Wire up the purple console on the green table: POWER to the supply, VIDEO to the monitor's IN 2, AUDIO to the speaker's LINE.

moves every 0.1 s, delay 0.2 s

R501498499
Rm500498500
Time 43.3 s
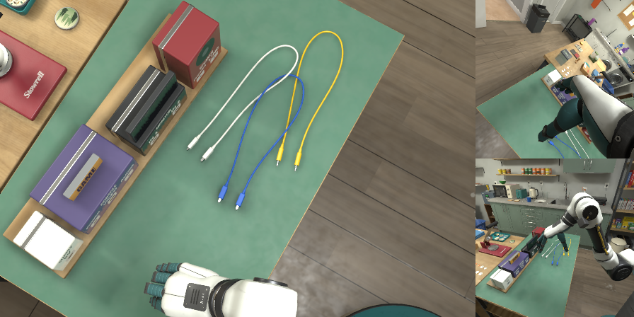C578 R483756250500600500402500519096t515488623i521606624m504606625r487607622l472604602e548770225

Ri498500500m500481499r500489501l500498501
Ri496500500m500456485r500458494l502476507
Ri495500500m502444462r502436467l506446496
Rm502458456r503448447l507438468
Ri498500500m502481468r502475456l504462454
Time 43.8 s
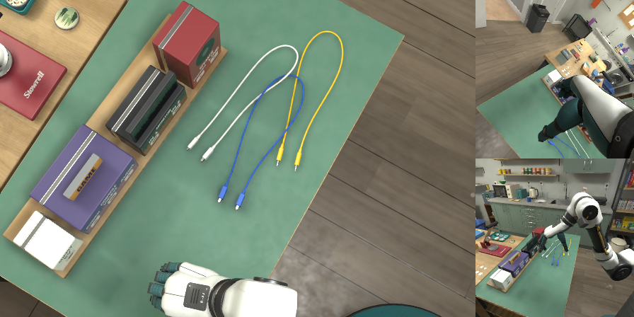C578 R483756250500600500402500519081t515488623i517606624m504562610r488564614l474578609e548770225

Rl502488462
Rm500499494l500500484
Rt502501500i501501500m500500495r500501495l501500495
Rt500516501i506497501
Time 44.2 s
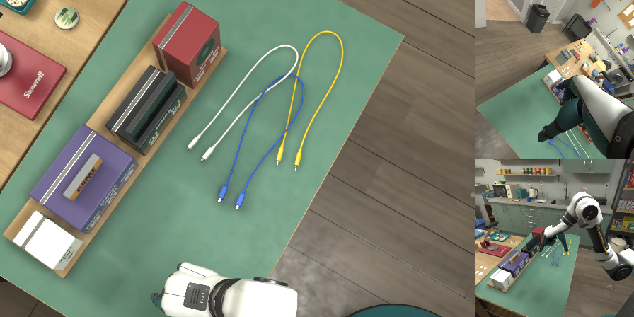C578 R483756250500600500402500519072t515488623i516605624m506543578r490539571l479539562e548770225

Rt499530502i506486504
Rt499544500i505488503
Rt500537500i502495501
Ri500503499
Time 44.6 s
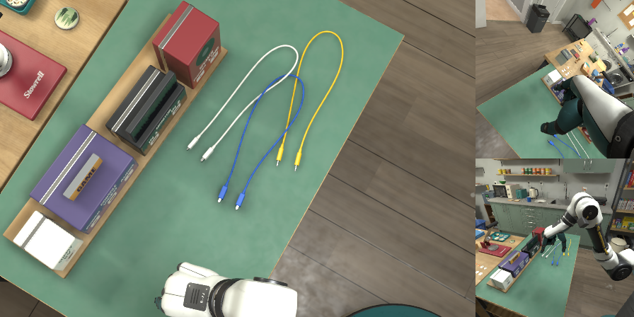C578 R483756250500600500402500519037t515515625i521591628m506543574r490540567l479539560e548770225

Ri500505499
hold
hold
hold
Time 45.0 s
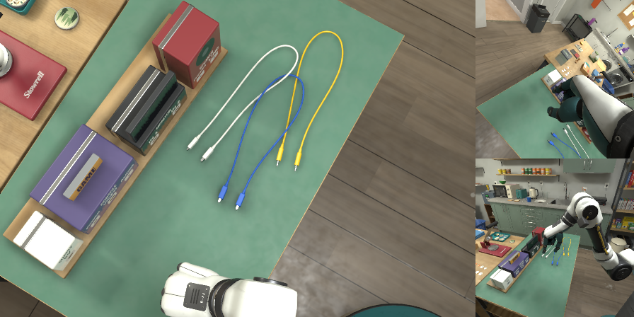C578 R483756250500600500402500519013t515539625i522590628m506543574r490540567l479539560e548770225

hold
hold
R501498498
R502497497
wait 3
R501500499
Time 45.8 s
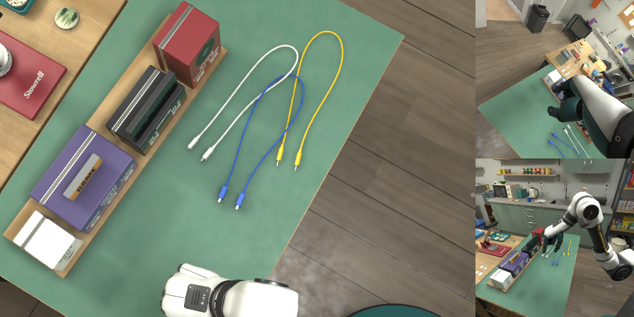C578 R483756249500600500402500519013t515539625i522591628m506543574r490540567l479539560e548770224

R500506499e499508501
R500515499e498517501
R499526499500500499500e498526500
R497534499500500498500e500530500
R497535499500500498500e500530500
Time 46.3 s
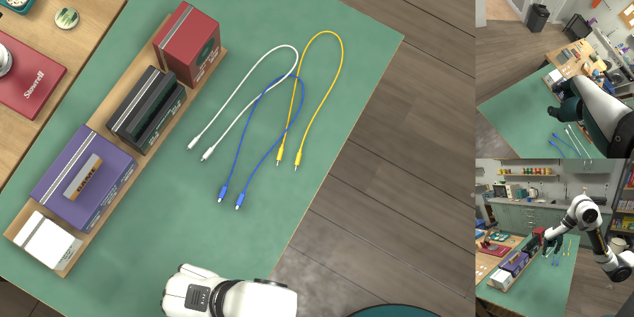C578 R483762249500600500402501519013t515539625i522591628m506543574r490540567l479539560e548777224

R498529499500500498500e499527501
R499527499e498525501
R498530499500500498500e499527501
R498529499500500498500e498526502
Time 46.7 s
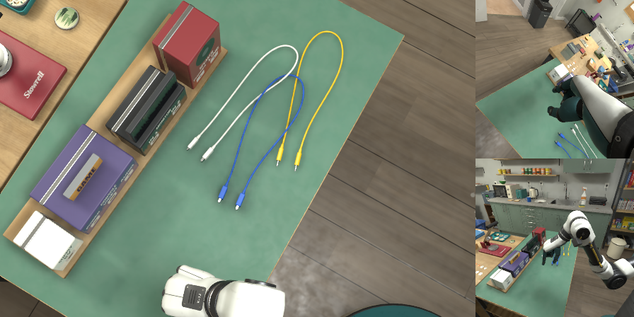C578 R481777250504600499402504519013t515539625i522591628m506543574r490540567l479539560e547789224

R498526499499500498500e496524502
R499519499e495520503
R500507500500500499500
R501498499
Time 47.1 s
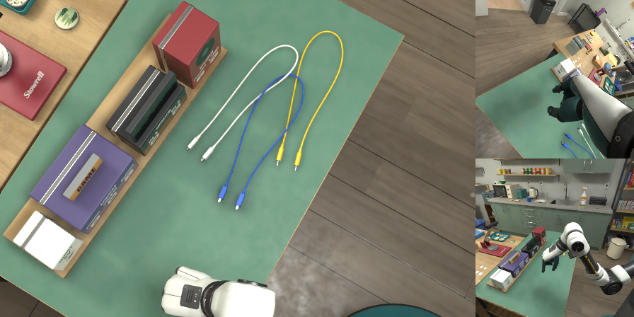C578 R480790250507600498402507519013t515539625i522591628m506543574r490540567l479539560e546800225

hold
hold
hold
R502504508499502501500
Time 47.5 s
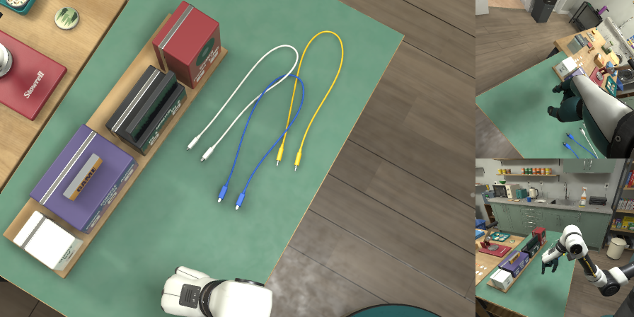C578 R480790250507600499402507519013t515539625i522591628m506543574r490540567l479539560e546800225

R504507518497503502500
R506512531494505504500
R507516540492507505500
R509519547491508506500
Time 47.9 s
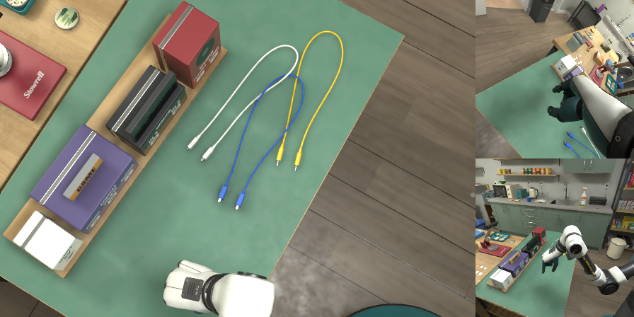C578 R481793255505600495403506522013t515539625i522591628m506543574r490540566l479539560e549804233

R510520551490509506500i500502500
R510522553489509506500
R510522553490509507500i500501500
R510522553490510507500i500497500
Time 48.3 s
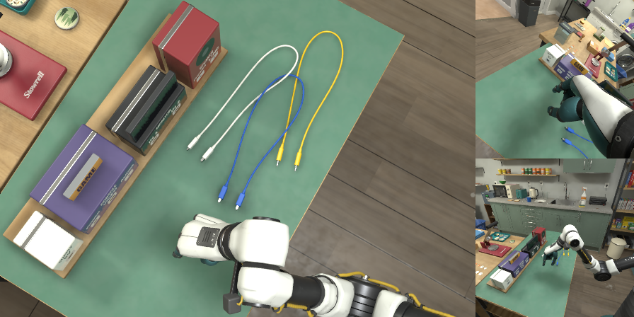C578 R484802276495598481406502533014t515539625i522593628m506543574r490540566l479539560e564811259

R510522553490510507500
R510522553490509507500i500497500
R509521552490509507500i500495500
R509522553490510507500i500494500
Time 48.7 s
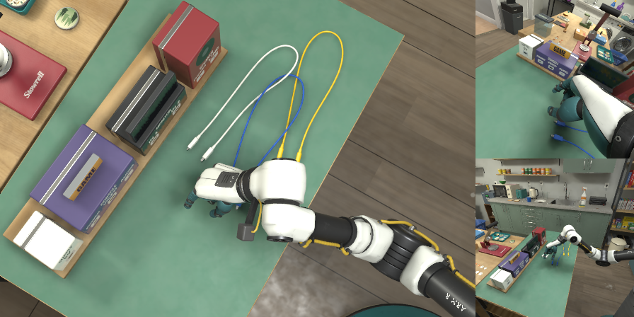C578 R488812299483593468411499546013t515539625i522590628m506543574r490540566l479539560e585809281

R510522553490510507500i500494499
R510521550491509506500i500494499
R508518543492508505500i500494499
R506514533494507504500i500493498
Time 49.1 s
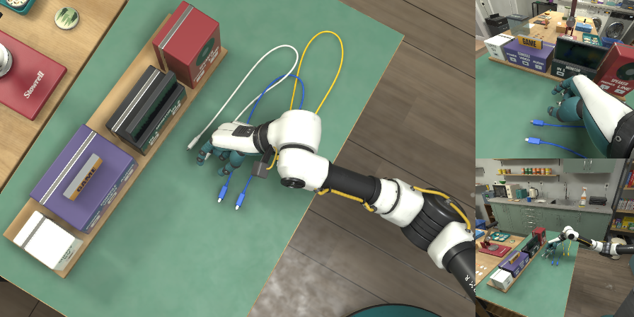C578 R492822322469585457418499558009t515539625i522583627m506543574r490540566l479539560e595803290

R505509523496505503500
R503504512
R502500502500501501500
hold
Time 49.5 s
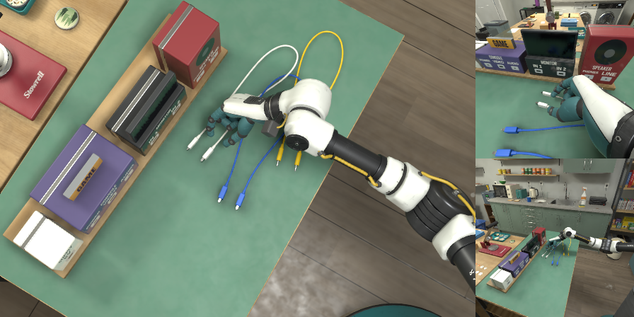C578 R494827335461579453423500564005t515539625i522575625m506543574r490540566l479539560e595800292

R501498498
R500499498
R496503493
R492506488
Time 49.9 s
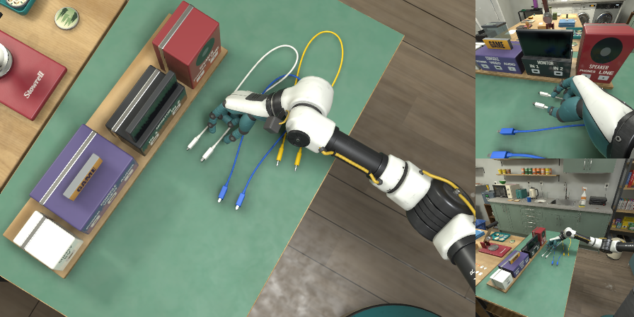C578 R494828335460579453424500565005t515539625i522575625m506543574r490540566l479539560e595801292

R489510485
R488513484
R492515488
R496514492
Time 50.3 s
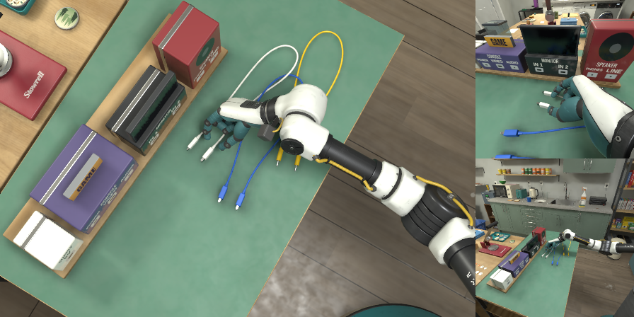C578 R490832331460579453424500565005t515539625i522575625m506543574r490540566l479539560e591804288

R499508496
hold
hold
hold
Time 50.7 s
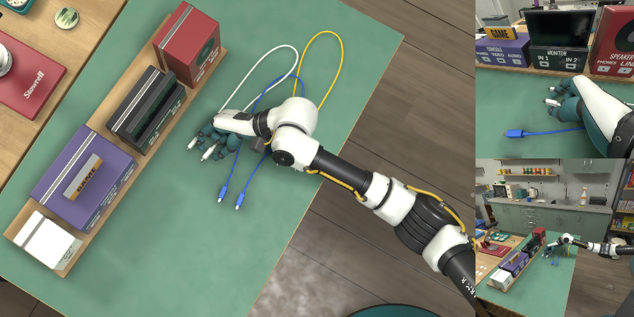C578 R487837328460579453424500565005t515539625i522575625m506543574r490540566l479539560e590806286

Rt500504500i494498500l500500499
hold
Ri495498500
Ri498497500
Ri499496500
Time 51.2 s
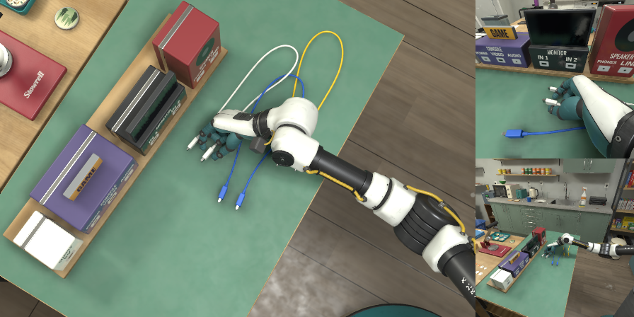C578 R487837328460579453424500565001t516543625i516573625m506543574r490540566l479539559e590806286

Ri499496500
Ri500495500
Ri500495500
Ri500495500
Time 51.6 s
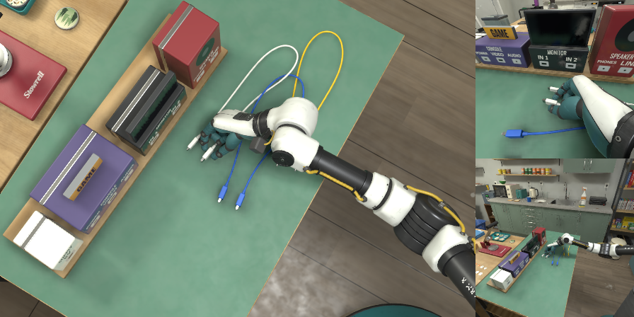C578 R487837328460579453424500565000t516543625i515569625m506543574r490540566l479539559e590806286

Ri500495500
Ri500495500
Rt500503499i501496499
Rt501511495i502490496m500500498r500501498l500500498
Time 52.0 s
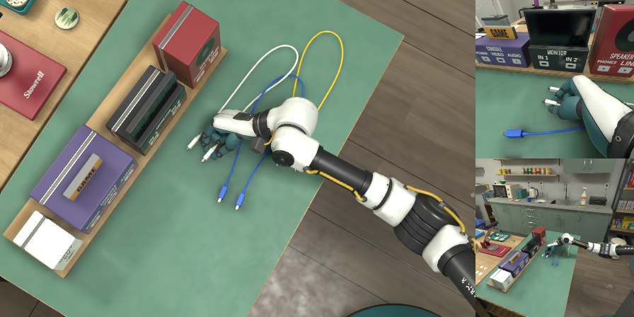C578 R487837328460579453424500565000t515543625i515565626m506543574r490540566l479539559e590806286

Rt502519491i503483493m500500497r500500497l501500497
Rt502521490i503481493m500500497r500500497
Rm500500497r500500497l501501497
Rt502519492m500500497r500500497
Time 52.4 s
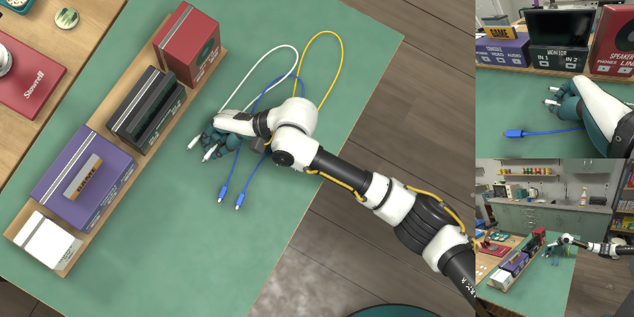C578 R487837328460579453424500565000t516545624i516563625m506543571r490540564l479539557e590806286

Rm500500497r500500497l500500498
Rm500500497r500500497l500500498
R501493499
R501484499m500500497r500501497l500501498
R498477491497501500500
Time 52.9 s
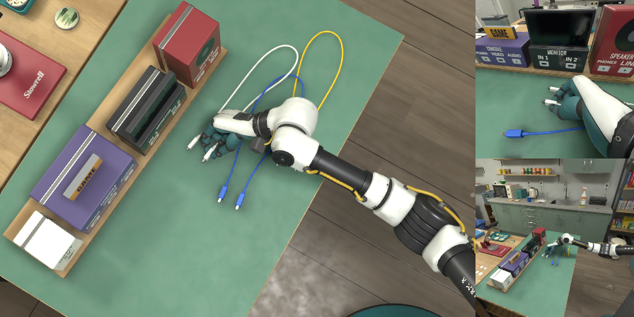C578 R487837328460579453424500565000t516545624i516563625m506544567r490540560l479540554e590806286

R491475477491503499500m500500497r500501498l500501498
R485477463485505499500
R480481453481506499500
R479485449479506499500m500501499r500501499l500501499
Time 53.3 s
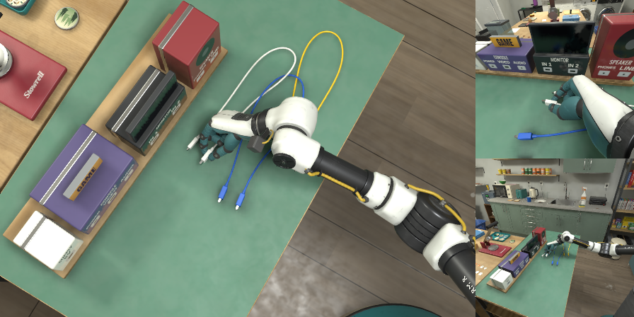C578 R485828322459575448426507567000t516545624i516563625m506544564r490541557l478541552e589807285

R479485448478506500500
R480485449478506500500
R479485448478506499500m500501500r499502499
R479485448479506499500
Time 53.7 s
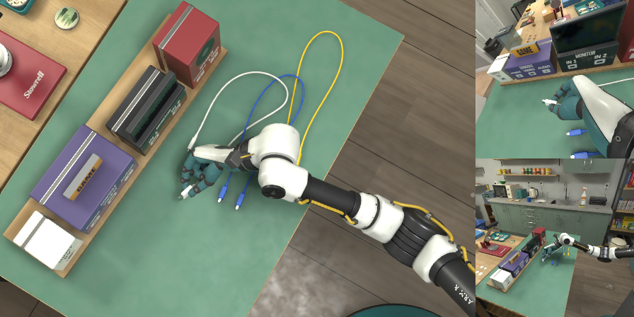C578 R475821300454556431433528568000t516545624i516563625m506544563r490542556l478542551e583812277

R479486448479506499500
R480486450480506499500
R482487453481506500500
R486489461484505500500
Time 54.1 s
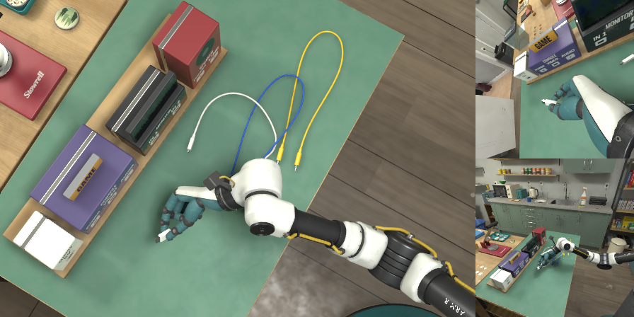C578 R465815277447532421439550561000t516545624i516563625m506545563r490543556l478542550e575816265

R489492471488503500500
R493494483493502500500
R498496493
hold
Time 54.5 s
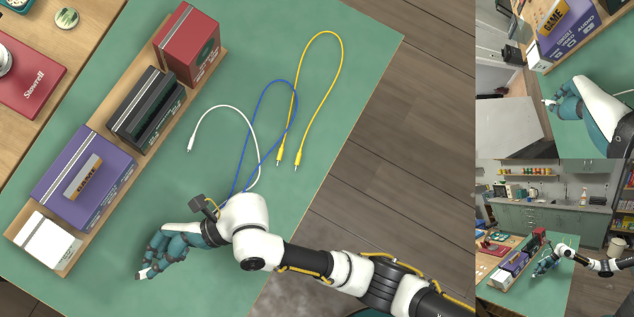C578 R459811262442515420443563553000t516545624i516563625m506545563r490543556l478542550e571818256

R501498499t503518492
hold
B503501499
B510505497
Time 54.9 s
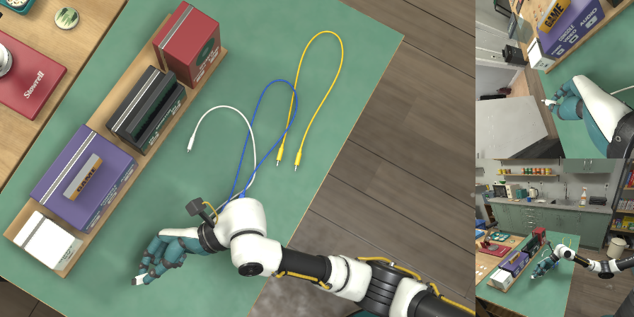C578 R458811262442514420444564553000t516545624i516563625m506545563r490543556l478542550e571819256

B521510494
B530514492
B536517490
B539518489
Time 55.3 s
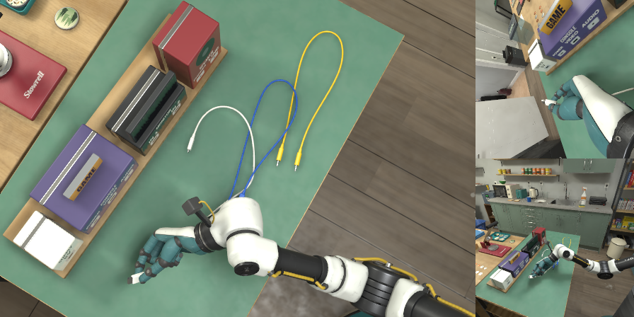C578 R454810262440514421444563554000t516545624i516563625m506545563r490543556l478542550e563818254

B537518490
B532515492
B523511494
B513506496
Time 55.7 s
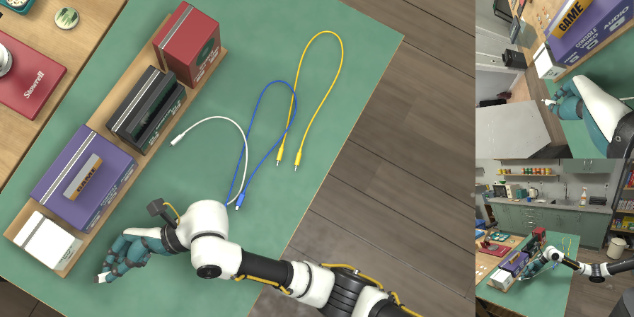C578 R437811262438515423446564555000t516545624i516563625m506545563r490543556l478542550e549819252

hold
hold
hold
hold
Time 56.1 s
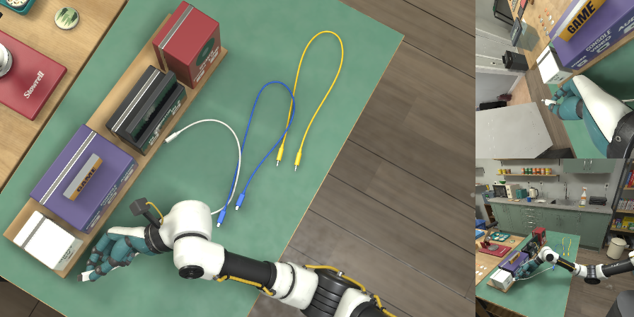C578 R434810263438514423446563556000t516545624i516563625m506545563r490543556l478542550e546819252

hold
hold
hold
hold
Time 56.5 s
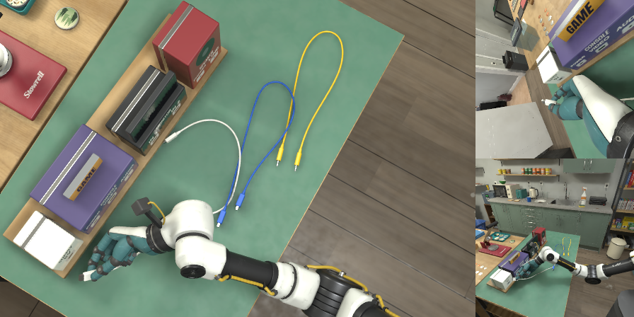C578 R433811263438515423446564556000t516545624i516563625m506545563r490543556l478542550e546819252

hold
hold
R507501505501502499500t504518492
R515503514501504497500
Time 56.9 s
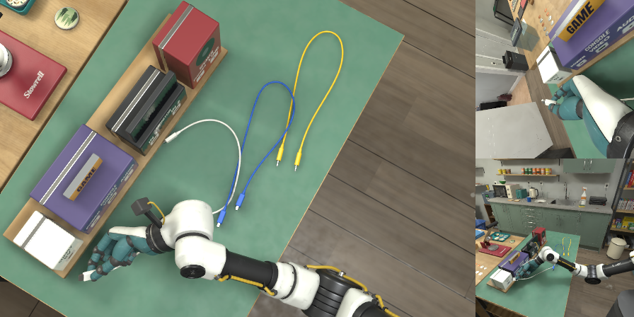C578 R434811263438515423446564556000t516545624i516563625m506545563r490543556l478542550e546819252

R524507524502507495500
R531509531503509493500
R536512536503511491500
R538512539503512490500
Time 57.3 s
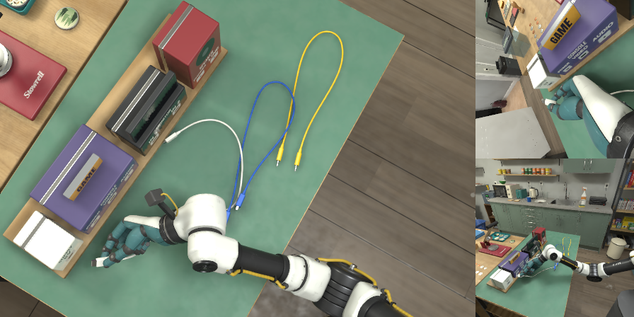C578 R443814273432521430457565562000t517545624i516563625m506545563r490543556l478542550e555821258

R539513540503512490500
R539513540504513489500
R539513540504514488500
R536512535502514489500
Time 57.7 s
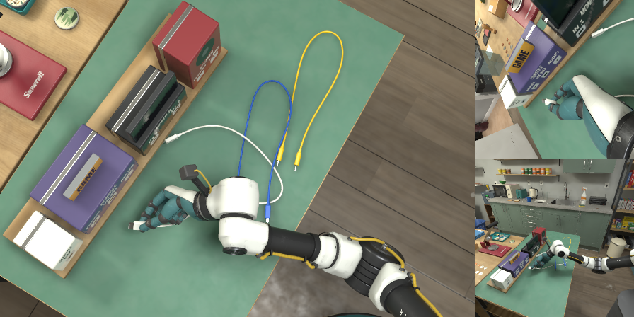C578 R459821292424536446480567572000t517545624i516563625m506545563r490543556l478542550e571819269

R525510521496515492500
R509508500490515497500
R489503476484512502500
R474498458480509506500
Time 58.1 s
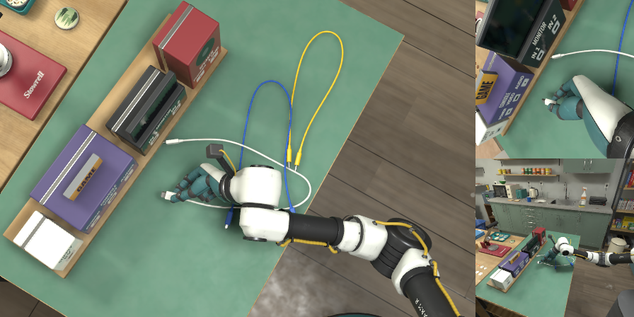C578 R470827301418542460504572569000t518545624i516563625m506545563r490543556l478542550e579817274

R468495451479507507500
R466495450478507506500
R464494453477507505500t500519491i502481493
R462492456477507503500
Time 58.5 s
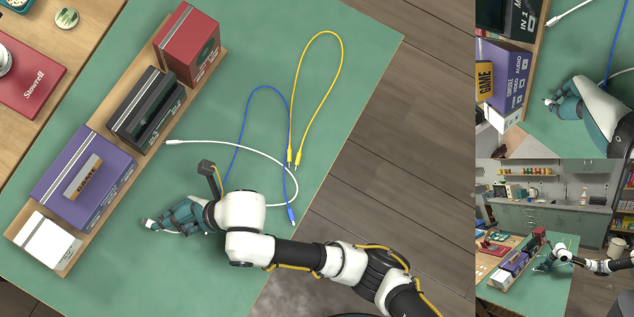C578 R456825282410522461504590543000t518545624i516563625m506545563r490543556l478542550e566825259

R459491463478508500500
R457491470480507498500
R465499481486505498500
R476508491492503499500
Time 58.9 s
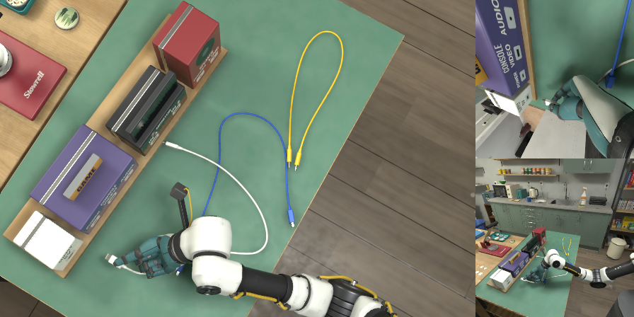C578 R438822267406509467505599511000t516545624i515563625m506545563r490543556l478542550e548823245

R486513499496501500500
R493511502
R498506502
R500501500
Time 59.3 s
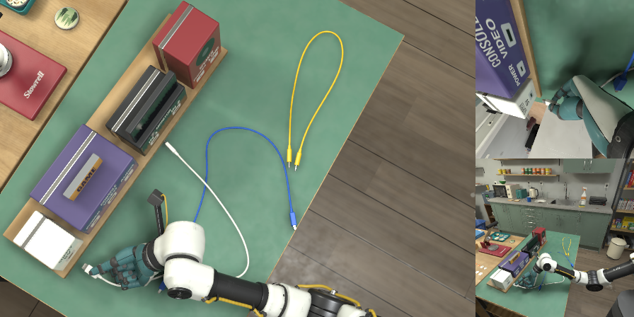C578 R430827265405507468506600502000t516545624i515563625m506545563r490543556l478542550e543821243

hold
hold
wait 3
R495498502501501500500
R489499506501501501500
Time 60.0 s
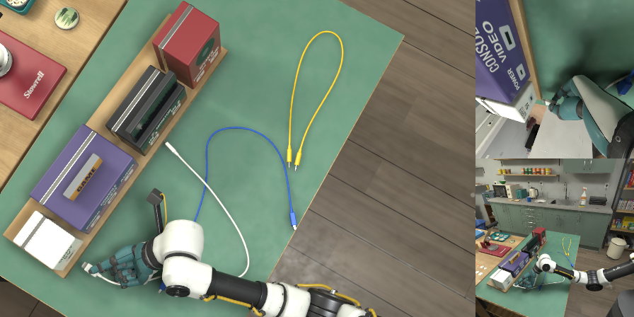C578 R430828266405507468506600502000t516545624i515563625m506545563r490543556l478542550e543821243

R487498508502501502500
R489499508
R492498504
R496498502
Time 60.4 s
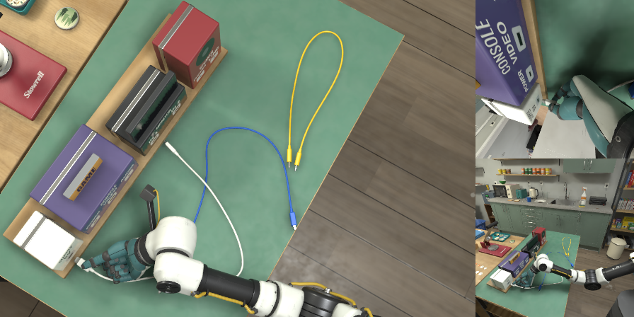C578 R424828269405506469505600504000t516545624i515563625m506545563r490543556l478542550e539817243

R498497501
R498497501
R497497501
R497497501
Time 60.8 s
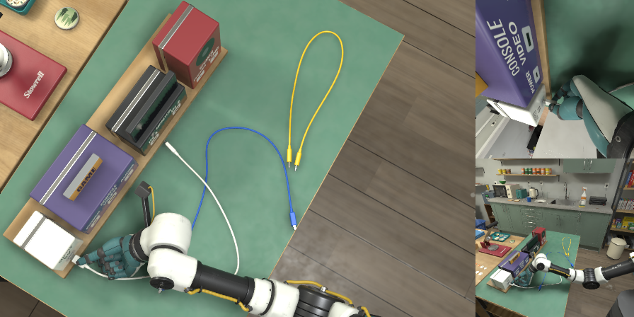C578 R423828270405506470505600504000t515546623i515563625m506545563r490543556l478542550e537816244

hold
R498496501
hold
hold
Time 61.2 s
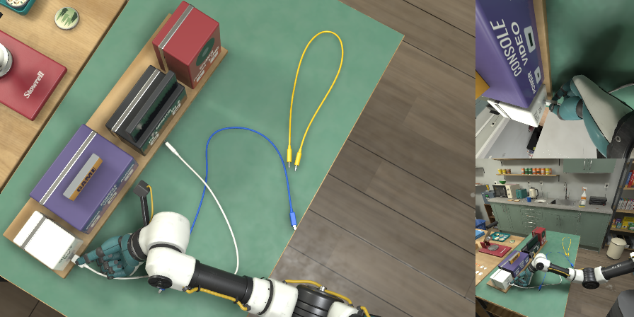C578 R423828270405506469505600504000t515546623i515564625m506545563r490543556l478542550e537815244

R498496500t504521490i504476491
R497495499t505530483i506468485
R496494499t506531482i507467484
hold
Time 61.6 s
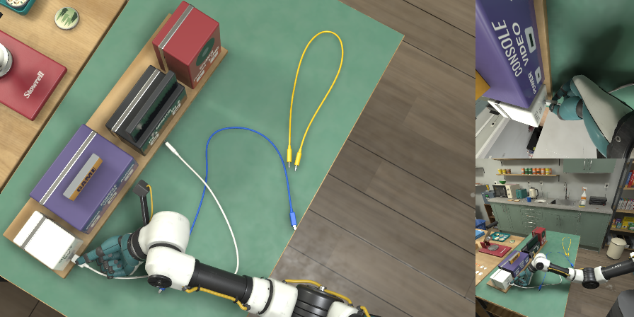C578 R422828270405506469505600504000t514546623i515564625m506545563r490543556l478542550e536815244

R497493501
hold
R497495502
R496496502
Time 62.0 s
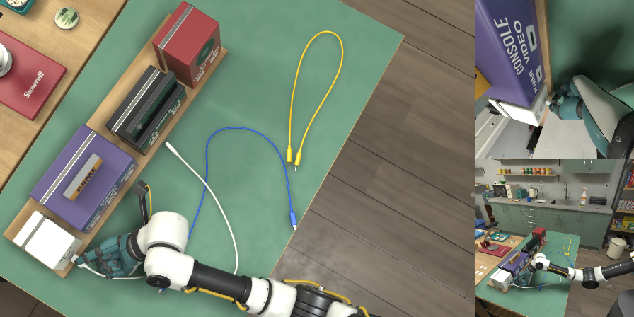C578 R422827270405507469506600504000t515547623i515564625m506545563r490543556l478542550e536814244

R496496501
R495496501
hold
hold
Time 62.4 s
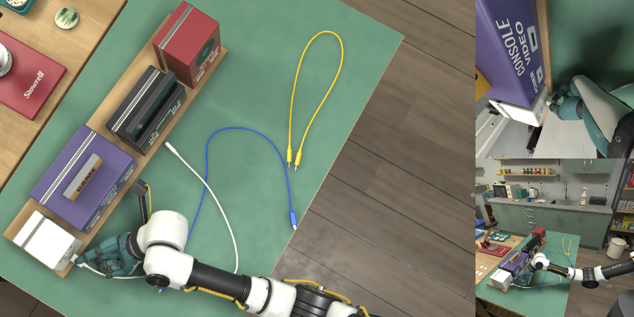C578 R422828271405507469506600504000t514547623i515564625m506545563r490543556l478542550e536814244

R496494501
hold
hold
hold
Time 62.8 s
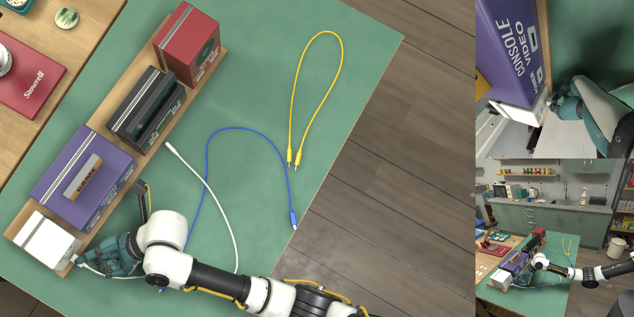C578 R422828271405507469506600504000t514547623i515564625m506545563r490543556l478542550e536814244

R495494501
R495493500
R495492500
R495492501
hold
R495493502
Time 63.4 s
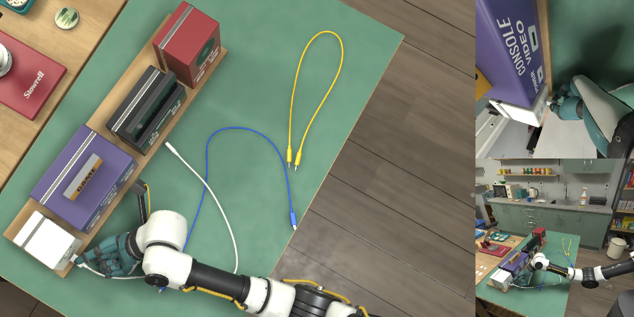C578 R422828271405507469506600504000t514547623i515564625m506545563r490543556l478542550e535813244

R495494502
hold
R495495501
R495494501
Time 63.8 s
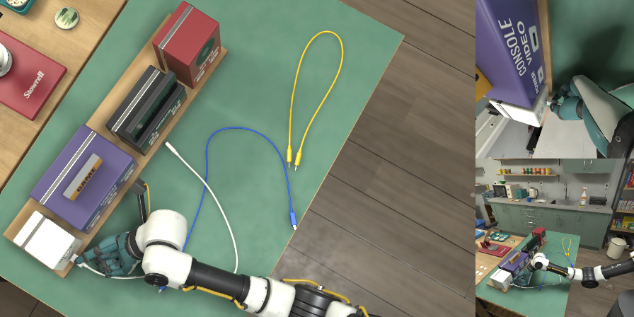C578 R422828271405507469506600504000t514547623i515564625m506545563r490543556l478542550e535813245

R495493501
hold
hold
hold
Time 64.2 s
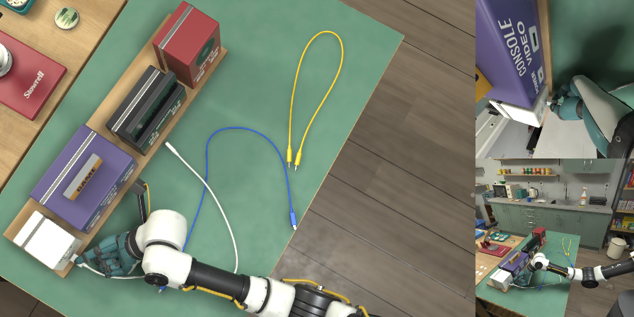C578 R422828271405507469506600504000t513547623i515564625m506545563r490543556l478542550e535813245

R494493501
R494492500
R494491500
hold
R494491501
R494492502
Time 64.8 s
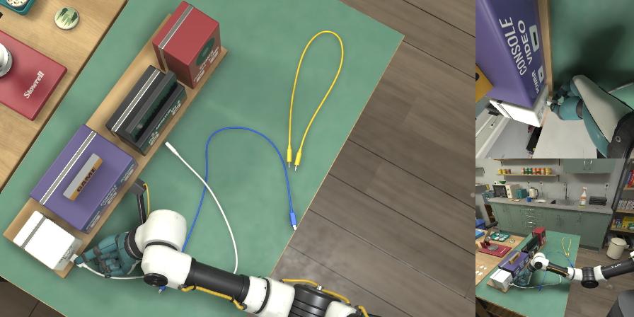C578 R421828271405507469507600504000t513548622i515565625m506545563r490543556l478542550e535813245

R495493502
R495494502
R494495501
R494493501
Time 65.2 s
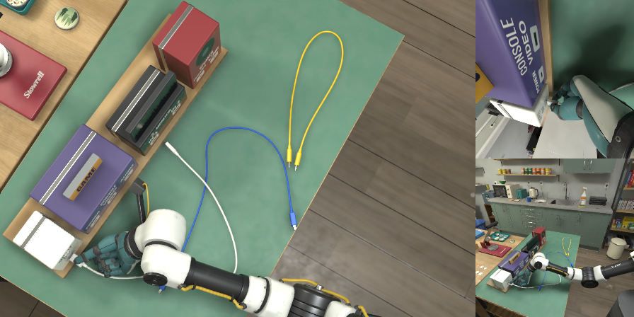C578 R421828271405507469506600504000t513548622i515565625m506545563r490543556l478542550e535813245

hold
hold
R497493500
R496492500
R496491500
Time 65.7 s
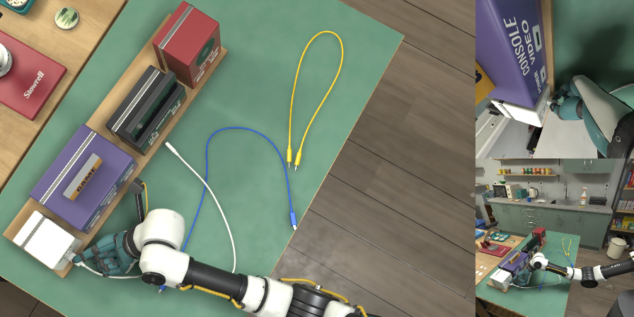C578 R420827271405507469506600504000t514548622i515565625m506545563r490543556l478542550e534812245

R495490500
hold
R495490501t506528483
R495491502
R495492502
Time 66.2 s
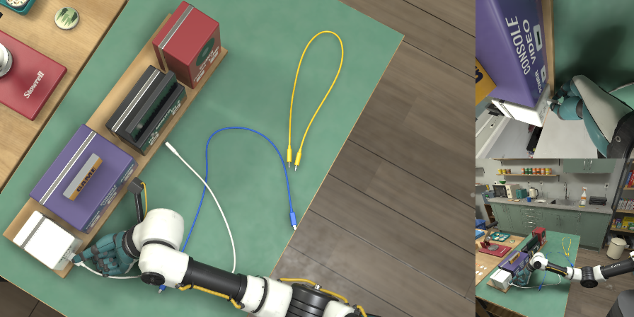C578 R420827271405508469507600504000t514548622i515566625m506545563r490543556l478542550e534812245

R495493502
R494493501
hold
R494492502
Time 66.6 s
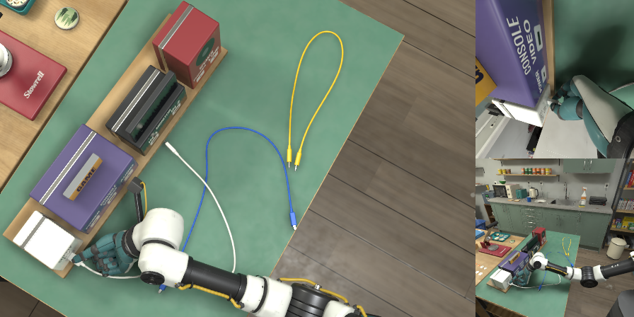C578 R420827272405507469507600504000t513549622i515566625m506545563r490543556l478542550e534812245

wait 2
R497493500
R499494499
R500495499
R501496498
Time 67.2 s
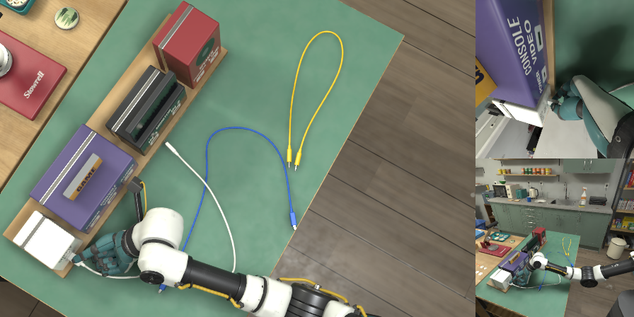C578 R420827272405507469506600504000t513549622i515566625m506545563r490543556l478542550e534812245

R503496497
R504497497
hold
Rt504529483
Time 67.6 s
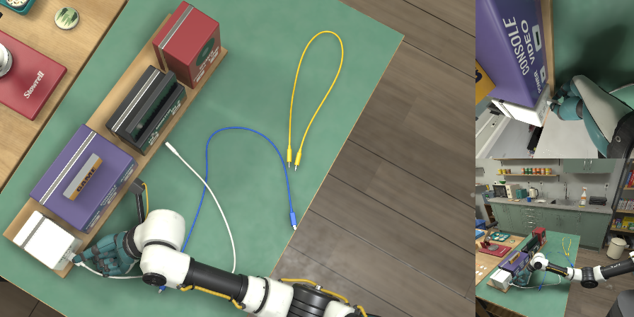C578 R421827271405506470505600504000t514548622i515565625m506545563r490543556l478542550e535814244

hold
hold
Rt502496501i500501499
Rt502494502i499507499
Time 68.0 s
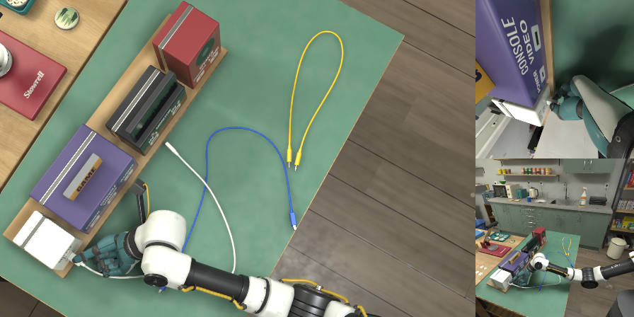C578 R421827271405506470505600504000t515548622i515565625m506545563r490543556l478542550e535814244

Rt503493502
Rt502495502i499508499
Rt499499500i499507500
Rt498500500i503504501
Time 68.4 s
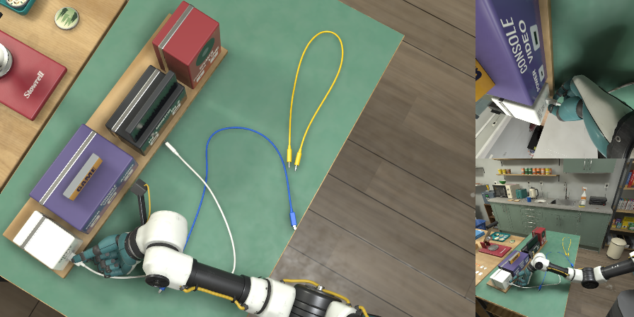C578 R421827271405506470505600504002t517541624i514572624m506545563r490543556l478542550e536814244

Rt498500500i505500502
Rt499498500
Ri504499501
hold
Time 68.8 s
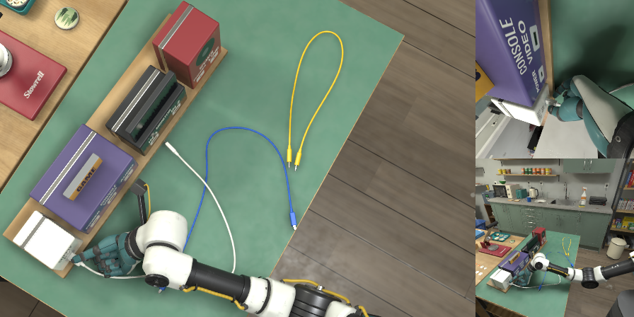C578 R421827271405506470505600504005t515541624i518576626m506545563r490543556l478542550e536814244

Ri502500500
hold
R503498499
R511497501
R521495505
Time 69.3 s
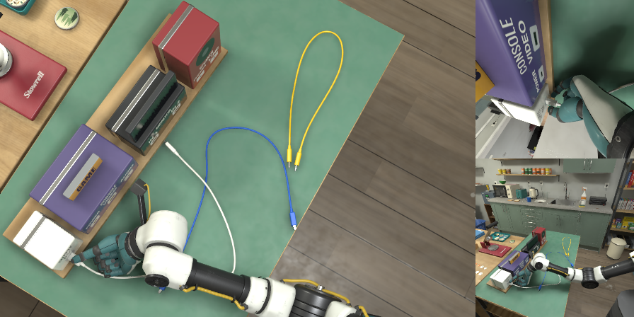C578 R422827271405506470505600504006t515540624i521575626m506545563r490543556l478542550e536814244

R531485511
R536473515
R534458514502498500500
R527451510504495501500
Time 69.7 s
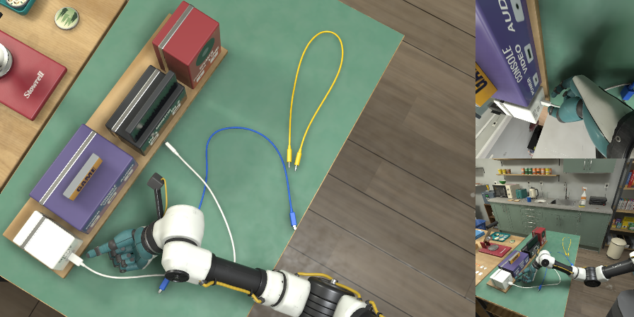C578 R434821276405506470505600504006t515540624i521575626m506545563r490543556l478542550e546819251

R520466504511489501500
R515489499518483501500
R512502496522480501500
R511504495522480501500
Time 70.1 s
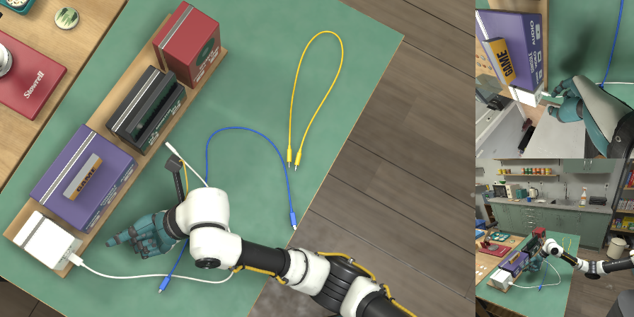C578 R443809278410511457502598521006t515540624i521575626m506545563r490543556l478542550e550817259

R511504494522480502500
R512504493522480502500
R512504493522480501500
R511505493522480501500
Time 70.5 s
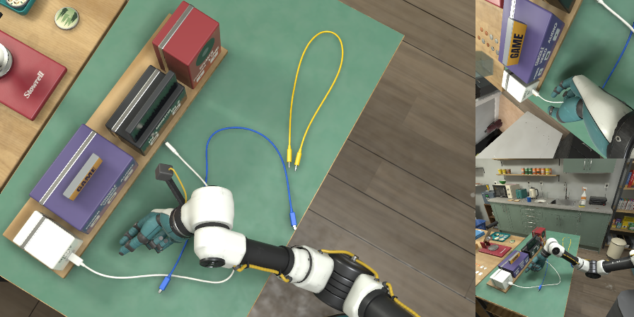C578 R448813275426527439489586551006t515540624i521575626m506545563r490543556l478542550e552818260

R510505493522480501500
R511505492522480501500
R511504491523480502500
R511505491523480502500
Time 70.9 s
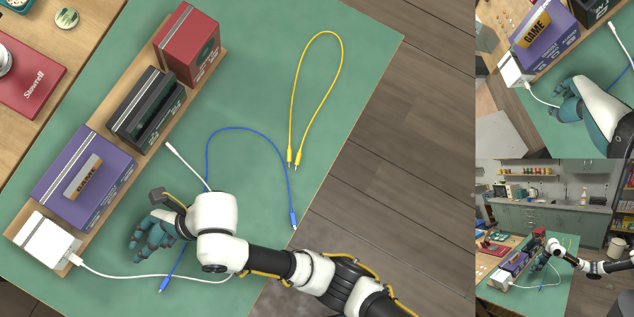C578 R454816272445548431470565570006t515540624i521575626m506545563r490543556l478542550e552819258

R511504492522480501500
R511505491522480501500
R511505491522480501500
R511505490522480501500
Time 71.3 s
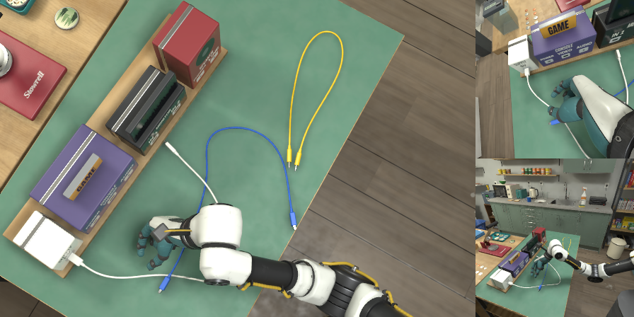C578 R459820269464570438447539575006t515540624i521575626m506545563r490543556l478542550e553822253

R512505490522480501500
R512506490522481501500
R511505490521482502500
R510505490519482501500
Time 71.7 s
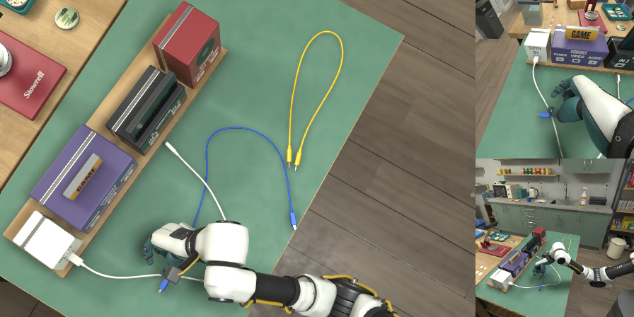C578 R464824266479587456425515565006t515540624i521575626m506545563r490543556l478542550e554826246

R508503492515486501500
R506502495510490501500
R503500497505495500500
hold
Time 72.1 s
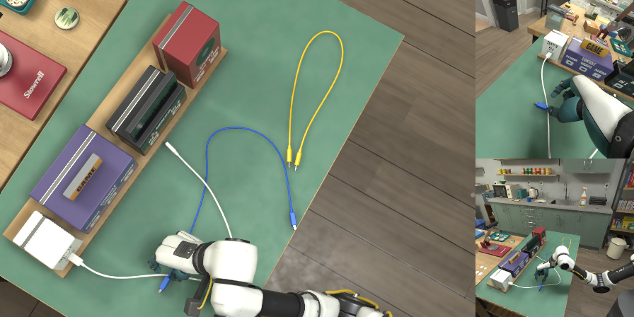C578 R468826264485595473413501549006t515540624i521575626m506545563r490543556l478542550e556829241

hold
R499504495
R497509492
R496514490500501500500
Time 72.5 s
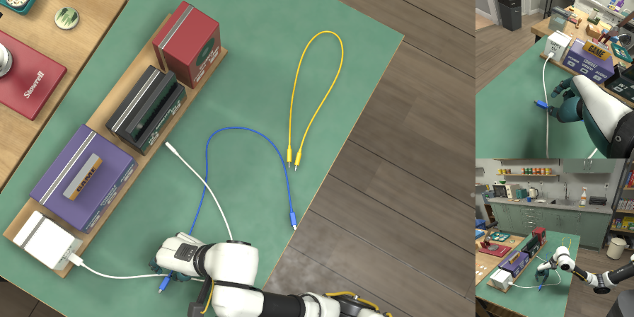C578 R468827263486596474412500548006t515540624i521575626m506545563r490543556l478542550e555829239

R496516491501501501500
R498516494
R499513497
R500507498
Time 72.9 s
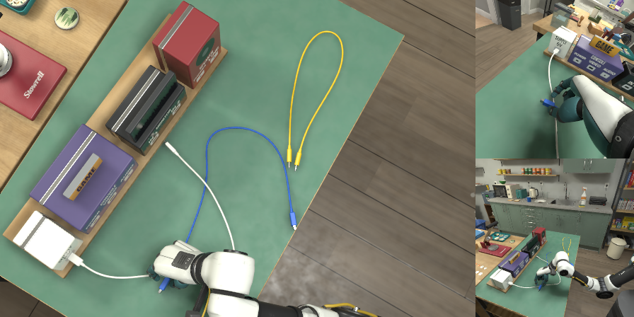C578 R466834260485596474413500549006t515540624i521575626m506545563r490543556l478542550e557831233

hold
hold
hold
Rt500503500i494498500m500498511r501497511l501497509
hold
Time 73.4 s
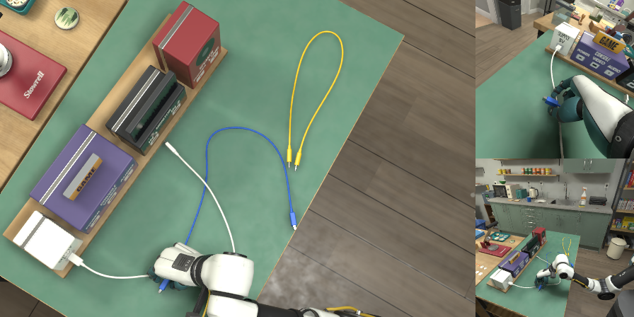C578 R466837260485596474413500549006t515540624i521575626m506545563r490543556l478542550e558832233

Rt500503500i495497500
Ri499495500
Ri500494500
Ri500493500
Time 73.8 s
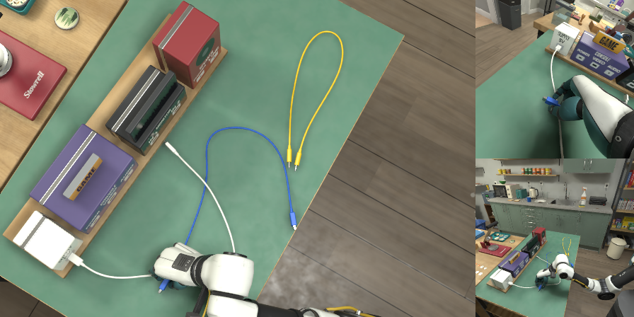C578 R466837260485596474413500549000t515543624i515572626m506543574r491540566l479539559e558832233

Ri500493500
Ri500493500
Rt500503499i500495499
Rt501512495i501489496m500500498r499500497l500500498
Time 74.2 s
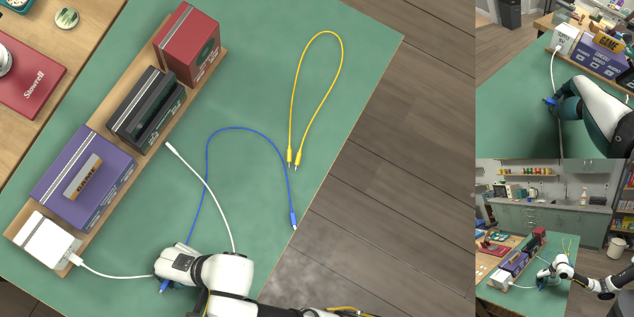C578 R466837260485596474413500549000t515542625i515566626m506543574r491540566l479539559e558832233

Rt502520491i503482493m500500497l501500497
Rt502521490i503480492m500500497r500500497
Rt502520491m500500497r500500497l501501497
Rm500500497r500500497
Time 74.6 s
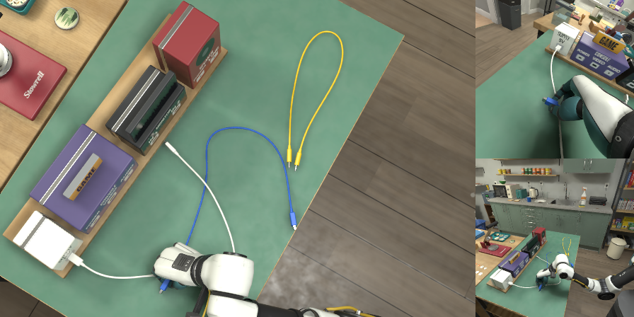C578 R466837260485596474413500549000t515544624i515564625m506543571r490540564l479539557e558832233

Rm500500497r500500497l500500498
Rm500500497r500500497l500500498
R501497499
R501489499m500500497r500501497l500501498
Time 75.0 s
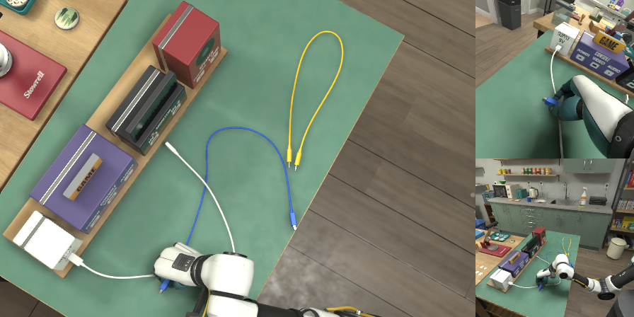C578 R466837260485596474413500549000t515544624i515564625m506543568r490540560l479540554e558832233

R501479500
R501467503
R503463509499500499500m500501498r500501498l500501499
R508474525
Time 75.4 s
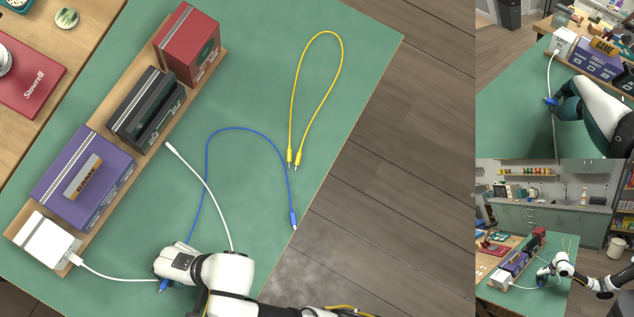C578 R466829260485596475413499549000t515544624i515564625m507543565r490541558l479540552e554830235

R513491542
R516505550m500501499r499502499l500501499
R517512549
R517516546
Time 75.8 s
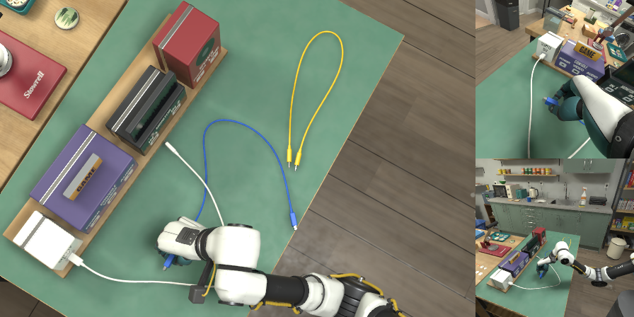C578 R471824276486596474413501549000t515544624i515564625m507545563r490542556l478542551e561824256

R515516538500499500500
R508517520
R499516501
R495513491
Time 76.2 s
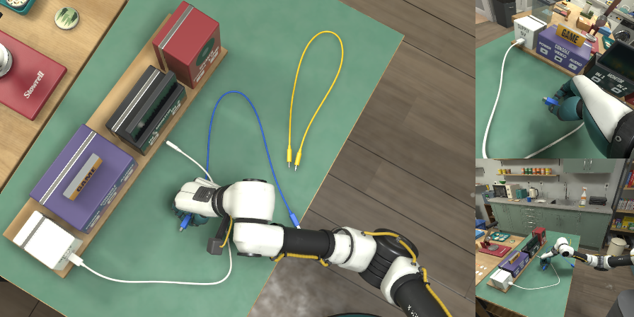C578 R477832292487595473412502548000t515544624i515564625m507545563r490543556l478542551e575819271

R495509489
R498504493
hold
hold
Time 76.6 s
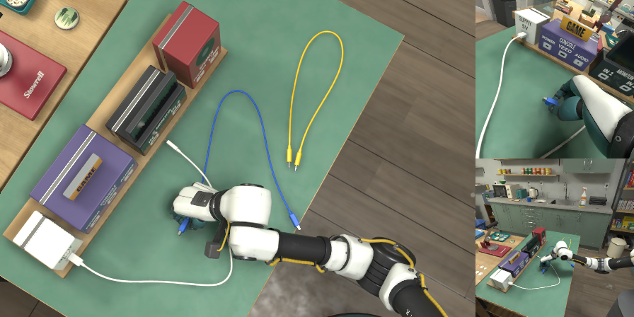C578 R475837289487595473412501548000t515544624i515564625m507545563r490543556l478542551e573822266

R500498499
Rt500499500i500499499l501500500
Rt500490501i500504499
Rt500491501
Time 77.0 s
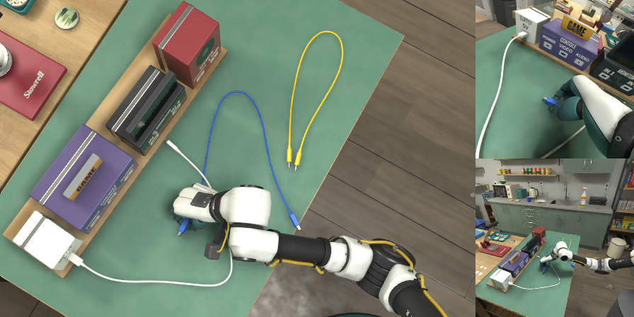C578 R475837289487595473412501548000t515544624i515565625m507545563r490543556l478542551e573822266

Rt500491501i499505500
Rt500499500i500507501
Rt500503500i502507501
Rt500505500
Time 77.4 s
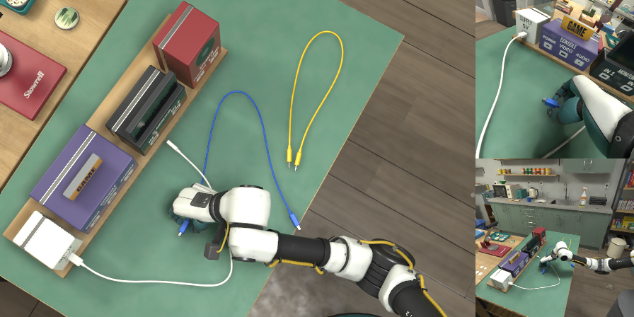C578 R475837289487595473412501548009t515534625i514570625m507545563r490543556l478542551e573822266

Ri503502500
Ri503500500
Ri503500500
Ri503500500
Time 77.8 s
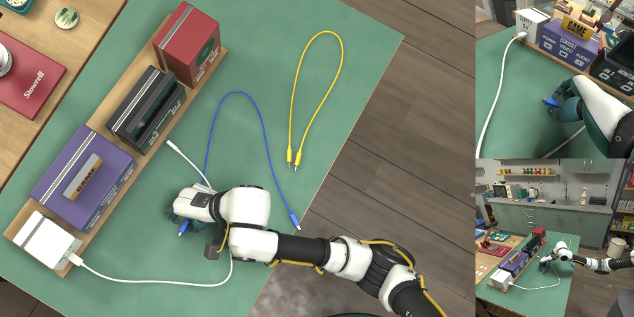C578 R475837289487595473412501548006t515539625i518575625m507545563r490543556l478542551e573822266

hold
hold
R501492499
R501484500
R503477503
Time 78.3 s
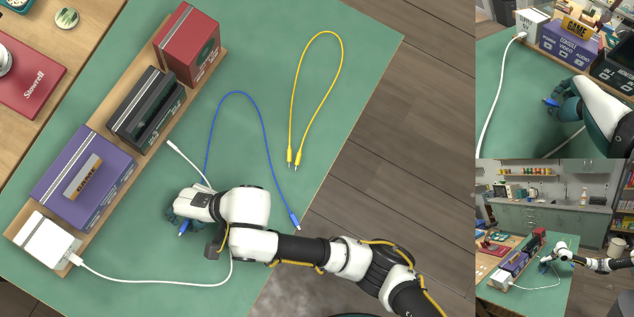C578 R475837289487595473412501548006t515539625i521575625m507545563r490543556l478542551e573822266

R505475506500501500500
R505477507
R504483506
R503490504
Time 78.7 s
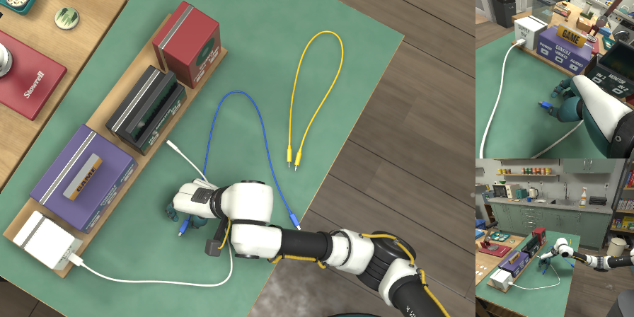C578 R476828291486595474413501549006t515539625i521575625m507545563r490543556l478542551e573818271

hold
hold
hold
R500497501500504501500
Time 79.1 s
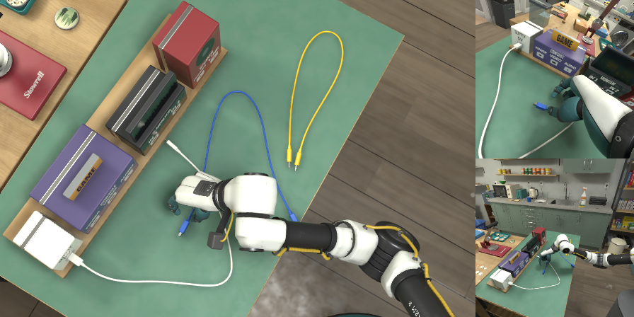C578 R477825293486595473413501549006t515539625i521575625m507545563r490543556l478542551e573816273

R500496505500509502500
R500495508500515504500
R500495511500521505500
R501495513499524505500
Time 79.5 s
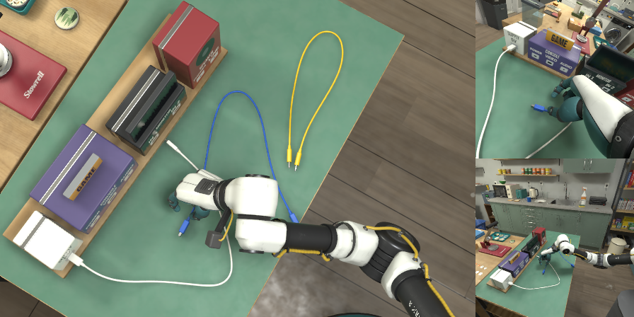C578 R476824295480595475420499560006t515539625i521575625m507545563r490543556l478542551e574817272

R500496514499526506500
R499497515499527506500
R499499515499527506500
R499499515500527506500
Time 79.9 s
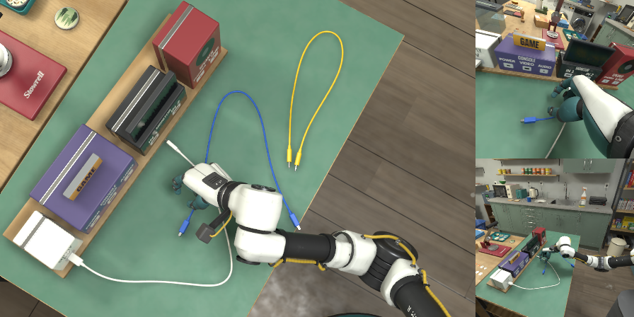C578 R475823302464592484448494585006t515539625i521575625m507545563r490543556l478542551e572821267

R499499515500527506500
R499499514500527506500
R499499514499527506500
R498499515499528506500
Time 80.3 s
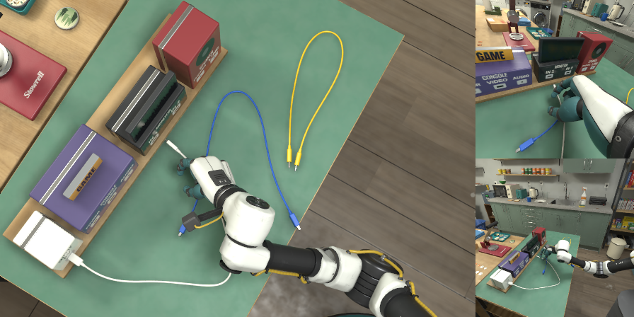C578 R474823310453588500486492599006t515539625i521575625m507545563r490543556l478542551e565824259

R498500515500528506500
R498503513500527506500
R498505512499527506500
R498506510499525506500
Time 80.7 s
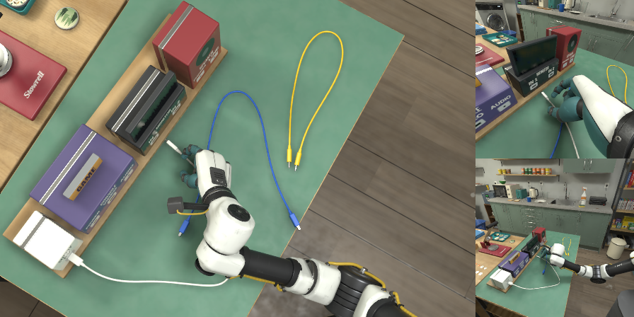C578 R473824318449584520528494596006t515539625i521575625m507545563r490543556l478542551e555824252

R498507509500522505500
R499506507500518504500
R500503504500512503500
R500500501500506502500
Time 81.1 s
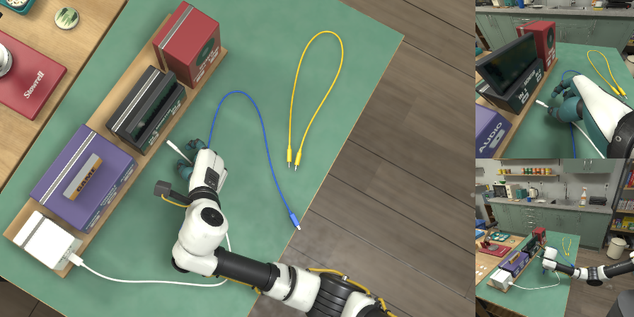C578 R472827323452580536558499581006t515539625i521575625m507545563r490543556l478542551e547820249

hold
R501498499
hold
R500499500
R495503503500501500500
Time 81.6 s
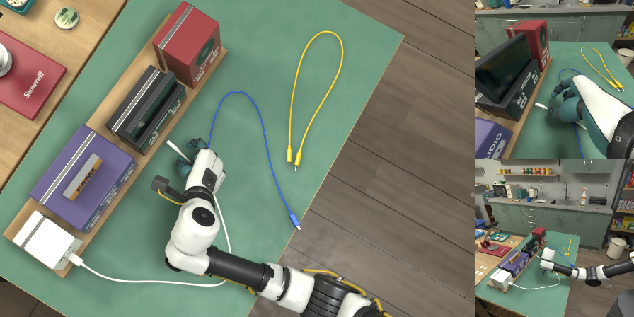C578 R472828323452579538562500578006t515539625i521575625m507545563r490543556l478542551e545819249

R490507507500503500500
R487511509500504500500
R487514510500504500500
R490515508
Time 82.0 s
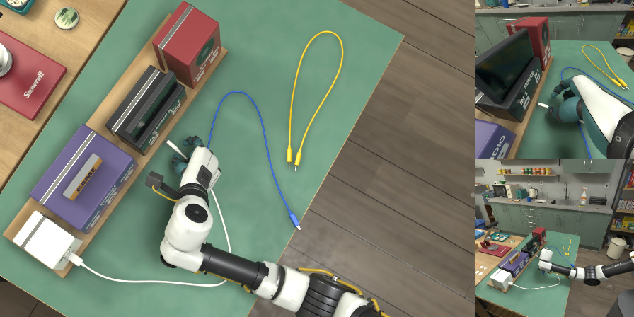C578 R469831326454579540565500576006t515539625i521575625m507545563r490543556l478542551e541816249

R495514504
R499508501
hold
R501500499t499500499
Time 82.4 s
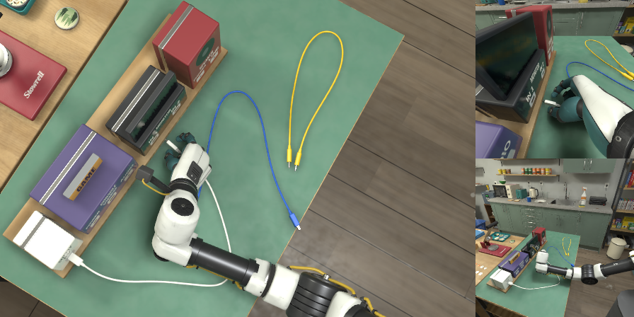C578 R465837329455579541567500575006t516540625i521575625m507545563r490543556l478542551e538814250

R501500499500501500500t498499499
Rt496498499
Rt496500498
Rt499501500i495499500m500498512r501497510l501497509
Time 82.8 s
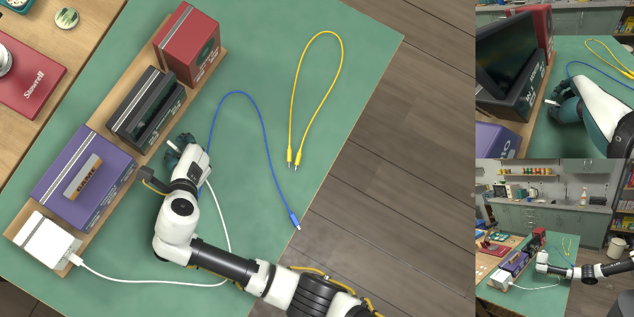C578 R465838329455579541567500574006t516539624i521575625m507545563r490543556l478542551e538813250

Rt499500501i494498500
Rt500499501r500498509
Rt499501501i498497500
Rt499502500i499496500
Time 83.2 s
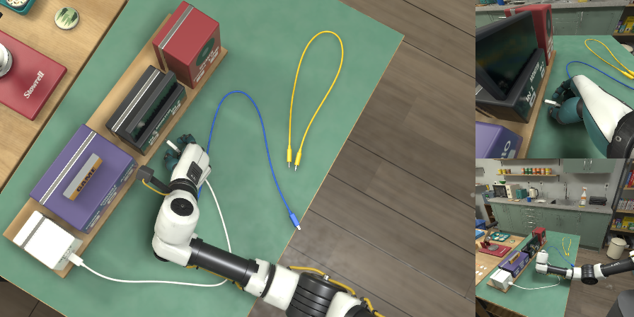C578 R466838329455579541567500574004t516539624i515573625m507543574r490540565l479539559e538813250

Ri500496500
Rt499503500i500496500
Rt499503500i500495500
hold
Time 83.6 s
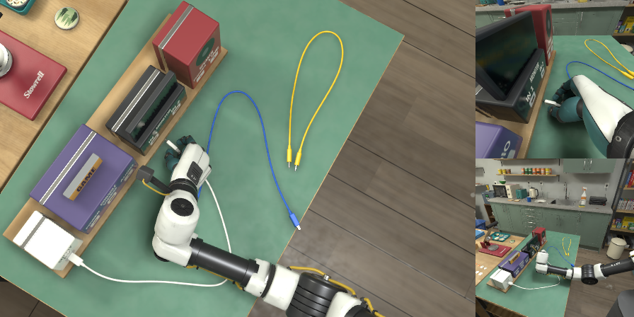C578 R466837329455579541567500574001t516541624i515570625m507543574r490540566l479539560e538813250

Ri500495500
Ri500495500
Ri500495500
Ri500495500
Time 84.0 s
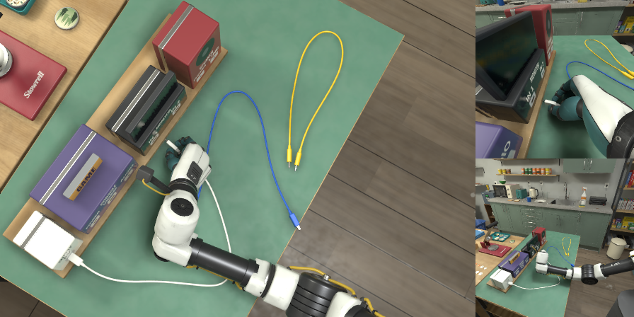C578 R466837329455579541567500574000t516542625i515565626m507543575r490540566l479539560e538813250

Ri500494500
Rt499502499i500495499
R500500498t501511496i502488496m500500498r500500498l500500498
Rt502519492i503482493m500500497r500500497
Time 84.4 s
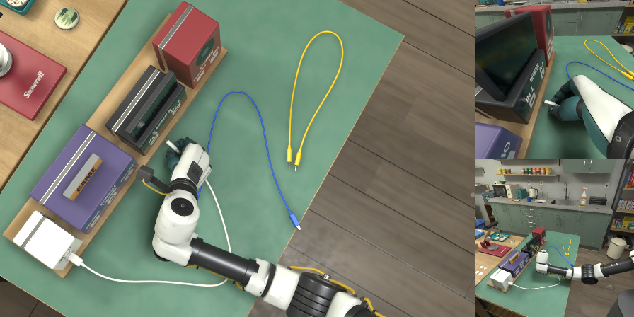C578 R466837329455579541567500574000t515542625i515563626m507543575r490540566l479539560e538813250

Rt502521490i503480492l501500497
R501498499t502521491m500500497r500500497
R500490498i504480492m500500497r500500497l501500497
R499479496498499501500t501517493i503483494m500500497
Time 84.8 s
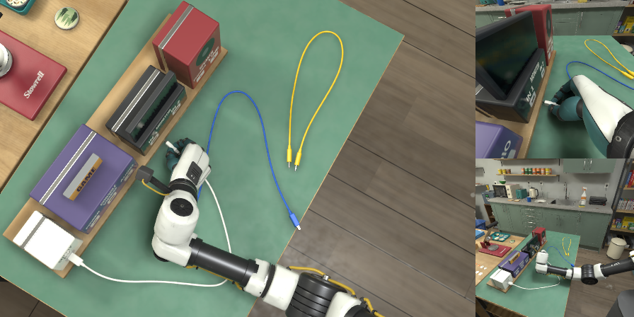C578 R465837329455579541567500574000t516544624i515561625m507543572r490540563l479539557e538813250

R497469491492499507500t501511496i502489496m500500497r500500497l500500498
R495466485486499512500t501509497i501490497m500500497l500500498
R493468481481498515500m500500497r500501497l500500498
R492473478478498516500t501512495i502488496m500500497l500501498
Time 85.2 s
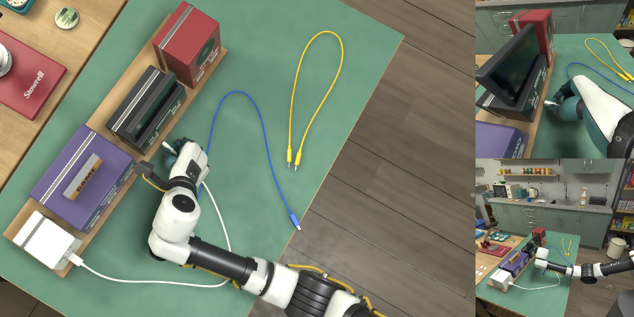C578 R464827325447579532566515574000t516543624i516561625m507544568r490540560l479539554e537812251

R491481475477497517500t501515494i502486495m500500497r500501498
R490489471477497517500t502516493i503483494r500501498l500501499
R489496468477498517500t502518492i503481493m500501498l500501499
R488499467477498517500t502520491i503479492r500501499
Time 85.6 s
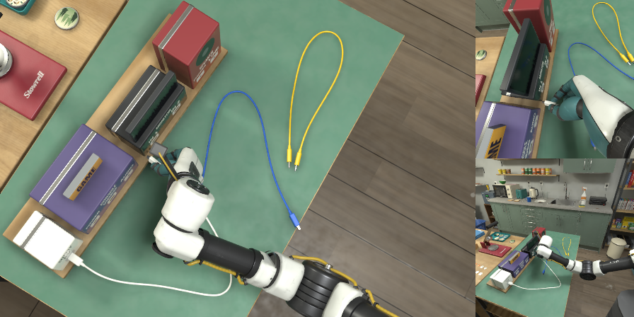C578 R458819314427568505554553565000t516544624i516561625m507544564r490541557l479540552e539811256

R487501467476497517500r499501499l500501499
R487502466476497517500
R487503466477498518500r500501499
R487504465477498518500
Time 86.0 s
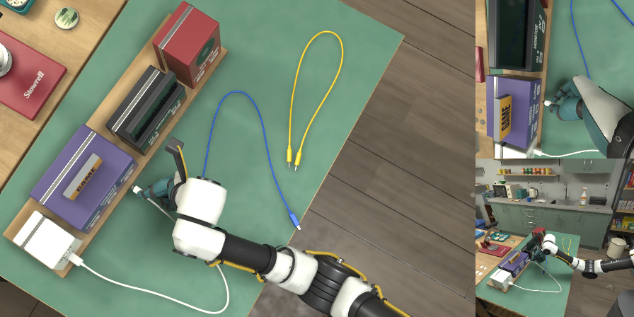C578 R452819299413546483535583542000t516544624i515561625m507545563r490542556l478542551e546814259

R487507467477498517500
R487510470479498516500
R488516480484498512500
R490520490490499508500
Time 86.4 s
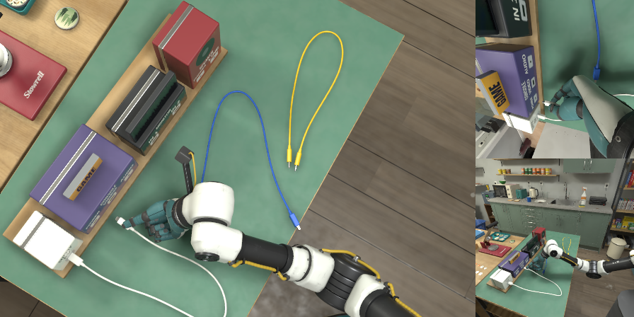C578 R445821285406514470511599513000t516544624i515561625m507545563r490543556l478542551e554819259

R492519498495500504500
R494515501
R497507501t503516493i503482493
Rt502510496i502489496
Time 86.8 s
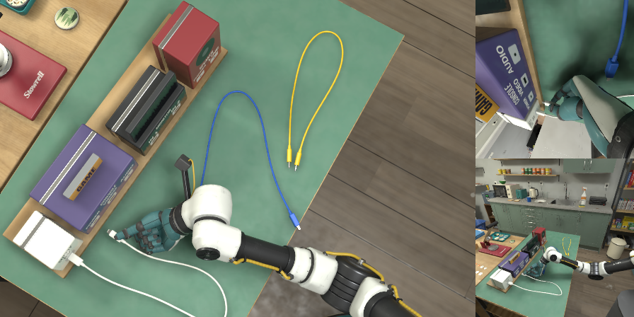C578 R441828283405504469504600503000t516544624i515561625m507545563r490543556l478542551e555821258

Rt502508497i502491497
hold
R500498499
R495497502501500500500
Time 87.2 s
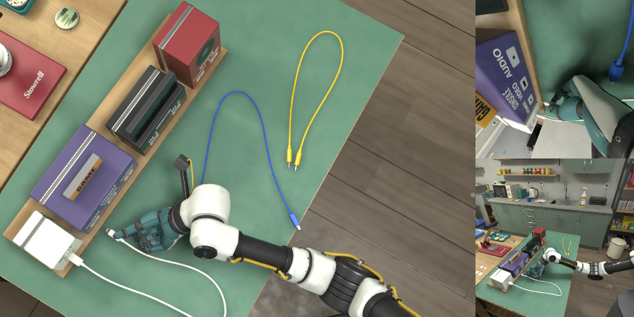C578 R441829283405504469504600504000t516544624i516562625m507545563r490543556l478542551e555821258

R490497506
R488497508501500500500
R490497507502501500500
R493497505
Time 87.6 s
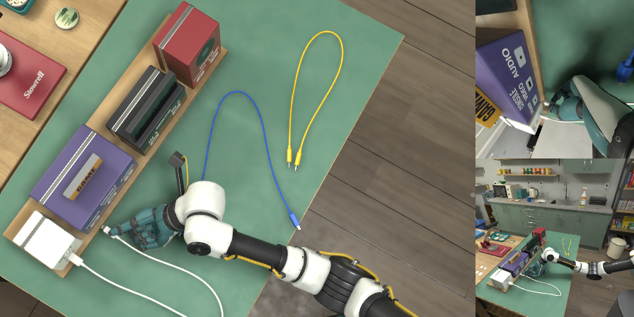C578 R437829286405505469504600505000t516544624i516562625m507545563r490543556l478542551e551818258

R496497502
R498497501
R498498501
R497497502t501509497i501489497
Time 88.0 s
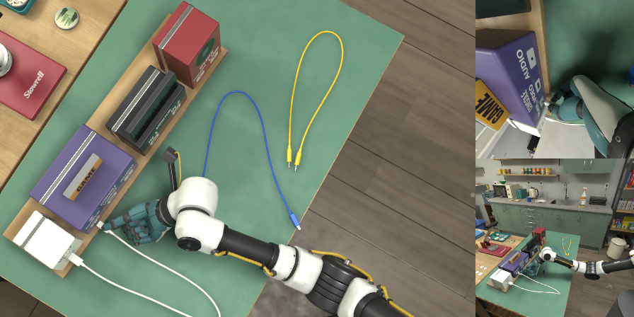C578 R435829287405505469504600506000t516544624i516562625m507545563r490543556l478542551e548816258

R496496501t502511496i501487496
R497496501500500501500t503513495i502485495
Rt503516494i503483494
Rt502518492i504481493
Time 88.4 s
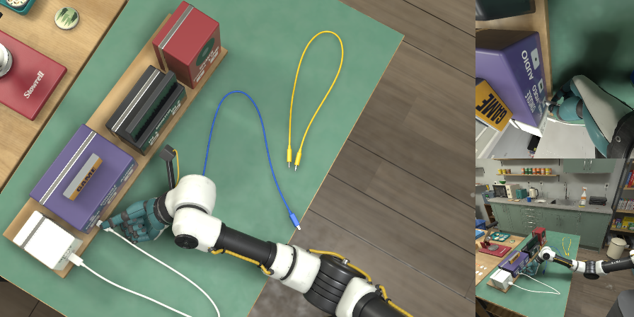C578 R434828288405505469504600506000t515544624i515562625m507545563r490543556l478542551e547815258

Rt502520491i504479492
Rt502523489i504475490
R499497499t504531483i505467484
Rt504532482i505466483
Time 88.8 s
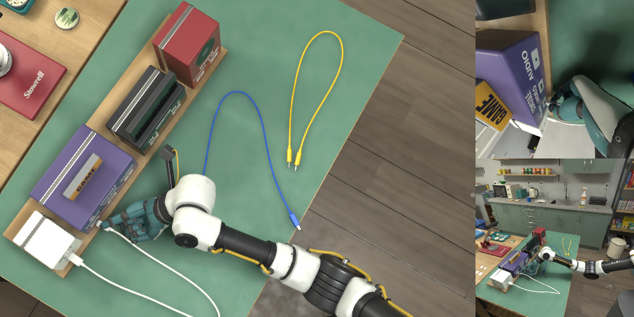C578 R434829288405505469503600505000t515545624i517562625m507545563r490543556l478542551e547815258

R498495499i506466482
R497495499
hold
R498494500
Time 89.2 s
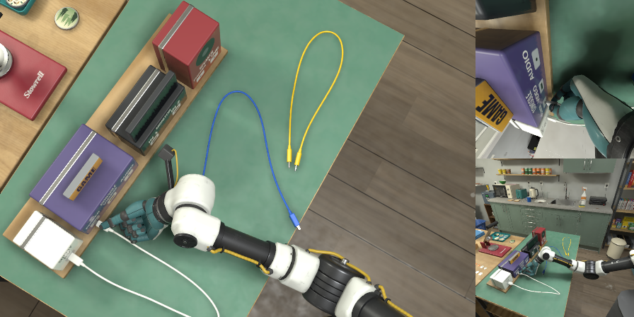C578 R433828288405505469504600505000t514545623i515562625m507545563r490543556l478542551e546815258

R497495501
R497496501
R496497500
hold
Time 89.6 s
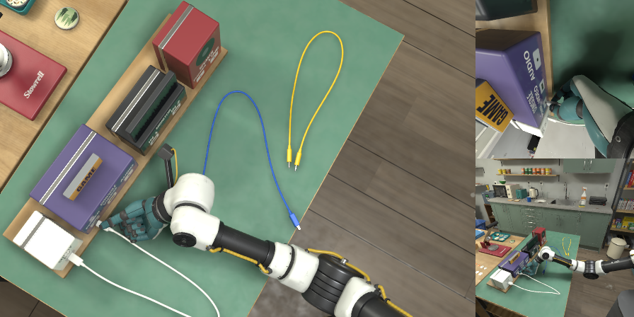C578 R433829289405505469504600505000t513546623i515562625m507545563r490543556l478542551e546815258

R496496500
R496495500
R496494500
hold
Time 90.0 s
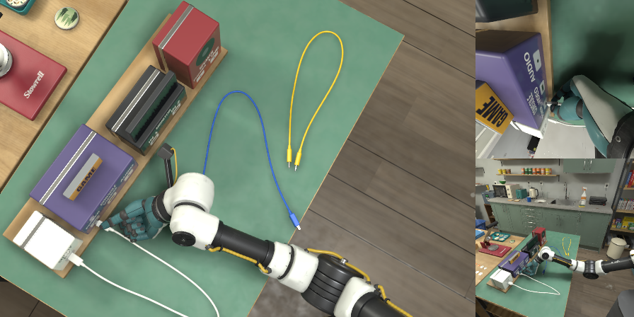C578 R433829289405506469504600505000t512546623i515562625m507545563r490543556l478542551e545814258

hold
R496493499
R496491498
R495490498
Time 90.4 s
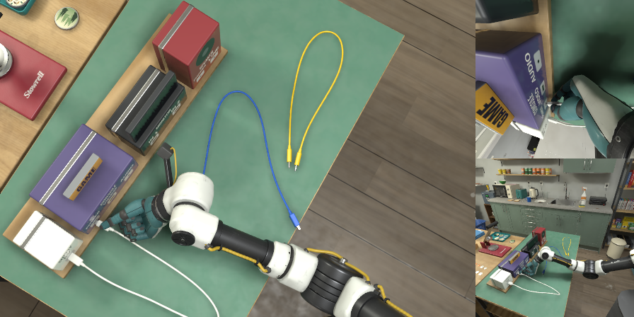C578 R433829289405506469504600505000t511546623i515562625m507545563r490543556l478542551e545814258

R495490498
R495489499
hold
R495491500
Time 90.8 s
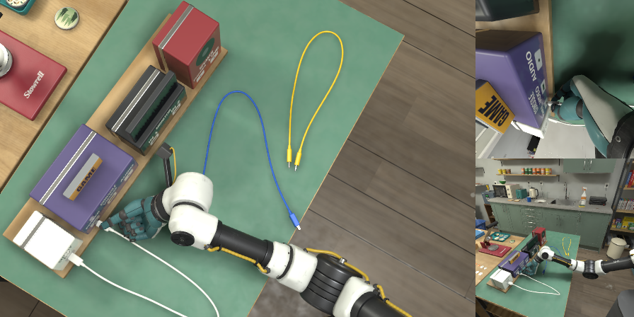C578 R433828289405506469505600505000t511547622i515563625m507545563r490543556l478542551e545814258

R495492500
R495492500
R494493499
R494492499
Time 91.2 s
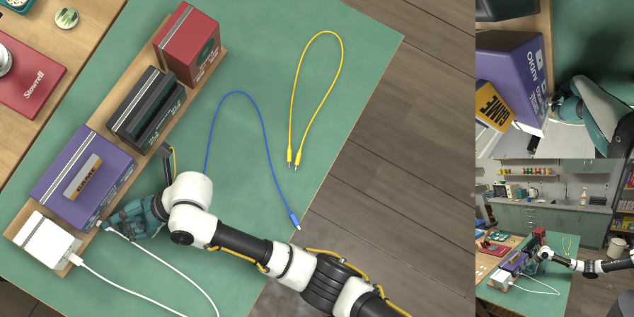C578 R433828289405506469505600505000t511548622i515563625m507545563r490543556l478542551e545814258

R495491499
hold
hold
R494491499
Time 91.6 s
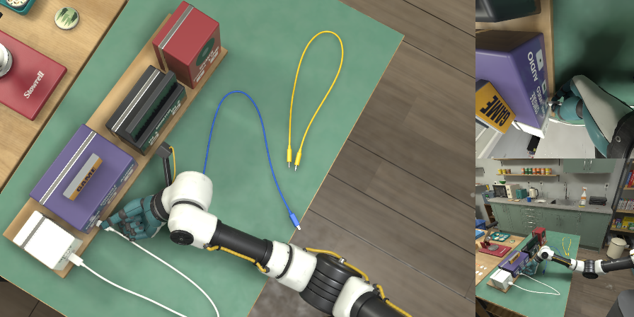C578 R433828289405506469505600505000t510548622i515563625m507545563r490543556l478542551e545814258

R494490499
R494489498
R494489498
R494488499
hold
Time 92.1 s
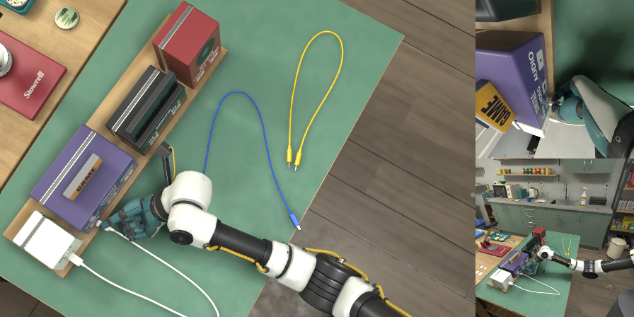C578 R433828289405507469505600505000t510548622i515564625m507545563r490543556l478542551e544813258

R494490500
hold
R494491499
R494492498
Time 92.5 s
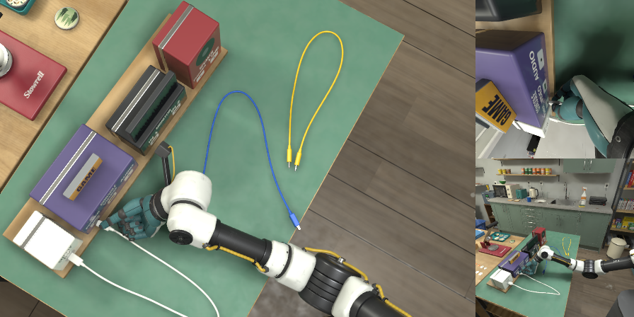C578 R432828290405507469505600505000t510549622i515564626m507545563r490543556l478542551e544813258

R494491499
R494490499
hold
hold
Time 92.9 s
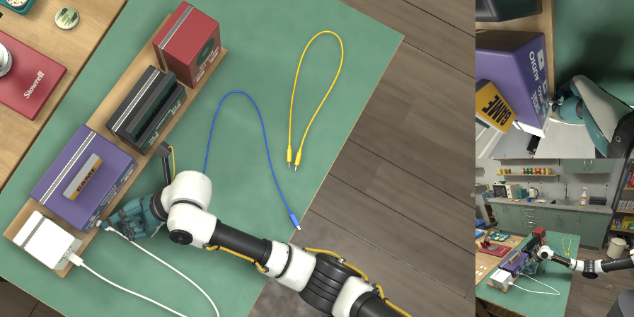C578 R432828290405507469505600505000t509549622i515564626m507545563r490543556l478542551e544813258

R497491496
R500491494
R503492492501500504500
R505493492
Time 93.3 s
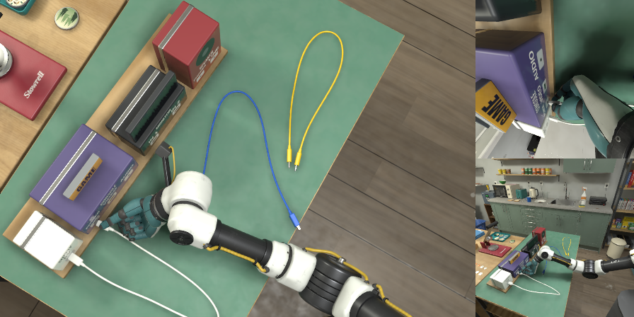C578 R433828289405506469505600505000t511549622i515564626m507545563r490543556l478542551e545814258

R507496492500500502500
R508499493500500502500t508522489i505470487m500500499
R506500496t509514494i503479492m500501499r499501499l500501499
Rt510510496i502484494
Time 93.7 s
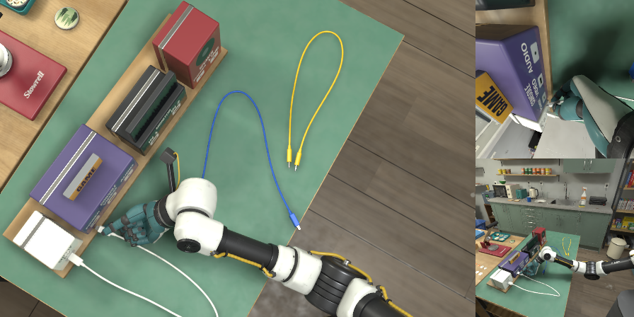C578 R435826286405503470501600506000t507549621i516561625m507545563r490543556l478542551e549817257

R501498499500500500500
Rl500499501
hold
hold
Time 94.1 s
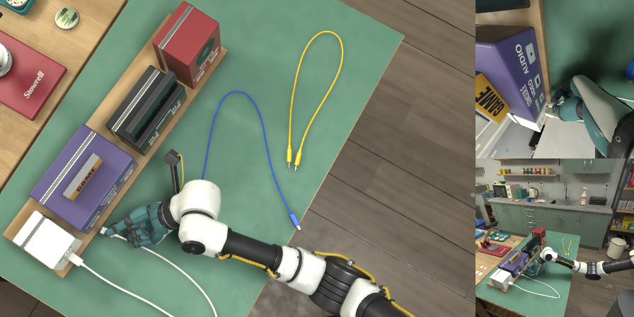C578 R435827286405502470501600506000t508546622i517561625m507546562r490543555l478543550e550818257

Rt513513496i501485495m500499501r500500501l501500500
Rt515513496
hold
Rt512514494
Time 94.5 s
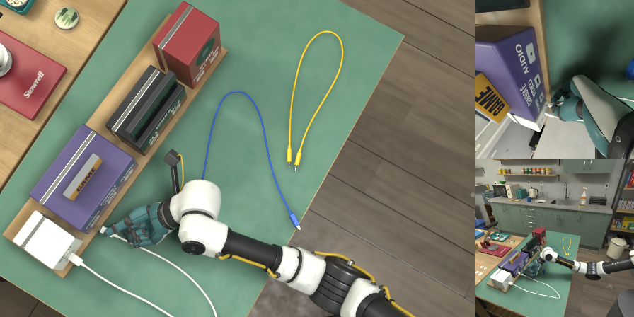C578 R435827286405502470501600506000t512545623i516562626m507545563r490543556l478542551e550818257

Rt506513494
Rt500511495i502487495
hold
hold
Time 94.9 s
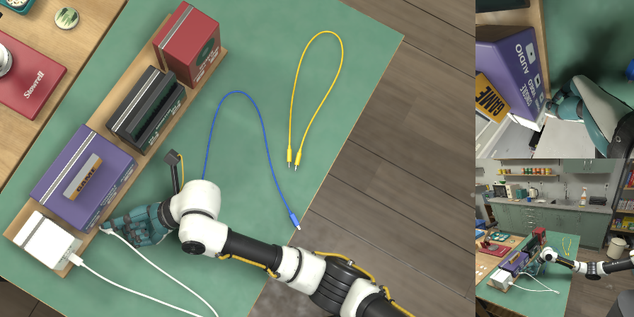C578 R435827286405502470501600506000t524545623i515561625m507545563r490543556l478542551e550818257

hold
hold
hold
hold
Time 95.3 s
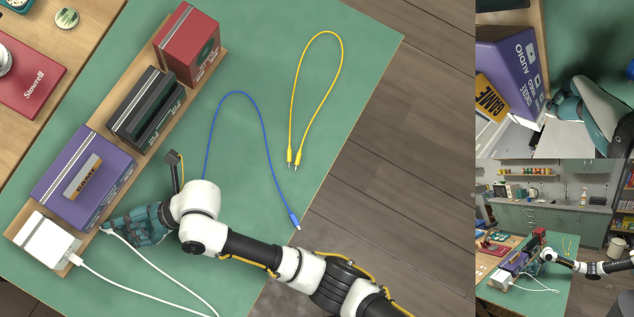C578 R435827286405502470501600506000t524545623i515561625m507545563r490543556l478542551e550818257

R507491495
R513484491502499499500
R514485492510497496500
R511492494518494494500
R508497495523491492500
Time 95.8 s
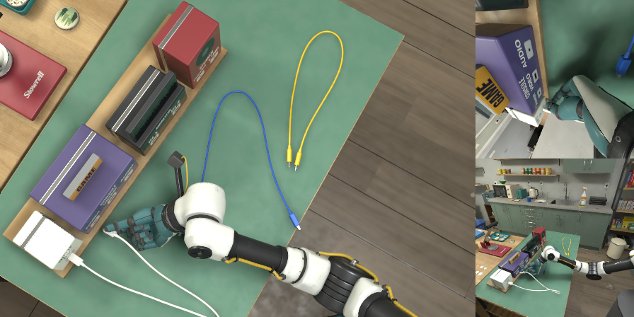C578 R440823284405507468503599512000t524545623i515561625m507545563r490543556l478542551e552819257

R507500496526490491500
R506500497527491491500
R506500497527491491500
R507500496527491491500
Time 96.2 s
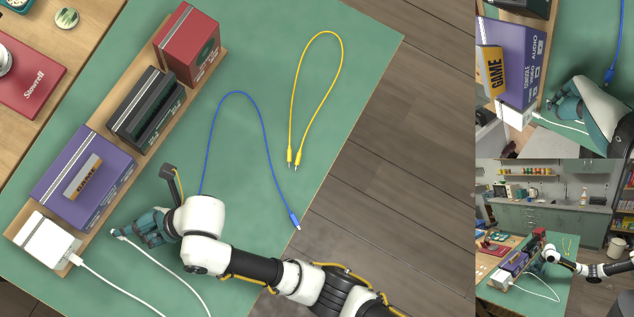C578 R443824282413532463511587548000t524545623i515561625m507545563r490543556l478542551e547820251

R507501495527491491500
R506502495526491491500
R506502495527490491500
R506502495527490491500
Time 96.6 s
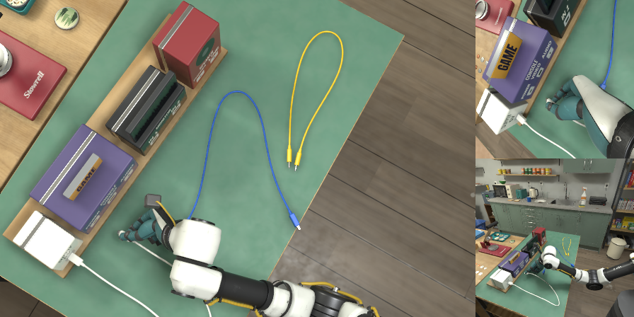C578 R446826281424557469512560579000t524545623i515561625m507545563r490543556l478542551e543821241

R506502495527491491500
R506502495527491491500
R506504494525492492500
R505509495520493493500
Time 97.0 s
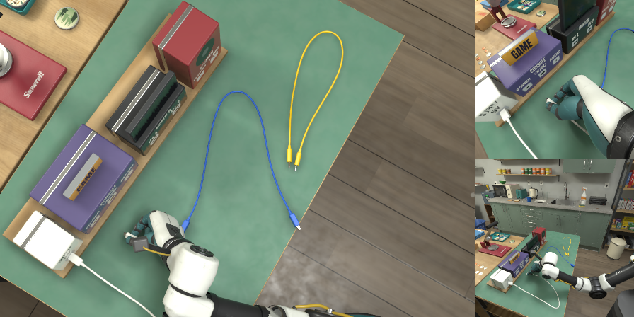C578 R449828280437576486505523597000t524545623i515561625m507545563r490543556l478542551e543824231

R504514496514495495500
R502516498508498498500
R501515499
R501508499
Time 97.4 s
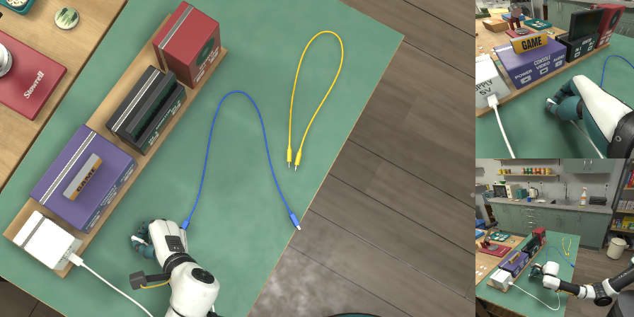C578 R451834280444583499498500600000t524545623i515561625m507545563r490543556l478542551e546827224

hold
R501498499
hold
hold
Rt498508497i501490497
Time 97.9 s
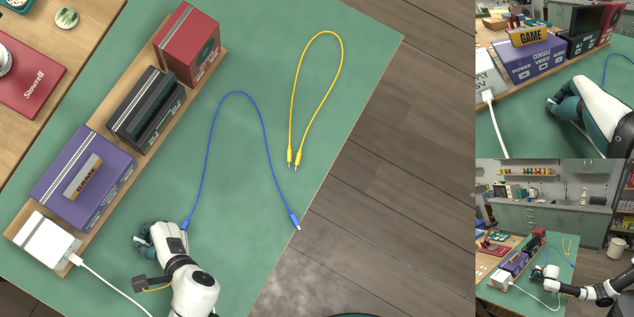C578 R451837280444583499499500600000t524545623i515561625m507545563r490543556l478542551e547828224

Rt499503499i500497499
Rt500499500i500501500
Rt500497500i500503500
Rt500495500i500504500
Rt496478500i500515500m500499505r500498503l500498504
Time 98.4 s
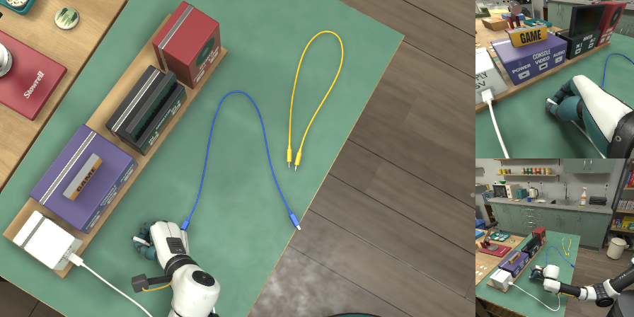C578 R451837280444583499499500600000t524543624i515563625m507545563r490543556l478542551e547828224

Rt494480501i500512500m500499504r500499503l500499503
Rt494485500i500505500m499500507r500498506l501498506
Rt495494500i500498500m499500506r500499503l501500503
Rm500500506r500500502l500500503
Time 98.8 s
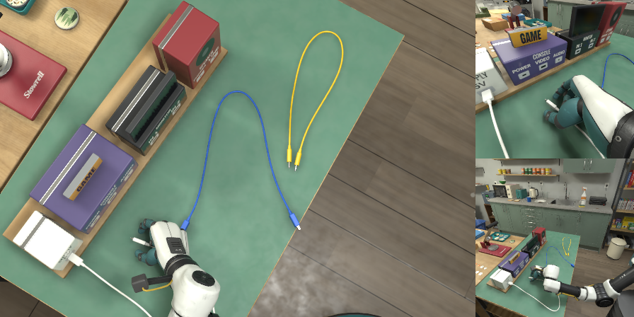C578 R451837280444583499499500600021t518524624i515575625m507544568r490542559l478540554e547828224

Rr500500502l500500502
Rm500500502
Rt499500500r500500502
Rr500500502l501500501
Rr500500502
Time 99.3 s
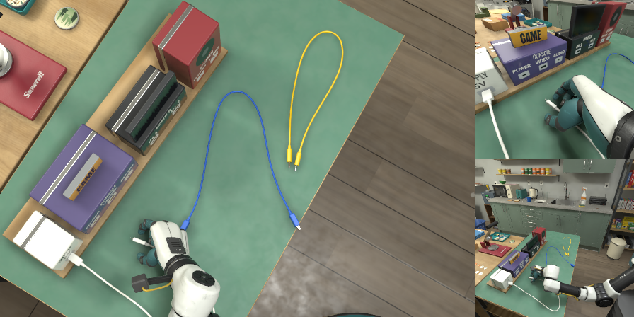C578 R451837280444583499499500600022t515522624i515573625m506544574r490541564l478540558e547828224

R500497499
R501491499r500499501l500499501
R503485499r500499501
R510480499
R517479499
R519482500
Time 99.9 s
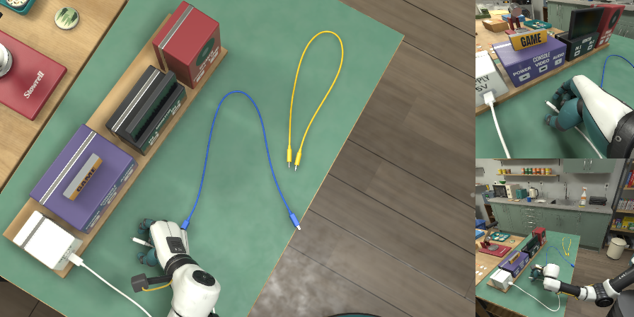C578 R452833280444583499499500600022t515522624i515573625m506544574r490540566l478539560e547827224

R515488500
R508493499
hold
hold
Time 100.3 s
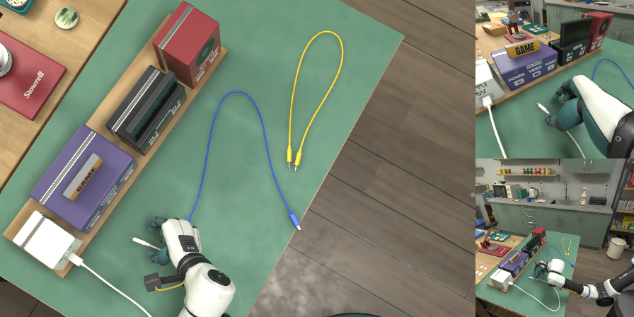C578 R459827280444583499499500600022t515522624i515573625m506544574r490540566l478539560e549829225

hold
hold
R501498499t500515500i505503500
hold
Rt500515500i505502500
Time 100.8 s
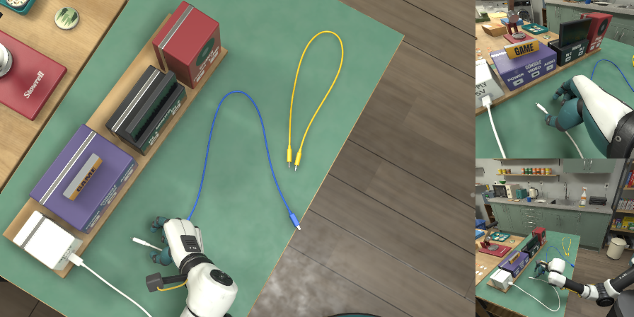C578 R459827280444583499499500600019t515524624i516573625m506544574r490540566l478539560e549829225

Rt500508500
hold
hold
hold
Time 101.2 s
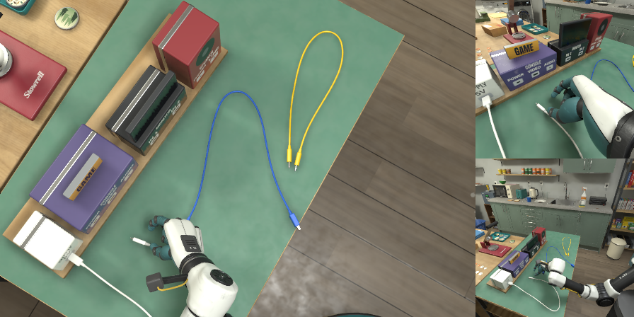C578 R459827280444583499499500600006t515539625i521575625m506544574r490540566l478539560e549829225

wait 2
R503490501500502503500
R506481504501504506500
R510472507501506508500
R512467508501507510500
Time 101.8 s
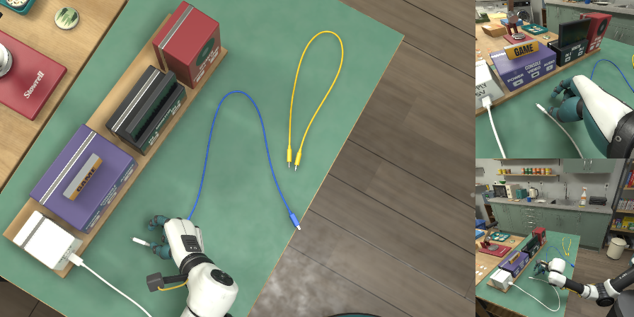C578 R459824281441581501501500600005t515539625i521575625m506544574r490540566l478539560e549829225

R510470508501506509500
R507478506501505507500
R504487502
hold
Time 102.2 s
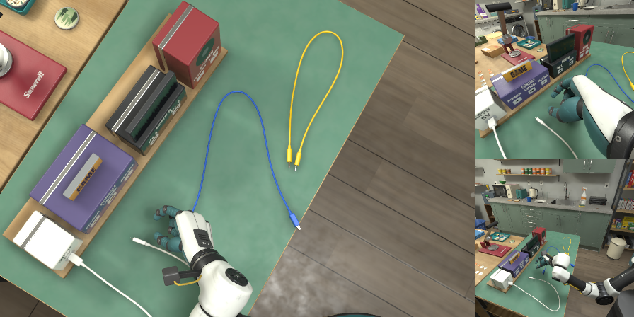C578 R463812284432573507510499600005t515539625i521575625m506544574r490540566l478539560e550829227

hold
hold
B500501500
B503509500
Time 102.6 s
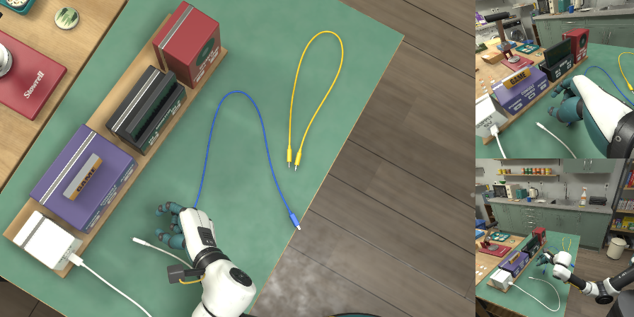C578 R464811285430571509511499599005t515539625i521575625m506544574r490540566l478539560e549829227

B508523501
B512537501
R497497494 B515544501
B514542501
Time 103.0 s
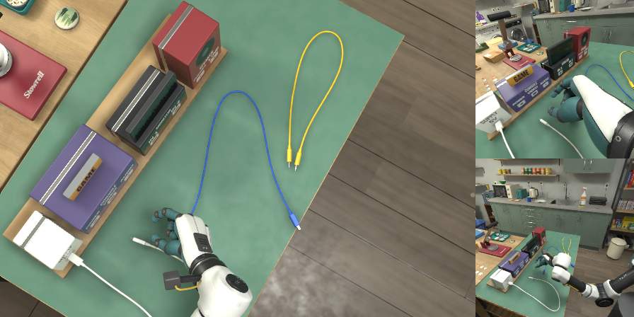C578 R459811277430571508511499599005t515539625i521575625m506544574r490540566l478539560e544828218

B511534500
B506518500
hold
hold
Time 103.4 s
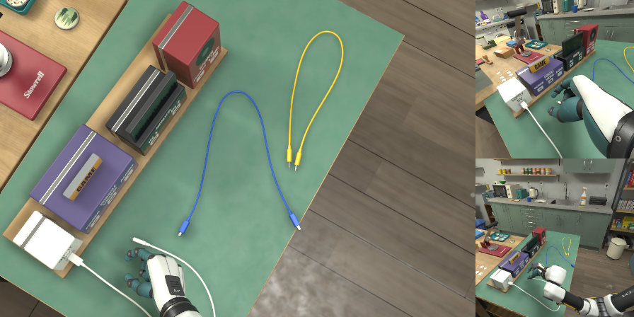C578 R449810262431571509511498599005t515539625i521575625m506544574r490540566l478539560e536829207

hold
hold
hold
hold
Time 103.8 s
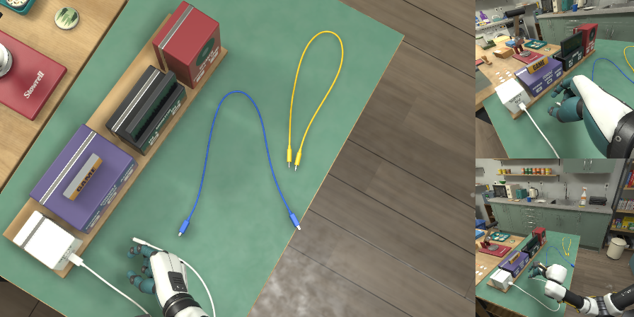C578 R451811265430571508511499599005t515539625i521575625m506544574r490540566l478539560e536829207

hold
hold
hold
R501499499
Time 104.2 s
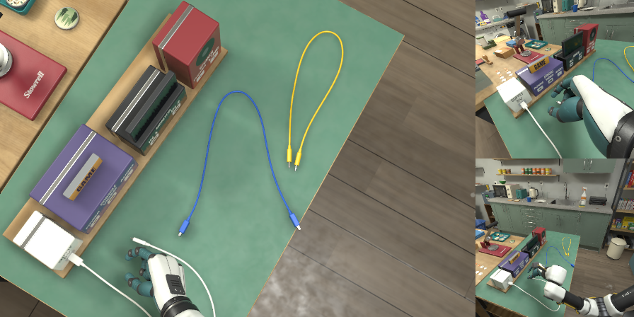C578 R450811264430571508511499599005t515539625i521575625m506544574r490540566l478539560e536829207

R505506503500504498500
R509515510499508497500
R514526516498512495500
R517532520498514494500
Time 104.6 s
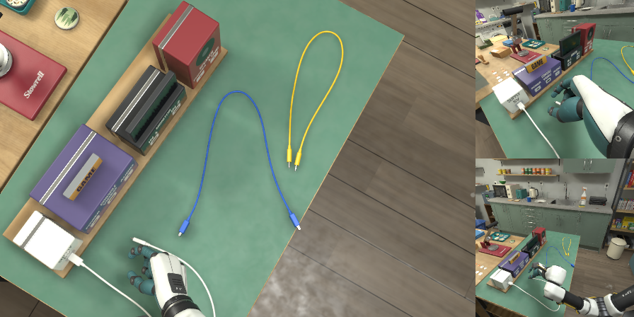C578 R452814266433573512517499599005t515539625i521575625m506544574r490540566l478539560e537829208

R515528518499513494500
R511520513499510495500
R507509506499506497500
hold
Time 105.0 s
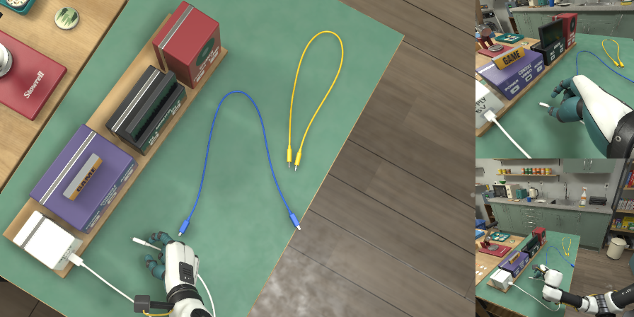C578 R458827275442579521534500594005t515539625i521575625m506544574r490540566l478539560e541830211

R501498499
hold
R499499499
R494503501
R488508503
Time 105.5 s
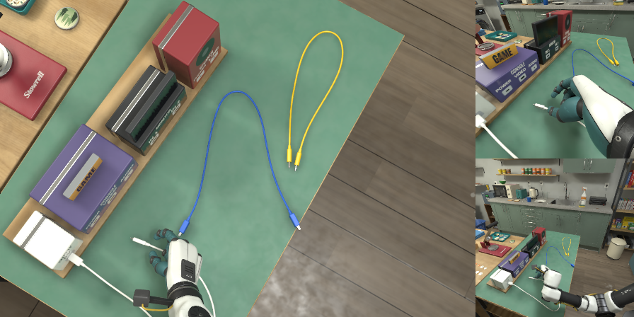C578 R459828275443579522536500593005t515539625i521575625m506544574r490540566l478539560e541830212

R484512504500501501500
R484514505
R488515503
R493514502
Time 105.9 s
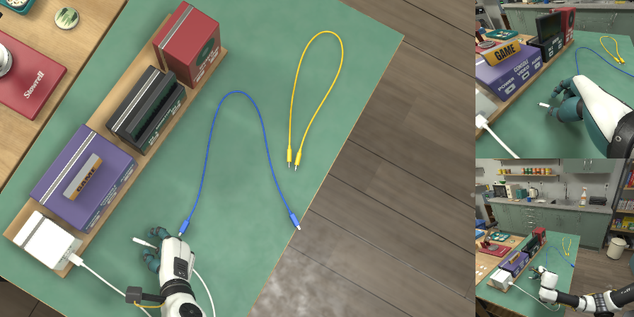C578 R453832277443579522537500593005t515539625i521575625m506544574r490540566l478539560e538828212

R497508500
hold
hold
Rt499503500i494498500
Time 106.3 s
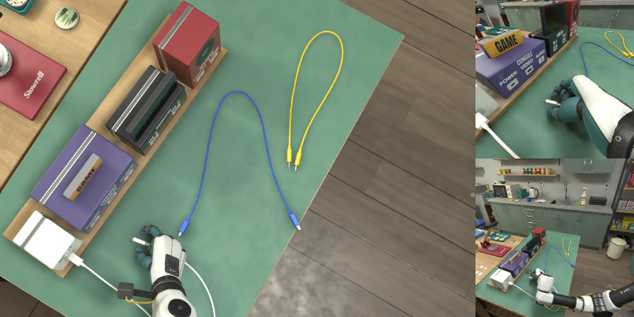C578 R450837278443579523537500593005t516540624i521575625m506544574r490540566l478539560e537828212

R501500499
Rt499503500
Ri498496500
Ri500496500
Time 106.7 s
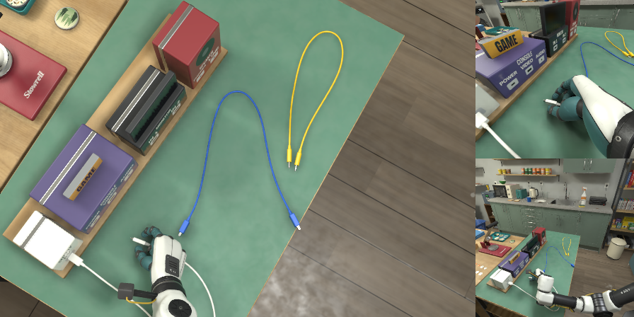C578 R450837278442579522537500593002t516542625i515573625m506544574r490540566l478539560e537828212

Ri500495500
Ri500495500
Ri500495500
Ri500495500
Ri500494500
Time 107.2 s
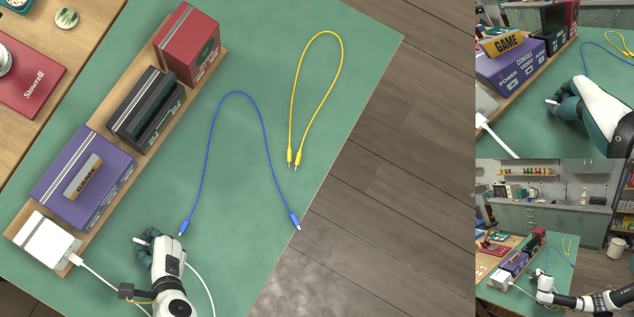C578 R450837278443579523537500593000t516542625i516569626m506544574r490540566l478539560e537828212

Ri500494500
Ri500494500
Ri500493500
Rt499504498i500494498
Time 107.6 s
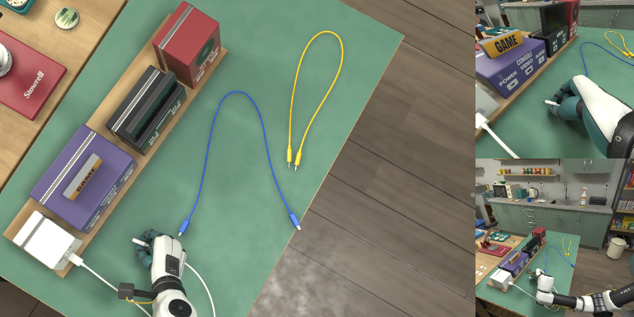C578 R451837278443579523537500593000t516542625i516564626m506544574r490540566l478539560e537828212

Rt501512495i502487495m500500498r500500498l501501498
Rt502520491i503481492m500500497r500500497
Rt502522490i503480492l501501497
Rm500500497r500500497
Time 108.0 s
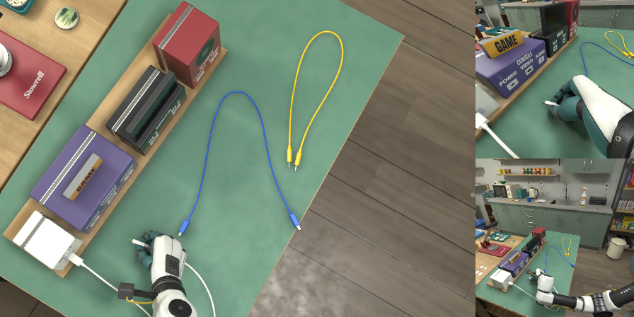C578 R450838278443579523537500593000t516543624i516561625m506544572r490540564l479540558e537828212

Rt502520491m500500497r500500497l501500498
Rm500500497l500500498
Rm500500497r500500497l500500498
R501494499
R501485499500501499500m500500497r500501497l500501498
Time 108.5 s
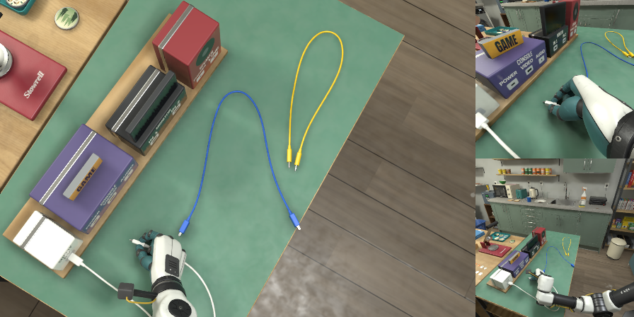C578 R450838278443579523537500593000t516544624i515561625m506544568r490540560l479540555e537828212

R501478500496502502500t501517493i503483494m500500497l500501498
R500479501487502507500t501511496i502489497r500501498l500501498
R499484503480502510500t500509497i501491497m500500497r500501498l500501498
R498488504476503512500i502490497m500501498
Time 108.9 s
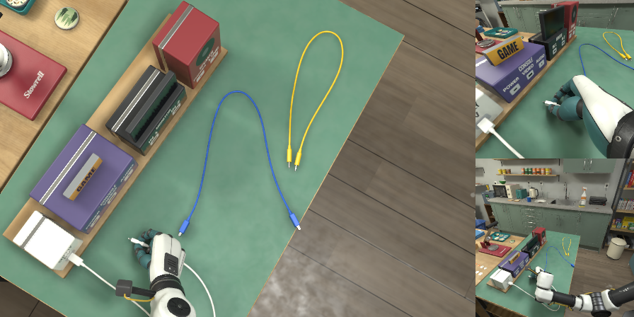C578 R450831278440578517539510592000t516544624i515561625m506544565r490541558l478541552e535826215

R498492503475503513500t501512495i502488496r500501499
R498493503475503513500t501515494i502486495r500502499
R498493503475503513500t502517493i503484494
R498493503475503513500t502518492i503481493
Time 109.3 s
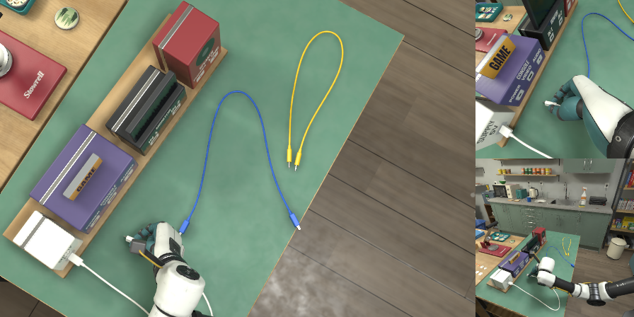C578 R448828279426567494537549579000t516544624i516561625m506545563r490542556l478542551e537823228

R498494503474503513500t502520491i503480492
R498495503475502513500i503480492
R498494502475502514500
R498495502474503514500
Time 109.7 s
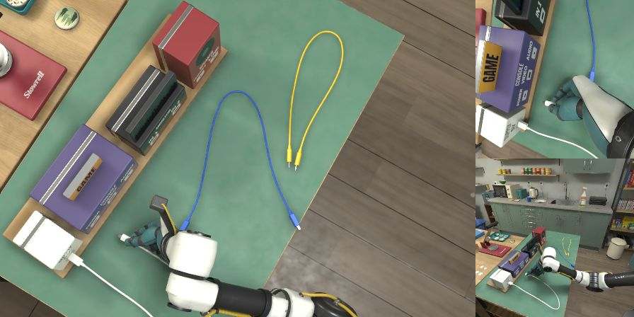C578 R446825280414545476527580553000t515544624i515561625m506545563r490543556l478542551e546819243

R497495502475503513500
R497497502476503513500
R496501503480502511500
R494509504486502508500
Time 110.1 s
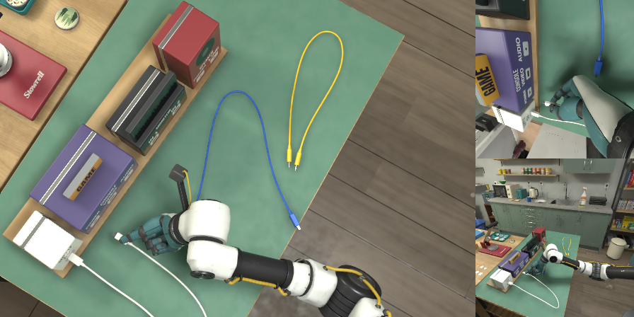C578 R445822281406516469511598518000t515544624i516561625m506545563r490543556l478542551e556814254

R493514505492501505500
R493514504t502517493i502483494
R495510502t502510496i501489496
Rt502508497i501491497
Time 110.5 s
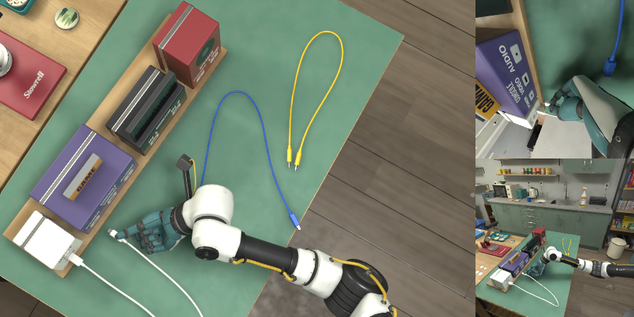C578 R441827283405504469503600504000t515544624i516561625m506545563r490543556l478542551e555813254

hold
hold
hold
R495497503500500498500
R490496506499500497500
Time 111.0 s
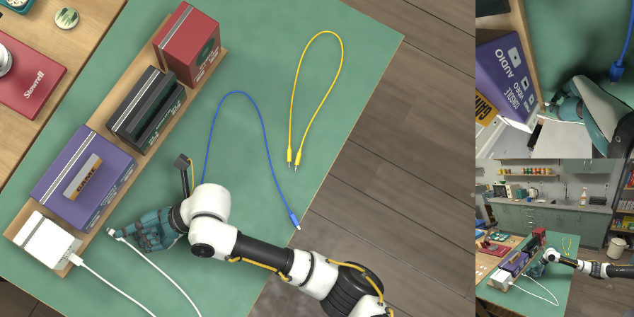C578 R441829284405504469503600504000t516543624i516561625m506545563r490543556l478542551e555814253

R487496507499500497500
R489497507500500497500
R493496504500500498500
R496497502
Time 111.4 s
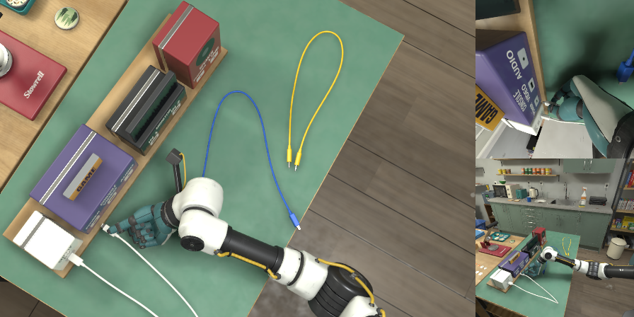C578 R436828287405507469507600503000t516543624i516561625m506545563r490543556l478542551e545810252

R498498501
R498497501
R497497501
R497497501t502511496i502488496
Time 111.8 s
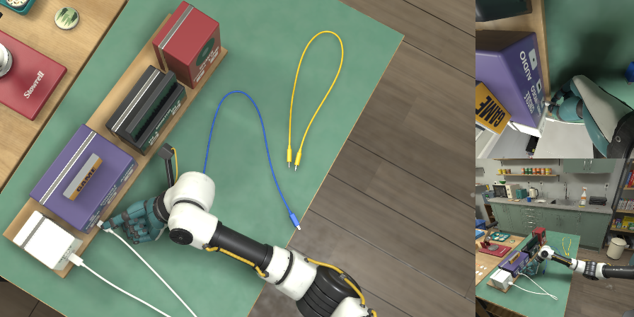C578 R435828288405509469508600503000t516543624i516562625m506545563r490543556l478542551e543809252

Rt503513495i502486495
Rt503515494i502484495
R499497499t503517493i503483494
Rt503519492i503481493
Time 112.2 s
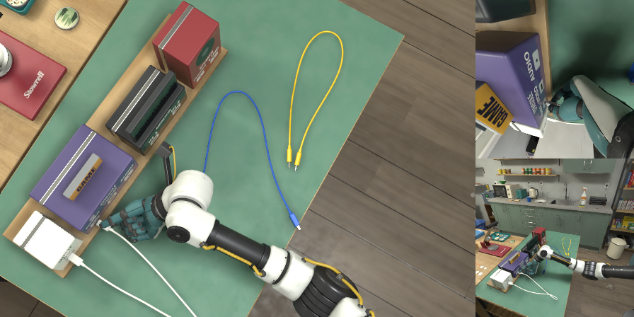C578 R434828289405509469508600503000t516544624i516561625m506545563r490543556l478542551e542808252

Rt503520491i503479492
Rt504523489i504476490
R499497498t505531483i506468484
R498496497t506532482i507467483
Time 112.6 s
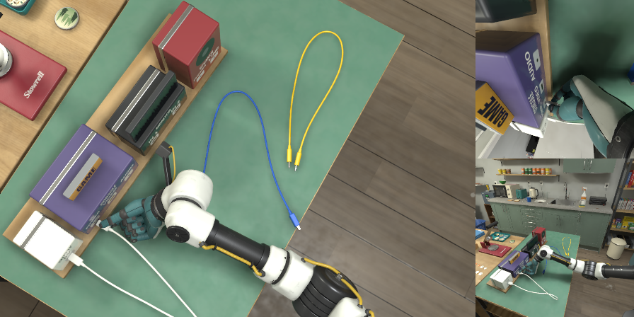C578 R434828289405509469508600503000t515544624i515561625m506545563r490543556l478542551e541808252

R497495497i505466482
R497494498
R497495498
R497496499
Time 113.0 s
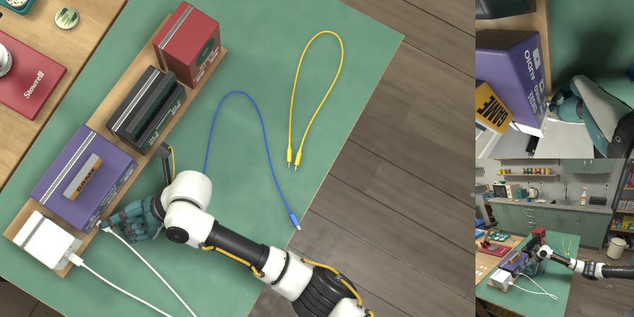C578 R433828288405509469509600503000t516545623i515561625m506545563r490543556l478542551e541808252

R497497500
R497497500
R496498500
R496498499
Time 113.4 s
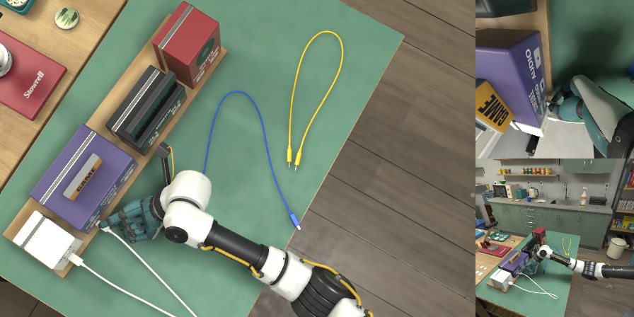C578 R433828288405509469509600503000t516545623i515561625m506545563r490543556l478542551e540808252

R496497499
R496496500
hold
hold
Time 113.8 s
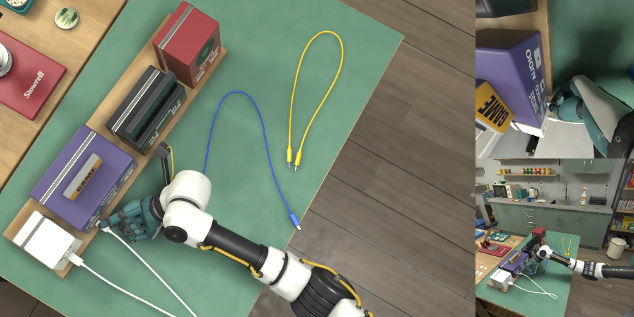C578 R433828288405509469509600503000t515545623i515561625m506545563r490543556l478542551e540808251

hold
R496496499
R495496499
R495495499
R495495500
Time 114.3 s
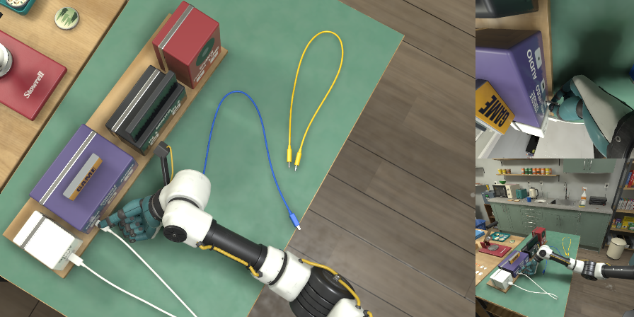C578 R433828289406509469509600503000t515545623i515562625m506545563r490543556l478542551e540808251

R495495501
R495496501
R494497501
hold
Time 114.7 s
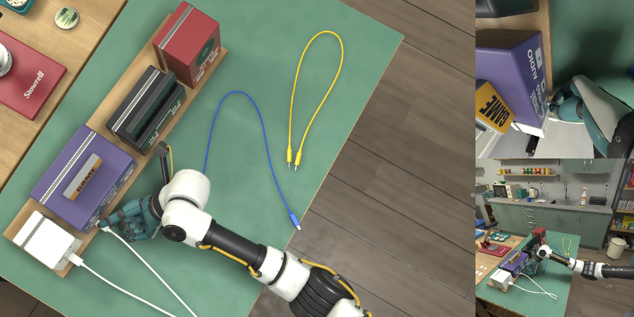C578 R433828289406510469509600502000t515546623i515562625m506545563r490543556l478542551e539807251

R493497500
hold
hold
R494495500
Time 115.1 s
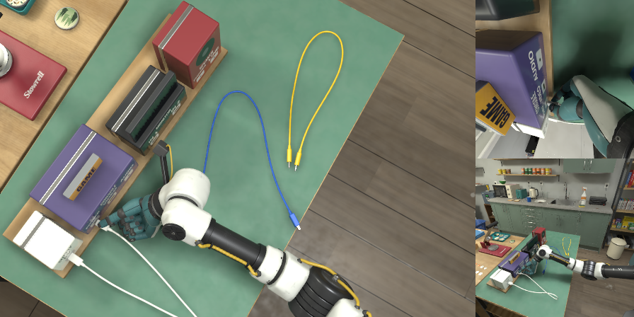C578 R433828289406510468509600503000t514546623i515562625m506545563r490543556l478542551e539807251

hold
hold
R494494499
R493494499t509530483
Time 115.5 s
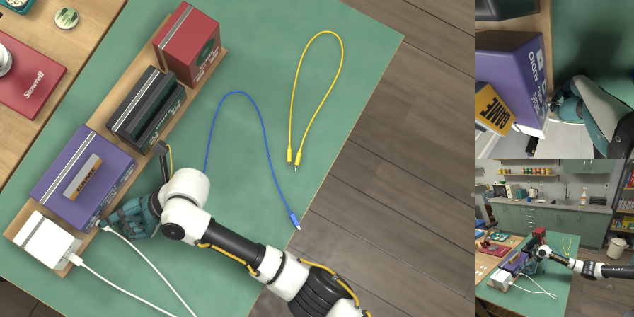C578 R433828289406510468509600503000t513546623i515562625m506545563r490543556l478542551e539807251

R493493498
R492493498t506530482
R492493499
hold
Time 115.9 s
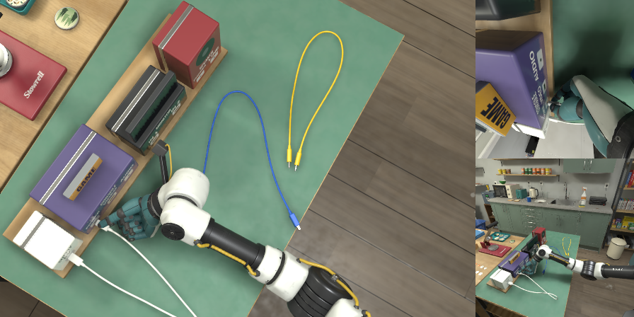C578 R432828289406510469510599503000t514547623i515563625m506545563r490543556l478542551e538807251

R494494500t508528484
R495494500
R495494499
R494495499
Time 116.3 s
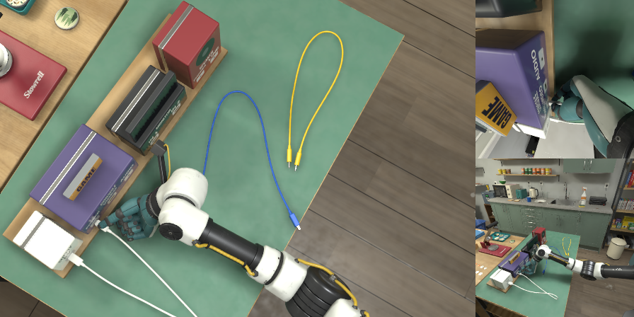C578 R432828289406510469510599502000t511549621i515564626m506545563r490543556l478542551e538806251

hold
R494493499
hold
hold
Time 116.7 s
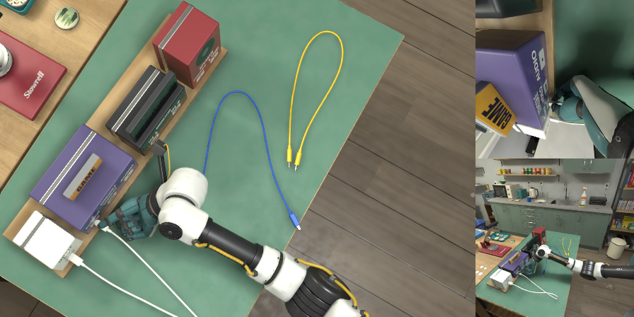C578 R432828289406510469510599503000t511549621i515564626m506545563r490543556l478542551e537806251

hold
R494492499
R494491499
R493490498t510526485
R494489499
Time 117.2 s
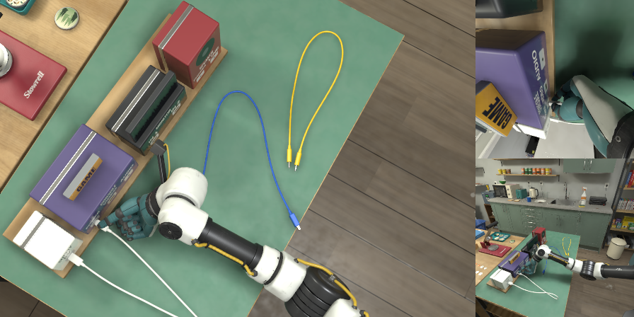C578 R432828290406510469510599502000t511549621i515564626m506545563r490543556l478542551e537806251

hold
R495491500
R495493500
hold
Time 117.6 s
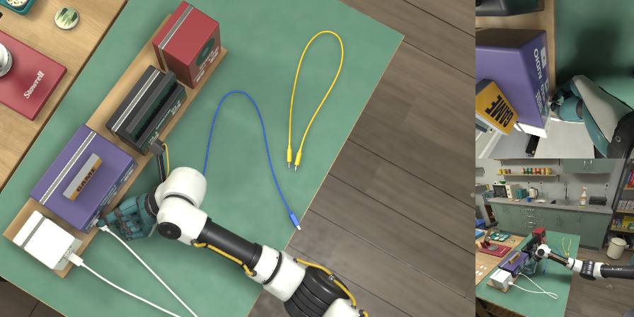C578 R431827290406510469510599502000t513549622i515564626m506545563r490543556l478542551e537806251

R495494499
R494493499
R495492500
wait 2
R497493499
R498494498
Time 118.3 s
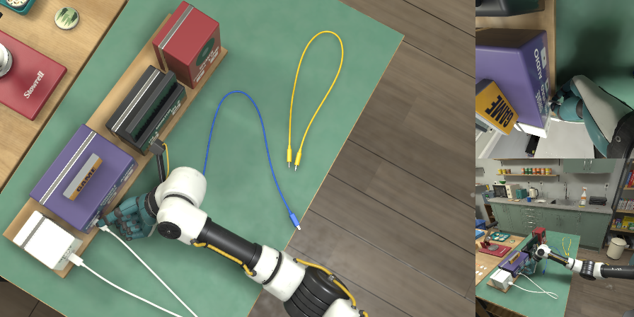C578 R431827290406510468510599502000t513549622i515564626m506545563r490543556l478542551e537806251

R500495498
R501496497
R502497497
R504497497
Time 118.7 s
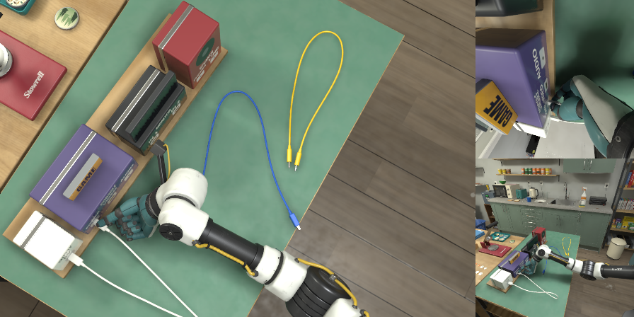C578 R432828289405510469509600503000t514548622i515564626m506545563r490543556l478542551e538807251

R503497497t505527485i507463481
hold
hold
Rt501506498i503480493
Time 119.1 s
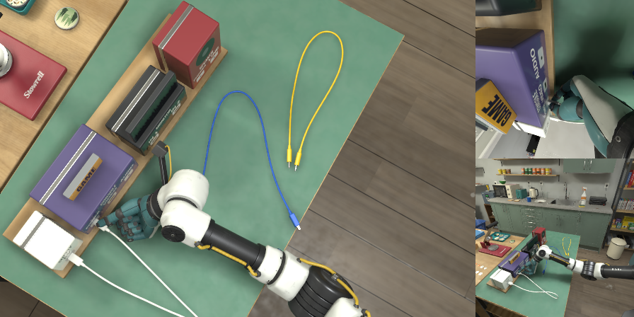C578 R432828289405509469508600503000t515547622i516563626m506545563r490543556l478542551e540808251

Rt501496501i499507499
Rt501495501
hold
Rt499499500i498510500
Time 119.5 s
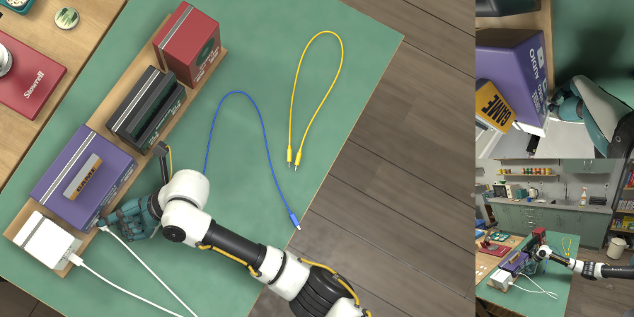C578 R432827289405509469508600503000t516544623i515567625m506545563r490543556l478542551e540808252

Rt499500500i501507501
Rt499499500i504504501
Rt499498501
Ri504499500
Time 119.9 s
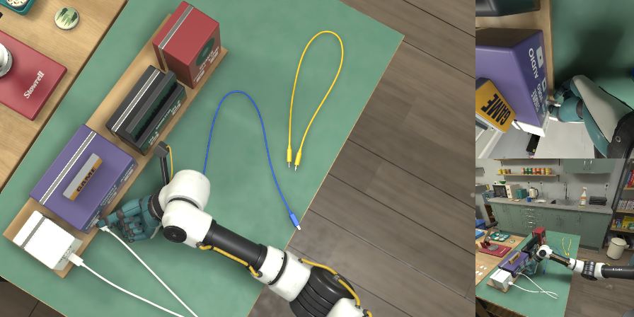C578 R432827289405509469508600503003t515542624i516576625m506545563r490543556l478542551e540808251

Rt500498501i503499500
Rt500499500i502500500
hold
R503498499
R510498501
R519496504
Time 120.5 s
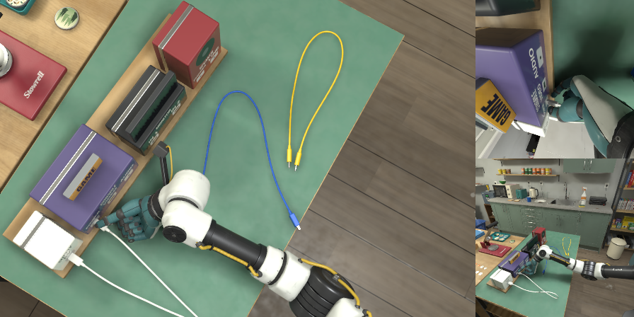C578 R432827289405509469508600503006t515540624i521575626m506545563r490543556l478542551e540808252

R529488509
R534479513
R531465513
R525455510501499501500
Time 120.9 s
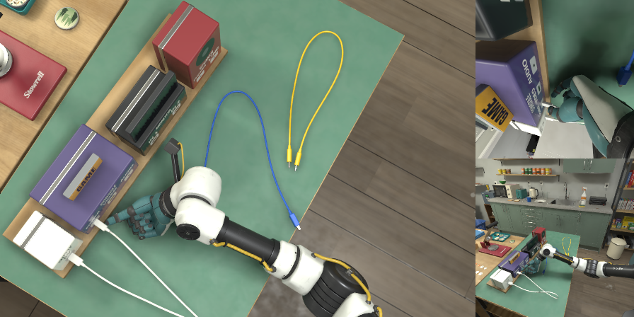C578 R442825292405509469508600503006t515540624i521575626m506545563r490543556l478542551e553807259

R516461500508493502500
R509476490515487503500
R503489484519484504500
R500497482520483505500
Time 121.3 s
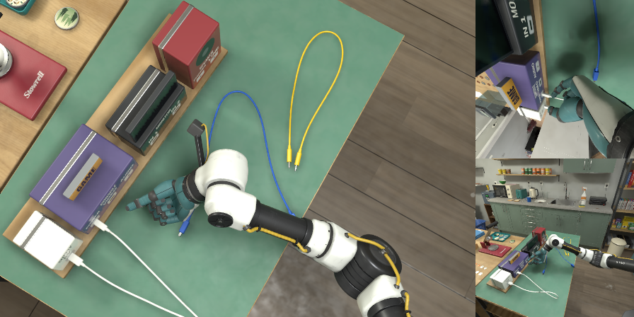C578 R451810294407510464506599511006t515539624i521575626m506545563r490543556l478542551e561801266

R499501480520483505500
R499501480520483505500
R499501480519484505500
R499501482517485504500
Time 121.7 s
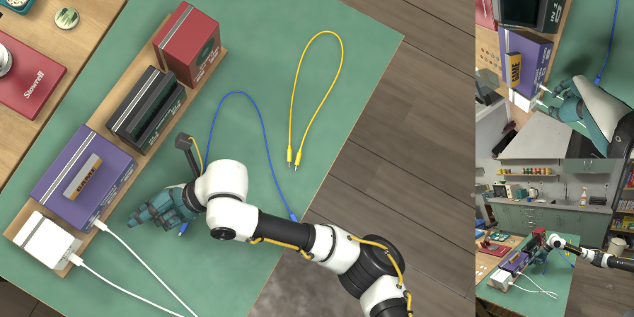C578 R451809286418518446493591540006t515539624i521575626m506545563r490543556l478542551e562804264

R499500487513489503500
R499499490509493502500
R500499494505496501500
hold
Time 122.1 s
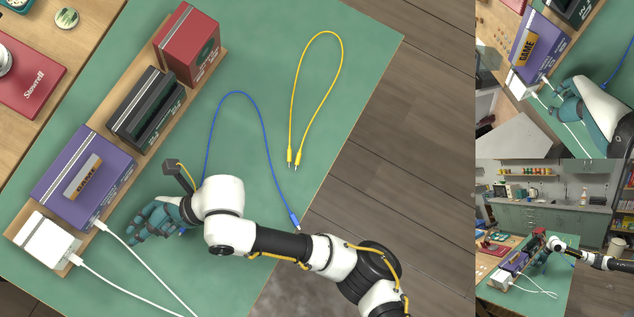C578 R451811279428527436479579557006t515539624i521575626m506545563r490543556l478542551e561806262

hold
hold
B499497500
B497490500
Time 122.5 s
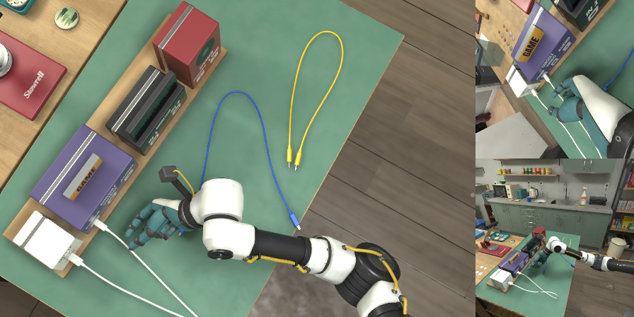C578 R451811278430529435477578559006t515539624i521575626m506545563r490543556l478542551e561806262

B495483500
B493476500
B491470500
B489465499
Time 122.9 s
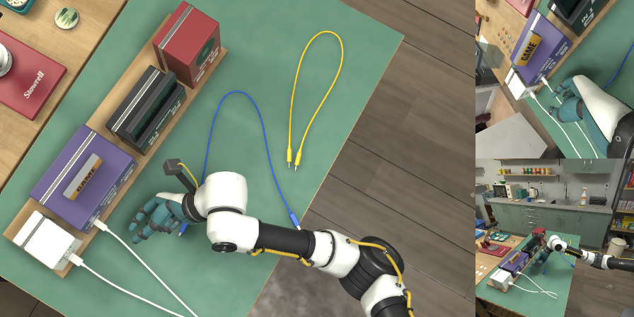C578 R454811284430529435478578559006t515539624i521575626m506545563r490543556l478542551e565806268

B488461499
B488459500
B487457500
B486456499
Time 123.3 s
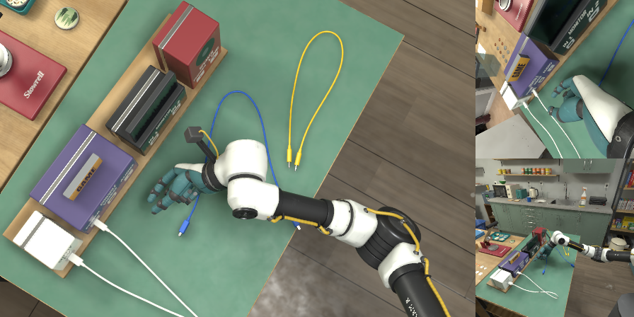C578 R463811300430529435478578559006t515539624i521575626m506545563r490543556l478542551e574806283

B486456499
B488458500
B489461500
B489464500
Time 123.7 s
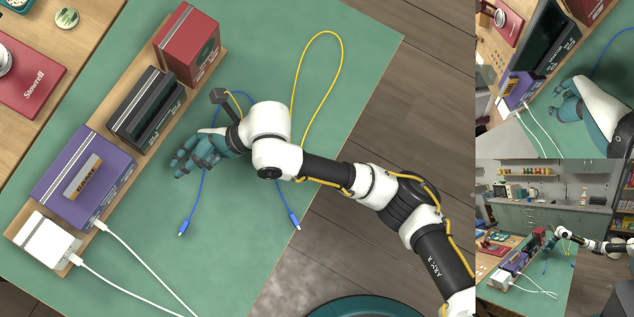C578 R474811317429529435478578559006t515539624i521575626m506545563r490543556l478542551e584806300

B490469500
B492475500
B494481499
B497488500
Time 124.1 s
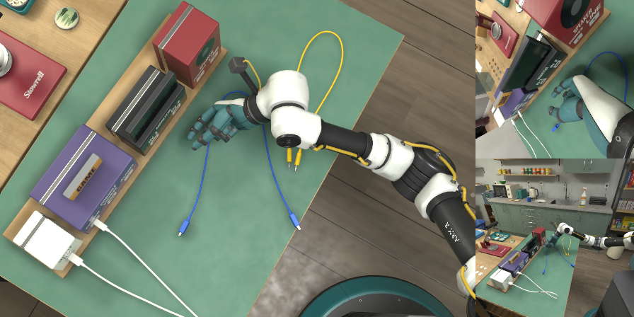C578 R481811330429529435478578559006t515539624i521575626m506545563r490543556l478542551e591807312

B499495500
hold
hold
hold
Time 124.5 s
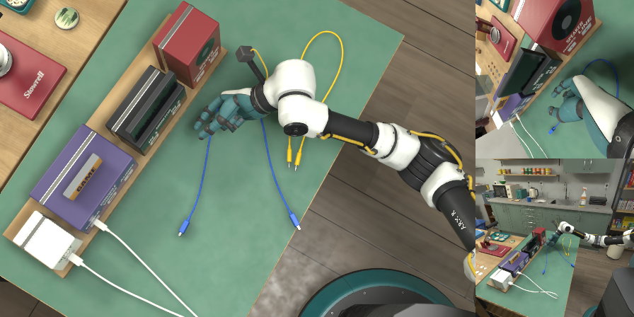C578 R483811332429529435478578559006t515539624i521575626m506545563r490543556l478542551e593807315

hold
hold
R501498499
hold
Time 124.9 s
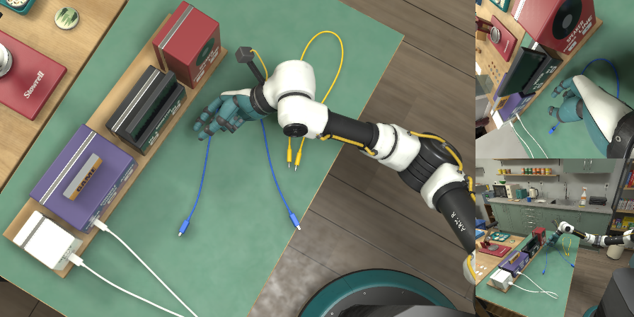C578 R483811333429529435478578559006t515540624i521575626m506545563r490543556l478542551e593806315

hold
hold
R500500495503497501500
R499502490507494502500
R498504484512490504500
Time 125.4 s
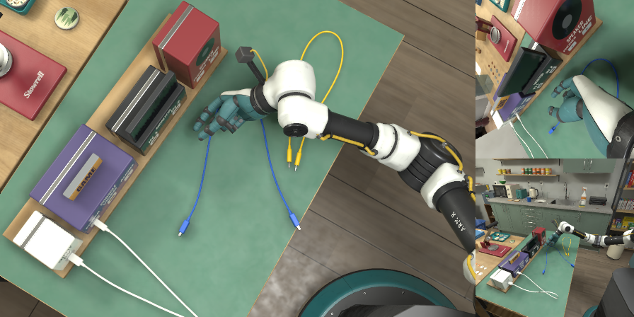C578 R483811332430529435477578559006t515540624i521575626m506545563r490543556l478542551e593807315

R498505480515486505500
R497506477517484506500
R497506474519482506500
R497506473520482506500
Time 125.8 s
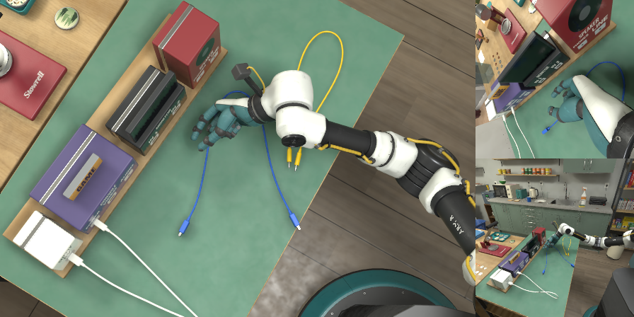C578 R482814325439538430462564567006t515539624i521575626m506545563r490543556l478542551e592811311

R497506472520482506500
R497506472520482506500
R496505473519482507500
R496506473519482507500
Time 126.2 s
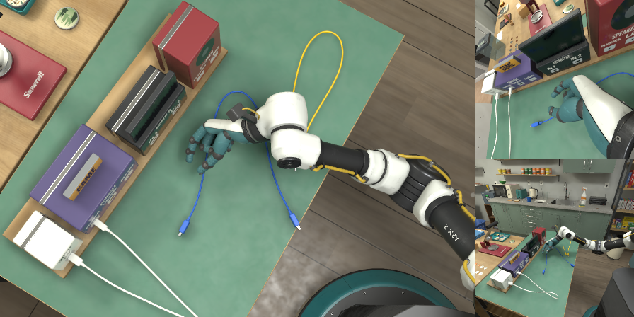C578 R481818314455554429439539569006t515540624i521575626m506545563r490543556l478542551e588817303

R497508473520482506500
R498509475519483506500
R498510479516485505500
R499508484513488504500
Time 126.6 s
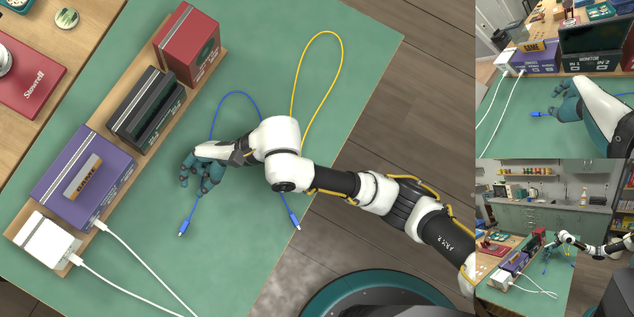C578 R480823303467570437419514557006t515539624i521575626m506545563r490543556l478542551e584823294

R500505488509492503500
R500502493504496502500
hold
hold
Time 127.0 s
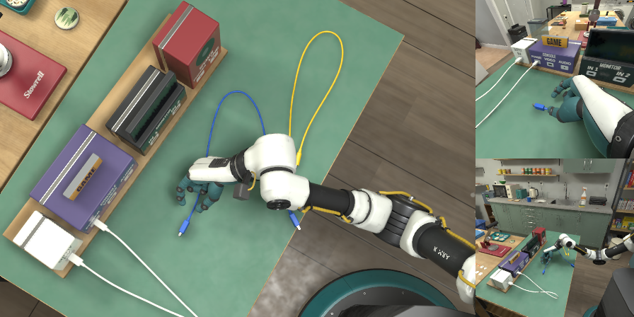C578 R479827297472579445411500545006t515539624i521575626m506545563r490543556l478542551e583826289

hold
R498503493
R495508487501501500500
R493512483
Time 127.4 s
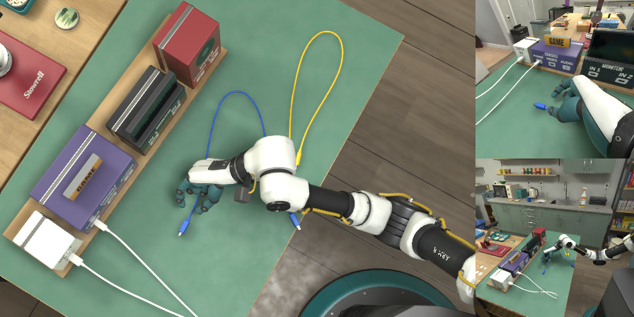C578 R479828297472579445411500545006t515539624i521575626m506545563r490543556l478542551e582826288

R493514482
R495516487500501500500
R497515492
R499509496
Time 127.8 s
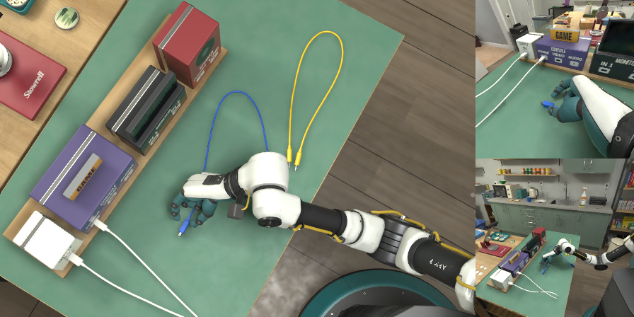C578 R476834290472579446411500546006t515539624i521575626m506545563r490543556l478542551e580830278

hold
hold
hold
Rt500504500i494498500m500498512r500497511l501497509
hold
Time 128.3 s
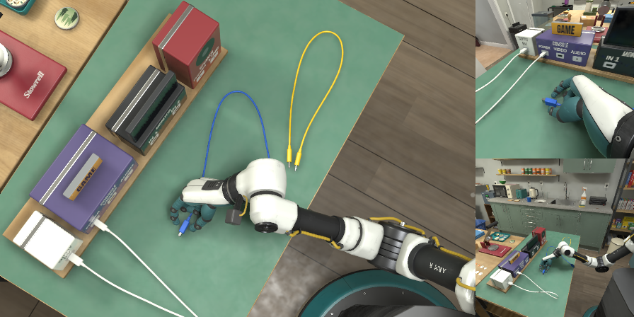C578 R475837290472579446411500546006t515539624i521575626m506545563r490543556l478542551e580830277

Ri496497500
Ri499495500
Ri500494500
Ri500494500
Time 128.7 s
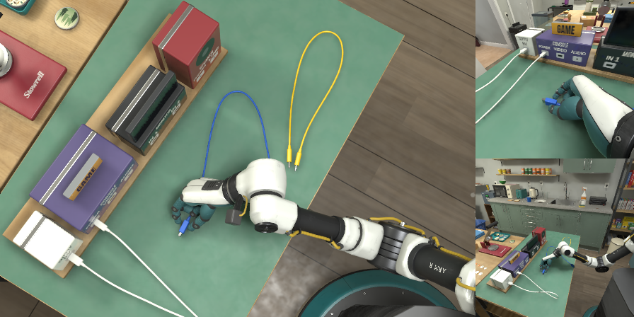C578 R475837290472579446411500546000t515543624i515572626m506543574r490540566l479539560e580830277

Ri500494500
Ri500494500
Rt500503499i500495499
Rt501512495i501489496m500500498r500500497l500501498
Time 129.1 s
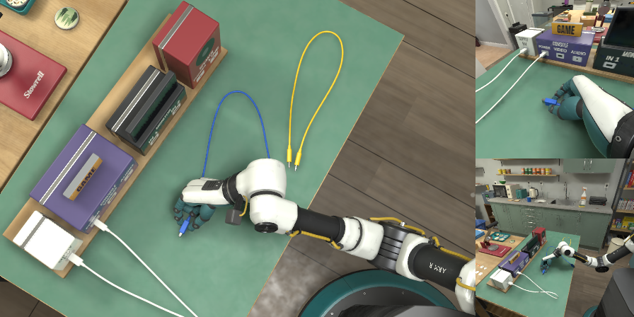C578 R475837290472579446411500546000t515543625i515566626m506543574r490540566l479539560e580830277

Rt503520491i503482493m500500497l501500497
Rt503521490i504481493m500500497r500500497
R501498499i503480493m500500497r500500497l501500497
Rm500500497r500500497
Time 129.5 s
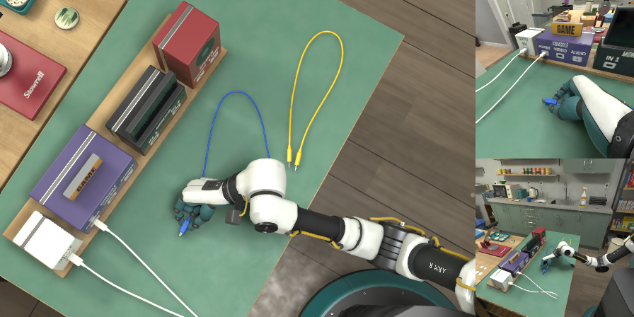C578 R475837290472579446411500546000t515545624i516565625m507543572r490540564l479539557e580830277

Rt502518492m500500497r500500497l500500497
Rm500500497r500500497l500500498
R501497499
R500488499m500500497r500501497l500501498
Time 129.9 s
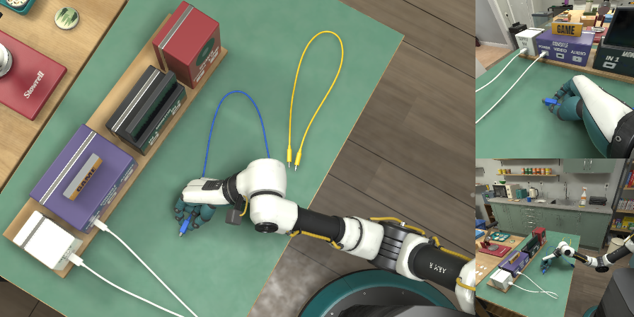C578 R476837290472579446411500546000t515545624i515565625m507543568r491540560l479539554e580830277

R500479500499501500500
R502474506493506498500m500500497l500501498
R503473512486511496500r499501499l500501499
R504476515482514495500
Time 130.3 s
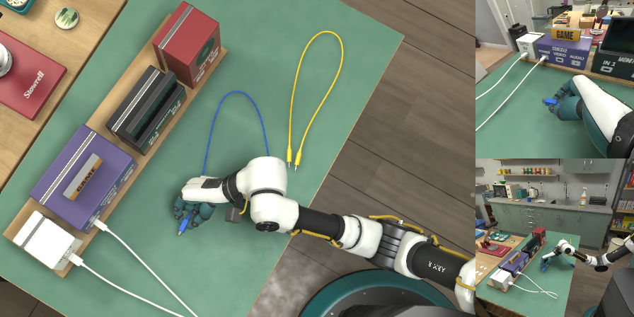C578 R476830291470577443413503550000t515545624i515565625m507543565r491541557l479540552e579829280

R504480517480516494500m500501499r499501499l500501499
R505482518478518494500
R505485519479518494500
R505490521479518494500m500501499r500502499
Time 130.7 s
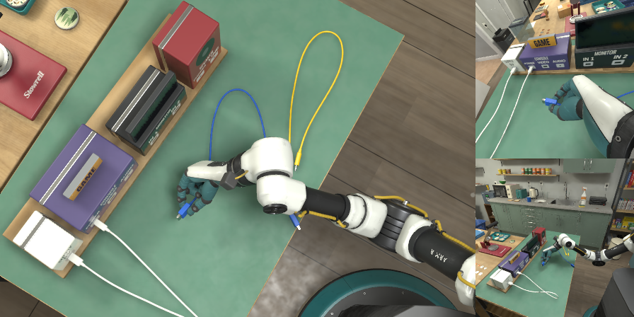C578 R477821298461561431428527564000t515545624i515565625m507544564r490542556l478541551e581824290

R506495523479518494500
R507499524479518494500
R506500525479518494500
R506500524479517494500
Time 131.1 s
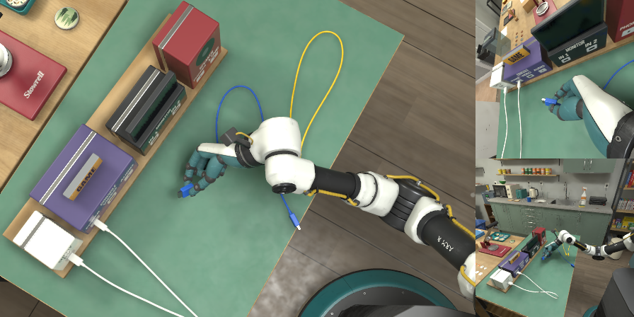C578 R479818308446542427450554568000t515545624i515565625m507545563r490543556l478541551e587820300

R506500524478518494500
R506500523479518494500
R506500523479518494500
R507500523479518494500
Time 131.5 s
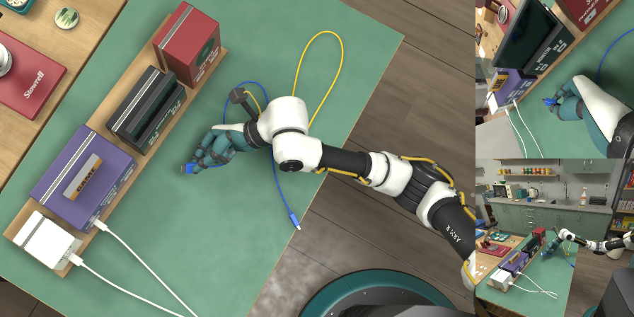C578 R480818319430525433473578557000t515545624i515565625m507545563r490543556l478541551e593815308

R507500523479517494500
R506500523479517494500
R506501522479518494500
R505502521480517494500
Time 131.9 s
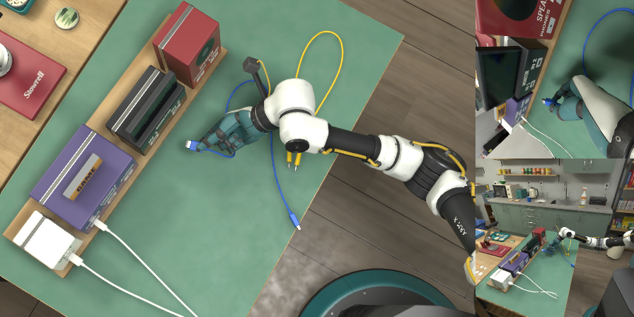C578 R482819330416512448493594533000t515545624i515565625m507545563r490543556l478541551e597810313

R504504520482515495500
R500509517487512496500
R497515512492508498500
R495516507496503499500
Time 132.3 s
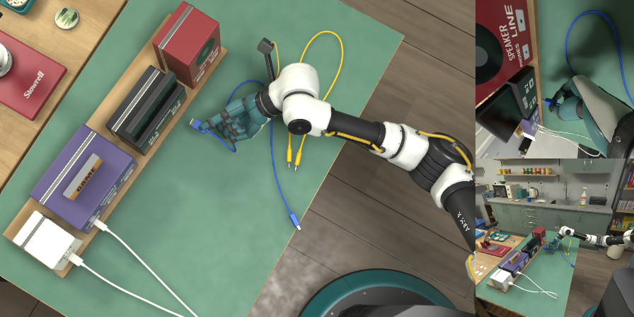C578 R483822340406507466505600507000t515545624i515565625m507545563r490543556l478541551e598808315

R495512504
R497506501500500500500
hold
hold
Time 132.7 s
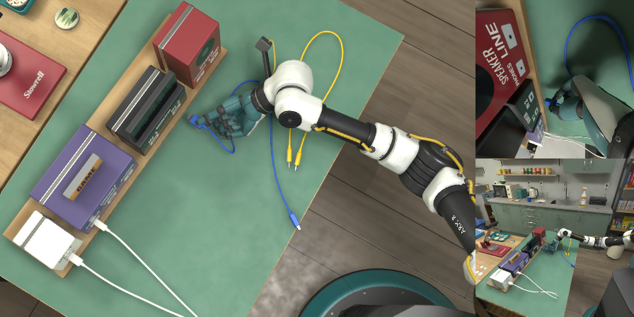C578 R481828343405507468506600503000t515545624i515565625m507545563r490543556l478541551e594810313

Rt501519492
hold
R497498500
R492498504501499500500
R489498507501498500500
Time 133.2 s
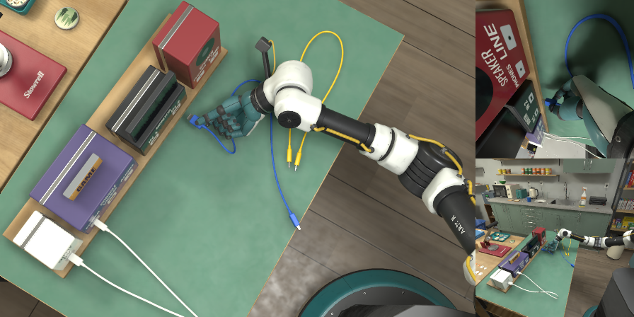C578 R481828343405507468506600503000t515545624i515565625m507545563r490543556l478541551e593810313

R488498508
R490498505501499500500
R494498502
R497497501
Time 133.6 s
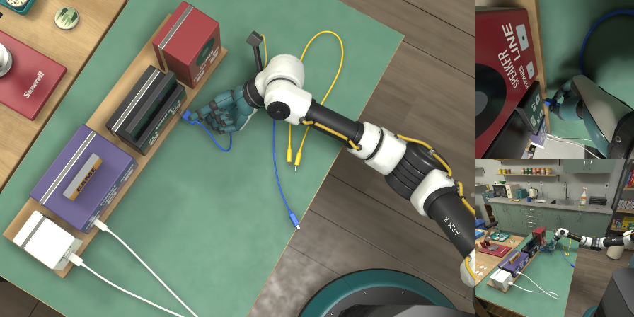C578 R476828346406507466506600504000t515545624i515565625m507545563r490543556l478541551e585808311

R498498501
R498497501
R497496501
R497496501500500500500
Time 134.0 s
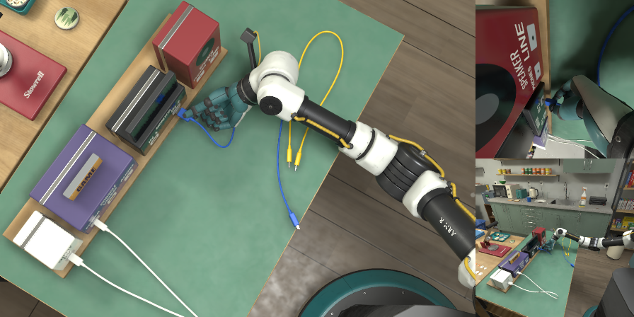C578 R474828347406507466506600505000t514545624i515565625m507545563r490543556l478541551e582808311

hold
hold
hold
hold
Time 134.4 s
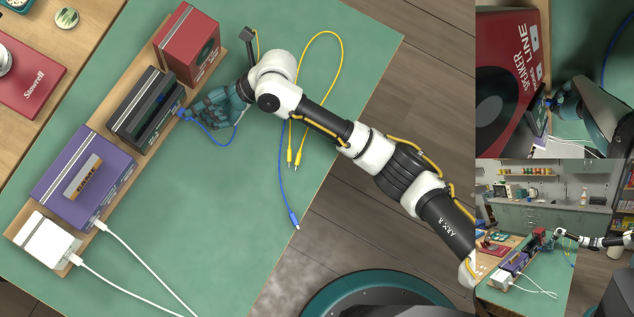C578 R474828347406508465507600505000t513545624i515565625m507545563r490543556l478541551e581807311

R498495499t505527486i505471488
R497494499t506531483i506467485
R496494499t506531482i506466484
R495492500
R495492500
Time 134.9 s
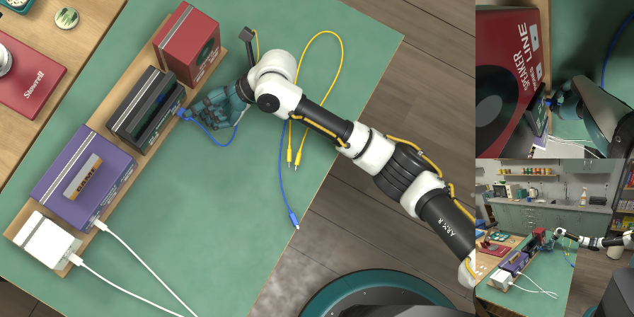C578 R474828347407508465507600504000t514546623i517565625m507545563r490543556l478541551e581807311

hold
R496494501
R495495502
Rt506529484
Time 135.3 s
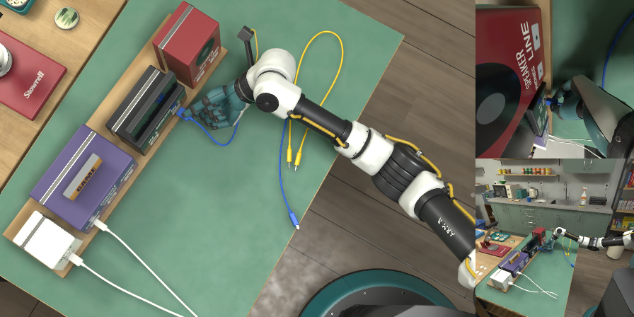C578 R473827347407508465507600504000t514547623i515566625m507545563r490543556l478541551e580807310

R495495500
R495495501
R495494501
hold
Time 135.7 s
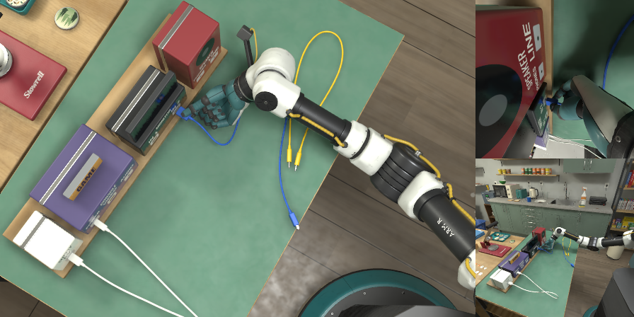C578 R473828348407508465507600504000t513547623i515566625m507545563r490543556l478541551e579806310

hold
R494494500
hold
R494493500
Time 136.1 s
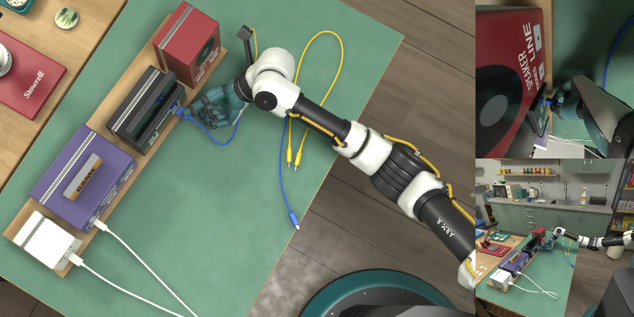C578 R473828348407508465508600504000t513547623i515566625m507545563r490543556l478541551e579806310

R493492500
hold
R494493501t506530482
hold
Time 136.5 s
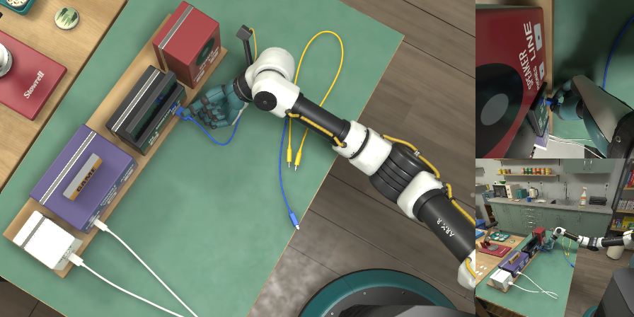C578 R473827348407509465508600504000t513547623i515566625m507545563r490543556l478541551e579806310

R494494501
R495496500
hold
R496495499
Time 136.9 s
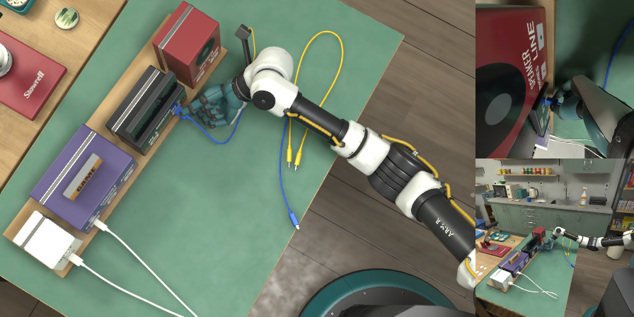C578 R472827348407509465508600504000t513547623i515566625m507545563r490543556l478541551e578806310

R496494500
hold
hold
R498495499
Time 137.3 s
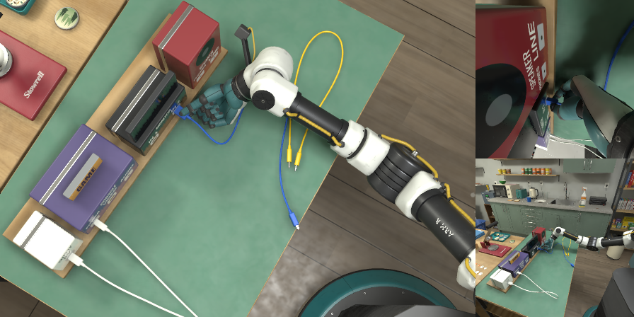C578 R472827348407508465507600504000t513547623i515566625m507545563r490543556l478541551e578806310

R499495498
R500496498
R502496497
R503497497
R504497497
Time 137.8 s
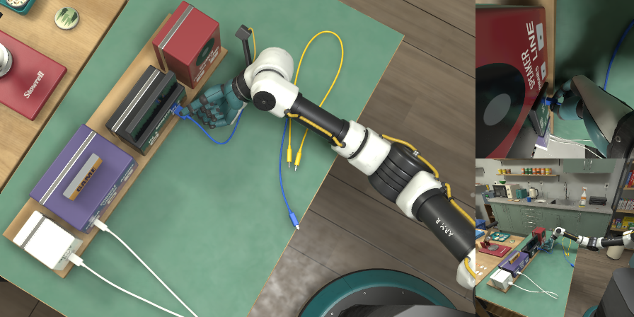C578 R472827348406508466507600504000t515547623i516566625m507545563r490543556l478541551e579807310

hold
R503497497
hold
hold
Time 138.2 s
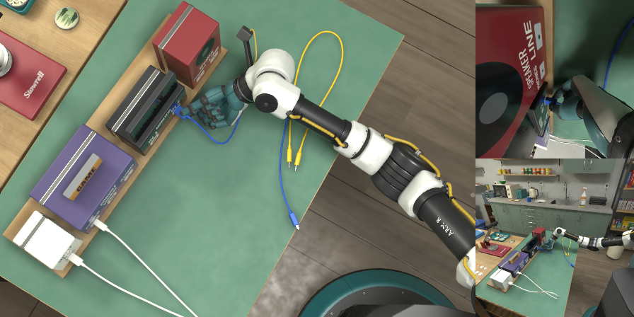C578 R473827348406507466506600505000t516547623i517566625m507545563r490543556l478541551e581807311

Rt498490501i499502499l501500500
Rt497482502i498508499
Ri498507499
Rt498487502i499510500
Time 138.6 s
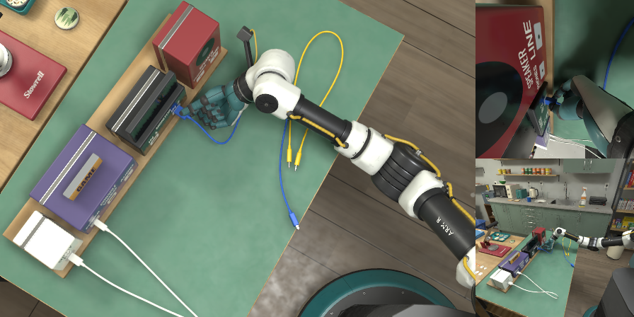C578 R473827347406507466506600505000t516544623i516567625m507545563r490543556l478542551e581807311

Rt500502501i502505501
Rt501508500i504502501
Rt502509499i505499501
Rt501506499
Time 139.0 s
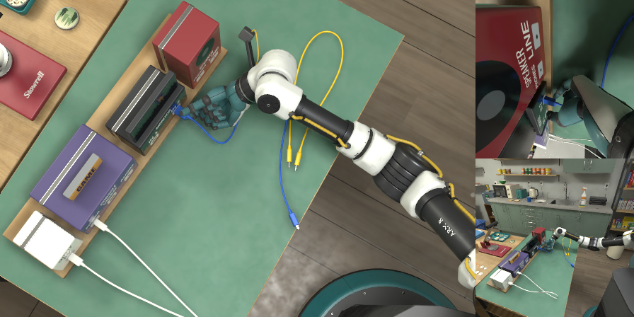C578 R473827347406507466506600505015t514531626i516577625m507545563r490543556l479542551e581807311

Ri502499500
hold
hold
R511497502
R522495506
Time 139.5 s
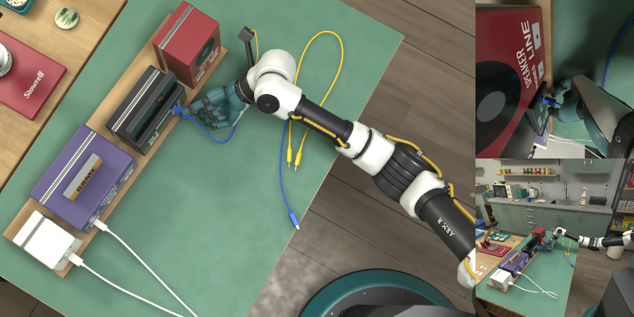C578 R473827347406507466506600505006t515539625i520575625m507545563r490543556l479542551e581807311

R532485511
R537473514
R534458513501498501500
R527452508503496502500
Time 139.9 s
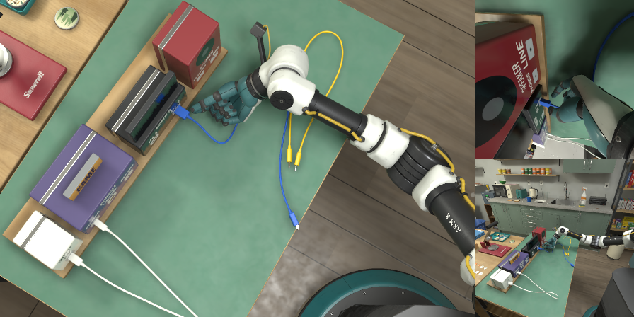C578 R483823351406507466506600505006t515539625i520575625m507545563r490543556l479542551e596803319

R520467498508489507500
R516489488512482512500
R513503484514479514500
R512505483515478515500
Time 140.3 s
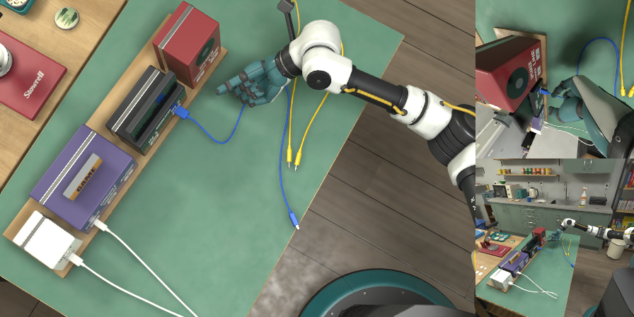C578 R494809352410504456498599513006t515539625i520575625m507545563r490543556l479542551e609790327

R512505482515478515500
R512505482515478514500
R512505482515478514500
R512504481515479514500
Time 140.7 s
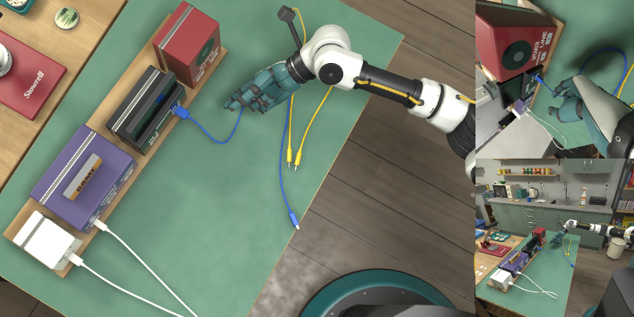C578 R500812344429499430470591529006t515539625i520575625m507545563r490543556l479542551e613788327

R512503481515479514500
R511503480515478515500
R511503480515478515500
R511503480515478514500
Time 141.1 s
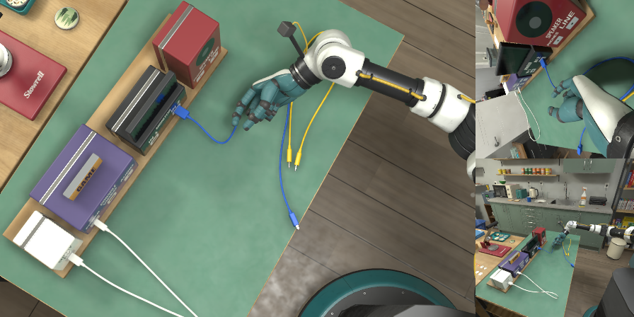C578 R506814336454505411442574534006t515539625i520575625m507545563r490543556l479542551e613790327

R511502480515479514500
R511502479515479514500
R512502479515479514500
R512502479515478515500
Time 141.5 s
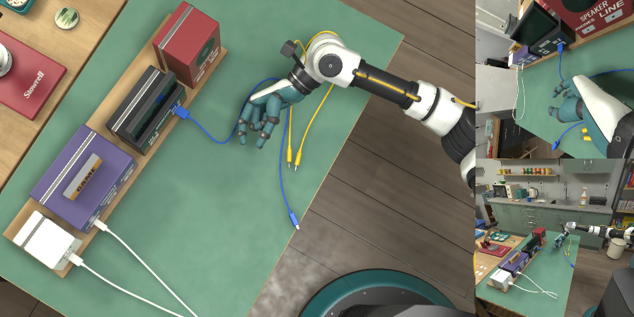C578 R511817327482519403419553526006t515539625i520575625m507545563r490543556l479542551e610793326

R512502479515478515500
R512502478515479514500
R512503478515479514500
R512504478515479514500
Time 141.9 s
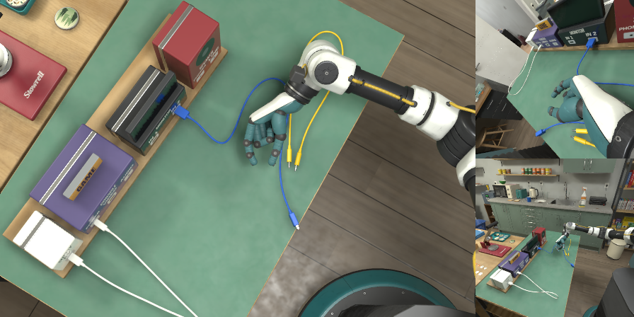C578 R517819319507539408405529506006t515539625i520575625m507545563r490543556l479542551e609794325

R512505478515479514500
R512506479515479514500
R511506480514480513500
R510506482513482512500
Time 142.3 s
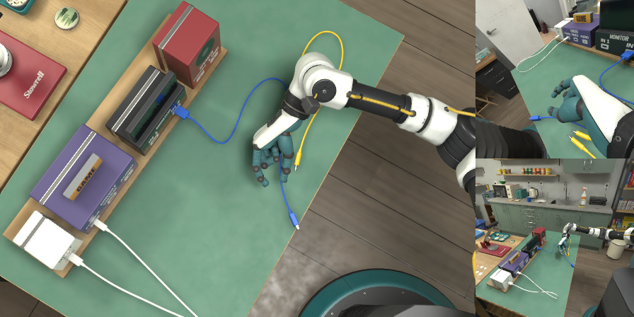C578 R522823310523562425403510479006t515539625i520575625m507545563r490543556l479542551e610796324

R509505485510485510500
R506502489506490507500
R503500494503495503500
hold
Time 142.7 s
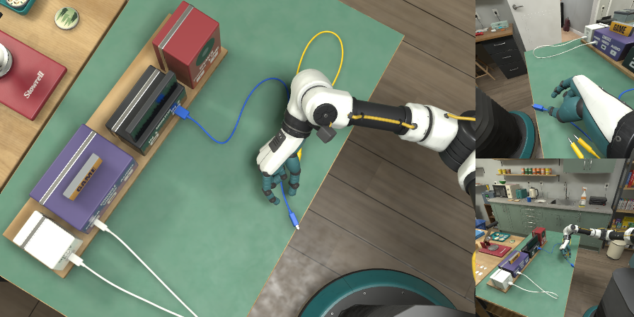C578 R526827304528577443410500457006t515539625i520575625m507545563r490543556l479542551e611797323

hold
hold
R504502493500502500500
R508507487500504500500
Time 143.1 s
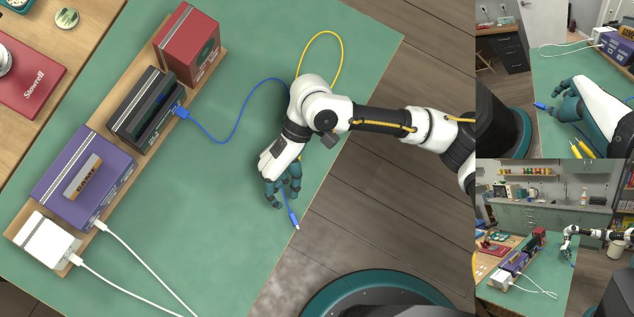C578 R527827304528579445411500454006t515539625i520575625m507545563r490543556l479542551e611798323

R510512483500504500500
R510514483501504500500
R507516487
R504515492
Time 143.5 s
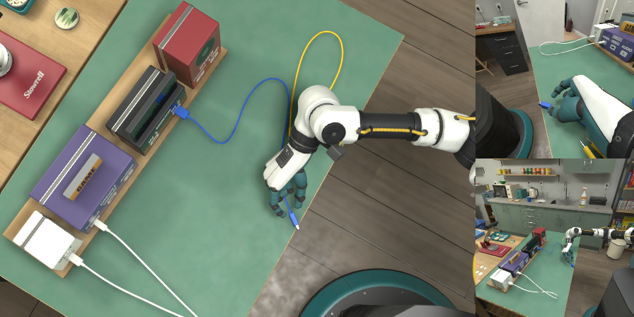C578 R530832297525579444409500459006t515539625i520575625m507545563r490543556l479542551e618794324

R501509496
hold
hold
hold
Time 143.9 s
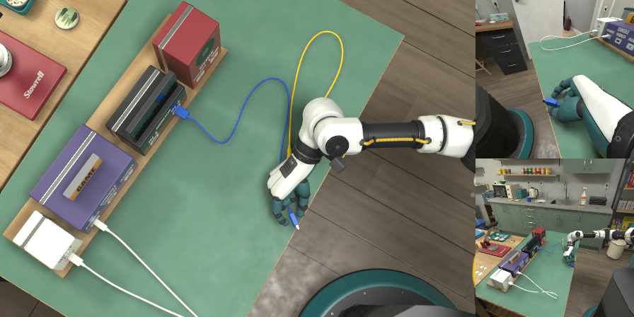C578 R531837296525579444408500460006t515539625i520575625m507545563r490543556l479542551e620797323

Rt500504500i495499500m499498512r500497510l500497509
Ri494498500
Rr500498509
Ri499496500m500501503
Ri500495500
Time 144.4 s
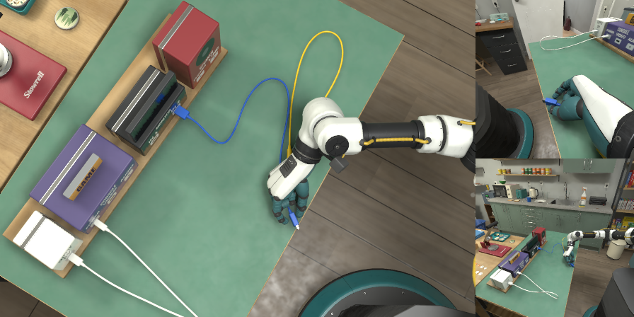C578 R531837296525579444408500460001t515542625i515574626m506543574r490540565l478538559e620797323

R501499498500501500500i500494500
Ri500494500
Ri500494500
Ri500494500
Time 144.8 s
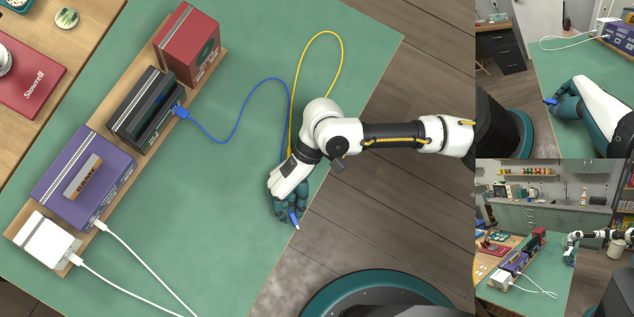C578 R531837295524579444408500461000t515543625i515568626m506543574r490540566l478539560e620796323

Rt500503499i500496499
Rt501512495i501489496m500500498r500500498l501501498
Rt502520491i503482494m500500497r500500497
R500498499t503521490i504480493m500500497l501501497
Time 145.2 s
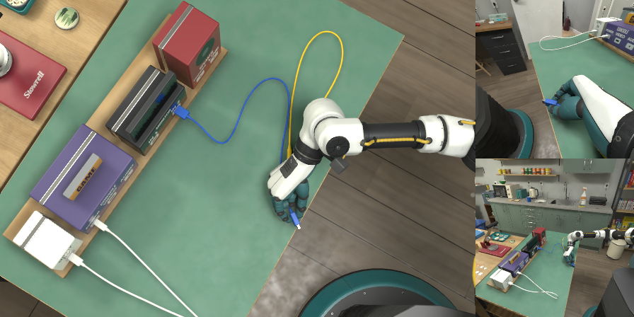C578 R531837295524579444408500461000t515543625i515565625m506544574r490540566l479539559e620796323

Rm500500497r500500497
Ri503480493m500500497r500500497l500500498
Rt502518492m500500497l500500498
R501497499m500500497r500500497l500500498
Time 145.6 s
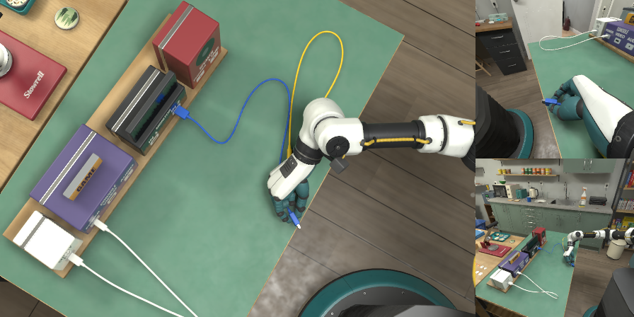C578 R531837296524579444408500461000t515545623i517565625m506544570r490540562l479540556e620796323

R500488499
R498478500499501500500m500500497r500501497l500501498
R491474500494507496500
R483475500489514491500t503518492m500500497r500501497l500501498
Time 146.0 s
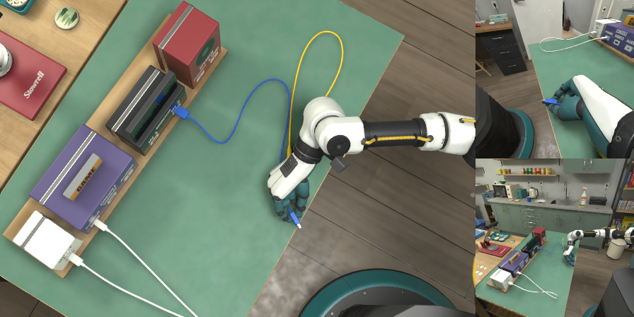C578 R530833296524579443408500461000t515545623i517565625m506544567r490541559l479540554e620792325

R478479500485519487500
R476482501484521486500
R476484500485521486500m500501498r500501499l500501499
R476486499485522486500
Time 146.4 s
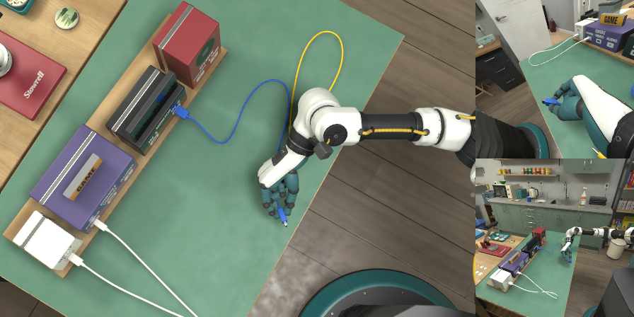C578 R521823296519561423402511485000t515545623i517565625m506544564r490541557l478541552e616795324

R474491499484522486500
R473496499484521486500
R473498498485521486500
R472500498485522486500
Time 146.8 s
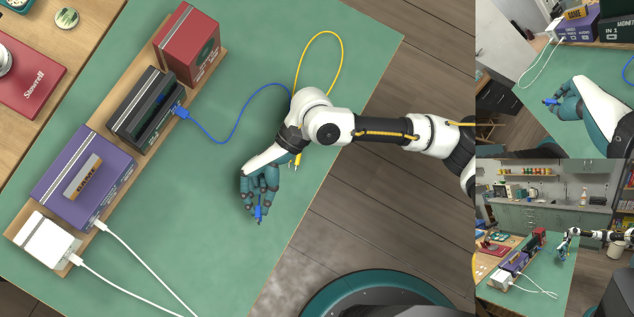C578 R509819295502539408406531511000t515545623i517565625m506545562r490542556l478542551e611802320

R472500498485522487500
R472500497484522486500
R473500497485522486500
R473500497485522486500
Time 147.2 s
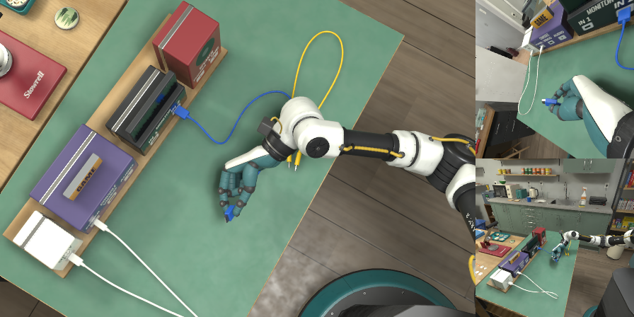C578 R496818295477518404421555529000t515545623i517565625m506545562r490542556l478542551e605811313

R473500496484522486500
R472499495484522486500
R472499495484522486500
R472499495485522486500
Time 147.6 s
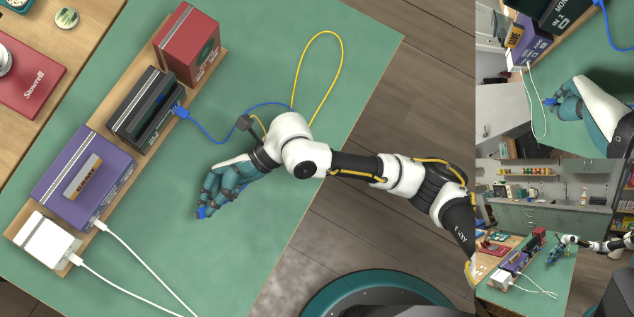C578 R483819294450504414446576535000t515545623i517565625m506545562r490542556l478542551e597820303

R472499495485521486500
R472499495484521486500
R472500495484522486500
R472500495485522486500
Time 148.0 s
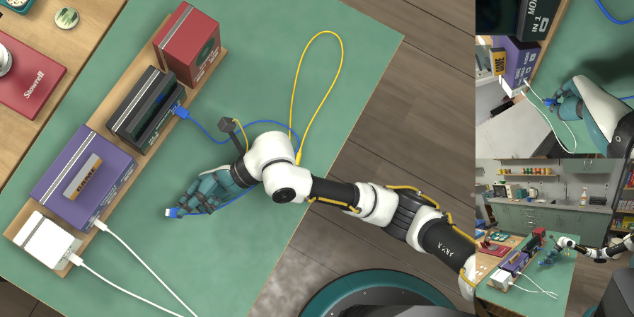C578 R469819294425499434474593527000t515545623i517565625m506545562r490542556l478542551e583826289

R472500495485521486500
R472502495486520487500
R476508498489516490500
R481513500493510493500
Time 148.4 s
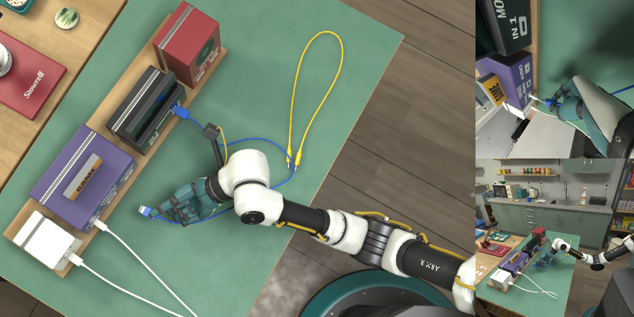C578 R456820293408504460500600510000t515545623i517565625m506545562r490542556l478542551e567824276

R488515503496505497500
R493513503
R498507502
R500501500
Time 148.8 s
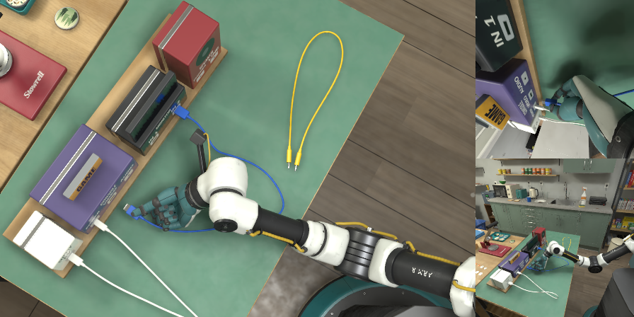C578 R449827295405507468507600502000t515545623i517565625m506545562r490542556l478542551e562822273

hold
hold
R494498502500500497500
R488497506499499495500
R486497507498499495500
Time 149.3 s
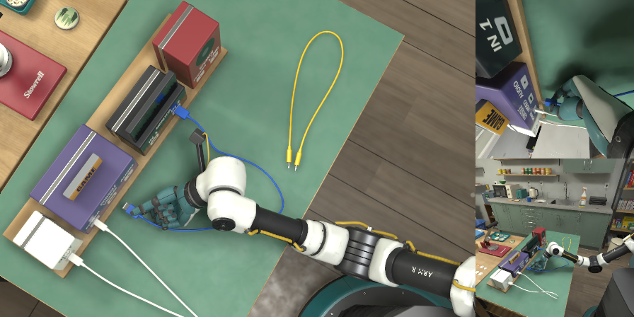C578 R449828295405507468507600502000t515545623i517565625m506545562r490542556l478542551e561821273

R488498507498499496500
R492497505
R496498503
R498498501
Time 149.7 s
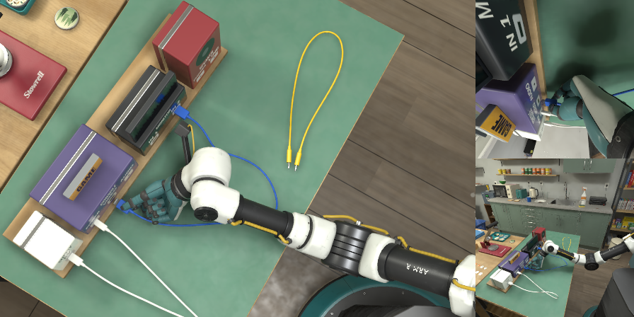C578 R443828298407513467514599499000t515545623i517565625m506545562r490542556l478542551e554814276

R498497501
R498497501
R497497502
hold
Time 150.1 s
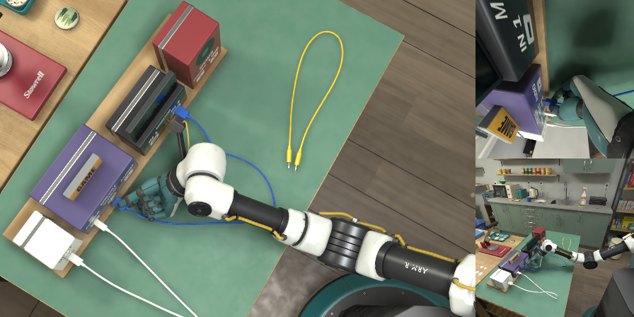C578 R442828299407513467514599499000t515545623i516565625m506545562r490542556l478542551e553813276

hold
hold
hold
R498496500t505527486i504470487r499501500
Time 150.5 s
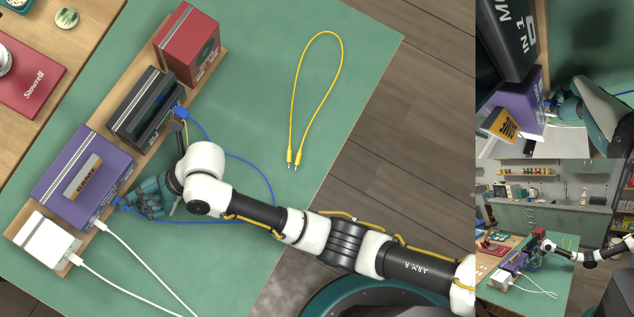C578 R442828300407513466514599499000t514545623i516565625m506545562r490542556l478542551e553812277

R497495500t506531482i505467484
Rt507531482i505466483
R496494500
R496494500t507530483
R496494501
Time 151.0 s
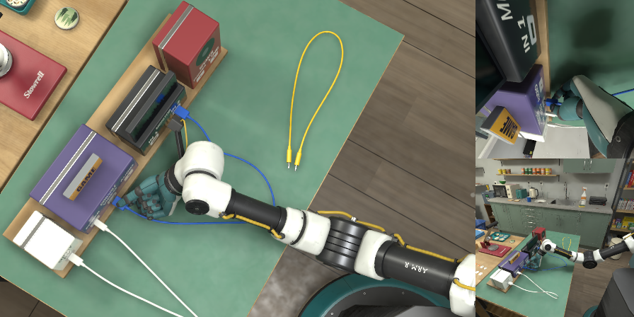C578 R441828300407514466515599499000t513547623i516565625m506545562r490543556l478542551e552812277

R496495502
R496496502
R496496502
R496496501
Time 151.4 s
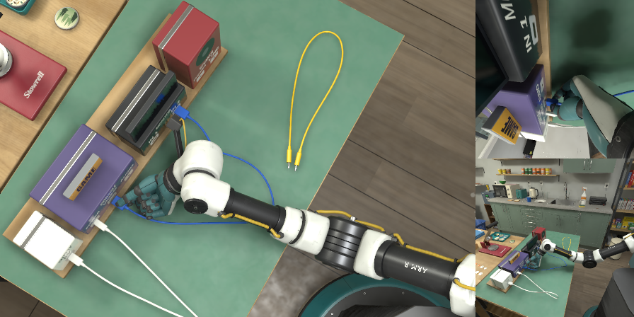C578 R441828300407514466515599499000t513547623i515565625m506545562r490543556l478542551e552811277

R495495501
hold
hold
Rt509529484
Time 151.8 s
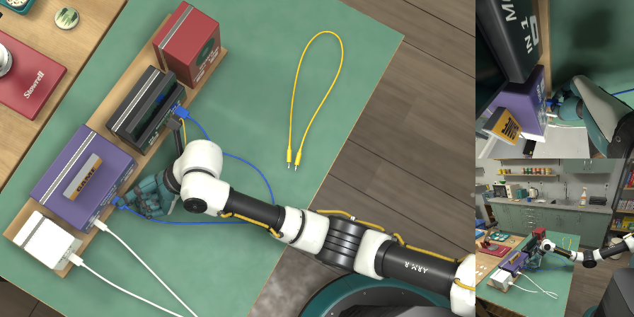C578 R441828300407514466515599499000t512547622i515566625m506545562r490543556l478542551e551811277

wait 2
R495494501
hold
R495493501
R495492501
hold
R495493502t510528484
hold
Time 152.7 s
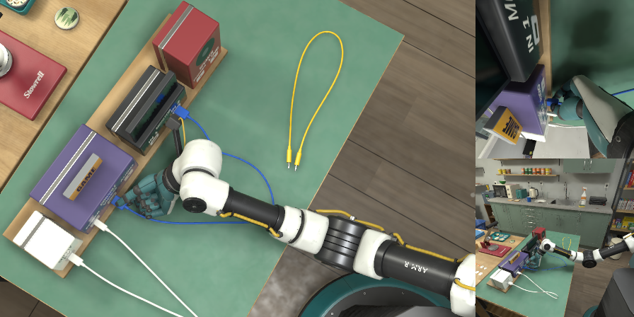C578 R441827300407514466515599499000t513548622i515567625m506545562r490543556l478542551e551811277

R495494503
R496496501
R497496501
hold
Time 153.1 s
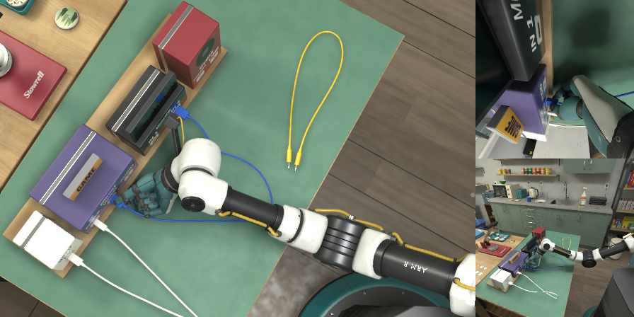C578 R440827301407514466515599499000t514547622i515566625m506545562r490543556l478542551e551810277

R496495502
hold
hold
R498495501
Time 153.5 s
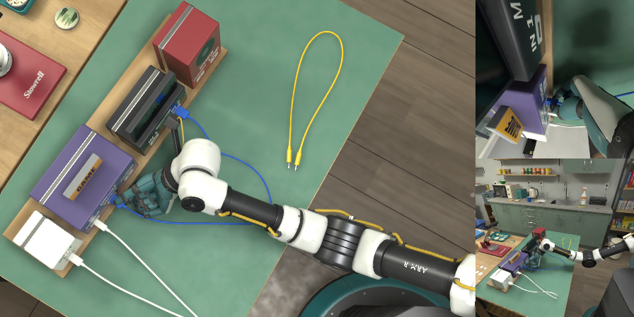C578 R440827301407514466515599499000t514548622i515566625m506545562r490543556l478542551e550810277

R500496499
R501496499
R502497498
R503497497
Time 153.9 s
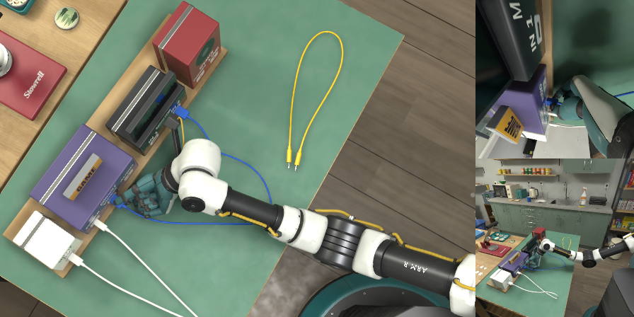C578 R440827300407513467514599499000t515547623i516566625m506545562r490543556l478542551e551811277

R504497497
hold
hold
R503498498t501509496i502482494l501500500
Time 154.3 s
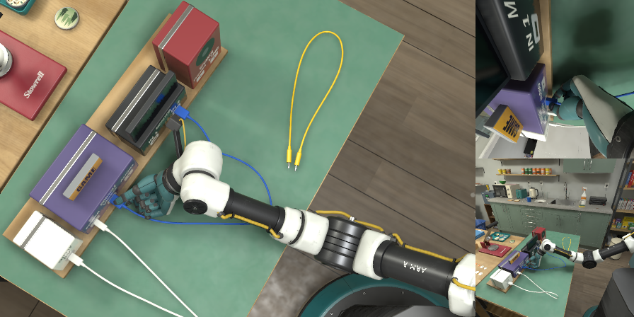C578 R440827300407513467514599499000t517547623i516566625m506545562r490543556l478542551e552812277

Rt496482503i499508500
Rt495482502i498507499
Rt495482502
Rt499497500i499508500
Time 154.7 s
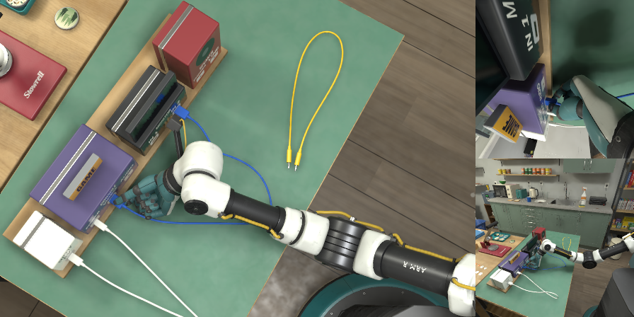C578 R441827300407513467514599499001t515540624i516567625m506545562r490543556l478542551e552812276

Rt502507500i503504501
Rt503510499i505502501
Rt502508499i505499500
Ri503499500
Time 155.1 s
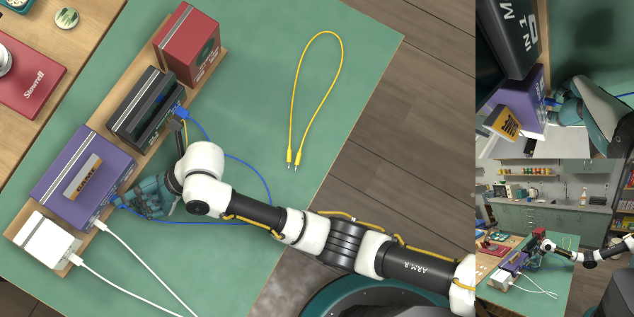C578 R441827300407513467514599499012t513533625i516576625m506545562r490543556l478542551e552812277

hold
Ri501500500
hold
R502498499
R510497501
R520495505
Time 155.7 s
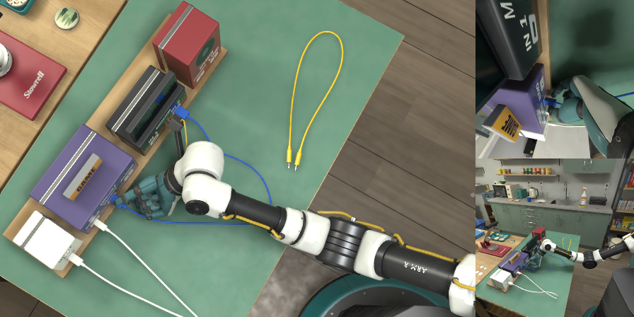C578 R441827300407513467514599499006t515539624i521575625m506545562r490543556l478542551e552812277

R530488510
R535479513
R530466513
R521457510
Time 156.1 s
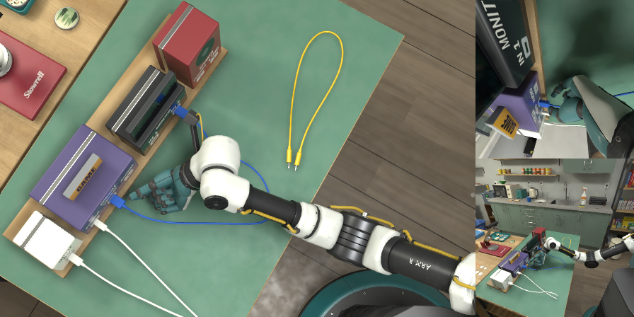C578 R453823304406513467514599499006t515539624i521575625m506545562r490543556l478542551e562818282

R514461506
R510472504
R505485502
hold
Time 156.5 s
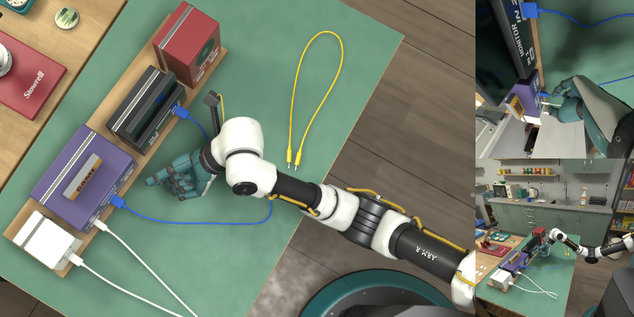C578 R460808308407513467514599499006t515539624i521575625m506545562r490543556l478542551e564815290

hold
R501498498
Rt500495501i500505501m500500501
Rt500479503i498513502m500499503r500499501
Rt501467502i496524500m500498507r500500503l501499502
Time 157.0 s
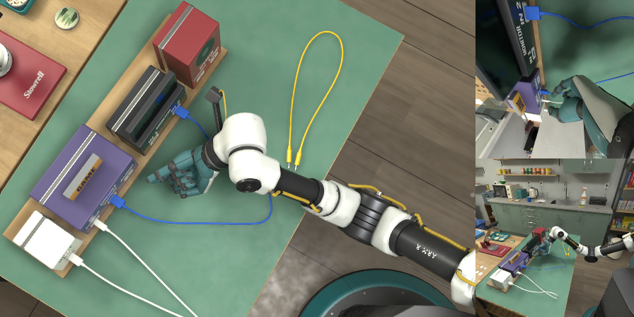C578 R460807308407513467514599499007t515539624i521576625m506545563r490543556l478542551e564815290

Rt500456498i495524498m500499509r500499504l501499503
Rt500467496i496514497m500500509r500498508l500499505
Rt500479496i498508498l500499503
Rt500492498
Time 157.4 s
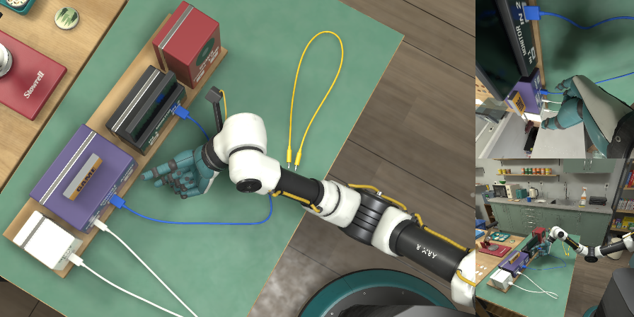C578 R460807308407513467514599499062t515496625i516602625m506543572r490541561l479541554e564815290

Rr500500502l500500502
Rl500500502
hold
R501498499501499500500t500505502i500490502l501499502
R503499499503497501500t500512501i500482499
R506499498506494503500t500512501i500484497
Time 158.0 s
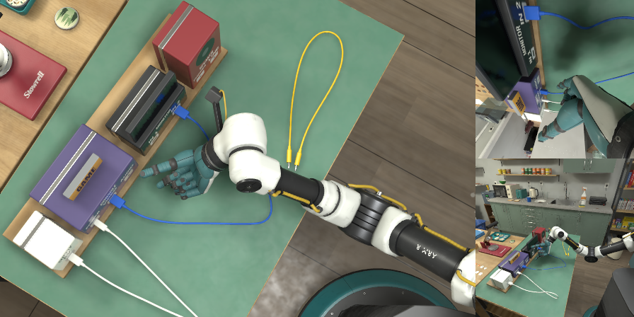C578 R460807308407513467514599499072t515488623i515606624m506544575r490540566l478540558e564815290

R510500497510489505500t500512500i500487489
R513501497514486507500i501488484
R515502497517483508500t500503498i501489487
R515502496518482508500t500506494i501490493
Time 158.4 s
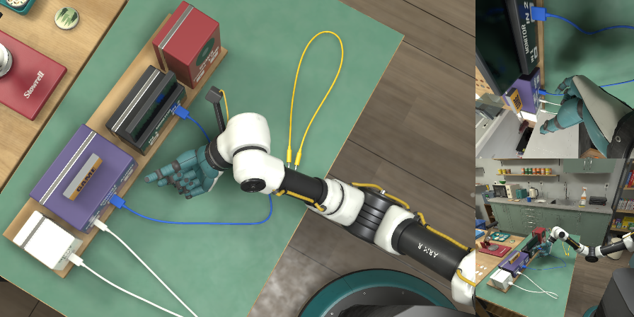C578 R463808307411512457508599512046t515503625i516584618m506544575r490540566l479539559e569816293

R516501495518481509500t501511486i501491499
R515501495517481509500t500511484i501488500
R515501496517482508500t500509487i500495500
R513501496516485507500t501508494i501495500
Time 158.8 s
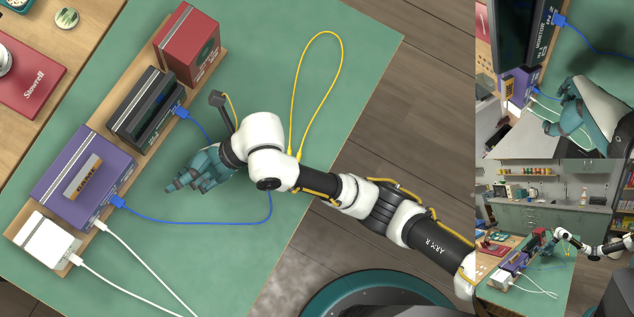C578 R470809305423516438489592537029t516513616i517570608m506544575r490540566l479539559e577818297

R510501496512488506500t501509498i500497500
R507499497508491504500t501511500
R504499498504496502500t501510500
Rt500502499i501495498m500500499r500500499
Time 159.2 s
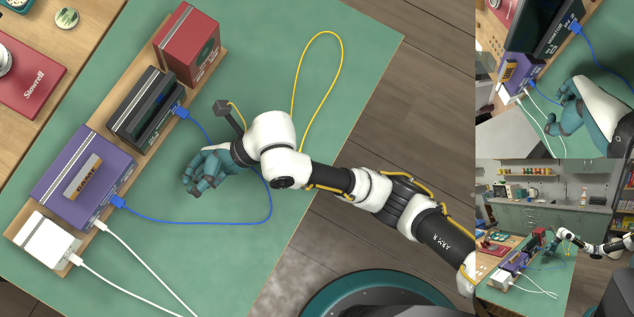C578 R475811303436523427471581551015t517523607i518564608m506544575r490540566l479539559e582818300

R501498499500500500500t500500499i500499500m500500499r501500500
Rt500501500m499500500r501500500
Rm500500501r500500501
Rt501504499i501496498m500500499r499500500 B499495500
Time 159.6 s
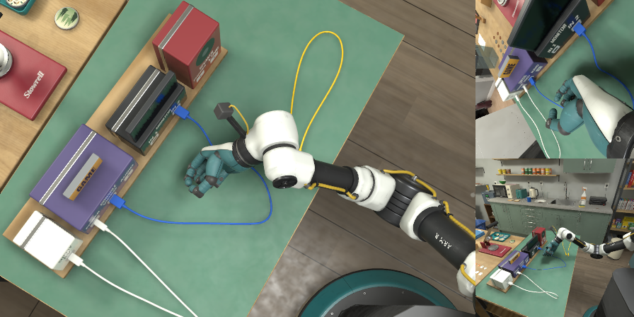C578 R476811303437524426469579552009t517528606i518561607m506544574r490540566l479539559e582818300

Rt500501500i500501500m501500500 B497487500
Ri500501500 B494479500
Rm500500501 B492471500
B491464501
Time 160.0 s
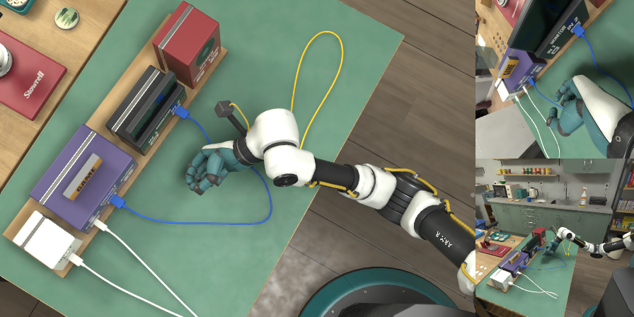C578 R477811306437524426469579552005t517532606i518561607m507543574r490540566l479539559e585818305

B490460501
B489457500
B488456500
B488455500
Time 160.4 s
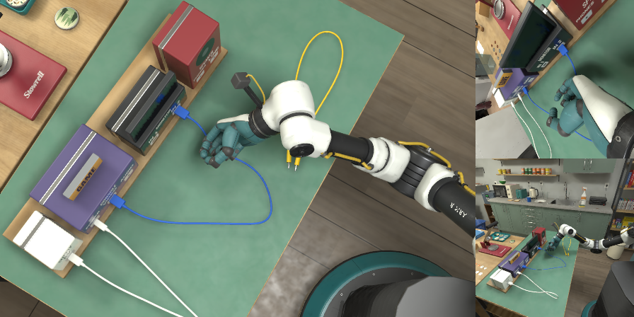C578 R486811321437524426469580552007t517531607i518562608m506543574r490540566l479539559e593818320

B489459500
B491464500
B492470501
B494477501
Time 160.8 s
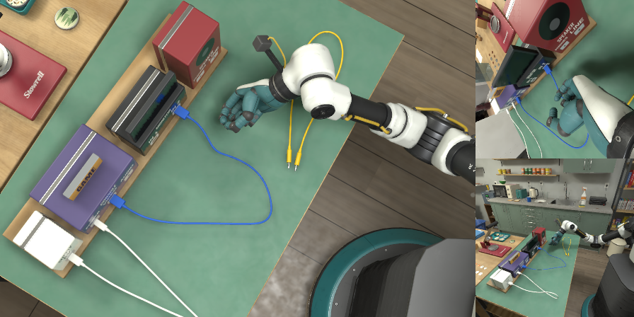C578 R495811338437524426469580552007t517531607i518562608m506543574r490540566l479539559e602818336

B496486500
hold
hold
hold
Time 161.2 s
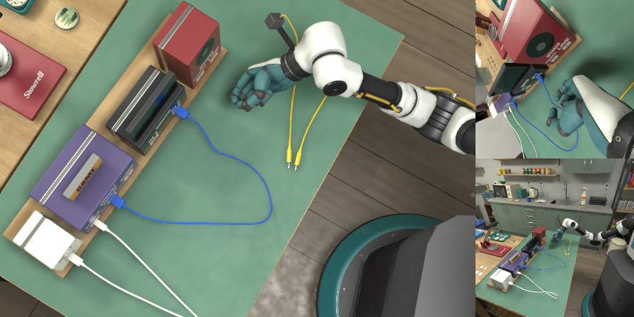C578 R499811346437524426469580552007t517531607i518562608m506543574r490540566l479539559e605818342

hold
hold
hold
hold
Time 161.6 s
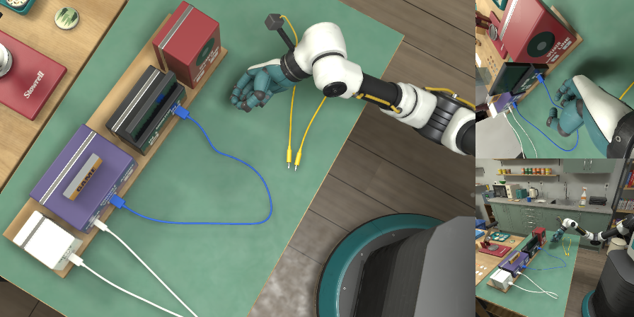C578 R499811345437524426469579552007t517531607i518562608m506543574r490540566l479539559e605818342

hold
R501498498
R503500498503497502500
R507503498506493504500
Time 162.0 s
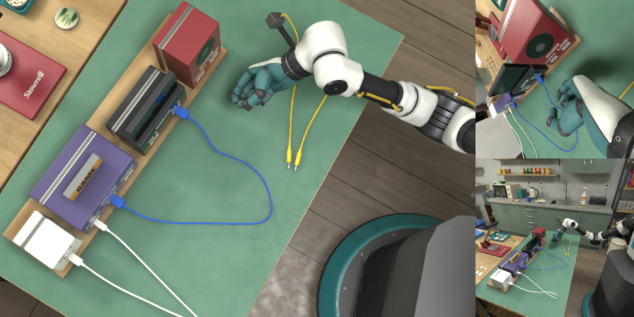C578 R499811345437524426469579552007t517531607i518562608m506543574r490540566l479539559e605818342

R511505496510488506500
R514507495513484507500
R516508494515482508500
R517508493516481509500
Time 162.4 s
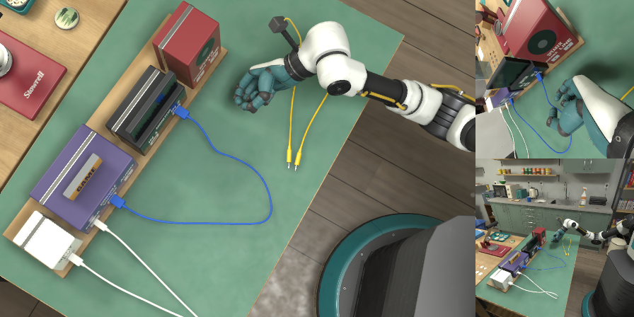C578 R503813344446529421457571556007t517531607i518562608m506543574r490540566l479539559e611818345

R519507493517480510500
R520506493517479510500
R519506492516479510500
R519506492517480510500
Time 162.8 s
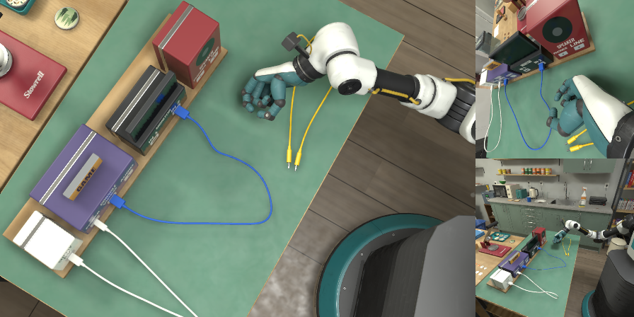C578 R511818342465543417432550554007t517531607i518562608m506543574r490540566l479539559e619817349

R519507492517480510500
R519507491517479510500
R517510491517479510500
R515512492516480509500
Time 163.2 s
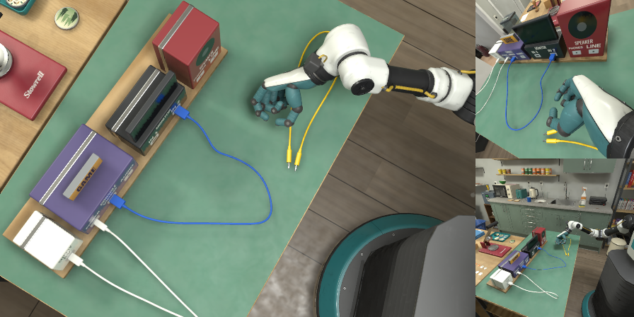C578 R520822339482560422412526540007t517531607i518562608m506543574r490540566l479539559e627814353

R513513493515481509500
R511513494514483508500
R508510495511487506500
R506506496508491505500
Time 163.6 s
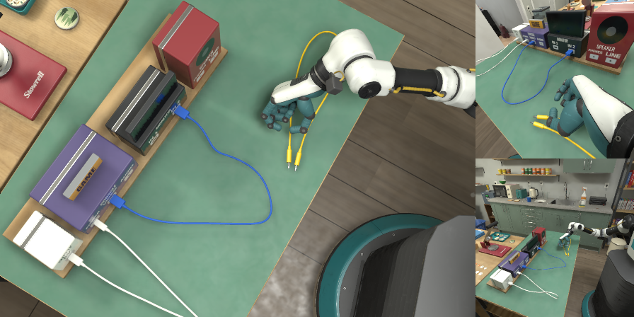C578 R526829336494575435401506516007t517531607i518562608m506543574r490540566l479539559e630815352

R503502498504495503500
hold
hold
hold
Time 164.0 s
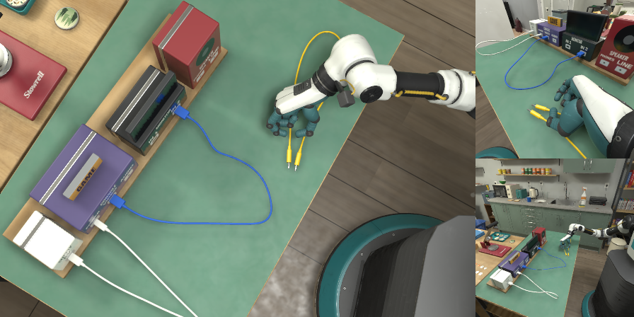C578 R528832336497581442400500505007t517531607i518562608m506543574r490540566l479539559e631815352

R498498496t499489501i498512500
R495498494t497481507i497523509
R494498494501501500500t498478514i498522516
R494498495t499482515
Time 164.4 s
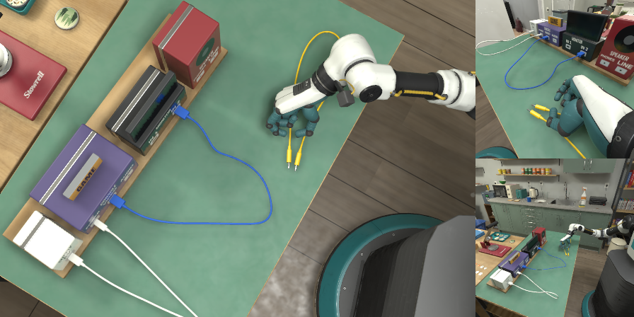C578 R527832335497581442400500505015t517526608i517568608m506543574r490540566l479539559e629817350

R495498494500501500500i500507507
R494498494
R494498494
R494498494
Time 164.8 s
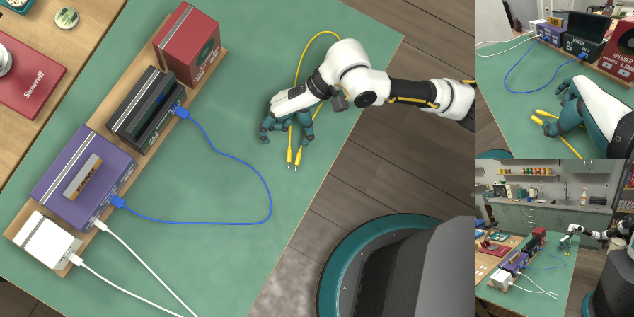C578 R525832333496581442400500506047t515504623i515588624m506543574r490540566l479539559e625820346

R494497495500501500500
R494497495
R494498494
R495498494501501500500
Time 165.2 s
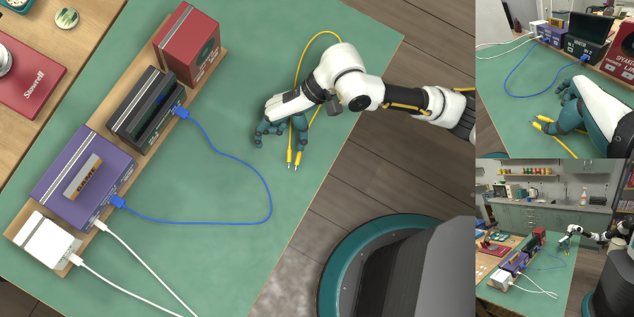C578 R522831331496581442400500507047t515504624i515590624m506543574r490540566l479539559e621822343

R497498496
hold
hold
hold
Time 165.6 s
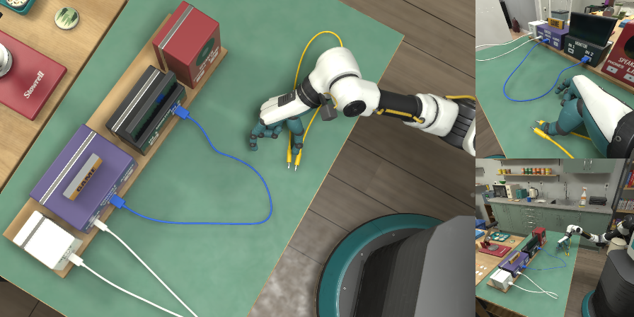C578 R520831330495582442400500508047t515504624i515590624m506543574r490540566l479539559e619824340

R501506499
R500513499
R497514499
R492511500
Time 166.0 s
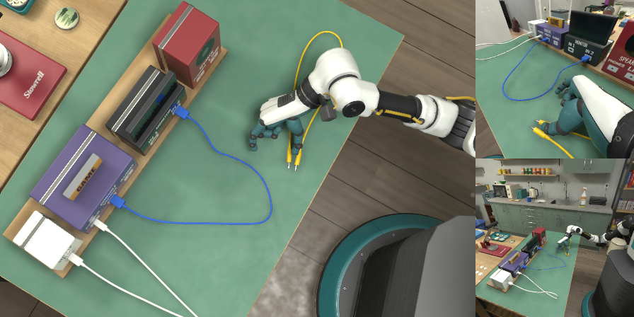C578 R520834330495581442400500508048t515504624i515590624m506543574r490540566l479539559e619825339

R486505500500500500500
R484500500
R487495500500500500500
R492490500
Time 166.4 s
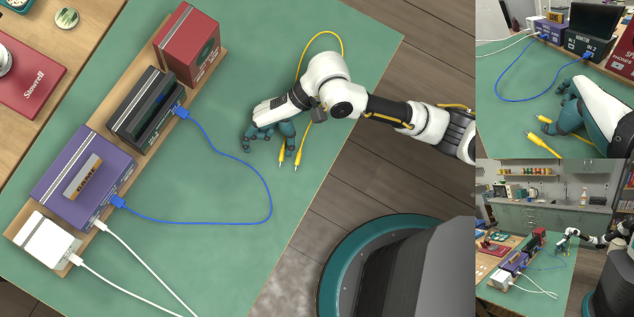C578 R514838330496581442400500508048t516503624i515590624m506543574r490540566l479539559e613826335

R498485499
R502483499
R503488499
hold
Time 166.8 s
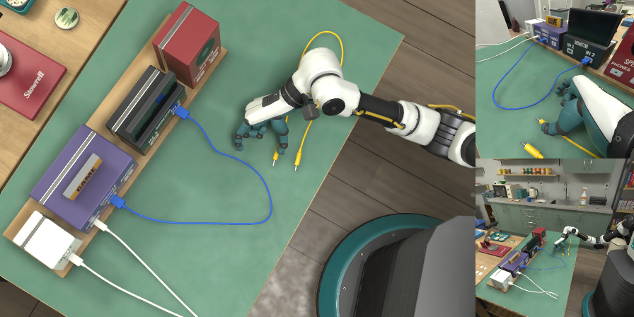C578 R512833331496581442400500508048t515504624i515590624m506543574r490540566l479539559e610825335

R501498499
hold
R501498500t500502498i500497496
R506497502500503500500t501508492i501488483
R512496505500506500500t501512483
R518496509500509500500i501491488
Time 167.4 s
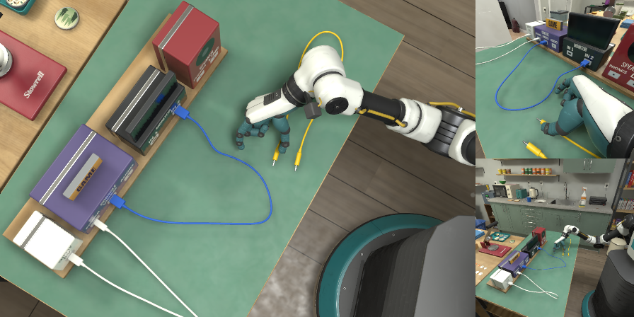C578 R513832331495581442400500508045t516505623i515587622m506543574r490540566l479539559e612824337

R521497511500510500500t500509490i501491497
R518500509500509500500t500509497i501488500
R513501505500507501500t501512499i501488500
R507501502i501495500
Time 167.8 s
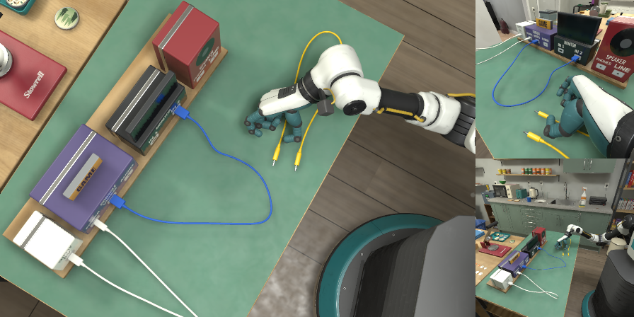C578 R520831335488581443402500521024t517518607i517572608m506543574r490540566l479539559e625822344

R503499500500501500500t501506500i501496500
Rt500503500i500498500
Rt499496499i500496499
Rt500503497i501491496m500500497r500500498l500500498
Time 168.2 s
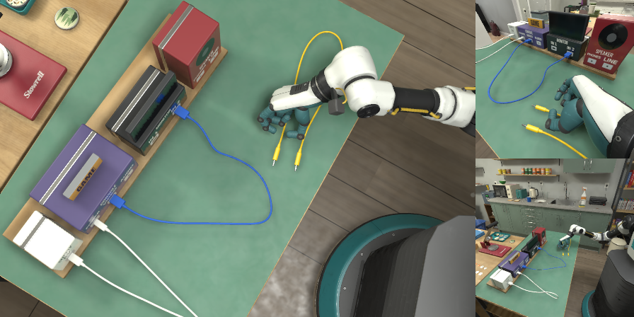C578 R523832336485581444403500526009t518529607i518564608m506543574r490540566l479539559e629821345

R500499498t500501499i500498499m499500500r501500500l500499500
R499503492501501500500t501509498i501494497m500500498r500500498l500500499
R497508487501502500500t500501501i499505502m500500502r500500501l500500501
R496512483500503500500t500500502
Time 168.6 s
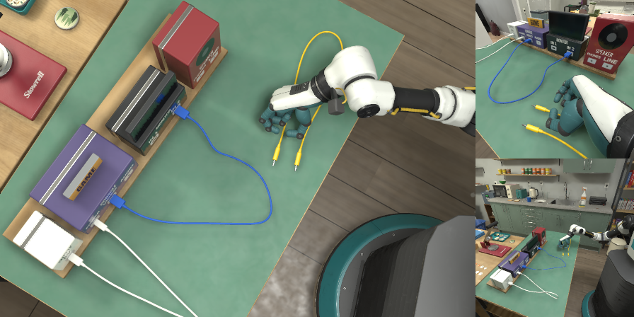C578 R523832336485581444403500526005t517531605i519558606m506543573r490540565l479539559e628823343

R497515482
R498516486500501500500t500499501
R499515492
R499509496
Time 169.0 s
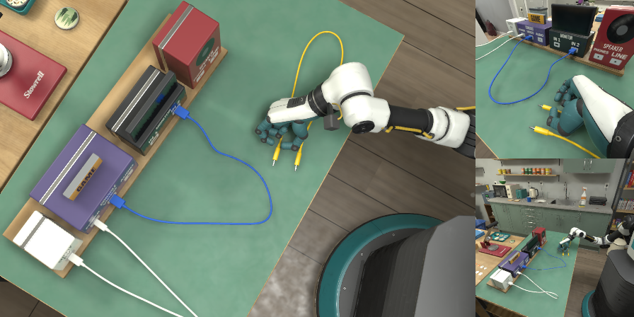C578 R521838329483581444404500529006t517532607i518562607m506543574r490540566l478539559e626830332

hold
hold
Rt500505500i500496501
hold
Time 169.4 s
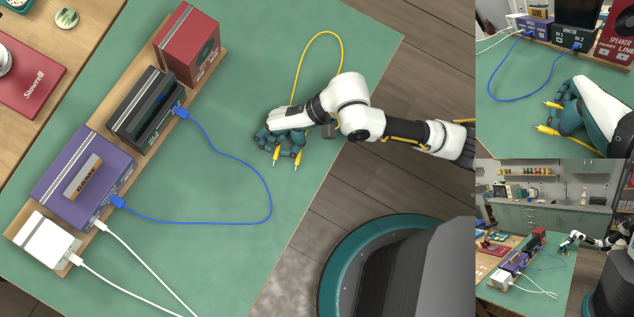C578 R520841328482582445404499530006t517532607i518562607m506543574r490540566l479539559e626831329

Ri501495500
Ri501494500
Rt500496500i501494500
Rt501505496i501492495m500500499r500500499l500500499
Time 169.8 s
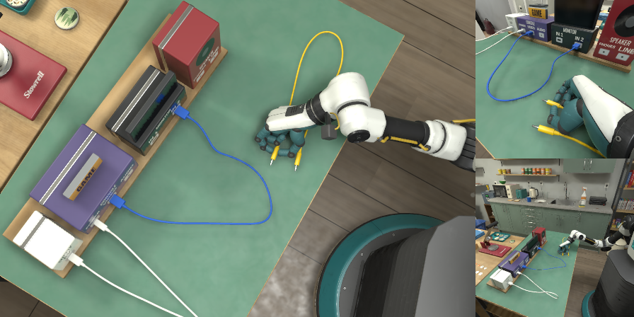C578 R520841328482582445405499530000t517536607i518558608m506543574r490540566l479539559e626831329

Rt502516490i503485489m500500497r500500497l500500498
Rt503524485i504481484l501500497
Ri505480485m500500497r500500497l501501497
Rm500500497r500500497
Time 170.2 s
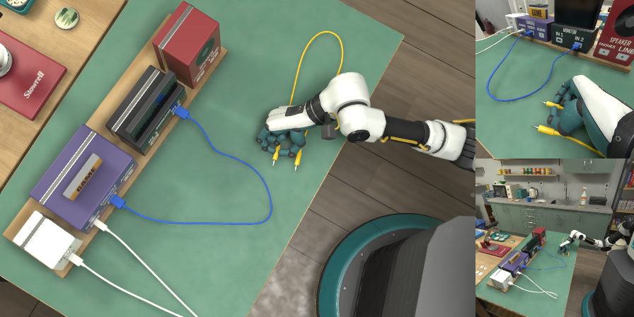C578 R520842329482582445404499530000t518535606i519555608m506543573r490540564l478539558e626831329

Rm500500497r500500497l501501498
Rm500500497r500500497l500500498
hold
R501499499m500500497r500501497l500500498
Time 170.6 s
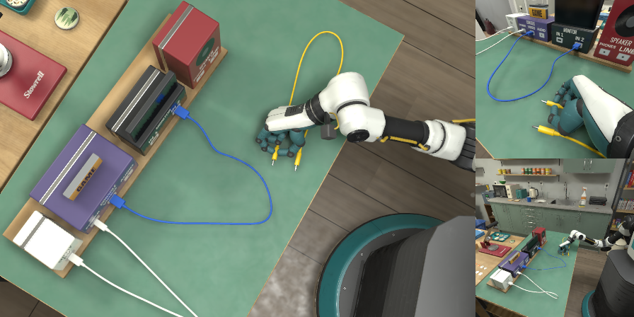C578 R520842328483582445404499529000t517537606i519555608m506544568r490540560l479540554e625831329

R502490499499501499500
R502479500498503499500m500500497r500501498l500501498
R499471504493509497500t503520487i505481486m500500497r500501498
R497471508488516495500t502516490i503484489l500501498
R497472511485521493500t502511493i503488492m500501498r500501498
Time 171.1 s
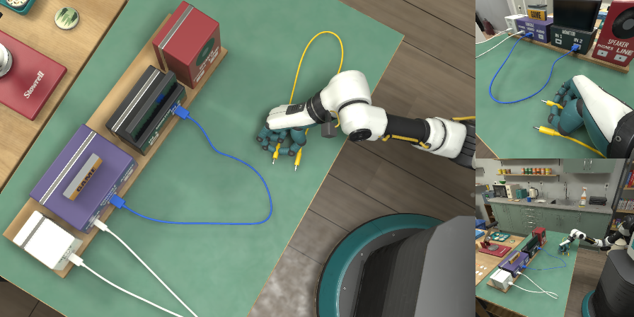C578 R520836329482580444406502533000t517537606i519555608m507544565r490541557l479541552e625829333

R497475511484523493500t501510494i502490493l500501499
R496476512484524493500m500501499r499502499
R495478513483524492500
R494483515483524492500
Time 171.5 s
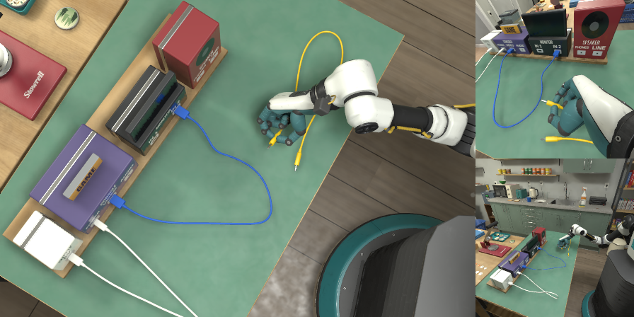C578 R518825334469569434421521558000t517536606i519555608m507544563r490542555l478542550e623826338

R493491518484524493500t502511494i502488493
R491495521484524493500i502489493
R490498522484523492500t502510495
R490499523484523492500
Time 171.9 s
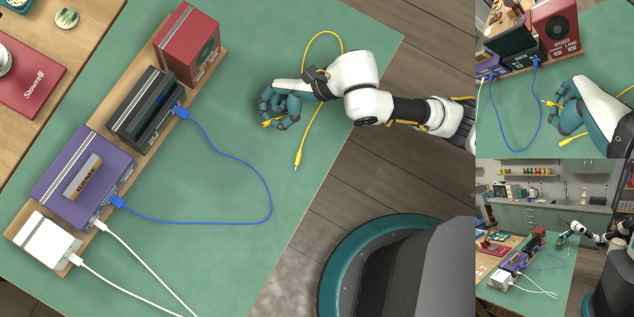C578 R515819341452556433450545574000t517536606i519555608m507545562r490543555l478542550e619823341

R490499523483524493500t501511494
R491499522484524493500
R491500522484524492500
R490502521484524492500t501510495i502490494
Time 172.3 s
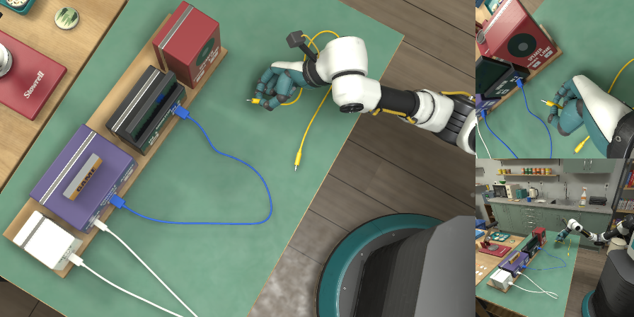C578 R510819352435546440482568571000t517536606i519555608m507545562r490543555l478542550e613821342

R490504520484524492500t501511494i502489493
R491508519484524493500
R491511518485522493500t501510494
R491516514489517495500i499490493
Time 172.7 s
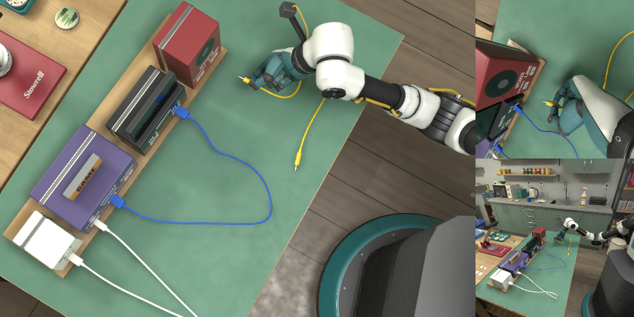C578 R505821362421541455514584553000t517536606i521555608m507545562r490543555l478542550e604819341

R490519511493511497500t502511494
R492518507496505498500t502512493i498489493
R494513504499502499500
R497506501t503512493
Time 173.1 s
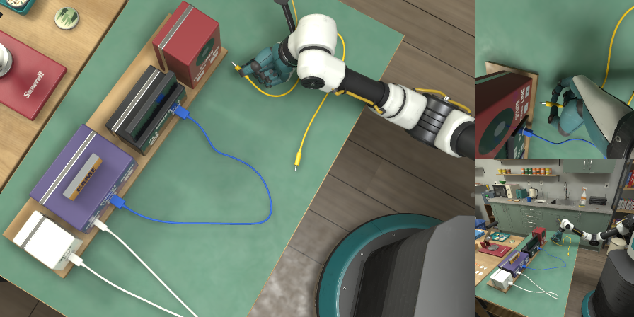C578 R500829369415541467529589535000t517536607i523555608m507545562r490543555l478542550e599818339

R500501500t503511494i499490494
hold
R501498499
hold
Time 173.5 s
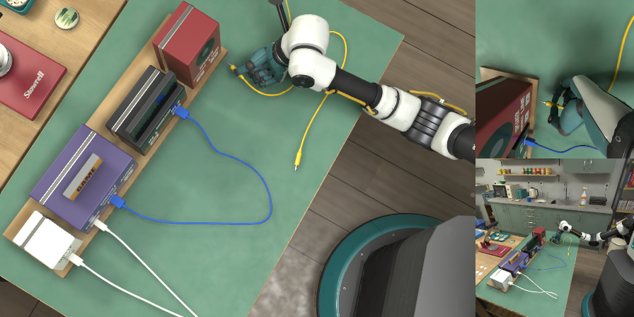C578 R499832370415541467530589534000t517536606i521555609m507545562r490543555l478542550e598818338

hold
hold
R500497499
hold
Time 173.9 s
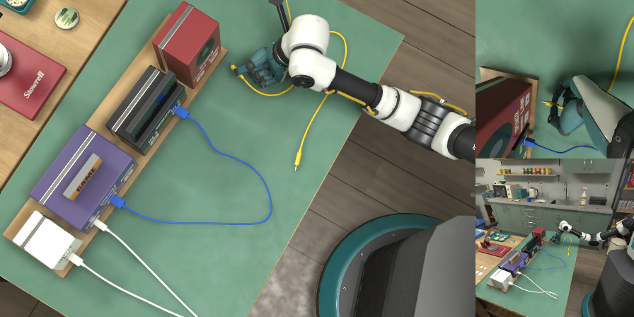C578 R499832370415541468530589534000t517536606i521555609m507545562r490543555l478542550e598818338

hold
hold
R499498501499496499500
R496497503498492497500
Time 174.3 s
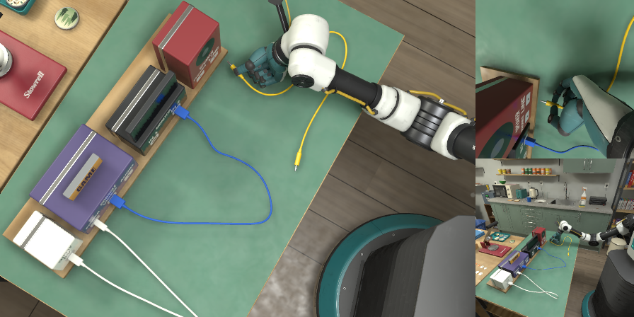C578 R499832370415541467530589534000t517536606i521555609m507545562r490543555l478542550e598818338

R494497504497491495500
R494497504497490495500
R494497503497490495500
R495497503497491495500t504511494i500489493
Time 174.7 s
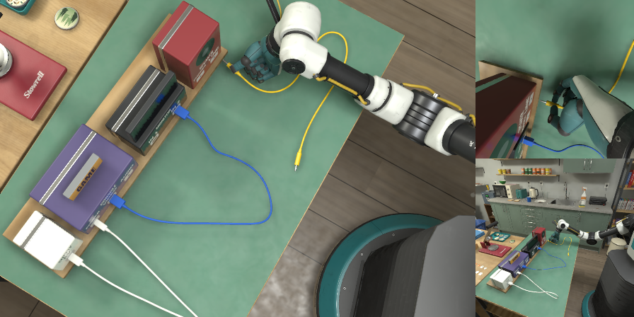C578 R496832372423544455531589534000t517536606i521555609m507545562r490543555l478542550e591812341

hold
hold
Rt502511494i502491494
hold
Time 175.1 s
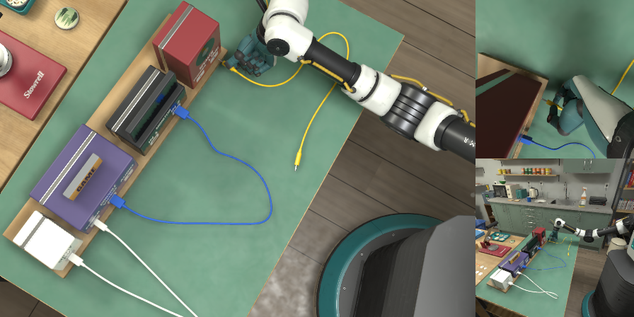C578 R495831372429546447532588534000t519536606i519555608m507545562r490543555l478542550e586807341

hold
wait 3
R501498499
R501499499500499500500
hold
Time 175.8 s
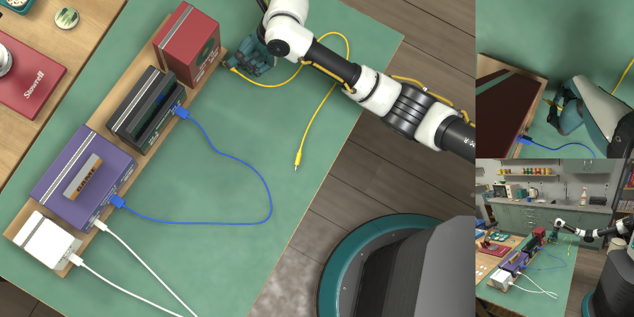C578 R495831372428546448532588534000t519536606i519555608m507545562r490543555l478542550e586807341

hold
R501497499502499502500
R501497498504497504500
R501497498504496505500
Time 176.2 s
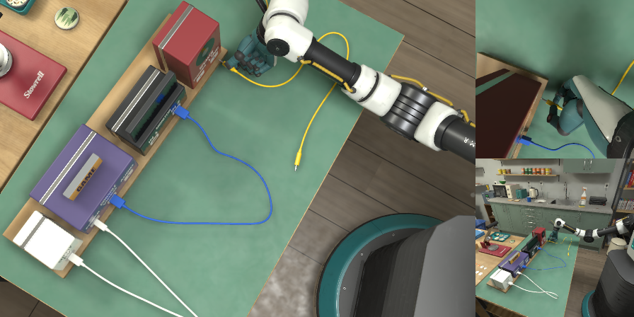C578 R495832372429546447531588536000t519536606i519555608m507545562r490543555l478542550e586807341

R501497499503497505500
R501498499502498504500
hold
hold
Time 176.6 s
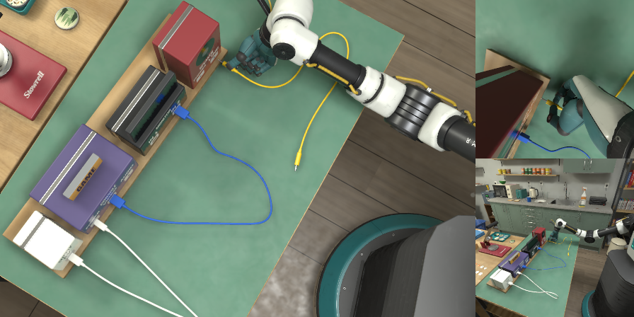C578 R495831372428544446523588541000t519536606i519555608m507545562r490543555l478542550e589809342

R499498500499499498500
R497498501498497497500
R496498501498496496500t500511494i502490494
R496498500498496496500
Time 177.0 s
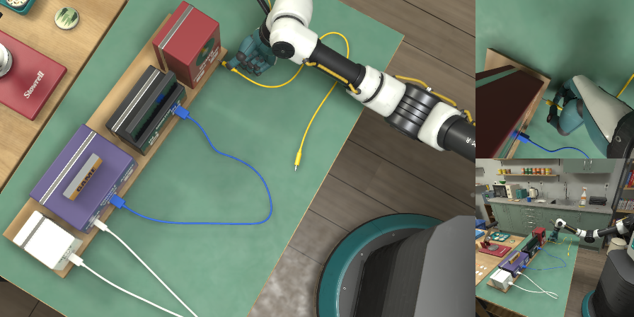C578 R494831373430544444524588540000t519536606i519555608m507545562r490543555l478542550e587807342

R497497500
R498498500
R499498500
R499497500
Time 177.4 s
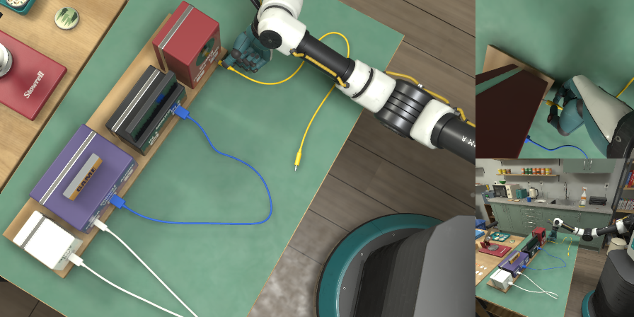C578 R493832373434546440525588539000t518536606i519555608m507545562r490543555l478542550e582803342

R499498501
R498498501t502513492i503488492l500500501
Rt503515491i503486490
Rt504517490i504484489
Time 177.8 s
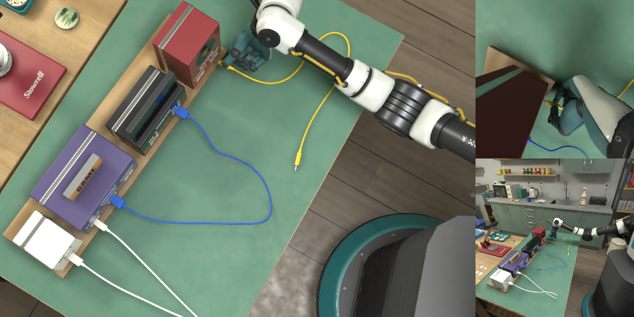C578 R493832374434546440525588539000t517537606i519555608m507545562r490543555l478542550e581802341

Rt504519488i504482487
Rt505521486i505480485
R499497499t505522485i505480484
R501497498
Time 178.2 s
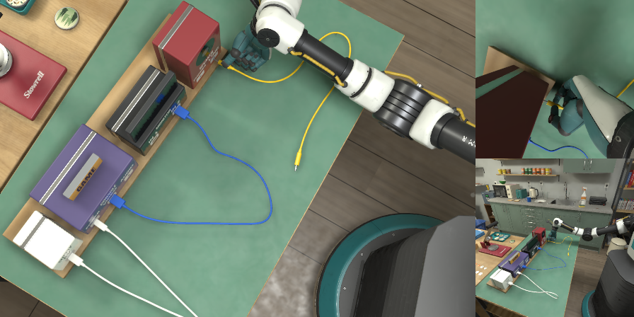C578 R493832374434546440526588539000t517537606i519555609m507545562r490543555l478542551e581802341

R504497496
R507497495
R508498494t503518488i504483487l501500500
R505498496500500501500t503513492i503486491m500501499r500501499l500500499
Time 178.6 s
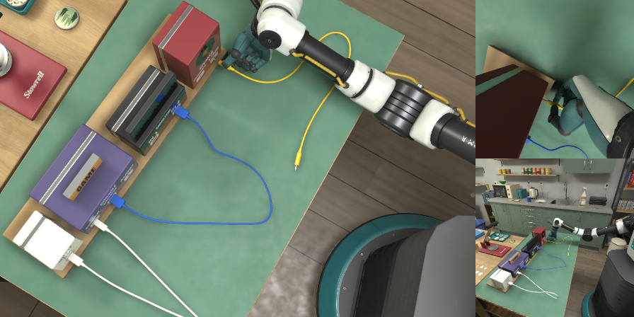C578 R494831373434546440525588539000t517537606i519555608m507545562r490543555l478542551e583804342

Rt502510495i502490494
hold
Rm500500501l501500500
Rt502510494r500499501
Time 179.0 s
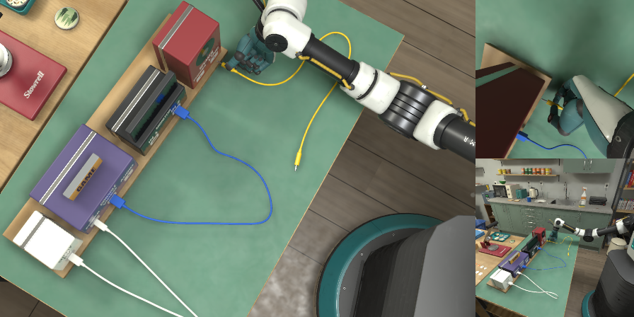C578 R495831372434545440525589539000t518537606i519555608m507546561r490544555l477542550e585805342

R502498499501503501500
R502498499502506502500
hold
R502498499
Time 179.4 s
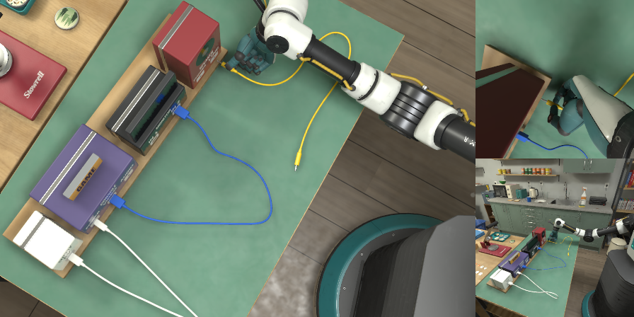C578 R495831372431545444525588540000t518536606i519555608m507546562r490543556l478542550e587807342

R501498499
hold
R500498499
R498499500
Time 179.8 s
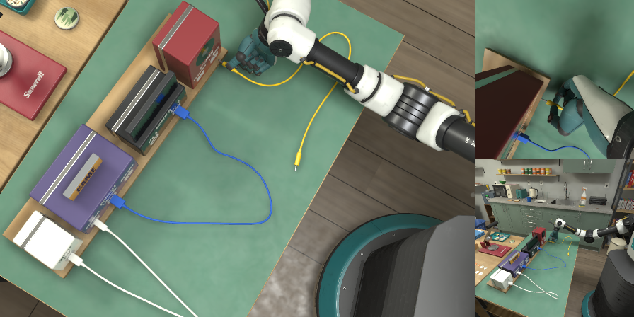C578 R495831372430545445525588540000t518536606i519555608m507546562r490543556l478542550e587808342

R495499502
R495498502
R497498501
R498498500500500501500
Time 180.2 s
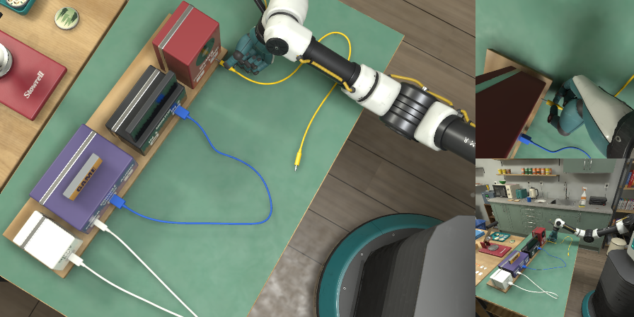C578 R493832373430545445525588539000t518536606i519555608m507546562r490543556l478542550e585806341

R499498500
R499499500500500500500
R499499500
hold
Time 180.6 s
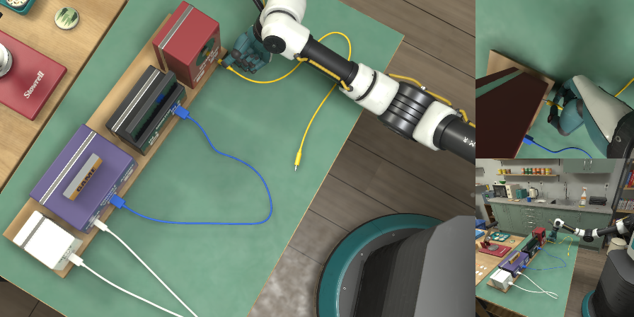C578 R492832374430544444525589539000t518536606i519555608m507546562r490543556l478542550e584805341

R500498499t502513493i503488492l500500501
Rt502515491i503486490
Rt503517490i504484489
R500498500t503520487i504481486
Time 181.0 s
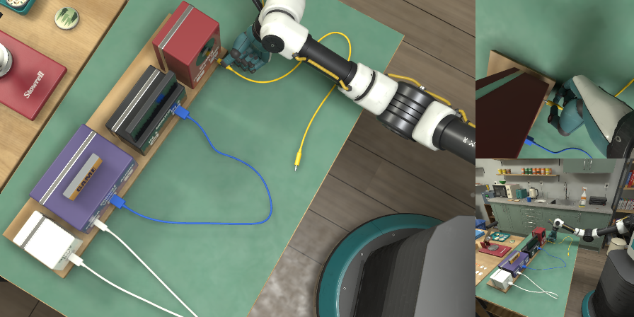C578 R492832374430544444525589539000t518536606i519555608m507546562r490543556l478542551e584805341

R498498501t503522485i505480484
R495498502
R494498503
R494497503
R494497503
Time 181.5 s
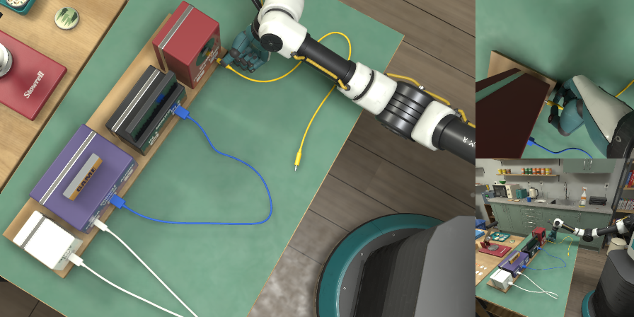C578 R491832375430544444525589539000t517537606i519555608m507546562r490543556l478542551e582803341

R493496503
R493496503
R493496503
R494495503
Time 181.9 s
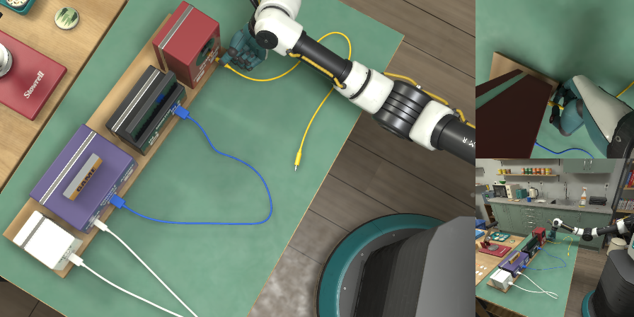C578 R490832375430545444525589539000t514537605i519555608m507546562r490543556l478542551e580801341

hold
R494496502
hold
hold
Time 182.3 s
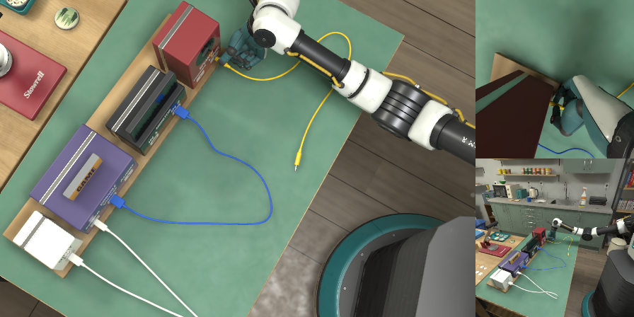C578 R490831376430545444526589539000t513538605i519555608m507546562r490543556l478542551e579801341

hold
R494496502
R493496502
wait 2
R494496502
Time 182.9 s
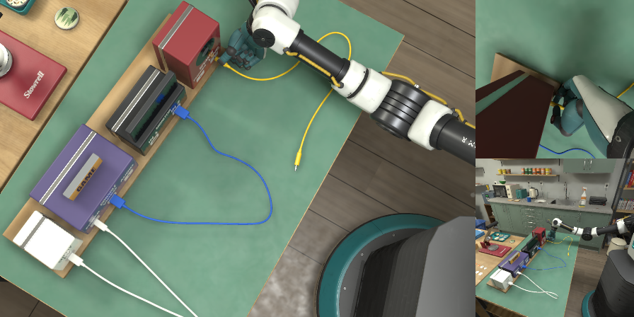C578 R489831376430545444526588539000t513538605i519555608m507546562r490543556l478542551e579800341

hold
hold
R493496502
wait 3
R494497500
hold
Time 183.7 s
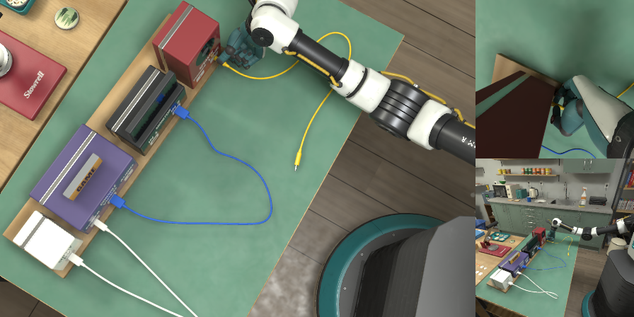C578 R489831376430545445526588539000t513538605i519555608m507546562r490543556l478542551e578799341

hold
hold
R496497500
R498497499
R500497498
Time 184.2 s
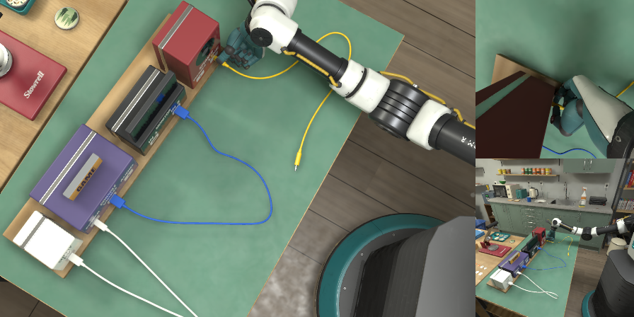C578 R489831376430545445527588539000t513538605i519555608m507546562r490543556l478542551e578799341

R501498498
R502498497
R503498497
R503498497t506519488i505481486
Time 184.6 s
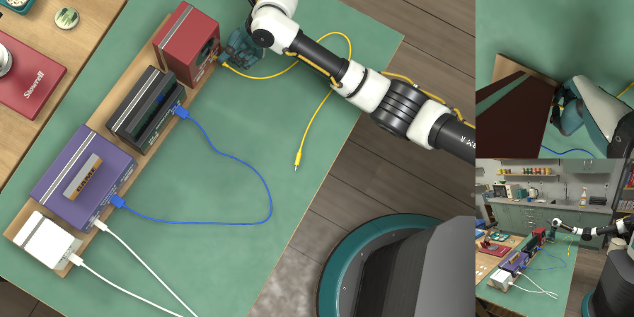C578 R489831376430545445526588539000t514537605i519555608m507546562r490543556l478542551e580801341

Rt505516491i504484489
Rt504518489i504482487
Rt505520487i505481485
Rt504516490i504484489
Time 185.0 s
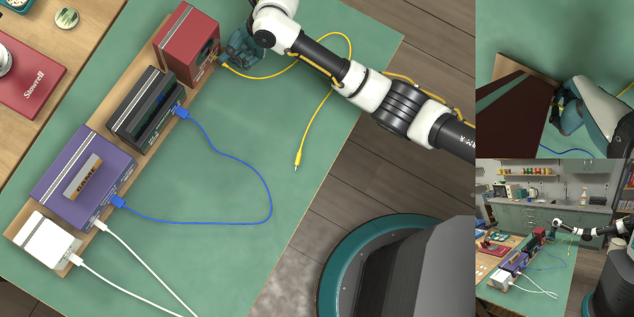C578 R489831376430544444525589539000t515537606i519555608m507546562r490543556l478542551e580802341

R503498498t501506497i501494497
Rt500499500i500501500
Rt500497500i500503500
Rt500495500i500505499
Rt500488501i498513499m500499505r500498504l501498503
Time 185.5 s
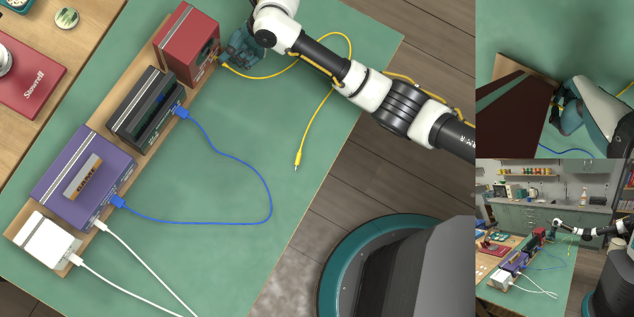C578 R490831376430544444525589539000t515536606i519556609m507546562r490543556l478542551e581802341

Rt501490501i498511499m500499506r500499503l501497504
Rt502495500i499506500m500500506r500498507l500499503
Rm500500506r500500504l501498503
Rt501502500m500499505r500500504l501498503
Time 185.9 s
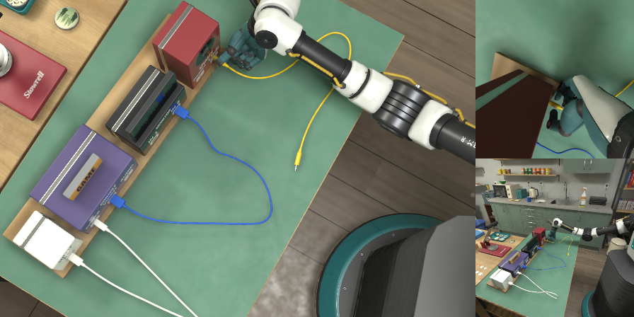C578 R490831375430544444525589539016t516525607i517568608m507544567r490542559l478540554e581802341

Rm500499504r500500502
Rm500499503r500500502l500500502
Rr500500502
R502498499i500499500r500499502l500501502
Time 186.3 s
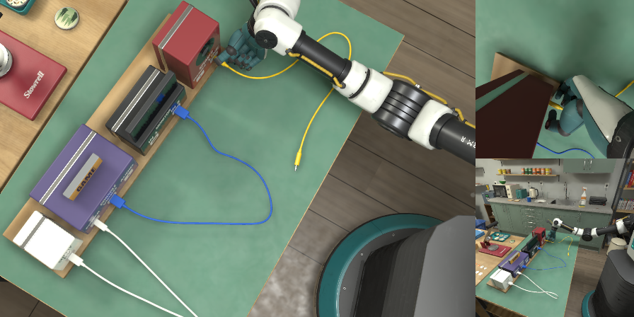C578 R490831375430544444525589539013t517527607i517567608m507543574r490541565l478538558e581802341

R510497501t500502499i501497499m500500499r500499501
R520495504t500500499i500499500m499500500
R530487510t500501500
R536477514m500500501
R532465513t500500501
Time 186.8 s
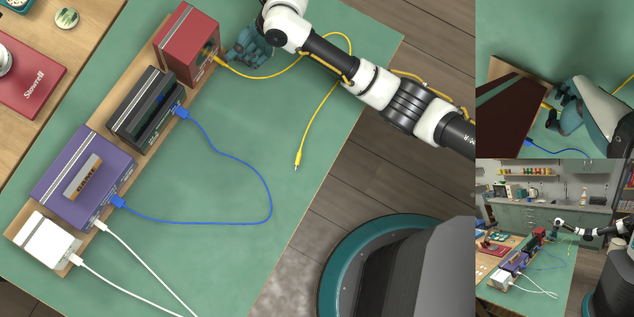C578 R497829378430545445525588539012t517528606i518566608m506543574r490540566l478539559e588805345

R523458510
R514462506
R509472504
R505485501
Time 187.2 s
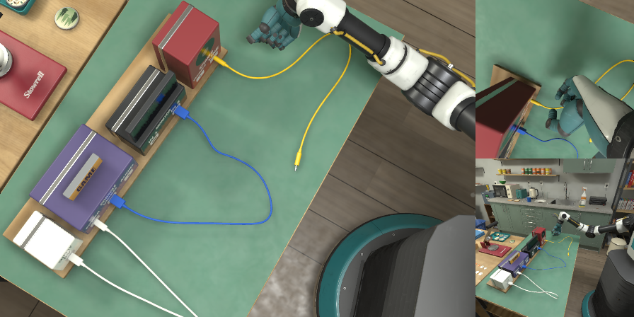C578 R508815383429545445525588539012t517528607i517566608m506543575r490540566l478539559e597801354

R503494500
hold
hold
R501497499
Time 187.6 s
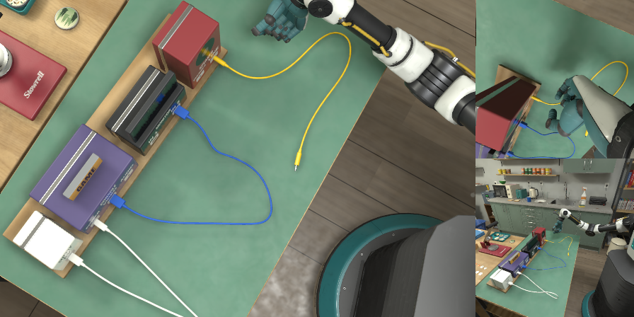C578 R509811384430544444525589539012t517528607i517566608m506543575r490540566l478539559e598800356

R501492499e498493499
R501484499e498485498
R501476498e498477497
R501472498e497473496
R501470499e496472496
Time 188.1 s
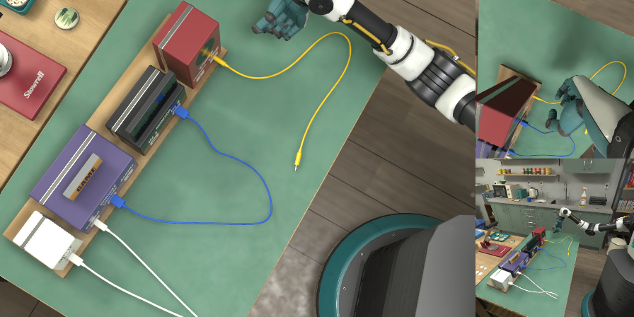C578 R509807384430544444525589539012t517528607i517566608m506543575r490540566l478539559e597794355

R500476499500500500500e497475496
R500480498e498477496
R501481498e499477497
R501479499e499476497
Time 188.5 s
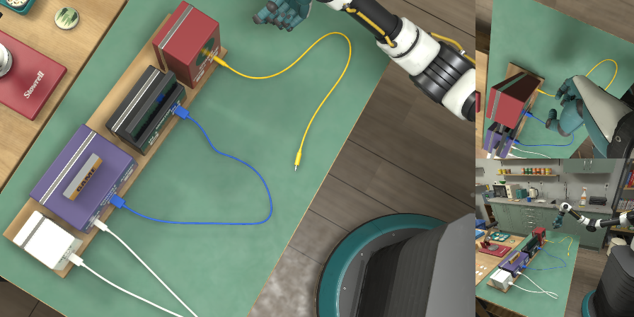C578 R509796384430544444524589539012t517528607i517566608m506543575r490540566l478539559e596783353

R501483499e499477496
R501491498e500484497
hold
hold
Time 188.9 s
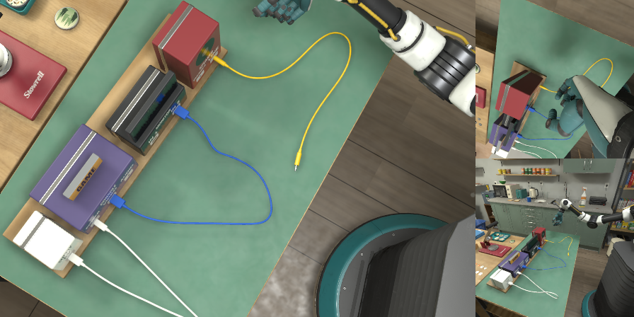C578 R509789384430544444525589539012t517528607i517566608m506543575r490540566l478539559e596774352

R500499499
R500496499500500500500
R501496499
R503499496502498501500
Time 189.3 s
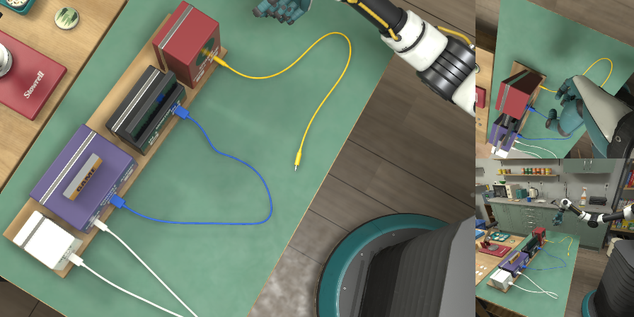C578 R509789384430544444525589539012t517528607i517566608m506543575r490540566l478539559e596775351

R505503492504494503500
R507508487507489506500
R510513481511484508500
R512517476514480510500
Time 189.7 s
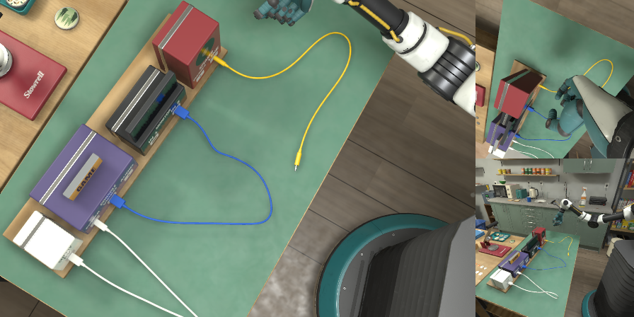C578 R510791382432545442520588544012t517528607i517566608m506543575r490540566l478539559e600778352

R513519474515478511500
R514520472515477512500
R513519472515477512500
R513518472515477512500
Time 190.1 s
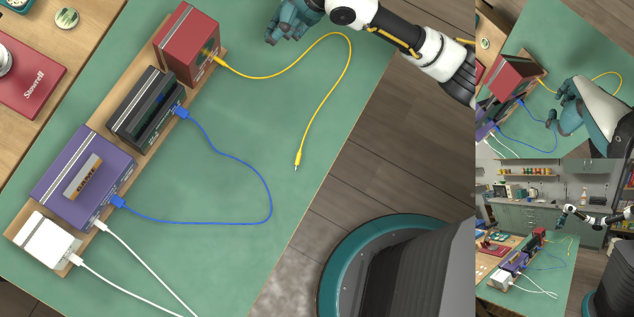C578 R515799371444549433491577563012t517528607i517566608m506543575r490540566l478539559e615787351

R514518471515476512500
R514518471515477511500
R514518471515477511500
R513518471515477512500
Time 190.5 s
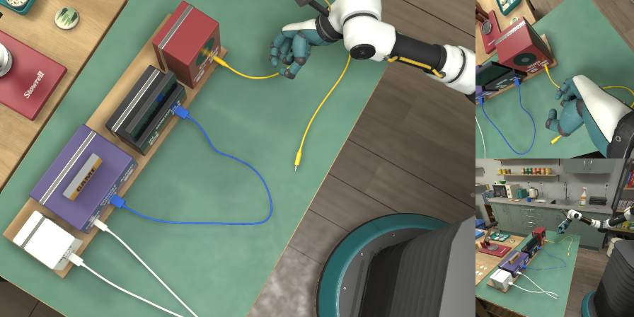C578 R521808359460557428455557569012t517528607i517566608m506543575r490540566l478539559e628793349

R513519470515477512500
R513519471515477512500
R513521472515477512500
R512522474515477511500
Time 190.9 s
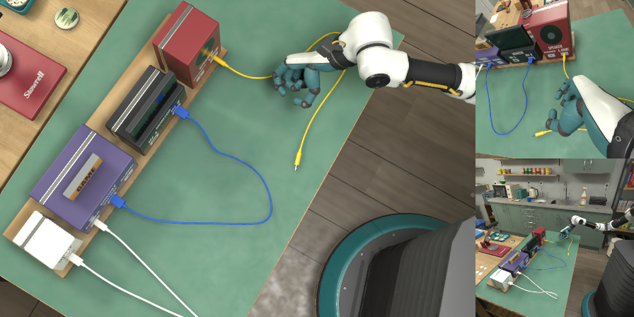C578 R528818347474567431425531558012t517528607i517566608m506543575r490540566l478539559e637797345

R511521476514479510500
R509518479512482509500
R507514484509486507500
R505507491505492504500
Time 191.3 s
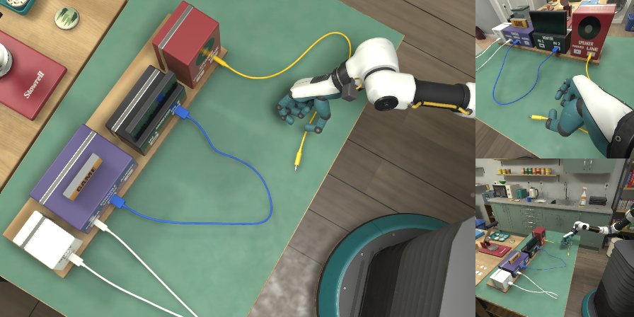C578 R533828337484578440406507535012t517528607i517566608m506543575r490540566l478539559e642802338

R502503496502497502500
hold
hold
R500498499
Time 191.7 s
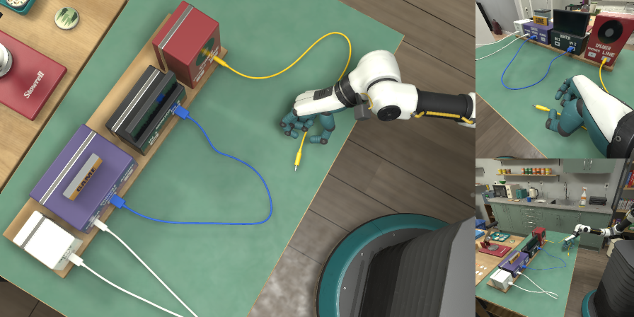C578 R535831333485581444403500525012t517528607i517566608m506543575r490540566l478539559e643803336

R499500496
R498505490
R496511485
R495514482501499500500
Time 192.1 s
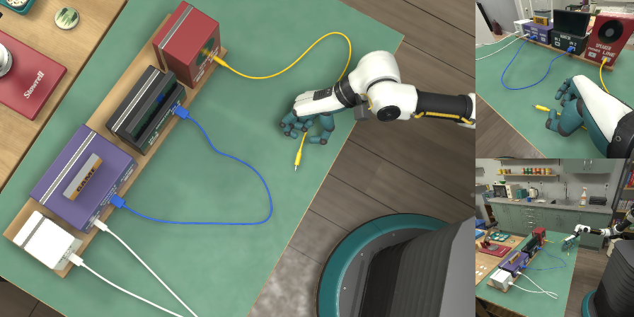C578 R534832333485581444403500525012t517528607i517566608m506543575r490540566l478539559e642804334

R496516484
R498517490
R499513495
R500505497
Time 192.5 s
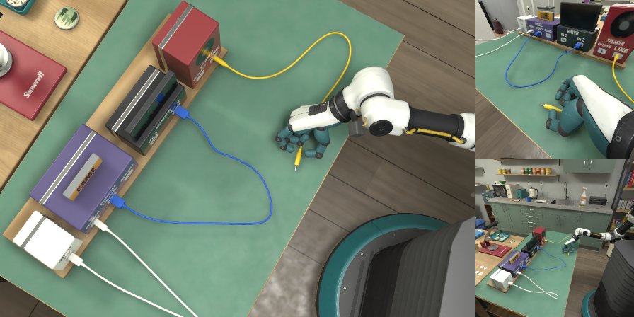C578 R532839326486582444403500524012t517528607i517566608m506543575r490540566l478539559e640809324

R500500499
hold
Rr500500501
hold
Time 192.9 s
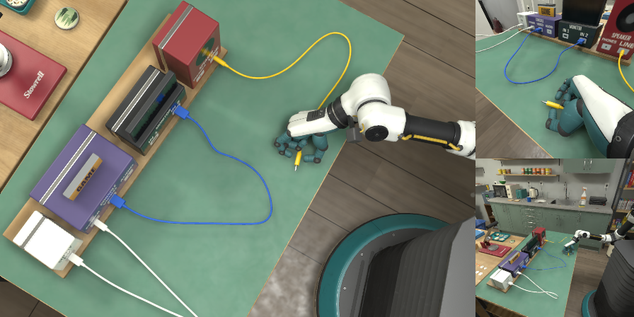C578 R532841326486582444403499524012t517528607i517566608m506543575r490540566l479539559e639810323

Rt500505500i501495500
hold
Ri500495500
Ri500495500
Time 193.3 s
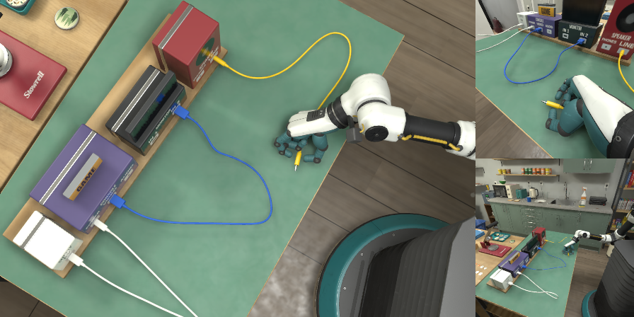C578 R532841326486582444403499524009t517530607i518564608m506543575r490540566l479539559e639810323

Ri500495500
Rt500497500i501495500
Rt500496500i501495500
Ri501495500
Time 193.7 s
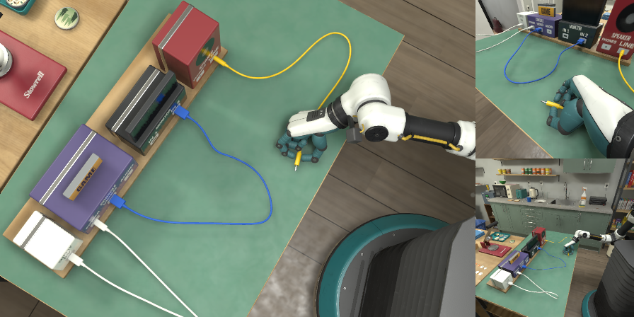C578 R532841326486582444403499524002t517533607i518558608m506543575r490540566l479539559e639810323

Ri500495500
Ri500495499
Ri500495499
Rt501505498i501496497m500500499r500500499
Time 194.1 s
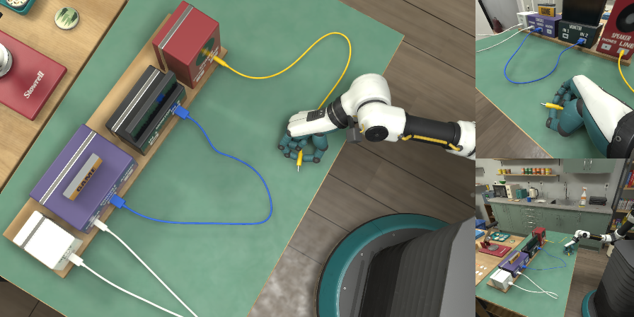C578 R532841326486582444403499524003t517530607i519552608m506543575r490540566l479539559e639810323

Rt501514494i502489492m500500497r500500498l500501498
Rt502522488i504483485r500500497l501500497
Rt502523486i505479483m500500497r500500497l501501497
Rt502523485i505478481m500500497r500500497l501501498
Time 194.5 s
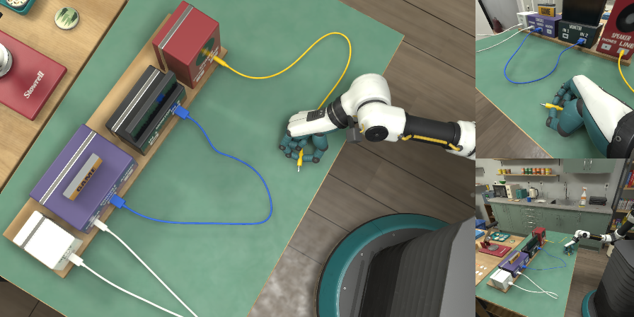C578 R532841326486582444403499524000t518532607i520552608m506543573r490540565l478539558e639810323

Rm500500497r500500497l501501498
Rm500500497r500500497l500500498
Rm500500497r500500497l500500498
R500495499
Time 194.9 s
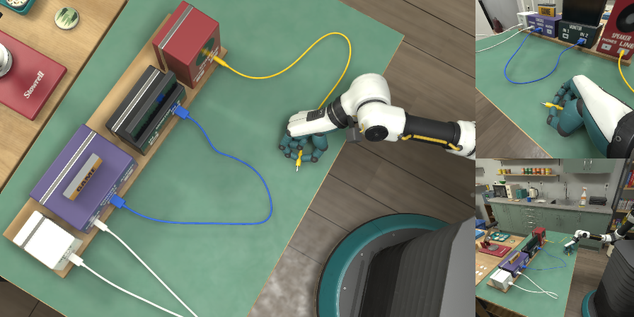C578 R532841326486582444403499524000t518534607i519552609m507543569r490540561l479540555e639810323

R500485499499501499500m500500497r500501497l500501498
R497474506497506499500t502520486i505479482m500500497l500501498
R491466519493513497500t501516489i504482485m500500497r500501497
R485464529490519495500t500512492i503486489m500500497l500501498
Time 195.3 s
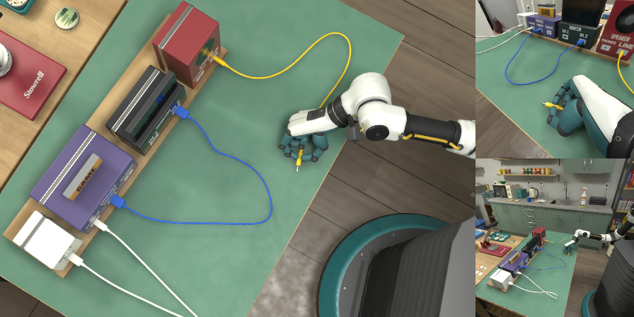C578 R532837326485581443403501526000t518534608i519552609m507543566r490540558l479541553e639809326

R481463534489524495500t500510493i503487490m500501498r500501498
R480465535489525495500
R482467533490524495500m500502500r499502500
R485471528492520495500
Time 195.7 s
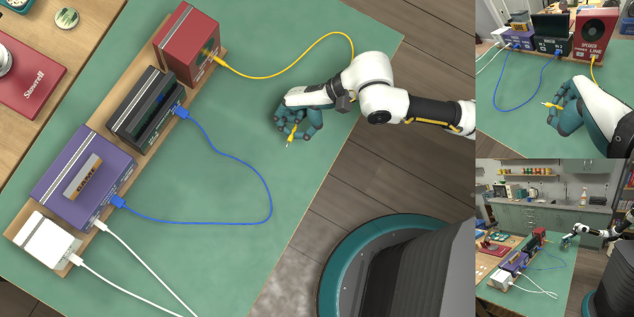C578 R525822339472574438416512553000t518534607i519552609m507544562r490541556l478542551e634804336

R489478520494515496500
R493486512496510498500
hold
R500497500
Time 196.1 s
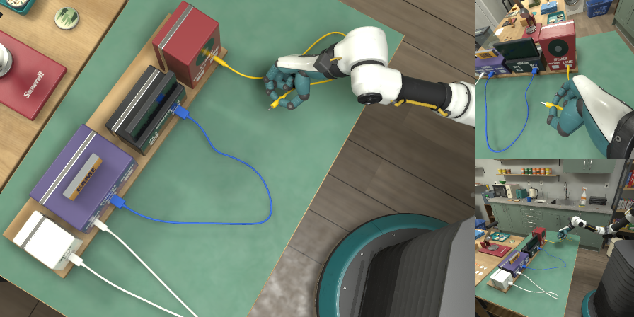C578 R519812350460569439434525571000t518534607i519552609m507546563r490543556l478542550e628801339

hold
hold
B502503502
B508511506
B515522513
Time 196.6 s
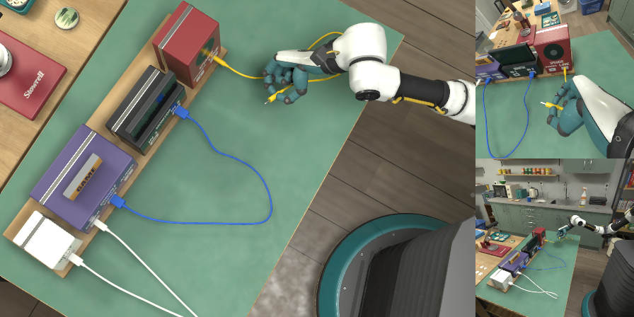C578 R518811351459568439435525572000t518534607i519552609m507546563r490543556l478542550e627800339

B523533520
B528542524
B532547527
B534550529
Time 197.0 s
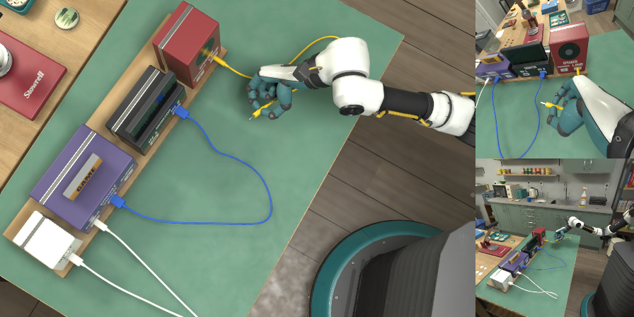C578 R504811337462568438432525569000t518534607i519552609m507546563r490543556l478542550e609801327

B532548528
B529543525
B524535521
B517525515
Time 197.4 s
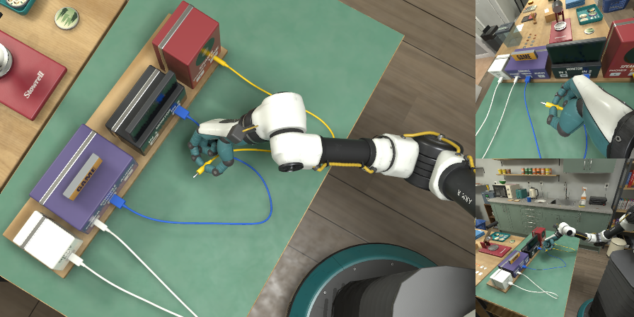C578 R477811307468569435426525563000t518534607i519552609m507546563r490543556l478542550e585800309

B509513508
hold
hold
hold
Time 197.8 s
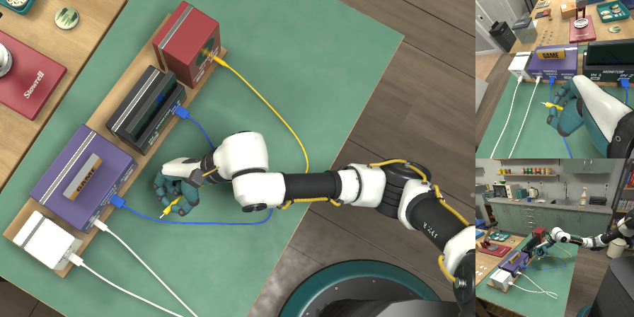C578 R467811294470569434424525560000t518534607i519552609m507546563r490543556l478542550e578800303

hold
hold
hold
hold
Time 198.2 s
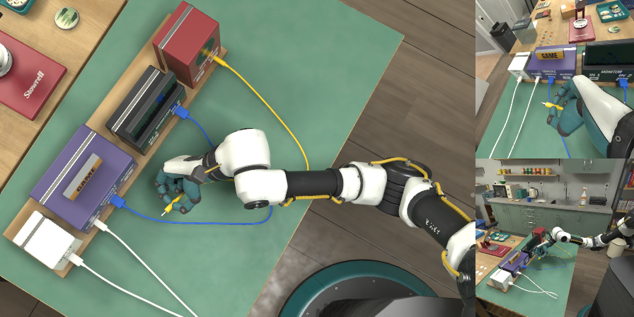C578 R467811295470568433424525560000t518534607i519552609m507546563r490543556l478542550e577801302

hold
hold
hold
hold
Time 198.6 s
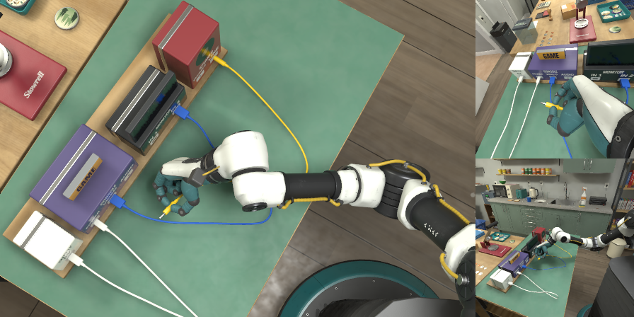C578 R467811295470568433424525560000t518534607i519552609m507546563r490543556l478542550e577800302

R500500499498504499500
R499501501495508498500
R498504502491513496500
R498506503488517495500
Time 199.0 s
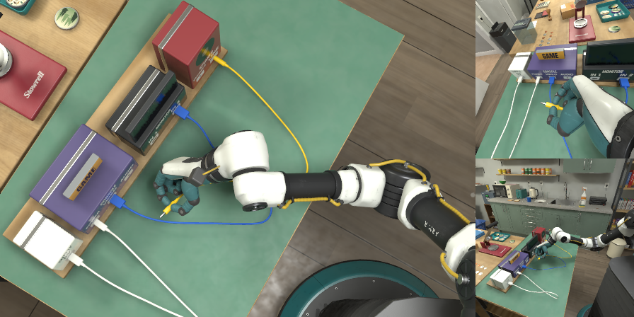C578 R467811295468567433427527562000t518534607i519552609m507546563r490543556l478542550e577801301

R497507504486521494500
R497507504486522493500
R497507504485522493500
R497507503485523493500
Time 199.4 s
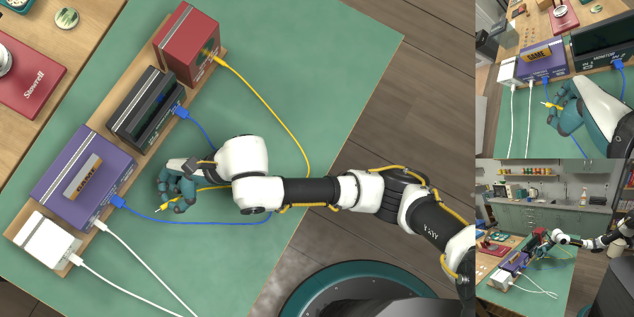C578 R465814297455557432448545573000t518534607i519552609m507546563r490543556l478542550e576803298

R497507503485523493500
R497507503485523493500
R497508504485523493500
R497507503485523493500
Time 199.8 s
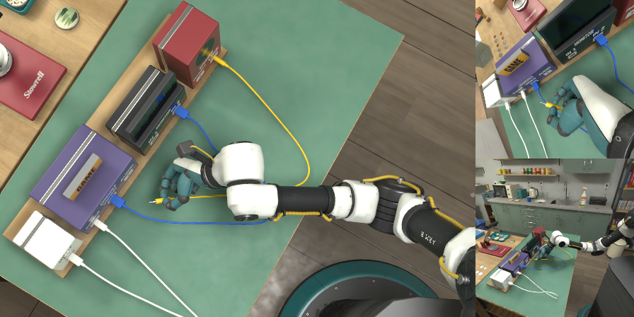C578 R463818299438548438479566572000t518534607i519552609m507546563r490543556l478542550e574805293

R496506503485522494500
R496507502485522494500
R496507502486522493500
R496508502487520493500
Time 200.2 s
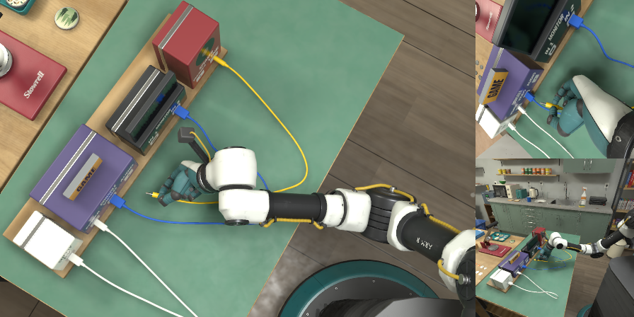C578 R461821302423542452508582557000t518534607i519552609m507546563r490543556l478542550e570806289

R494512504490515495500
R493516505494510497500
R493516504497505499500
R495513503
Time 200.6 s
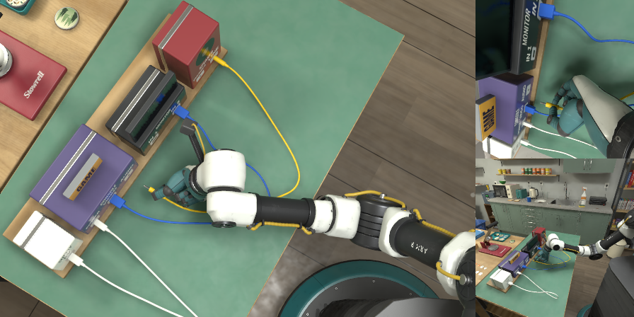C578 R458827304416542466528588537000t518534607i519552609m507546563r490543556l478542550e565805286

R498506502
hold
R501498499
hold
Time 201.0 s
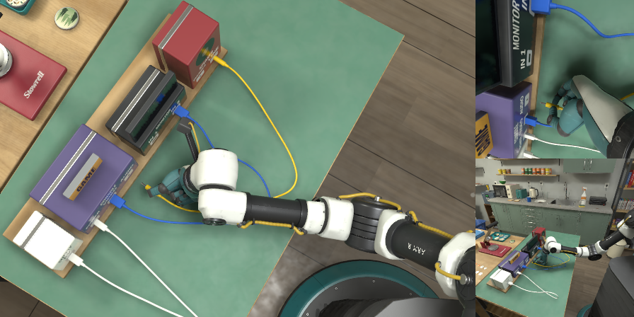C578 R456832305415541467530589535000t518534607i519552609m507546563r490543556l478542550e564805285

R500498499
R495498502500500501500
R490498506501499502500
R487498508501499503500
R488498507
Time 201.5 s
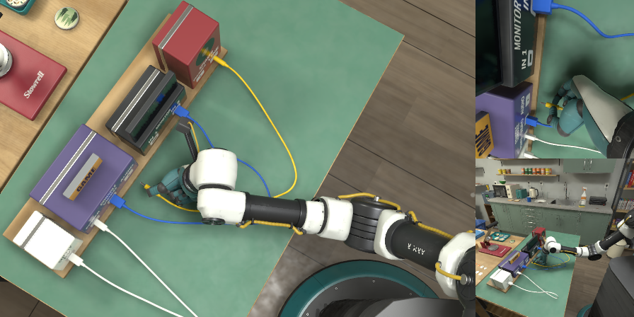C578 R454832306415541467529589535000t518534607i519552609m507546563r490543556l478542550e562804286

R492498505
R496497502
R499497501
R499498500
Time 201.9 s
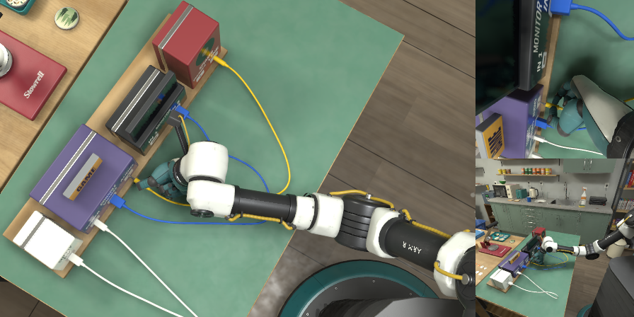C578 R449832309414539467527590536000t518534607i519552609m507546563r490543556l478542550e559802286

R499499500
R499498500
hold
R500498500
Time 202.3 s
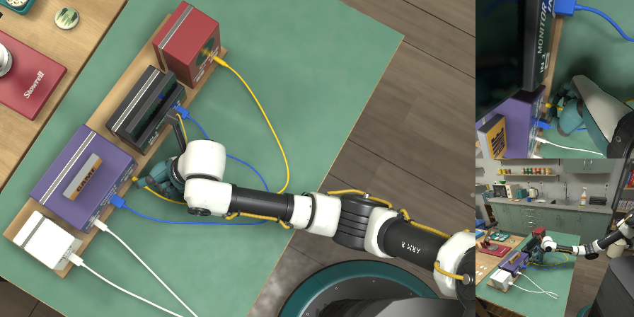C578 R449832310414539467527590536000t518534607i519552609m507546563r490543556l478542550e558802286

Rt501513492i504484489
Rt501516491i504482487
R500498500t502519488i505480484
R498498501t502521486i505478482
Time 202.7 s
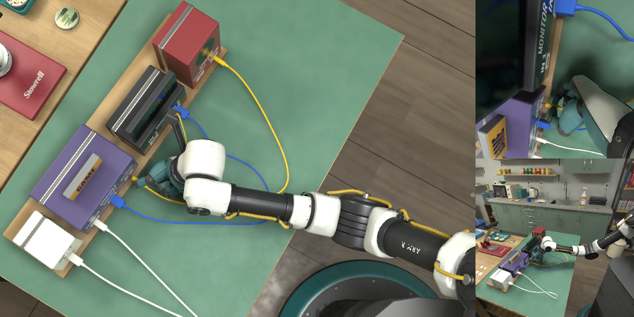C578 R448832310414539467527589536000t518534607i519552609m507546563r490543556l478542550e558802286

R495498503t502523484i506477479
R494497503
R494497503
R494496503i506476479
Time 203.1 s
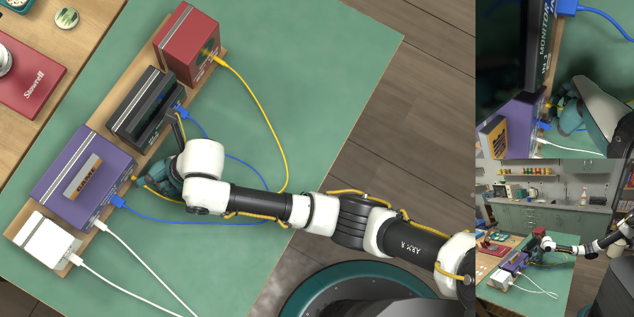C578 R447832311414539467527590536000t518534607i519553610m507546563r490543556l478542550e556801286

R493496504
R492495504
R492495503
hold
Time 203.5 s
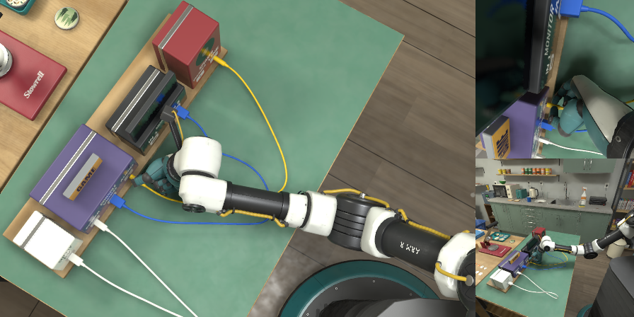C578 R447832311414539467527589535000t515535606i519553610m507546563r490543556l478542550e555800287

hold
R493495503
hold
R493494503
R493494502
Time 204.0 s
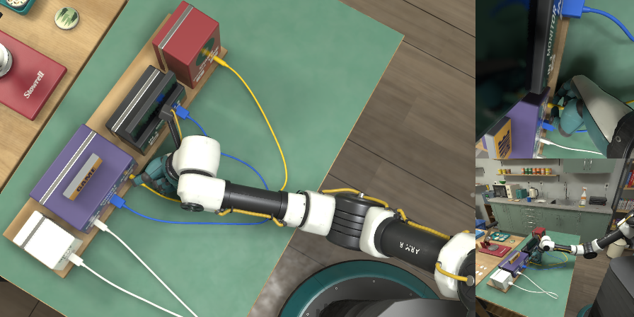C578 R446832312414539467527589535000t514535606i519553610m507546563r490543556l478542550e554800287

hold
hold
R493494503
hold
R493493503
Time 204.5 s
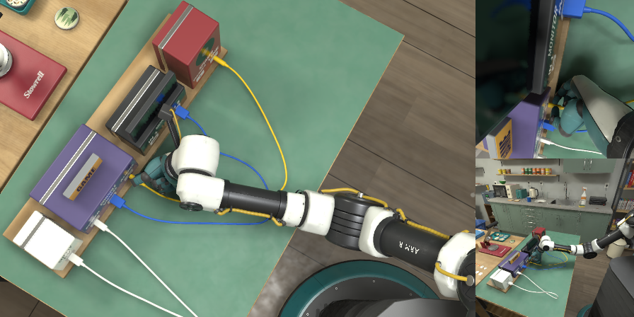C578 R446832312414540467528589535000t514535606i519553610m507546563r490543556l478542550e554799287

hold
hold
R497494501
R499495500
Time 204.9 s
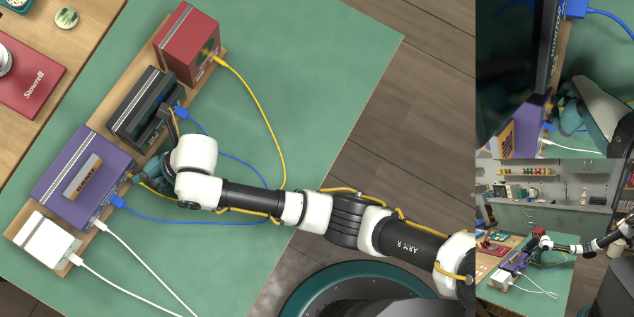C578 R445831312414540467528589535000t514535606i519553610m507546563r490543556l478542550e554799287

R500496499
R502497498
R503497497
R505498496
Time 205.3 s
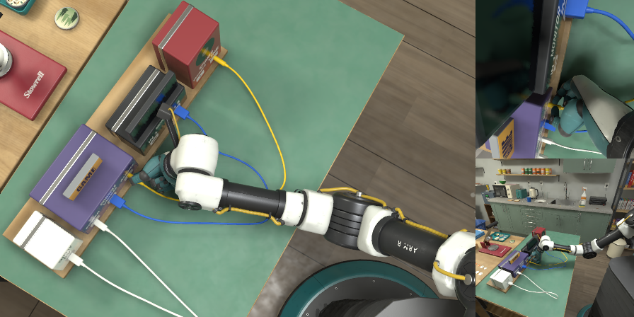C578 R445831312414539467527589535000t515535606i519553610m507546563r490543556l478542550e555800287

hold
hold
hold
hold
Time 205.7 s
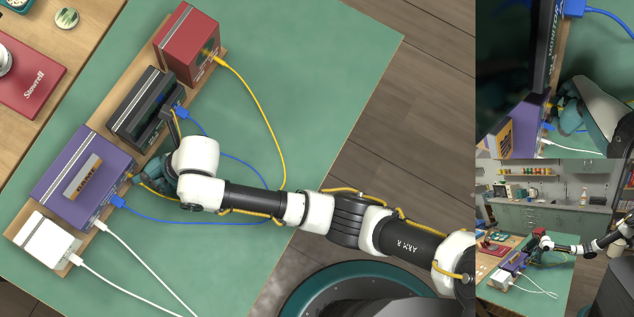C578 R446831312414539467527590536000t517535607i519553610m507546563r490543556l478542550e555800287

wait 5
Rt504523485i506476478
Rt503519488i505481483m500499502r500500501l500499501
Rt502507495i502497493m500499503r500499502l501499503
Rt501495499i499511497m500497508r500498505l501497506
Rt500491501i498514498m500499509r500498508l501498505
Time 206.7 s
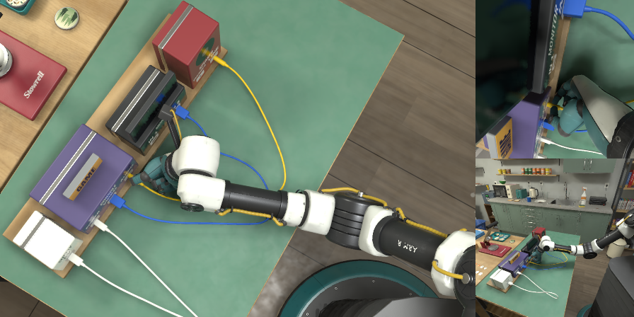C578 R446831312414539467527590536000t517535607i519553610m507545564r490543557l478541551e555800287

Rt500489502i498515500m500499508
Rt500494500i499507500m499501504r500499505l500500502
Rt500499499i500501500r500500502l500500502
hold
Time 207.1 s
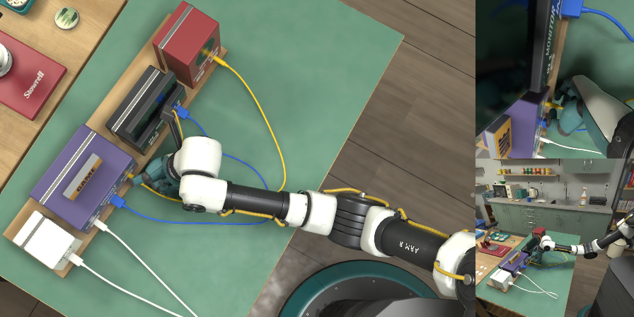C578 R447831311414539467527589536014t517526608i518568608m507543573r490540564l479539557e556800287

Rl500500502
hold
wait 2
R510498502
R521495506
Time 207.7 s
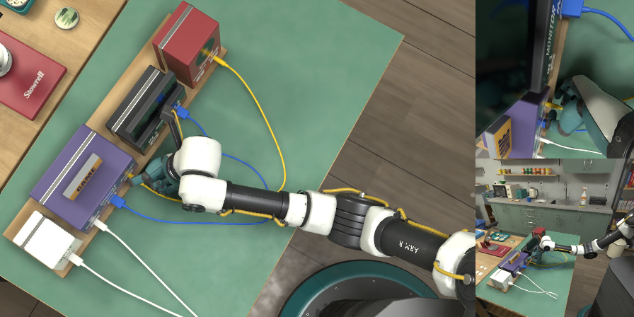C578 R447831311414539467527589536014t517526606i518567608m506544574r490540566l478539559e556800287

R531488511l501500500
R535478514
R531466513
R522458510
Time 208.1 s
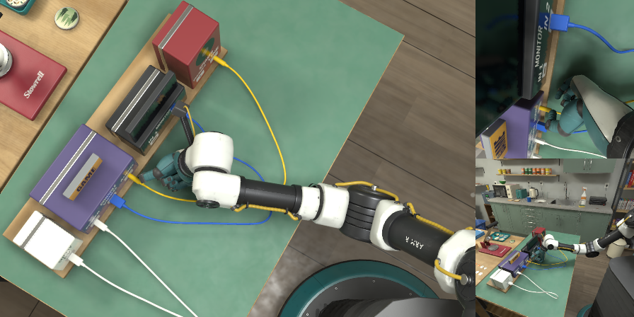C578 R456828315414539467527589536014t517526606i518567608m506544574r490540566l479539559e568802296

R514462506
R509472504
R505485501
R502494500
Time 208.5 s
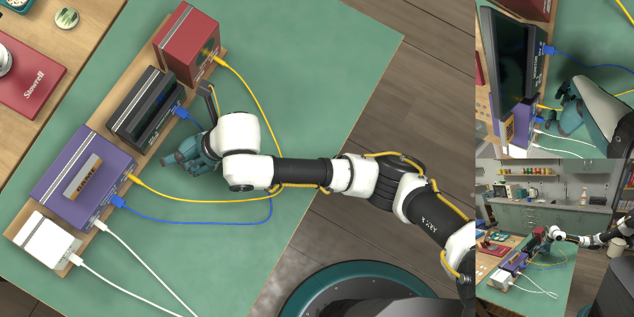C578 R465813319414539467527589536014t517527606i518567608m506544574r490540566l479539559e575796308

hold
hold
hold
hold
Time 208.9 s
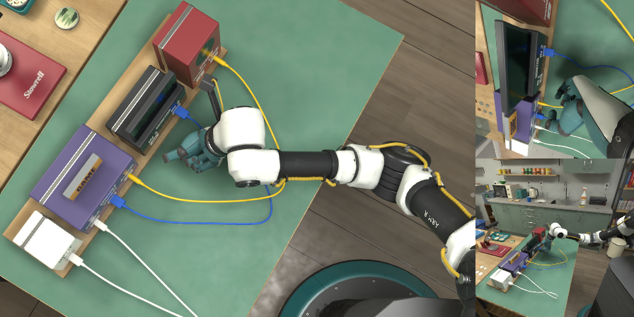C578 R466811320414539467527589536014t517527606i518567608m506544574r490540566l479539559e576795309

R503492493501498502500t498489502i498512501
R506484486503496504500t498484510i497520514
R510478479504493505500t498481516i498520517
R511473474505492506500t500485515
R512471472505491506500t502491508i501504505
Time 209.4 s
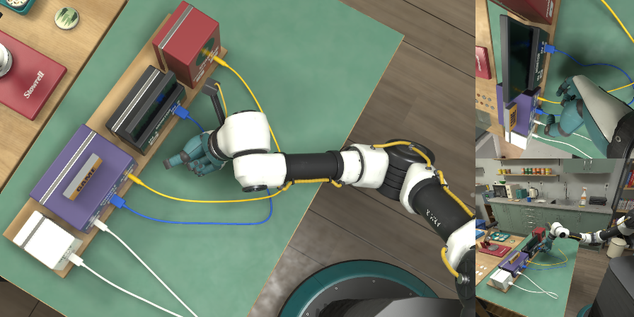C578 R468806314414536463520589540038t516512616i515586621m506544574r490540566l479539559e579794311

R512470471505490507500t500497502i500501501
R512471472505490507500t499499500
R511473473504491506500t500499500
R509476477504493505500t499499500
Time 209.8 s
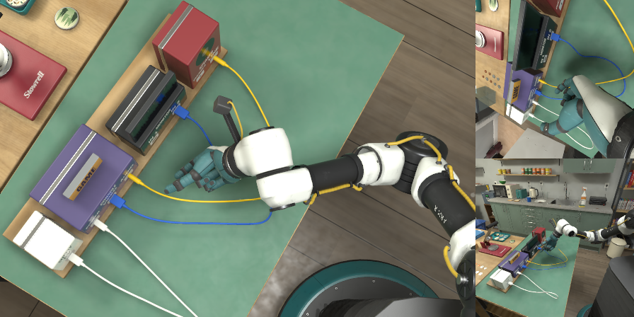C578 R473794302417531454506587549049t516504624i515590625m506544574r490540566l479539559e584792314

R507482482503494504500
R503490489
hold
hold
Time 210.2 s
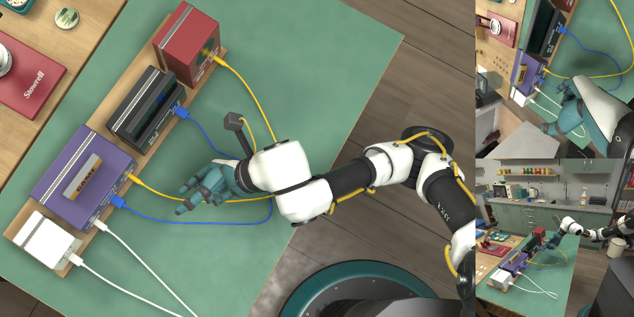C578 R476786295419529449497585553050t515503624i515590625m506544574r490540566l479539559e585791315

hold
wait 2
R499499498
hold
hold
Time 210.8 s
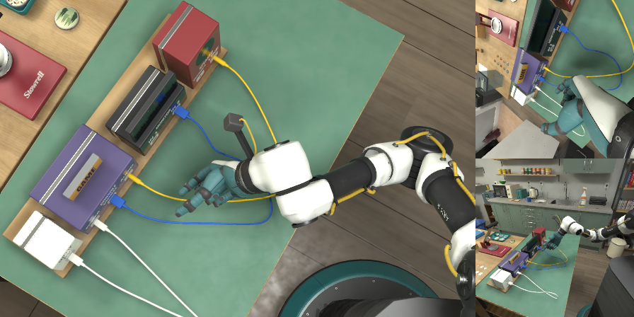C578 R476786295419529449497585553050t515503624i515590625m506544574r490540566l479539559e585792314

hold
hold
hold
hold
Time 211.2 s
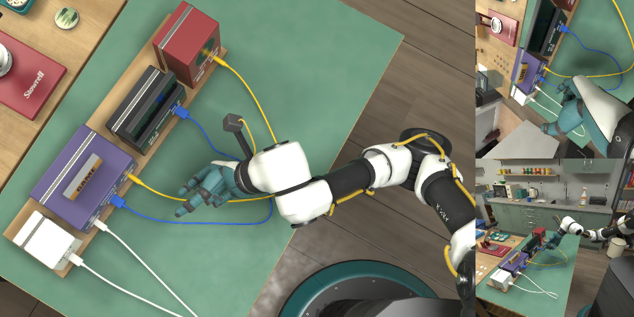C578 R476786295419529449497585553050t515503624i515590625m506544574r490540566l479539559e585792314

hold
hold
hold
hold
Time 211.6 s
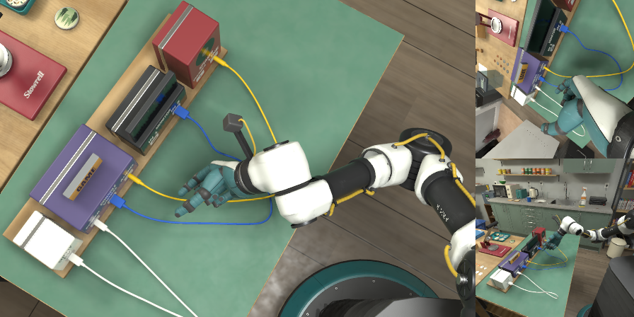C578 R476786295419528449497585553050t515503624i515590625m506544574r490540566l479539559e585792314

hold
hold
hold
hold
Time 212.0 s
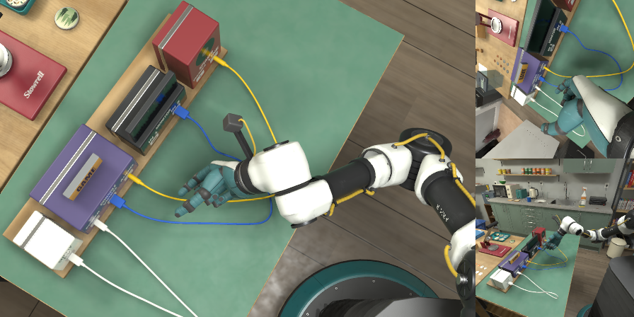C578 R476786295419528449497585553050t515503624i515590625m506544574r490540566l479539559e585792314

done
